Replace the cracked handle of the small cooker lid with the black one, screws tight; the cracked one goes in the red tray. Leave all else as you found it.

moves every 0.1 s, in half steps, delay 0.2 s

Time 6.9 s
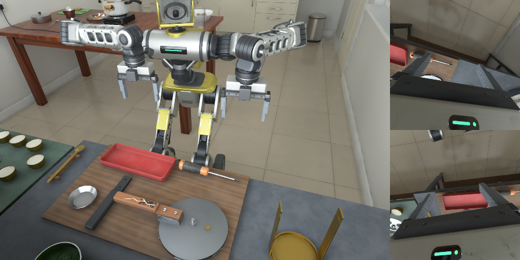C538 R448620452500600500597500477110e387572490 L534620418500600500597500477110e579575472

hold
R500496500 L500496500
R500484500e500484500 L500484500e500484500
R500470500e500468500 L500470500e500468500
R500456500e500458500 L500456500e500458500
R500448500e502454501 L500448500e498456499
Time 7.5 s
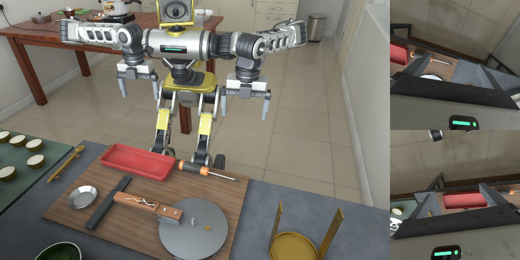C538 R448617452500600500597500477110e387571490 L534617418500600500597500477110e579574472

R500448500e502454501 L500448500e498456499
R500456500e500458500 L500456500e500458500
R500460500e500458500 L500458500e500458500
R500460500e500458500 L500460500e500458500
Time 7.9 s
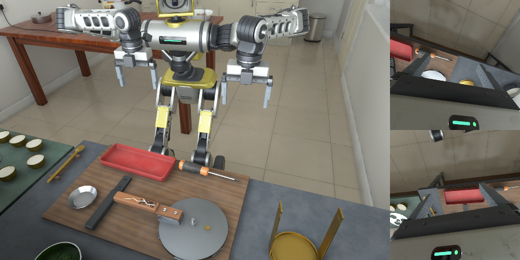C538 R448605452500600500597500477110e387559491 L534605418500600500597500477110e579562472

R500460500e500460500 L500460500e500458500
R500460500e500460500 L500460500e500458500
R500460500e500460500 L500460500e500460500
R500464500e500462500 L500464500e500462500
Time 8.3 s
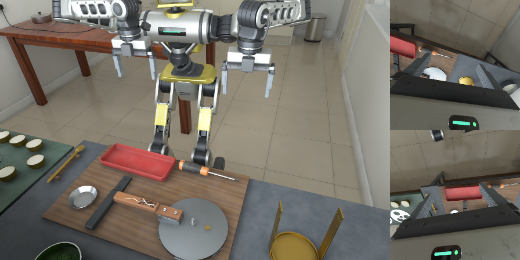C538 R448598452500600500597500477110e387552491 L534598418500600500597500477110e579555472

R500474500e498466499 L500476500e503466499
L500488500e503480499
L500498500
hold
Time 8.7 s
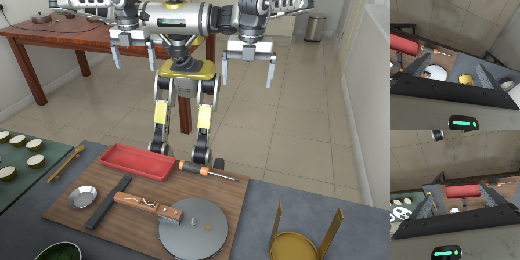C538 R448591452500600500597500477110e387543490 L534591418500600500597500477110e580546472

hold
hold
hold
B500500505
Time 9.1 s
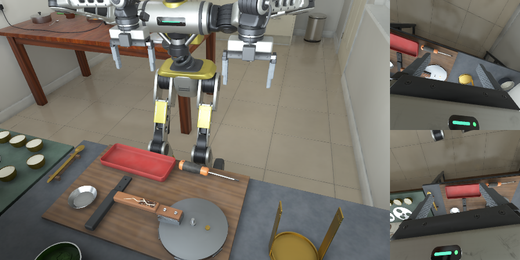C538 R448591452500600500597500477110e387543490 L534591418500600500597500477110e580546472

B500500514
B500500524
L502500501 B500500533
L502500501 B500500542
R502500501 L502500501 B500500551
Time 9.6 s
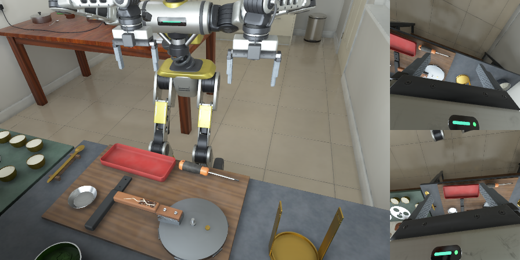C538 R453591451500600500598500482110e391543484 L540591421500600500598500482110e584546479

L502500501 B500500558
L502500501 B500500565
B500500570
R503498499 B500500575
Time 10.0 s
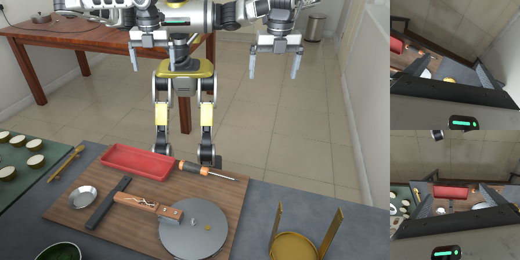C538 R469591448500600500600500497110e403543470 L560591432500600500600500498110e595547498

B500500578
B500500580
B500500581
B500500580
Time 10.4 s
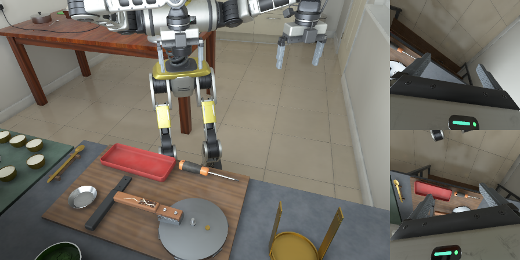C538 R489591447500600500599500517110e418543458 L581591450500600500598500517110e602547518

B500500579
B500500576
B500500572
B500500566
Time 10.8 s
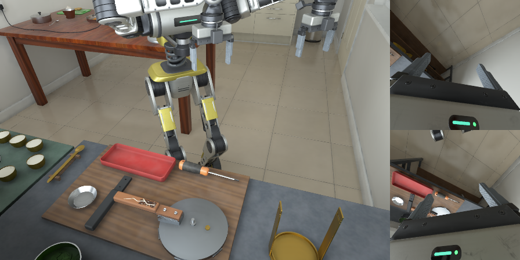C538 R513591453500600500591500540110e442543446 L602591477500600500591500541110e605547549

R498500499 B500500560
B500500553
B500500545
B500500536
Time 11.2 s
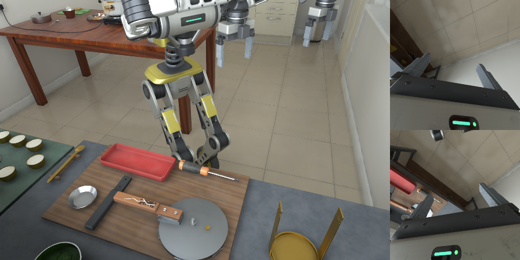C538 R532591461500600500581500558110e463543440 L614591503500600500581500558110e603547574

B500500527
R498500499 L499500497 B500500517
B501500508
L499500497 B507500503
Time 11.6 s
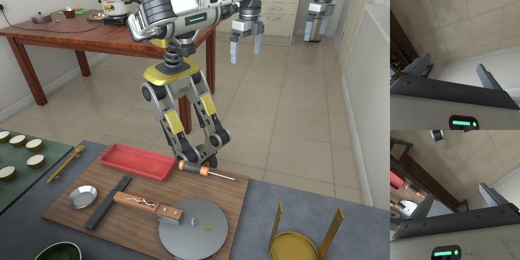C538 R541591468500600500574500567110e476543439 L618591519500600500574500567110e599547588

B519500505
R502502496 B534500510
B547501514
B555501516
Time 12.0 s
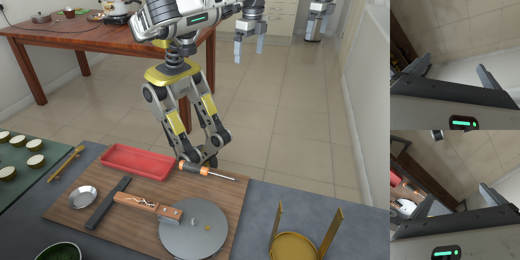C538 R546591466500600500573500569110e483543433 L622591518500600500572500569110e603546585

B559501517
B559501517
B555501516
B546500513
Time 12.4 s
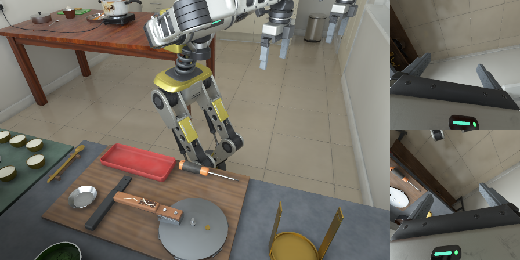C538 R564591453500600500570500572110e500543420 L638591509500600500570500572110e614546577

B534500510
B519500506
B506500501
B501500494
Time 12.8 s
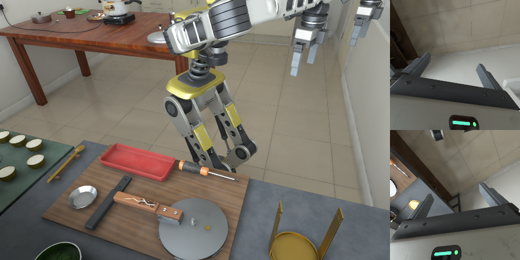C538 R584591441500600500567500575110e522543405 L655591500500600500566500575110e628546566

B502500485
B506500477
L502500496 B509500469
B511500461
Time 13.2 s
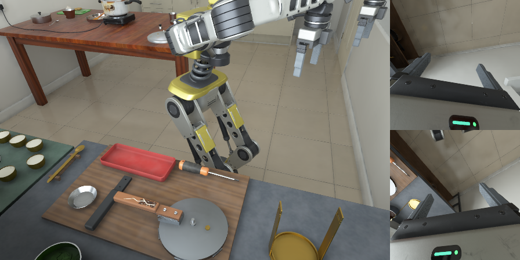C538 R582591439500600500569500573110e518543404 L655591496500600500568500573110e631546561

R498500499 L499500497 B512500453
B514499446
B515499439
B517499434
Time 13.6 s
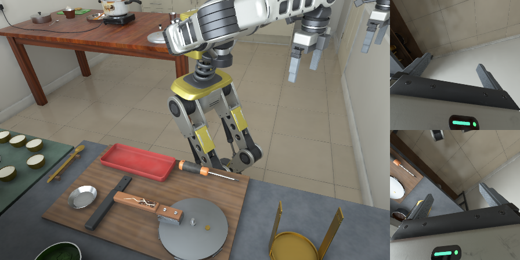C538 R577591429500600500576500565110e510543402 L655591478500600500576500565110e637546547

B518499429
B519499425
R498500499 L499500497 B519498422
R498500499 B520498420
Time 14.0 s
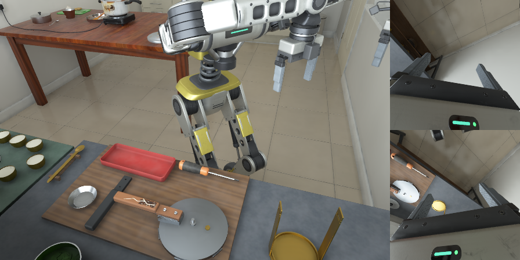C538 R562591411500600500588500547110e488543400 L649591441500600500588500547110e648546508

B521498418
B521499417
B520499417
B520499419
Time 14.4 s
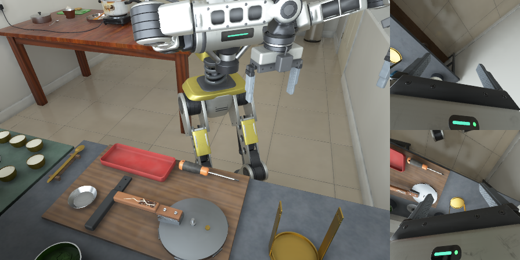C538 R541591396500600500597500524110e466543403 L632591404500600500597500524110e648546469

B520498421
B519498424
B518499428
B517499433
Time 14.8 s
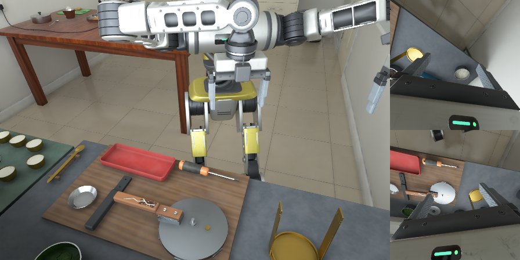C538 R520591388500600500600500503110e451543409 L612591376500600500600500503110e642546440

L502500501 B516499438
B514499444
B512500451
R502500501 B510500458
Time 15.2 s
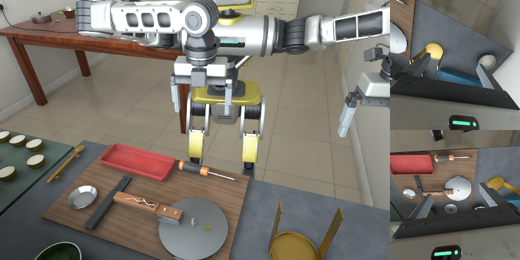C538 R499591384500600500598500482110e436543419 L586591353500600500598500482110e629546410

L502500501 B508500466
L502500501 B507500474
B505500483
R503500499 L504500502 B502500491
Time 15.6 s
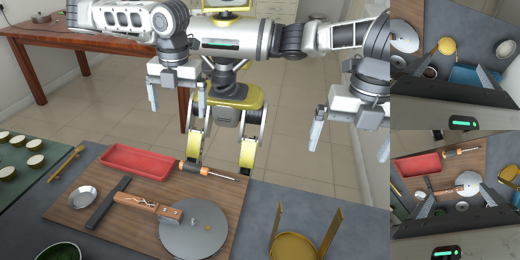C538 R485591384500600500595500469110e428543426 L568591342500600500595500469110e618546393

hold
hold
hold
hold
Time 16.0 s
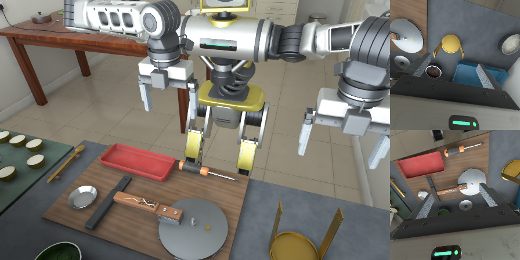C538 R482591384500600500594500466110e426543428 L563591340500600500594500466110e615546389

hold
R502502501500506500484 L497500501500504500492
R509520508500530500500 L488502502497518503500
R520538515500558500476 L479504504494534504485
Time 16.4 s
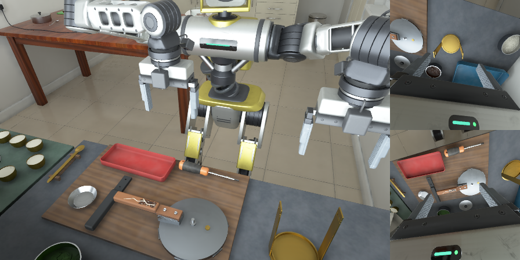C538 R482591384500600500593500464102e426543428 L563591340500600500594500465108e615546389

R524544519500572500500 L475504507493542506500
R524546519500574500488 L473502506493546506492
R523546518500576500500e510494496 L473502506493546506500
R523546518500576500500 L473504506492544508492
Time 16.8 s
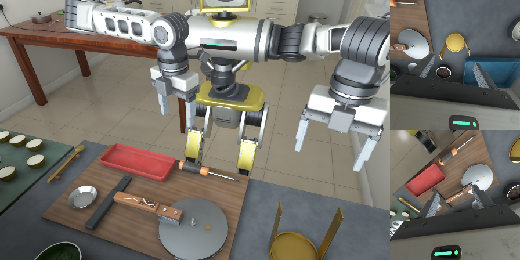C538 R486599387500600500571500430066e427544428 L559592341496600496582501443085e616548389

R524544519500574500500 L473504506492544508500
R524544519500574500500 L473504506493544506492e500500500
R524546521500576500500 L473504508493544506500
R524550521498574499497 L473504508493544506494
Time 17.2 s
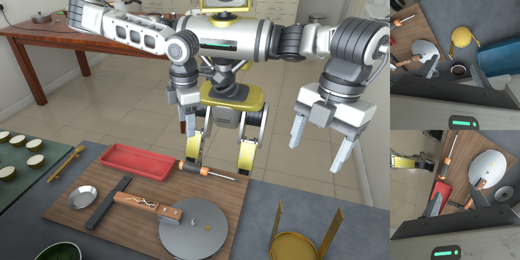C538 R492609391499600500523500403066e429543426 L553592342489599493559501419069e616549389

R528566521498564499500 L473504506493544506500
R529586523501550498500e531518474 L473504506491544505497
R527600522501528498500 L473502506489542506500
R526602522500510500500 L473502506487542505500
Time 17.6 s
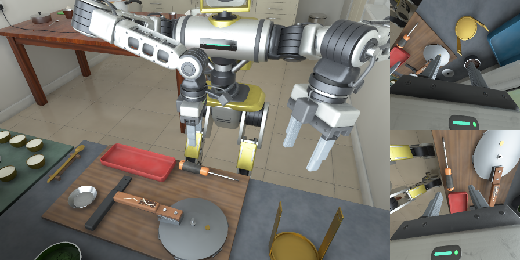C538 R497622396500600500473500404063e433544423 L547593344483598493529498404060e616550388

R521584518 L473504506488542503500
R515560511 L473504506486542503500
R507532505 L473502508483542504500e500500500
L473502508483542504500e498500499
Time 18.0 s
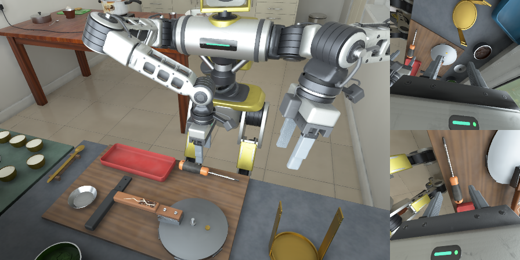C538 R502643400500600500465500406063e441553415 L541594346477597489494487401060e615552387

L473502506486542503500e497504497
L473504506486542503500e497506497
L473502506483542504500e499504497
L473504508483542504500
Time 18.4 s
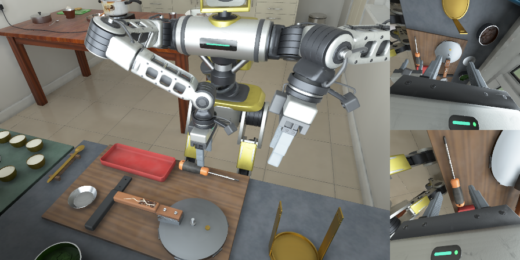C538 R503644400500600500465500406063e442554415 L536594347471595487467477408060e615552387

L473504508485542505500
L473502506484542502500
L473502506482542501500
L473502508480540502500
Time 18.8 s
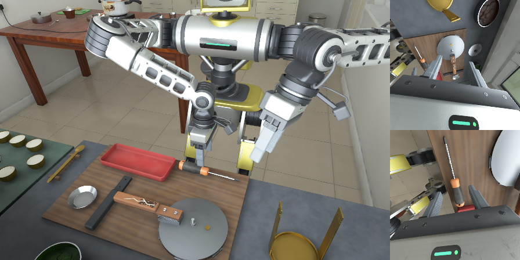C538 R503644400500600500465500406063e442554415 L530595348464592486441466427060e615553386

L473504508478540501500
L473502506478538501500e494498498
L473502506478538501500
L475502507476538501500
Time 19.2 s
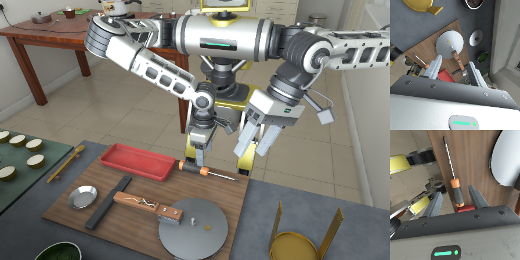C538 R503644400500600500465500406063e442554415 L524596350459590483423456454060e614555385

L475504507477538499500
L473502506477538499500
L473502506476538501500
L473502508476538501500
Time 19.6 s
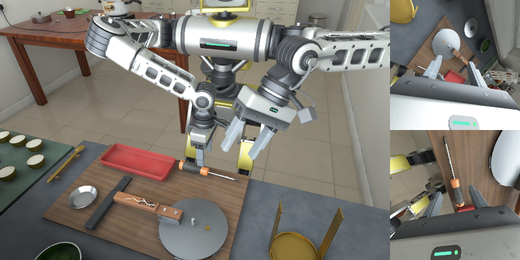C538 R503644400500600500465500406063e442554415 L518596351454587480414451486060e612555384

L473502508478538501500
L473502506478538501500
L479502504480530500500e493498497
L485502505487522499500
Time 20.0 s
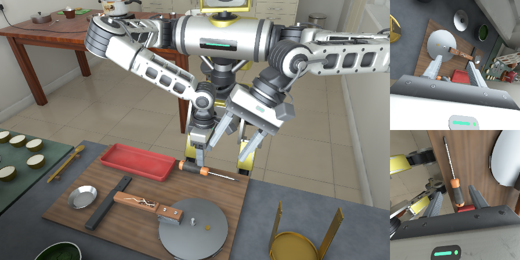C538 R503644400500600500465500406063e442554415 L512597353447583480415451520060e611557383

L492500503494512499500
hold
hold
R500528500500500500489
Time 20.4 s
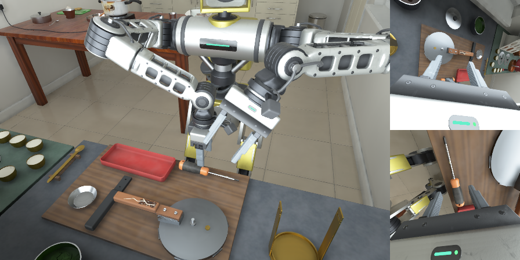C538 R503644400500600500465500406063e442554415 L510597354445581480419454536060e610557382

R502554501500500500483
R503566499
R500562500498498499500
R500552500
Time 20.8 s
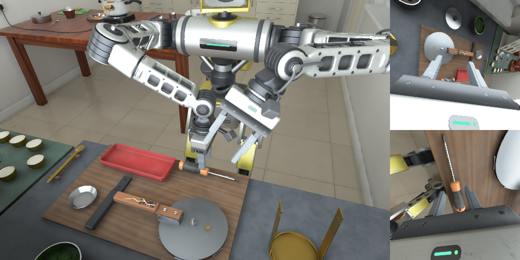C538 R503653400500600500465500406046e443560413 L510597354445581480419454536060e610557382

R500536500e511518494
R500518500
R500506500500500500460
R500500500500500500460
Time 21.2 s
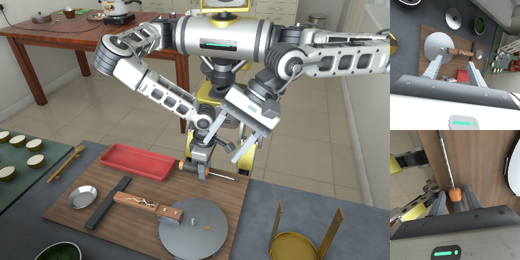C538 R503661400500600500466500406046e445564412 L510597354445581480419454536060e610557382

R500500500500500500462
hold
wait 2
R500474500
R500446500
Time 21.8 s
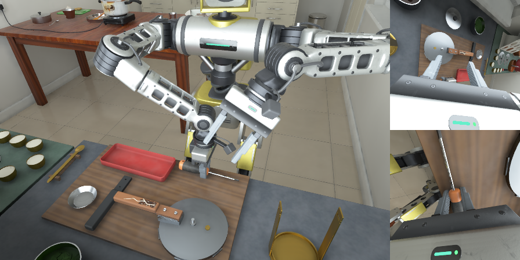C538 R503662400500600500466500406026e445565412 L510597354445581480419454536060e610557382

R499418497501504498500
R495404496502512496500
R488420488501534487500
R481448479500556478500
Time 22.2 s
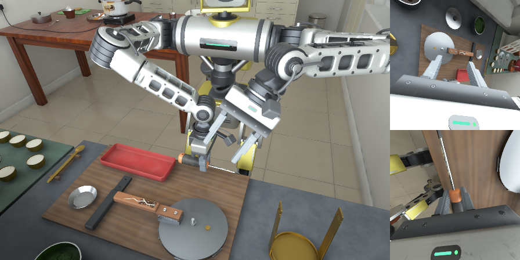C538 R503649400501600500464500407026e441555415 L510597354445581480419454536060e610557382

R475468472502568475500e437492536
R476476470501570472500e443496537
R476480470501570472500e445502537
R474478469503568473500e449502539
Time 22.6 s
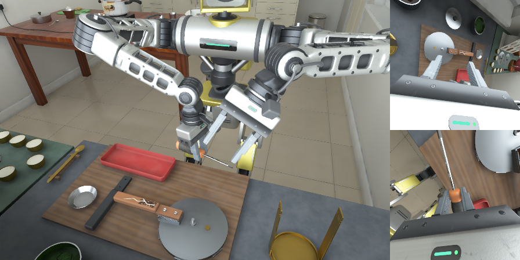C538 R499638396514599498434507425026e431553421 L510597354445581480419454536060e610557382

R473478471507566473500
R473478471511566470500
R473478471516564468500
R475478472519562467500
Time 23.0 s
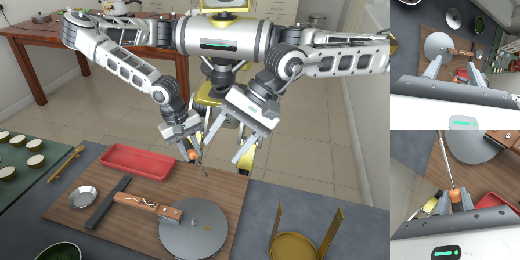C538 R493633389533594488408528473026e417554431 L510597354445581480419454536060e610557382

R475476472519560465500
R474476469520560463500 L497500503
R474476469523560462500 L480496517
R473476471526558463500 L460492533
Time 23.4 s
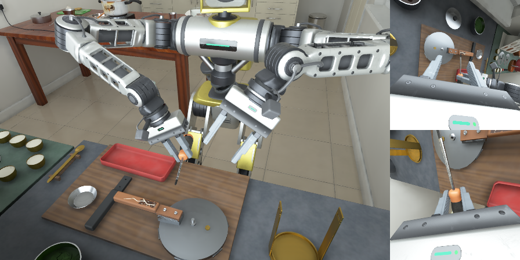C538 R488629383547587482414549515026e410558438 L510597354445581480419454536060e610557382

R472476473529554462500 L450490540
R472476473532550459500 L448488541
R473476471536548457500 L448488541
R473474471536546457500 L450490542e455474489
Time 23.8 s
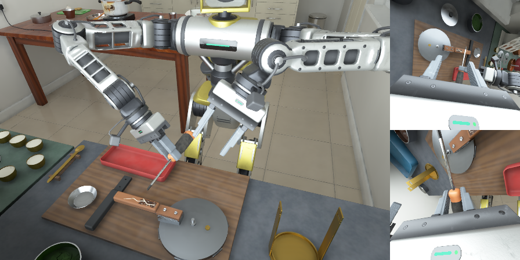C538 R481623376562574474452562562026e404564446 L501596360445581480419454536060e602554379

R473474471536546457500 L450490540
R472476473536544457500 L453490539
R477480477530536465500 L461492531
R484486482521526476500 L471494522
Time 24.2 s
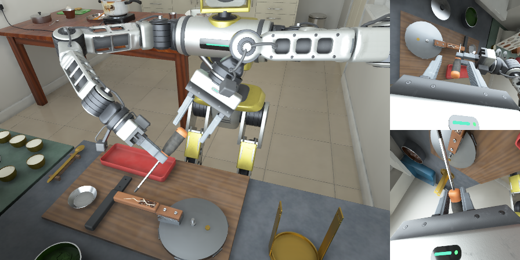C538 R476618371573561469492552585026e402568449 L492593368445581480419454536060e594550377

R493492491510514487500 L486496512
L496498505
L500500500
hold
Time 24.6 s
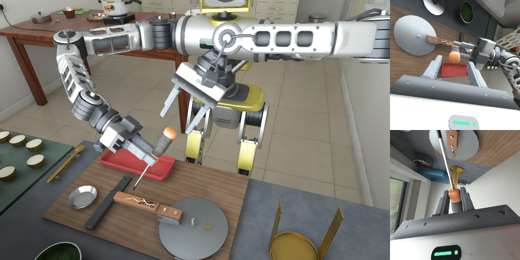C538 R473615367577552463519536591026e400571451 L485592373445581480419454536060e587548376

hold
L483526493499500502496
L466550488497500501491
L456562486
L458558486500500500497e457520488
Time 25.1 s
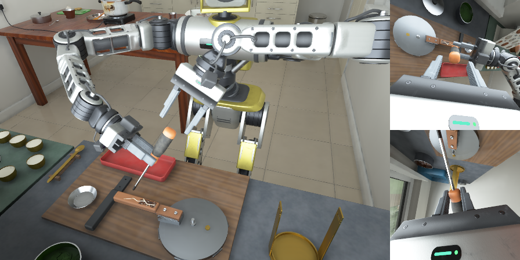C538 R473615367577552463519536591026e400571451 L484594373445581480419453536056e586549376

L468546489
L478532491
L489518495
L496506498500500500460
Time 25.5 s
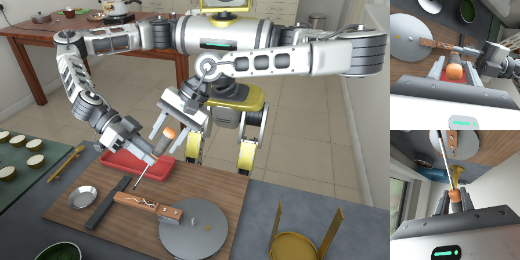C538 R472615367577552463519536591026e400571451 L475606370445581480419454536048e577553373

L500500500500500500460
L500500500500500500490
L500500500500500500490
L500500500500500500490
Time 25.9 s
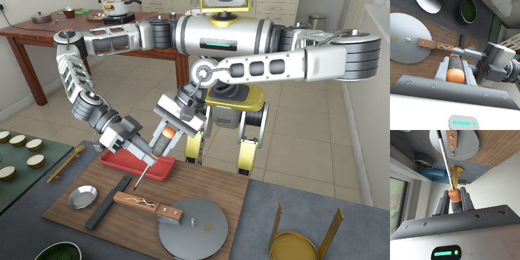C538 R472615367577552463519536591026e400571451 L474608369445581480419454536029e575555373

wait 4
R500500500502500501524
hold
R500500500500500500500
hold
hold
hold
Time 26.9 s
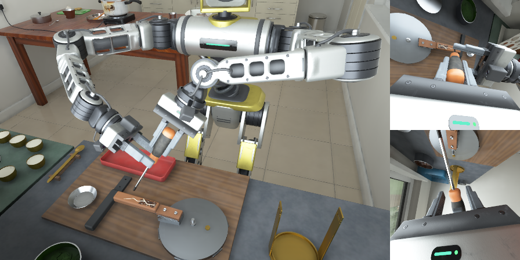C538 R473615367577552463519536591050e400571451 L474609369445581480419454536029e575555373

R478484510
R454470522
R433460530494494504500
R430462531485486509500 L501498498499504497500
R454480517476478516500 L504498480500520478500
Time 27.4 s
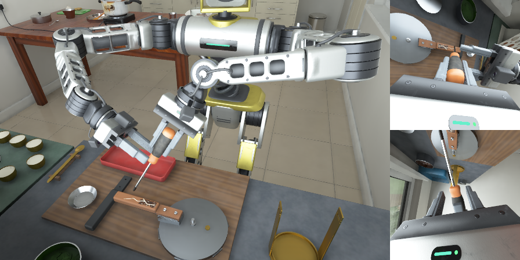C538 R466611370577552463519537591050e398569458 L474608369445581480419454536029e575555372

R480506502467472521500e500500500 L506498461500536459500e484492502
R493520495463466526500 L507496453503546447500e430492505
R496520494460464528500 L510496452503552442500e407494510
R494522493457462530500 L510492452502552444500e396496519
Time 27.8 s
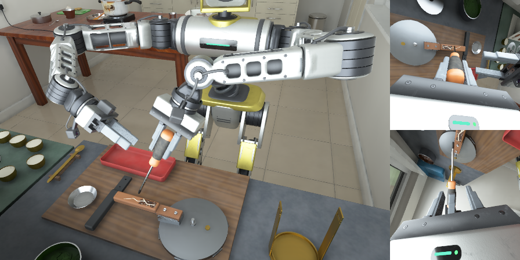C538 R457608373577554465501552585050e397569461 L475608365455589487419466547029e571554373

R494524493454460531500 L512494457502544453500e403498524
R495524491453458530500 L510494467502532464500e422502525
R495524491453454530500 L505494483500518480500
R494524493453452530500
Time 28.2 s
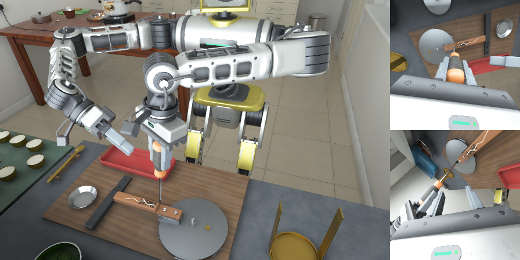C538 R456613372573561469462574555050e398572458 L477607354495600500435496576029e547553378

R495524491453452530500 L502500496
R494526493455450529500
R494526493455450529500
R495524491455450529500
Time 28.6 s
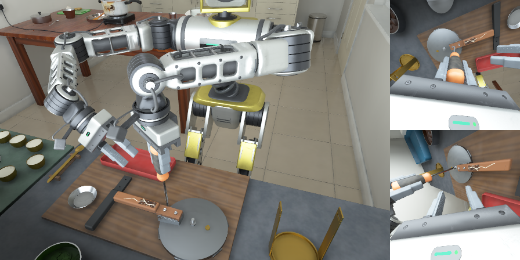C538 R455619370569566472433574509050e399575454 L478607353500600500439500579029e545553378

R493524491456450527500
R494524493458448528500
R494524493459446526500
R494524493459444524500e509508484
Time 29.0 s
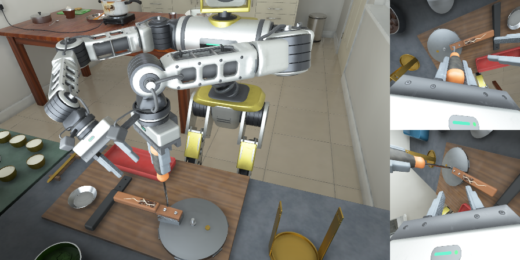C538 R454623368566571474425557466050e400577452 L478607353500600500439500579029e545553378

R494524493461442525500e510504482
R495526491461444525500
R500536489462448523500
R507546488467454521500
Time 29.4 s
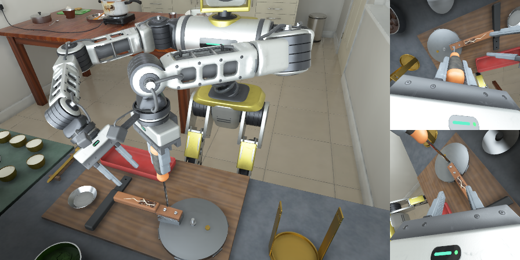C538 R452629367561577479444522420050e403580447 L478607353500600500439500579029e545554378

R515550489481472514500
R520544493
R512526497
R503508497
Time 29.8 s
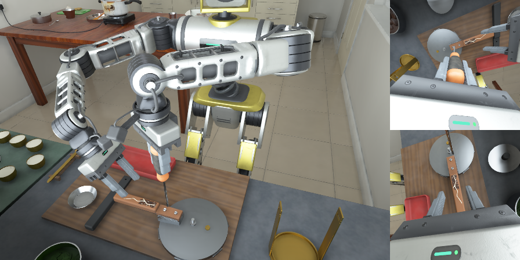C538 R455639364556580481467500406050e405584444 L478607353500600500439500579029e545553378

hold
R502500501
hold
hold
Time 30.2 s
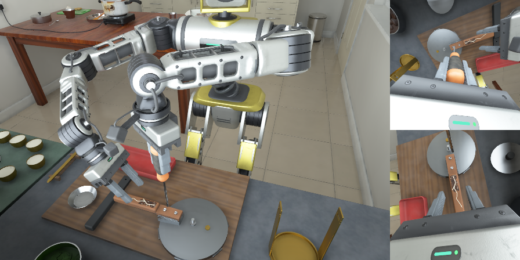C538 R456641364556580480467500406050e406585443 L478607353500600500439500579029e545553378

hold
R510516496498500499497 L494508508
R523534492498500499494 L488516519
R530542491 L486520522
R528538490 L488518519
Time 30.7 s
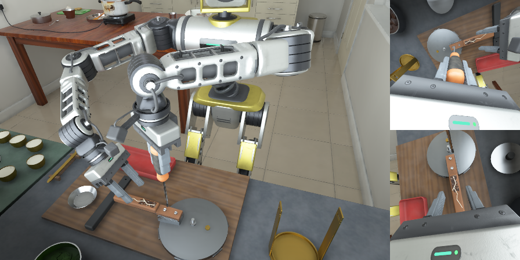C538 R456642364557580480467500406048e406585443 L477607353500600500439500579029e545554378

R523532492 L493512512
R516522494
R508512497
R503504499500500500460
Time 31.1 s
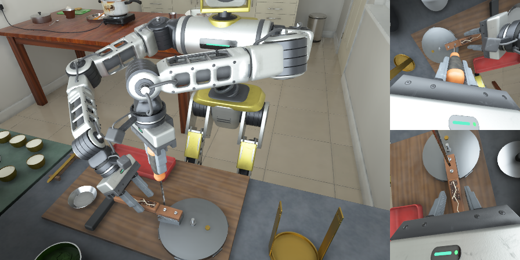C538 R462650362557580480467500406044e410590440 L475611357500600500439500579029e544555378

R500500500500500500460
R500500500500500500473
hold
hold
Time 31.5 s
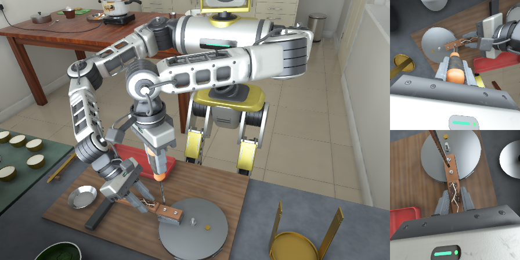C538 R463652361557580480467500406027e410591439 L475611357500600500439500579029e544555378

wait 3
L497510501
L497520501
L497524501
L500518500
L500514500
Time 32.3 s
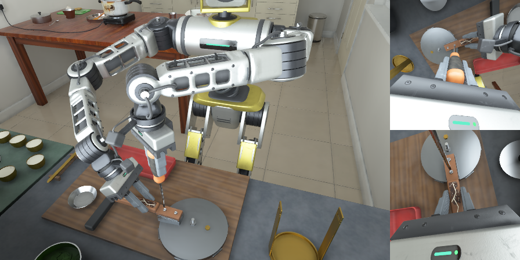C538 R463652361557580480467500406027e410591439 L474614357500600500439500579029e543556378

L500510500500492500500
L500506500500450500500e504496502
L500504500500406500500
L501504498500386500500e501490503
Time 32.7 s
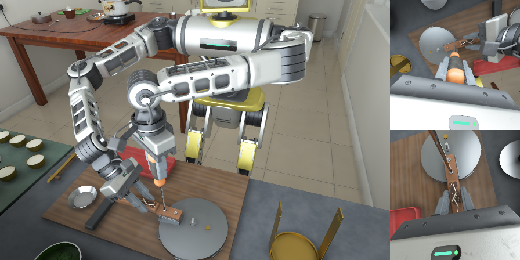C538 R463652361557580480467500406027e410591439 L474616357500600500428500569029e543557378

L500504500500380500500
L500502500500380500500e498488504
L500502500500380500500
L499502502500380500500e498488506
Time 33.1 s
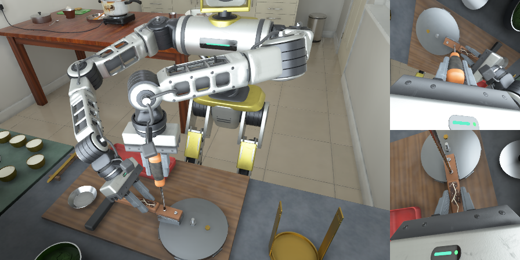C538 R463652361557580480467500406027e410590439 L474616357500600500400500500029e543556378

L499502502502382501500
L499502502502382501500e498488506
L499502502502380501500
L499502502502380501500e498486506
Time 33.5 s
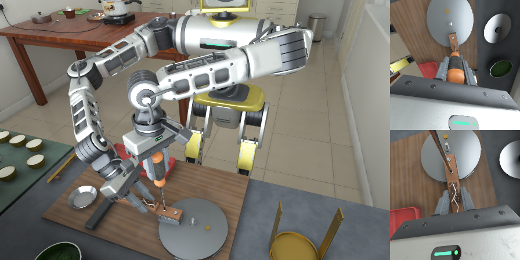C538 R463652361557580480467500406027e410591439 L475616357500600499437500423029e543554379

L499502502501382503500
L498502504501382503500e494488504
L497502501502380501500
L497502501501380503500e495488507
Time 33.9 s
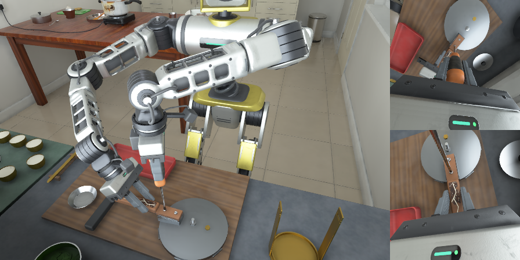C538 R463652361557580480467500406027e410590439 L475616357501600499531499405029e542550381

L497502501501380503500
L497502501501380503500e494484508
L497502501501382503500
L497502501499382502500
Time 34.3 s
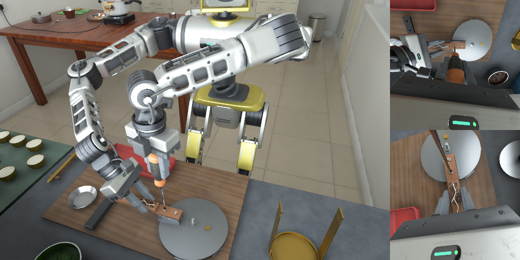C538 R463652361557580480467500406027e410591439 L475616357501600500589499455029e541548382

L497502501499380502500e503500499
L498502499501380503500
L499502497500380504500
L498502499499380502500e503504497
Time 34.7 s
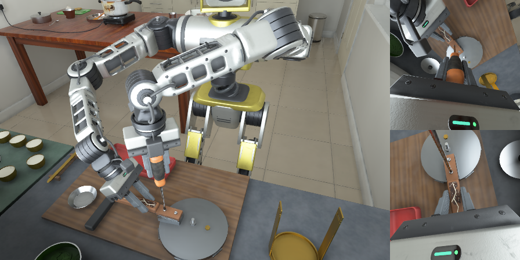C538 R463652361557580480467500406027e410590439 L475616358501600500591499541029e539546384

L498502499499390502500
L499502497499430502500
hold
hold
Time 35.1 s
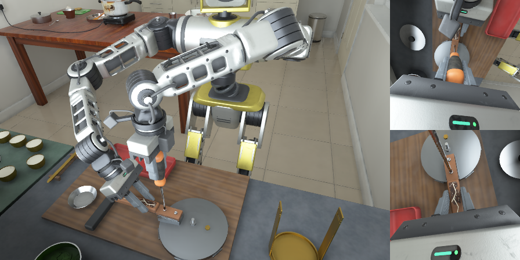C538 R463652361557580480467500406027e410591439 L475616358500600500530500595029e540546383

hold
L498496499
L500488500499508502500
L500488500499548502500
L501494498500592500500e507508494
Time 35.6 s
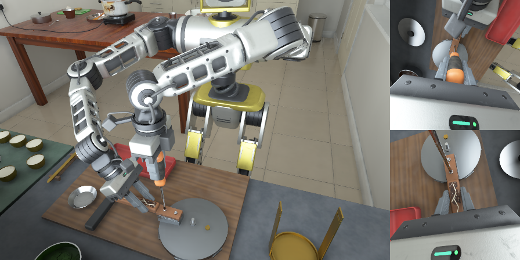C538 R463652361557580480467500406027e410590439 L474615358500600500530500595029e540545384

L500500500500614500500
L500498500500616500500
L502500501500616500500e506514492
L503500499500616500500
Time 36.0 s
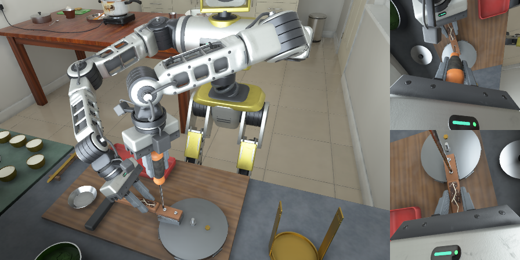C538 R463652361557580480467500406027e410591439 L474614358499600500588500548029e542548382

L500500500500618500500
L500500500500618500500e502512494
L500500500498616499500
L500500500498616499500
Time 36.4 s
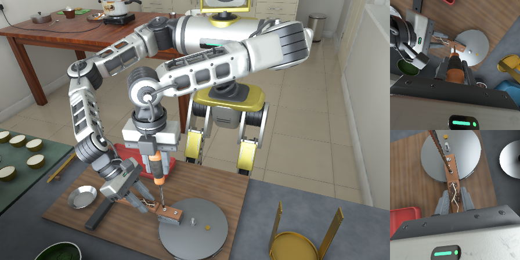C538 R463652361557580480467500406027e410590439 L475615358500600501593501464029e543551380

L500500500500616500500e502510496
L501500498500616500500
L501498498500618500500
L500500500500618500500e501508498
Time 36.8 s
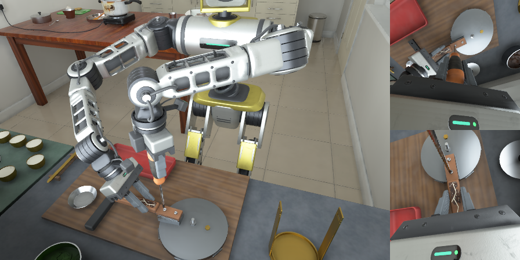C538 R463652361557580480467500406027e410590439 L475615357500600500533500406029e543553379

L500500500500616500500
L499498502498616499500
L500500500500618500500e503510497
L500500500500618500500
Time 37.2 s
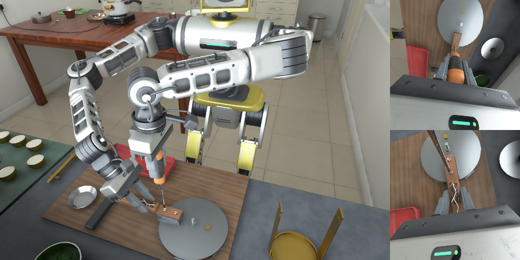C538 R463652361557580480467500406027e410591439 L475614357500600500449500414029e544556378

L498500499500616500500e503508499
L500500500500616500500
L500498500500618500500e503504499
L500500500499610502500
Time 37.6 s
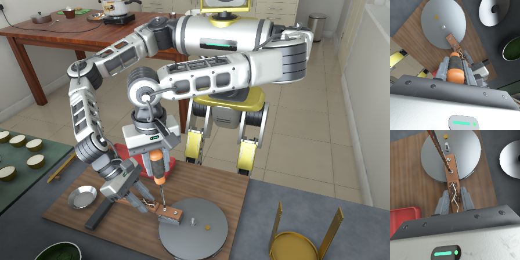C538 R463652361557580480467500406027e410590439 L475615357500600500404500473029e544557378

L500508500499568502500
L500514500500516500500
L498510499500456500500
L500504500500410500500e495492502
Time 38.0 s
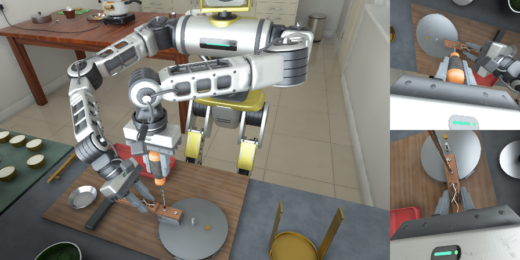C538 R463652361557580480467500406027e410590439 L475616357499600500406499534029e544560377

L500502500500388500500
L499504502500382500500
L499502502500382500500e497490503
L499502502502382501500
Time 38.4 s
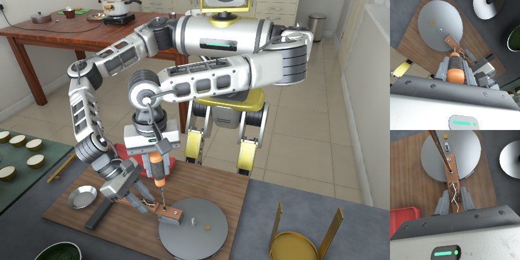C538 R463652361557580480467500406027e410591439 L475616357500600499408499460029e544558378

L499502502502382501500e498490504
L499502502502384501500
L499502502502384501500e498490504
L499502502502384501500
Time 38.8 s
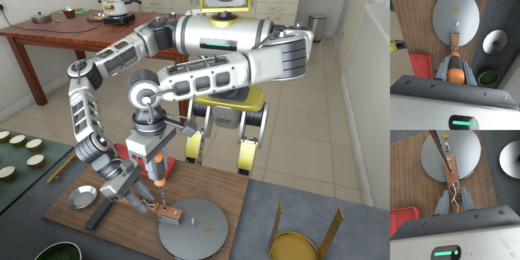C538 R463652361557580480467500406027e410591439 L475616357500600499472499404029e543556378

L499502502502382501500
L499502502501382503500e499490502
L499502502501384503500
L499502502501384503500e497488503
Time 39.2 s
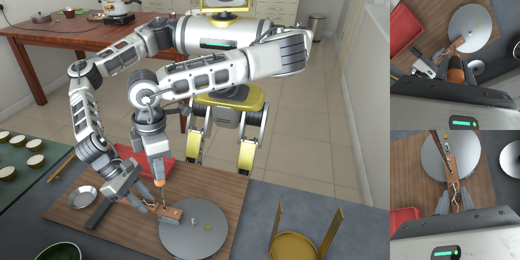C538 R463652361557580480467500406027e410591439 L475616357501600499546499411029e543554379

L497502501501382503500
L497502501501382503500e498488506
L497502501501384503500
L498502499501384503500e498486506
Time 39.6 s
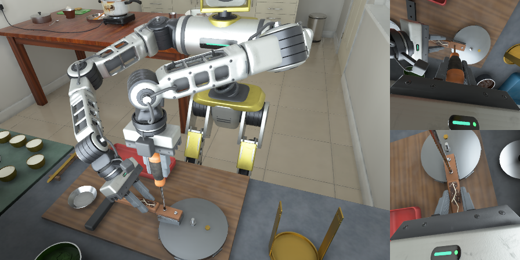C538 R463652361557580480467500406027e410590439 L475616357501600499598499479029e542552380

L498502499501382503500
L498502499501382503500e495484507
L498502499499384502500
L498504499499392502500
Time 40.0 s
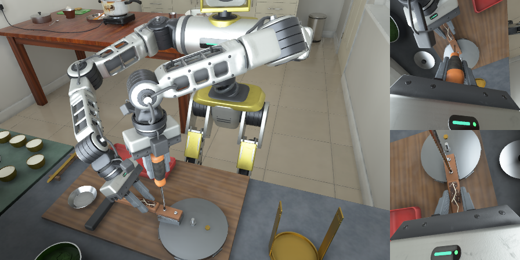C538 R463652361557580480467500406027e410590439 L475616357500600500572500569029e541548382

L498504499499432502500
L498504499499474502500
hold
hold
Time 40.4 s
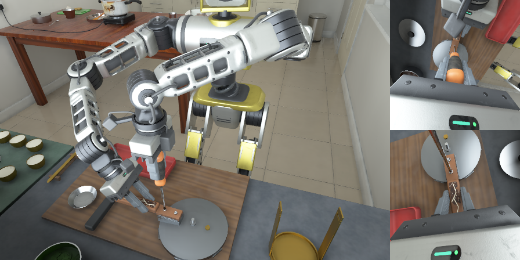C538 R463652361557580480467500406027e410590439 L475616358500600500527500596029e541546383

L498496499
L498488499500510500500
L500488500500550500500e502498501
L502494501500592500500e506504496
L501498498500614500500
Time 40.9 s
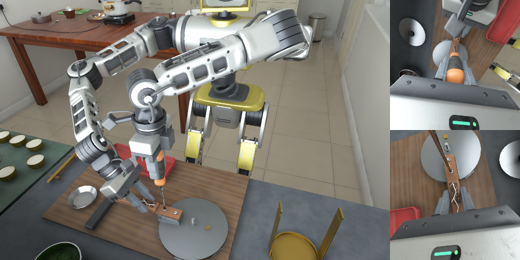C538 R463652361557580480467500406027e410590439 L474615358500600500534500594029e541546383

L501500498500616500500e506514492
L500500500500616500500
L500498500500616500500
L500500500500618500500e503514493
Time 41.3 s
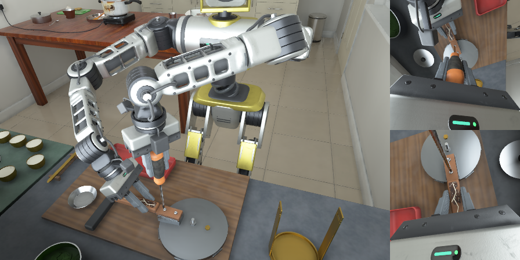C538 R463652361557580480467500406027e410591439 L475614357500600500592500539029e542549381

L500500500500618500500
L500500500500616500500e502508496
L501500498500616500500
L500500500500616500500
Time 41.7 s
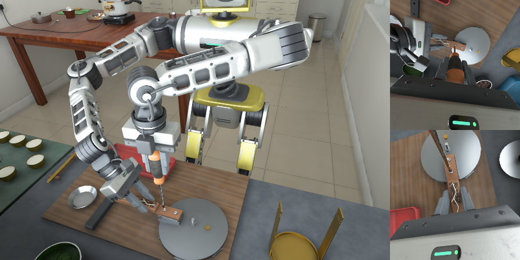C538 R463652361557580480467500406027e410590439 L474614358500600500589500454029e543552380

L500500500500618500500e502510496
L500498500498618499500
L500498500498616499500
L500502500500616500500e501508498
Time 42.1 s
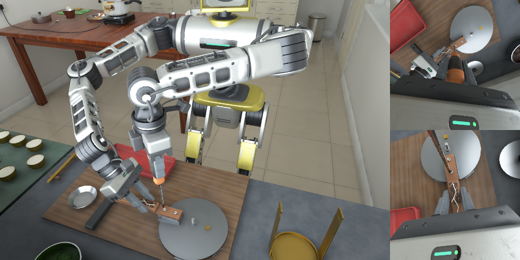C538 R463652361557580480467500406027e410590439 L475614357500600500522500402029e543554379

L501500498500618500500
L500498500500618500500
L500500500500616500500e503510497
L500500500500616500500
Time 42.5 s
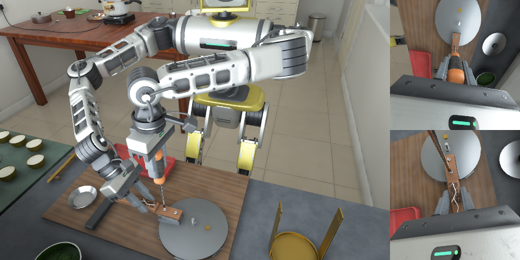C538 R463652361557580480467500406027e410590439 L475614357500600500439500421029e544557378

L500500500500618500500
L500500500500618500500e503506499
L500502500499608502500
L500506500499568502500
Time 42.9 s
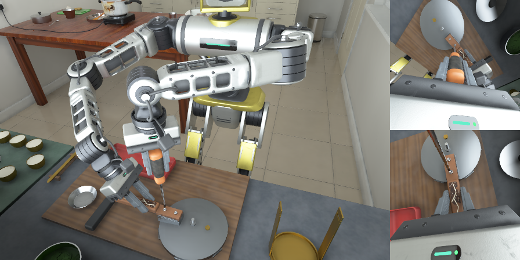C538 R463652361557580480467500406027e410590439 L475614357500600500401500484029e544558378

L500514500500518500500
L500510500500456500500
L499504502500408500500e499494502
L500504500500386500500
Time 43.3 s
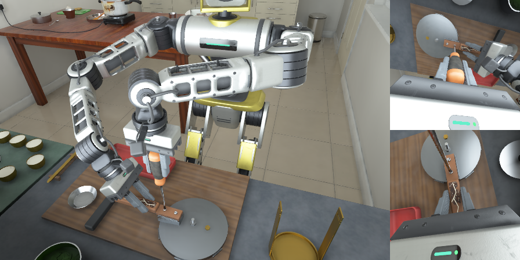C538 R463652361557580480467500406027e410590439 L475616357500600500406500534029e544560377

L499504502502382501500e495490502
L500502500502382501500
L499502502502384501500
L499502502502384501500e497490503
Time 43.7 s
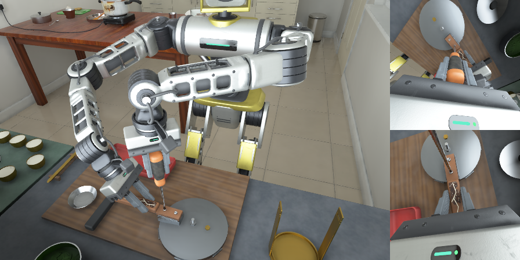C538 R463652361557580480467500406027e410591439 L475616357500600499408499460029e544558378

L499504502502382501500
L499504502502382501500
L499502502502384501500e497490503
L498504504502384501500
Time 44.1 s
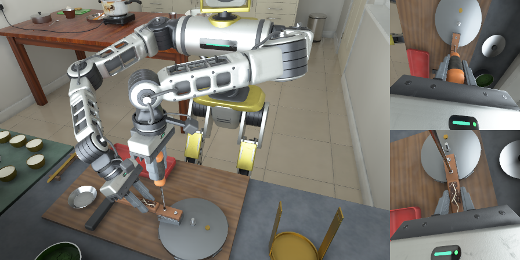C538 R463652361557580480467500406027e410591439 L475616357500600499472499404029e544556378

L498504504502382501500e496486505
L499504502502382501500
L497504501502384501500
L497504501501384503500e498490504
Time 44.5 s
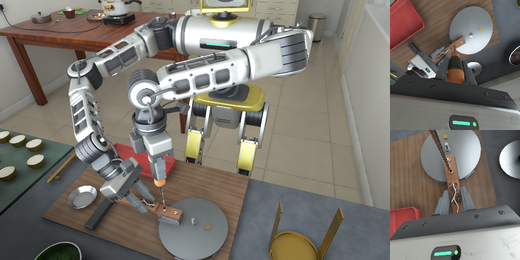C538 R463652361557580480467500406027e410591439 L475616357500600499556499417029e543554379

L499504502501384503500
L497504501501382503500
L497504501501382503500e495484507
L497504501499384502500
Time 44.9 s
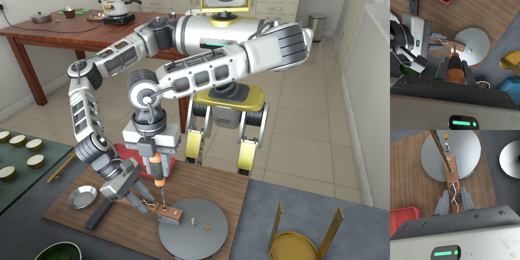C538 R463652361557580480467500406027e410591439 L475616357500600500599500489029e542551380

L497504501499384502500
L498504499501382503500
L498504499501390503500e497486507
L498504499499432502500
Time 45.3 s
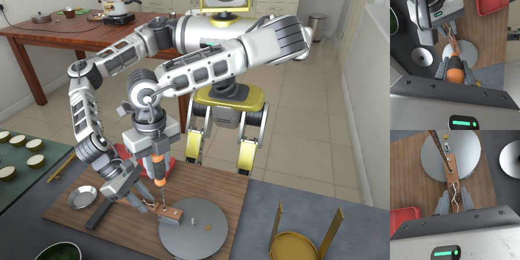C538 R463652361557580480467500406027e410591439 L475616358500600500564500577029e541548382

L497504501500476500500
hold
hold
L500496500
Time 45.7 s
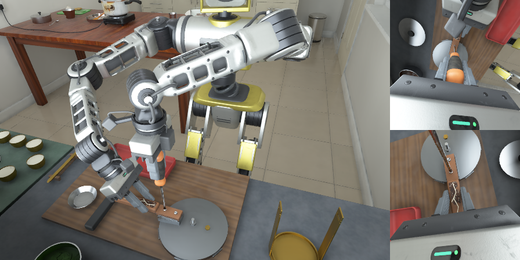C538 R463652361557580480467500406027e410591439 L475616357500600500528500596029e540546383

L500488500499510502500
L500488500499550502500
L500494500500592500500
L500500500500612500500e504514491
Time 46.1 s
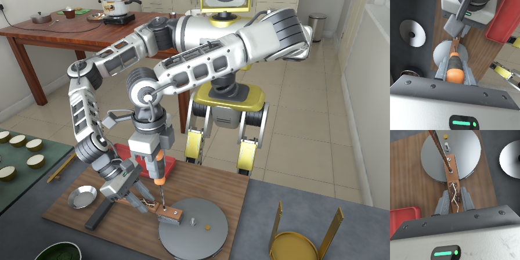C538 R463652361557580480467500406027e410591439 L474614358500600500534500594029e541546383

L501500498500616500500
L502498501500616500500e503512493
L500500500500616500500
L500500500500618500500e500510496
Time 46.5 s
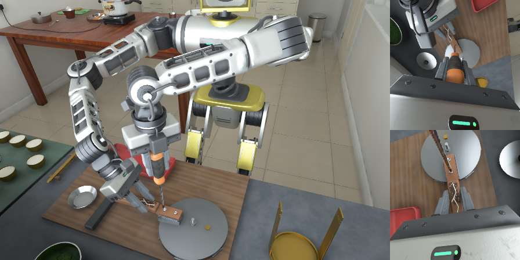C538 R463652361557580480467500406027e410590439 L475614357500600500592500539029e542549381

L500500500500618500500
L500500500500616500500
L500500500498616499500e502512496
L500500500498616499500
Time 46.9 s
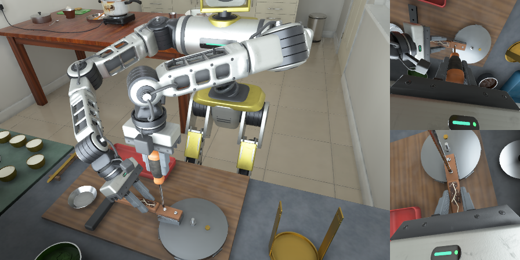C538 R463652361557580480467500406027e410590439 L474614358500600500589501454029e543551380

L500498500500618500500e503508497
L501500498500618500500
L500500500500616500500
L500500500500616500500e501508498
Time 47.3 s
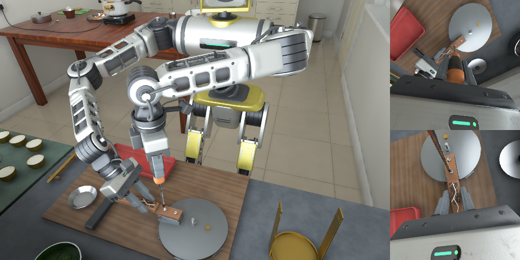C538 R463652361557580480467500406027e410590439 L475614357500600500511500401029e544555379

L500498500500618500500
L500500500498618499500
L500500500500616500500e501506498
L500500500500616500500
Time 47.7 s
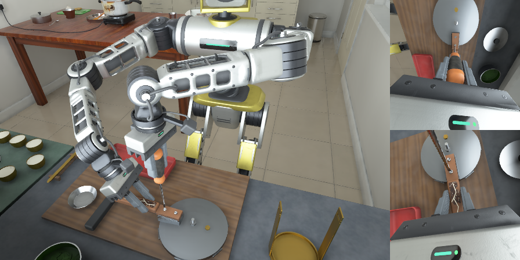C538 R463652361557580480467500406027e410591439 L475614357500600500431500428029e544557378

L500498500499618502500
L500500500500618500500e503506499
L500502500500608500500
L497508501500568500500
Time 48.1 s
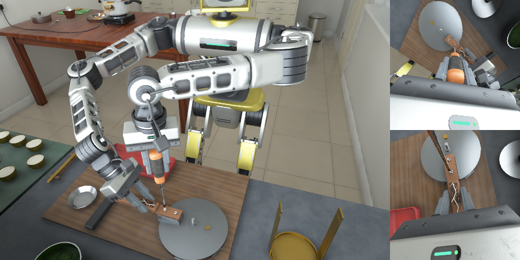C538 R463652361557580480467500406027e410590439 L475614357500600500400500506029e544559377

L500514500500518500500
L500510500500456500500
L500504500500408500500e499494502
L500504500500386500500
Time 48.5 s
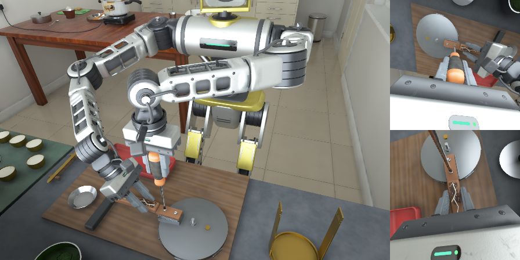C538 R463652361557580480467500406027e410590439 L474616357500600500405500530029e544560377

L499504502502382501500e499490502
L501502503502384501500
L499502502502384501500
L499504502502382501500e497492503
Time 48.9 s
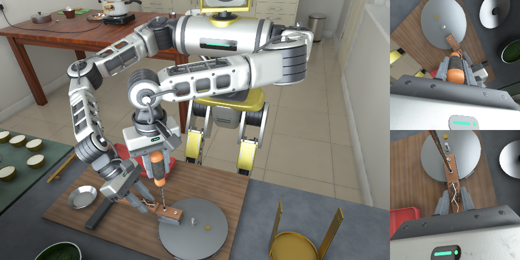C538 R463652361557580480467500406027e410590439 L475616357500600499413500450029e544558378

L499504502502382501500
L499504502502384501500
L499502502502384501500e499494502
L499504502502382501500
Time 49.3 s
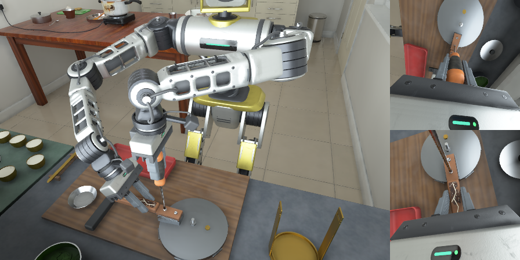C538 R463652361557580480467500406027e410591439 L475616357500600499483499402029e544556378

L499504502502382501500e498486506
L499504502502384501500
L497504501502384501500
L497504501501382503500e498488504
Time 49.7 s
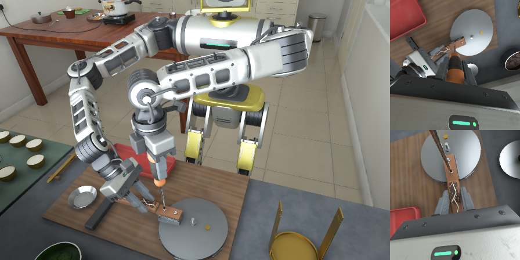C538 R463652361557580480467500406027e410591439 L475616357500600500564499424029e543554379

L499504502501382503500
L497504501499384502500
L497502501501384503500e497490503
L498504499501382503500
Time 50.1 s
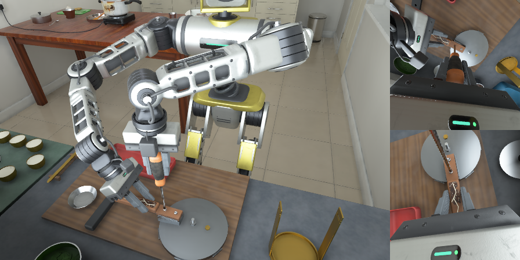C538 R463652361557580480467500406027e410591439 L475616357500600500600500500029e543551380

L497504501499382502500e494484508
L497504501499384502500
L498504499499392502500
L498504499501432503500e498488506
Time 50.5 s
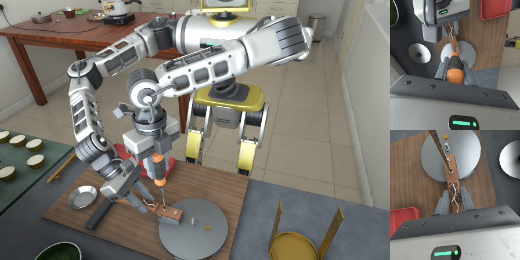C538 R463652361557580480467500406027e410591439 L475616358500600500564500577029e542549381

L498504499500474500500
hold
hold
L501496498501502503500
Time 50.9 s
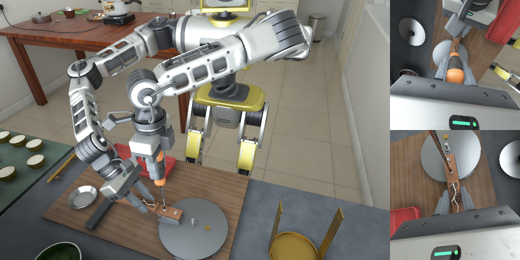C538 R463652361557580480467500406027e410590439 L474616358501600500527500596029e540546383

L500488500501510503500
L500488500499550502500
L500494500500592500500
L500500500500612500500e503514493
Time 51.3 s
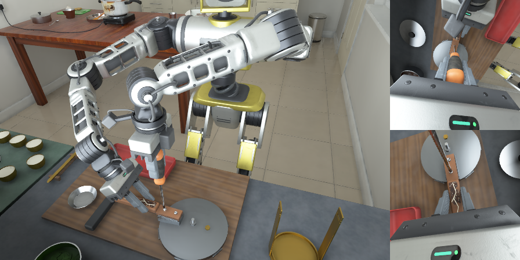C538 R463652361557580480467500406027e410590439 L474614358499600500542500591029e541546382

L501500498500616500500
L500498500500618500500
L500500500500616500500e501512494
L500500500500616500500
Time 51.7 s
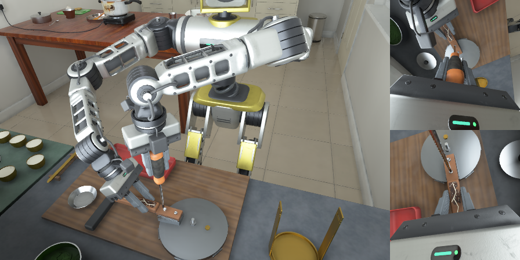C538 R463652361557580480467500406027e410591439 L474614357500600500592500538029e542549381

L502500501498618499500
L502500501500618500500e504510495
L500500500500616500500
L500500500500616500500
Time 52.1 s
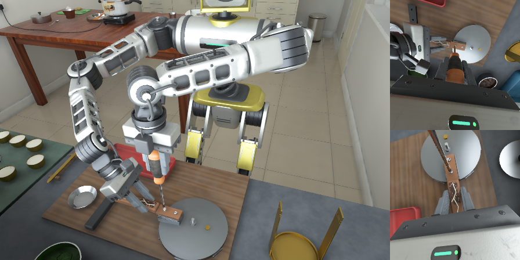C538 R463652361557580480467500406027e410590439 L475614358500600500583500444029e543552379

L501500498500616500500e503510497
L501500498500618500500
L500498500498618499500
L500500500498616499500e501506498
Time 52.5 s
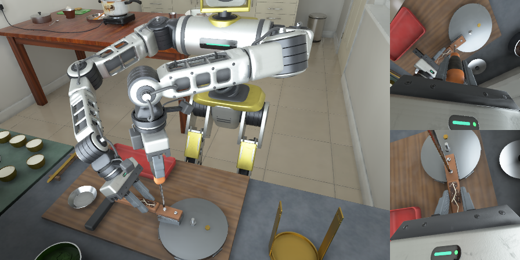C538 R463652361557580480467500406027e410590439 L475614357500600500522500403029e544554379

L498500499500616500500
L497500501500618500500
L499500502500618500500e501506498
L500498500500616500500
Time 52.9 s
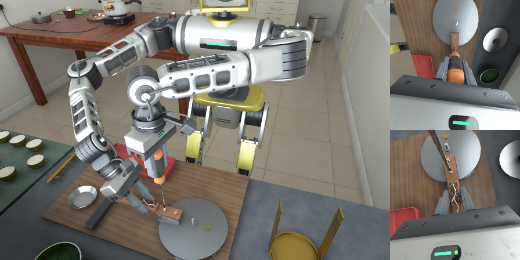C538 R463652361557580480467500406027e410590439 L474614357500600500440500420029e544556378

L500498500500616500500
L500500500500618500500e503506499
L500502500500610500500
L500506500500568500500
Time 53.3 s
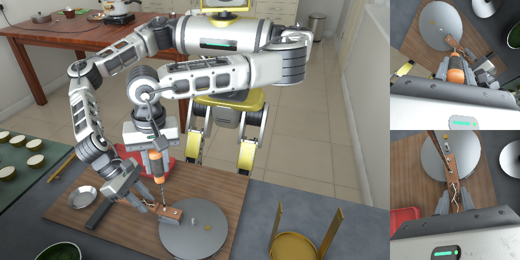C538 R463652361557580480467500406027e410590439 L474614357500600500400500506029e544559377

L500514500500516500500
L500510500500456500500
L500506500500408500500e504496502
L502504501502388501500
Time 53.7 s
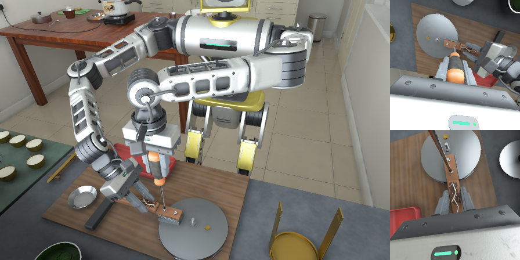C538 R463652361557580480467500406027e410591439 L474616357500600499405500530029e544560377

L500504500502384501500e499490502
L499502502502382501500
L499502502500382500500
L499502502502382501500e497490503
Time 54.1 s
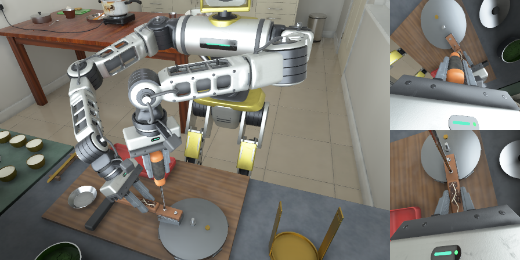C538 R463652361557580480467500406027e410590439 L475616357500600500419500441029e544558378

L499504502502382501500
L499504502502384501500
L499502502502384501500e499494502
L499502502502382501500
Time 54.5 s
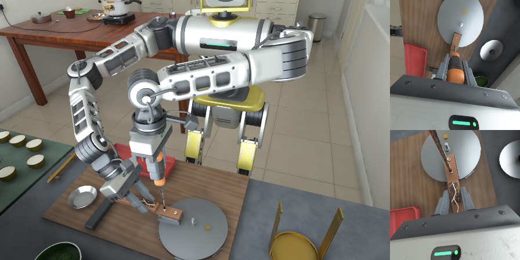C538 R463652361557580480467500406027e410590439 L475616357500600499483499401029e544556378

L499504502502382501500e498488504
L499504502501384503500
L499504502501384503500
L497504501502382501500e498490506
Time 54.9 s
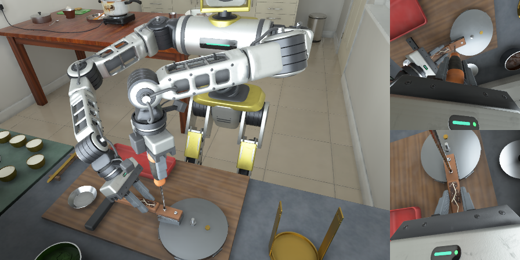C538 R463652361557580480467500406027e410590439 L475616357500600499572499431029e543554379

L497504501502382501500
L497504501501384503500
L499504502501384503500e498484506
L498504499501382503500
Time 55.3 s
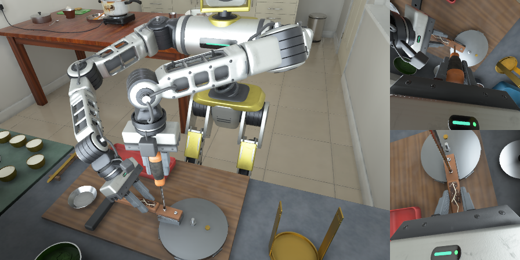C538 R463652361557580480467500406027e410590439 L475615357501600500599499511029e542552380

L497504501499382502500
L497504501499384502500
L498504499501392503500e495486507
L498504499501432503500
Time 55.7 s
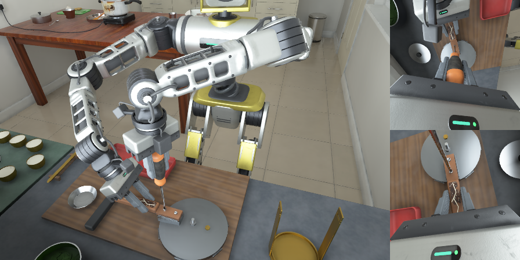C538 R463652361557580480467500406027e410590439 L475615358500600500556500583029e542549381

L498504499500474500500
hold
hold
hold
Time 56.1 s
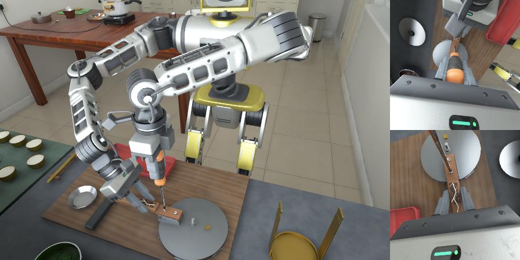C538 R463652361557580480467500406027e410590439 L474615357500600500527500596029e541547382

L500496500
L500488500499510502500
L500488500499550502500
L500494500500592500500
L500500500501612498500e502514494
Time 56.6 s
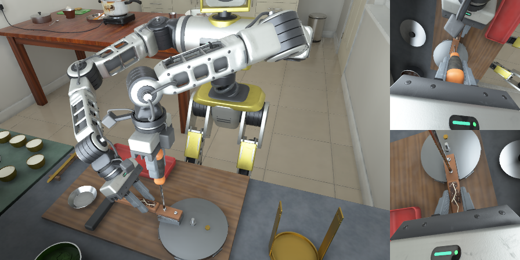C538 R463652361557580480467500406027e410590439 L474614358499600500542501591029e542547382

L501500498500616500500
L500500500500618500500
L500500500500618500500e502512494
L500500500500616500500
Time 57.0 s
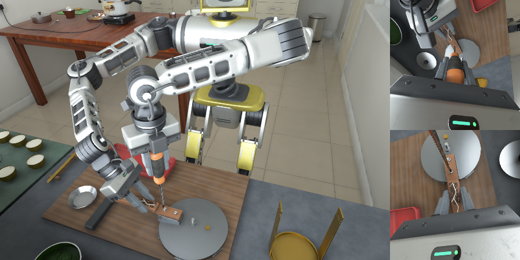C538 R463652361557580480467500406027e410590439 L475614357500600500592500539029e542549381

L500498500500616500500
L502500501500616500500e502508496
L500500500500616500500
L500498500498618499500
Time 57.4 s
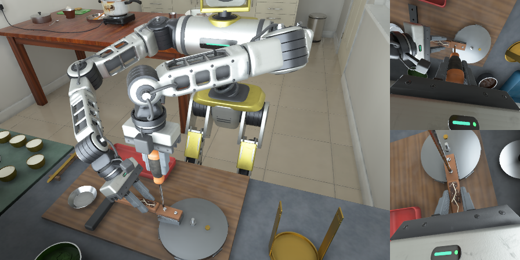C538 R463652361557580480467500406027e410590439 L475614358500600500583501445029e543553379

L501500498498618499500e502510496
L500500500500618500500
L500500500500616500500
L500500500500616500500e501506498
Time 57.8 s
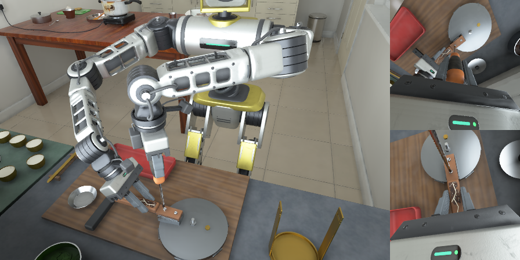C538 R463652361557580480467500406027e410590439 L475614357500600500511500401029e544555378

L500500500500618500500
L500498500500618500500
L500500500500616500500e501510498
L498500499498616499500
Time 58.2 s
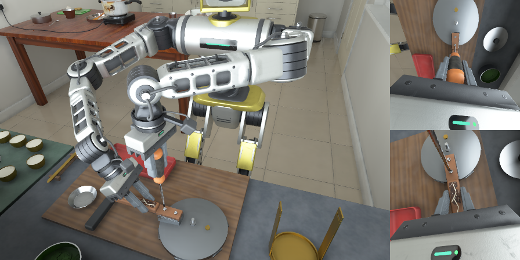C538 R463652361557580480467500406027e410590439 L475614357500600500439500421029e544557378

L500500500498618499500e500502500
L500500500500618500500
L500500500500608500500
L500508500500568500500
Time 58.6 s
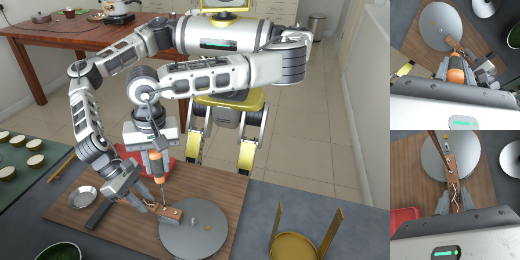C538 R463652361557580480467500406027e410590439 L475614357500600500400500495029e544558378

L500512500500518500500
L500510500502456501500e500498500
L500504500502408501500e499490502
L499504502500386500500
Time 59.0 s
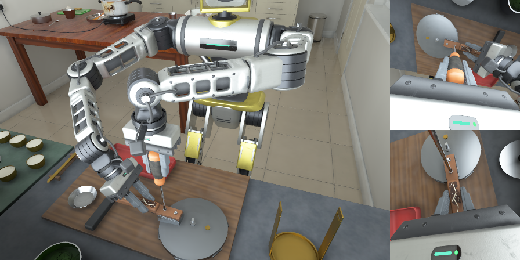C538 R463652361557580480467500406027e410590439 L475615357500600500402500522029e544560377

L499504502500384500500
L499502502502384501500e499492502
L500502500502382501500
L499504502502382501500
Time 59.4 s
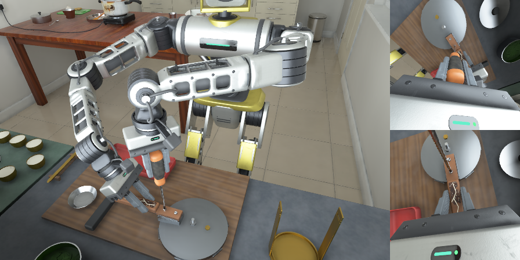C538 R463652361557580480467500406027e410590439 L475615357500600499413500450029e544559377

L499504502502384501500e499492502
L499502502502384501500
L499502502502382501500
L499504502502382501500e498490504
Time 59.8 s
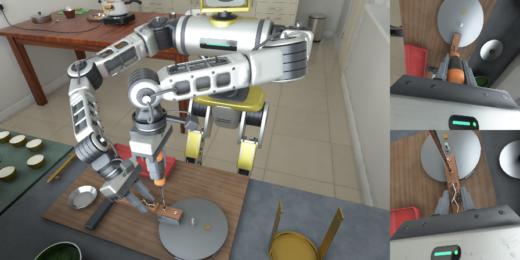C538 R463652361557580480467500406027e410591439 L475615357500600500483500402029e544557378

L499504502502384501500
L498504504502384501500
L499502502502384501500e498488504
L497504501501384503500
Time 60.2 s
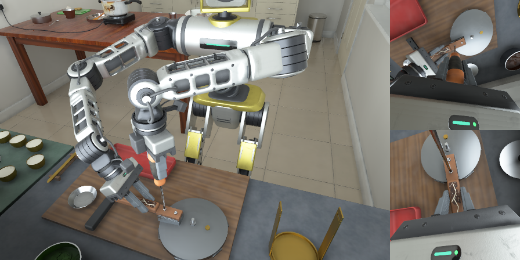C538 R463652361557580480467500406027e410591439 L475615357501600500572499431029e543554379

L497504501501382503500
L497504501501382503500e498490504
L497504501501384503500
L497504501499384502500
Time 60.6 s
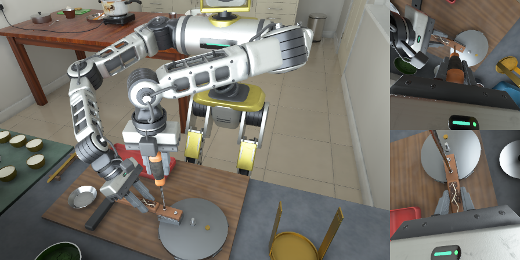C538 R463652361557580480467500406027e410591439 L475615357500600500599500511029e543552380

L497504501500382500500e495488507
L498504499501382503500
L500504500501392503500e498484506
L500504500499432502500
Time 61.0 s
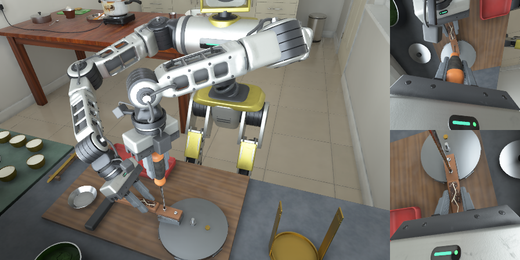C538 R463652361557580480467500406027e410590439 L475615357500600500555500583029e542549381

L497504501500474500500
hold
hold
L500496500
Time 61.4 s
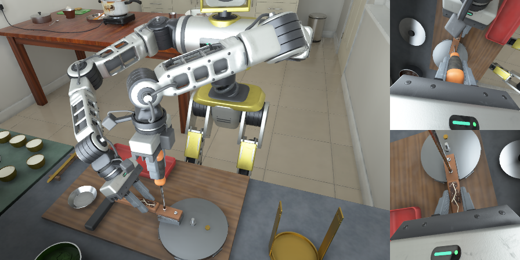C538 R463652361557580480467500406027e410590439 L475615357500600500527500596029e541547382

L500488500499510502500
L500488500500550500500
L500494500500592500500
L501500498500612500500e505512493
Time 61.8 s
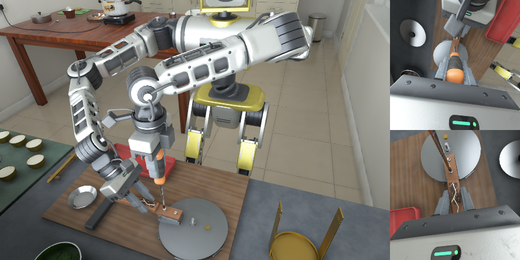C538 R463652361557580480467500406027e410590439 L474614358500600500534500594029e541547382

L501500498500616500500
L500498500500618500500
L500500500500618500500e502512494
L500500500500616500500
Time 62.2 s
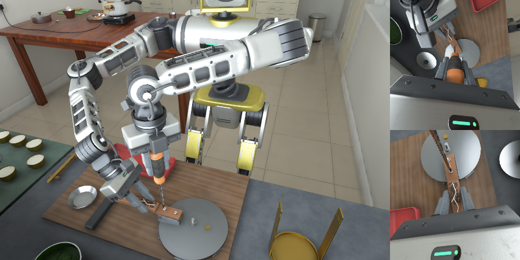C538 R463652361557580480467500406027e410590439 L474614357500600500596500528029e543551380

L500500500500616500500
L500500500500616500500e502510496
L502500501498618499500
L500498500498618499500
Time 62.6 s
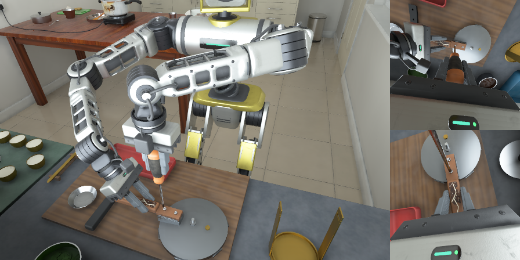C538 R463652361557580480467500406027e410590439 L474614357500600501589501454029e543553379

L500500500500616500500e499508497
L500500500500616500500
L500498500500618500500
L500500500500618500500e501508498
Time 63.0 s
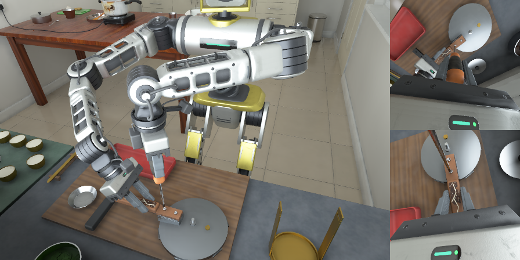C538 R463652361557580480467500406027e410590439 L475614357500600500522500403029e544555378

L500500500500616500500
L500500500498616499500
L500500500500618500500e501506498
L500500500500618500500
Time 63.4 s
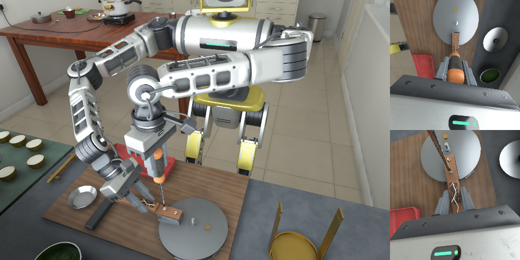C538 R463652361557580480467500406027e410591439 L475614357500600500440500420029e544557378

L500500500500616500500
L500500500500616500500e503508499
L500500500500610500500
L500506500499570502500
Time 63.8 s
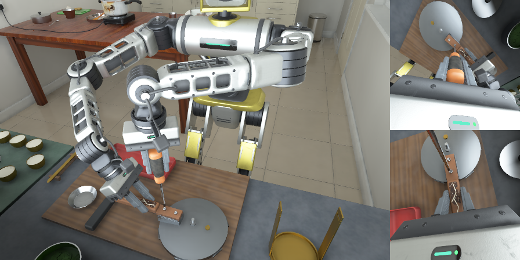C538 R463652361557580480467500406027e410590439 L475614357500600500400500506029e544559377

L500514500499518502500
L500512500500456500500e502498501
L499504502500408500500e495490502
L500504500502386501500
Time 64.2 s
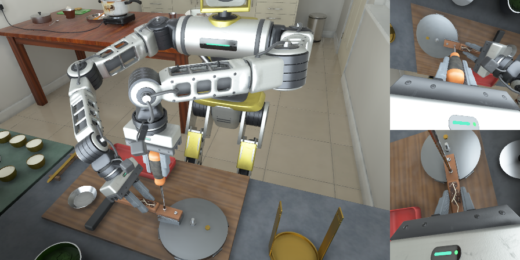C538 R463652361557580480467500406027e410590439 L475615357499600500405499530029e545561377

L500504500502382501500
L499502502502380501500e495490502
L499502502502382501500
L499504502502382501500
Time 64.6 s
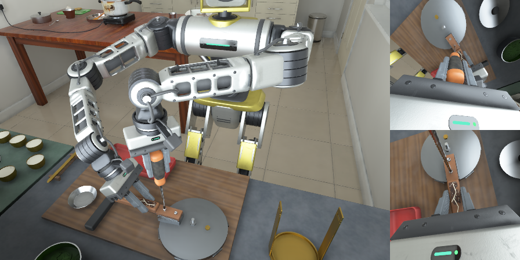C538 R463652361557580480467500406027e410590439 L475615357500600499419499441029e544558377

L499504502502382501500e495494502
L499502502502382501500
L499502502502384501500
L499504502502384501500e497490503
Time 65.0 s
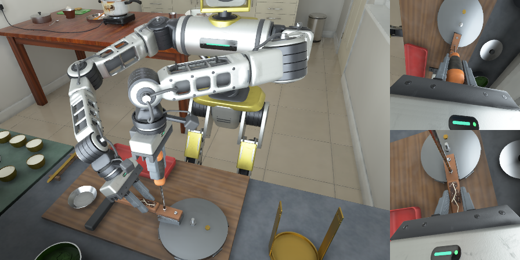C538 R463652361557580480467500406027e410591439 L475615357500600499483499401029e544557378

L499504502502382501500
L499504502502382501500
L497502501502384501500e500492504
L497504501502384501500
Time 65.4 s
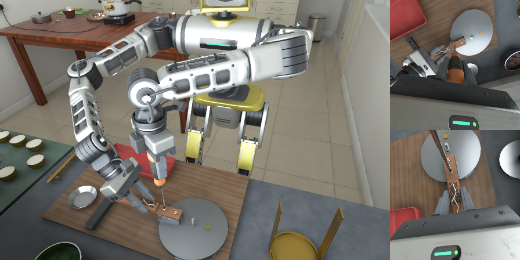C538 R463652361557580480467500406027e410590439 L475615357500600500565499424029e543555378

L497504501501382503500e496484505
L499504502499382502500
L499502502499384502500
L498502499501384503500
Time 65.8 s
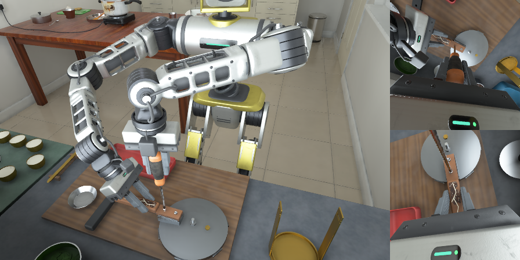C538 R463652361557580480467500406027e410590439 L475615357500600500600500500029e543553380

L498502499502382501500e495488507
L498502499502382501500
L499502502500392500500
L500502500499432502500
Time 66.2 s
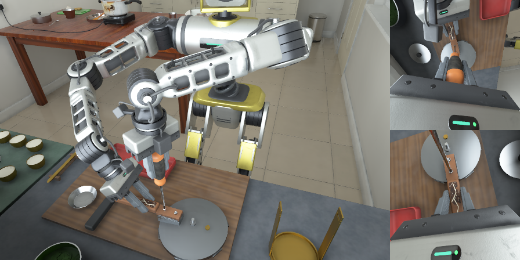C538 R463652361557580480467500406027e410590439 L475615357500600500564500577029e542550381

hold
L500502500500496500500
hold
hold
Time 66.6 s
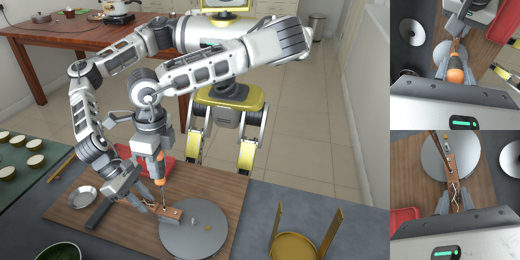C538 R463652361557580480467500406027e410590439 L475615358500600500528500596029e542549381

L500490500
L500478500500510500500e499486506
L503478497500550500500e504492502
L505490498500594500500e509506493
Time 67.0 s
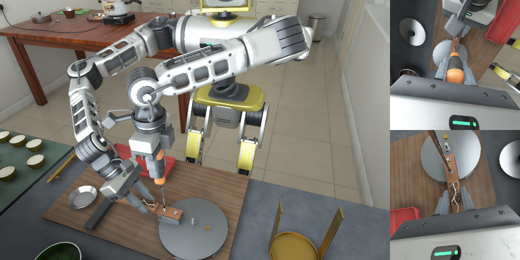C538 R463652361557580480467500406027e410590439 L475613358500600500530500595029e542547382

L508500497502616501500e511512489
L507500499500620500500
L505500498500620500500
L506498496500620500500e508512492
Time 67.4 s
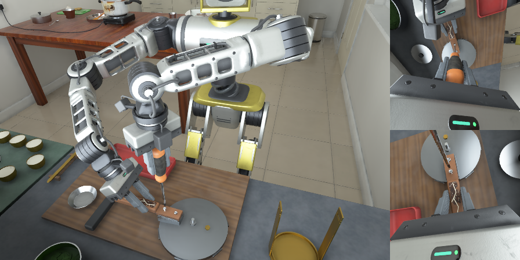C538 R463652361557580480467500406027e410590439 L476612357500600500583500556029e543548381

L508500497500618500500
L507498499500620500500
L507500499500620500500e509508495
L505500498500620500500
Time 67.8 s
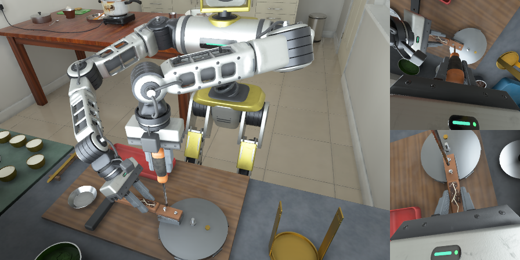C538 R463652361557580480467500406027e410590439 L477612357500600500596500471029e546551379

L505498498498620499500
L508500497498620499500e509508495
L508500497500620500500
L508498497500620500500
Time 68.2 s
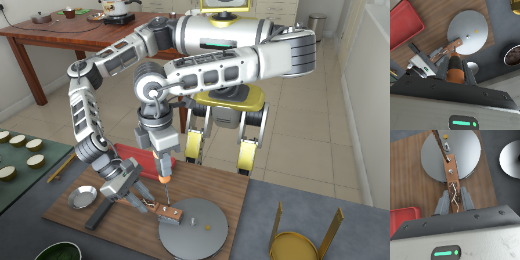C538 R463652361557580480467500406027e410591439 L479612356500600500526500404029e548554377

L505500498500620500500e506506496
L505500498500620500500
L505498498500618500500
L507500499500618500500e510508496
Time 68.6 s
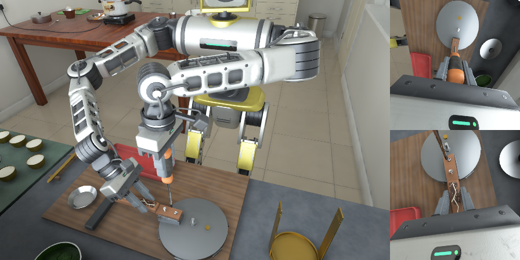C538 R463652361557580480467500406027e410590439 L480612355500600500441500419029e549556376

L507500499500620500500
L506498496498620499500
L505500498500620500500e507502499
L507500499500620500500
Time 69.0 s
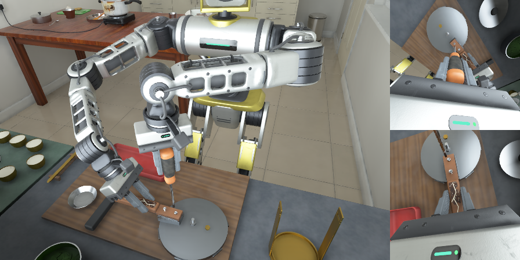C538 R463652361557580480467500406027e410590439 L481612355500600500401500483029e551558375

L507498499500620500500
L505500498500612500500
L503502499500570500500
L503502499500526500500
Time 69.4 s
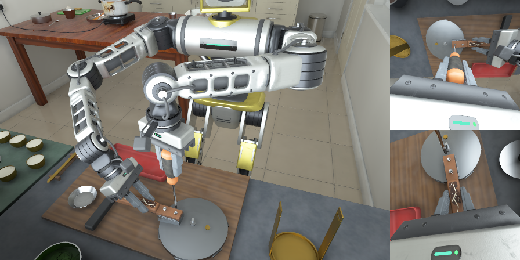C538 R463652361557580480467500406027e410590439 L483612355500600500432500573029e552560374

L500502500
hold
hold
hold
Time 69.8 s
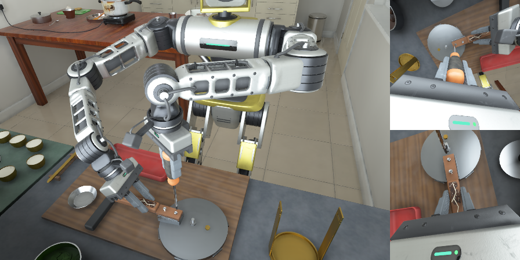C538 R463652361557580480467500406027e410590439 L483612354500600500440500580029e552561374

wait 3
L497504501e499496502
L495510502500502500500e499500502
L496508500e499500502
L498506499
L500506500
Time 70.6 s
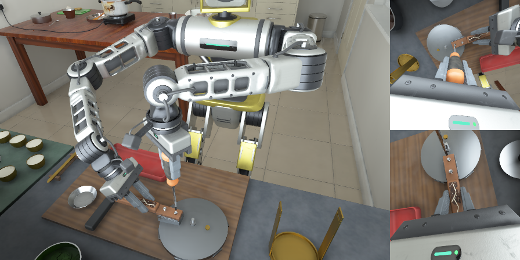C538 R463652361557580480467500406027e410590439 L482614355500600500441500581029e552561374

L500512500
L500512500
L500510500499492502500
L500506500500450500500
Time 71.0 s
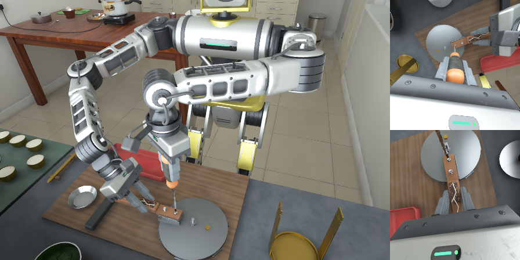C538 R463652361557580480467500406027e410590439 L482616355500600500441500581029e552562374

L500504500500406500500
L500504500500384500500e497492501
L500504500500380500500
L500502500500380500500
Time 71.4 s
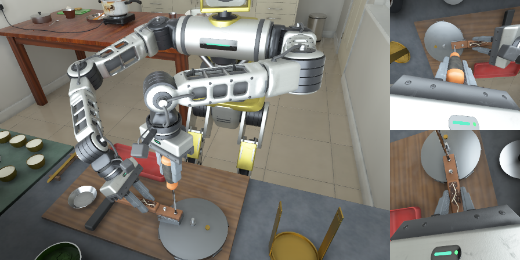C538 R463652361557580480467500406027e410591439 L482616355500600499411500546029e552561374

L500502500502380501500e497492501
L500502500502380501500
L499502502502382501500
L499502502500382500500e499492502
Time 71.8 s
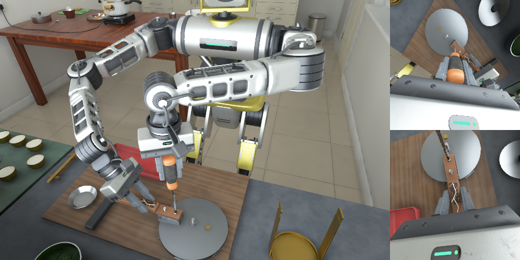C538 R463652361557580480467500406027e410591439 L482616354500600500409500459029e552559375

L499502502502380501500
L499502502502380501500e501492503
L499502502502380501500
L499502502502380501500e498488504
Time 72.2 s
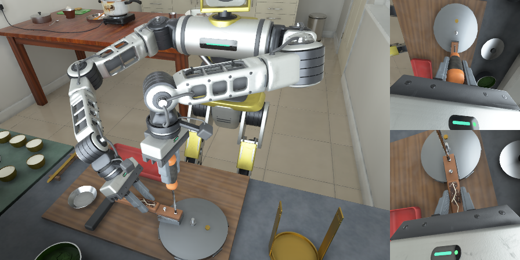C538 R463652361557580480467500406027e410591439 L482616355500600499474499403029e551558375

L499502502502382501500
L499502502502382501500
L499502502501380503500e499488502
L499502502501380503500
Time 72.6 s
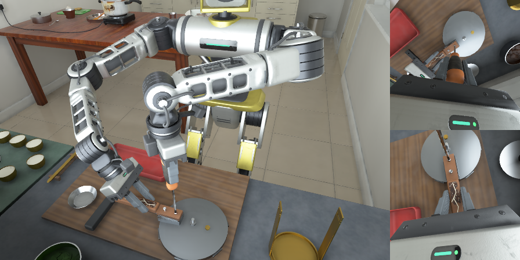C538 R463652361557580480467500406027e410591439 L482616355501600500549499413029e551556376

L497502501502382501500
R500500500 L497502501502382501500e496488505
L497502501501380503500
L497502501499380502500
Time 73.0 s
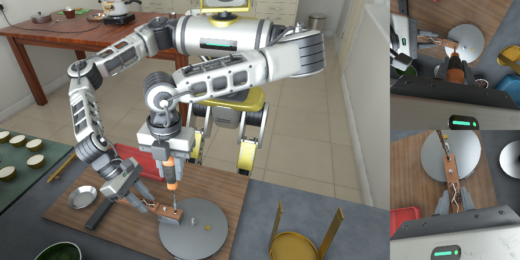C538 R463652361557580480467500406027e410591439 L482616355501600500600500495029e550553377

L498502499499380502500e498486506
L498502499501380503500
L498502499501390503500e498484506
L498502499499432502500
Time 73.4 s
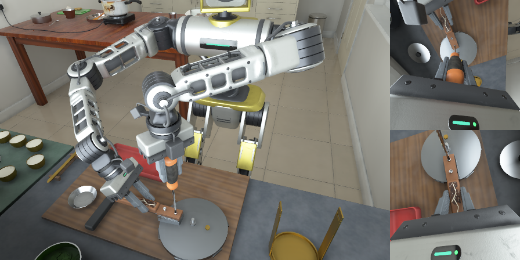C538 R463652361557580480467500406027e410591439 L482616355500600500567500575029e550550378

L498502499500474500500
L500502500
L500502500
hold
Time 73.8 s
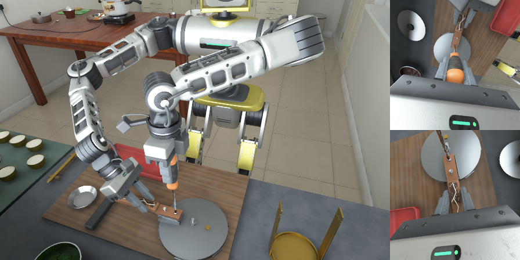C538 R463652361557580480467500406027e410590439 L482616355500600500530500595029e549548378

L500494500
L500488500500510500500
L500488500499550502500
L500494500499592502500
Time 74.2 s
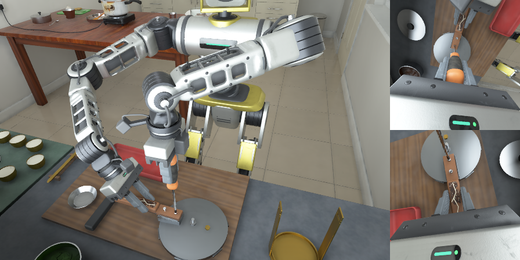C538 R463652361557580480467500406027e410590439 L482615355500600500531500595029e549548378

L500500500500612500500e502512494
L501500498500616500500
L500498500498616499500
L500500500498616499500e502512496
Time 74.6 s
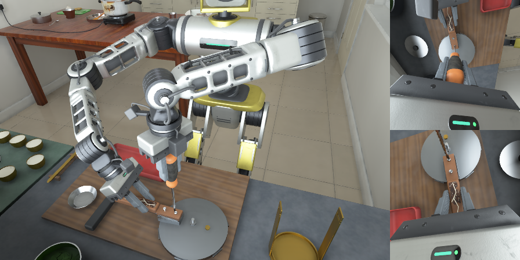C538 R463652361557580480467500406027e410590439 L482614355499600500577500564029e550550377

L500500500500618500500
L500500500501618498500
L500500500500616500500e501508498
L499498502500616500500
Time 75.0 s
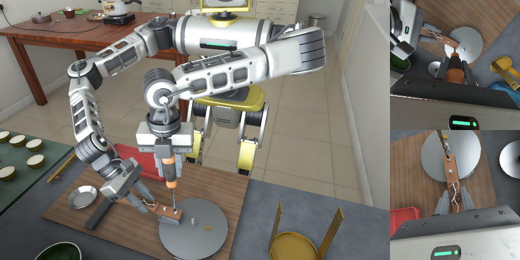C538 R463652361557580480467500406027e410590439 L482614355500600500598500483029e551553376

L500498500500618500500
L501500498500618500500e502512496
L501500498498616499500
L500500500498616499500e503506499
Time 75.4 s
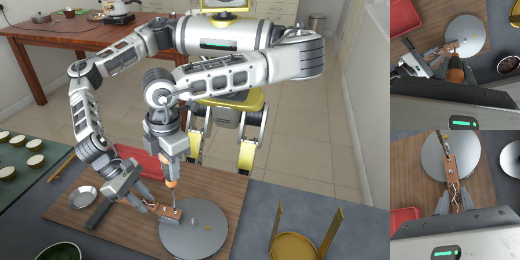C538 R463652361557580480467500406027e410591439 L482614355500600501550500413029e551556376

L500500500500618500500
L500500500500618500500e501506498
L500500500500616500500
L500500500500616500500
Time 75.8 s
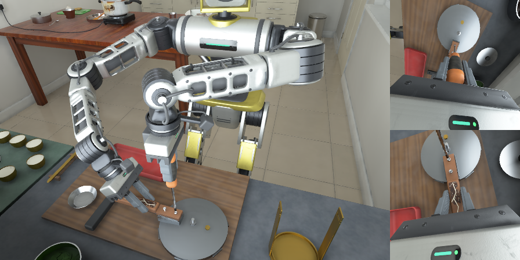C538 R463652361557580480467500406027e410590439 L482614355500600500466500406029e551558375

L500500500500616500500e503506499
L500500500500618500500
L500498500500618500500
L500500500500608500500e503504499
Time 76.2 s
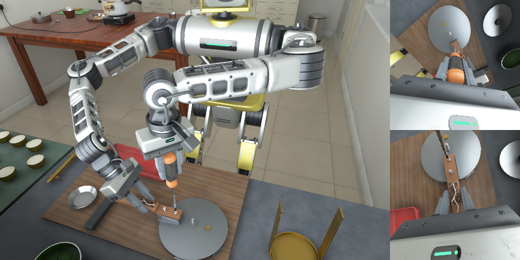C538 R463652361557580480467500406027e410591439 L482615355500600500403500476029e551560375

L500508500499568502500
L500512500499518502500
L500510500500456500500
L499504502500408500500
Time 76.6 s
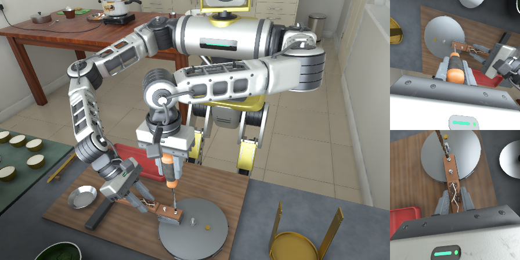C538 R463652361557580480467500406027e410590439 L482615355499600500407500536029e552560374

L499502502500388500500e499492502
L500502500502384501500
L500502500502382501500e495490502
L499502502502382501500
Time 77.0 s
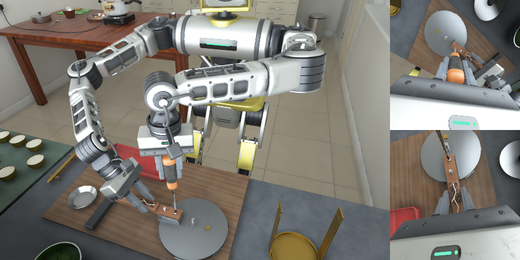C538 R463652361557580480467500406027e410590439 L482616355500600499401499483029e552560374

L499502502502384501500
L499502502502384501500e499492502
L499502502502382501500
L499502502502382501500
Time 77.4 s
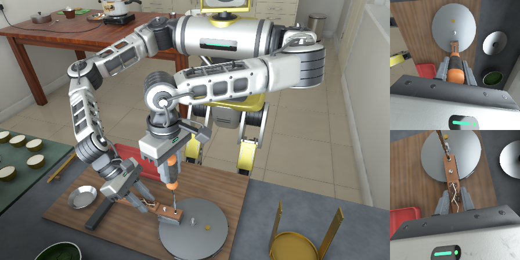C538 R463652361557580480467500406027e410590439 L482616355500600499459499409029e552558375

L499502502502384501500e501492503
L499502502502384501500
L499502502502382501500e498488504
L499502502501382503500
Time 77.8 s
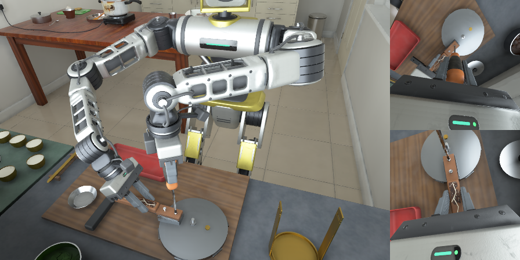C538 R463652361557580480467500406027e410590439 L482616355500600499544499410029e551556375

L499502502501384503500
L498502499501384503500e499492502
L498502499502382501500
L498502499502382501500e496486505
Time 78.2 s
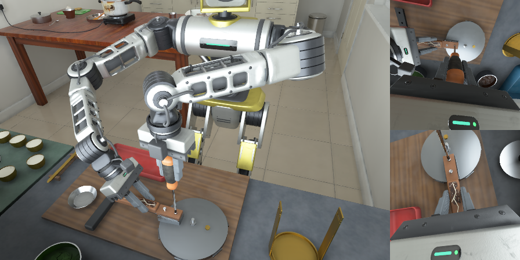C538 R463652361557580480467500406027e410591439 L482616355500600500597500476029e551554376

L497502501501384503500
L499502502499384502500e498484506
L497502501499382502500
L498502499502390501500
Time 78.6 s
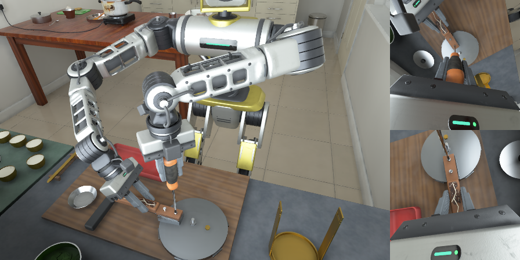C538 R463652361557580480467500406027e410590439 L482616355500600500587500550029e550552377

L498502499502432501500
L500502500499476502500
L500502500499496502500e504492502
hold
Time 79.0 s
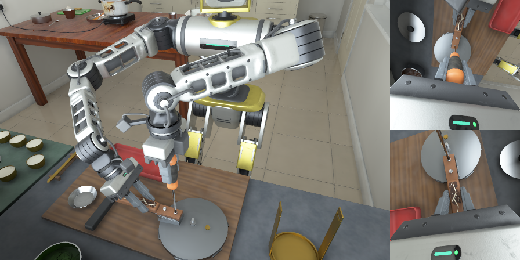C538 R463652361557580480467500406027e410591439 L482616355500600500530500595029e550549378

hold
L498494499
L498488499500510500500
L500488500500550500500
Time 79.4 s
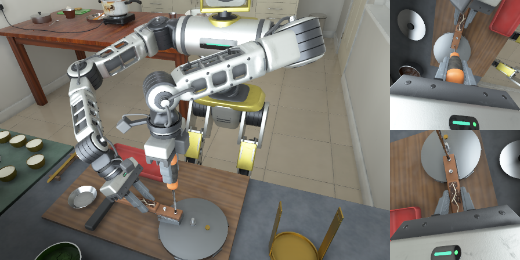C538 R463652361557580480467500406027e410591439 L482616355500600500530500596029e550549378

L500494500500592500500
L500500500500612500500e504512495
L500500500500616500500
L500500500500618500500
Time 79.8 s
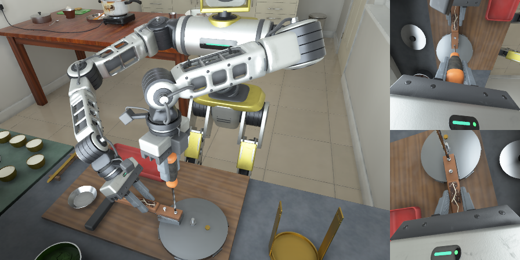C538 R463652361557580480467500406027e410591439 L482614355500600500569500572029e550550377

L503500499500616500500e504510495
L502500501500616500500
L499498502500618500500
L500500500500618500500e501510498
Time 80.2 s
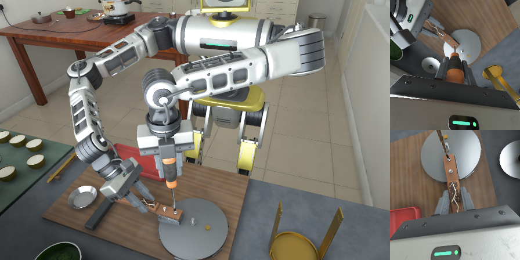C538 R463652361557580480467500406027e410590439 L482614355500600500600500494029e551553376

L501500498500616500500
L500498500498616499500
L500500500500616500500e501508498
L500500500500618500500
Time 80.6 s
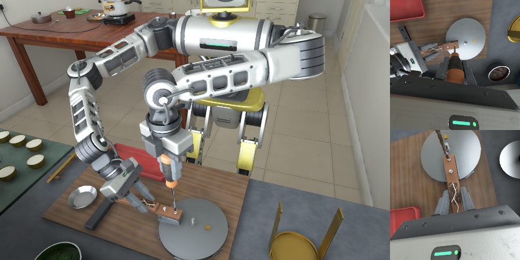C538 R463652361557580480467500406027e410591439 L482614355500600501559500420029e551556375

L500500500500618500500
L500500500500616500500e501508498
L500498500500616500500
L500498500499618502500
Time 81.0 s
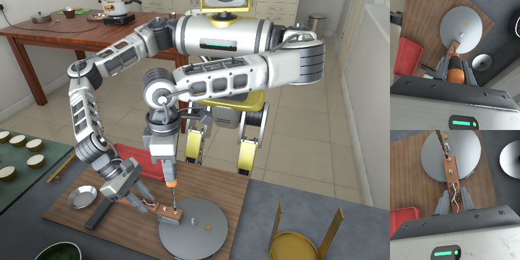C538 R463652361557580480467500406027e410591439 L482614355500600500476500403029e551558375

L500500500500618500500e503506499
L501500498498616499500
L498498499498616499500
L500500500500618500500e503506499
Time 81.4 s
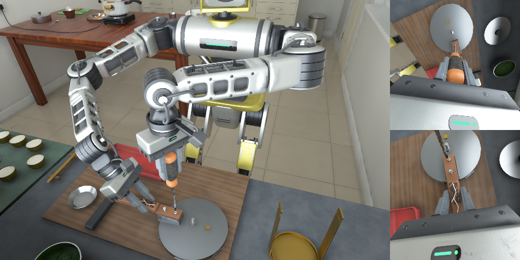C538 R463652361557580480467500406027e410591439 L482614355500600500416500446029e552559375

L500502500500610500500
L500508500500568500500
L499514502500516500500
L500510500500456500500e500500500
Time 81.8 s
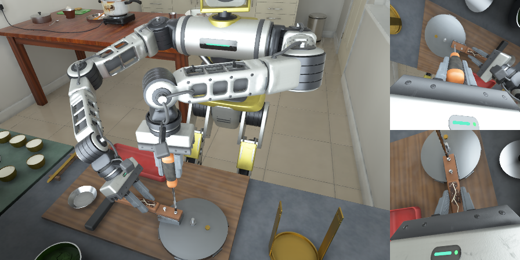C538 R463652361557580480467500406027e410591439 L482614355500600499406500534029e552561374

L500504500502408501500e497492501
L500502500502386501500
L499502502500384500500
L499502502500384500500e499492502
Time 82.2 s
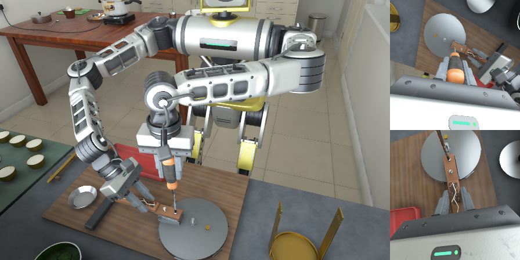C538 R463652361557580480467500406027e410591439 L482616354500600500400500493029e552561374

L500502500502384501500
L500502500502382501500
L499502502502382501500e499492502
L499502502502384501500
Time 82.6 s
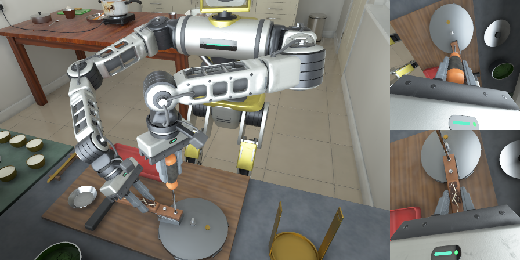C538 R463652361557580480467500406027e410591439 L482616355500600499441499420029e552559375

L499502502502384501500
L499502502502382501500e501492503
L499502502502382501500
L499502502502384501500e498488504
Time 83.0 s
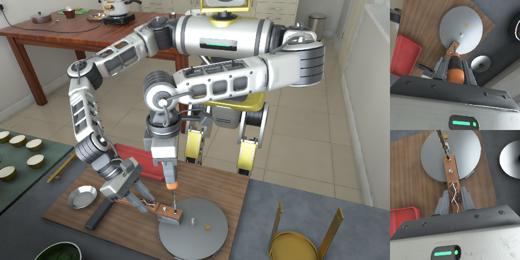C538 R463652361557580480467500406027e410590439 L482616355500600499513499401029e551558375

L499502502502384501500
L499502502502382501500
L499502502502382501500e497488503
L499502502501384503500
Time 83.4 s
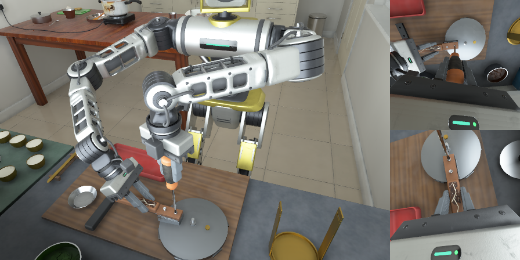C538 R463652361557580480467500406027e410591439 L482616355500600500584499446029e551555376

L497502501501384503500
L498502499502384501500e496488505
L498502499502382501500
L499502502499382502500
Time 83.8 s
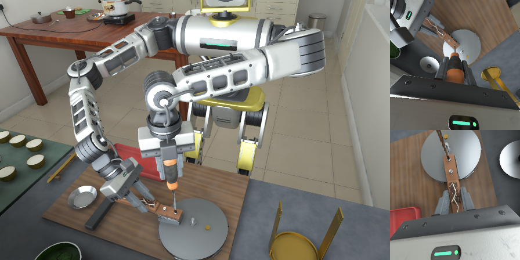C538 R463652361557580480467500406027e410590439 L482616355500600500592500540029e550552377

L499502502499392502500e498484506
L498502499502432501500
L498502499502474501500
hold
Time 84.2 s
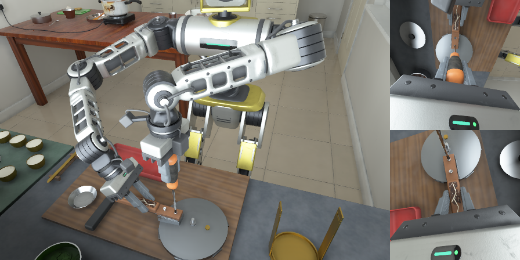C538 R463652361557580480467500406027e410591439 L482616355500600500535500594029e549549378

hold
L500494500
L500488500500510500500
L500488500500550500500
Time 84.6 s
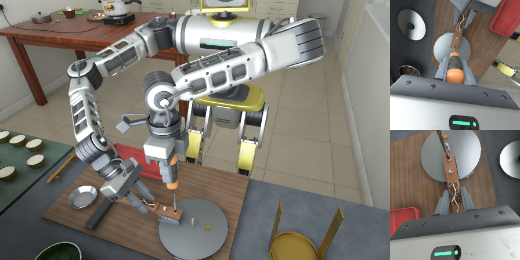C538 R463652361557580480467500406027e410591439 L482616355500600500529500596029e549549378

L500494500500592500500
L500498500500612500500e504512495
L501500498500616500500
L500500500500618500500
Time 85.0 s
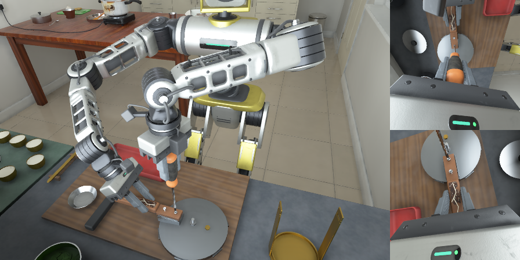C538 R463652361557580480467500406027e410591439 L482614355500600500576500565029e550551377

L500500500500618500500e502510496
L500500500500616500500
L500498500500616500500
L500500500500618500500e503512497
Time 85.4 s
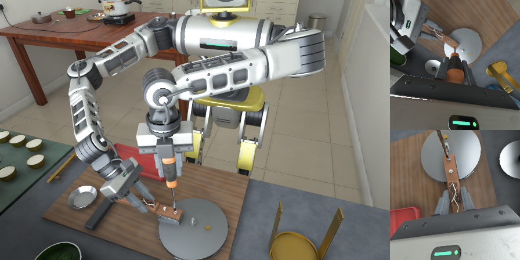C538 R463652361557580480467500406027e410590439 L482614355500600500599500483029e551554376

L500500500500618500500
L500500500500616500500e501508498
L500500500500616500500
L500500500500618500500
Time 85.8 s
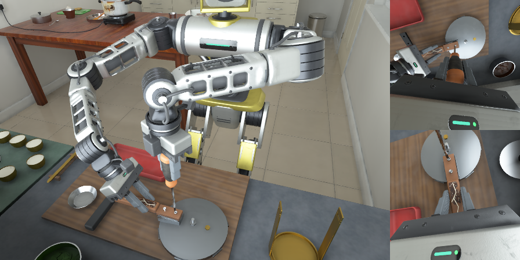C538 R463652361557580480467500406027e410590439 L482614355500600500550500414029e551556375

L500500500498618499500e503506499
L501498498497616501500
L500498500500616500500
L500500500500618500500e501506498
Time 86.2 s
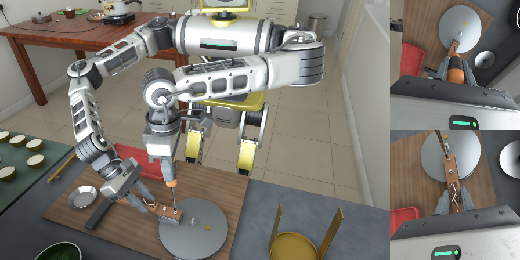C538 R463652361557580480467500406027e410590439 L482614355500600500476500403029e551558375

L500500500500618500500
L500498500500616500500
L500500500500616500500e500502500
L500502500498618499500
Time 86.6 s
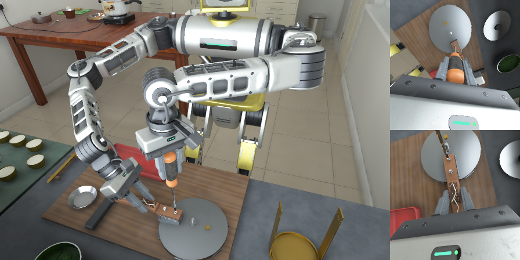C538 R463652361557580480467500406027e410590439 L482614355500600500410500456029e552559375

L500500500498610499500
L500508500500568500500
L500514500502516501500
L500510500500456500500
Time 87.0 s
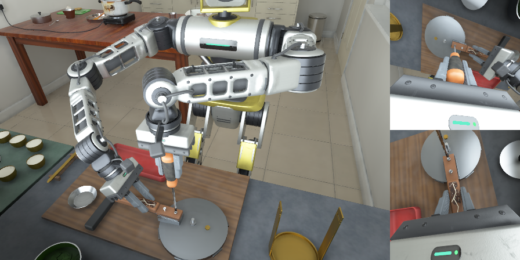C538 R463652361557580480467500406027e410590439 L482615355500600499407500537029e552561374

L500504500500408500500e499492502
L500502500500388500500
L500502500502384501500
L500502500500382500500e499492502
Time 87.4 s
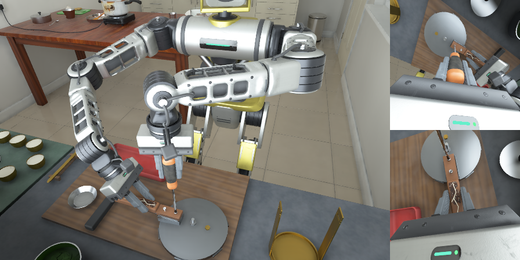C538 R463652361557580480467500406027e410591439 L482616355500600499401500483029e552561374

L499502502500382500500
L499502502500384500500
L500502500502384501500e499492502
L500502500502382501500
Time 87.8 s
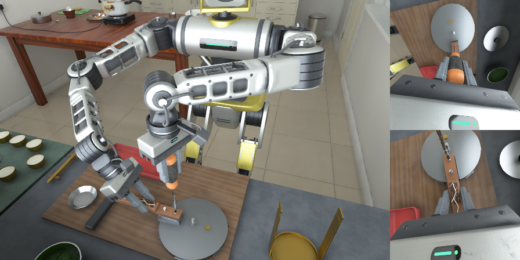C538 R463652361557580480467500406027e410591439 L482616355500600499450499414029e551560375

L499502502502382501500
L499502502502384501500e499490502
L499502502501384503500
L499502502502382501500
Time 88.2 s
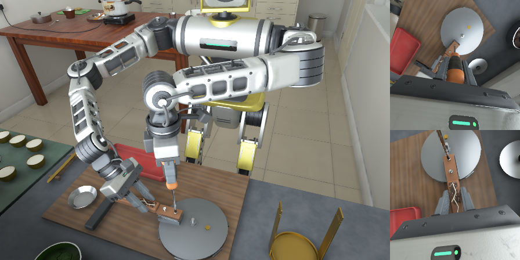C538 R463652361557580480467500406027e410591439 L482616355500600500534500406029e551557375

L499502502502382501500e499492502
L499502502502384501500
L499502502501384503500e499488502
L497502501501384503500
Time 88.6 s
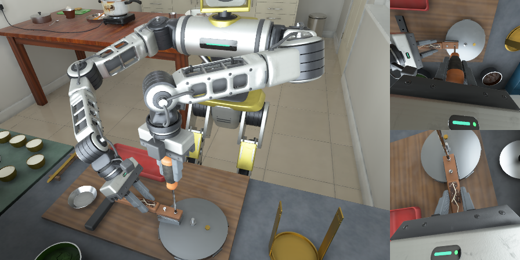C538 R463652361557580480467500406027e410590439 L482616355500600500594500466029e551555376

L497502501502382501500
L497502501502382501500e496486505
L497502501499384502500
L497502501499384502500
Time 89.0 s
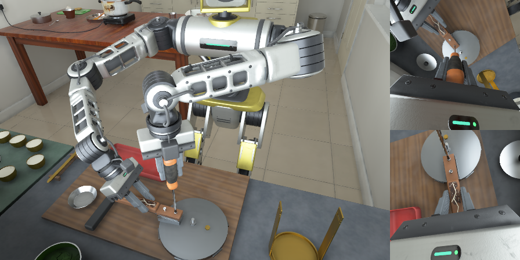C538 R463652361557580480467500406027e410591439 L482616355500600500586500550029e550553376

L498502499501392503500e498488504
L500502500501432503500
L500502500500474500500
hold
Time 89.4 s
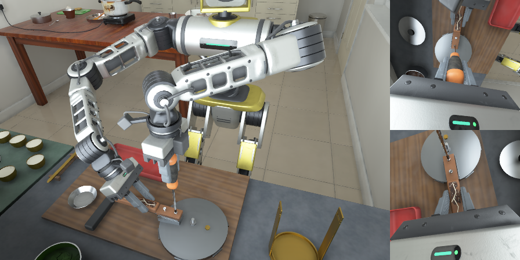C538 R463652361557580480467500406027e410591439 L482616355500600500532500595029e550550378

hold
L500494500
L500488500500510500500
L500488500500550500500
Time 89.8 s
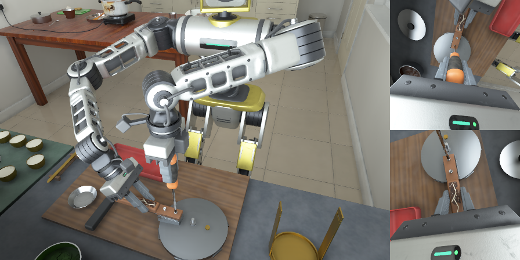C538 R463652361557580480467500406027e410591439 L482615355500600500530500595029e550550378

L501494498500592500500
L501500498500612500500e504512495
L500500500500616500500
L499498502500618500500
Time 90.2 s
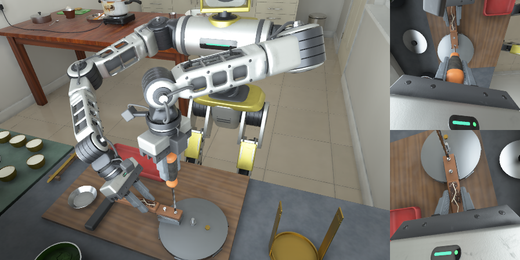C538 R463652361557580480467500406027e410591439 L482614355500600500577500564029e551552377

L500500500500616500500e502510496
L501500498500616500500
L500498500500618500500
L500500500500618500500e501508498
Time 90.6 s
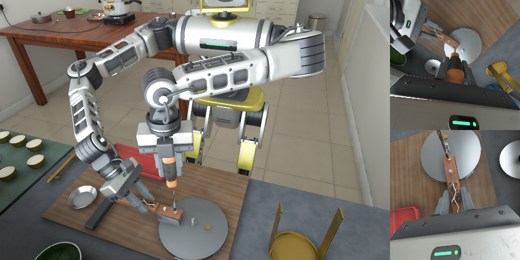C538 R463652361557580480467500406027e410590439 L482614355500600500599500483029e551554376

L500500500500616500500
L500498500498616499500
L500500500498616499500e501508498
L500500500500618500500
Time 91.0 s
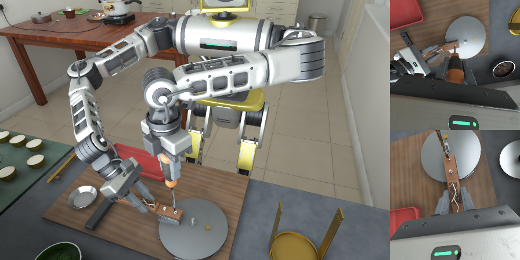C538 R463652361557580480467500406027e410591439 L482614355500600500559500420029e551556375

L500500500500618500500
L501500498500616500500e501506498
L500500500500616500500
L500500500498618499500
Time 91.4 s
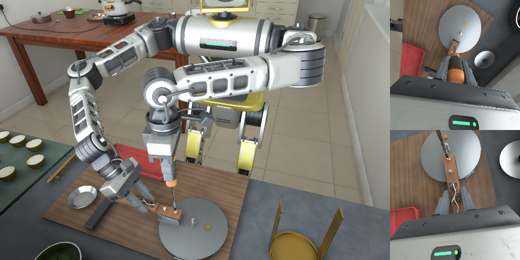C538 R463652361557580480467500406027e410591439 L482614355500600500476500403029e552558375

L500500500498618499500e500504500
L500498500500616500500
L500498500500616500500
L500500500500618500500e501508498
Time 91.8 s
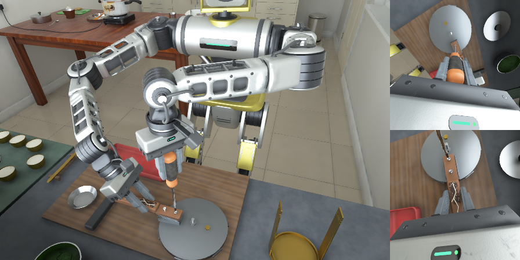C538 R463652361557580480467500406027e410591439 L482614355500600500406500465029e552560375

L499502502500610500500
L499508502500568500500
L500514500500516500500
L501510498500456500500e502496501
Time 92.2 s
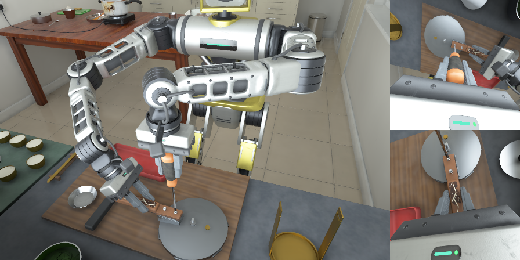C538 R463652361557580480467500406027e410590439 L482615355500600500407500536029e552562374

L500504500500408500500e499492502
L500502500500388500500
L500502500500384500500e497494501
L500502500502382501500
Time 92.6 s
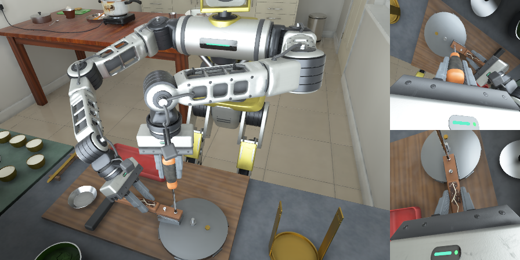C538 R463652361557580480467500406027e410591439 L482616355500600499400500494029e552561374

L499502502500382500500
L499502502500384500500e499492502
L499502502502384501500
L500502500502382501500e499492502
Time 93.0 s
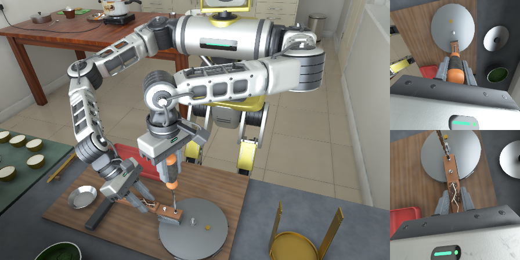C538 R463652361557580480467500406027e410590439 L482616355500600499441499419029e552560374

L499502502502382501500
L499502502502384501500e499492502
L499502502502384501500
L499502502501382503500
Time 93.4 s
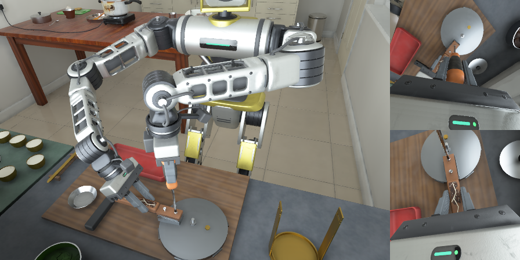C538 R463652361557580480467500406027e410590439 L482616355500600500524499403029e551558375

L499502502501382503500e504490502
L499502502502384501500
L497502501502384501500e498490504
L497502501502382501500
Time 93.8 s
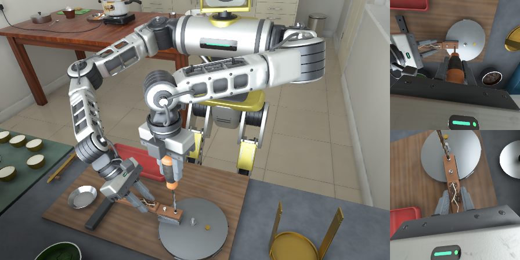C538 R463652361557580480467500406027e410591439 L482615355500600500594500466029e551556375

L498502499501382503500e499490502
L500502500499384502500
L499502502499384502500e498484504
L498502499499384502500
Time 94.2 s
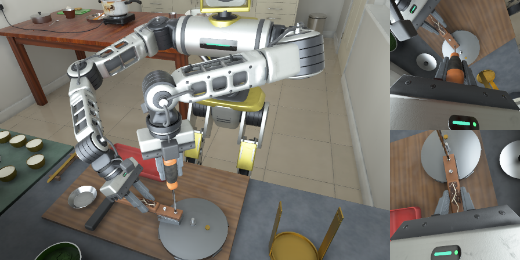C538 R463652361557580480467500406027e410590439 L482615355500600500587500550029e551554376

L498502499502392501500
L498502499500430500500
hold
hold
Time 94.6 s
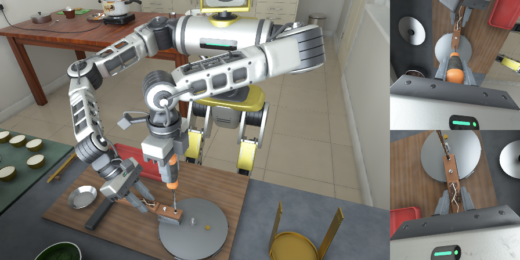C538 R463652361557580480467500406027e410590439 L482615355500600500534500594029e550552377

hold
L500494500
L500488500501508503500
L500488500501548503500e504496500
L501494498500592500500e500500500
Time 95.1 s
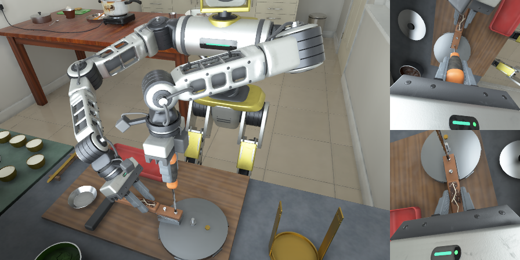C538 R463652361557580480467500406027e410590439 L482615355500600500530500595029e550551377

L500498500498614499500
L500500500500618500500
L502500501500618500500
L500500500500616500500e501508498
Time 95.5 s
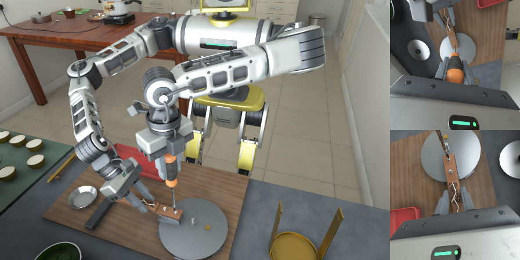C538 R463652361557580480467500406027e410590439 L482614355499600500589500546029e551553376

L500500500498616499500
L501500498498616499500
L500500500500618500500
L501498498500618500500e501506498
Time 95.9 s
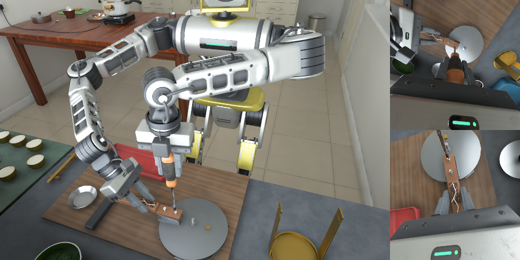C538 R463652361557580480467500406027e410590439 L482614355500600500596500472029e551554376

L500500500500616500500
L500500500500616500500
L500500500500618500500e503508499
L500498500498618499500
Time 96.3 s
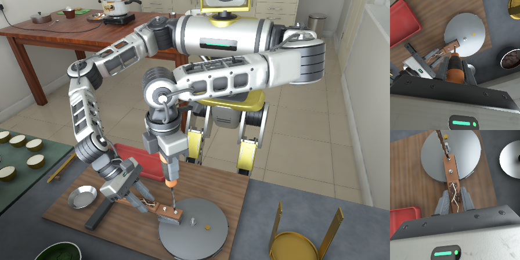C538 R463652361557580480467500406027e410590439 L482614355500600500541500409029e551557375

L500498500498616499500
L500500500500616500500e503506499
L500500500500618500500
L500500500500618500500
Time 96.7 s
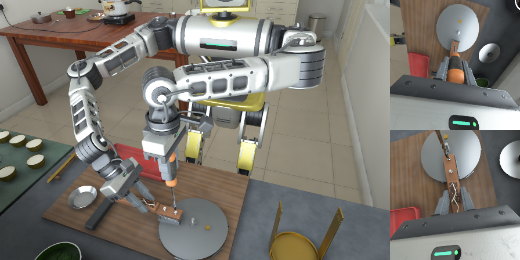C538 R463652361557580480467500406027e410590439 L482614355500600500456500410029e551559375

L500500500500616500500e503506499
L500500500500616500500
L500498500500618500500e500502500
L500502500500610500500
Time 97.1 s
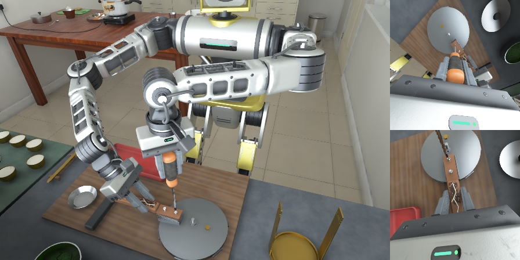C538 R463652361557580480467500406027e410590439 L482614355500600500401500487029e552561374

L500508500499568502500
L500514500500516500500
L500510500500456500500
L499504502500408500500e497492501
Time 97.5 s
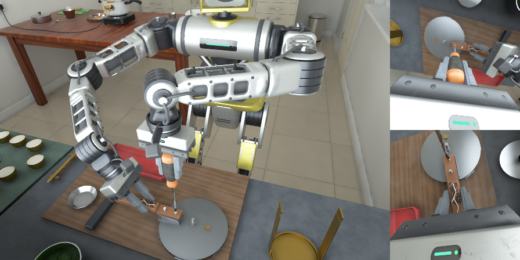C538 R463652361557580480467500406027e410591439 L482615355500600500407500536029e552562374

L500502500500386500500
L500502500500384500500
L500502500500384500500e497494501
L500502500502382501500
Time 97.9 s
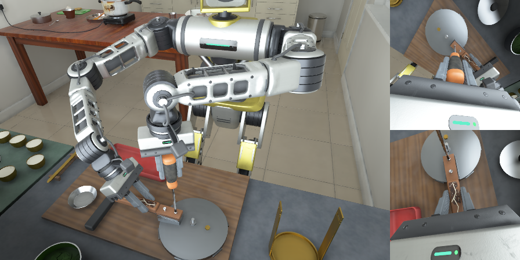C538 R463652361557580480467500406027e410591439 L482615355500600499407500462029e552561374

L500502500502382501500
L499502502500382500500e499492502
L499502502500384500500
L499502502502384501500e499490502
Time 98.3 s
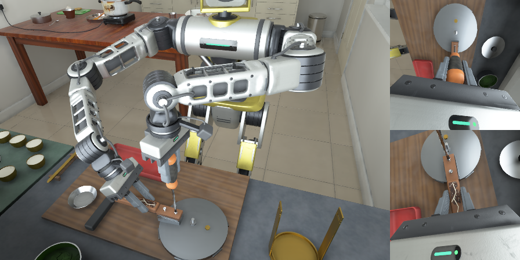C538 R463652361557580480467500406027e410590439 L482615355500600499470500405029e552560375

L500502500502382501500
L499502502502382501500
L499502502502384501500e499492502
L499502502501384503500
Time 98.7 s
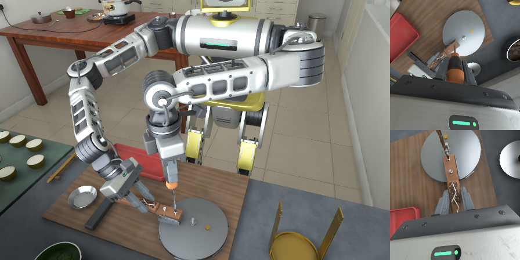C538 R463652361557580480467500406027e410590439 L482615355501600500544499410029e551558375

L499502502501382503500
L497502501502382501500e498490504
L498502499502384501500
L500502500501384503500
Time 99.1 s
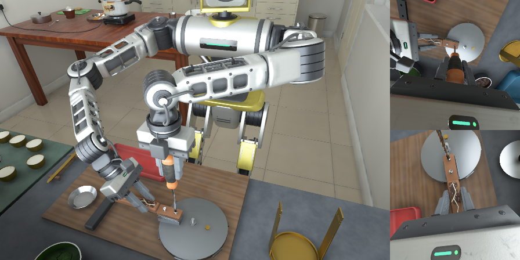C538 R463652361557580480467500406027e410591439 L482615355500600500599500487029e551556376

L500502500499382502500e501488503
L497502501499382502500
L497502501500384500500e496486505
L498502499502392501500
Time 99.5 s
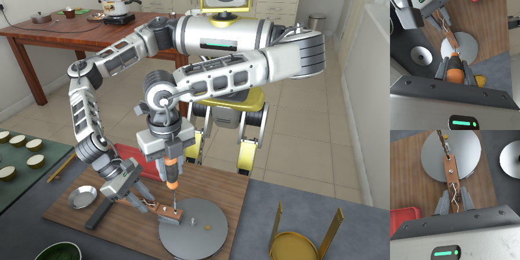C538 R463652361557580480467500406027e410591439 L482615355500600500574500568029e551553376

L500502500501432503500
L500502500499474502500
hold
hold
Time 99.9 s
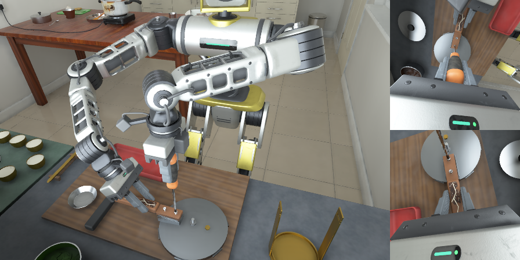C538 R463652361557580480467500406027e410590439 L482615355500600500530500595029e551552377

L498494499
L500488500500510500500
L500488500500550500500e502498501
L500494500500592500500e503504499
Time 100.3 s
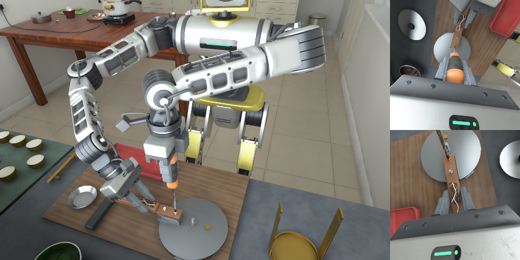C538 R463652361557580480467500406027e410590439 L482615355500600500530500595029e551552377

L500498500500614500500
L500500500500616500500
L500500500500616500500e503512497
L500500500500616500500
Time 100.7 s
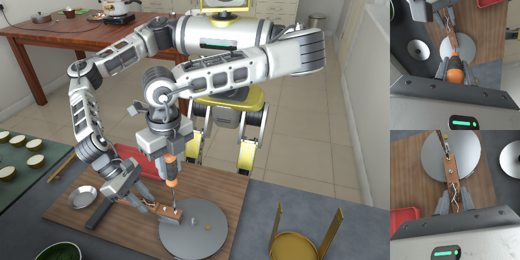C538 R463652361557580480467500406027e410590439 L482614355500600500583500555029e551553376

L500500500500618500500e501508498
L500500500500618500500
L501498498500616500500
L501500498500616500500e501508498
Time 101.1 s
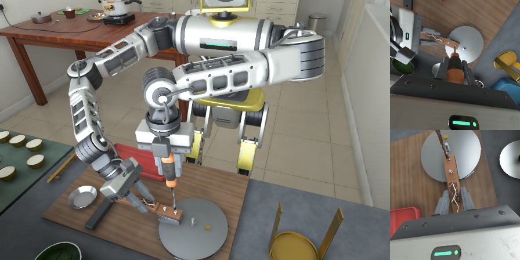C538 R463652361557580480467500406027e410590439 L482614355500600500592500462029e551556375

L502500501498618499500
L499498502498618499500
L500500500500616500500e503508499
L500500500500616500500
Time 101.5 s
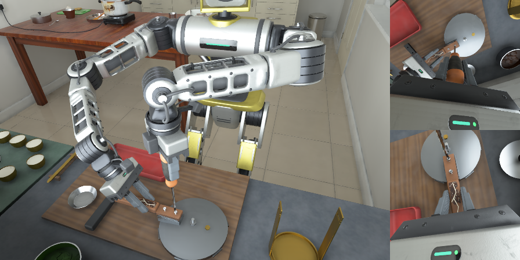C538 R463652361557580480467500406027e410590439 L482614355500600500530500405029e551558375

L500500500500618500500e503506499
L500500500500618500500
L500498500500616500500
L500500500500616500500e500502500
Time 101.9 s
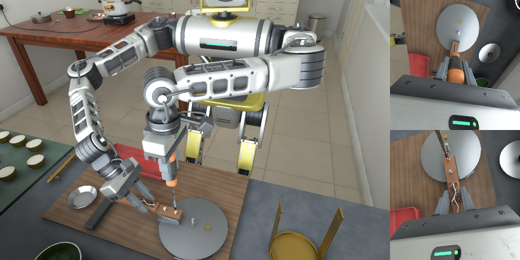C538 R463652361557580480467500406027e410590439 L482614355500600500446500416029e552560374

L500500500498618499500
L498500499498618499500
L500500500500616500500e503506499
L500500500500608500500
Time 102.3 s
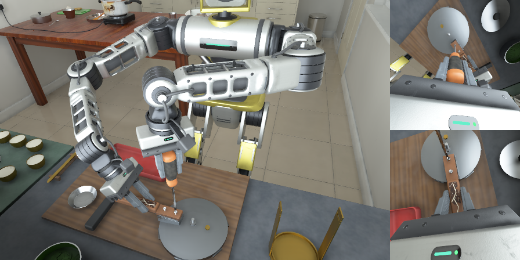C538 R463652361557580480467500406027e410590439 L482614355500600499401500487029e551561374

L500506500500570500500
L500514500500518500500
L500510500500456500500
L500504500502408501500e502496501
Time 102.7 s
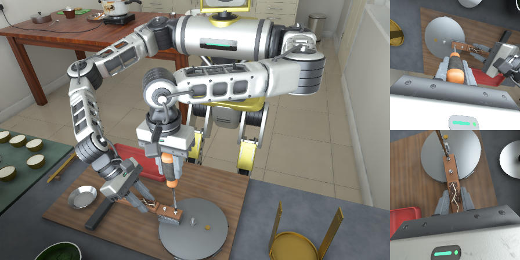C538 R463652361557580480467500406027e410590439 L482615355500600500407500538029e552562374

L500502500502386501500
L500502500500382500500e499492502
L499502502500384500500
L499502502500384500500
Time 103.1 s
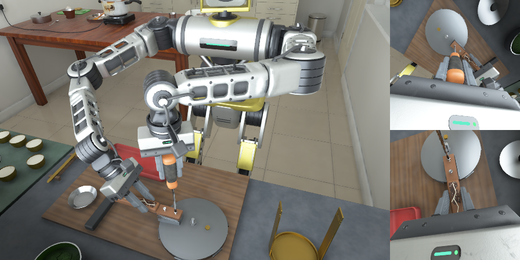C538 R463652361557580480467500406027e410591439 L482615355500600499408500462029e552561374

L500502500502384501500e497492501
L500502500502382501500
L499502502502382501500
L499502502500384500500e499492502
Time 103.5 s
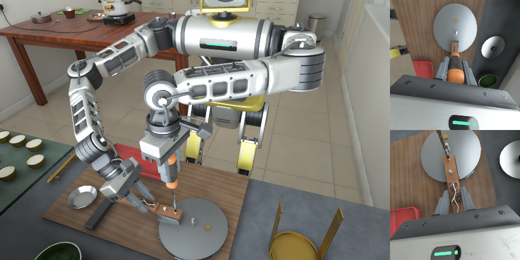C538 R463652361557580480467500406027e410591439 L482615354500600500459500409029e552560374

L499502502502384501500
L499502502502382501500
L499502502501382503500e502490501
L499502502501384503500
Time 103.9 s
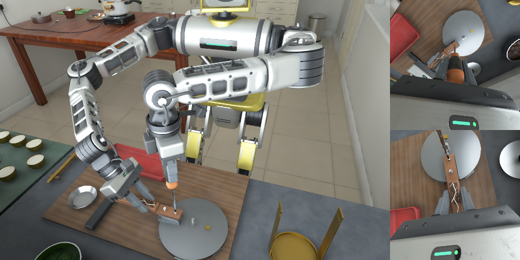C538 R463652361557580480467500406027e410591439 L482615355501600500554499416029e551559375

L499502502502384501500
L498502499502382501500e497490503
L498502499502382501500
L500502500499384502500
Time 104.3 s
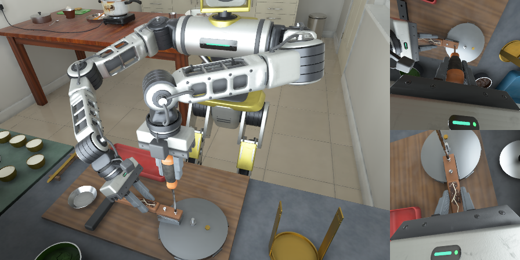C538 R463652361557580480467500406027e410590439 L482615355500600500597500476029e551557375

L499502502499384502500e499488502
L500502500500382500500
L498502499502382501500
L500502500500392500500e498488504
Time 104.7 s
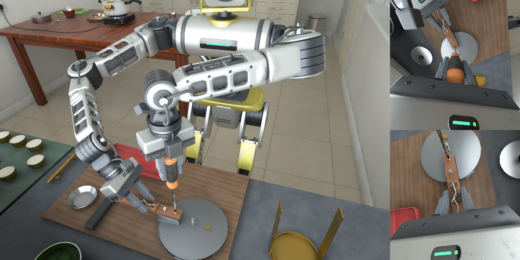C538 R463652361557580480467500406027e410591439 L482615355500600500581500559029e551554376

L500502500500432500500
hold
L500502500500496500500
hold
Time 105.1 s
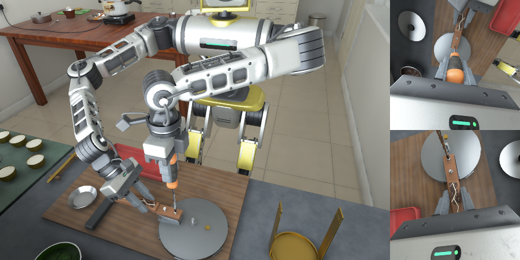C538 R463652361557580480467500406027e410590439 L482615355500600500530500595029e550552377

hold
L500488500
L505474498
L530460485499504502500
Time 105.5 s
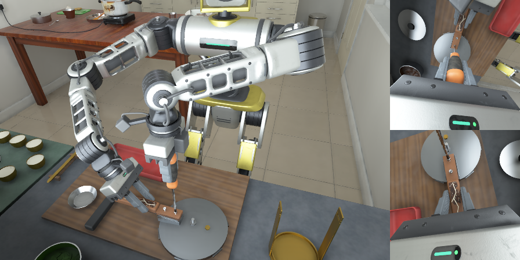C538 R463652361557580480467500406027e410590439 L482615355500600500530500596029e550552377

R500498500 L560458471500508500500
R500492500 L585470458500510500500e574484490
R500484500 L596486452500512500500e582490491
R500478500 L604494451500512500500e584500492
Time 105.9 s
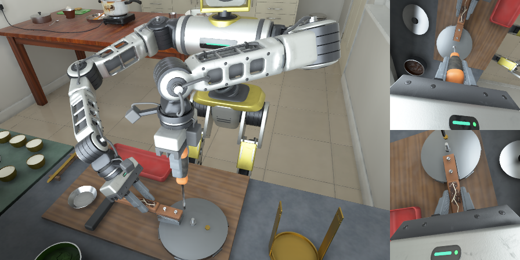C538 R463651361557580480467500406027e410590439 L493607349499600500534500594029e561548375

R500474500 L601498452501510498500e577502498
R500474500 L582498461501508498500
R500476500 L557496472500506500500
R499486502 L530498487500504500500
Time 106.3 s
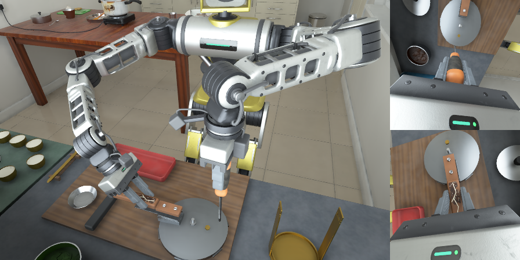C538 R463647361557580480467500406027e410588439 L512606340499600500541500591029e574548374

hold
hold
hold
hold
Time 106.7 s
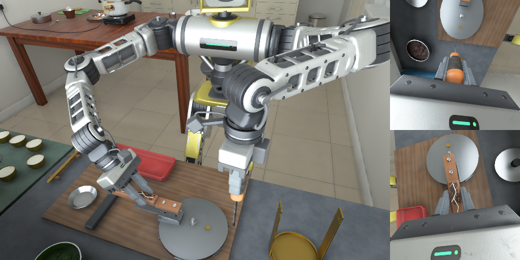C538 R463644361557580480467500406027e409587440 L518606338499600500543500590029e580549375

R490478533
R480460568
R475470589500502500500 L500498500
R479492595e457484586
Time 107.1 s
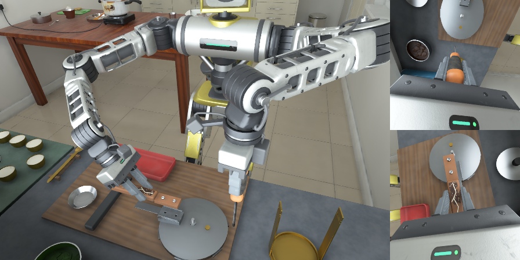C538 R462642366556580480467500406027e407586442 L518606337499600500543500590029e580549374

R480504598501502498500e464486589
R479504600e470484591
R479504600500502500500e476490596
R478506597e484488593
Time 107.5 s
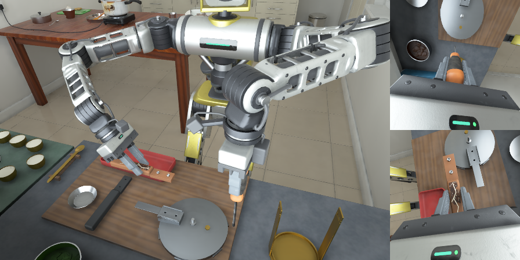C538 R457640389556580478465499406027e396581465 L518606337499600500543500590029e580549374

R477514595502502501500e491488592
R477522584
R479534554
R484540522
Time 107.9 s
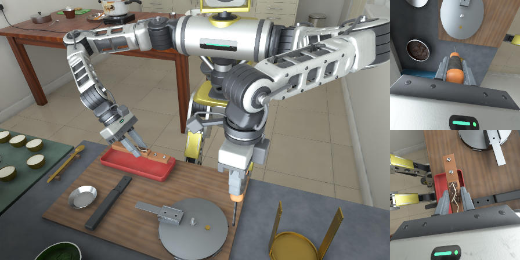C538 R453642407556580477463499407027e394579481 L518606337499600500543500590029e580549374

R491528505
R497510501
hold
hold
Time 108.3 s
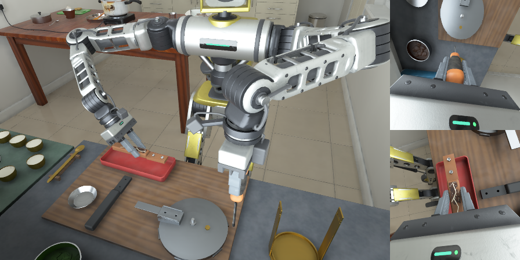C538 R450648412556580478463500407027e394580487 L518606337500600500543500590029e580549374

hold
R490516502
R482532506
R484542506501502498500
R492542503
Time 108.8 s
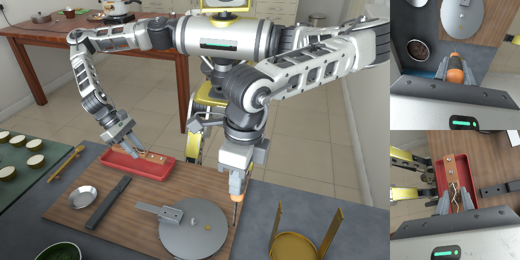C538 R448652412556580478463500407027e394580487 L518606337499600500543500590029e580549374

R497534501
R500522500
R500510500
hold
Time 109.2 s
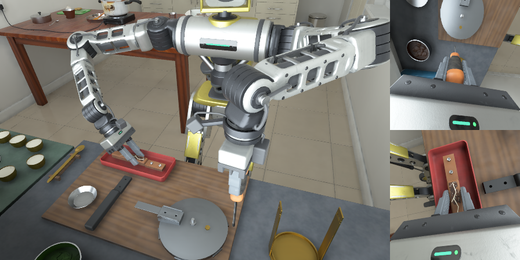C538 R447659413556580478463500407027e394583486 L518606337499600500543500590029e580549374

R500500500
hold
R500500500500500500513
hold
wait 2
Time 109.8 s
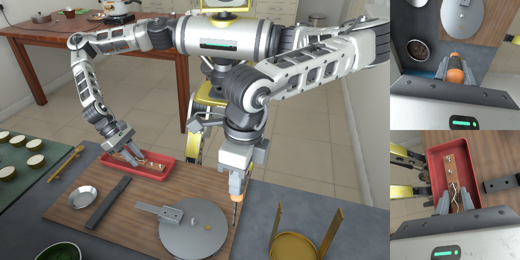C538 R447659413556580477463500407040e394583486 L518606337499600500543500590029e580549374

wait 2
R500476500
R502454501499500502500
R510444498503500512500
R518450494510498524493
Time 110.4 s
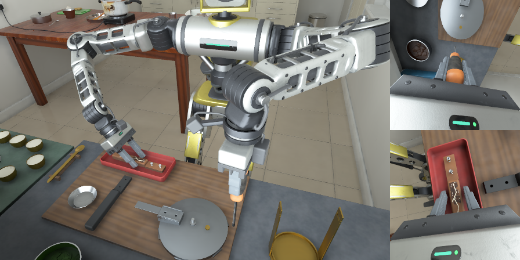C538 R447656413556580477463500407040e394581487 L518606337500600500543500590029e580549374

R526468489517498538500
R531488487521500548494e501494405
R534494486521502552500e513494377
R532494485519502552497e525492369
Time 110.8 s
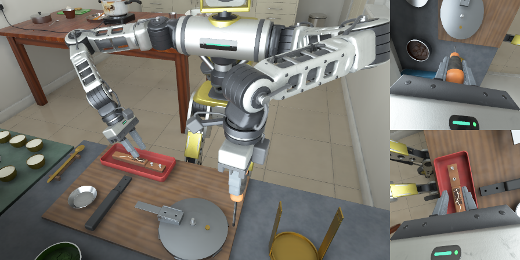C538 R450648412542589484464500407033e394580482 L518606337500600500543500590029e580549374

R525494487515502541500
R517494492511500531500
R510498498506500516500
hold
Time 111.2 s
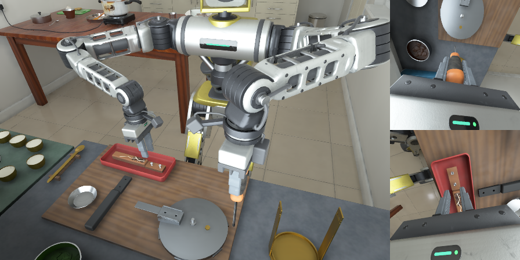C538 R457646409505600497463499407024e400578453 L518606337500600500543500590029e580549374

hold
hold
hold
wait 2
R500518500502500501500
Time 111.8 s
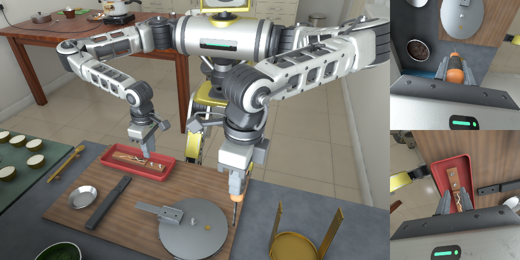C538 R458646408500600499463499407024e401578451 L518606337499600500543500590029e580549374

R500538500
R500546500
R500544500
R500534500
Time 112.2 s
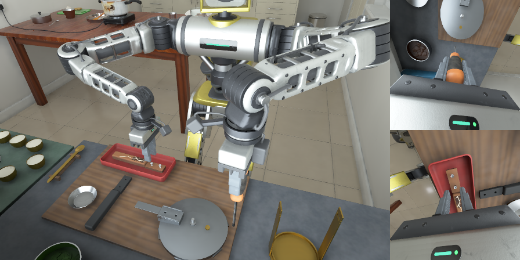C538 R458653408500600500463500407024e402581450 L518606337499600500543500590029e580549374

R500524500
R500512500
R500504500500500500476
R500500500
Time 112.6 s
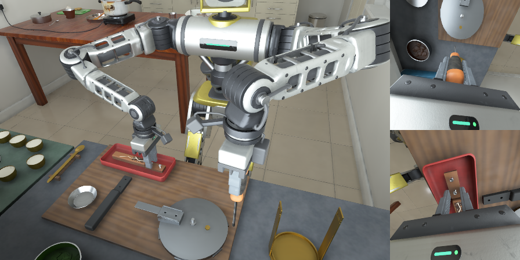C538 R458658408500600500463500407024e402584449 L518606337499600500543500590029e580549374

hold
hold
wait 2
R500480500
R498460499500498500500
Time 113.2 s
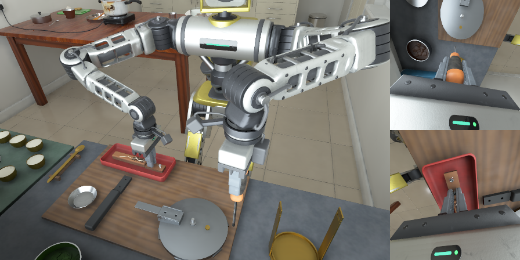C538 R458658408500600500463500407008e402584449 L518606337499600500543500590029e580549374

R493448495500482500500
R485450489500464500500
R477468484500448500500
R472490479500436500500e495482507
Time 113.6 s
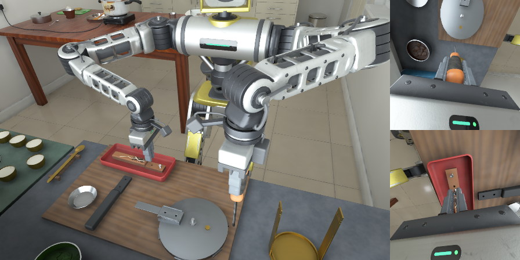C538 R457648407500600500476500403008e401579451 L518606337499600500543500590029e580549374

R471500477500430500500
R470502479500428500500
R470502479500428500500
R468502478500428500500
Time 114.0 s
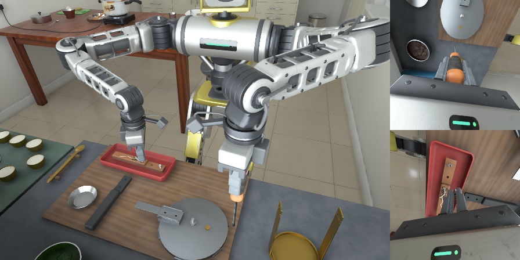C538 R451647403500600500526500403008e400576452 L518606337499600500543500590029e580549374

R469502476500428500500
R471502477499428502500
R472502479499428502500
R472502479500432500500e502494496
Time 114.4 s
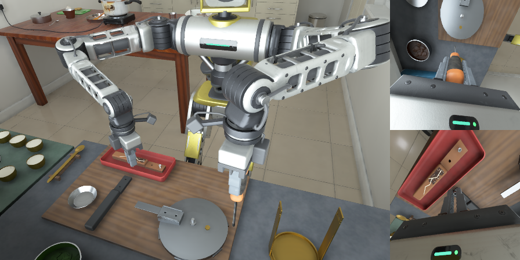C538 R445648398500600500566500425008e400576453 L518606337499600500543500590029e580549374

R477506484500446500500e501496498
R485510489500464500500e501500498
R493508495500482500500e501500498
hold
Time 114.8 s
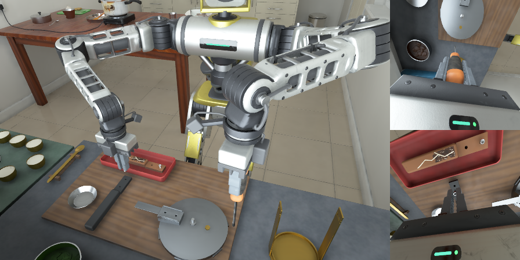C538 R439649394500600500593500463008e400576452 L518606337499600500543500590029e580549374

R500500500
hold
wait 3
R498512499
R497524501
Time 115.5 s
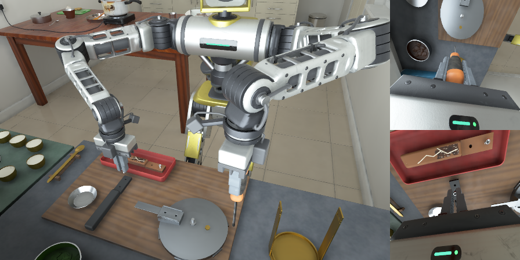C538 R439649394500600500594500466008e400575452 L518606337499600500543500590029e580549374

R499530502
R500528500
R500522500
R500518500
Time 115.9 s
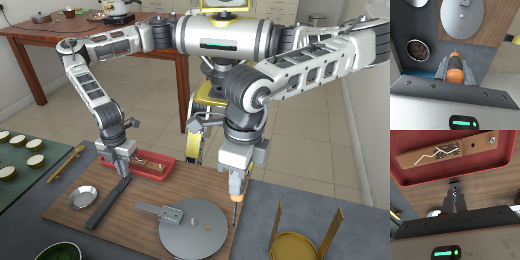C538 R439654394500600500594500466008e400577452 L518606337499600500543500590029e580549374

R500516500
R500514500
R500510500
hold
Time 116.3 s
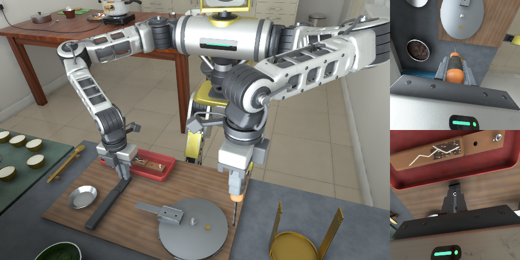C538 R438658394500600500594500466008e401580451 L518606337499600500543500590029e580549374

hold
hold
R500498500500498500512
hold
hold
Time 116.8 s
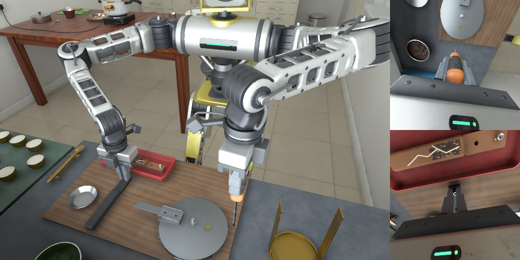C538 R438659394500600500594500466008e401580451 L518606337499600500543500590029e580549374

hold
hold
hold
hold
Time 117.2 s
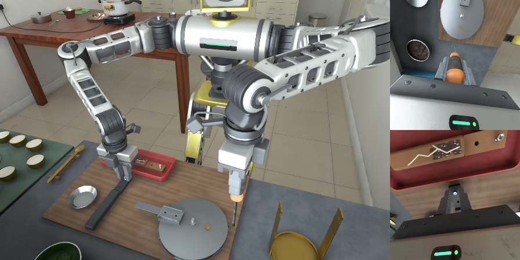C538 R438659394500600500594500466020e401580451 L518606337499600500543500590029e580549374

R500478500
R502454501500504500503
R513446505500520500500
R524454510500538500500
R531472513500554500500
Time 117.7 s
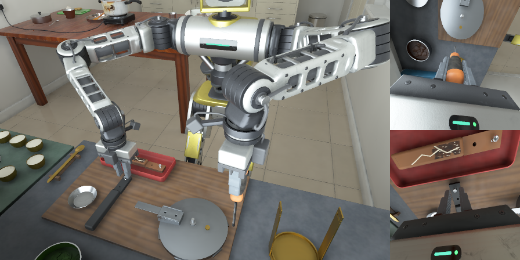C538 R439654394500600500594500465021e400578452 L518606337500600500543500590029e580549374

R537490516500566500500
R540498517500570500500e505498489
R540498517500570500500
R540496517500568500500
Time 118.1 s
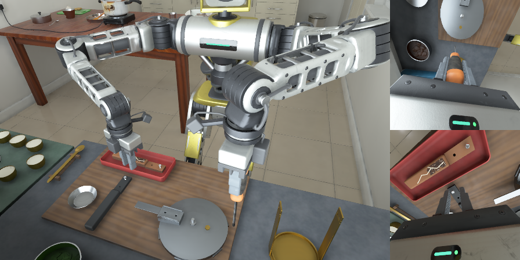C538 R446647397500600500570500428023e401576451 L518606337500600500543500590029e580549374

R540498517501570498500
R540498517501570498500
R540496517500570500500
R539496516500570500500
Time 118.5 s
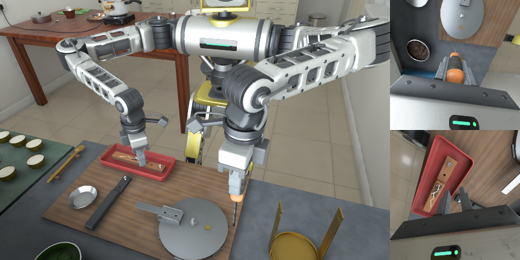C538 R454647400500600500532500405023e402577448 L518606337500600500543500590029e580549374

R539498516500566500500e510504482
R531498513500554500500e509502484
R522498509500540500500e507502488
R513500505501522498500
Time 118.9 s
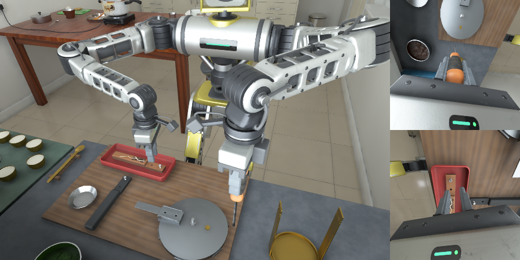C538 R462646404500600500481500402023e404578445 L518606337500600500543500590029e580549374

hold
hold
R498500499500500500500
hold
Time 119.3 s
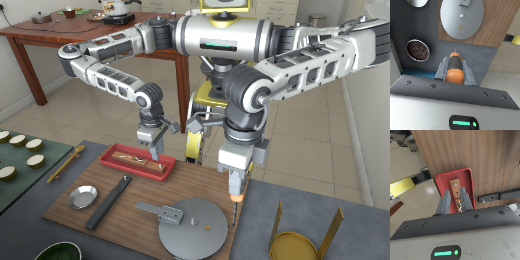C538 R465646405500600500463500407023e405579443 L518606337499600500543500590029e580549374

R500500500
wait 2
R500518500
R502536501
R502546501
R500544500
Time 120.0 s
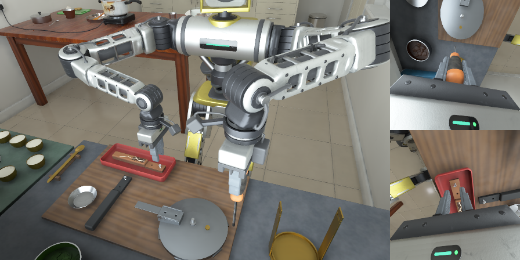C538 R466650405500600500463500407023e405581443 L518606337499600500543500590029e580549374

R500534500
R500524500
R500514500
R500504500499500502477
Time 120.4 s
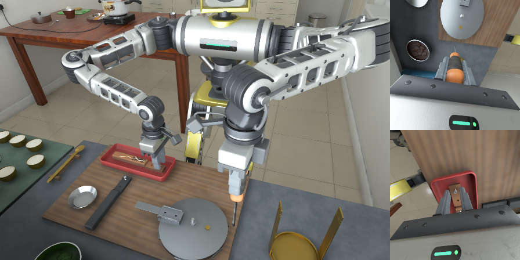C538 R466657405500600500463500407023e406584443 L518606337500600500543500590029e580549374

R500500500
hold
hold
hold
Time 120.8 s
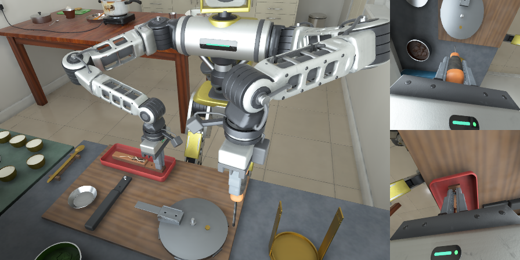C538 R466658405500600500463500407008e406585442 L518606337499600500543500590029e580549374

hold
R500480500
R498460499500498500500
R488448493500484500500
R478448486501466498500
R466468479502448501500
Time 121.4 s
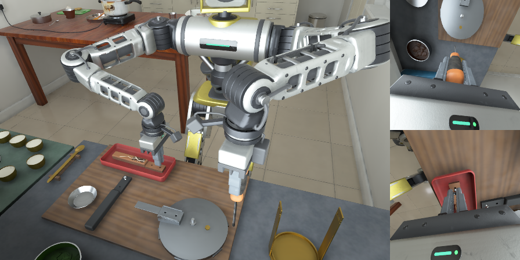C538 R465651405500600499467499405008e405581443 L518606337499600500543500590029e580549374

R458490471500434500500e490480513
R454500470500430500500
R453502472500430500500
R453502472500428500500
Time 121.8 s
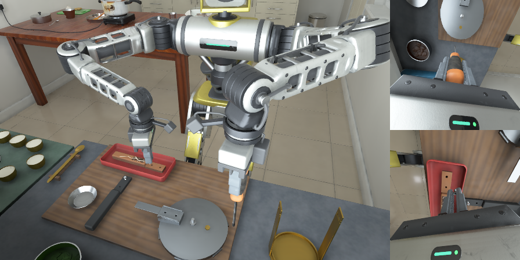C538 R457647400500600500505500400008e404578445 L518606337499600500543500590029e580549374

R454502470499428502500
R454502470499428502500
R455502472500428500500
R453500472500430500500
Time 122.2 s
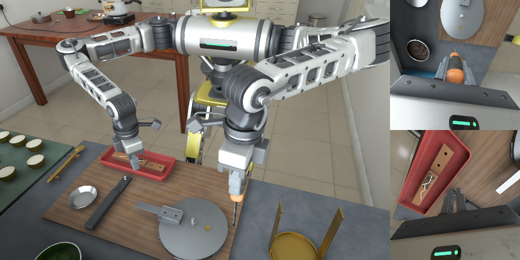C538 R446647393500600500561500420008e402576448 L518606337499600500543500590029e580549374

R456502470500432500500
R466508477500446500500
R479512487499464502500
R490508493499482502500
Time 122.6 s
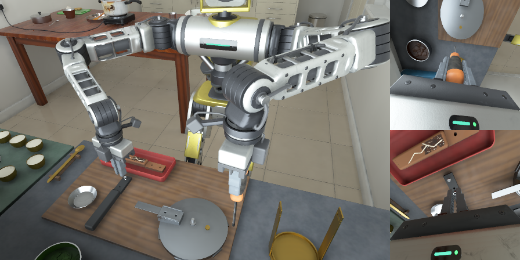C538 R437648387500600500590500457008e402576448 L518606337499600500543500590029e580549374

hold
R500500500500498500500
hold
hold
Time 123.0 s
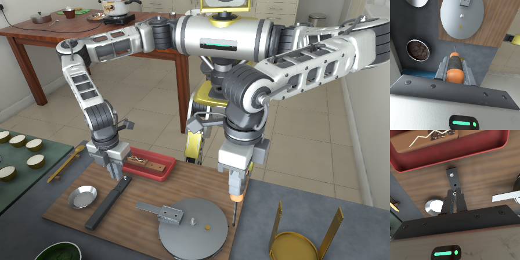C538 R436649386500600500594500465008e402577448 L518606337499600500543500590029e580549374

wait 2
R500512500e501498498
R498524499
R498528499
R500528500
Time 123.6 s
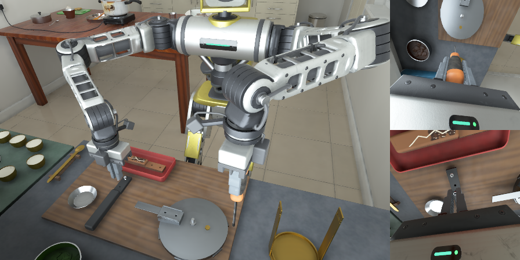C538 R436651386500600500594500465008e403577447 L518606337499600500543500590029e580549374

R502522501
R500518500
R500516500
R500516500
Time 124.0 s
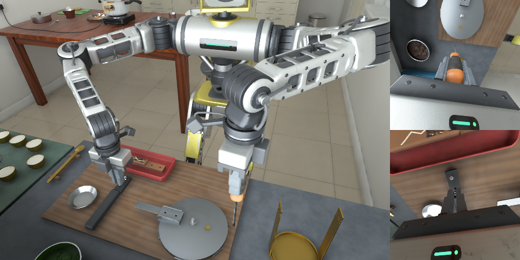C538 R436656387500600500594500465008e403579447 L518606337499600500543500590029e580549374

hold
hold
hold
R500500500500500500512
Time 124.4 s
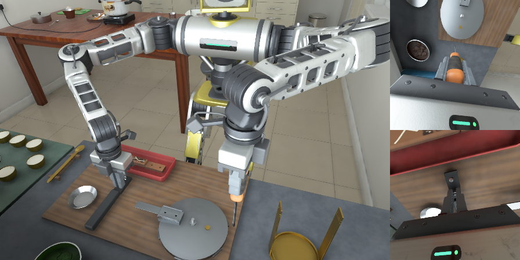C538 R436659386500600500594500465008e403580446 L518606337499600500543500590029e580549374

hold
hold
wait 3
R500478500
R499456497500500500524
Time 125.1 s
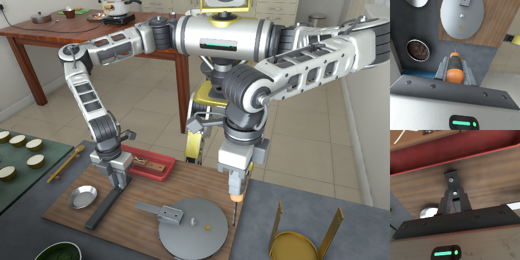C538 R436659386500600500594500465020e403580446 L518606337499600500543500590029e580549374

R491456475
R485472454501500498500
R487488464501498498500
hold
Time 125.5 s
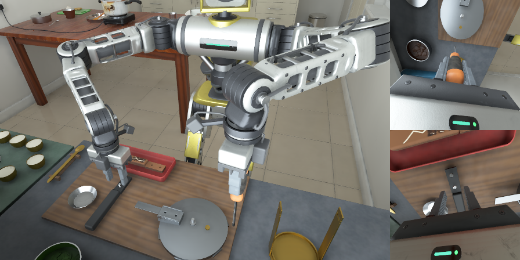C538 R435652384499600500594500465044e403578446 L518606338499600500543500590029e580549374

R498498499
hold
R500500500
hold
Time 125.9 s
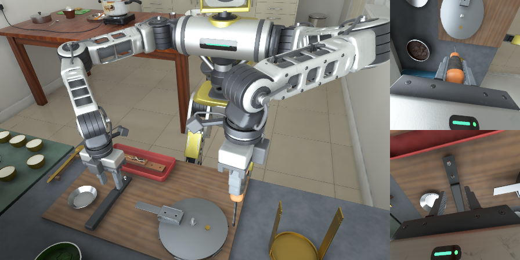C538 R433650380500600500594500466044e405577444 L518606337499600500543500590029e580549374

hold
R500522500500500500491
R500542500500498500500
R502544501
R502532501
R500522500
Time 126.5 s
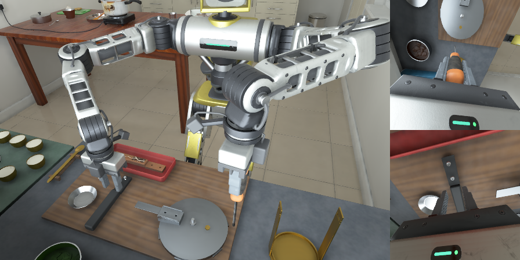C538 R433655380500600500594500466035e405579443 L518606337499600500543500590029e580549374

R500516500
R500508500
R500502500500500500465
hold
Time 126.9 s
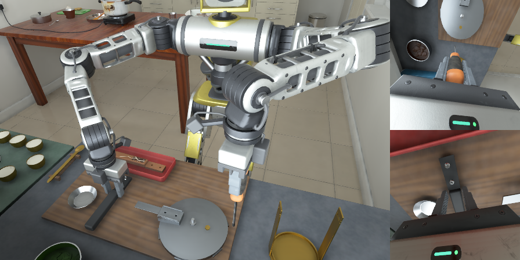C538 R434661380500600500594500466035e406582442 L518606337499600500543500590029e580549374

hold
hold
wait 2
R500476500
R503450499500502500500
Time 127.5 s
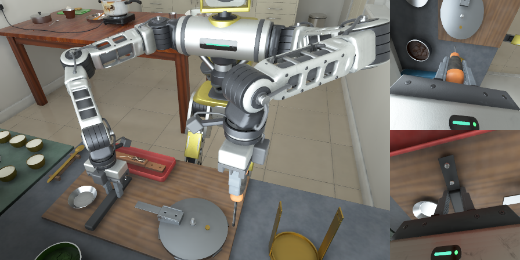C538 R433661380500600500594500466027e406582442 L518606337499600500543500590029e580549374

R517434496500514500500
R536436496500528500500e505468487
R563458490500550500500e515474474
R582484485500568500500e528492460
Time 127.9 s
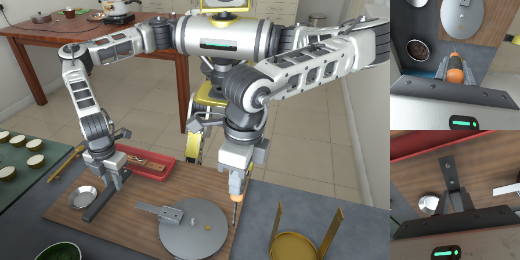C538 R436650379500600500591500460027e405578443 L518606337500600500543500590029e580549374

R591500484500574500500
R593500485500576500500
R592500487500576500500
R589498486500574500500
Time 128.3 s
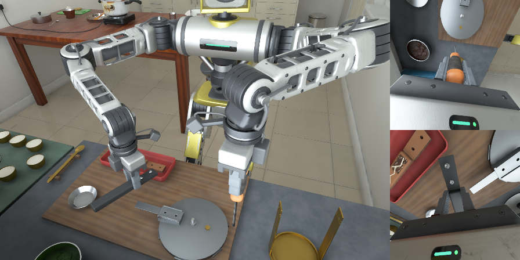C538 R456647376500600500556500417027e413576432 L518606337499600500543500590029e580549375

R573500487498562499500
R551500491498544499500
R528500496500524500500
hold
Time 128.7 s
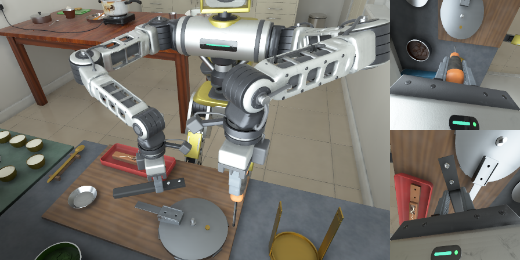C538 R471647374500600500517500401027e421577425 L518606337500600500543500590029e580549375

hold
hold
hold
hold
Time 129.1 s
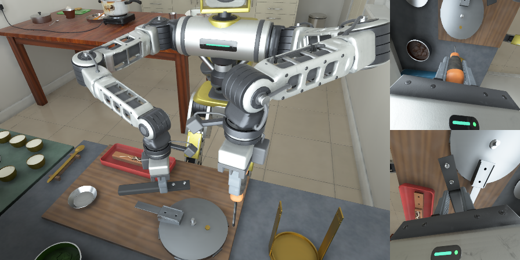C538 R473647374500600500510500401027e423578423 L518606337499600500543500590029e580549375

hold
R493500482504518500500
R486500466510534498500
R483502458512538498500
R483502458512538498500
R485500459512540498500
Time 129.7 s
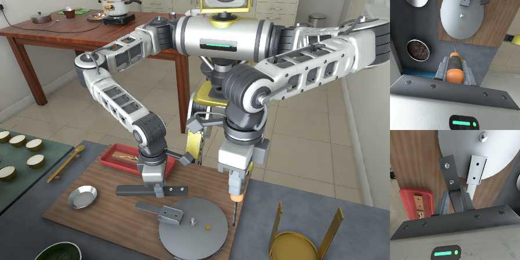C538 R471647369501600505494505400027e425578422 L518606337500600500543500590029e580549375

R485502463511536500500
R490510476506522501500
R496514490
R499514497
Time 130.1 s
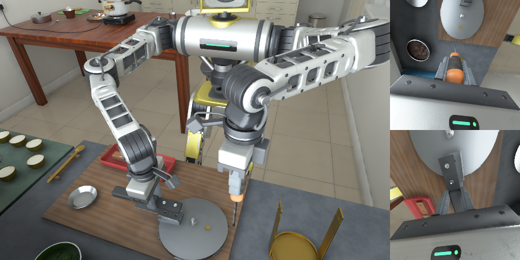C538 R468648361504599513468514406027e432580417 L518606337500600500543500590029e580549375

R498510499
R500508500
R500506500
hold
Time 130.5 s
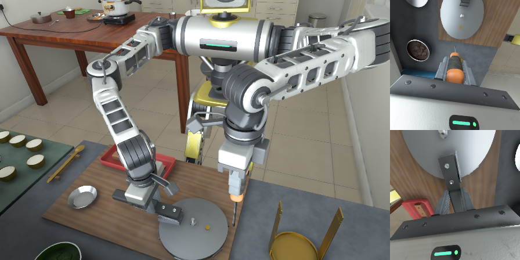C538 R467651360505599513467514407027e434582417 L518606337499600500543500590029e580549375

R499500497
hold
R499500497
R499502497490500504500
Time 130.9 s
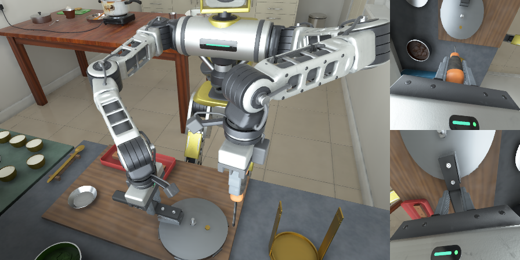C538 R467651360505599513467514407027e434582417 L518606337499600500543500590029e580549375

R501502498480500507500
R502502501480500507500
R504500500488500503500
hold
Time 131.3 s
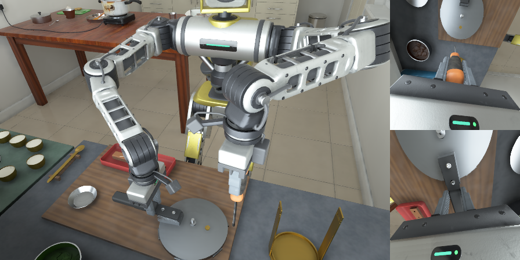C538 R467652359501600502467502406027e431581419 L518606337499600500543500590029e580549375

R503500499
R503500499
R504500500
hold
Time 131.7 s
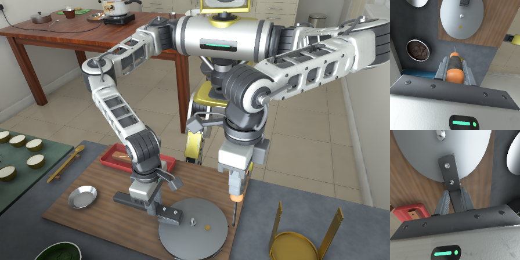C538 R468652359501600500467500406027e430581419 L518606337500600500543500590029e580549375

R500502500
hold
hold
hold
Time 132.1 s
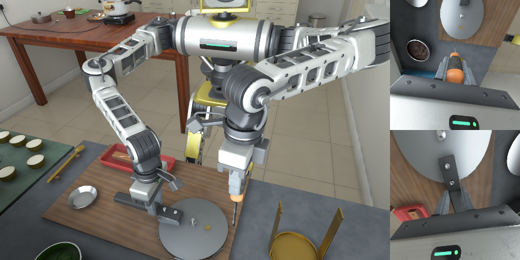C538 R468652359500600500467500406027e430581419 L518606337499600500543500590029e580549375

R500500500500502500513
hold
hold
hold
hold
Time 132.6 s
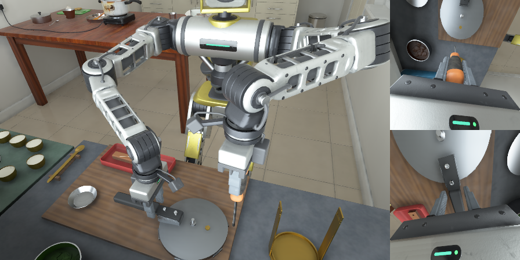C538 R468652359501600500466500406040e431581419 L518606337499600500543500590029e580549375

hold
R500478500 L465502516500512500500
R497460503497498497504 L428504530500524500500
R477460508488498471500 L412504539498530499500e431494499
R459472515481500442504 L415504538500528500500
R448474519478500430500 L415504538500528500500
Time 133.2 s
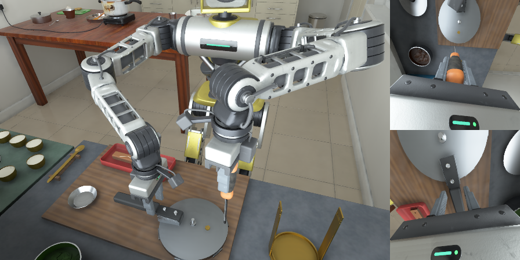C538 R468648359501600499467500406045e429579419 L511607341500600500551500586029e574550374

R450476516477500432500 L418506535500528500500
R467490510481500448500 L434502528499522502500
R486508503488502471500 L454502522499516502500
R498510499497500488500 L476502510
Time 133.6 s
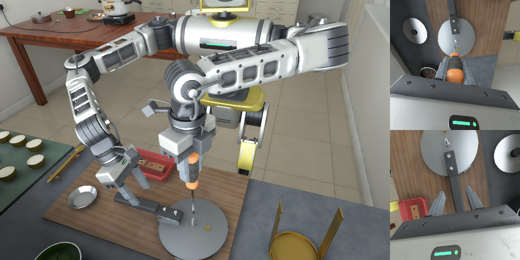C538 R459642363545588485467500406049e409586439 L492608348500600500568500574029e559550375

R501504498500500496500
L500500500500500500500
R502500501
hold
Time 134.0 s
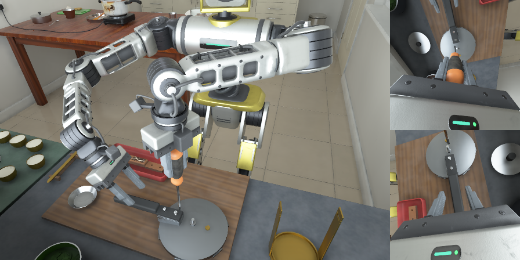C538 R457643363557580480467500406049e407590443 L486608351500600500573500569029e554551376

hold
hold
R510516498 L495504507
R521532496500500500496 L489510511
R527538494 L486514513
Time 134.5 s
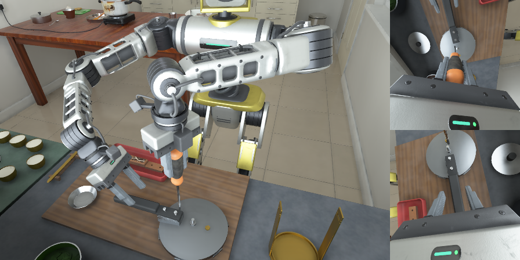C538 R457643363557580480467500406049e407590443 L486608351500600500573500568029e554551376

R525534491 L487512514
R522528494 L493508510
R513522495
R507512499
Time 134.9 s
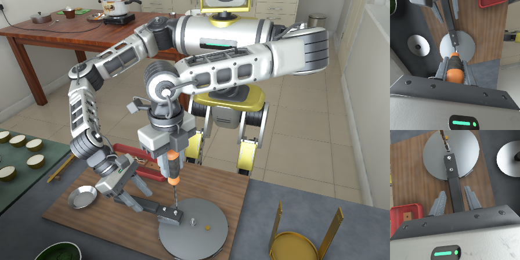C538 R462650362557580480467500406045e410594441 L483611354500600500573500568029e552552376

R503504499500498500460
R500500500500500500460
R500498500500500500460
R500500500500500500490
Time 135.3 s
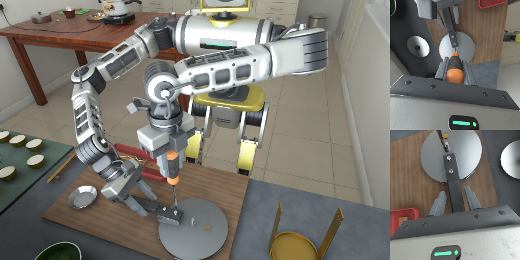C538 R464653361557580480467500406043e412595439 L483611354500600500573500568029e552552376

R500500500500500500490
R500500500500500500490
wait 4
L475502509e473500508
L452504516e450502516
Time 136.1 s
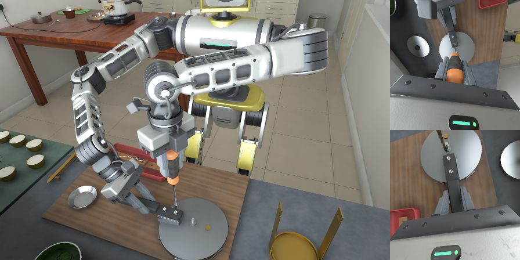C538 R464653361557580480467500406027e412595439 L483611354500600500573500568029e552552376

L454508515
L475508509
L490506504500500500500
hold
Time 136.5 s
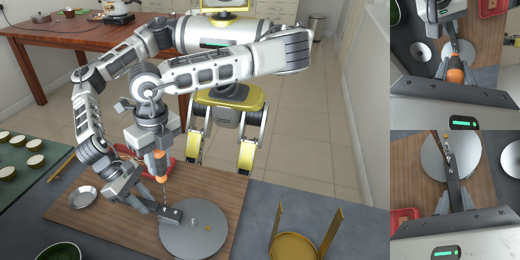C538 R464653361557580480467500406027e412595439 L475613357500600500573500569029e544553379

L498506499
L501512498
L501514498
L500510500500508500500
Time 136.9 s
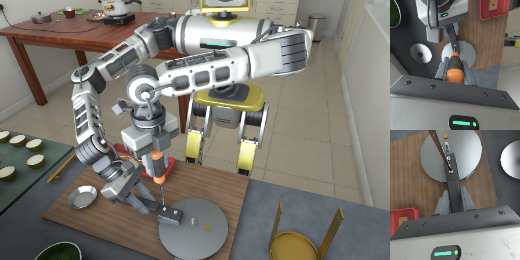C538 R464653361557580480467500406027e412595439 L474614357500600500573500568029e543554379

L500504500500548500500
L500504500500592500500e503510497
L500504500500614500500
L500506500502618501500e505508498
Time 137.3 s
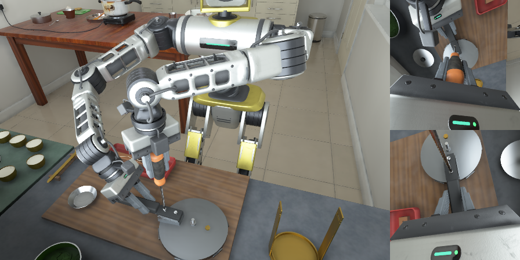C538 R464653361557580480467500406027e412595439 L475615357501600500587500549029e543556379

L500506500502618501500
L500506500500618500500
L500504500500618500500e503510497
L500504500502618501500
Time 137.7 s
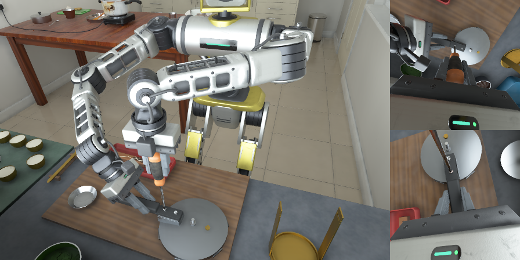C538 R464653361557580480467500406027e412595439 L475615357500600500594500465029e543557378

L498504499502618501500
L497504501500618500500e500506500
L499504502500618500500
L499504502501618503500
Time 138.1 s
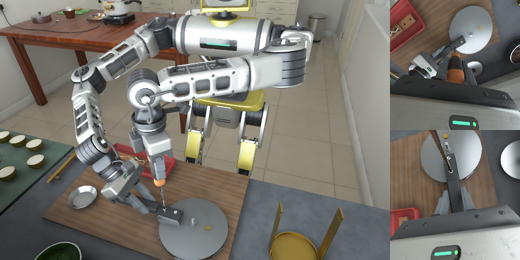C538 R464653361557580480467500406027e412595439 L475615357501600500534500406029e544560377

L500504500502618501500e503510497
L499504502502618501500
L499504502500618500500e503504499
L499504502502618501500
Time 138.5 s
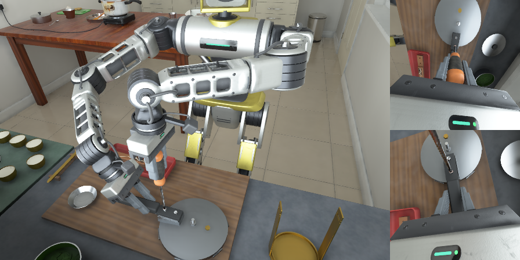C538 R464653361557580480467500406027e412595439 L475615357500600500450500414029e544561377

L500504500502618501500
L499504502500618500500e501508498
L499504502500618500500
L500504500502618501500e498500499
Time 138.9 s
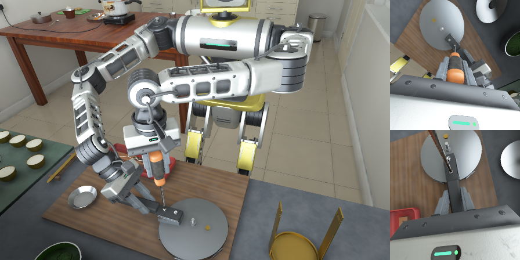C538 R464653361557580480467500406027e412595439 L475615357500600500401500483029e544562377

L500504500502618501500
L499504502500610500500
L499504502500570500500
L500504500500526500500
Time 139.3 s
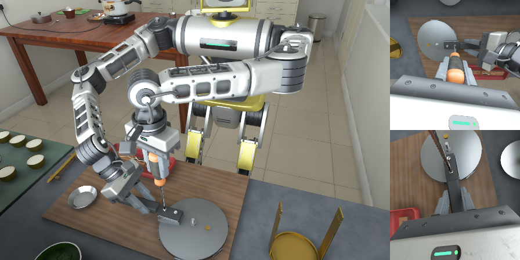C538 R464653361557580480467500406027e412595439 L475615357500600500430500571029e544563377

hold
hold
L500496500
L500488500500492500500
L500488500500452500500
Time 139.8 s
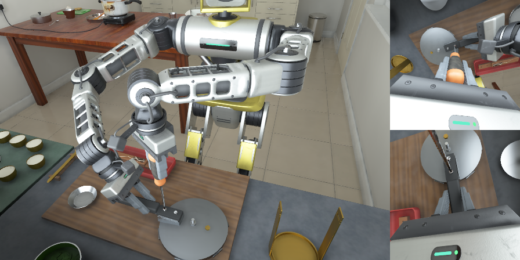C538 R464653361557580480467500406027e412595439 L475615357500600500438500579029e544563377

L500494500500408500500e499490502
L500500500502388501500
L500500500500384500500
L500500500500384500500e499492502
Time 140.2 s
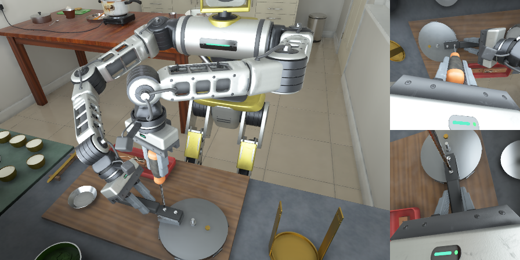C538 R464653361557580480467500406027e412595439 L475614357500600500415500553029e544562377

L499498502500384500500
L500498500500384500500
L500500500500382500500e497492501
L500500500500382500500
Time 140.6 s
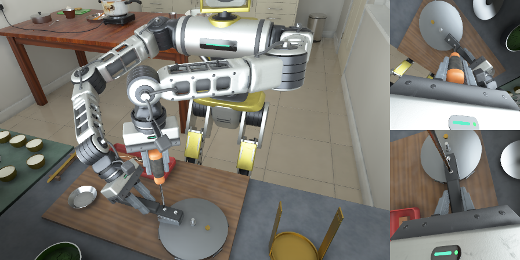C538 R464653361557580480467500406027e412595439 L474614357500600500409500459029e544561377

L500498500500384500500
L500500500502384501500e497494501
L500500500502382501500
L500498500500382500500
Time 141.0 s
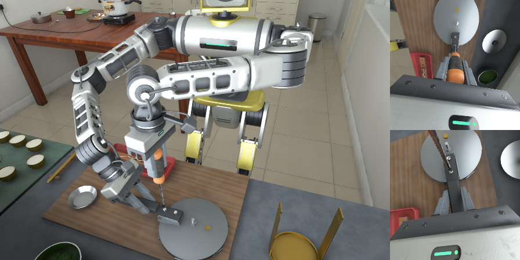C538 R464653361557580480467500406027e412595439 L475614357500600500472500404029e544559377

L502500501500384500500e497488501
L502500501500384500500
L499498502500382500500
L500498500500382500500
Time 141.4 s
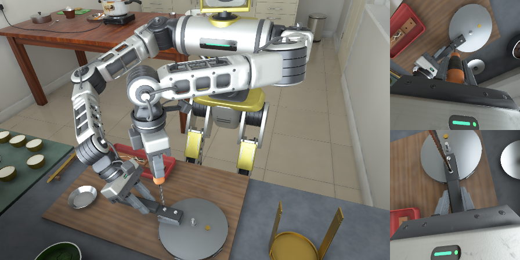C538 R464653361557580480467500406027e412595439 L475614357500600500546500411029e544558378

L500500500500384500500e497488503
L500500500500384500500
L500498500500382500500
L500500500500382500500e498490504
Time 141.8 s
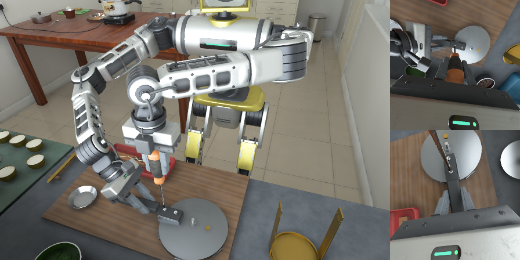C538 R464653361557580480467500406027e412595439 L475614357500600500598500479029e544556378

L500502500500392500500
L498506499500432500500
L500512500500482500500
L500510500500544500500
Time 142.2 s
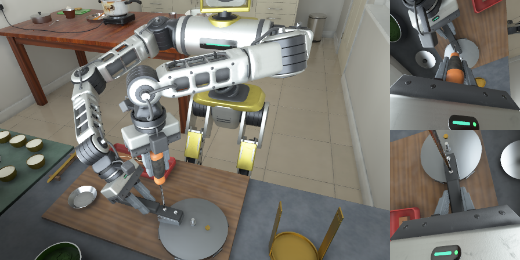C538 R464653361557580480467500406027e412595439 L475614357500600500581500559029e543554379

L500504500499592502500e504508495
L500504500502614501500
L500504500500616500500e503508497
L500504500500616500500
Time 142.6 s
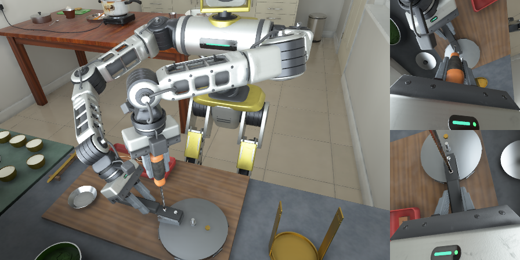C538 R464653361557580480467500406027e412595439 L475615357500600500592500539029e543556378

L500504500502618501500
L500504500502618501500e501508498
L500504500500618500500
L497504501500618500500
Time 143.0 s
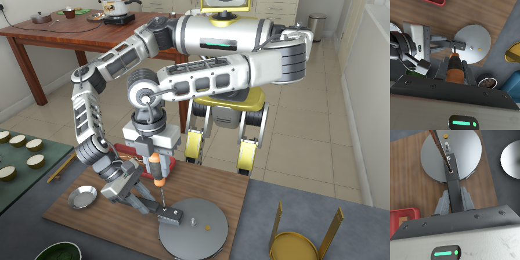C538 R464653361557580480467500406027e412595439 L475615357500600500584500445029e544558378

L498504499502616501500e501508498
L500504500502616501500
R500500500 L499504502501618503500
L499504502500618500500e501508498
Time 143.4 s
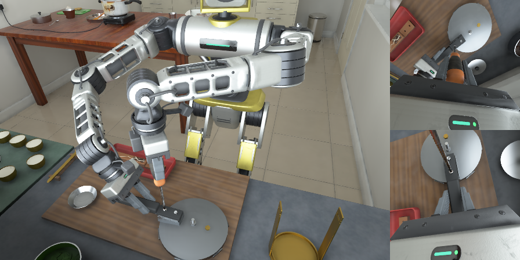C538 R464653361557580480467500406027e412595439 L475615357501600500523500403029e543559378

L499504502500618500500
L499504502502616501500
L500504500502616501500e501506498
L499504502502618501500
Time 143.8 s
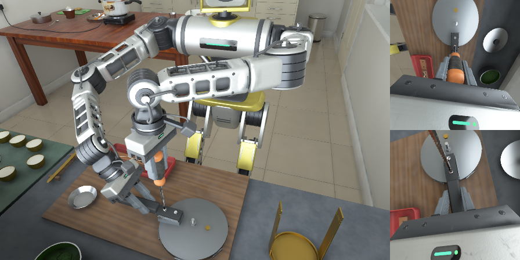C538 R464653361557580480467500406027e412595439 L475615357500600499440500420029e544561377

L499504502500618500500
L499504502500618500500e498502499
L500504500502618501500
L500504500502616501500
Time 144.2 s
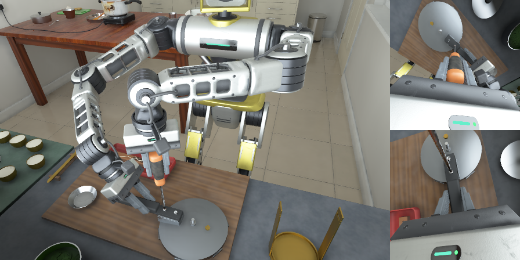C538 R464653361557580480467500406027e412595439 L475615357500600499400500495029e544562377

L499504502500608500500
L499504502500568500500
L500504500500526500500
hold
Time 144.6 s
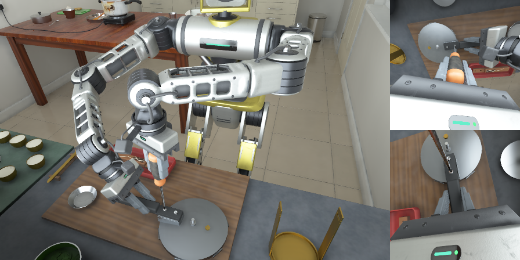C538 R464653361557580480467500406027e412595439 L475615357500600500430500571029e544563377

hold
L500496500
L500488500500490500500
L500488500500450500500e501486503
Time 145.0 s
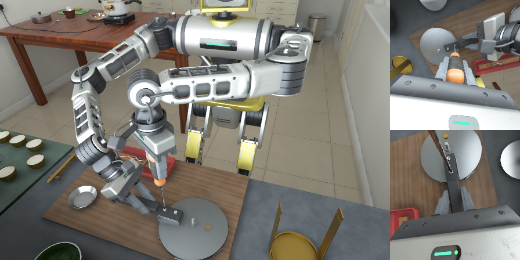C538 R464653361557580480467500406027e412595439 L475615357500600500439500579029e544564377

L500494500500408500500e501486503
L500498500502388501500
L500498500500384500500
L500500500500382500500e497492501
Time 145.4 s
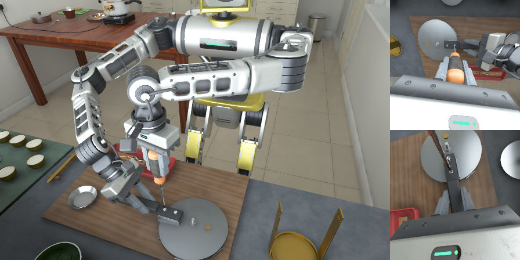C538 R464653361557580480467500406027e412595439 L475614357500600500410500544029e544562377

L500500500500382500500
L500500500500384500500
L500500500500384500500e499494502
L500500500500382500500
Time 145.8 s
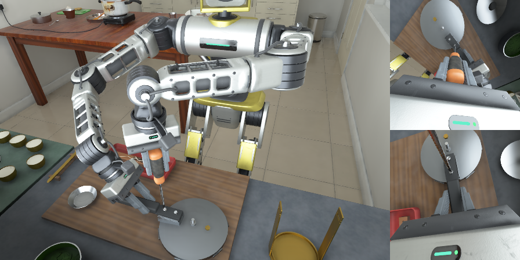C538 R464653361557580480467500406027e412595439 L474614357500600500414500450029e544561377

L500498500500382500500
L501500503502384501500e500494500
L499500502502384501500
L500498500500382500500e497486503
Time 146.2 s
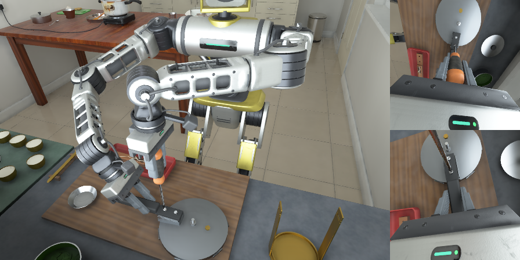C538 R464653361557580480467500406027e412595439 L475614357500600500483500401029e544560377

L500498500501382498500
L500498500500384500500
L500500500500384500500e501490503
L500500500500384500500
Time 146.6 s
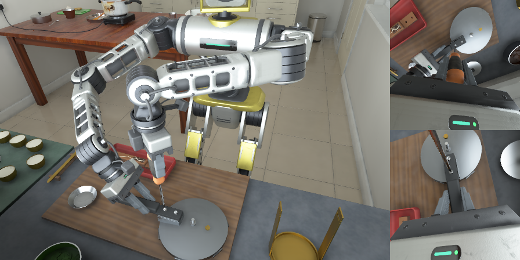C538 R464653361557580480467500406027e412595439 L474614357500600500565500424029e543558378

L500500500500382500500
L500500500500382500500e498488504
L500500500500384500500
L500498500500384500500
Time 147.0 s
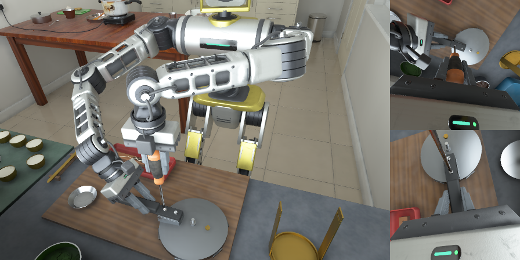C538 R464653361557580480467500406027e412595439 L475614357500600500600500501029e543556378

L502500501500390500500
L500506500500430500500
L500514500500482500500
L500512500500544500500e500502500
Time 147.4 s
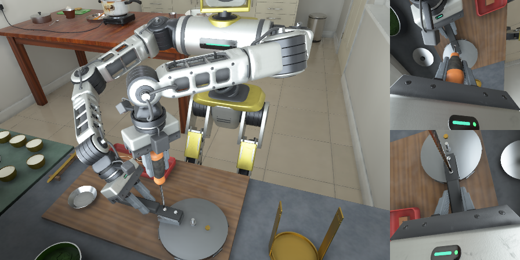C538 R464653361557580480467500406027e412595439 L475614357500600500576500565029e543554379

L500504500499592502500
L500504500500614500500
L500504500500618500500
L500504500500618500500e503510497
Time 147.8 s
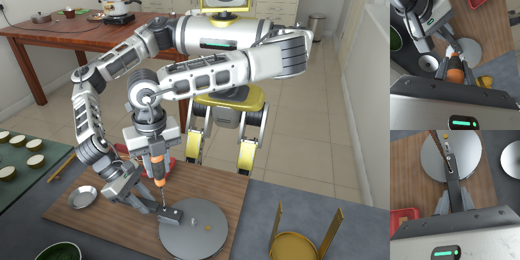C538 R464653361557580480467500406027e412595439 L475615357500600500596500529029e543555379

L500504500500618500500
L498504499500620500500e501508498
L498504499502620501500
L498504499502618501500
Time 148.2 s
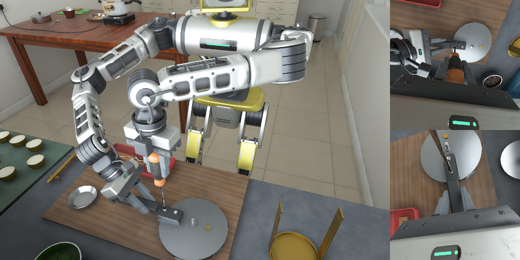C538 R464653361557580480467500406027e412595439 L475616357501600500577499437029e544558378

L499504502499618502500e502506496
L499504502501618503500
L498504499502618501500
L497504501502618501500e503508499
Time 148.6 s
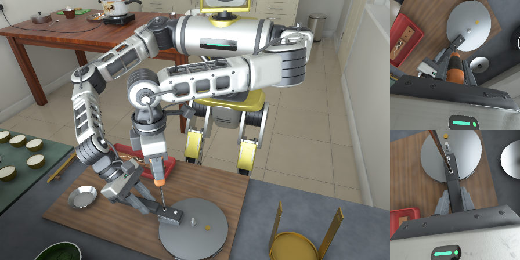C538 R464653361557580480467500406027e412595439 L475616357500600500501500400029e544560377

L499504502500618500500
L499504502502620501500
L500504500502620501500e501506498
L499504502502618501500
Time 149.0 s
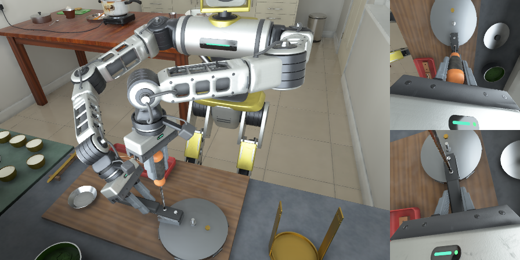C538 R464653361557580480467500406027e412595439 L475616357500600499432500427029e544561377

L499504502502618501500
L499504502502618501500e501506498
L499504502502618501500
L499504502500618500500
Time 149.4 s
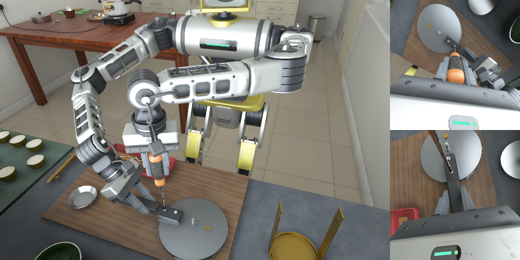C538 R464653361557580480467500406027e412595439 L475616357500600500401500516029e544562377

L499504502500610500500
L500504500502570501500e498502499
L500504500502526501500
hold
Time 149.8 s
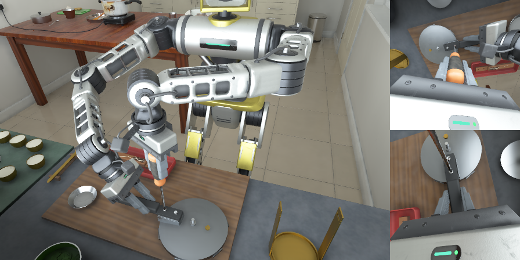C538 R464653361557580480467500406027e412595439 L474616357500600500437500578029e544563377

hold
L500496500
L500488500500492500500
L500488500500452500500
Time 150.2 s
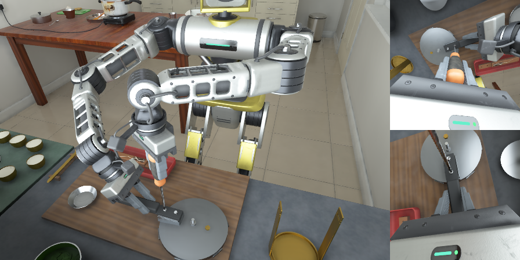C538 R464653361557580480467500406027e412595439 L474616357500600500439500579029e544563377

L500494500500408500500
L500500500500388500500e499492502
L500500500500384500500
L500498500500382500500
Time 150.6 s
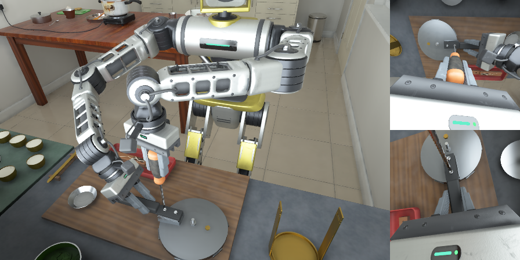C538 R464653361557580480467500406027e412595439 L475614357500600500406500534029e544562377

L500498500500382500500e499490502
L500500500500384500500
L500498500500384500500
L501500503500382500500
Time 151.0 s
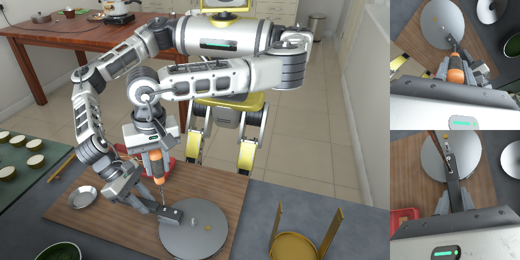C538 R464653361557580480467500406027e412595439 L474614357500600500409500459029e544561377

L502500501500382500500e502492501
L500500500500384500500
L500500500500384500500e501492503
L500500500500382500500
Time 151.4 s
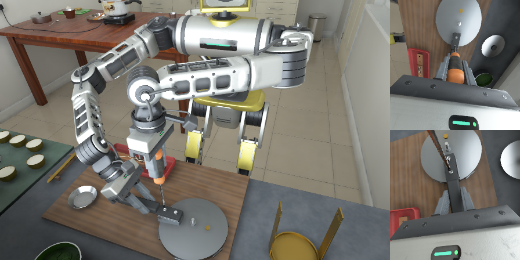C538 R464653361557580480467500406027e412595439 L475614357500600500483500401029e544559377

L500498500500382500500e498486504
L500498500502384501500
L499500502500384500500
L500500500500382500500
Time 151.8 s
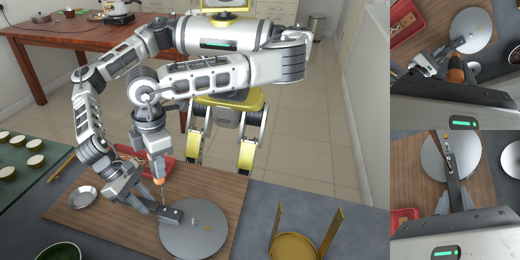C538 R464653361557580480467500406027e412595439 L475614357500600500564500424029e544557378

L500498500500382500500e498488504
L500498500500384500500
L500500500500384500500
L500500500500382500500e498486504
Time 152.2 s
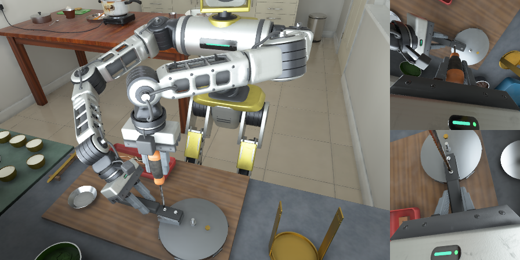C538 R464653361557580480467500406027e412595439 L475614357500600500600500500029e543556379

L500500500500390500500
L500506500500432500500
L500514500500484500500
L500512500500544500500
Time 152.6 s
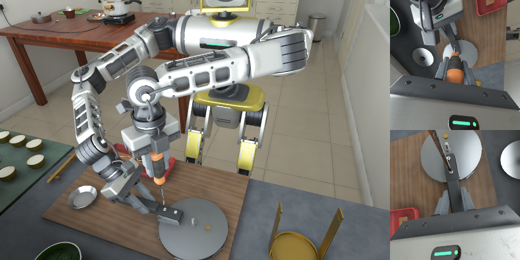C538 R464653361557580480467500406027e412595439 L474614357500600500576500565029e543554379

L499504502500592500500
L500504500500614500500e503508497
L500504500502618501500
L500504500502618501500
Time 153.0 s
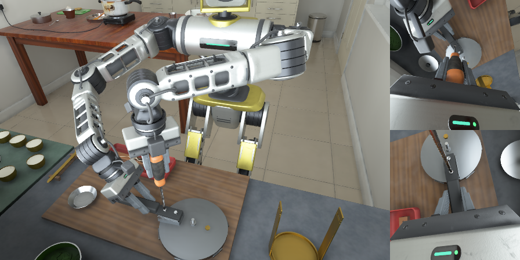C538 R464653361557580480467500406027e412595439 L475616357501600500598499518029e543556378

L500504500501618503500e504510495
L500504500501618503500
L498504499500618500500
L497504501500618500500e503508499
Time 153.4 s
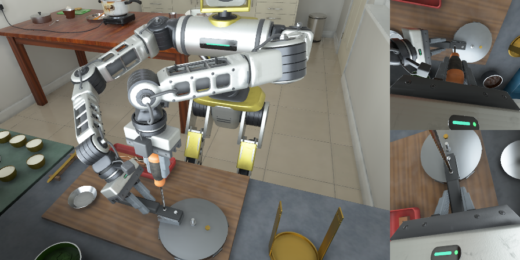C538 R464653361557580480467500406027e412595439 L475616357500600500584500446029e544557378

L499504502499618502500
L500504500501618503500
L498504499502618501500e496508498
L497504501502618501500
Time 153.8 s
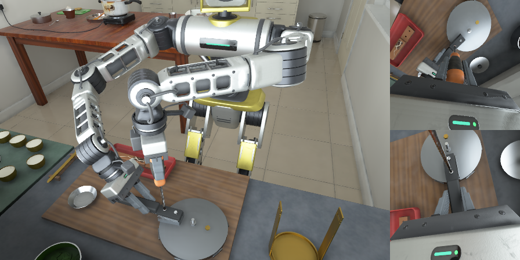C538 R464653361557580480467500406027e412595439 L475616357500600500502500400029e544560377

L497504501500620500500
L499504502502620501500e501510498
L499504502502618501500
L499504502502618501500
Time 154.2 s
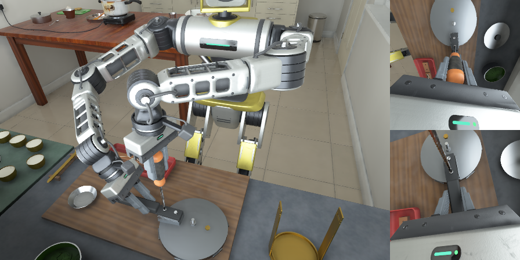C538 R464653361557580480467500406027e412595439 L475616357501600500432500427029e544561377

L499504502502618501500e503506499
L499504502502618501500
L499504502502618501500
L499504502502618501500e498502499
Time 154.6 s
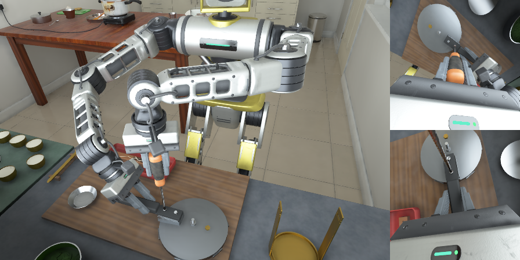C538 R464653361557580480467500406027e412595439 L475616357500600500401500516029e544562377

L499504502502610501500
L499504502500570500500
L500504500500526500500
hold
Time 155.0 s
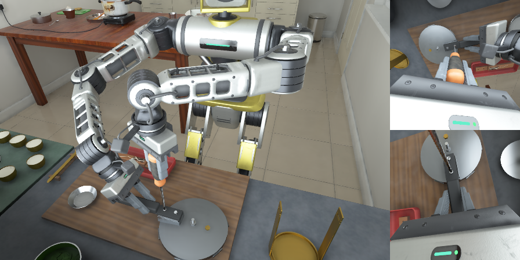C538 R464653361557580480467500406027e412595439 L474616357500600500435500576029e544563377

hold
L500496500
L500488500500492500500
L500488500500452500500
L500494500500408500500
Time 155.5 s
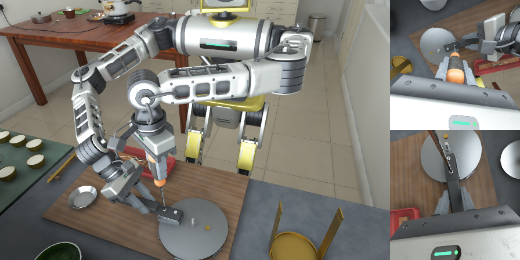C538 R464653361557580480467500406027e412595439 L474616357500600500439500579029e544563377

L500500500500386500500e497492501
L500500500500384500500
L500498500500384500500
L500498500500382500500e499492502
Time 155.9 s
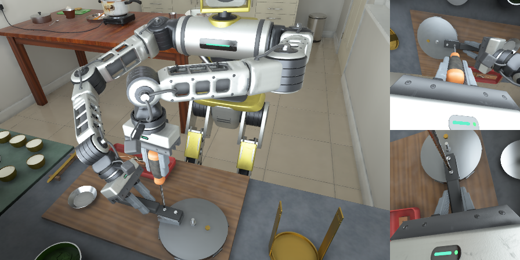C538 R464653361557580480467500406027e412595439 L475614357500600500406500533029e544562377

L500500500500382500500
L499498502500384500500
L501500503500384500500e502492501
L502500501500382500500
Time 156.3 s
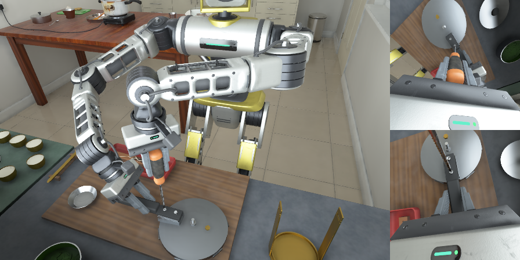C538 R464653361557580480467500406027e412595439 L474614357500600500420500440029e544561377

L500500500500382500500
L500500500500384500500e501492503
L500500500500384500500
L500498500500382500500e497488503
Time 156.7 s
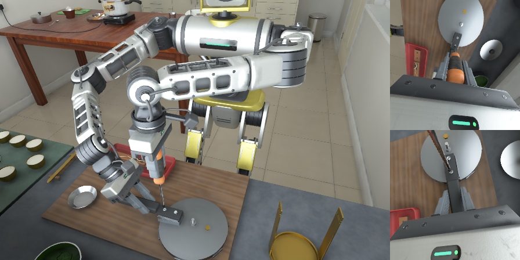C538 R464653361557580480467500406027e412595439 L475614357500600500483500401029e544560377

L500500500500382500500
L500498500500384500500
L500498500500384500500e501492503
L500500500500382500500
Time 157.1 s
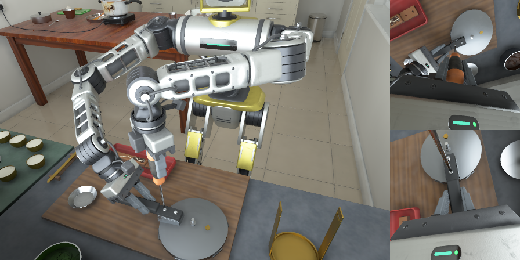C538 R464653361557580480467500406027e412595439 L474614357500600500573500431029e543557378

L500500500500382500500e498488504
L500500500500384500500
L500498500499384502500e501486503
L500500500499390502500
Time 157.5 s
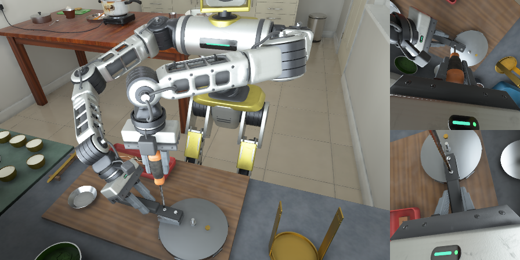C538 R464653361557580480467500406027e412595439 L475614357500600500599500512029e543555379

L500506500500430500500
L500514500500484500500
L500512500500546500500
L500506500500592500500e501508498
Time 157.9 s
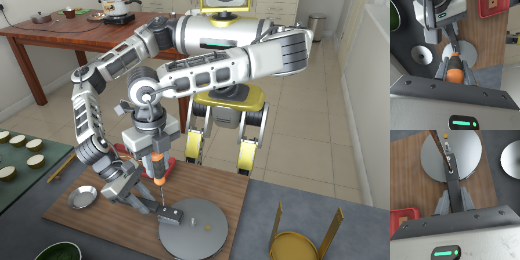C538 R464653361557580480467500406027e412595439 L474615357500600500574500567029e543554379

L500504500500612500500
L500504500500618500500
L500504500500618500500e503508497
L500504500500618500500
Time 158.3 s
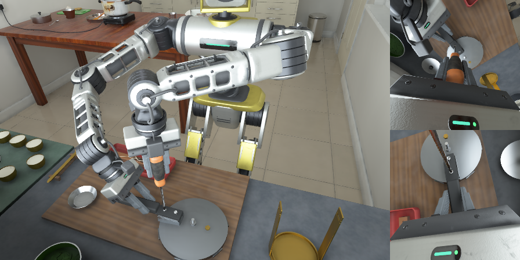C538 R464653361557580480467500406027e412595439 L475616357500600500600500508029e543557378

L498504499500618500500
L498504499502618501500e501510498
L500504500502620501500
L500504500499620502500
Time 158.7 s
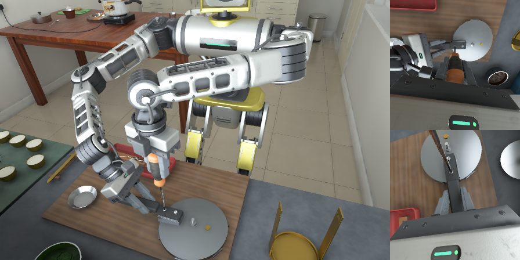C538 R464653361557580480467500406027e412595439 L475616357501600500570500429029e543558378

L500504500499618502500e502506496
L498504499502618501500
L497504501500618500500
L497504501500618500500
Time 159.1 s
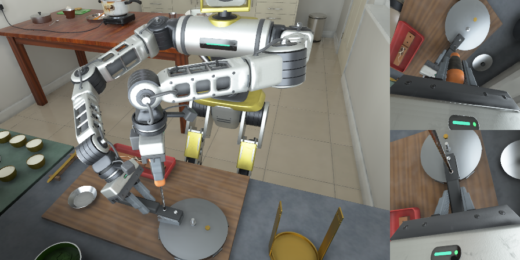C538 R464653361557580480467500406027e412595439 L475616357500600500501500400029e544559377

L499504502502618501500e503504499
L500504500502618501500
L499504502502620501500
L499504502502620501500
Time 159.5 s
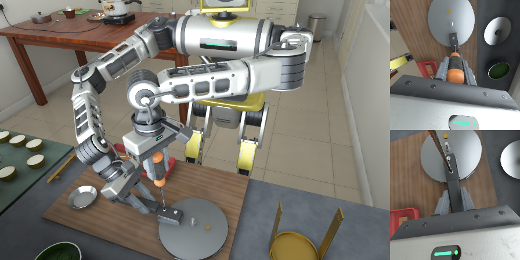C538 R464653361557580480467500406027e412595439 L475616357501600500425500434029e544561377

L499504502502618501500e503504499
L499504502502618501500
L499504502502618501500
L499504502502610501500e503506499
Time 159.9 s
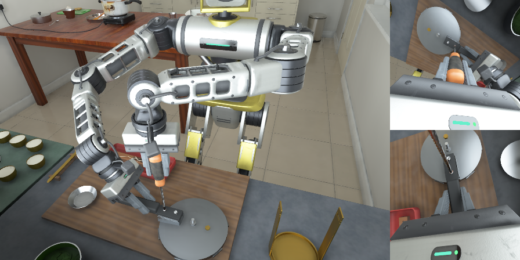C538 R464653361557580480467500406027e412595439 L475616357500600499404500527029e544562377

L499504502502570501500
hold
hold
hold
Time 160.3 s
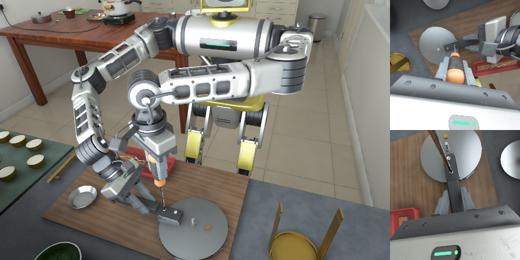C538 R464653361557580480467500406027e412595439 L474616357500600500437500578029e544563377

L499496502
L499488502502494501500
L500488500500454500500
L501494498500408500500
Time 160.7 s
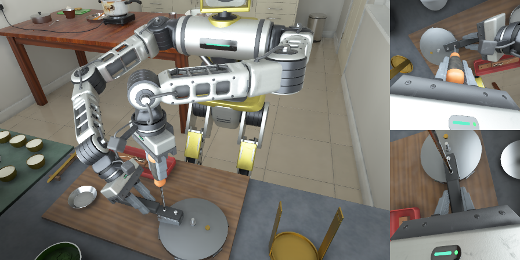C538 R464653361557580480467500406027e412595439 L474616357500600500438500578029e544563377

L500498500500386500500e497490501
L502500501500382500500
L500498500500384500500
L500500500500384500500e499494502
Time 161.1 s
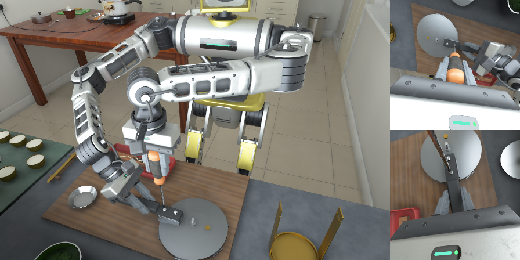C538 R464653361557580480467500406027e412595439 L474614357500600500401500512029e544561377

L500500500501382498500
L500498500500382500500
L500500500500384500500e499490502
L502500501500384500500
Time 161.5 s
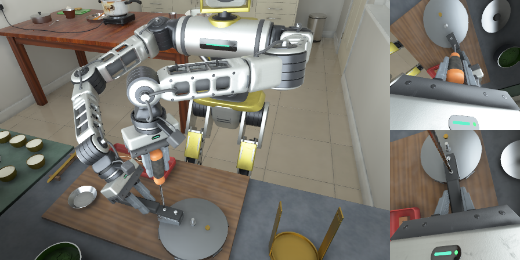C538 R464653361557580480467500406027e412595439 L474614357500600500427500432029e544561377

L500498500500384500500
L500500500500382500500e499494502
L500500500500382500500
L499498502500384500500e498488504
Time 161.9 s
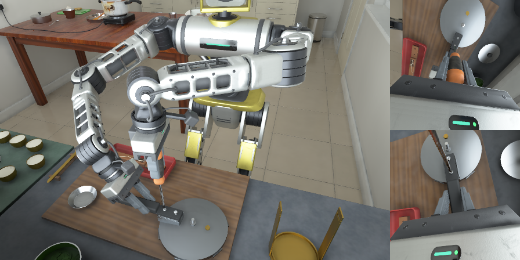C538 R464653361557580480467500406027e412595439 L475614357500600500494500400029e544559377

L499500502500384500500
L500500500500382500500
L500500500500382500500e501490503
L500498500500384500500
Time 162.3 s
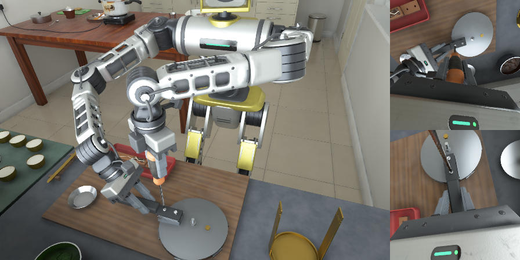C538 R464653361557580480467500406027e412595439 L474614357500600500580500439029e543557378

L500498500500384500500
L500500500500382500500e500488504
L500500500499382502500
L500500500499392502500
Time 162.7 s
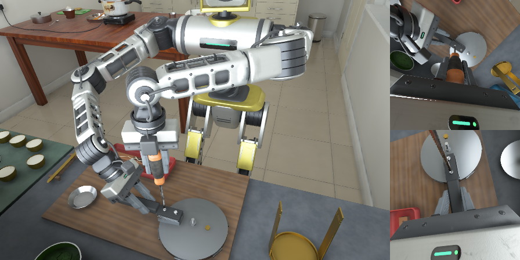C538 R464653361557580480467500406027e412595439 L475614357501600500599499511029e543556378

L501508498500432500500
L500514500500482500500
L499510502500544500500e498504499
L500504500500592500500e500502500
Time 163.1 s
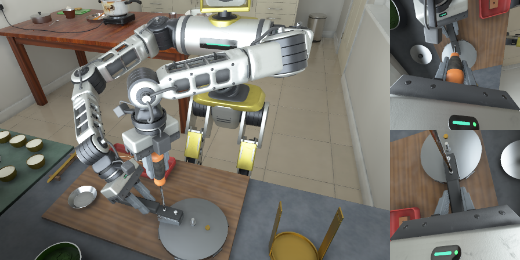C538 R464653361557580480467500406027e412595439 L474615357500600500574500567029e543554379

L500504500500614500500
L501504498500618500500
L501504498500618500500
L501504498500618500500e503508497
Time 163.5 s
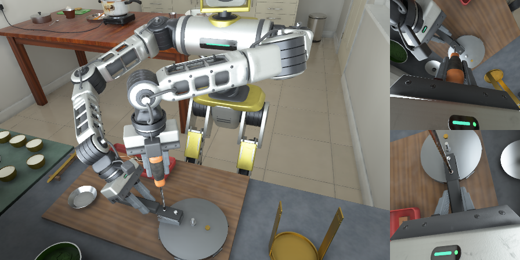C538 R464653361557580480467500406027e412595439 L475616357500600500600500497029e543556378

L500504500499618502500
L500504500500618500500
L498504499500618500500e503510499
L498504499500618500500
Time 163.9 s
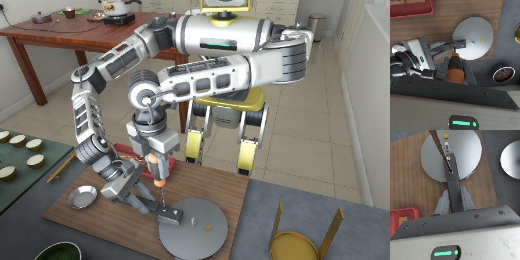C538 R464653361557580480467500406027e412595439 L475616357500600500570500429029e544558378

L498504499499618502500
L498504499501618503500e499504497
L498504499502618501500
L497504501500618500500
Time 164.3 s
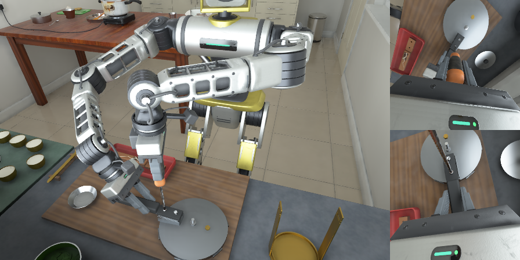C538 R464653361557580480467500406027e412595439 L475616357500600500479500402029e544560377

L499504502499618502500
L499504502501618503500e502506496
L497504501502618501500
L497504501502618501500
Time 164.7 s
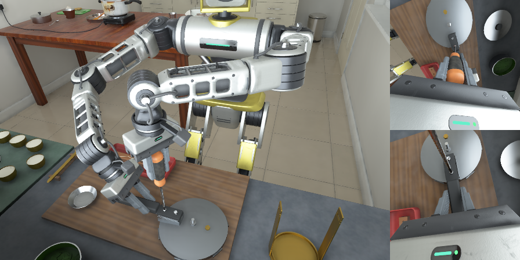C538 R464653361557580480467500406027e412595439 L475616357500600499418500443029e544561377

L499504502502618501500e501506498
L499504502502618501500
L499504502502618501500
L499504502502610501500
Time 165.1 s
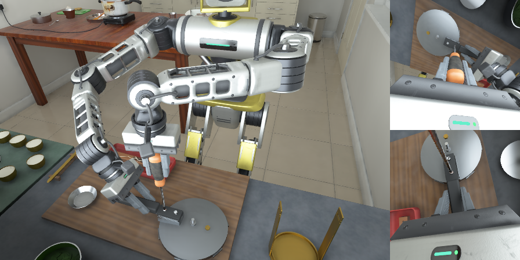C538 R464653361557580480467500406027e412595439 L475616357500600500404500527029e544562377

L499504502502570501500
Le502496501
hold
hold
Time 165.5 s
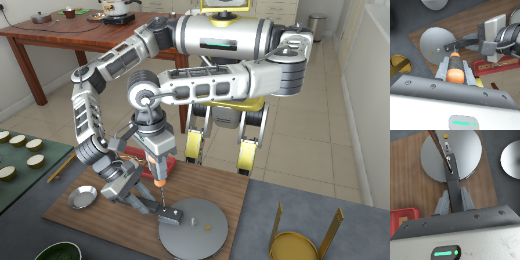C538 R464653361557580480467500406027e412595439 L474616357500600500438500579029e544563377

L499496502
L499488502500494500500
L500488500500452500500
L502494501500408500500
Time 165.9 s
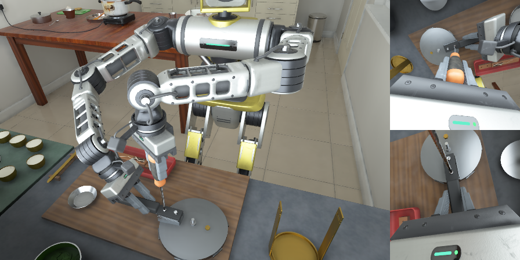C538 R464653361557580480467500406027e412595439 L474615357500600500437500578029e544562377

L500500500500388500500e497494501
L500500500500384500500
L500498500500382500500
L500498500500382500500e499492502
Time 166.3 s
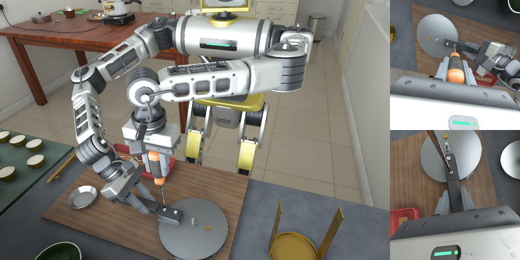C538 R464653361557580480467500406027e412595439 L474615357500600500401500513029e544561377

L500500500500384500500
L500498500500384500500
L502500501500382500500e502492501
L502500501500382500500
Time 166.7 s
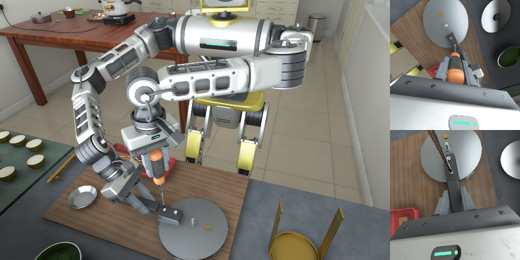C538 R464653361557580480467500406027e412595439 L474614357500600500419500441029e544560377

L500500500500384500500
L500500500500384500500e501492503
L500500500500382500500
L500498500500382500500e498488504
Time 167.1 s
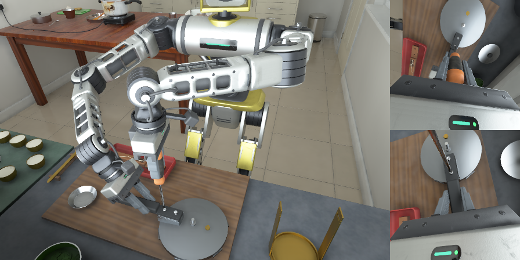C538 R464653361557580480467500406027e412595439 L475615357500600500494500400029e544559377

L500500500500384500500
L499498502500384500500
L499498502500382500500e498488504
L500500500500382500500
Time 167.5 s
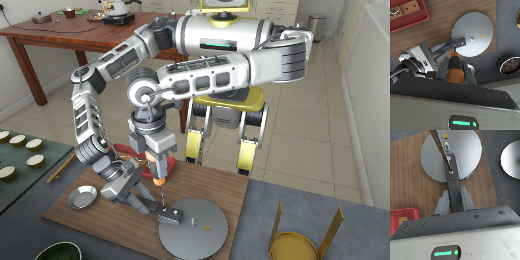C538 R464653361557580480467500406027e412595439 L475615357500600500572500431029e544557378

L500500500500384500500
L500500500500384500500e498488504
L500498500499382502500
L500500500499390502500
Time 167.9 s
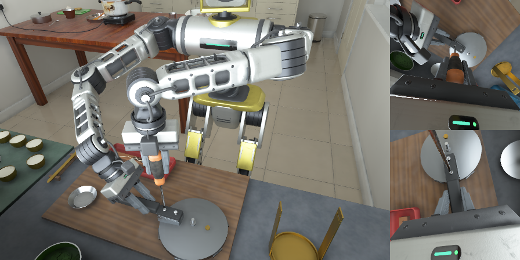C538 R464653361557580480467500406027e412595439 L475615357500600500599500511029e543556378

L501508498500432500500
L500514500500484500500
L500510500500544500500e498504499
L500504500500592500500e498504499
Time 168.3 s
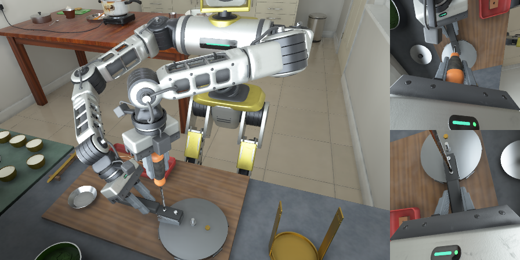C538 R464653361557580480467500406027e412595439 L474616357500600500575500566029e543554379

L500504500500612500500
L500504500500616500500
L501504498500618500500e502512496
L500504500500618500500
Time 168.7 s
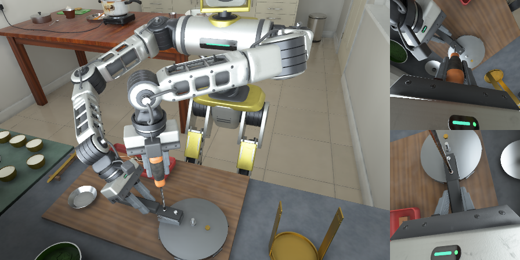C538 R464653361557580480467500406027e412595439 L475616357500600500600500497029e543556378

L500504500499618502500
L498504499499618502500e502508496
L498504499500618500500
L498504499500618500500
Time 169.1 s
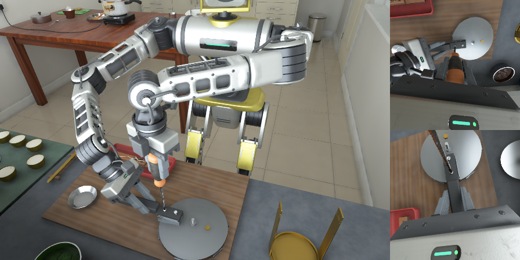C538 R464653361557580480467500406027e412595439 L475616357500600500562500421029e544558378

L498504499501618503500e503508497
L498504499501618503500
L497504501499618502500
L497504501499618502500e502510496
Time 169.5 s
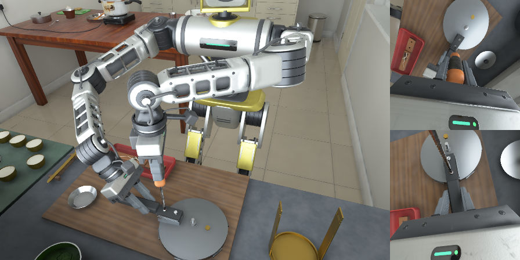C538 R464653361557580480467500406027e412595439 L475616357500600500490500401029e544559377

L498504499502618501500
L498504499502616501500e503508499
L499504502501616503500
L499504502501618503500
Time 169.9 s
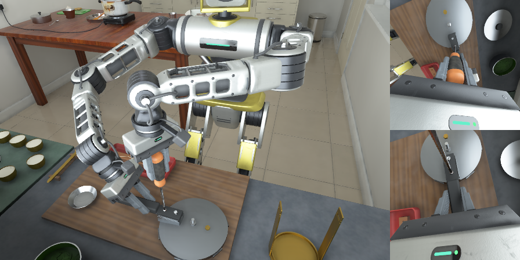C538 R464653361557580480467500406027e412595439 L475616357501600500417501444029e544561377

L499504502502618501500e498502499
L499504502500618500500
L499504502500618500500
L499504502502610501500
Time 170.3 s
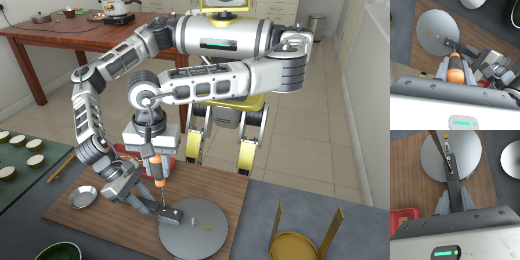C538 R464653361557580480467500406027e412595440 L475616357500600500404500527029e544562377

L500504500502570501500
L499504502500526500500
L499504502500506500500
hold
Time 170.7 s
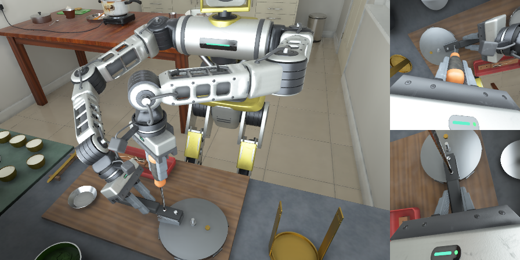C538 R464653361557580480467500406027e412595439 L475616357500600500438500578029e544564377

hold
L500496500
L500488500502492501500
L500488500502450501500e499486502
L500492500500408500500e497484503
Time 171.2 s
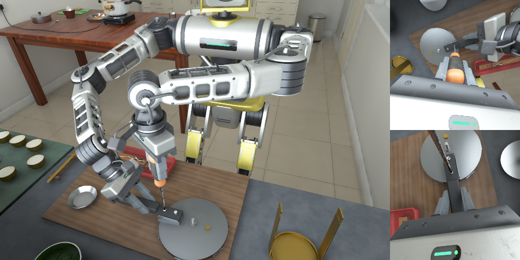C538 R464653361557580480467500406027e412595439 L474616357500600499438500579029e544563377

L500498500500388500500e497492501
L502500501500384500500
L502498501500382500500
L500500500500382500500e499492502
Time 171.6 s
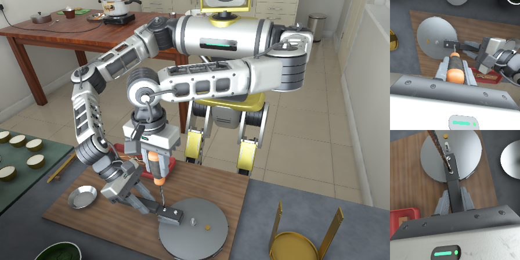C538 R464653361557580480467500406027e412595439 L474615357500600500406500534029e544561377

L500500500500384500500
L500498500500384500500
L499500502502382501500e499492502
L500500500502382501500
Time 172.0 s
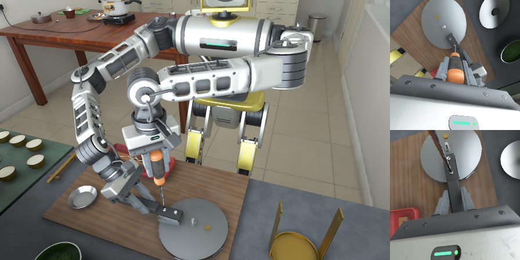C538 R464653361557580480467500406027e412595439 L475615357500600500419500441029e544560377

L500498500500384500500
L500500500501384498500e500492504
L500500500501382498500
L500498500500382500500
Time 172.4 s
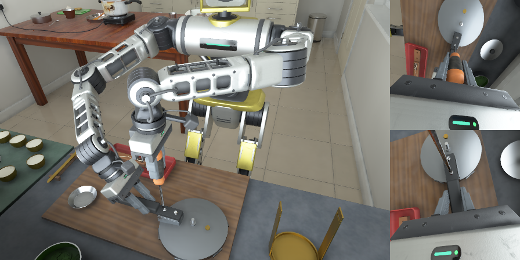C538 R464653361557580480467500406027e412595439 L474615357500600500483500401029e544559377

L499500502500384500500e501490503
L500500500500384500500
L500498500500382500500
L500498500500382500500e500486504
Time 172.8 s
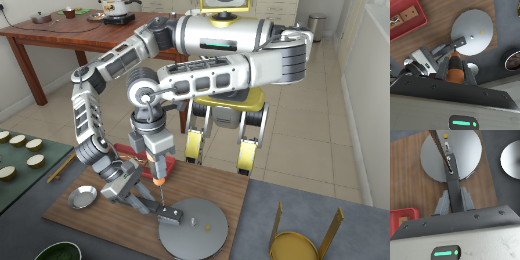C538 R464653361557580480467500406027e412595439 L474615357500600500572500431029e543557378

L500500500500384500500
L500500500500384500500
L500500500500382500500e498488504
L500500500500390500500
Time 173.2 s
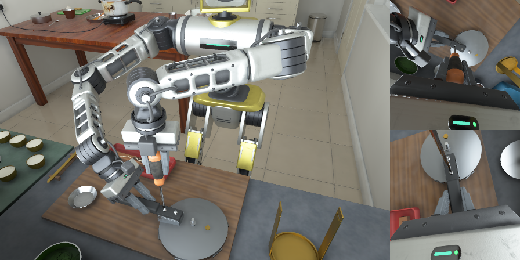C538 R464653361557580480467500406027e412595439 L474615357500600500599500511029e543555379

L500506500500432500500
L502512501500482500500
L502510501500538500500
L500504500500580500500e501508498
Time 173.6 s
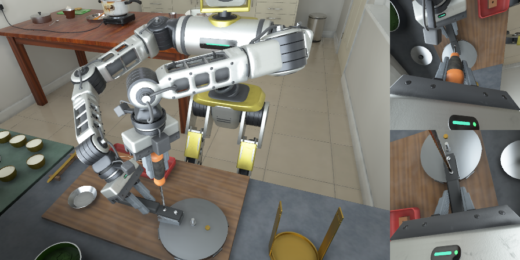C538 R464653361557580480467500406027e412595439 L474615357500600500575500567029e543554379

L500504500500600500500
L500504500500604500500
L500504500500604500500e501506498
L500504500500606500500
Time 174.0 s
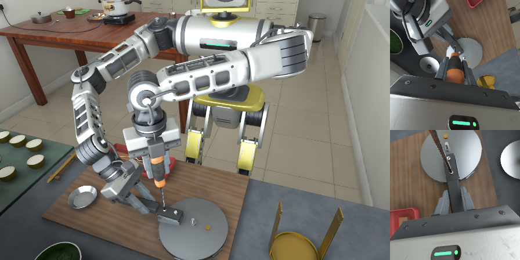C538 R464653361557580480467500406027e412595440 L475616357500600500599500517029e543556378

L500504500499606502500
L500504500499600502500
L498504499500566500500
hold
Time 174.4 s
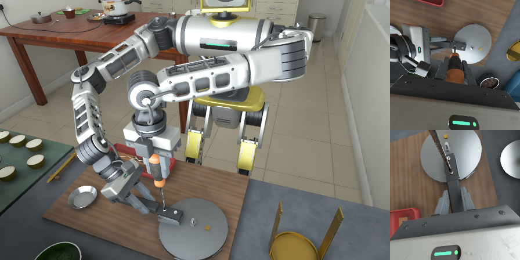C538 R464653361557580480467500406027e412595440 L475616357500600500588500453029e544557378

hold
hold
L500504500499532502500e503496499
L500502500499554502500
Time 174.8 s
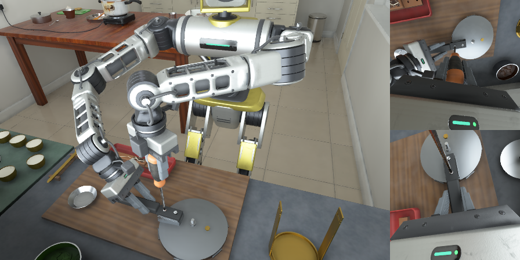C538 R464653361557580480466500406027e412595440 L475616357501600500573500431029e543558378

L497502501499542502500
L497502501
hold
hold
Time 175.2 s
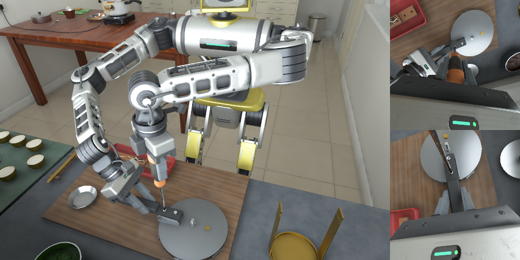C538 R464653361557580480466500406027e412595440 L475616357500600500554500416029e544558378

L498502499500532500500
L498502499500554500500
L499502502499542502500
hold
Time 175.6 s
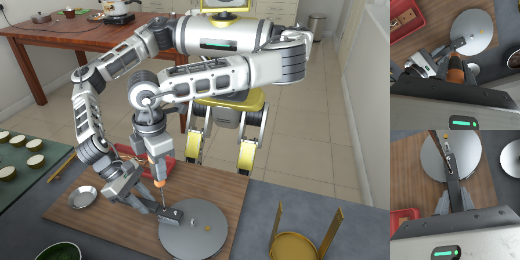C538 R464653361557580480466500406027e412595440 L475616357501600500542500409029e543559378

hold
L498502499502506501500
hold
hold
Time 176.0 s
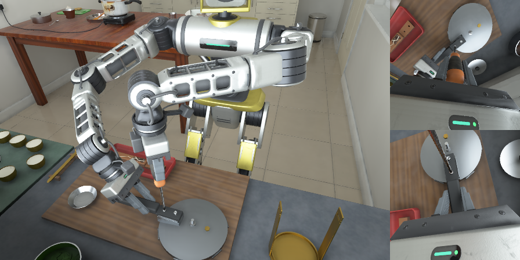C538 R464653361557580480466500406027e412595440 L475616357500600500532499405029e544559378

L499502502499530502500
L499502502499554502500
L499502502502542501500
L499502502502520501500
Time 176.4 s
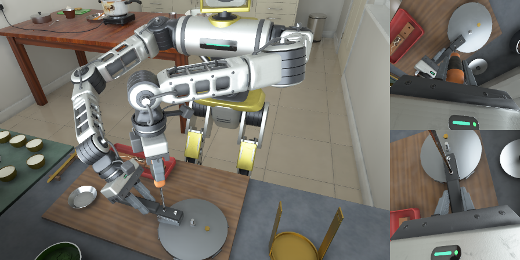C538 R464653361557580480466500406027e411595440 L475616357500600500525500403029e544559378

hold
hold
L499502502502530501500e500498500
L499502502502554501500
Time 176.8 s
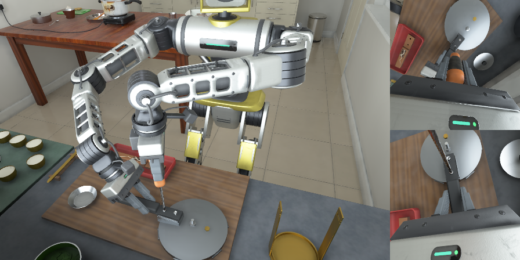C538 R464653361557580479466500406027e411595440 L475616357500600500507500400029e544560377

L499502502502542501500
L499502502502518501500
hold
hold
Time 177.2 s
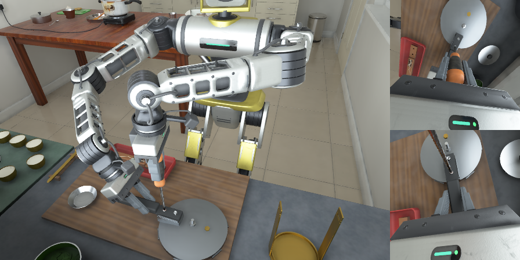C538 R464653361557580480466500406027e411595440 L475616357500600500484500401029e544560377

hold
L500502500502528501500
L500502500502550501500
L499502502502538501500
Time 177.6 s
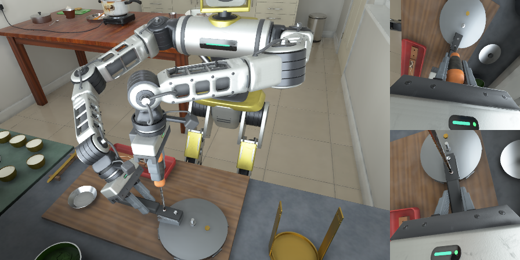C538 R464653361557580480467500406027e412595440 L475616357501600500482500402029e544560377

L499502502501516503500
hold
L499502502502504501500
hold
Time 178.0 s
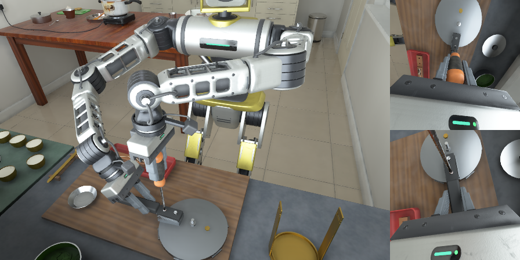C538 R464653361556580480466500406027e412595440 L475616357500600499460500408029e544561377

hold
L500502500
L500502500502506501500
L500502500502526501500e500496500
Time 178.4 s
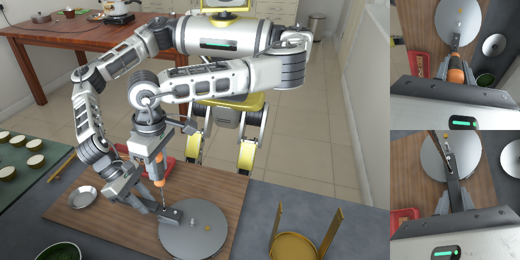C538 R464653361556580480467500406027e412595439 L475616357500600499459500409029e544561377

L499502502502548501500
L499502502502542501500
hold
L499502502502508501500
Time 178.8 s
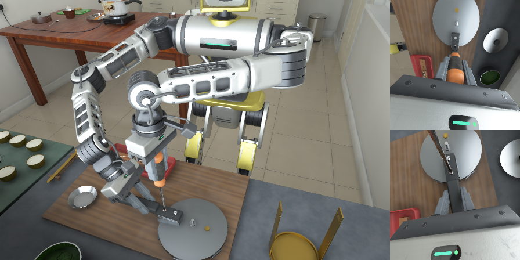C538 R464653361556580480466500406027e412595440 L475616357500600500445500416029e544560377

hold
hold
hold
L500502500502528501500
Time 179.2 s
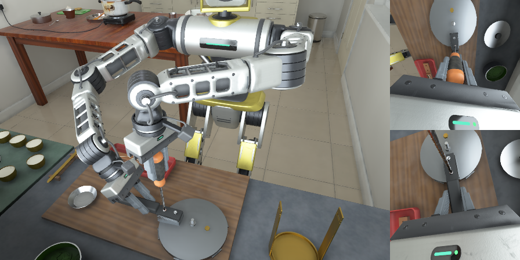C538 R464653361556580480467500406027e412595439 L475616357500600499438500422029e544560377

L500502500502550501500
L500502500502540501500
hold
hold
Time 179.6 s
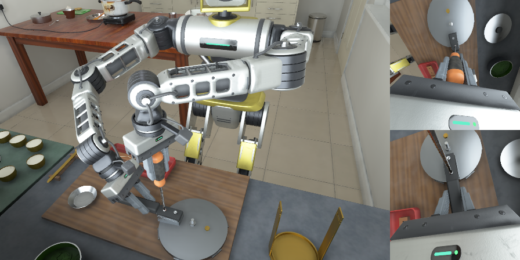C538 R464653361556580480466500406027e412595439 L475616357500600500423500437029e544561377

hold
L499502502502506501500
L499502502502530501500
L499502502502550501500
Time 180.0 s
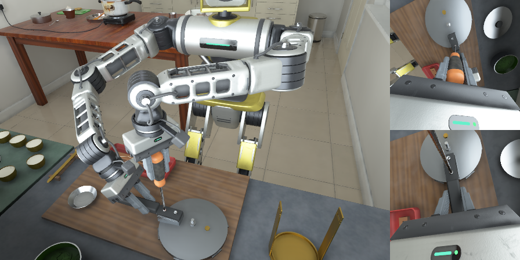C538 R464653361556580480467500406027e412595439 L475616357500600500421500438029e544561377

L499502502502542501500e502498501
hold
hold
hold
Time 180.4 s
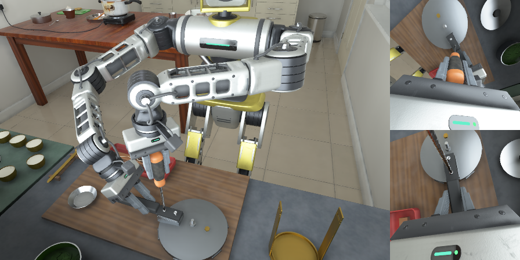C538 R464653361556580480466500406027e412595439 L475616357500600500409500459029e544561377

L500502500
L500502500502508501500
L500502500500532500500
L500502500500546500500
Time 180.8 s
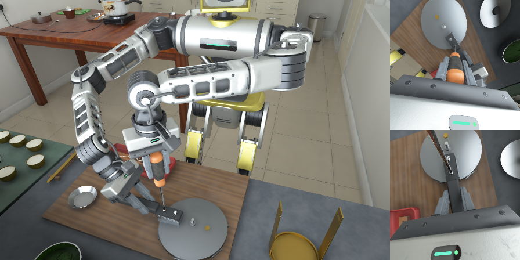C538 R464653361556580480467500406027e412595439 L475616357500600500408500460029e544561377

L500502500502534501500
hold
hold
hold
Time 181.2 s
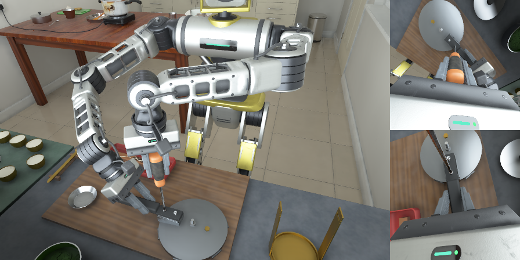C538 R464653361556580480465500406027e411595440 L475616357500600500402500481029e544562377

L499502502500532500500
L499502502500554500500
L500502500502542501500
L500502500502522501500
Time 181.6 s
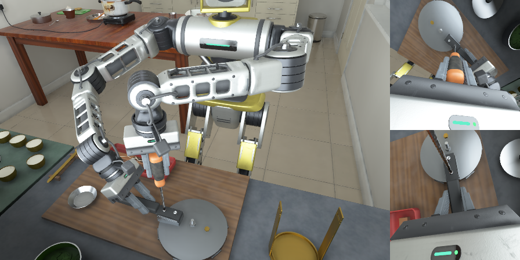C538 R464653361556580479465500406027e411595440 L474616357500600499400500494029e544562377

hold
hold
hold
hold
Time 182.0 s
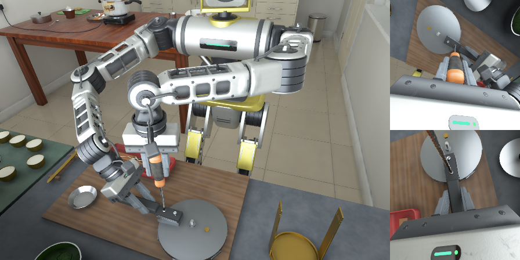C538 R464653361556580479465500406027e411595440 L474616357500600500400500506029e544563377

L501502503500530500500e498494499
L501502503500554500500
L500502500502544501500
L500502500
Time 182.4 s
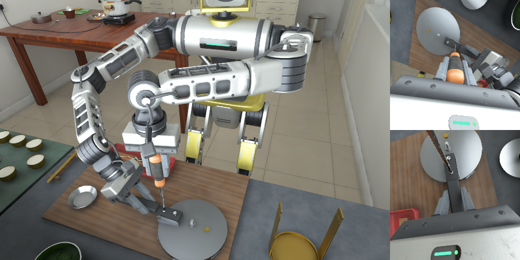C538 R464653361556580479464500407028e411595440 L475616357500600499403500523030e544562377

hold
hold
L499502502500466500500
L499498502500428500500
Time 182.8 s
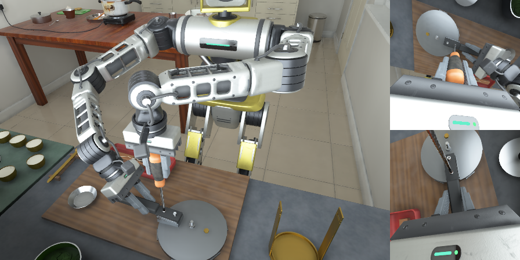C538 R464653361556580478464500407028e411595440 L475616357500600500404500528031e544562377

L501488498500440500500
L501476498500468500500
L503476497500446500500e503480503
L505480498499408502500e506478501
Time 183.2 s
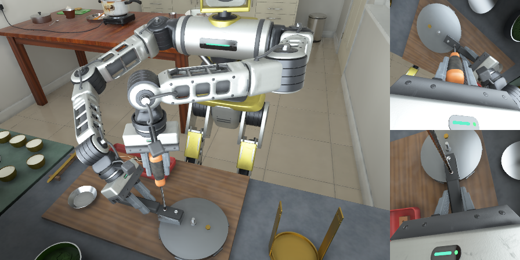C538 R464652361557580481469500405028e412595439 L475616357500600500400500494030e544562377

L510494496500388500500e510488498
L510498496500386500500e510492498
L510498498500386500500e505492498
L510498498500386500500e507492499
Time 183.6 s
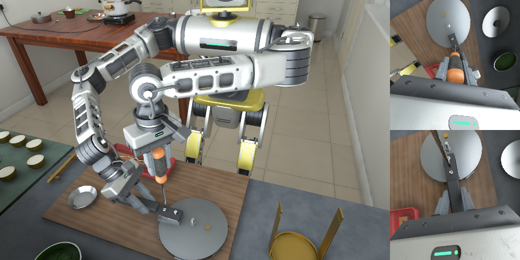C538 R464653361557580481468500405027e412595439 L476613357500600500426500433029e545559377

L510498498502386501500e505490498
L510496498502386501500e507488499
L510496498500384500500e507490499
L508498497501384498500e508492501
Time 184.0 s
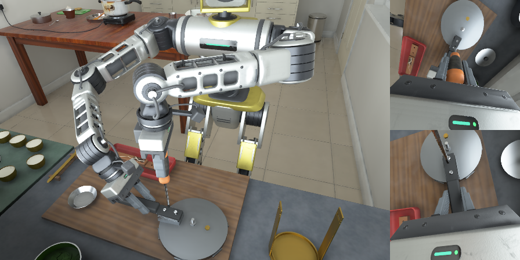C538 R464653361557580481467500405027e412595439 L478612356500600500512500401029e548556377

L508498497500386500500
L508496497500386500500e506488501
L510496498500386500500
L510496498500386500500e506482502
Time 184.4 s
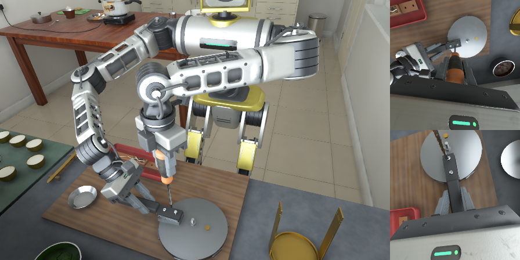C538 R464653361557580481467500405027e412595439 L480612355500600500576500435029e549555376

L508498497500386500500e506484502
L508496497500386500500
L510496498500386500500e506486502
L508496497500394500500e505484504
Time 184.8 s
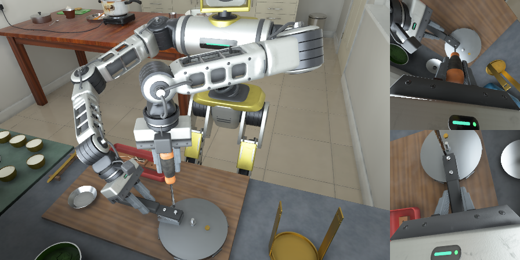C538 R464653361557580481467500405027e412595439 L482611355500600500597500525029e550551377

L504500500500432500500
L502504501
L500502500
L500500500500500500500
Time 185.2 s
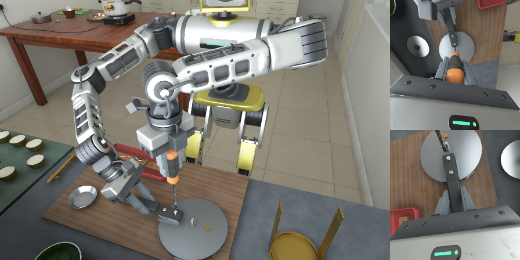C538 R464653361557580481467500405027e412595439 L483611354500600500572500570029e551549377

hold
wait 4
L496506498
L494512499498500499500
hold
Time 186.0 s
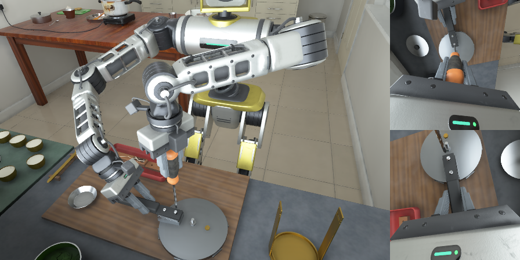C538 R464653361557580481467500405027e412595439 L483611354500600500572500570029e551550377

L497504501
L500506500
L500512500
L500512500
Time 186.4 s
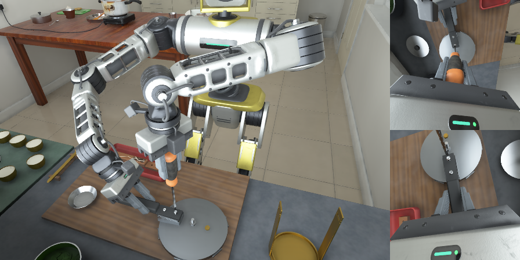C538 R464653361557580481467500406027e412595439 L482613354501600500572500570029e550551377

L500510500500508500500
L500506500500548500500
L500506500500592500500e503508497
L500506500500612500500
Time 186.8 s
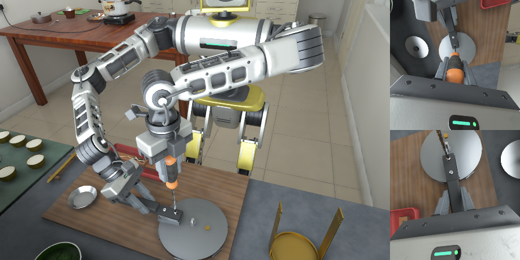C538 R464653361557580481467500406027e412595439 L482615354501600500573500568029e550551377

L500506500500618500500
L501506498500618500500e507516494
L501506498500618500500
L500504500500618500500e503510497
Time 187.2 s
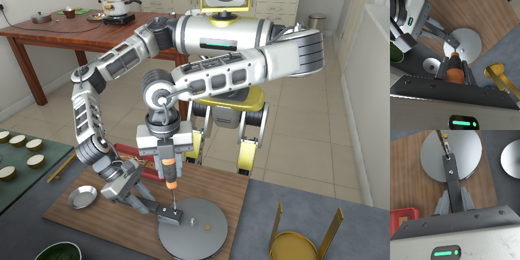C538 R464653361557580480467500406027e412595439 L482615354500600499599500488029e551555376

L500504500500618500500
L500504500500618500500
L501504498500618500500e503510497
L501504498500618500500
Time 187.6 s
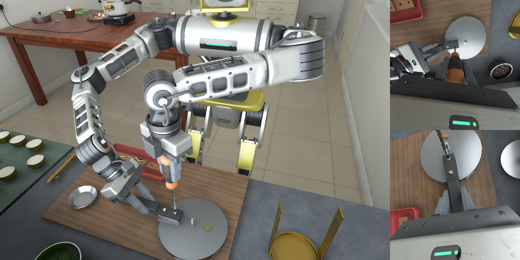C538 R464653361557580480467500406027e412595439 L482615354500600500564500423029e551556375

L500504500500618500500
L500504500500618500500e501510498
L501504498500616500500
L501504498500616500500e503508499
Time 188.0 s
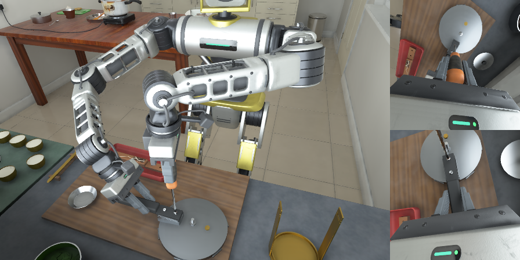C538 R464653361557580480467500406027e412595439 L482615354500600500471500404029e551559375

L500504500499618502500
L500504500499618502500e501506498
L500504500500618500500
L500504500500618500500
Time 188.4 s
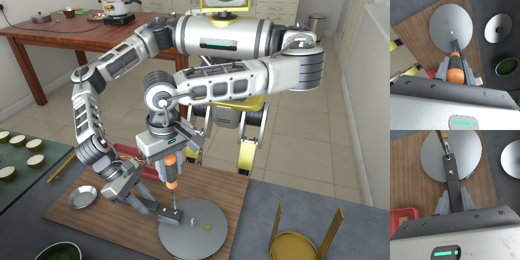C538 R464653361557580480467500406027e412595439 L482615354500600501413500451029e551560374

L500504500500616500500e500506500
L501504498500616500500
L500504500500610500500
L500504500500568500500
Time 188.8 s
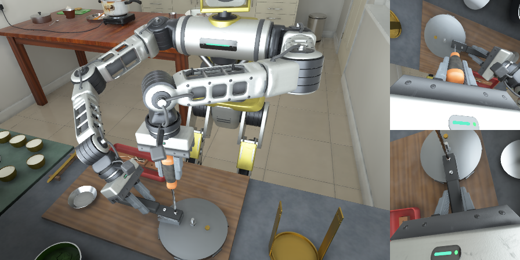C538 R464653361557580480467500406027e412595439 L482615354500600501406500535029e551562374

L500504500499524502500
hold
L501504498500500500500
hold
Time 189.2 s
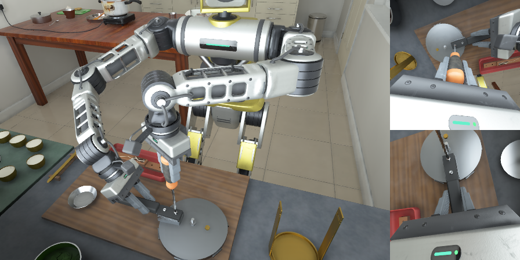C538 R464653361557580480467500406027e412595439 L482615355501600500436500577029e551563374

hold
L500496500
L500488500500490500500e499486502
L500488500500450500500e501484503
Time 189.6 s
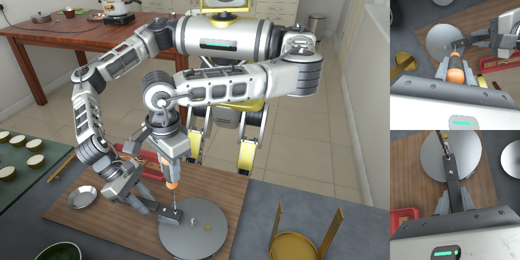C538 R464653361557580480467500406027e412595439 L482615354501600501437500578029e551563374

L500494500499408502500e504490500
L500498500500388500500
L500498500500384500500
L500500500500384500500e497490501
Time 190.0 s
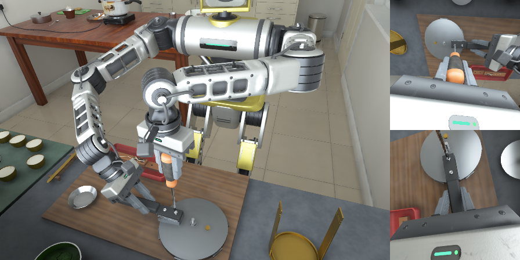C538 R464653361557580481467500406027e412595439 L482614354500600501405500531029e551561374

L501500498500384500500
L500498500500384500500
L500498500500382500500e504492502
L500498500500382500500
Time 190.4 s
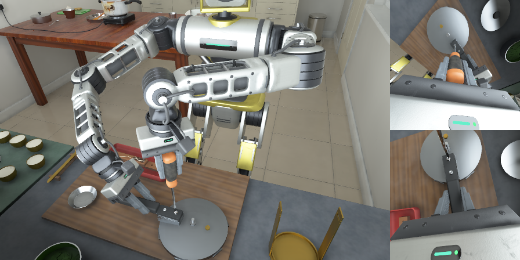C538 R464653361557580481467500406027e412595439 L482614354500600501410500457029e551559375

L500500500500384500500
L499502502500384500500e501490503
L500500500500382500500
L500498500500382500500e498486504
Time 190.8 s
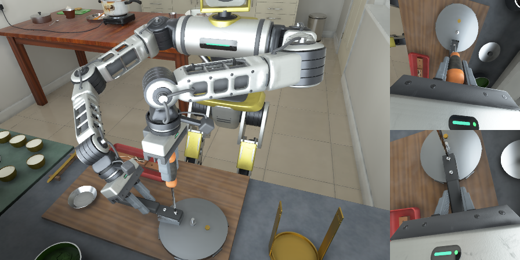C538 R464653361557580481467500405027e412595439 L482614354499600500485500401029e552558375

L500498500502382501500
L499498502502384501500
L500500500500384500500e496486505
L500500500500384500500
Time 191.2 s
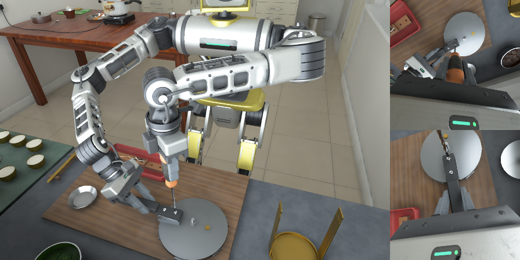C538 R464653361557580481467500405027e412595439 L482614354499600500558500419029e551556375

L500498500500382500500
L500500500500382500500e498486506
L500500500500384500500
L500498500500384500500
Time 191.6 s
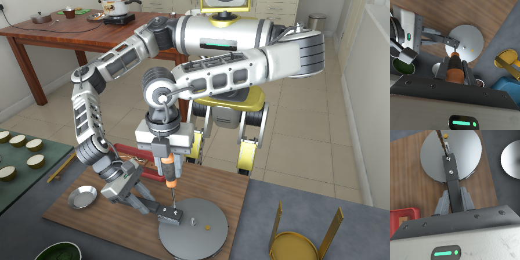C538 R464653361557580481467500406027e412595439 L482614354500600500600500503029e551553376

L500500500500390500500e496488505
L500508500500430500500
L502512501500482500500
L502512501500544500500
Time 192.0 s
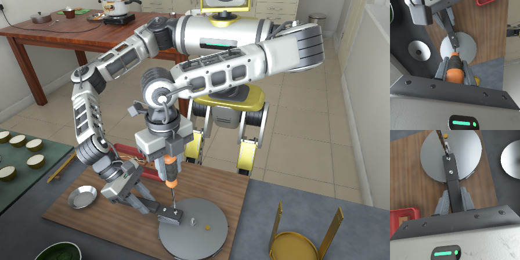C538 R464653361557580481467500406027e412595439 L482614354500600500575500566029e550551377

L500504500499592502500
L500504500500614500500e502510496
L500504500500618500500
L500504500500620500500
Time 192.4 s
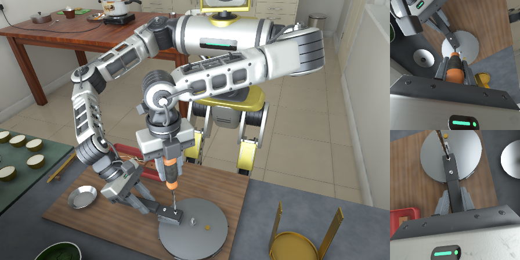C538 R464653361557580481467500406027e412595439 L482615354500600499595500532029e550553376

L500504500500620500500e504514495
L500504500500618500500
L500504500500618500500
L501504498500618500500e503510497
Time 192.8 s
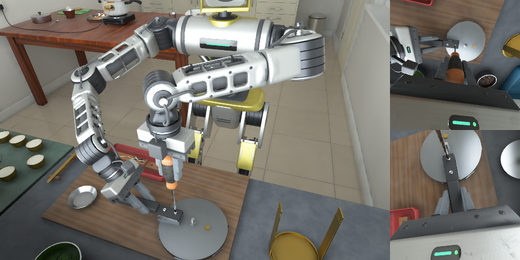C538 R464653361557580480467500406027e412595439 L482615355500600499579500439029e551555375

L501504498500618500500
L501504498500618500500
L500504500500618500500e501510498
L500504500500618500500
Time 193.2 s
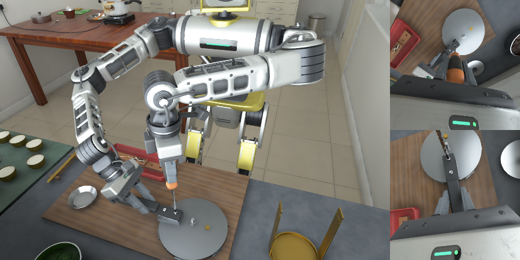C538 R464653361557580480467500406027e412595439 L482615355499600500514500401029e552557375

L500504500499618502500
L500504500499618502500e499506497
L500504500500618500500
L498504499500618500500
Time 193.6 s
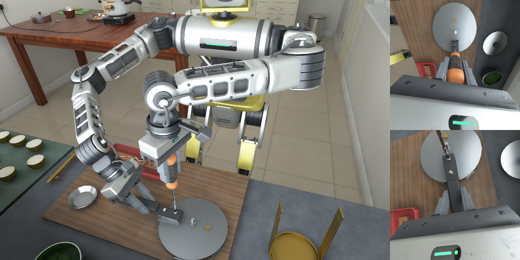C538 R464653361557580480467500406027e412595439 L482615354499600501426500433029e552560374

L500504500500618500500e498508499
L500504500499616502500
L500504500499616502500
L501504498500618500500e498504499
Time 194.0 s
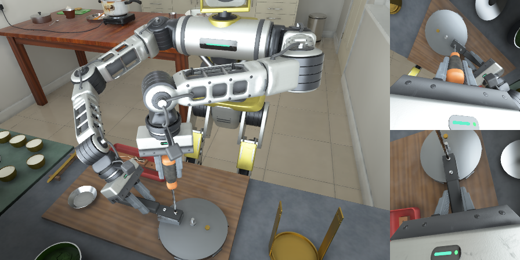C538 R464653361557580480467500406027e412595439 L482615355500600501400500503029e551561374

L501504498500610500500
L500504500500570500500
hold
hold
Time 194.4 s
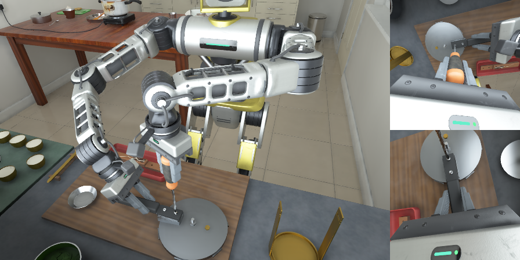C538 R464653361557580480467500406027e412595439 L482615354501600501436500576029e551562374

hold
L501496498
L501488498500492500500
L500488500499452502500
L499494502499408502500e500488500
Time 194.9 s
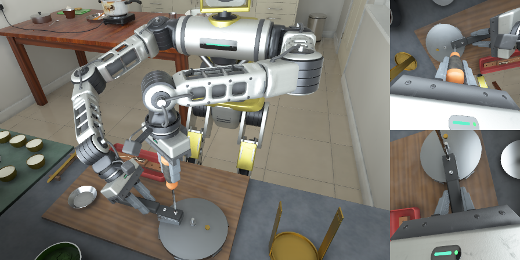C538 R464653361557580481467500406027e412595439 L482615354501600501436500577029e551562374

L500498500500386500500
L500498500501382498500
L500500500500384500500
L500500500500384500500e504490502
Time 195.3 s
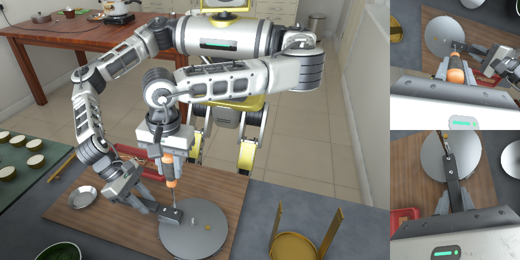C538 R464653361557580481467500405027e412595439 L482614354500600501400500510029e551560375

L500500500500382500500
L500498500500382500500
L500500500500384500500e499490502
L500498500500384500500
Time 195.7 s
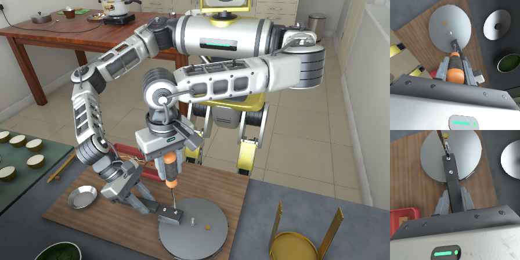C538 R464653361557580481467500405027e412595439 L482614354500600500428500430029e552559375

L499498502500384500500
L500500500500382500500e501490503
L500500500500382500500
L500498500500384500500e500486504
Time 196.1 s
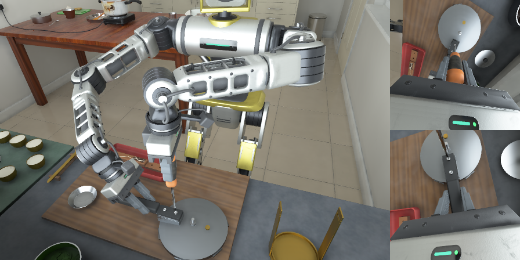C538 R464653361557580481467500405027e412595439 L482614354499600500496500400029e552558375

L500500500500384500500
L500500500502382501500e498488504
L502500501500382500500
L500498500500384500500
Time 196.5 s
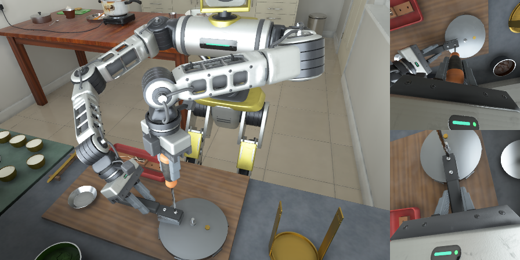C538 R464653361557580481467500406027e412595439 L482614354500600500574500433029e551555376

L500500500500384500500e498486506
L500500500499382502500
L500498500500382500500
L500500500500392500500e495488507
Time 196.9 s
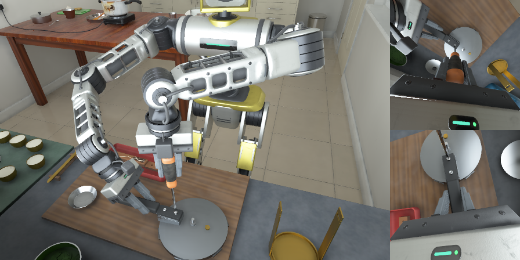C538 R464653361557580481467500405027e412595439 L482614354500600499597500524029e550552377

L500508500500432500500
L502512501500482500500
L502510501500544500500
L500504500499592502500
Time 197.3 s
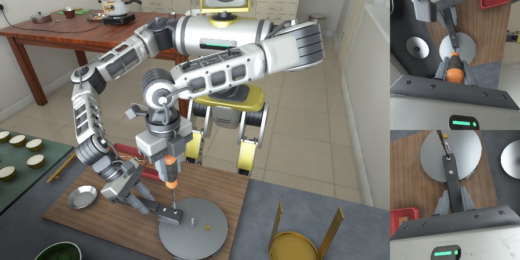C538 R464653361557580481467500406027e412595439 L482615354501600500573500568029e550551377

L500504500500614500500e504510495
L498504499500618500500
L498504499500618500500
L501504498500618500500e504512495
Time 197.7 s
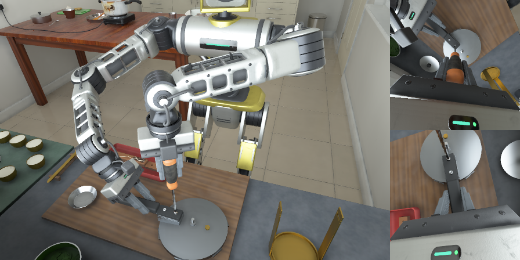C538 R464653361557580481467500406027e412595439 L482615354500600499599500510029e551553376

L501504498500618500500
L500504500499618502500
L500504500499618502500e506512496
L501504498500618500500
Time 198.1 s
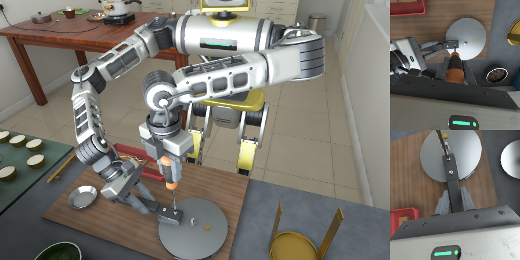C538 R464653361557580480467500406027e412595439 L482615354500600500572500430029e551555376

L500504500500618500500
L500504500500618500500e501510498
L500504500499618502500
L500504500500618500500
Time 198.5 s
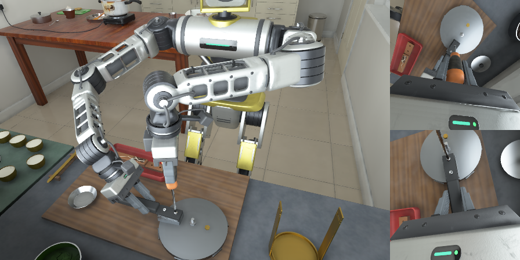C538 R464653361557580481467500406027e412595439 L482616355499600500492500400029e552558375

L500504500500618500500e498506499
L500504500500616500500
L500504500499616502500
L500504500499618502500e501508498
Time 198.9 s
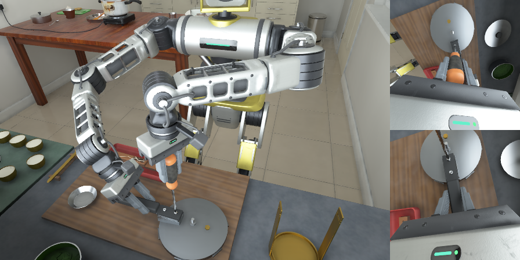C538 R464653361557580480467500406027e412595439 L482616355500600501413500451029e551560374

L501504498500618500500
L498504499500618500500
L500504500499618502500e501504498
L500504500499610502500
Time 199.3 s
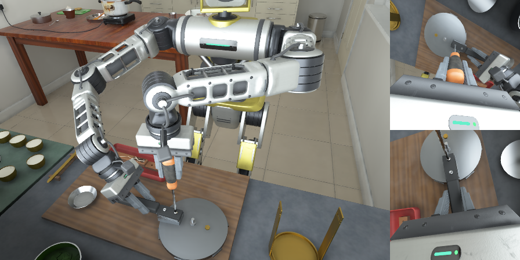C538 R464653361557580480467500406027e412595439 L482616354500600501403500525029e551561374

L501504498499568502500
L499504497500524500500
L498504499500504500500
L500504500
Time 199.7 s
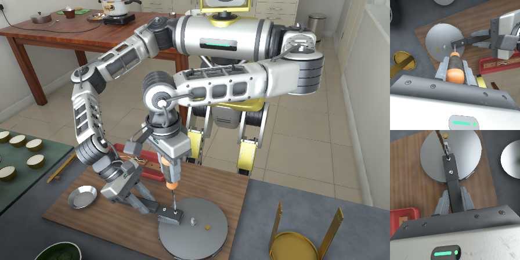C538 R464653361557580480467500406027e412595439 L482616354501600501436500577029e551562374

L500502500
L501496498
L500488500500492500500
L500488500499450502500
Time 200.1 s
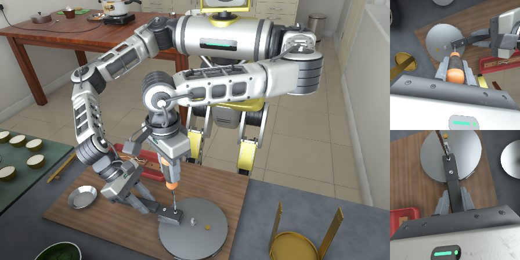C538 R464653361557580481467500406027e412595439 L482616354501600501437500578029e551562374

L500494500499408502500e500488500
L501498498500388500500
L500498500501384498500
L499500502500382500500
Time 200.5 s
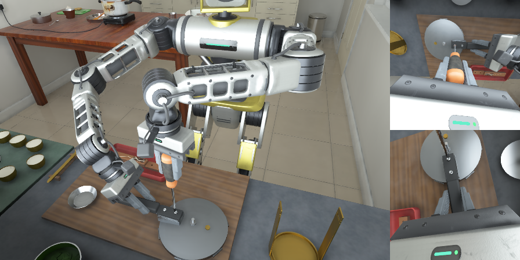C538 R464653361557580481467500406027e412595439 L482614354500600501409500542029e551561374

L500500500500382500500e504490502
L500500500500384500500
L500498500500384500500
L500500500500384500500e499490502
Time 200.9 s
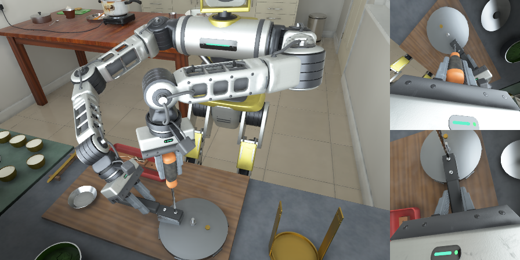C538 R464653361557580481467500406027e412595439 L482614354500600501410500457029e552560375

L500500500500382500500
L499498502500382500500
L502498501500382500500e501488503
L502500501500384500500
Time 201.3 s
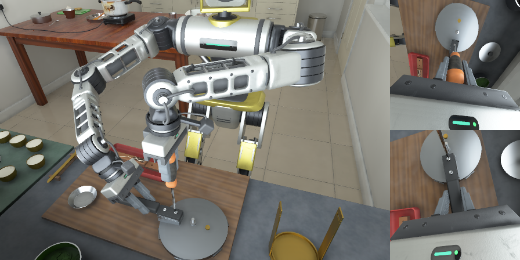C538 R464653361557580481467500406027e412595439 L482614354499600500475500403029e552558375

L500500500502384501500e498486504
L498500499502382501500
L500498500500382500500
L500500500500384500500e498488504
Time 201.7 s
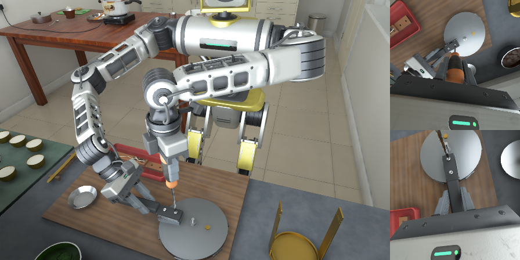C538 R464653361557580481467500405027e412595439 L482614354499600500558500418029e551555375

L500500500500384500500
L500498500500382500500
L499498502500382500500e495484507
L500500500500384500500
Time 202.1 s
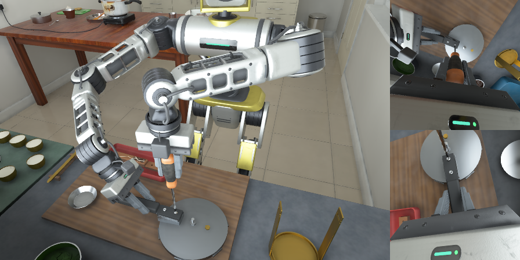C538 R464653361557580481467500405027e412595439 L482614354500600500600500492029e551553376

L500500500500392500500
L502506501500432500500
L500512500500482500500
L501512498500544500500e500502500
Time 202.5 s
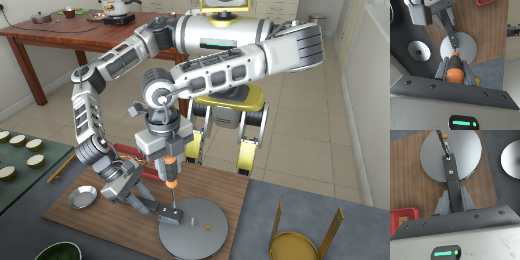C538 R464653361557580481467500405027e412595439 L482615354500600500573500568029e550551377

L500504500500592500500
L500504500497614501500
L500504500500618500500
L501504498500618500500e504512495
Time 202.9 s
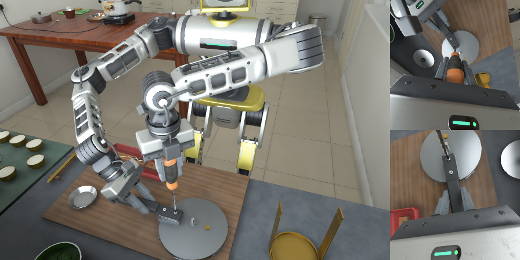C538 R464653361557580481467500406027e412595439 L482616355500600499598500521029e550552377

L501504498500618500500
L500504500500618500500
L500504500500618500500e502512496
L501504498500618500500
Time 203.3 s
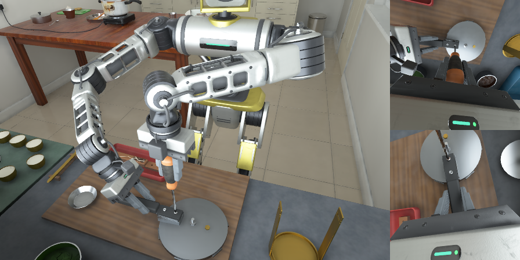C538 R464653361557580480467500406027e412595439 L482616355500600500579500439029e551555376

L501504498500618500500
L501504498500618500500e505510498
L500504500499618502500
L500504500499618502500
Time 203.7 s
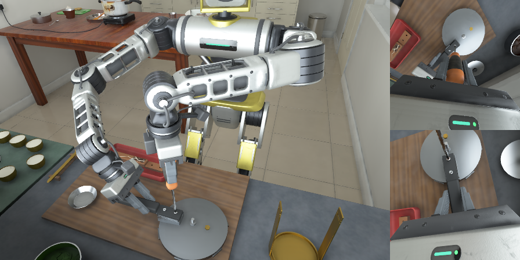C538 R464653361557580480467500406027e412595439 L482616354499600500514500401029e551557375

L500504500498618499500e498506499
L500504500500618500500
L501504498500618500500
L501504498499616502500e499508497
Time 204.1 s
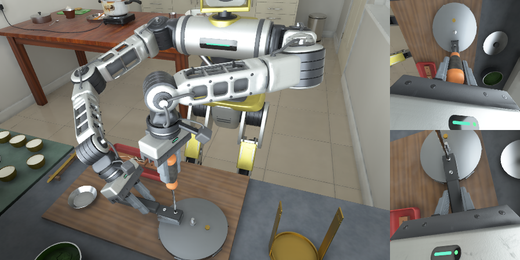C538 R464653361557580480467500406027e412595439 L482616355500600501425500433029e551559375

L500504500499616502500
L500504500500618500500
L498504499500618500500e496506500
L500504500499618502500
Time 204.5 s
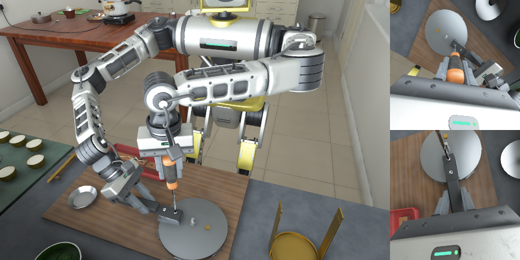C538 R464653361557580480467500406027e412595439 L482616355500600501400500503029e551561374

L500504500499610502500
L501504498500568500500
L499504497500524500500
hold
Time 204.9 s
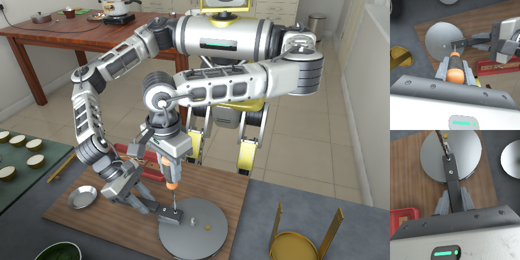C538 R464653361557580480467500406027e412595439 L482616355501600501436500576029e551563374

L500504500
hold
L500502500
L501496498
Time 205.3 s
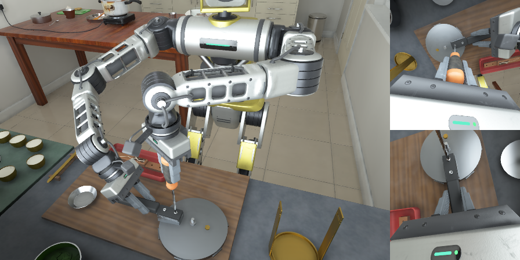C538 R464653361557580480467500406027e412595439 L482616355501600501437500578029e551563374

L501488498500492500500
L500488500499450502500e502484501
L499494502500408500500e499486502
L500498500500388500500
L500500500500384500500
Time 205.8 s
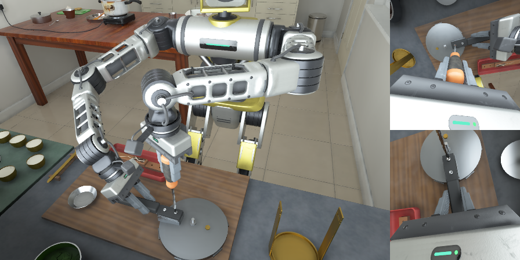C538 R464653361557580481467500406027e412595439 L482614354500600501426500567029e551561374

L500500500500382500500e502492501
L500500500500382500500
L500498500500384500500
L500498500500384500500e499490502
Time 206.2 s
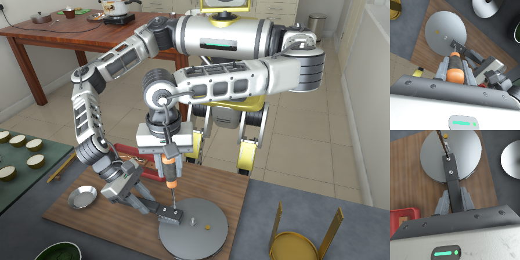C538 R464653361557580481467500405027e412595439 L482614354500600501401500488029e552560374

L500498500500382500500
L499500502500382500500e501488503
L500500500502384501500
L500498500500384500500e498488504
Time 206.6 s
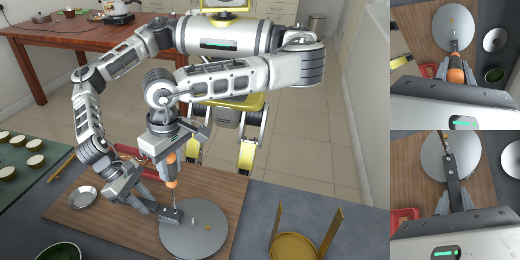C538 R464653361557580481467500405027e412595439 L482614354499600500455500411029e552558375

L500498500500382500500
L500500500500382500500e498488504
L500500500502384501500
L500498500500384500500e498488504
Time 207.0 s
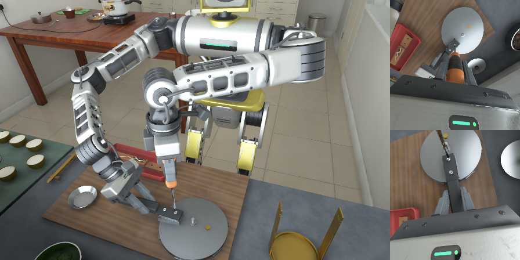C538 R464653361557580481467500406027e412595439 L482614354499600500539500408029e551555376

L500500500500382500500
L500500500500382500500e495482507
L502500501500384500500
L500498500500384500500
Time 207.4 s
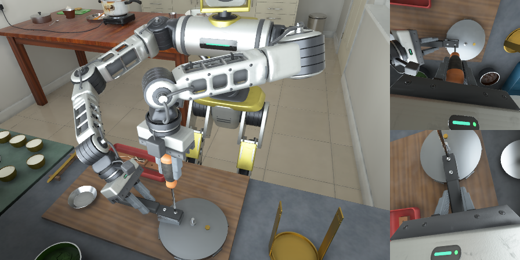C538 R464653361557580481467500406027e412595439 L482614354500600499592500460029e551554376

L500500500500382500500
L500500500500390500500e495486507
L500506500500432500500
L500512500500484500500
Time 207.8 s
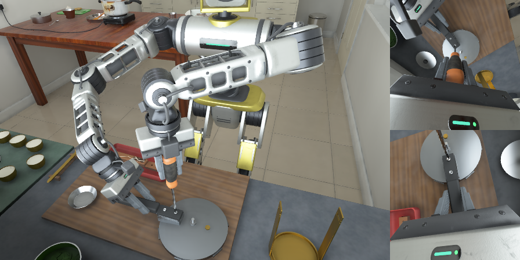C538 R464653361557580481467500406027e412595439 L482614354501600500584500554029e550550377

L500512500500544500500
L500506500499592502500
L500504500499614502500e507510494
L500504500500618500500
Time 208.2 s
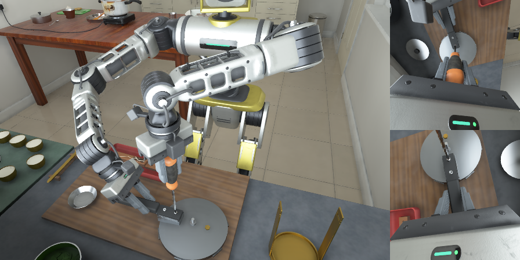C538 R464653361557580480467500406027e412595439 L482616354501600500586500551029e550552377

L500504500500618500500
L501504498500618500500e504512495
L501504498500618500500
L500504500500618500500
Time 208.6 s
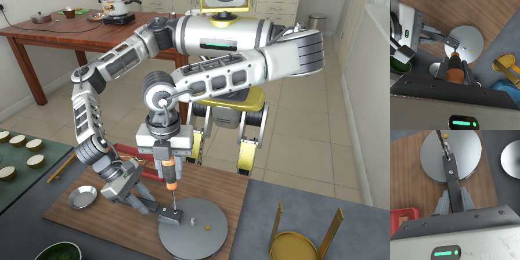C538 R464653361557580480467500406027e412595439 L482616355500600499597500478029e551554376

L501504498500618500500e502512496
L501504498499618502500
L500504500499618502500
L500504500497618501500e502510496
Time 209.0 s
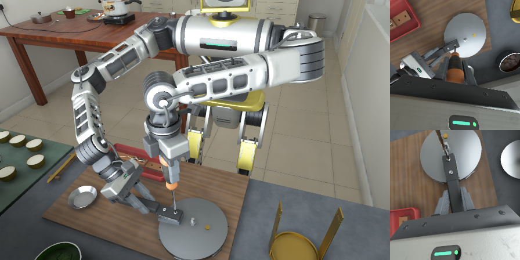C538 R464653361557580480467500406027e412595439 L482616354500600500545500411029e551556375

L501504498500618500500
L501504498500618500500
L500504500498618499500e498506499
L500504500497618501500
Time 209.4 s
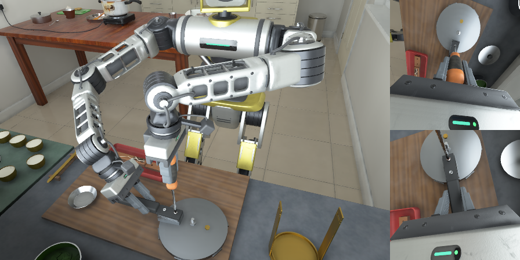C538 R464653361557580480467500406027e412595439 L482616355499600501461500408029e552559375

L501504498499618502500
L501504498500618500500e498508499
L499504497500616500500
L498504499500616500500
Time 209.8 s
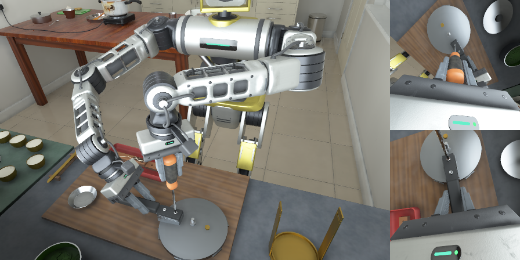C538 R464653361557580480467500406027e412595439 L482616354500600501402500482029e551561374

L500504500499618502500e501504498
L500504500499610502500
L501504498499568502500
L501504498500526500500
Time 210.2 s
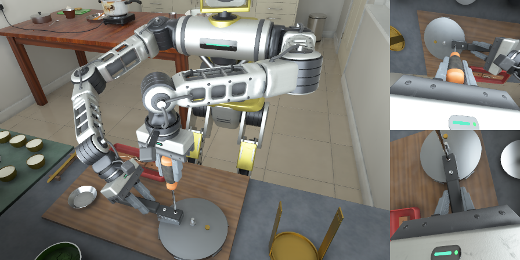C538 R464653361557580480467500406027e412595439 L482616355501600501422500563029e551562374

hold
hold
L500496500
L500488500499490502500
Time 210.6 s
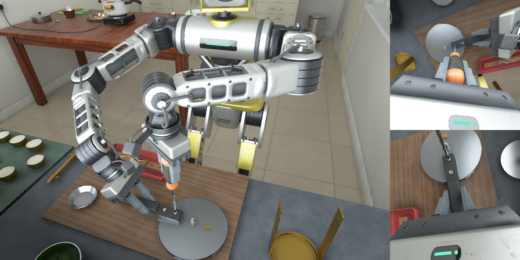C538 R464653361557580480467500406027e412595439 L482616354501600501437500578029e551562374

L500488500499450502500
L500494500500408500500e497490501
L500498500500386500500
L500498500500384500500
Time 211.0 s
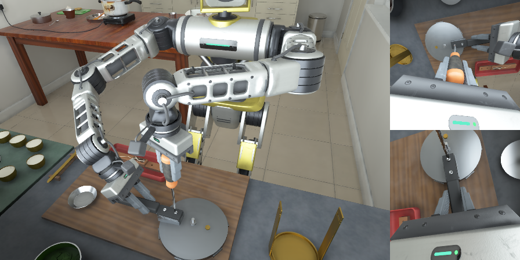C538 R464653361557580481467500406027e412595439 L482614354500600501414500551029e551561374

L500500500500384500500e499490502
L500500500500382500500
L500498500500382500500
L500498500500384500500e499490502
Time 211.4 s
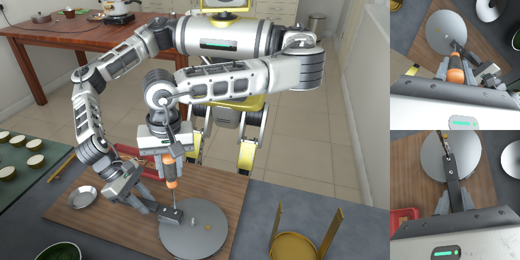C538 R464653361557580481467500406027e412595439 L482614354499600500406500467029e552559375

L500500500500384500500
L499500502500382500500e499490502
L500500500502382501500
L500498500502384501500e499490502
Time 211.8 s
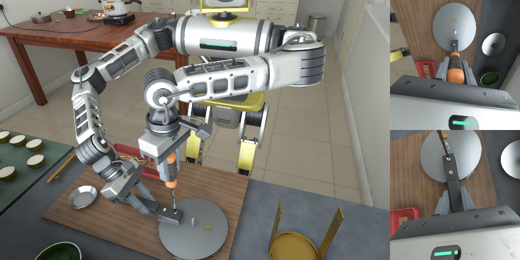C538 R464653361557580481467500406027e412595439 L482614354499600500454500411029e552558375

L500500500500384500500
L500498500500382500500e498486504
L502500501500382500500
L500498500500384500500e498484506
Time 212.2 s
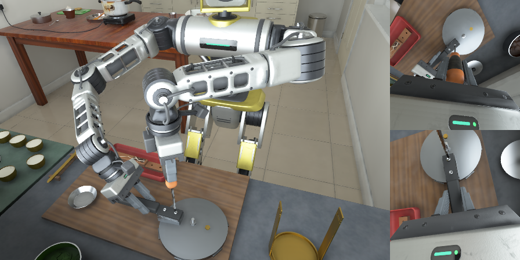C538 R464653361557580481467500406027e412595439 L482614354499600500539500408029e551556375

L500500500500384500500
L500500500500382500500
L500500500500382500500e493486506
L500498500500384500500
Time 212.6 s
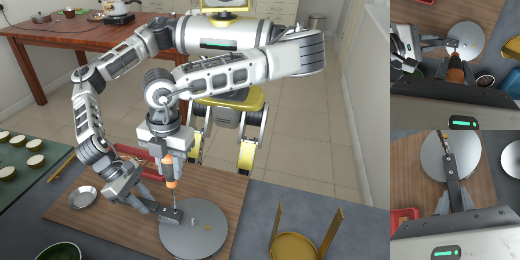C538 R464653361557580481467500406027e412595439 L482614354500600499598500481029e551553376

L500498500499384502500
L500500500499390502500e498486506
L500508500500430500500
L500512500500484500500
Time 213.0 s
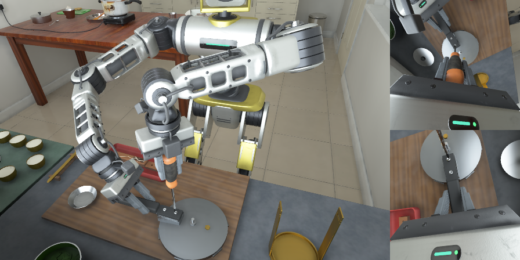C538 R464653361557580481467500405027e412595439 L482614354500600499584500554029e550551377

L502510501500546500500
L500506500500592500500
L498504499500612500500e504512495
L501504498500616500500
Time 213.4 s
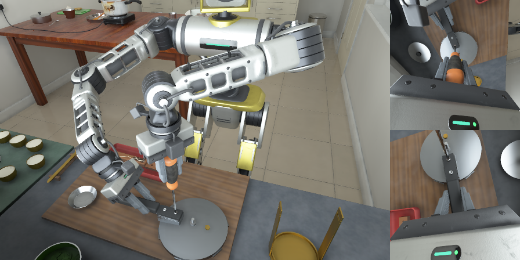C538 R464653361557580480467500406027e412595439 L482616355500600499586500550029e550551377

L501504498500618500500
L501504498500618500500e504512495
L500504500500618500500
L500504500500618500500
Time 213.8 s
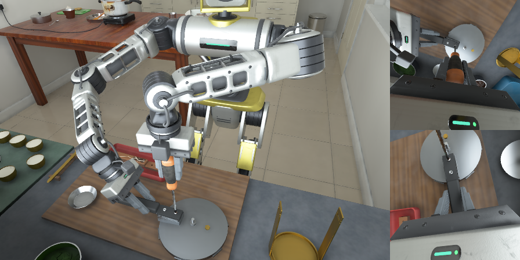C538 R464653361557580480467500406027e412595439 L482616354500600500590500457029e551554376

L501504498500618500500e503512497
L501504498500616500500
L500504500499616502500
L500504500499618502500e502510496
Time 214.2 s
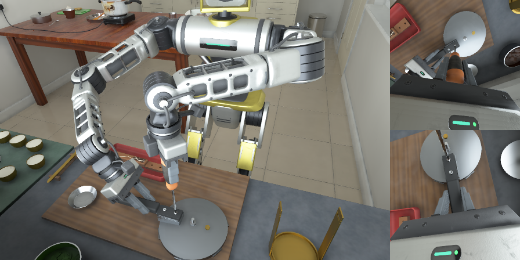C538 R464653361557580480467500406027e412595439 L482616355499600500525500403029e551557375

L501504498500618500500
L498504499500618500500
L500504500498616499500e503510499
L500504500499616502500
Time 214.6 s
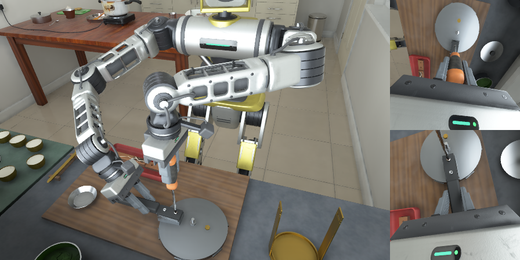C538 R464653361557580480467500406027e412595439 L482616354500600501441501419029e551559375

L501504498499618502500e501504498
L499504497500618500500
L498504499500618500500
L500504500499616502500e501504498
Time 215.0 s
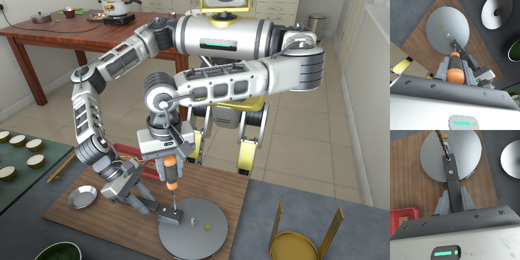C538 R464653361557580480467500406027e412595439 L482616354500600501400500493029e551561375

L500504500499616502500
L501504498499610502500
L501504498500570500500
hold
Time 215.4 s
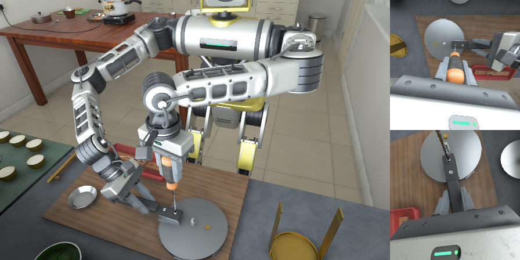C538 R464653361557580480467500406027e412595439 L482616355501600501422500563029e551561374

hold
hold
L500496500
L500488500499492502500
L500488500499452502500
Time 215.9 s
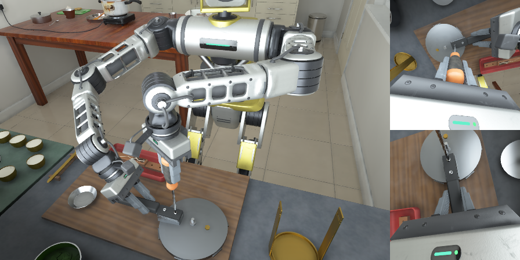C538 R464653361557580480467500406027e412595439 L482616354501600501437500578029e551562374

L500494500500408500500e499488502
L500498500501386498500
L498498499500382500500
L500500500500384500500e504490502
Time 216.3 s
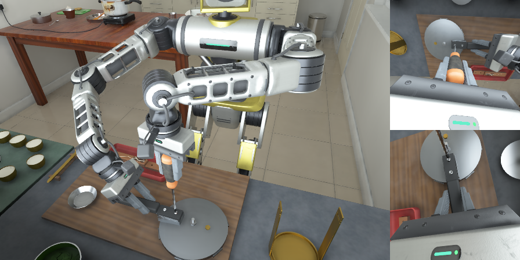C538 R464653361557580481467500405027e412595439 L482615354500600501409500542029e551561374

L500500500500384500500
L500498500500382500500
L500500500500382500500e499490502
L500500500500384500500
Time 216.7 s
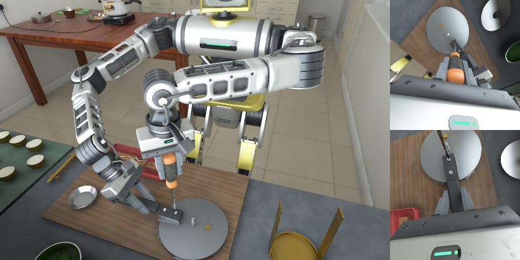C538 R464653361557580481467500405027e412595439 L482614354500600501410500457029e551559375

L499498502500384500500
L502500501500382500500e499488502
L500500500500382500500
L500498500502384501500
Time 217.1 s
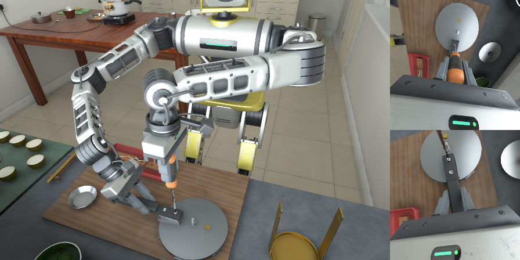C538 R464653361557580481467500405027e412595439 L482615354499600500486500401029e552557375

L500500500502384501500e498488504
L500500500500382500500
L500498500500382500500
L500498500500384500500e498484506
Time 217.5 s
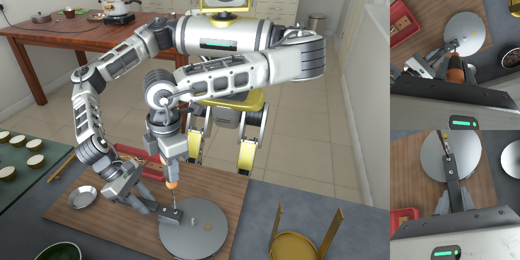C538 R464653361557580481467500405027e412595439 L482615354499600500558500418029e551555375

L500500500500384500500
L500498500500382500500
L500500500500382500500e498488506
L500500500500384500500
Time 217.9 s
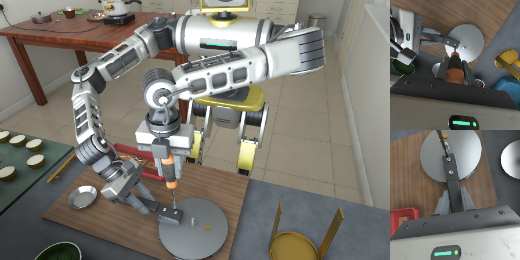C538 R464653361557580481467500405027e412595439 L482614354500600499600500503029e550552377

L500500500500392500500e495486507
L500506500500432500500
L500512500500482500500
L500510500500544500500
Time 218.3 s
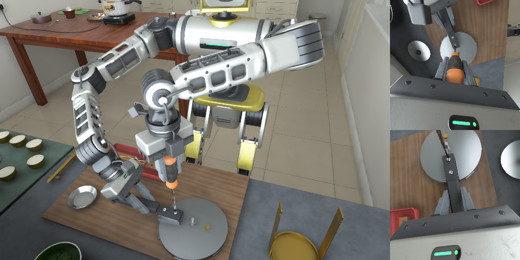C538 R464653361557580481467500406027e412595439 L482615354500600500573500568029e549550378

L500506500499592502500
L500504500499614502500e507510494
L500504500500618500500
L500504500500618500500
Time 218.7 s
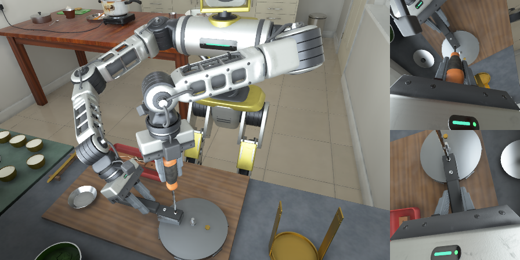C538 R464653361557580481467500406027e412595439 L482616354500600499595500531029e550552377

L501504498500618500500e505516493
L501504498500618500500
L500504500500616500500e503510497
L501504498500616500500
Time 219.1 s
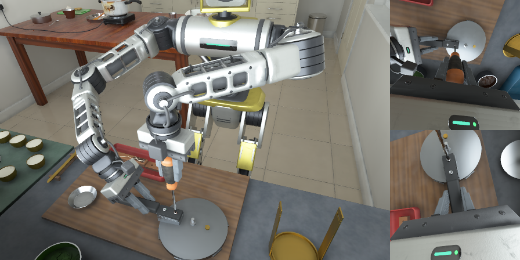C538 R464653361557580481467500406027e412595439 L482616355500600500585500447029e551554376

L501504498500618500500
L501504498499618502500e506510496
L500504500499618502500
L500504500498618499500
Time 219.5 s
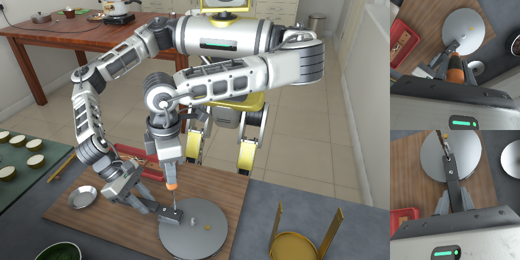C538 R464653361557580480467500406027e412595439 L482616354499600501503501400029e552557375

L501504498498616499500e503508499
L501504498499616502500
L501504498499616502500
L499504497500618500500e497504501
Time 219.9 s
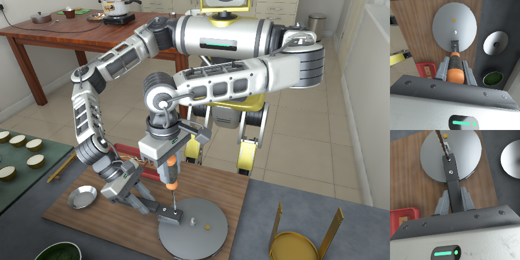C538 R464653361557580480467500406027e412595439 L482616355500600501433500426029e551559375

L498504499500618500500
L500504500497618501500
L500504500499616502500
L501504498499616502500e499504497
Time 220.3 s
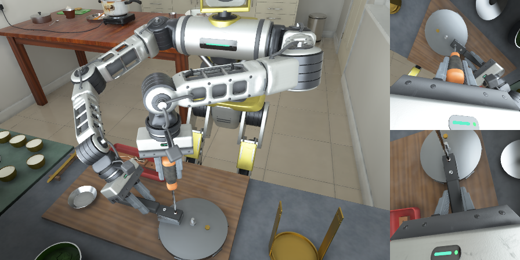C538 R464653361557580480467500406027e412595439 L482616355501600501401500515029e551561374

L501504498499610502500
L500504500499570502500
hold
L498504499
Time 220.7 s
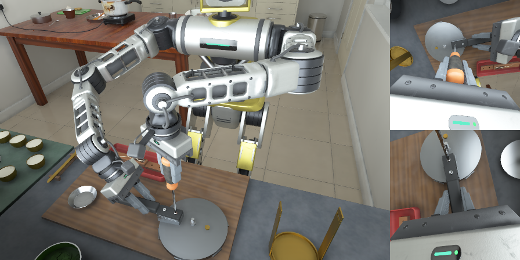C538 R464653361557580480467500406027e412595439 L482616355500600501434500575029e551562374

L498504499500500500500
hold
hold
hold
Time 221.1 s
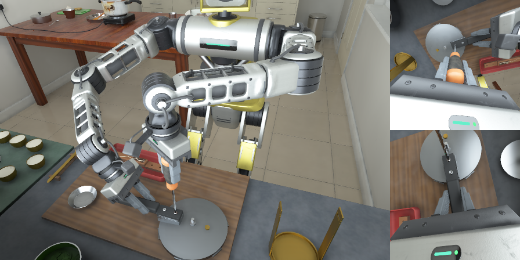C538 R464653361557580480467500406027e412595439 L482616355501600501437500578029e551562374

L501496498
L501488498499490502500
L500488500499450502500
L499494502500408500500e499490502
L500498500500388500500
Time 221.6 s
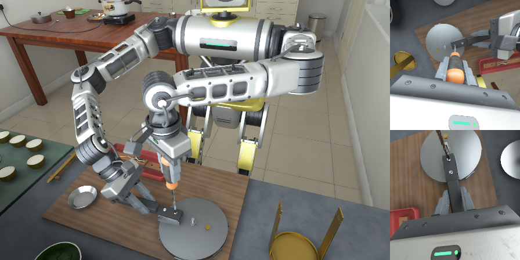C538 R464653361557580481467500405027e412595439 L482615354500600501432500573029e551562374

L500498500500384500500
L500500500500382500500e497490501
L500500500501382498500
L500498500500384500500
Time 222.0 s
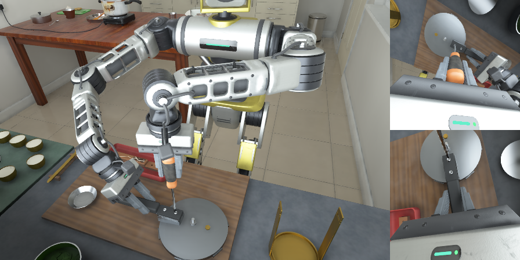C538 R464653361557580481467500405027e412595439 L482615354500600501401500488029e552560375

L500500500500384500500e504492502
L500500500500382500500
L499498502500382500500e498484504
L500500500500384500500
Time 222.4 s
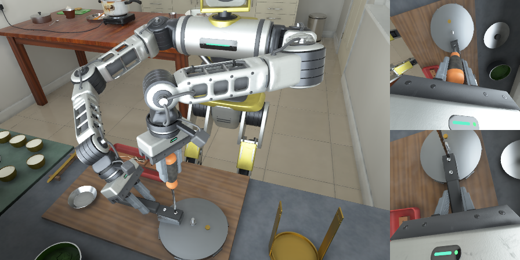C538 R464653361557580481467500406027e412595439 L482615354499600500445500416029e552558375

L500498500500384500500
L500500500500382500500e501492503
L500500500500382500500
L500500500502384501500e498488504
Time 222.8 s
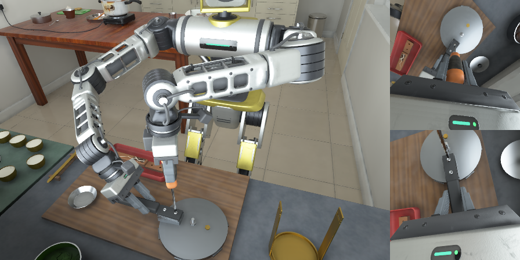C538 R464653361557580481467500405027e412595439 L482615354500600500518500402029e551556375

L500498500500384500500
L500498500500382500500e498484506
L500500500500382500500
L500500500500384500500
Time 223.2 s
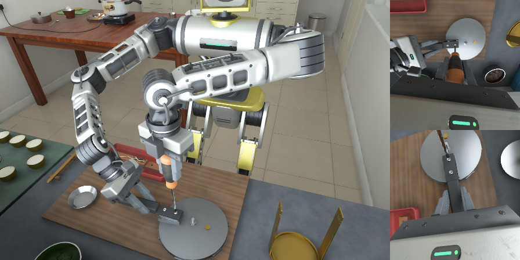C538 R464653361557580481467500406027e412595439 L482615354500600500592500460029e551553376

L500500500500384500500e497484507
L500498500500382500500
L500498500500390500500
L500508500500432500500
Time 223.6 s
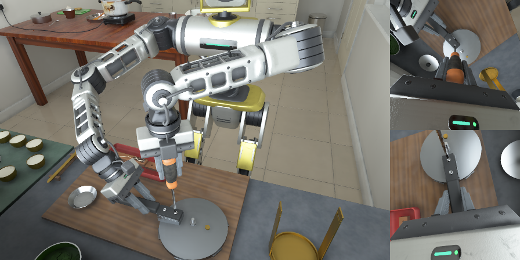C538 R464653361557580481467500405027e412595439 L482615354501600500589500545029e550550378

L502514501500482500500
L502510501500538500500e503502499
L500504500499580502500e504506495
L500504500500600500500
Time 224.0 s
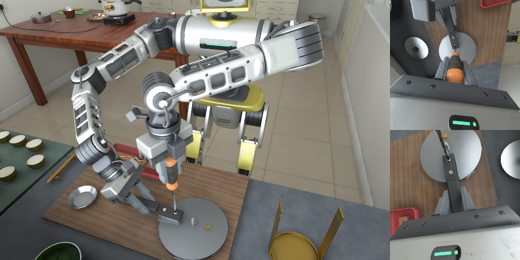C538 R464653361557580481467500405027e412595439 L482616354501600500575500566029e549551378

L500504500500602500500
L500504500500602500500e504512495
L500504500500604500500
L500504500500604500500
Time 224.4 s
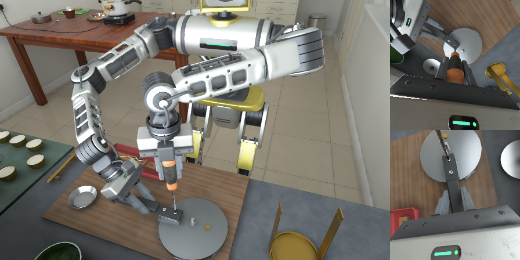C538 R464653361557580480467500406027e412595439 L482616354500600500600500490029e550553376

L501504498500596500500e503508497
L501504498500562500500
hold
hold
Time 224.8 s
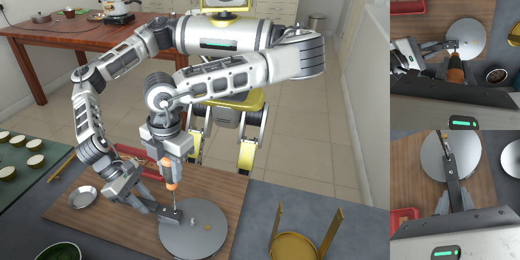C538 R464653361557580480467500406027e412595439 L482616354499600500574500433029e551555376

hold
L500504500498528499500
L500504500498552499500
L501504498500540500500
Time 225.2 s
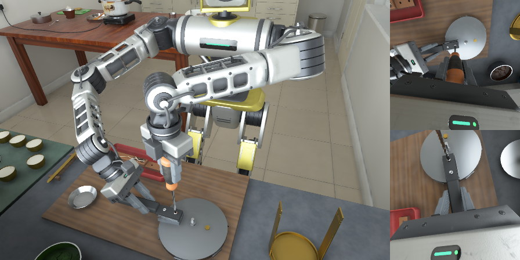C538 R464653361557580480467500406027e412595439 L482616355499600500568500427029e551555376

hold
hold
hold
L500504500500528500500
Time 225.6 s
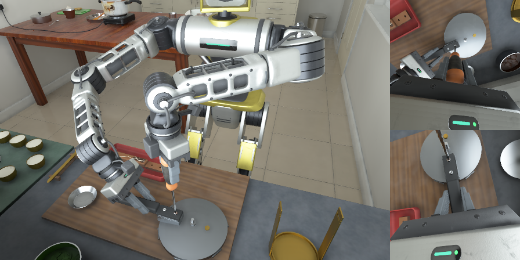C538 R464653361557580480467500406027e412595440 L482616354499600500554500416029e551556375

L500504500500550500500
L500504500500540500500
hold
hold
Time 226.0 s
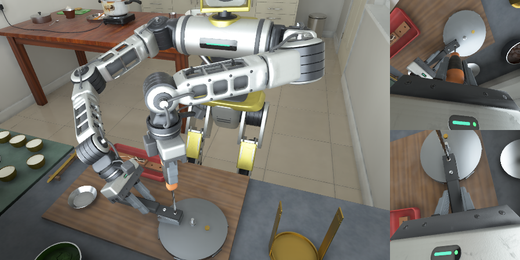C538 R464653361557580480467500406027e412595440 L482616354499600500534500406029e551557375

hold
L500504500500528500500e497496501
L500502500500552500500
L500504500500540500500
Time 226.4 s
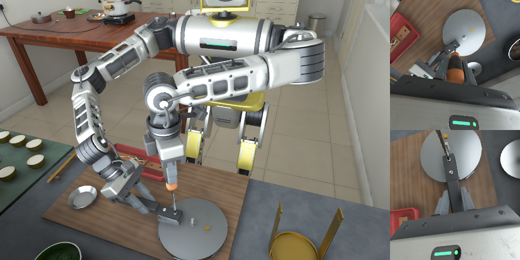C538 R464653361557580480467500406027e412595440 L482616354499600500526500403029e551557375

hold
hold
L500502500500530500500
L500502500500552500500
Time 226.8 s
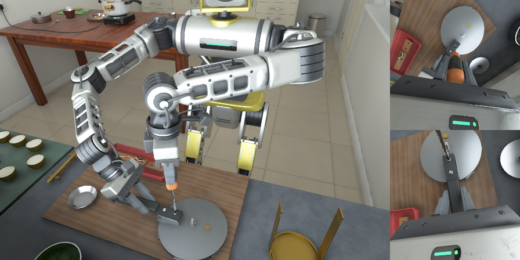C538 R464653361557580480466500406027e412595440 L482616354499600500509500400029e551557375

L500502500500540500500
hold
hold
L502502501500504500500
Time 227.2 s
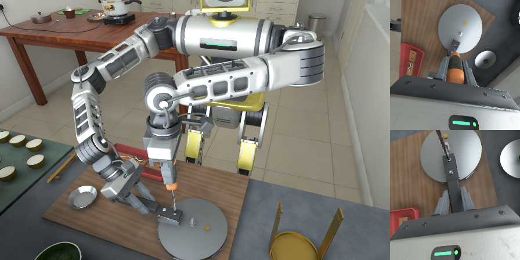C538 R464653361557580480466500406027e412595440 L482616354499600500486500401029e551558375

hold
L500502500500516500500
L500502500500540500500
L500502500500544500500e500500500
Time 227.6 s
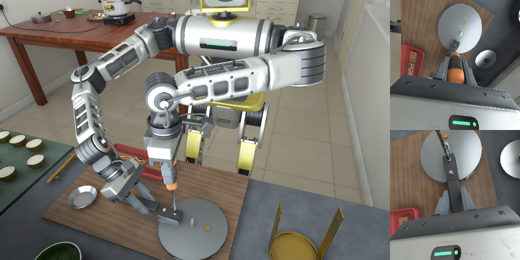C538 R464653361557580480467500406027e412595439 L482616354499600500480500402029e552558375

L500502500500526500500
hold
hold
hold
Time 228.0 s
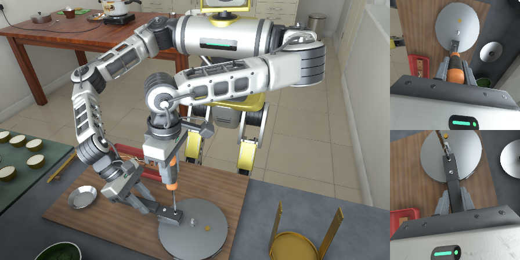C538 R464653361557580480466500406027e412595440 L482616354499600500462500408029e552558375

L500502500500530500500
L500502500500552500500
L500502500500542500500
hold
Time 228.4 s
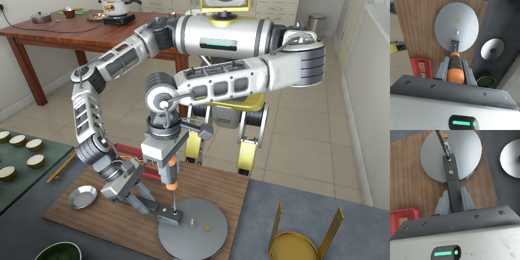C538 R464653361556580479465500406027e412595440 L482616354499600500451499413029e552558375

hold
hold
hold
L500504500
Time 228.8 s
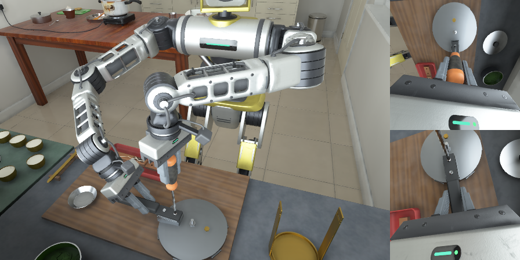C538 R464653361556580480466500406027e412595440 L482616354499600500440499420029e552559375

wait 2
L502506501500530500500
L502506501500552500500
L500506500501542498500
hold
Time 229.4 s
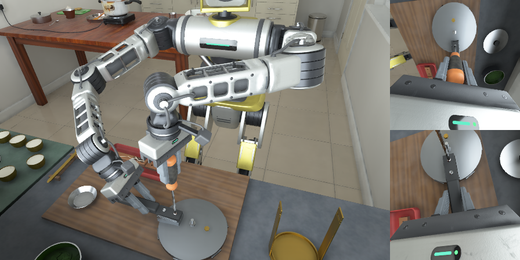C538 R464653361556580480466500406027e412595440 L482616354499600500435499424029e552559374

hold
hold
hold
L502506501500526500500e500496500
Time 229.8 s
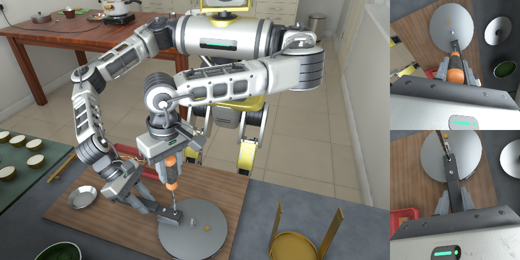C538 R464653361557580480467500406028e412595440 L482616354500600500422500438029e551560374

L502506501500550500500
L500506500500540500500
hold
hold
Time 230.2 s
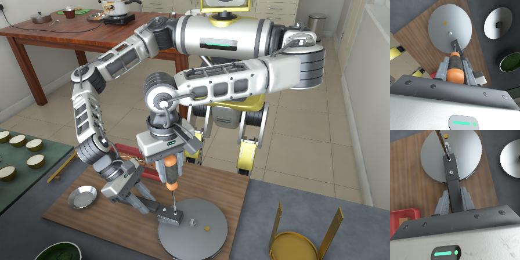C538 R464653361556580479466500406028e411595440 L482616355499600500411500455029e552560375

hold
L500506500502530501500
L500506500502552501500
L500506500500542500500
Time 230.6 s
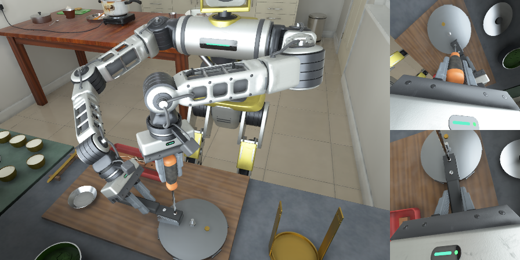C538 R464653361557580480466500406028e412595440 L482616355500600500409500459029e551560375

hold
hold
hold
L500506500500530500500
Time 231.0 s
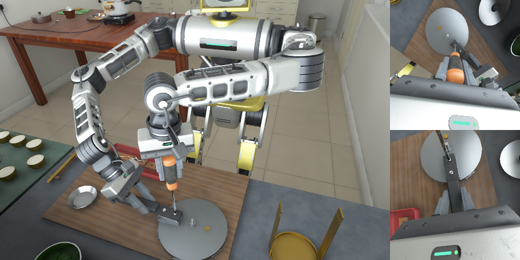C538 R464653361557580480466500406028e412595440 L482616355500600500402500480029e551561374

L500506500500552500500e500500500
L500506500500542500500
hold
hold
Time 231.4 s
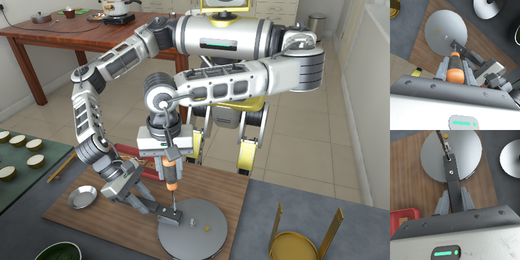C538 R464653361557580479466500406028e411595440 L482616354500600500400500502029e552560374

hold
hold
L502506501501532498500
L502506501501556498500
L502506501503544499500
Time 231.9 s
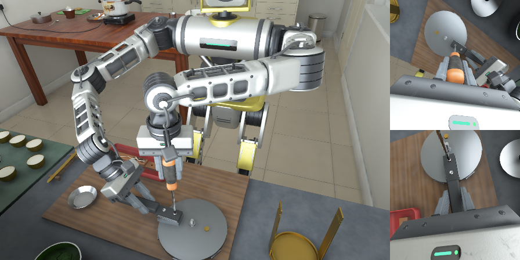C538 R464653361556580479466500406028e411595440 L482616354500600500401500511029e552561374

hold
hold
hold
L502506501501506498500
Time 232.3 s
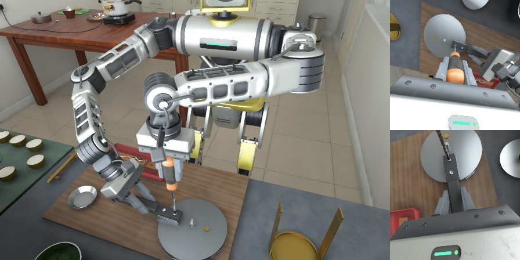C538 R464653361556580479466500406028e411595440 L482616354500600500404499527029e552561374

L502506501501522498500
L502506501501546498500
L502506501501550498500
L502506501501532498500
hold
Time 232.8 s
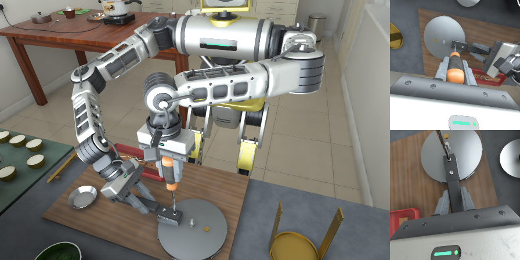C538 R464653361556580479465500406028e411595440 L482616354500600500411500547029e552562374

hold
hold
L501506503501532498500e497498501
L501506503501556498500
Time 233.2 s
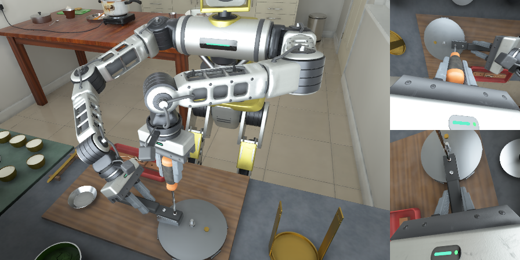C538 R464653361556580479465500406028e411595440 L482616354500600500413500550029e552562374

L499506502501544498500
L500506500503522499500
hold
L501506503
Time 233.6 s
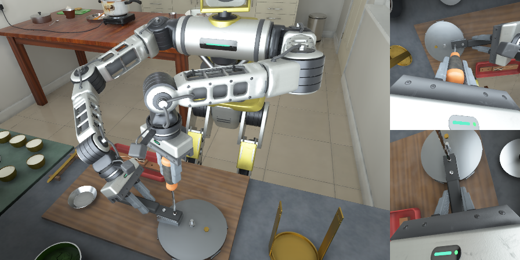C538 R464653361556580479465500406028e411595440 L482616354500600500427500569029e551562374

hold
L501506503501510498500
L501506503501534498500
L501506503501554498500
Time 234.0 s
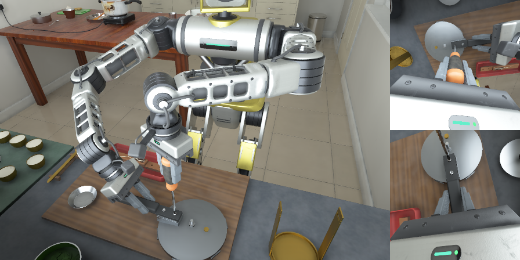C538 R464653361556580479465500406028e411595440 L482616354500600500428500570029e552562374

L502506501503544499500
hold
hold
hold
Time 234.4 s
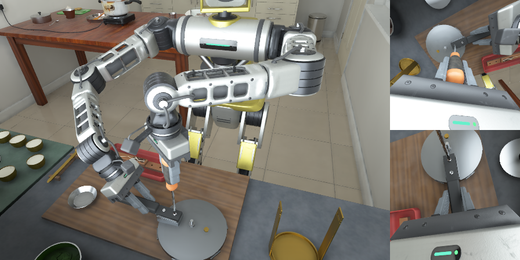C538 R464653361556580479465500406028e411595440 L482616354500600500446500584029e552563374

L501504503501494498500
L501500503501480498500e493490501
L499488502503482499500
L500474500
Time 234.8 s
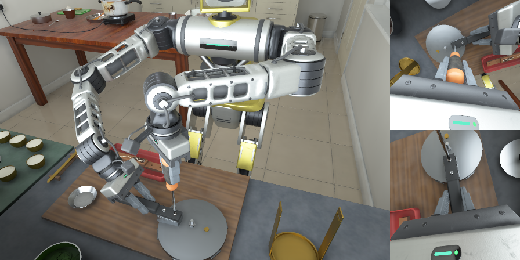C538 R464653361557580480466500406028e411595440 L482616354500600499443501582029e552563374

L500476500
hold
L500498500
hold
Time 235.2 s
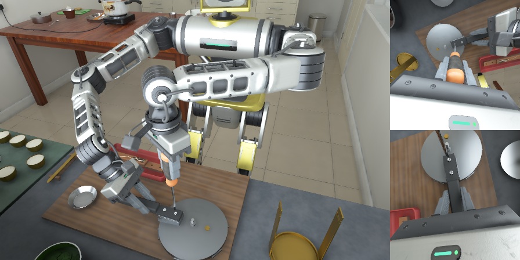C538 R464653361557580480467500405027e412595439 L482613355500600501438500579029e551560375

hold
hold
L500498500
hold
L500498500
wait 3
R500500500500500500519
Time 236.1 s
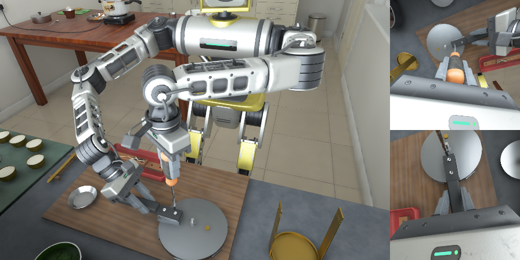C538 R464653361557580480467500406027e412595439 L482612355500600500438500579029e551560375

hold
hold
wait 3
R487480505 L509478495500460500500
R472460510501502498510 L518456493500420500500
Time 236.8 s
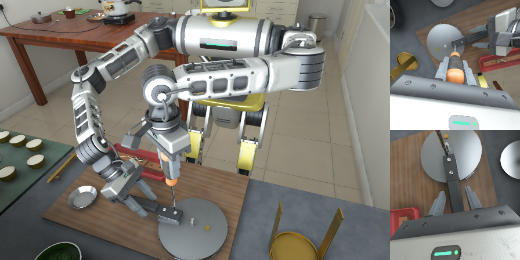C538 R464653361557580480467500405046e412595439 L482612355500600500438500579029e551560375

R461438516507512494500 L523444492500404500500e519468502
R460428518517524490500 L519450495501410498500e511466505
R473436517532542481500 L512468497501444498500e507476505
R494452515541558474500e481472520 L505490498500480500500
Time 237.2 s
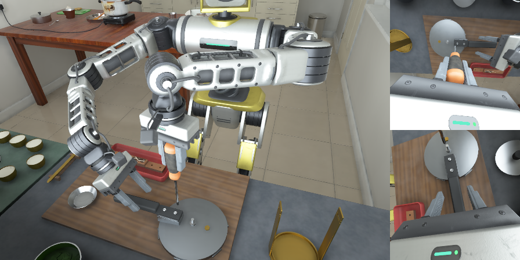C538 R458643363558579480461505408056e406590444 L486604353500600500406500534029e555554375

R502462512545566471500
R502462512547566470500
R500462511550564469500
R500462511550562469500
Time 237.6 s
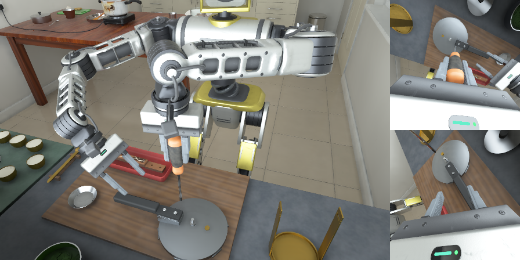C538 R456633366562575477435534432056e403585448 L487601353500600501402500518029e555553375

R502460512550562469500
R502460512553560468500 L496502505498500504500
R502462512551556467500 L482512523491504522500
R502464512549554466500 L465522542479510543500
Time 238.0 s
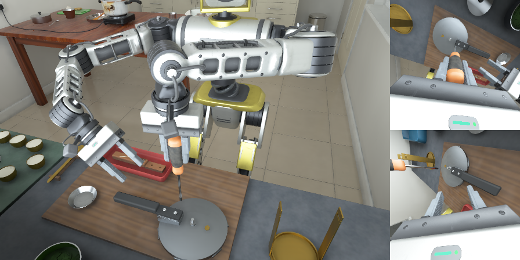C538 R456625369567569473426566486056e400582453 L487601353500600501402500518029e555553375

R502464512551554467500 L458526554474512556500
R500462511556552465500 L455524559474512561500
R500462511557552463500 L462518553480512552500
R499462513558552461500 L471512542485510539500
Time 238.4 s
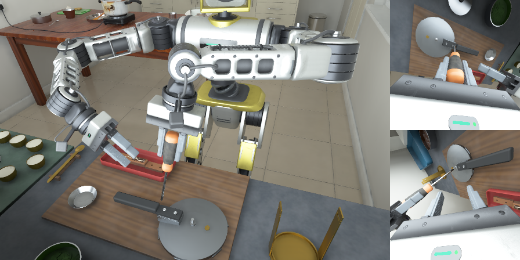C538 R456616371572562469455576547056e398578459 L479606362467594486408472527029e571558372

R501462513558550461500 L481506524492506523500
R502462512558548461500e492474518
R509476504545538471500e498480510 L500500500
R519494495527522483500
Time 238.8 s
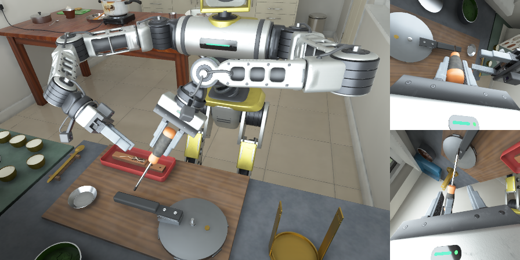C538 R456607374576555466500553585056e396574463 L474608369445581481419453536029e576563371

R518504494512510492500
hold
R500500500
R500498500500500500500
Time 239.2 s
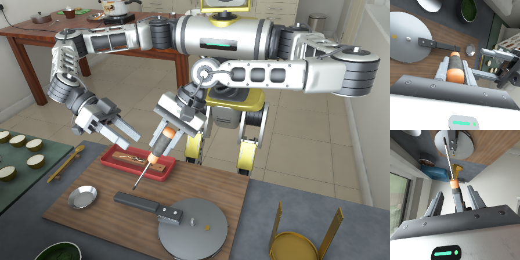C538 R459606374577552463519536591056e396573463 L474608369445581481419453536029e576562371

hold
R500500500
hold
hold
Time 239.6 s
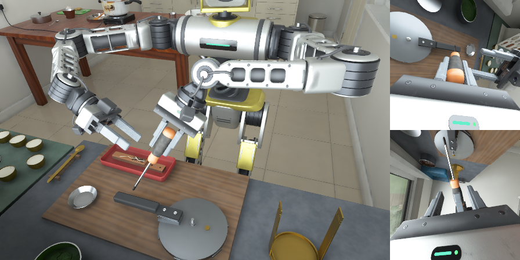C538 R459606374577552463519536591056e396573463 L474608369445581481419453535029e576562371

R522514490500500500494
R544528479498498499490
R552534474
R548532475 L500500500
R539526480
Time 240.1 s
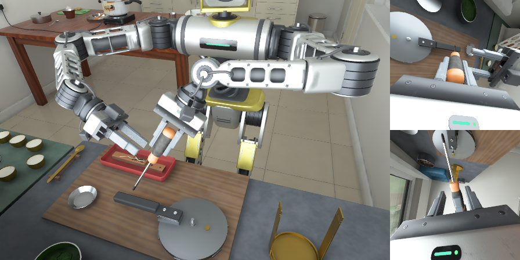C538 R466611370578551464518536591046e398575457 L474608369445581481419453535029e576562371

R530520487
R516510494
R505502498500502500460
R500500500500500500460
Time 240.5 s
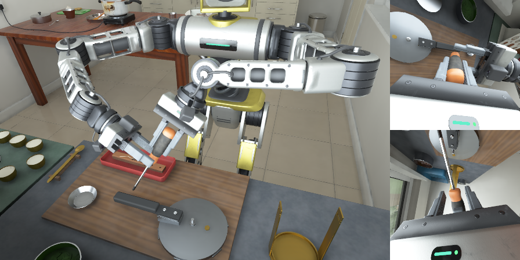C538 R473615367578551464519536591046e400577452 L474608369445581481419453536029e576562371

R497500501500500500465
hold
hold
hold
L500500500500500500525
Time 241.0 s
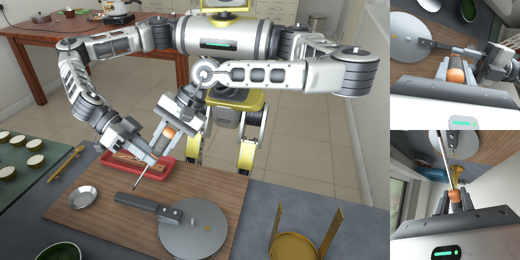C538 R473615367577551463519536591027e400577452 L474608369445581481419453536029e576562371

hold
hold
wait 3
L517476505
L535450510
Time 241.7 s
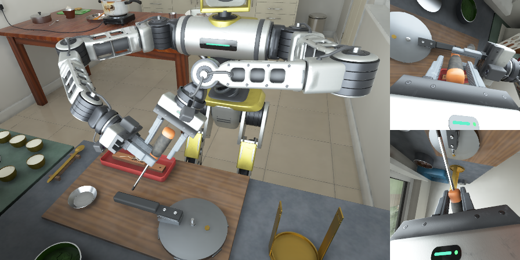C538 R473615367577552463519536591027e400577452 L474608369445581481419453536054e576562371

R502498501 L553430514e551460513
R504500502496496505500 L567426511
R514510513482480521500 L583450489
R526522526468460539500 L595482465
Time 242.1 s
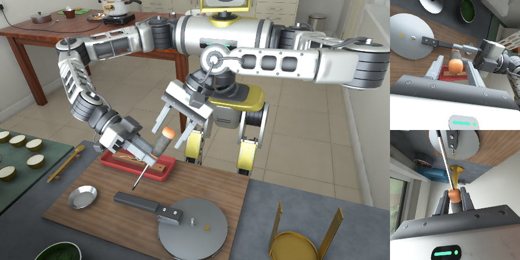C538 R473615367577552463519536591027e400577452 L482597371445581481419453536054e587556374

R531528530461452546500 L600504449
R530526532460450548500 L598510444
R530526532460450548500 L598514444e583524540
R529526530460448548500 L595514445e573520542
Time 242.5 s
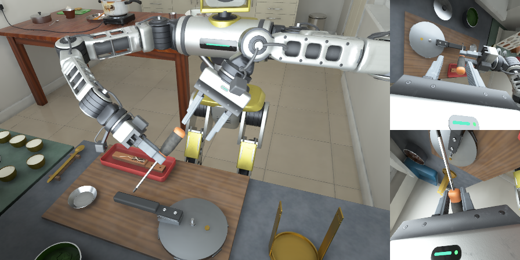C538 R477619371572563470487555583027e401575449 L500593365445581481419453536054e602559378

R529526530464444543500 L577512457e554514536
R530524532469440541500e520476467 L555508469e537510526
R529524534474436541500 L527502483e517508512
R527524533476434540500 L509502493
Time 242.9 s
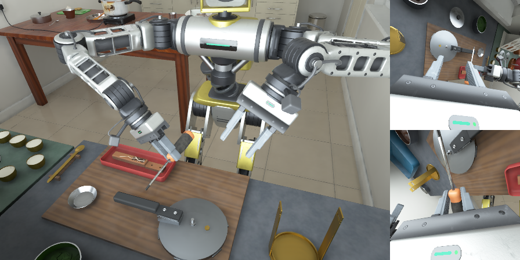C538 R484625378558578475438561549027e404570444 L520596354445581481419453536054e618563386

R526526531477434538500 L501502498
R528524531477434538500
R530522532482432538500
R528522531488430534500
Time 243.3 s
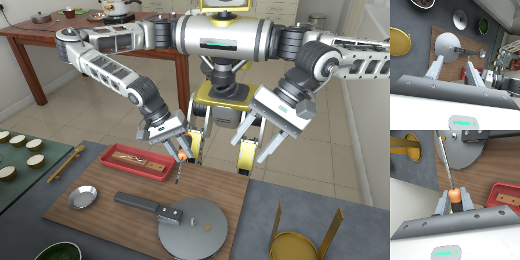C538 R490630385542589484410543500027e410565436 L523596352445581481419453536054e620565388

R528522531493428532500
R528522531496426529500e556486456
R528522531499426528500e562486457
R525524532499428528500
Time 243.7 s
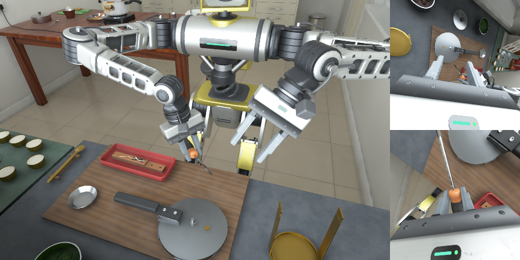C538 R496635392524597492416517449027e420562426 L523596352445581481419453536054e620564388

R525538528500434526500
R521556522500444522500
R512560514501466513500
R502552505500488504500
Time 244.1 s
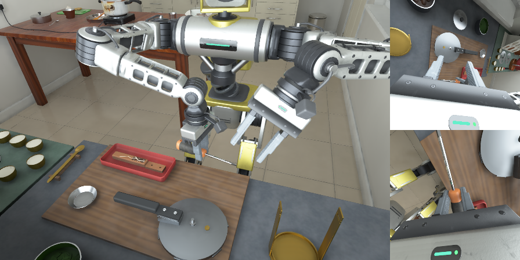C538 R502643399503600500457501410027e437563415 L523596352445581481419453536054e620565388

R500530500
R500510500
hold
hold
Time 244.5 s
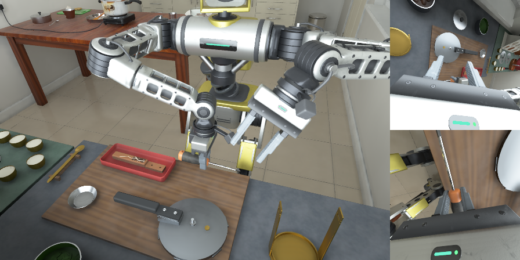C538 R503652400499600500466500406027e439567414 L523596352445581481419453536054e620565388

hold
R500520500
R500540500
R500542500
R500530500
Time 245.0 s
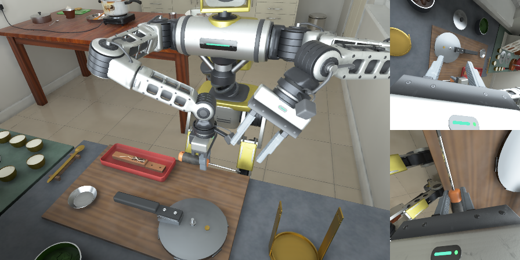C538 R503654400500600500466500406027e439568414 L523596352445581481419453536054e620565388

R500520500
R502514501
hold
hold
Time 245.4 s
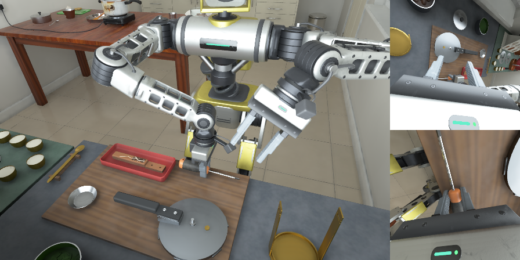C538 R503661400500600500466500406027e441572413 L523596352445581481419453536054e620565388

hold
hold
R498500499500500500517
hold
R500500500
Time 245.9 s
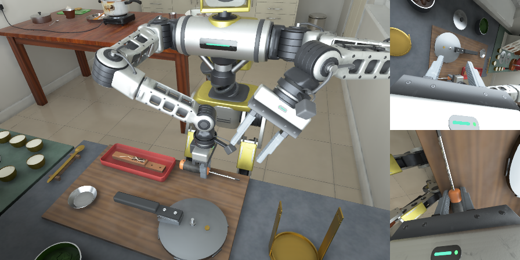C538 R503662400500600500466500406038e441573413 L523596352445581481419453536054e620565388

hold
hold
hold
R500470500
R500438500500500500514
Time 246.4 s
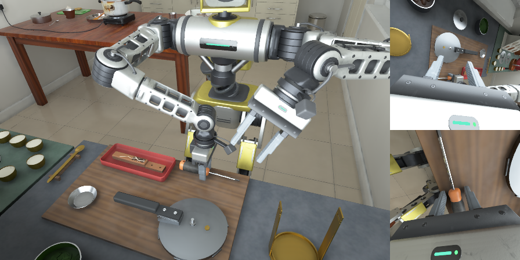C538 R503662400500600500466500406044e441573413 L523596352445581481419453536054e620565388

R497412501e483442510
R490400504500500500516e478434517
R464406513e456436531
R438420524500500500508
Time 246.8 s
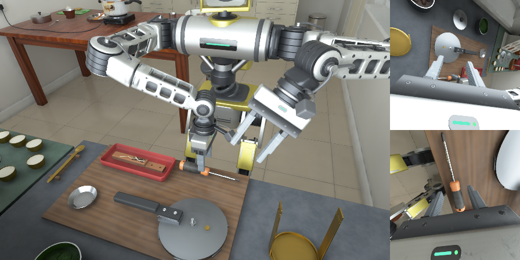C538 R503647400500600499466499406068e439566414 L523596352445581481419453536054e620564388

R420432529
R415440531502500501504
R428454526
R446470519
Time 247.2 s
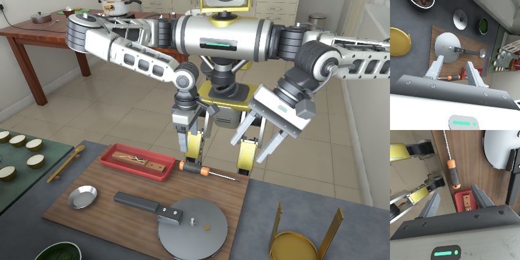C538 R489630405500600499466499406080e426554424 L523596352445581481419453536054e620565388

R472486510
hold
R500500500
hold
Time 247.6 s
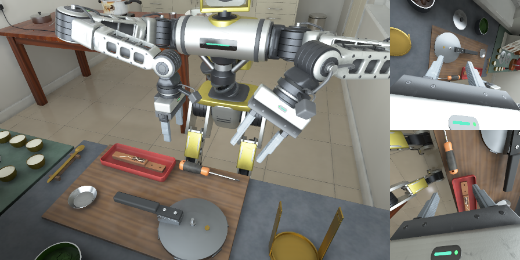C538 R480625409500600500466499406080e415551435 L523596352445581481419453536054e620565388

hold
hold
hold
hold
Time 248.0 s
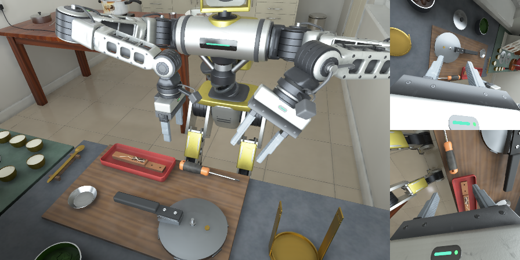C538 R480625409500600500466500406080e415550435 L523596352445581481419453536054e620564388

hold
hold
hold
hold
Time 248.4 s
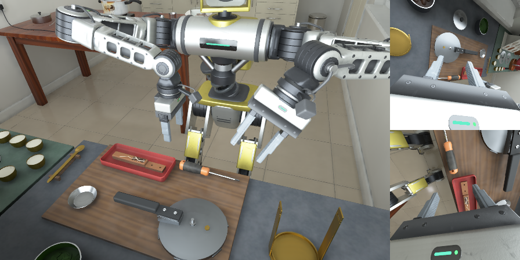C538 R480625409499600500466500406080e415550434 L523596352445581481419453536054e620564388

done
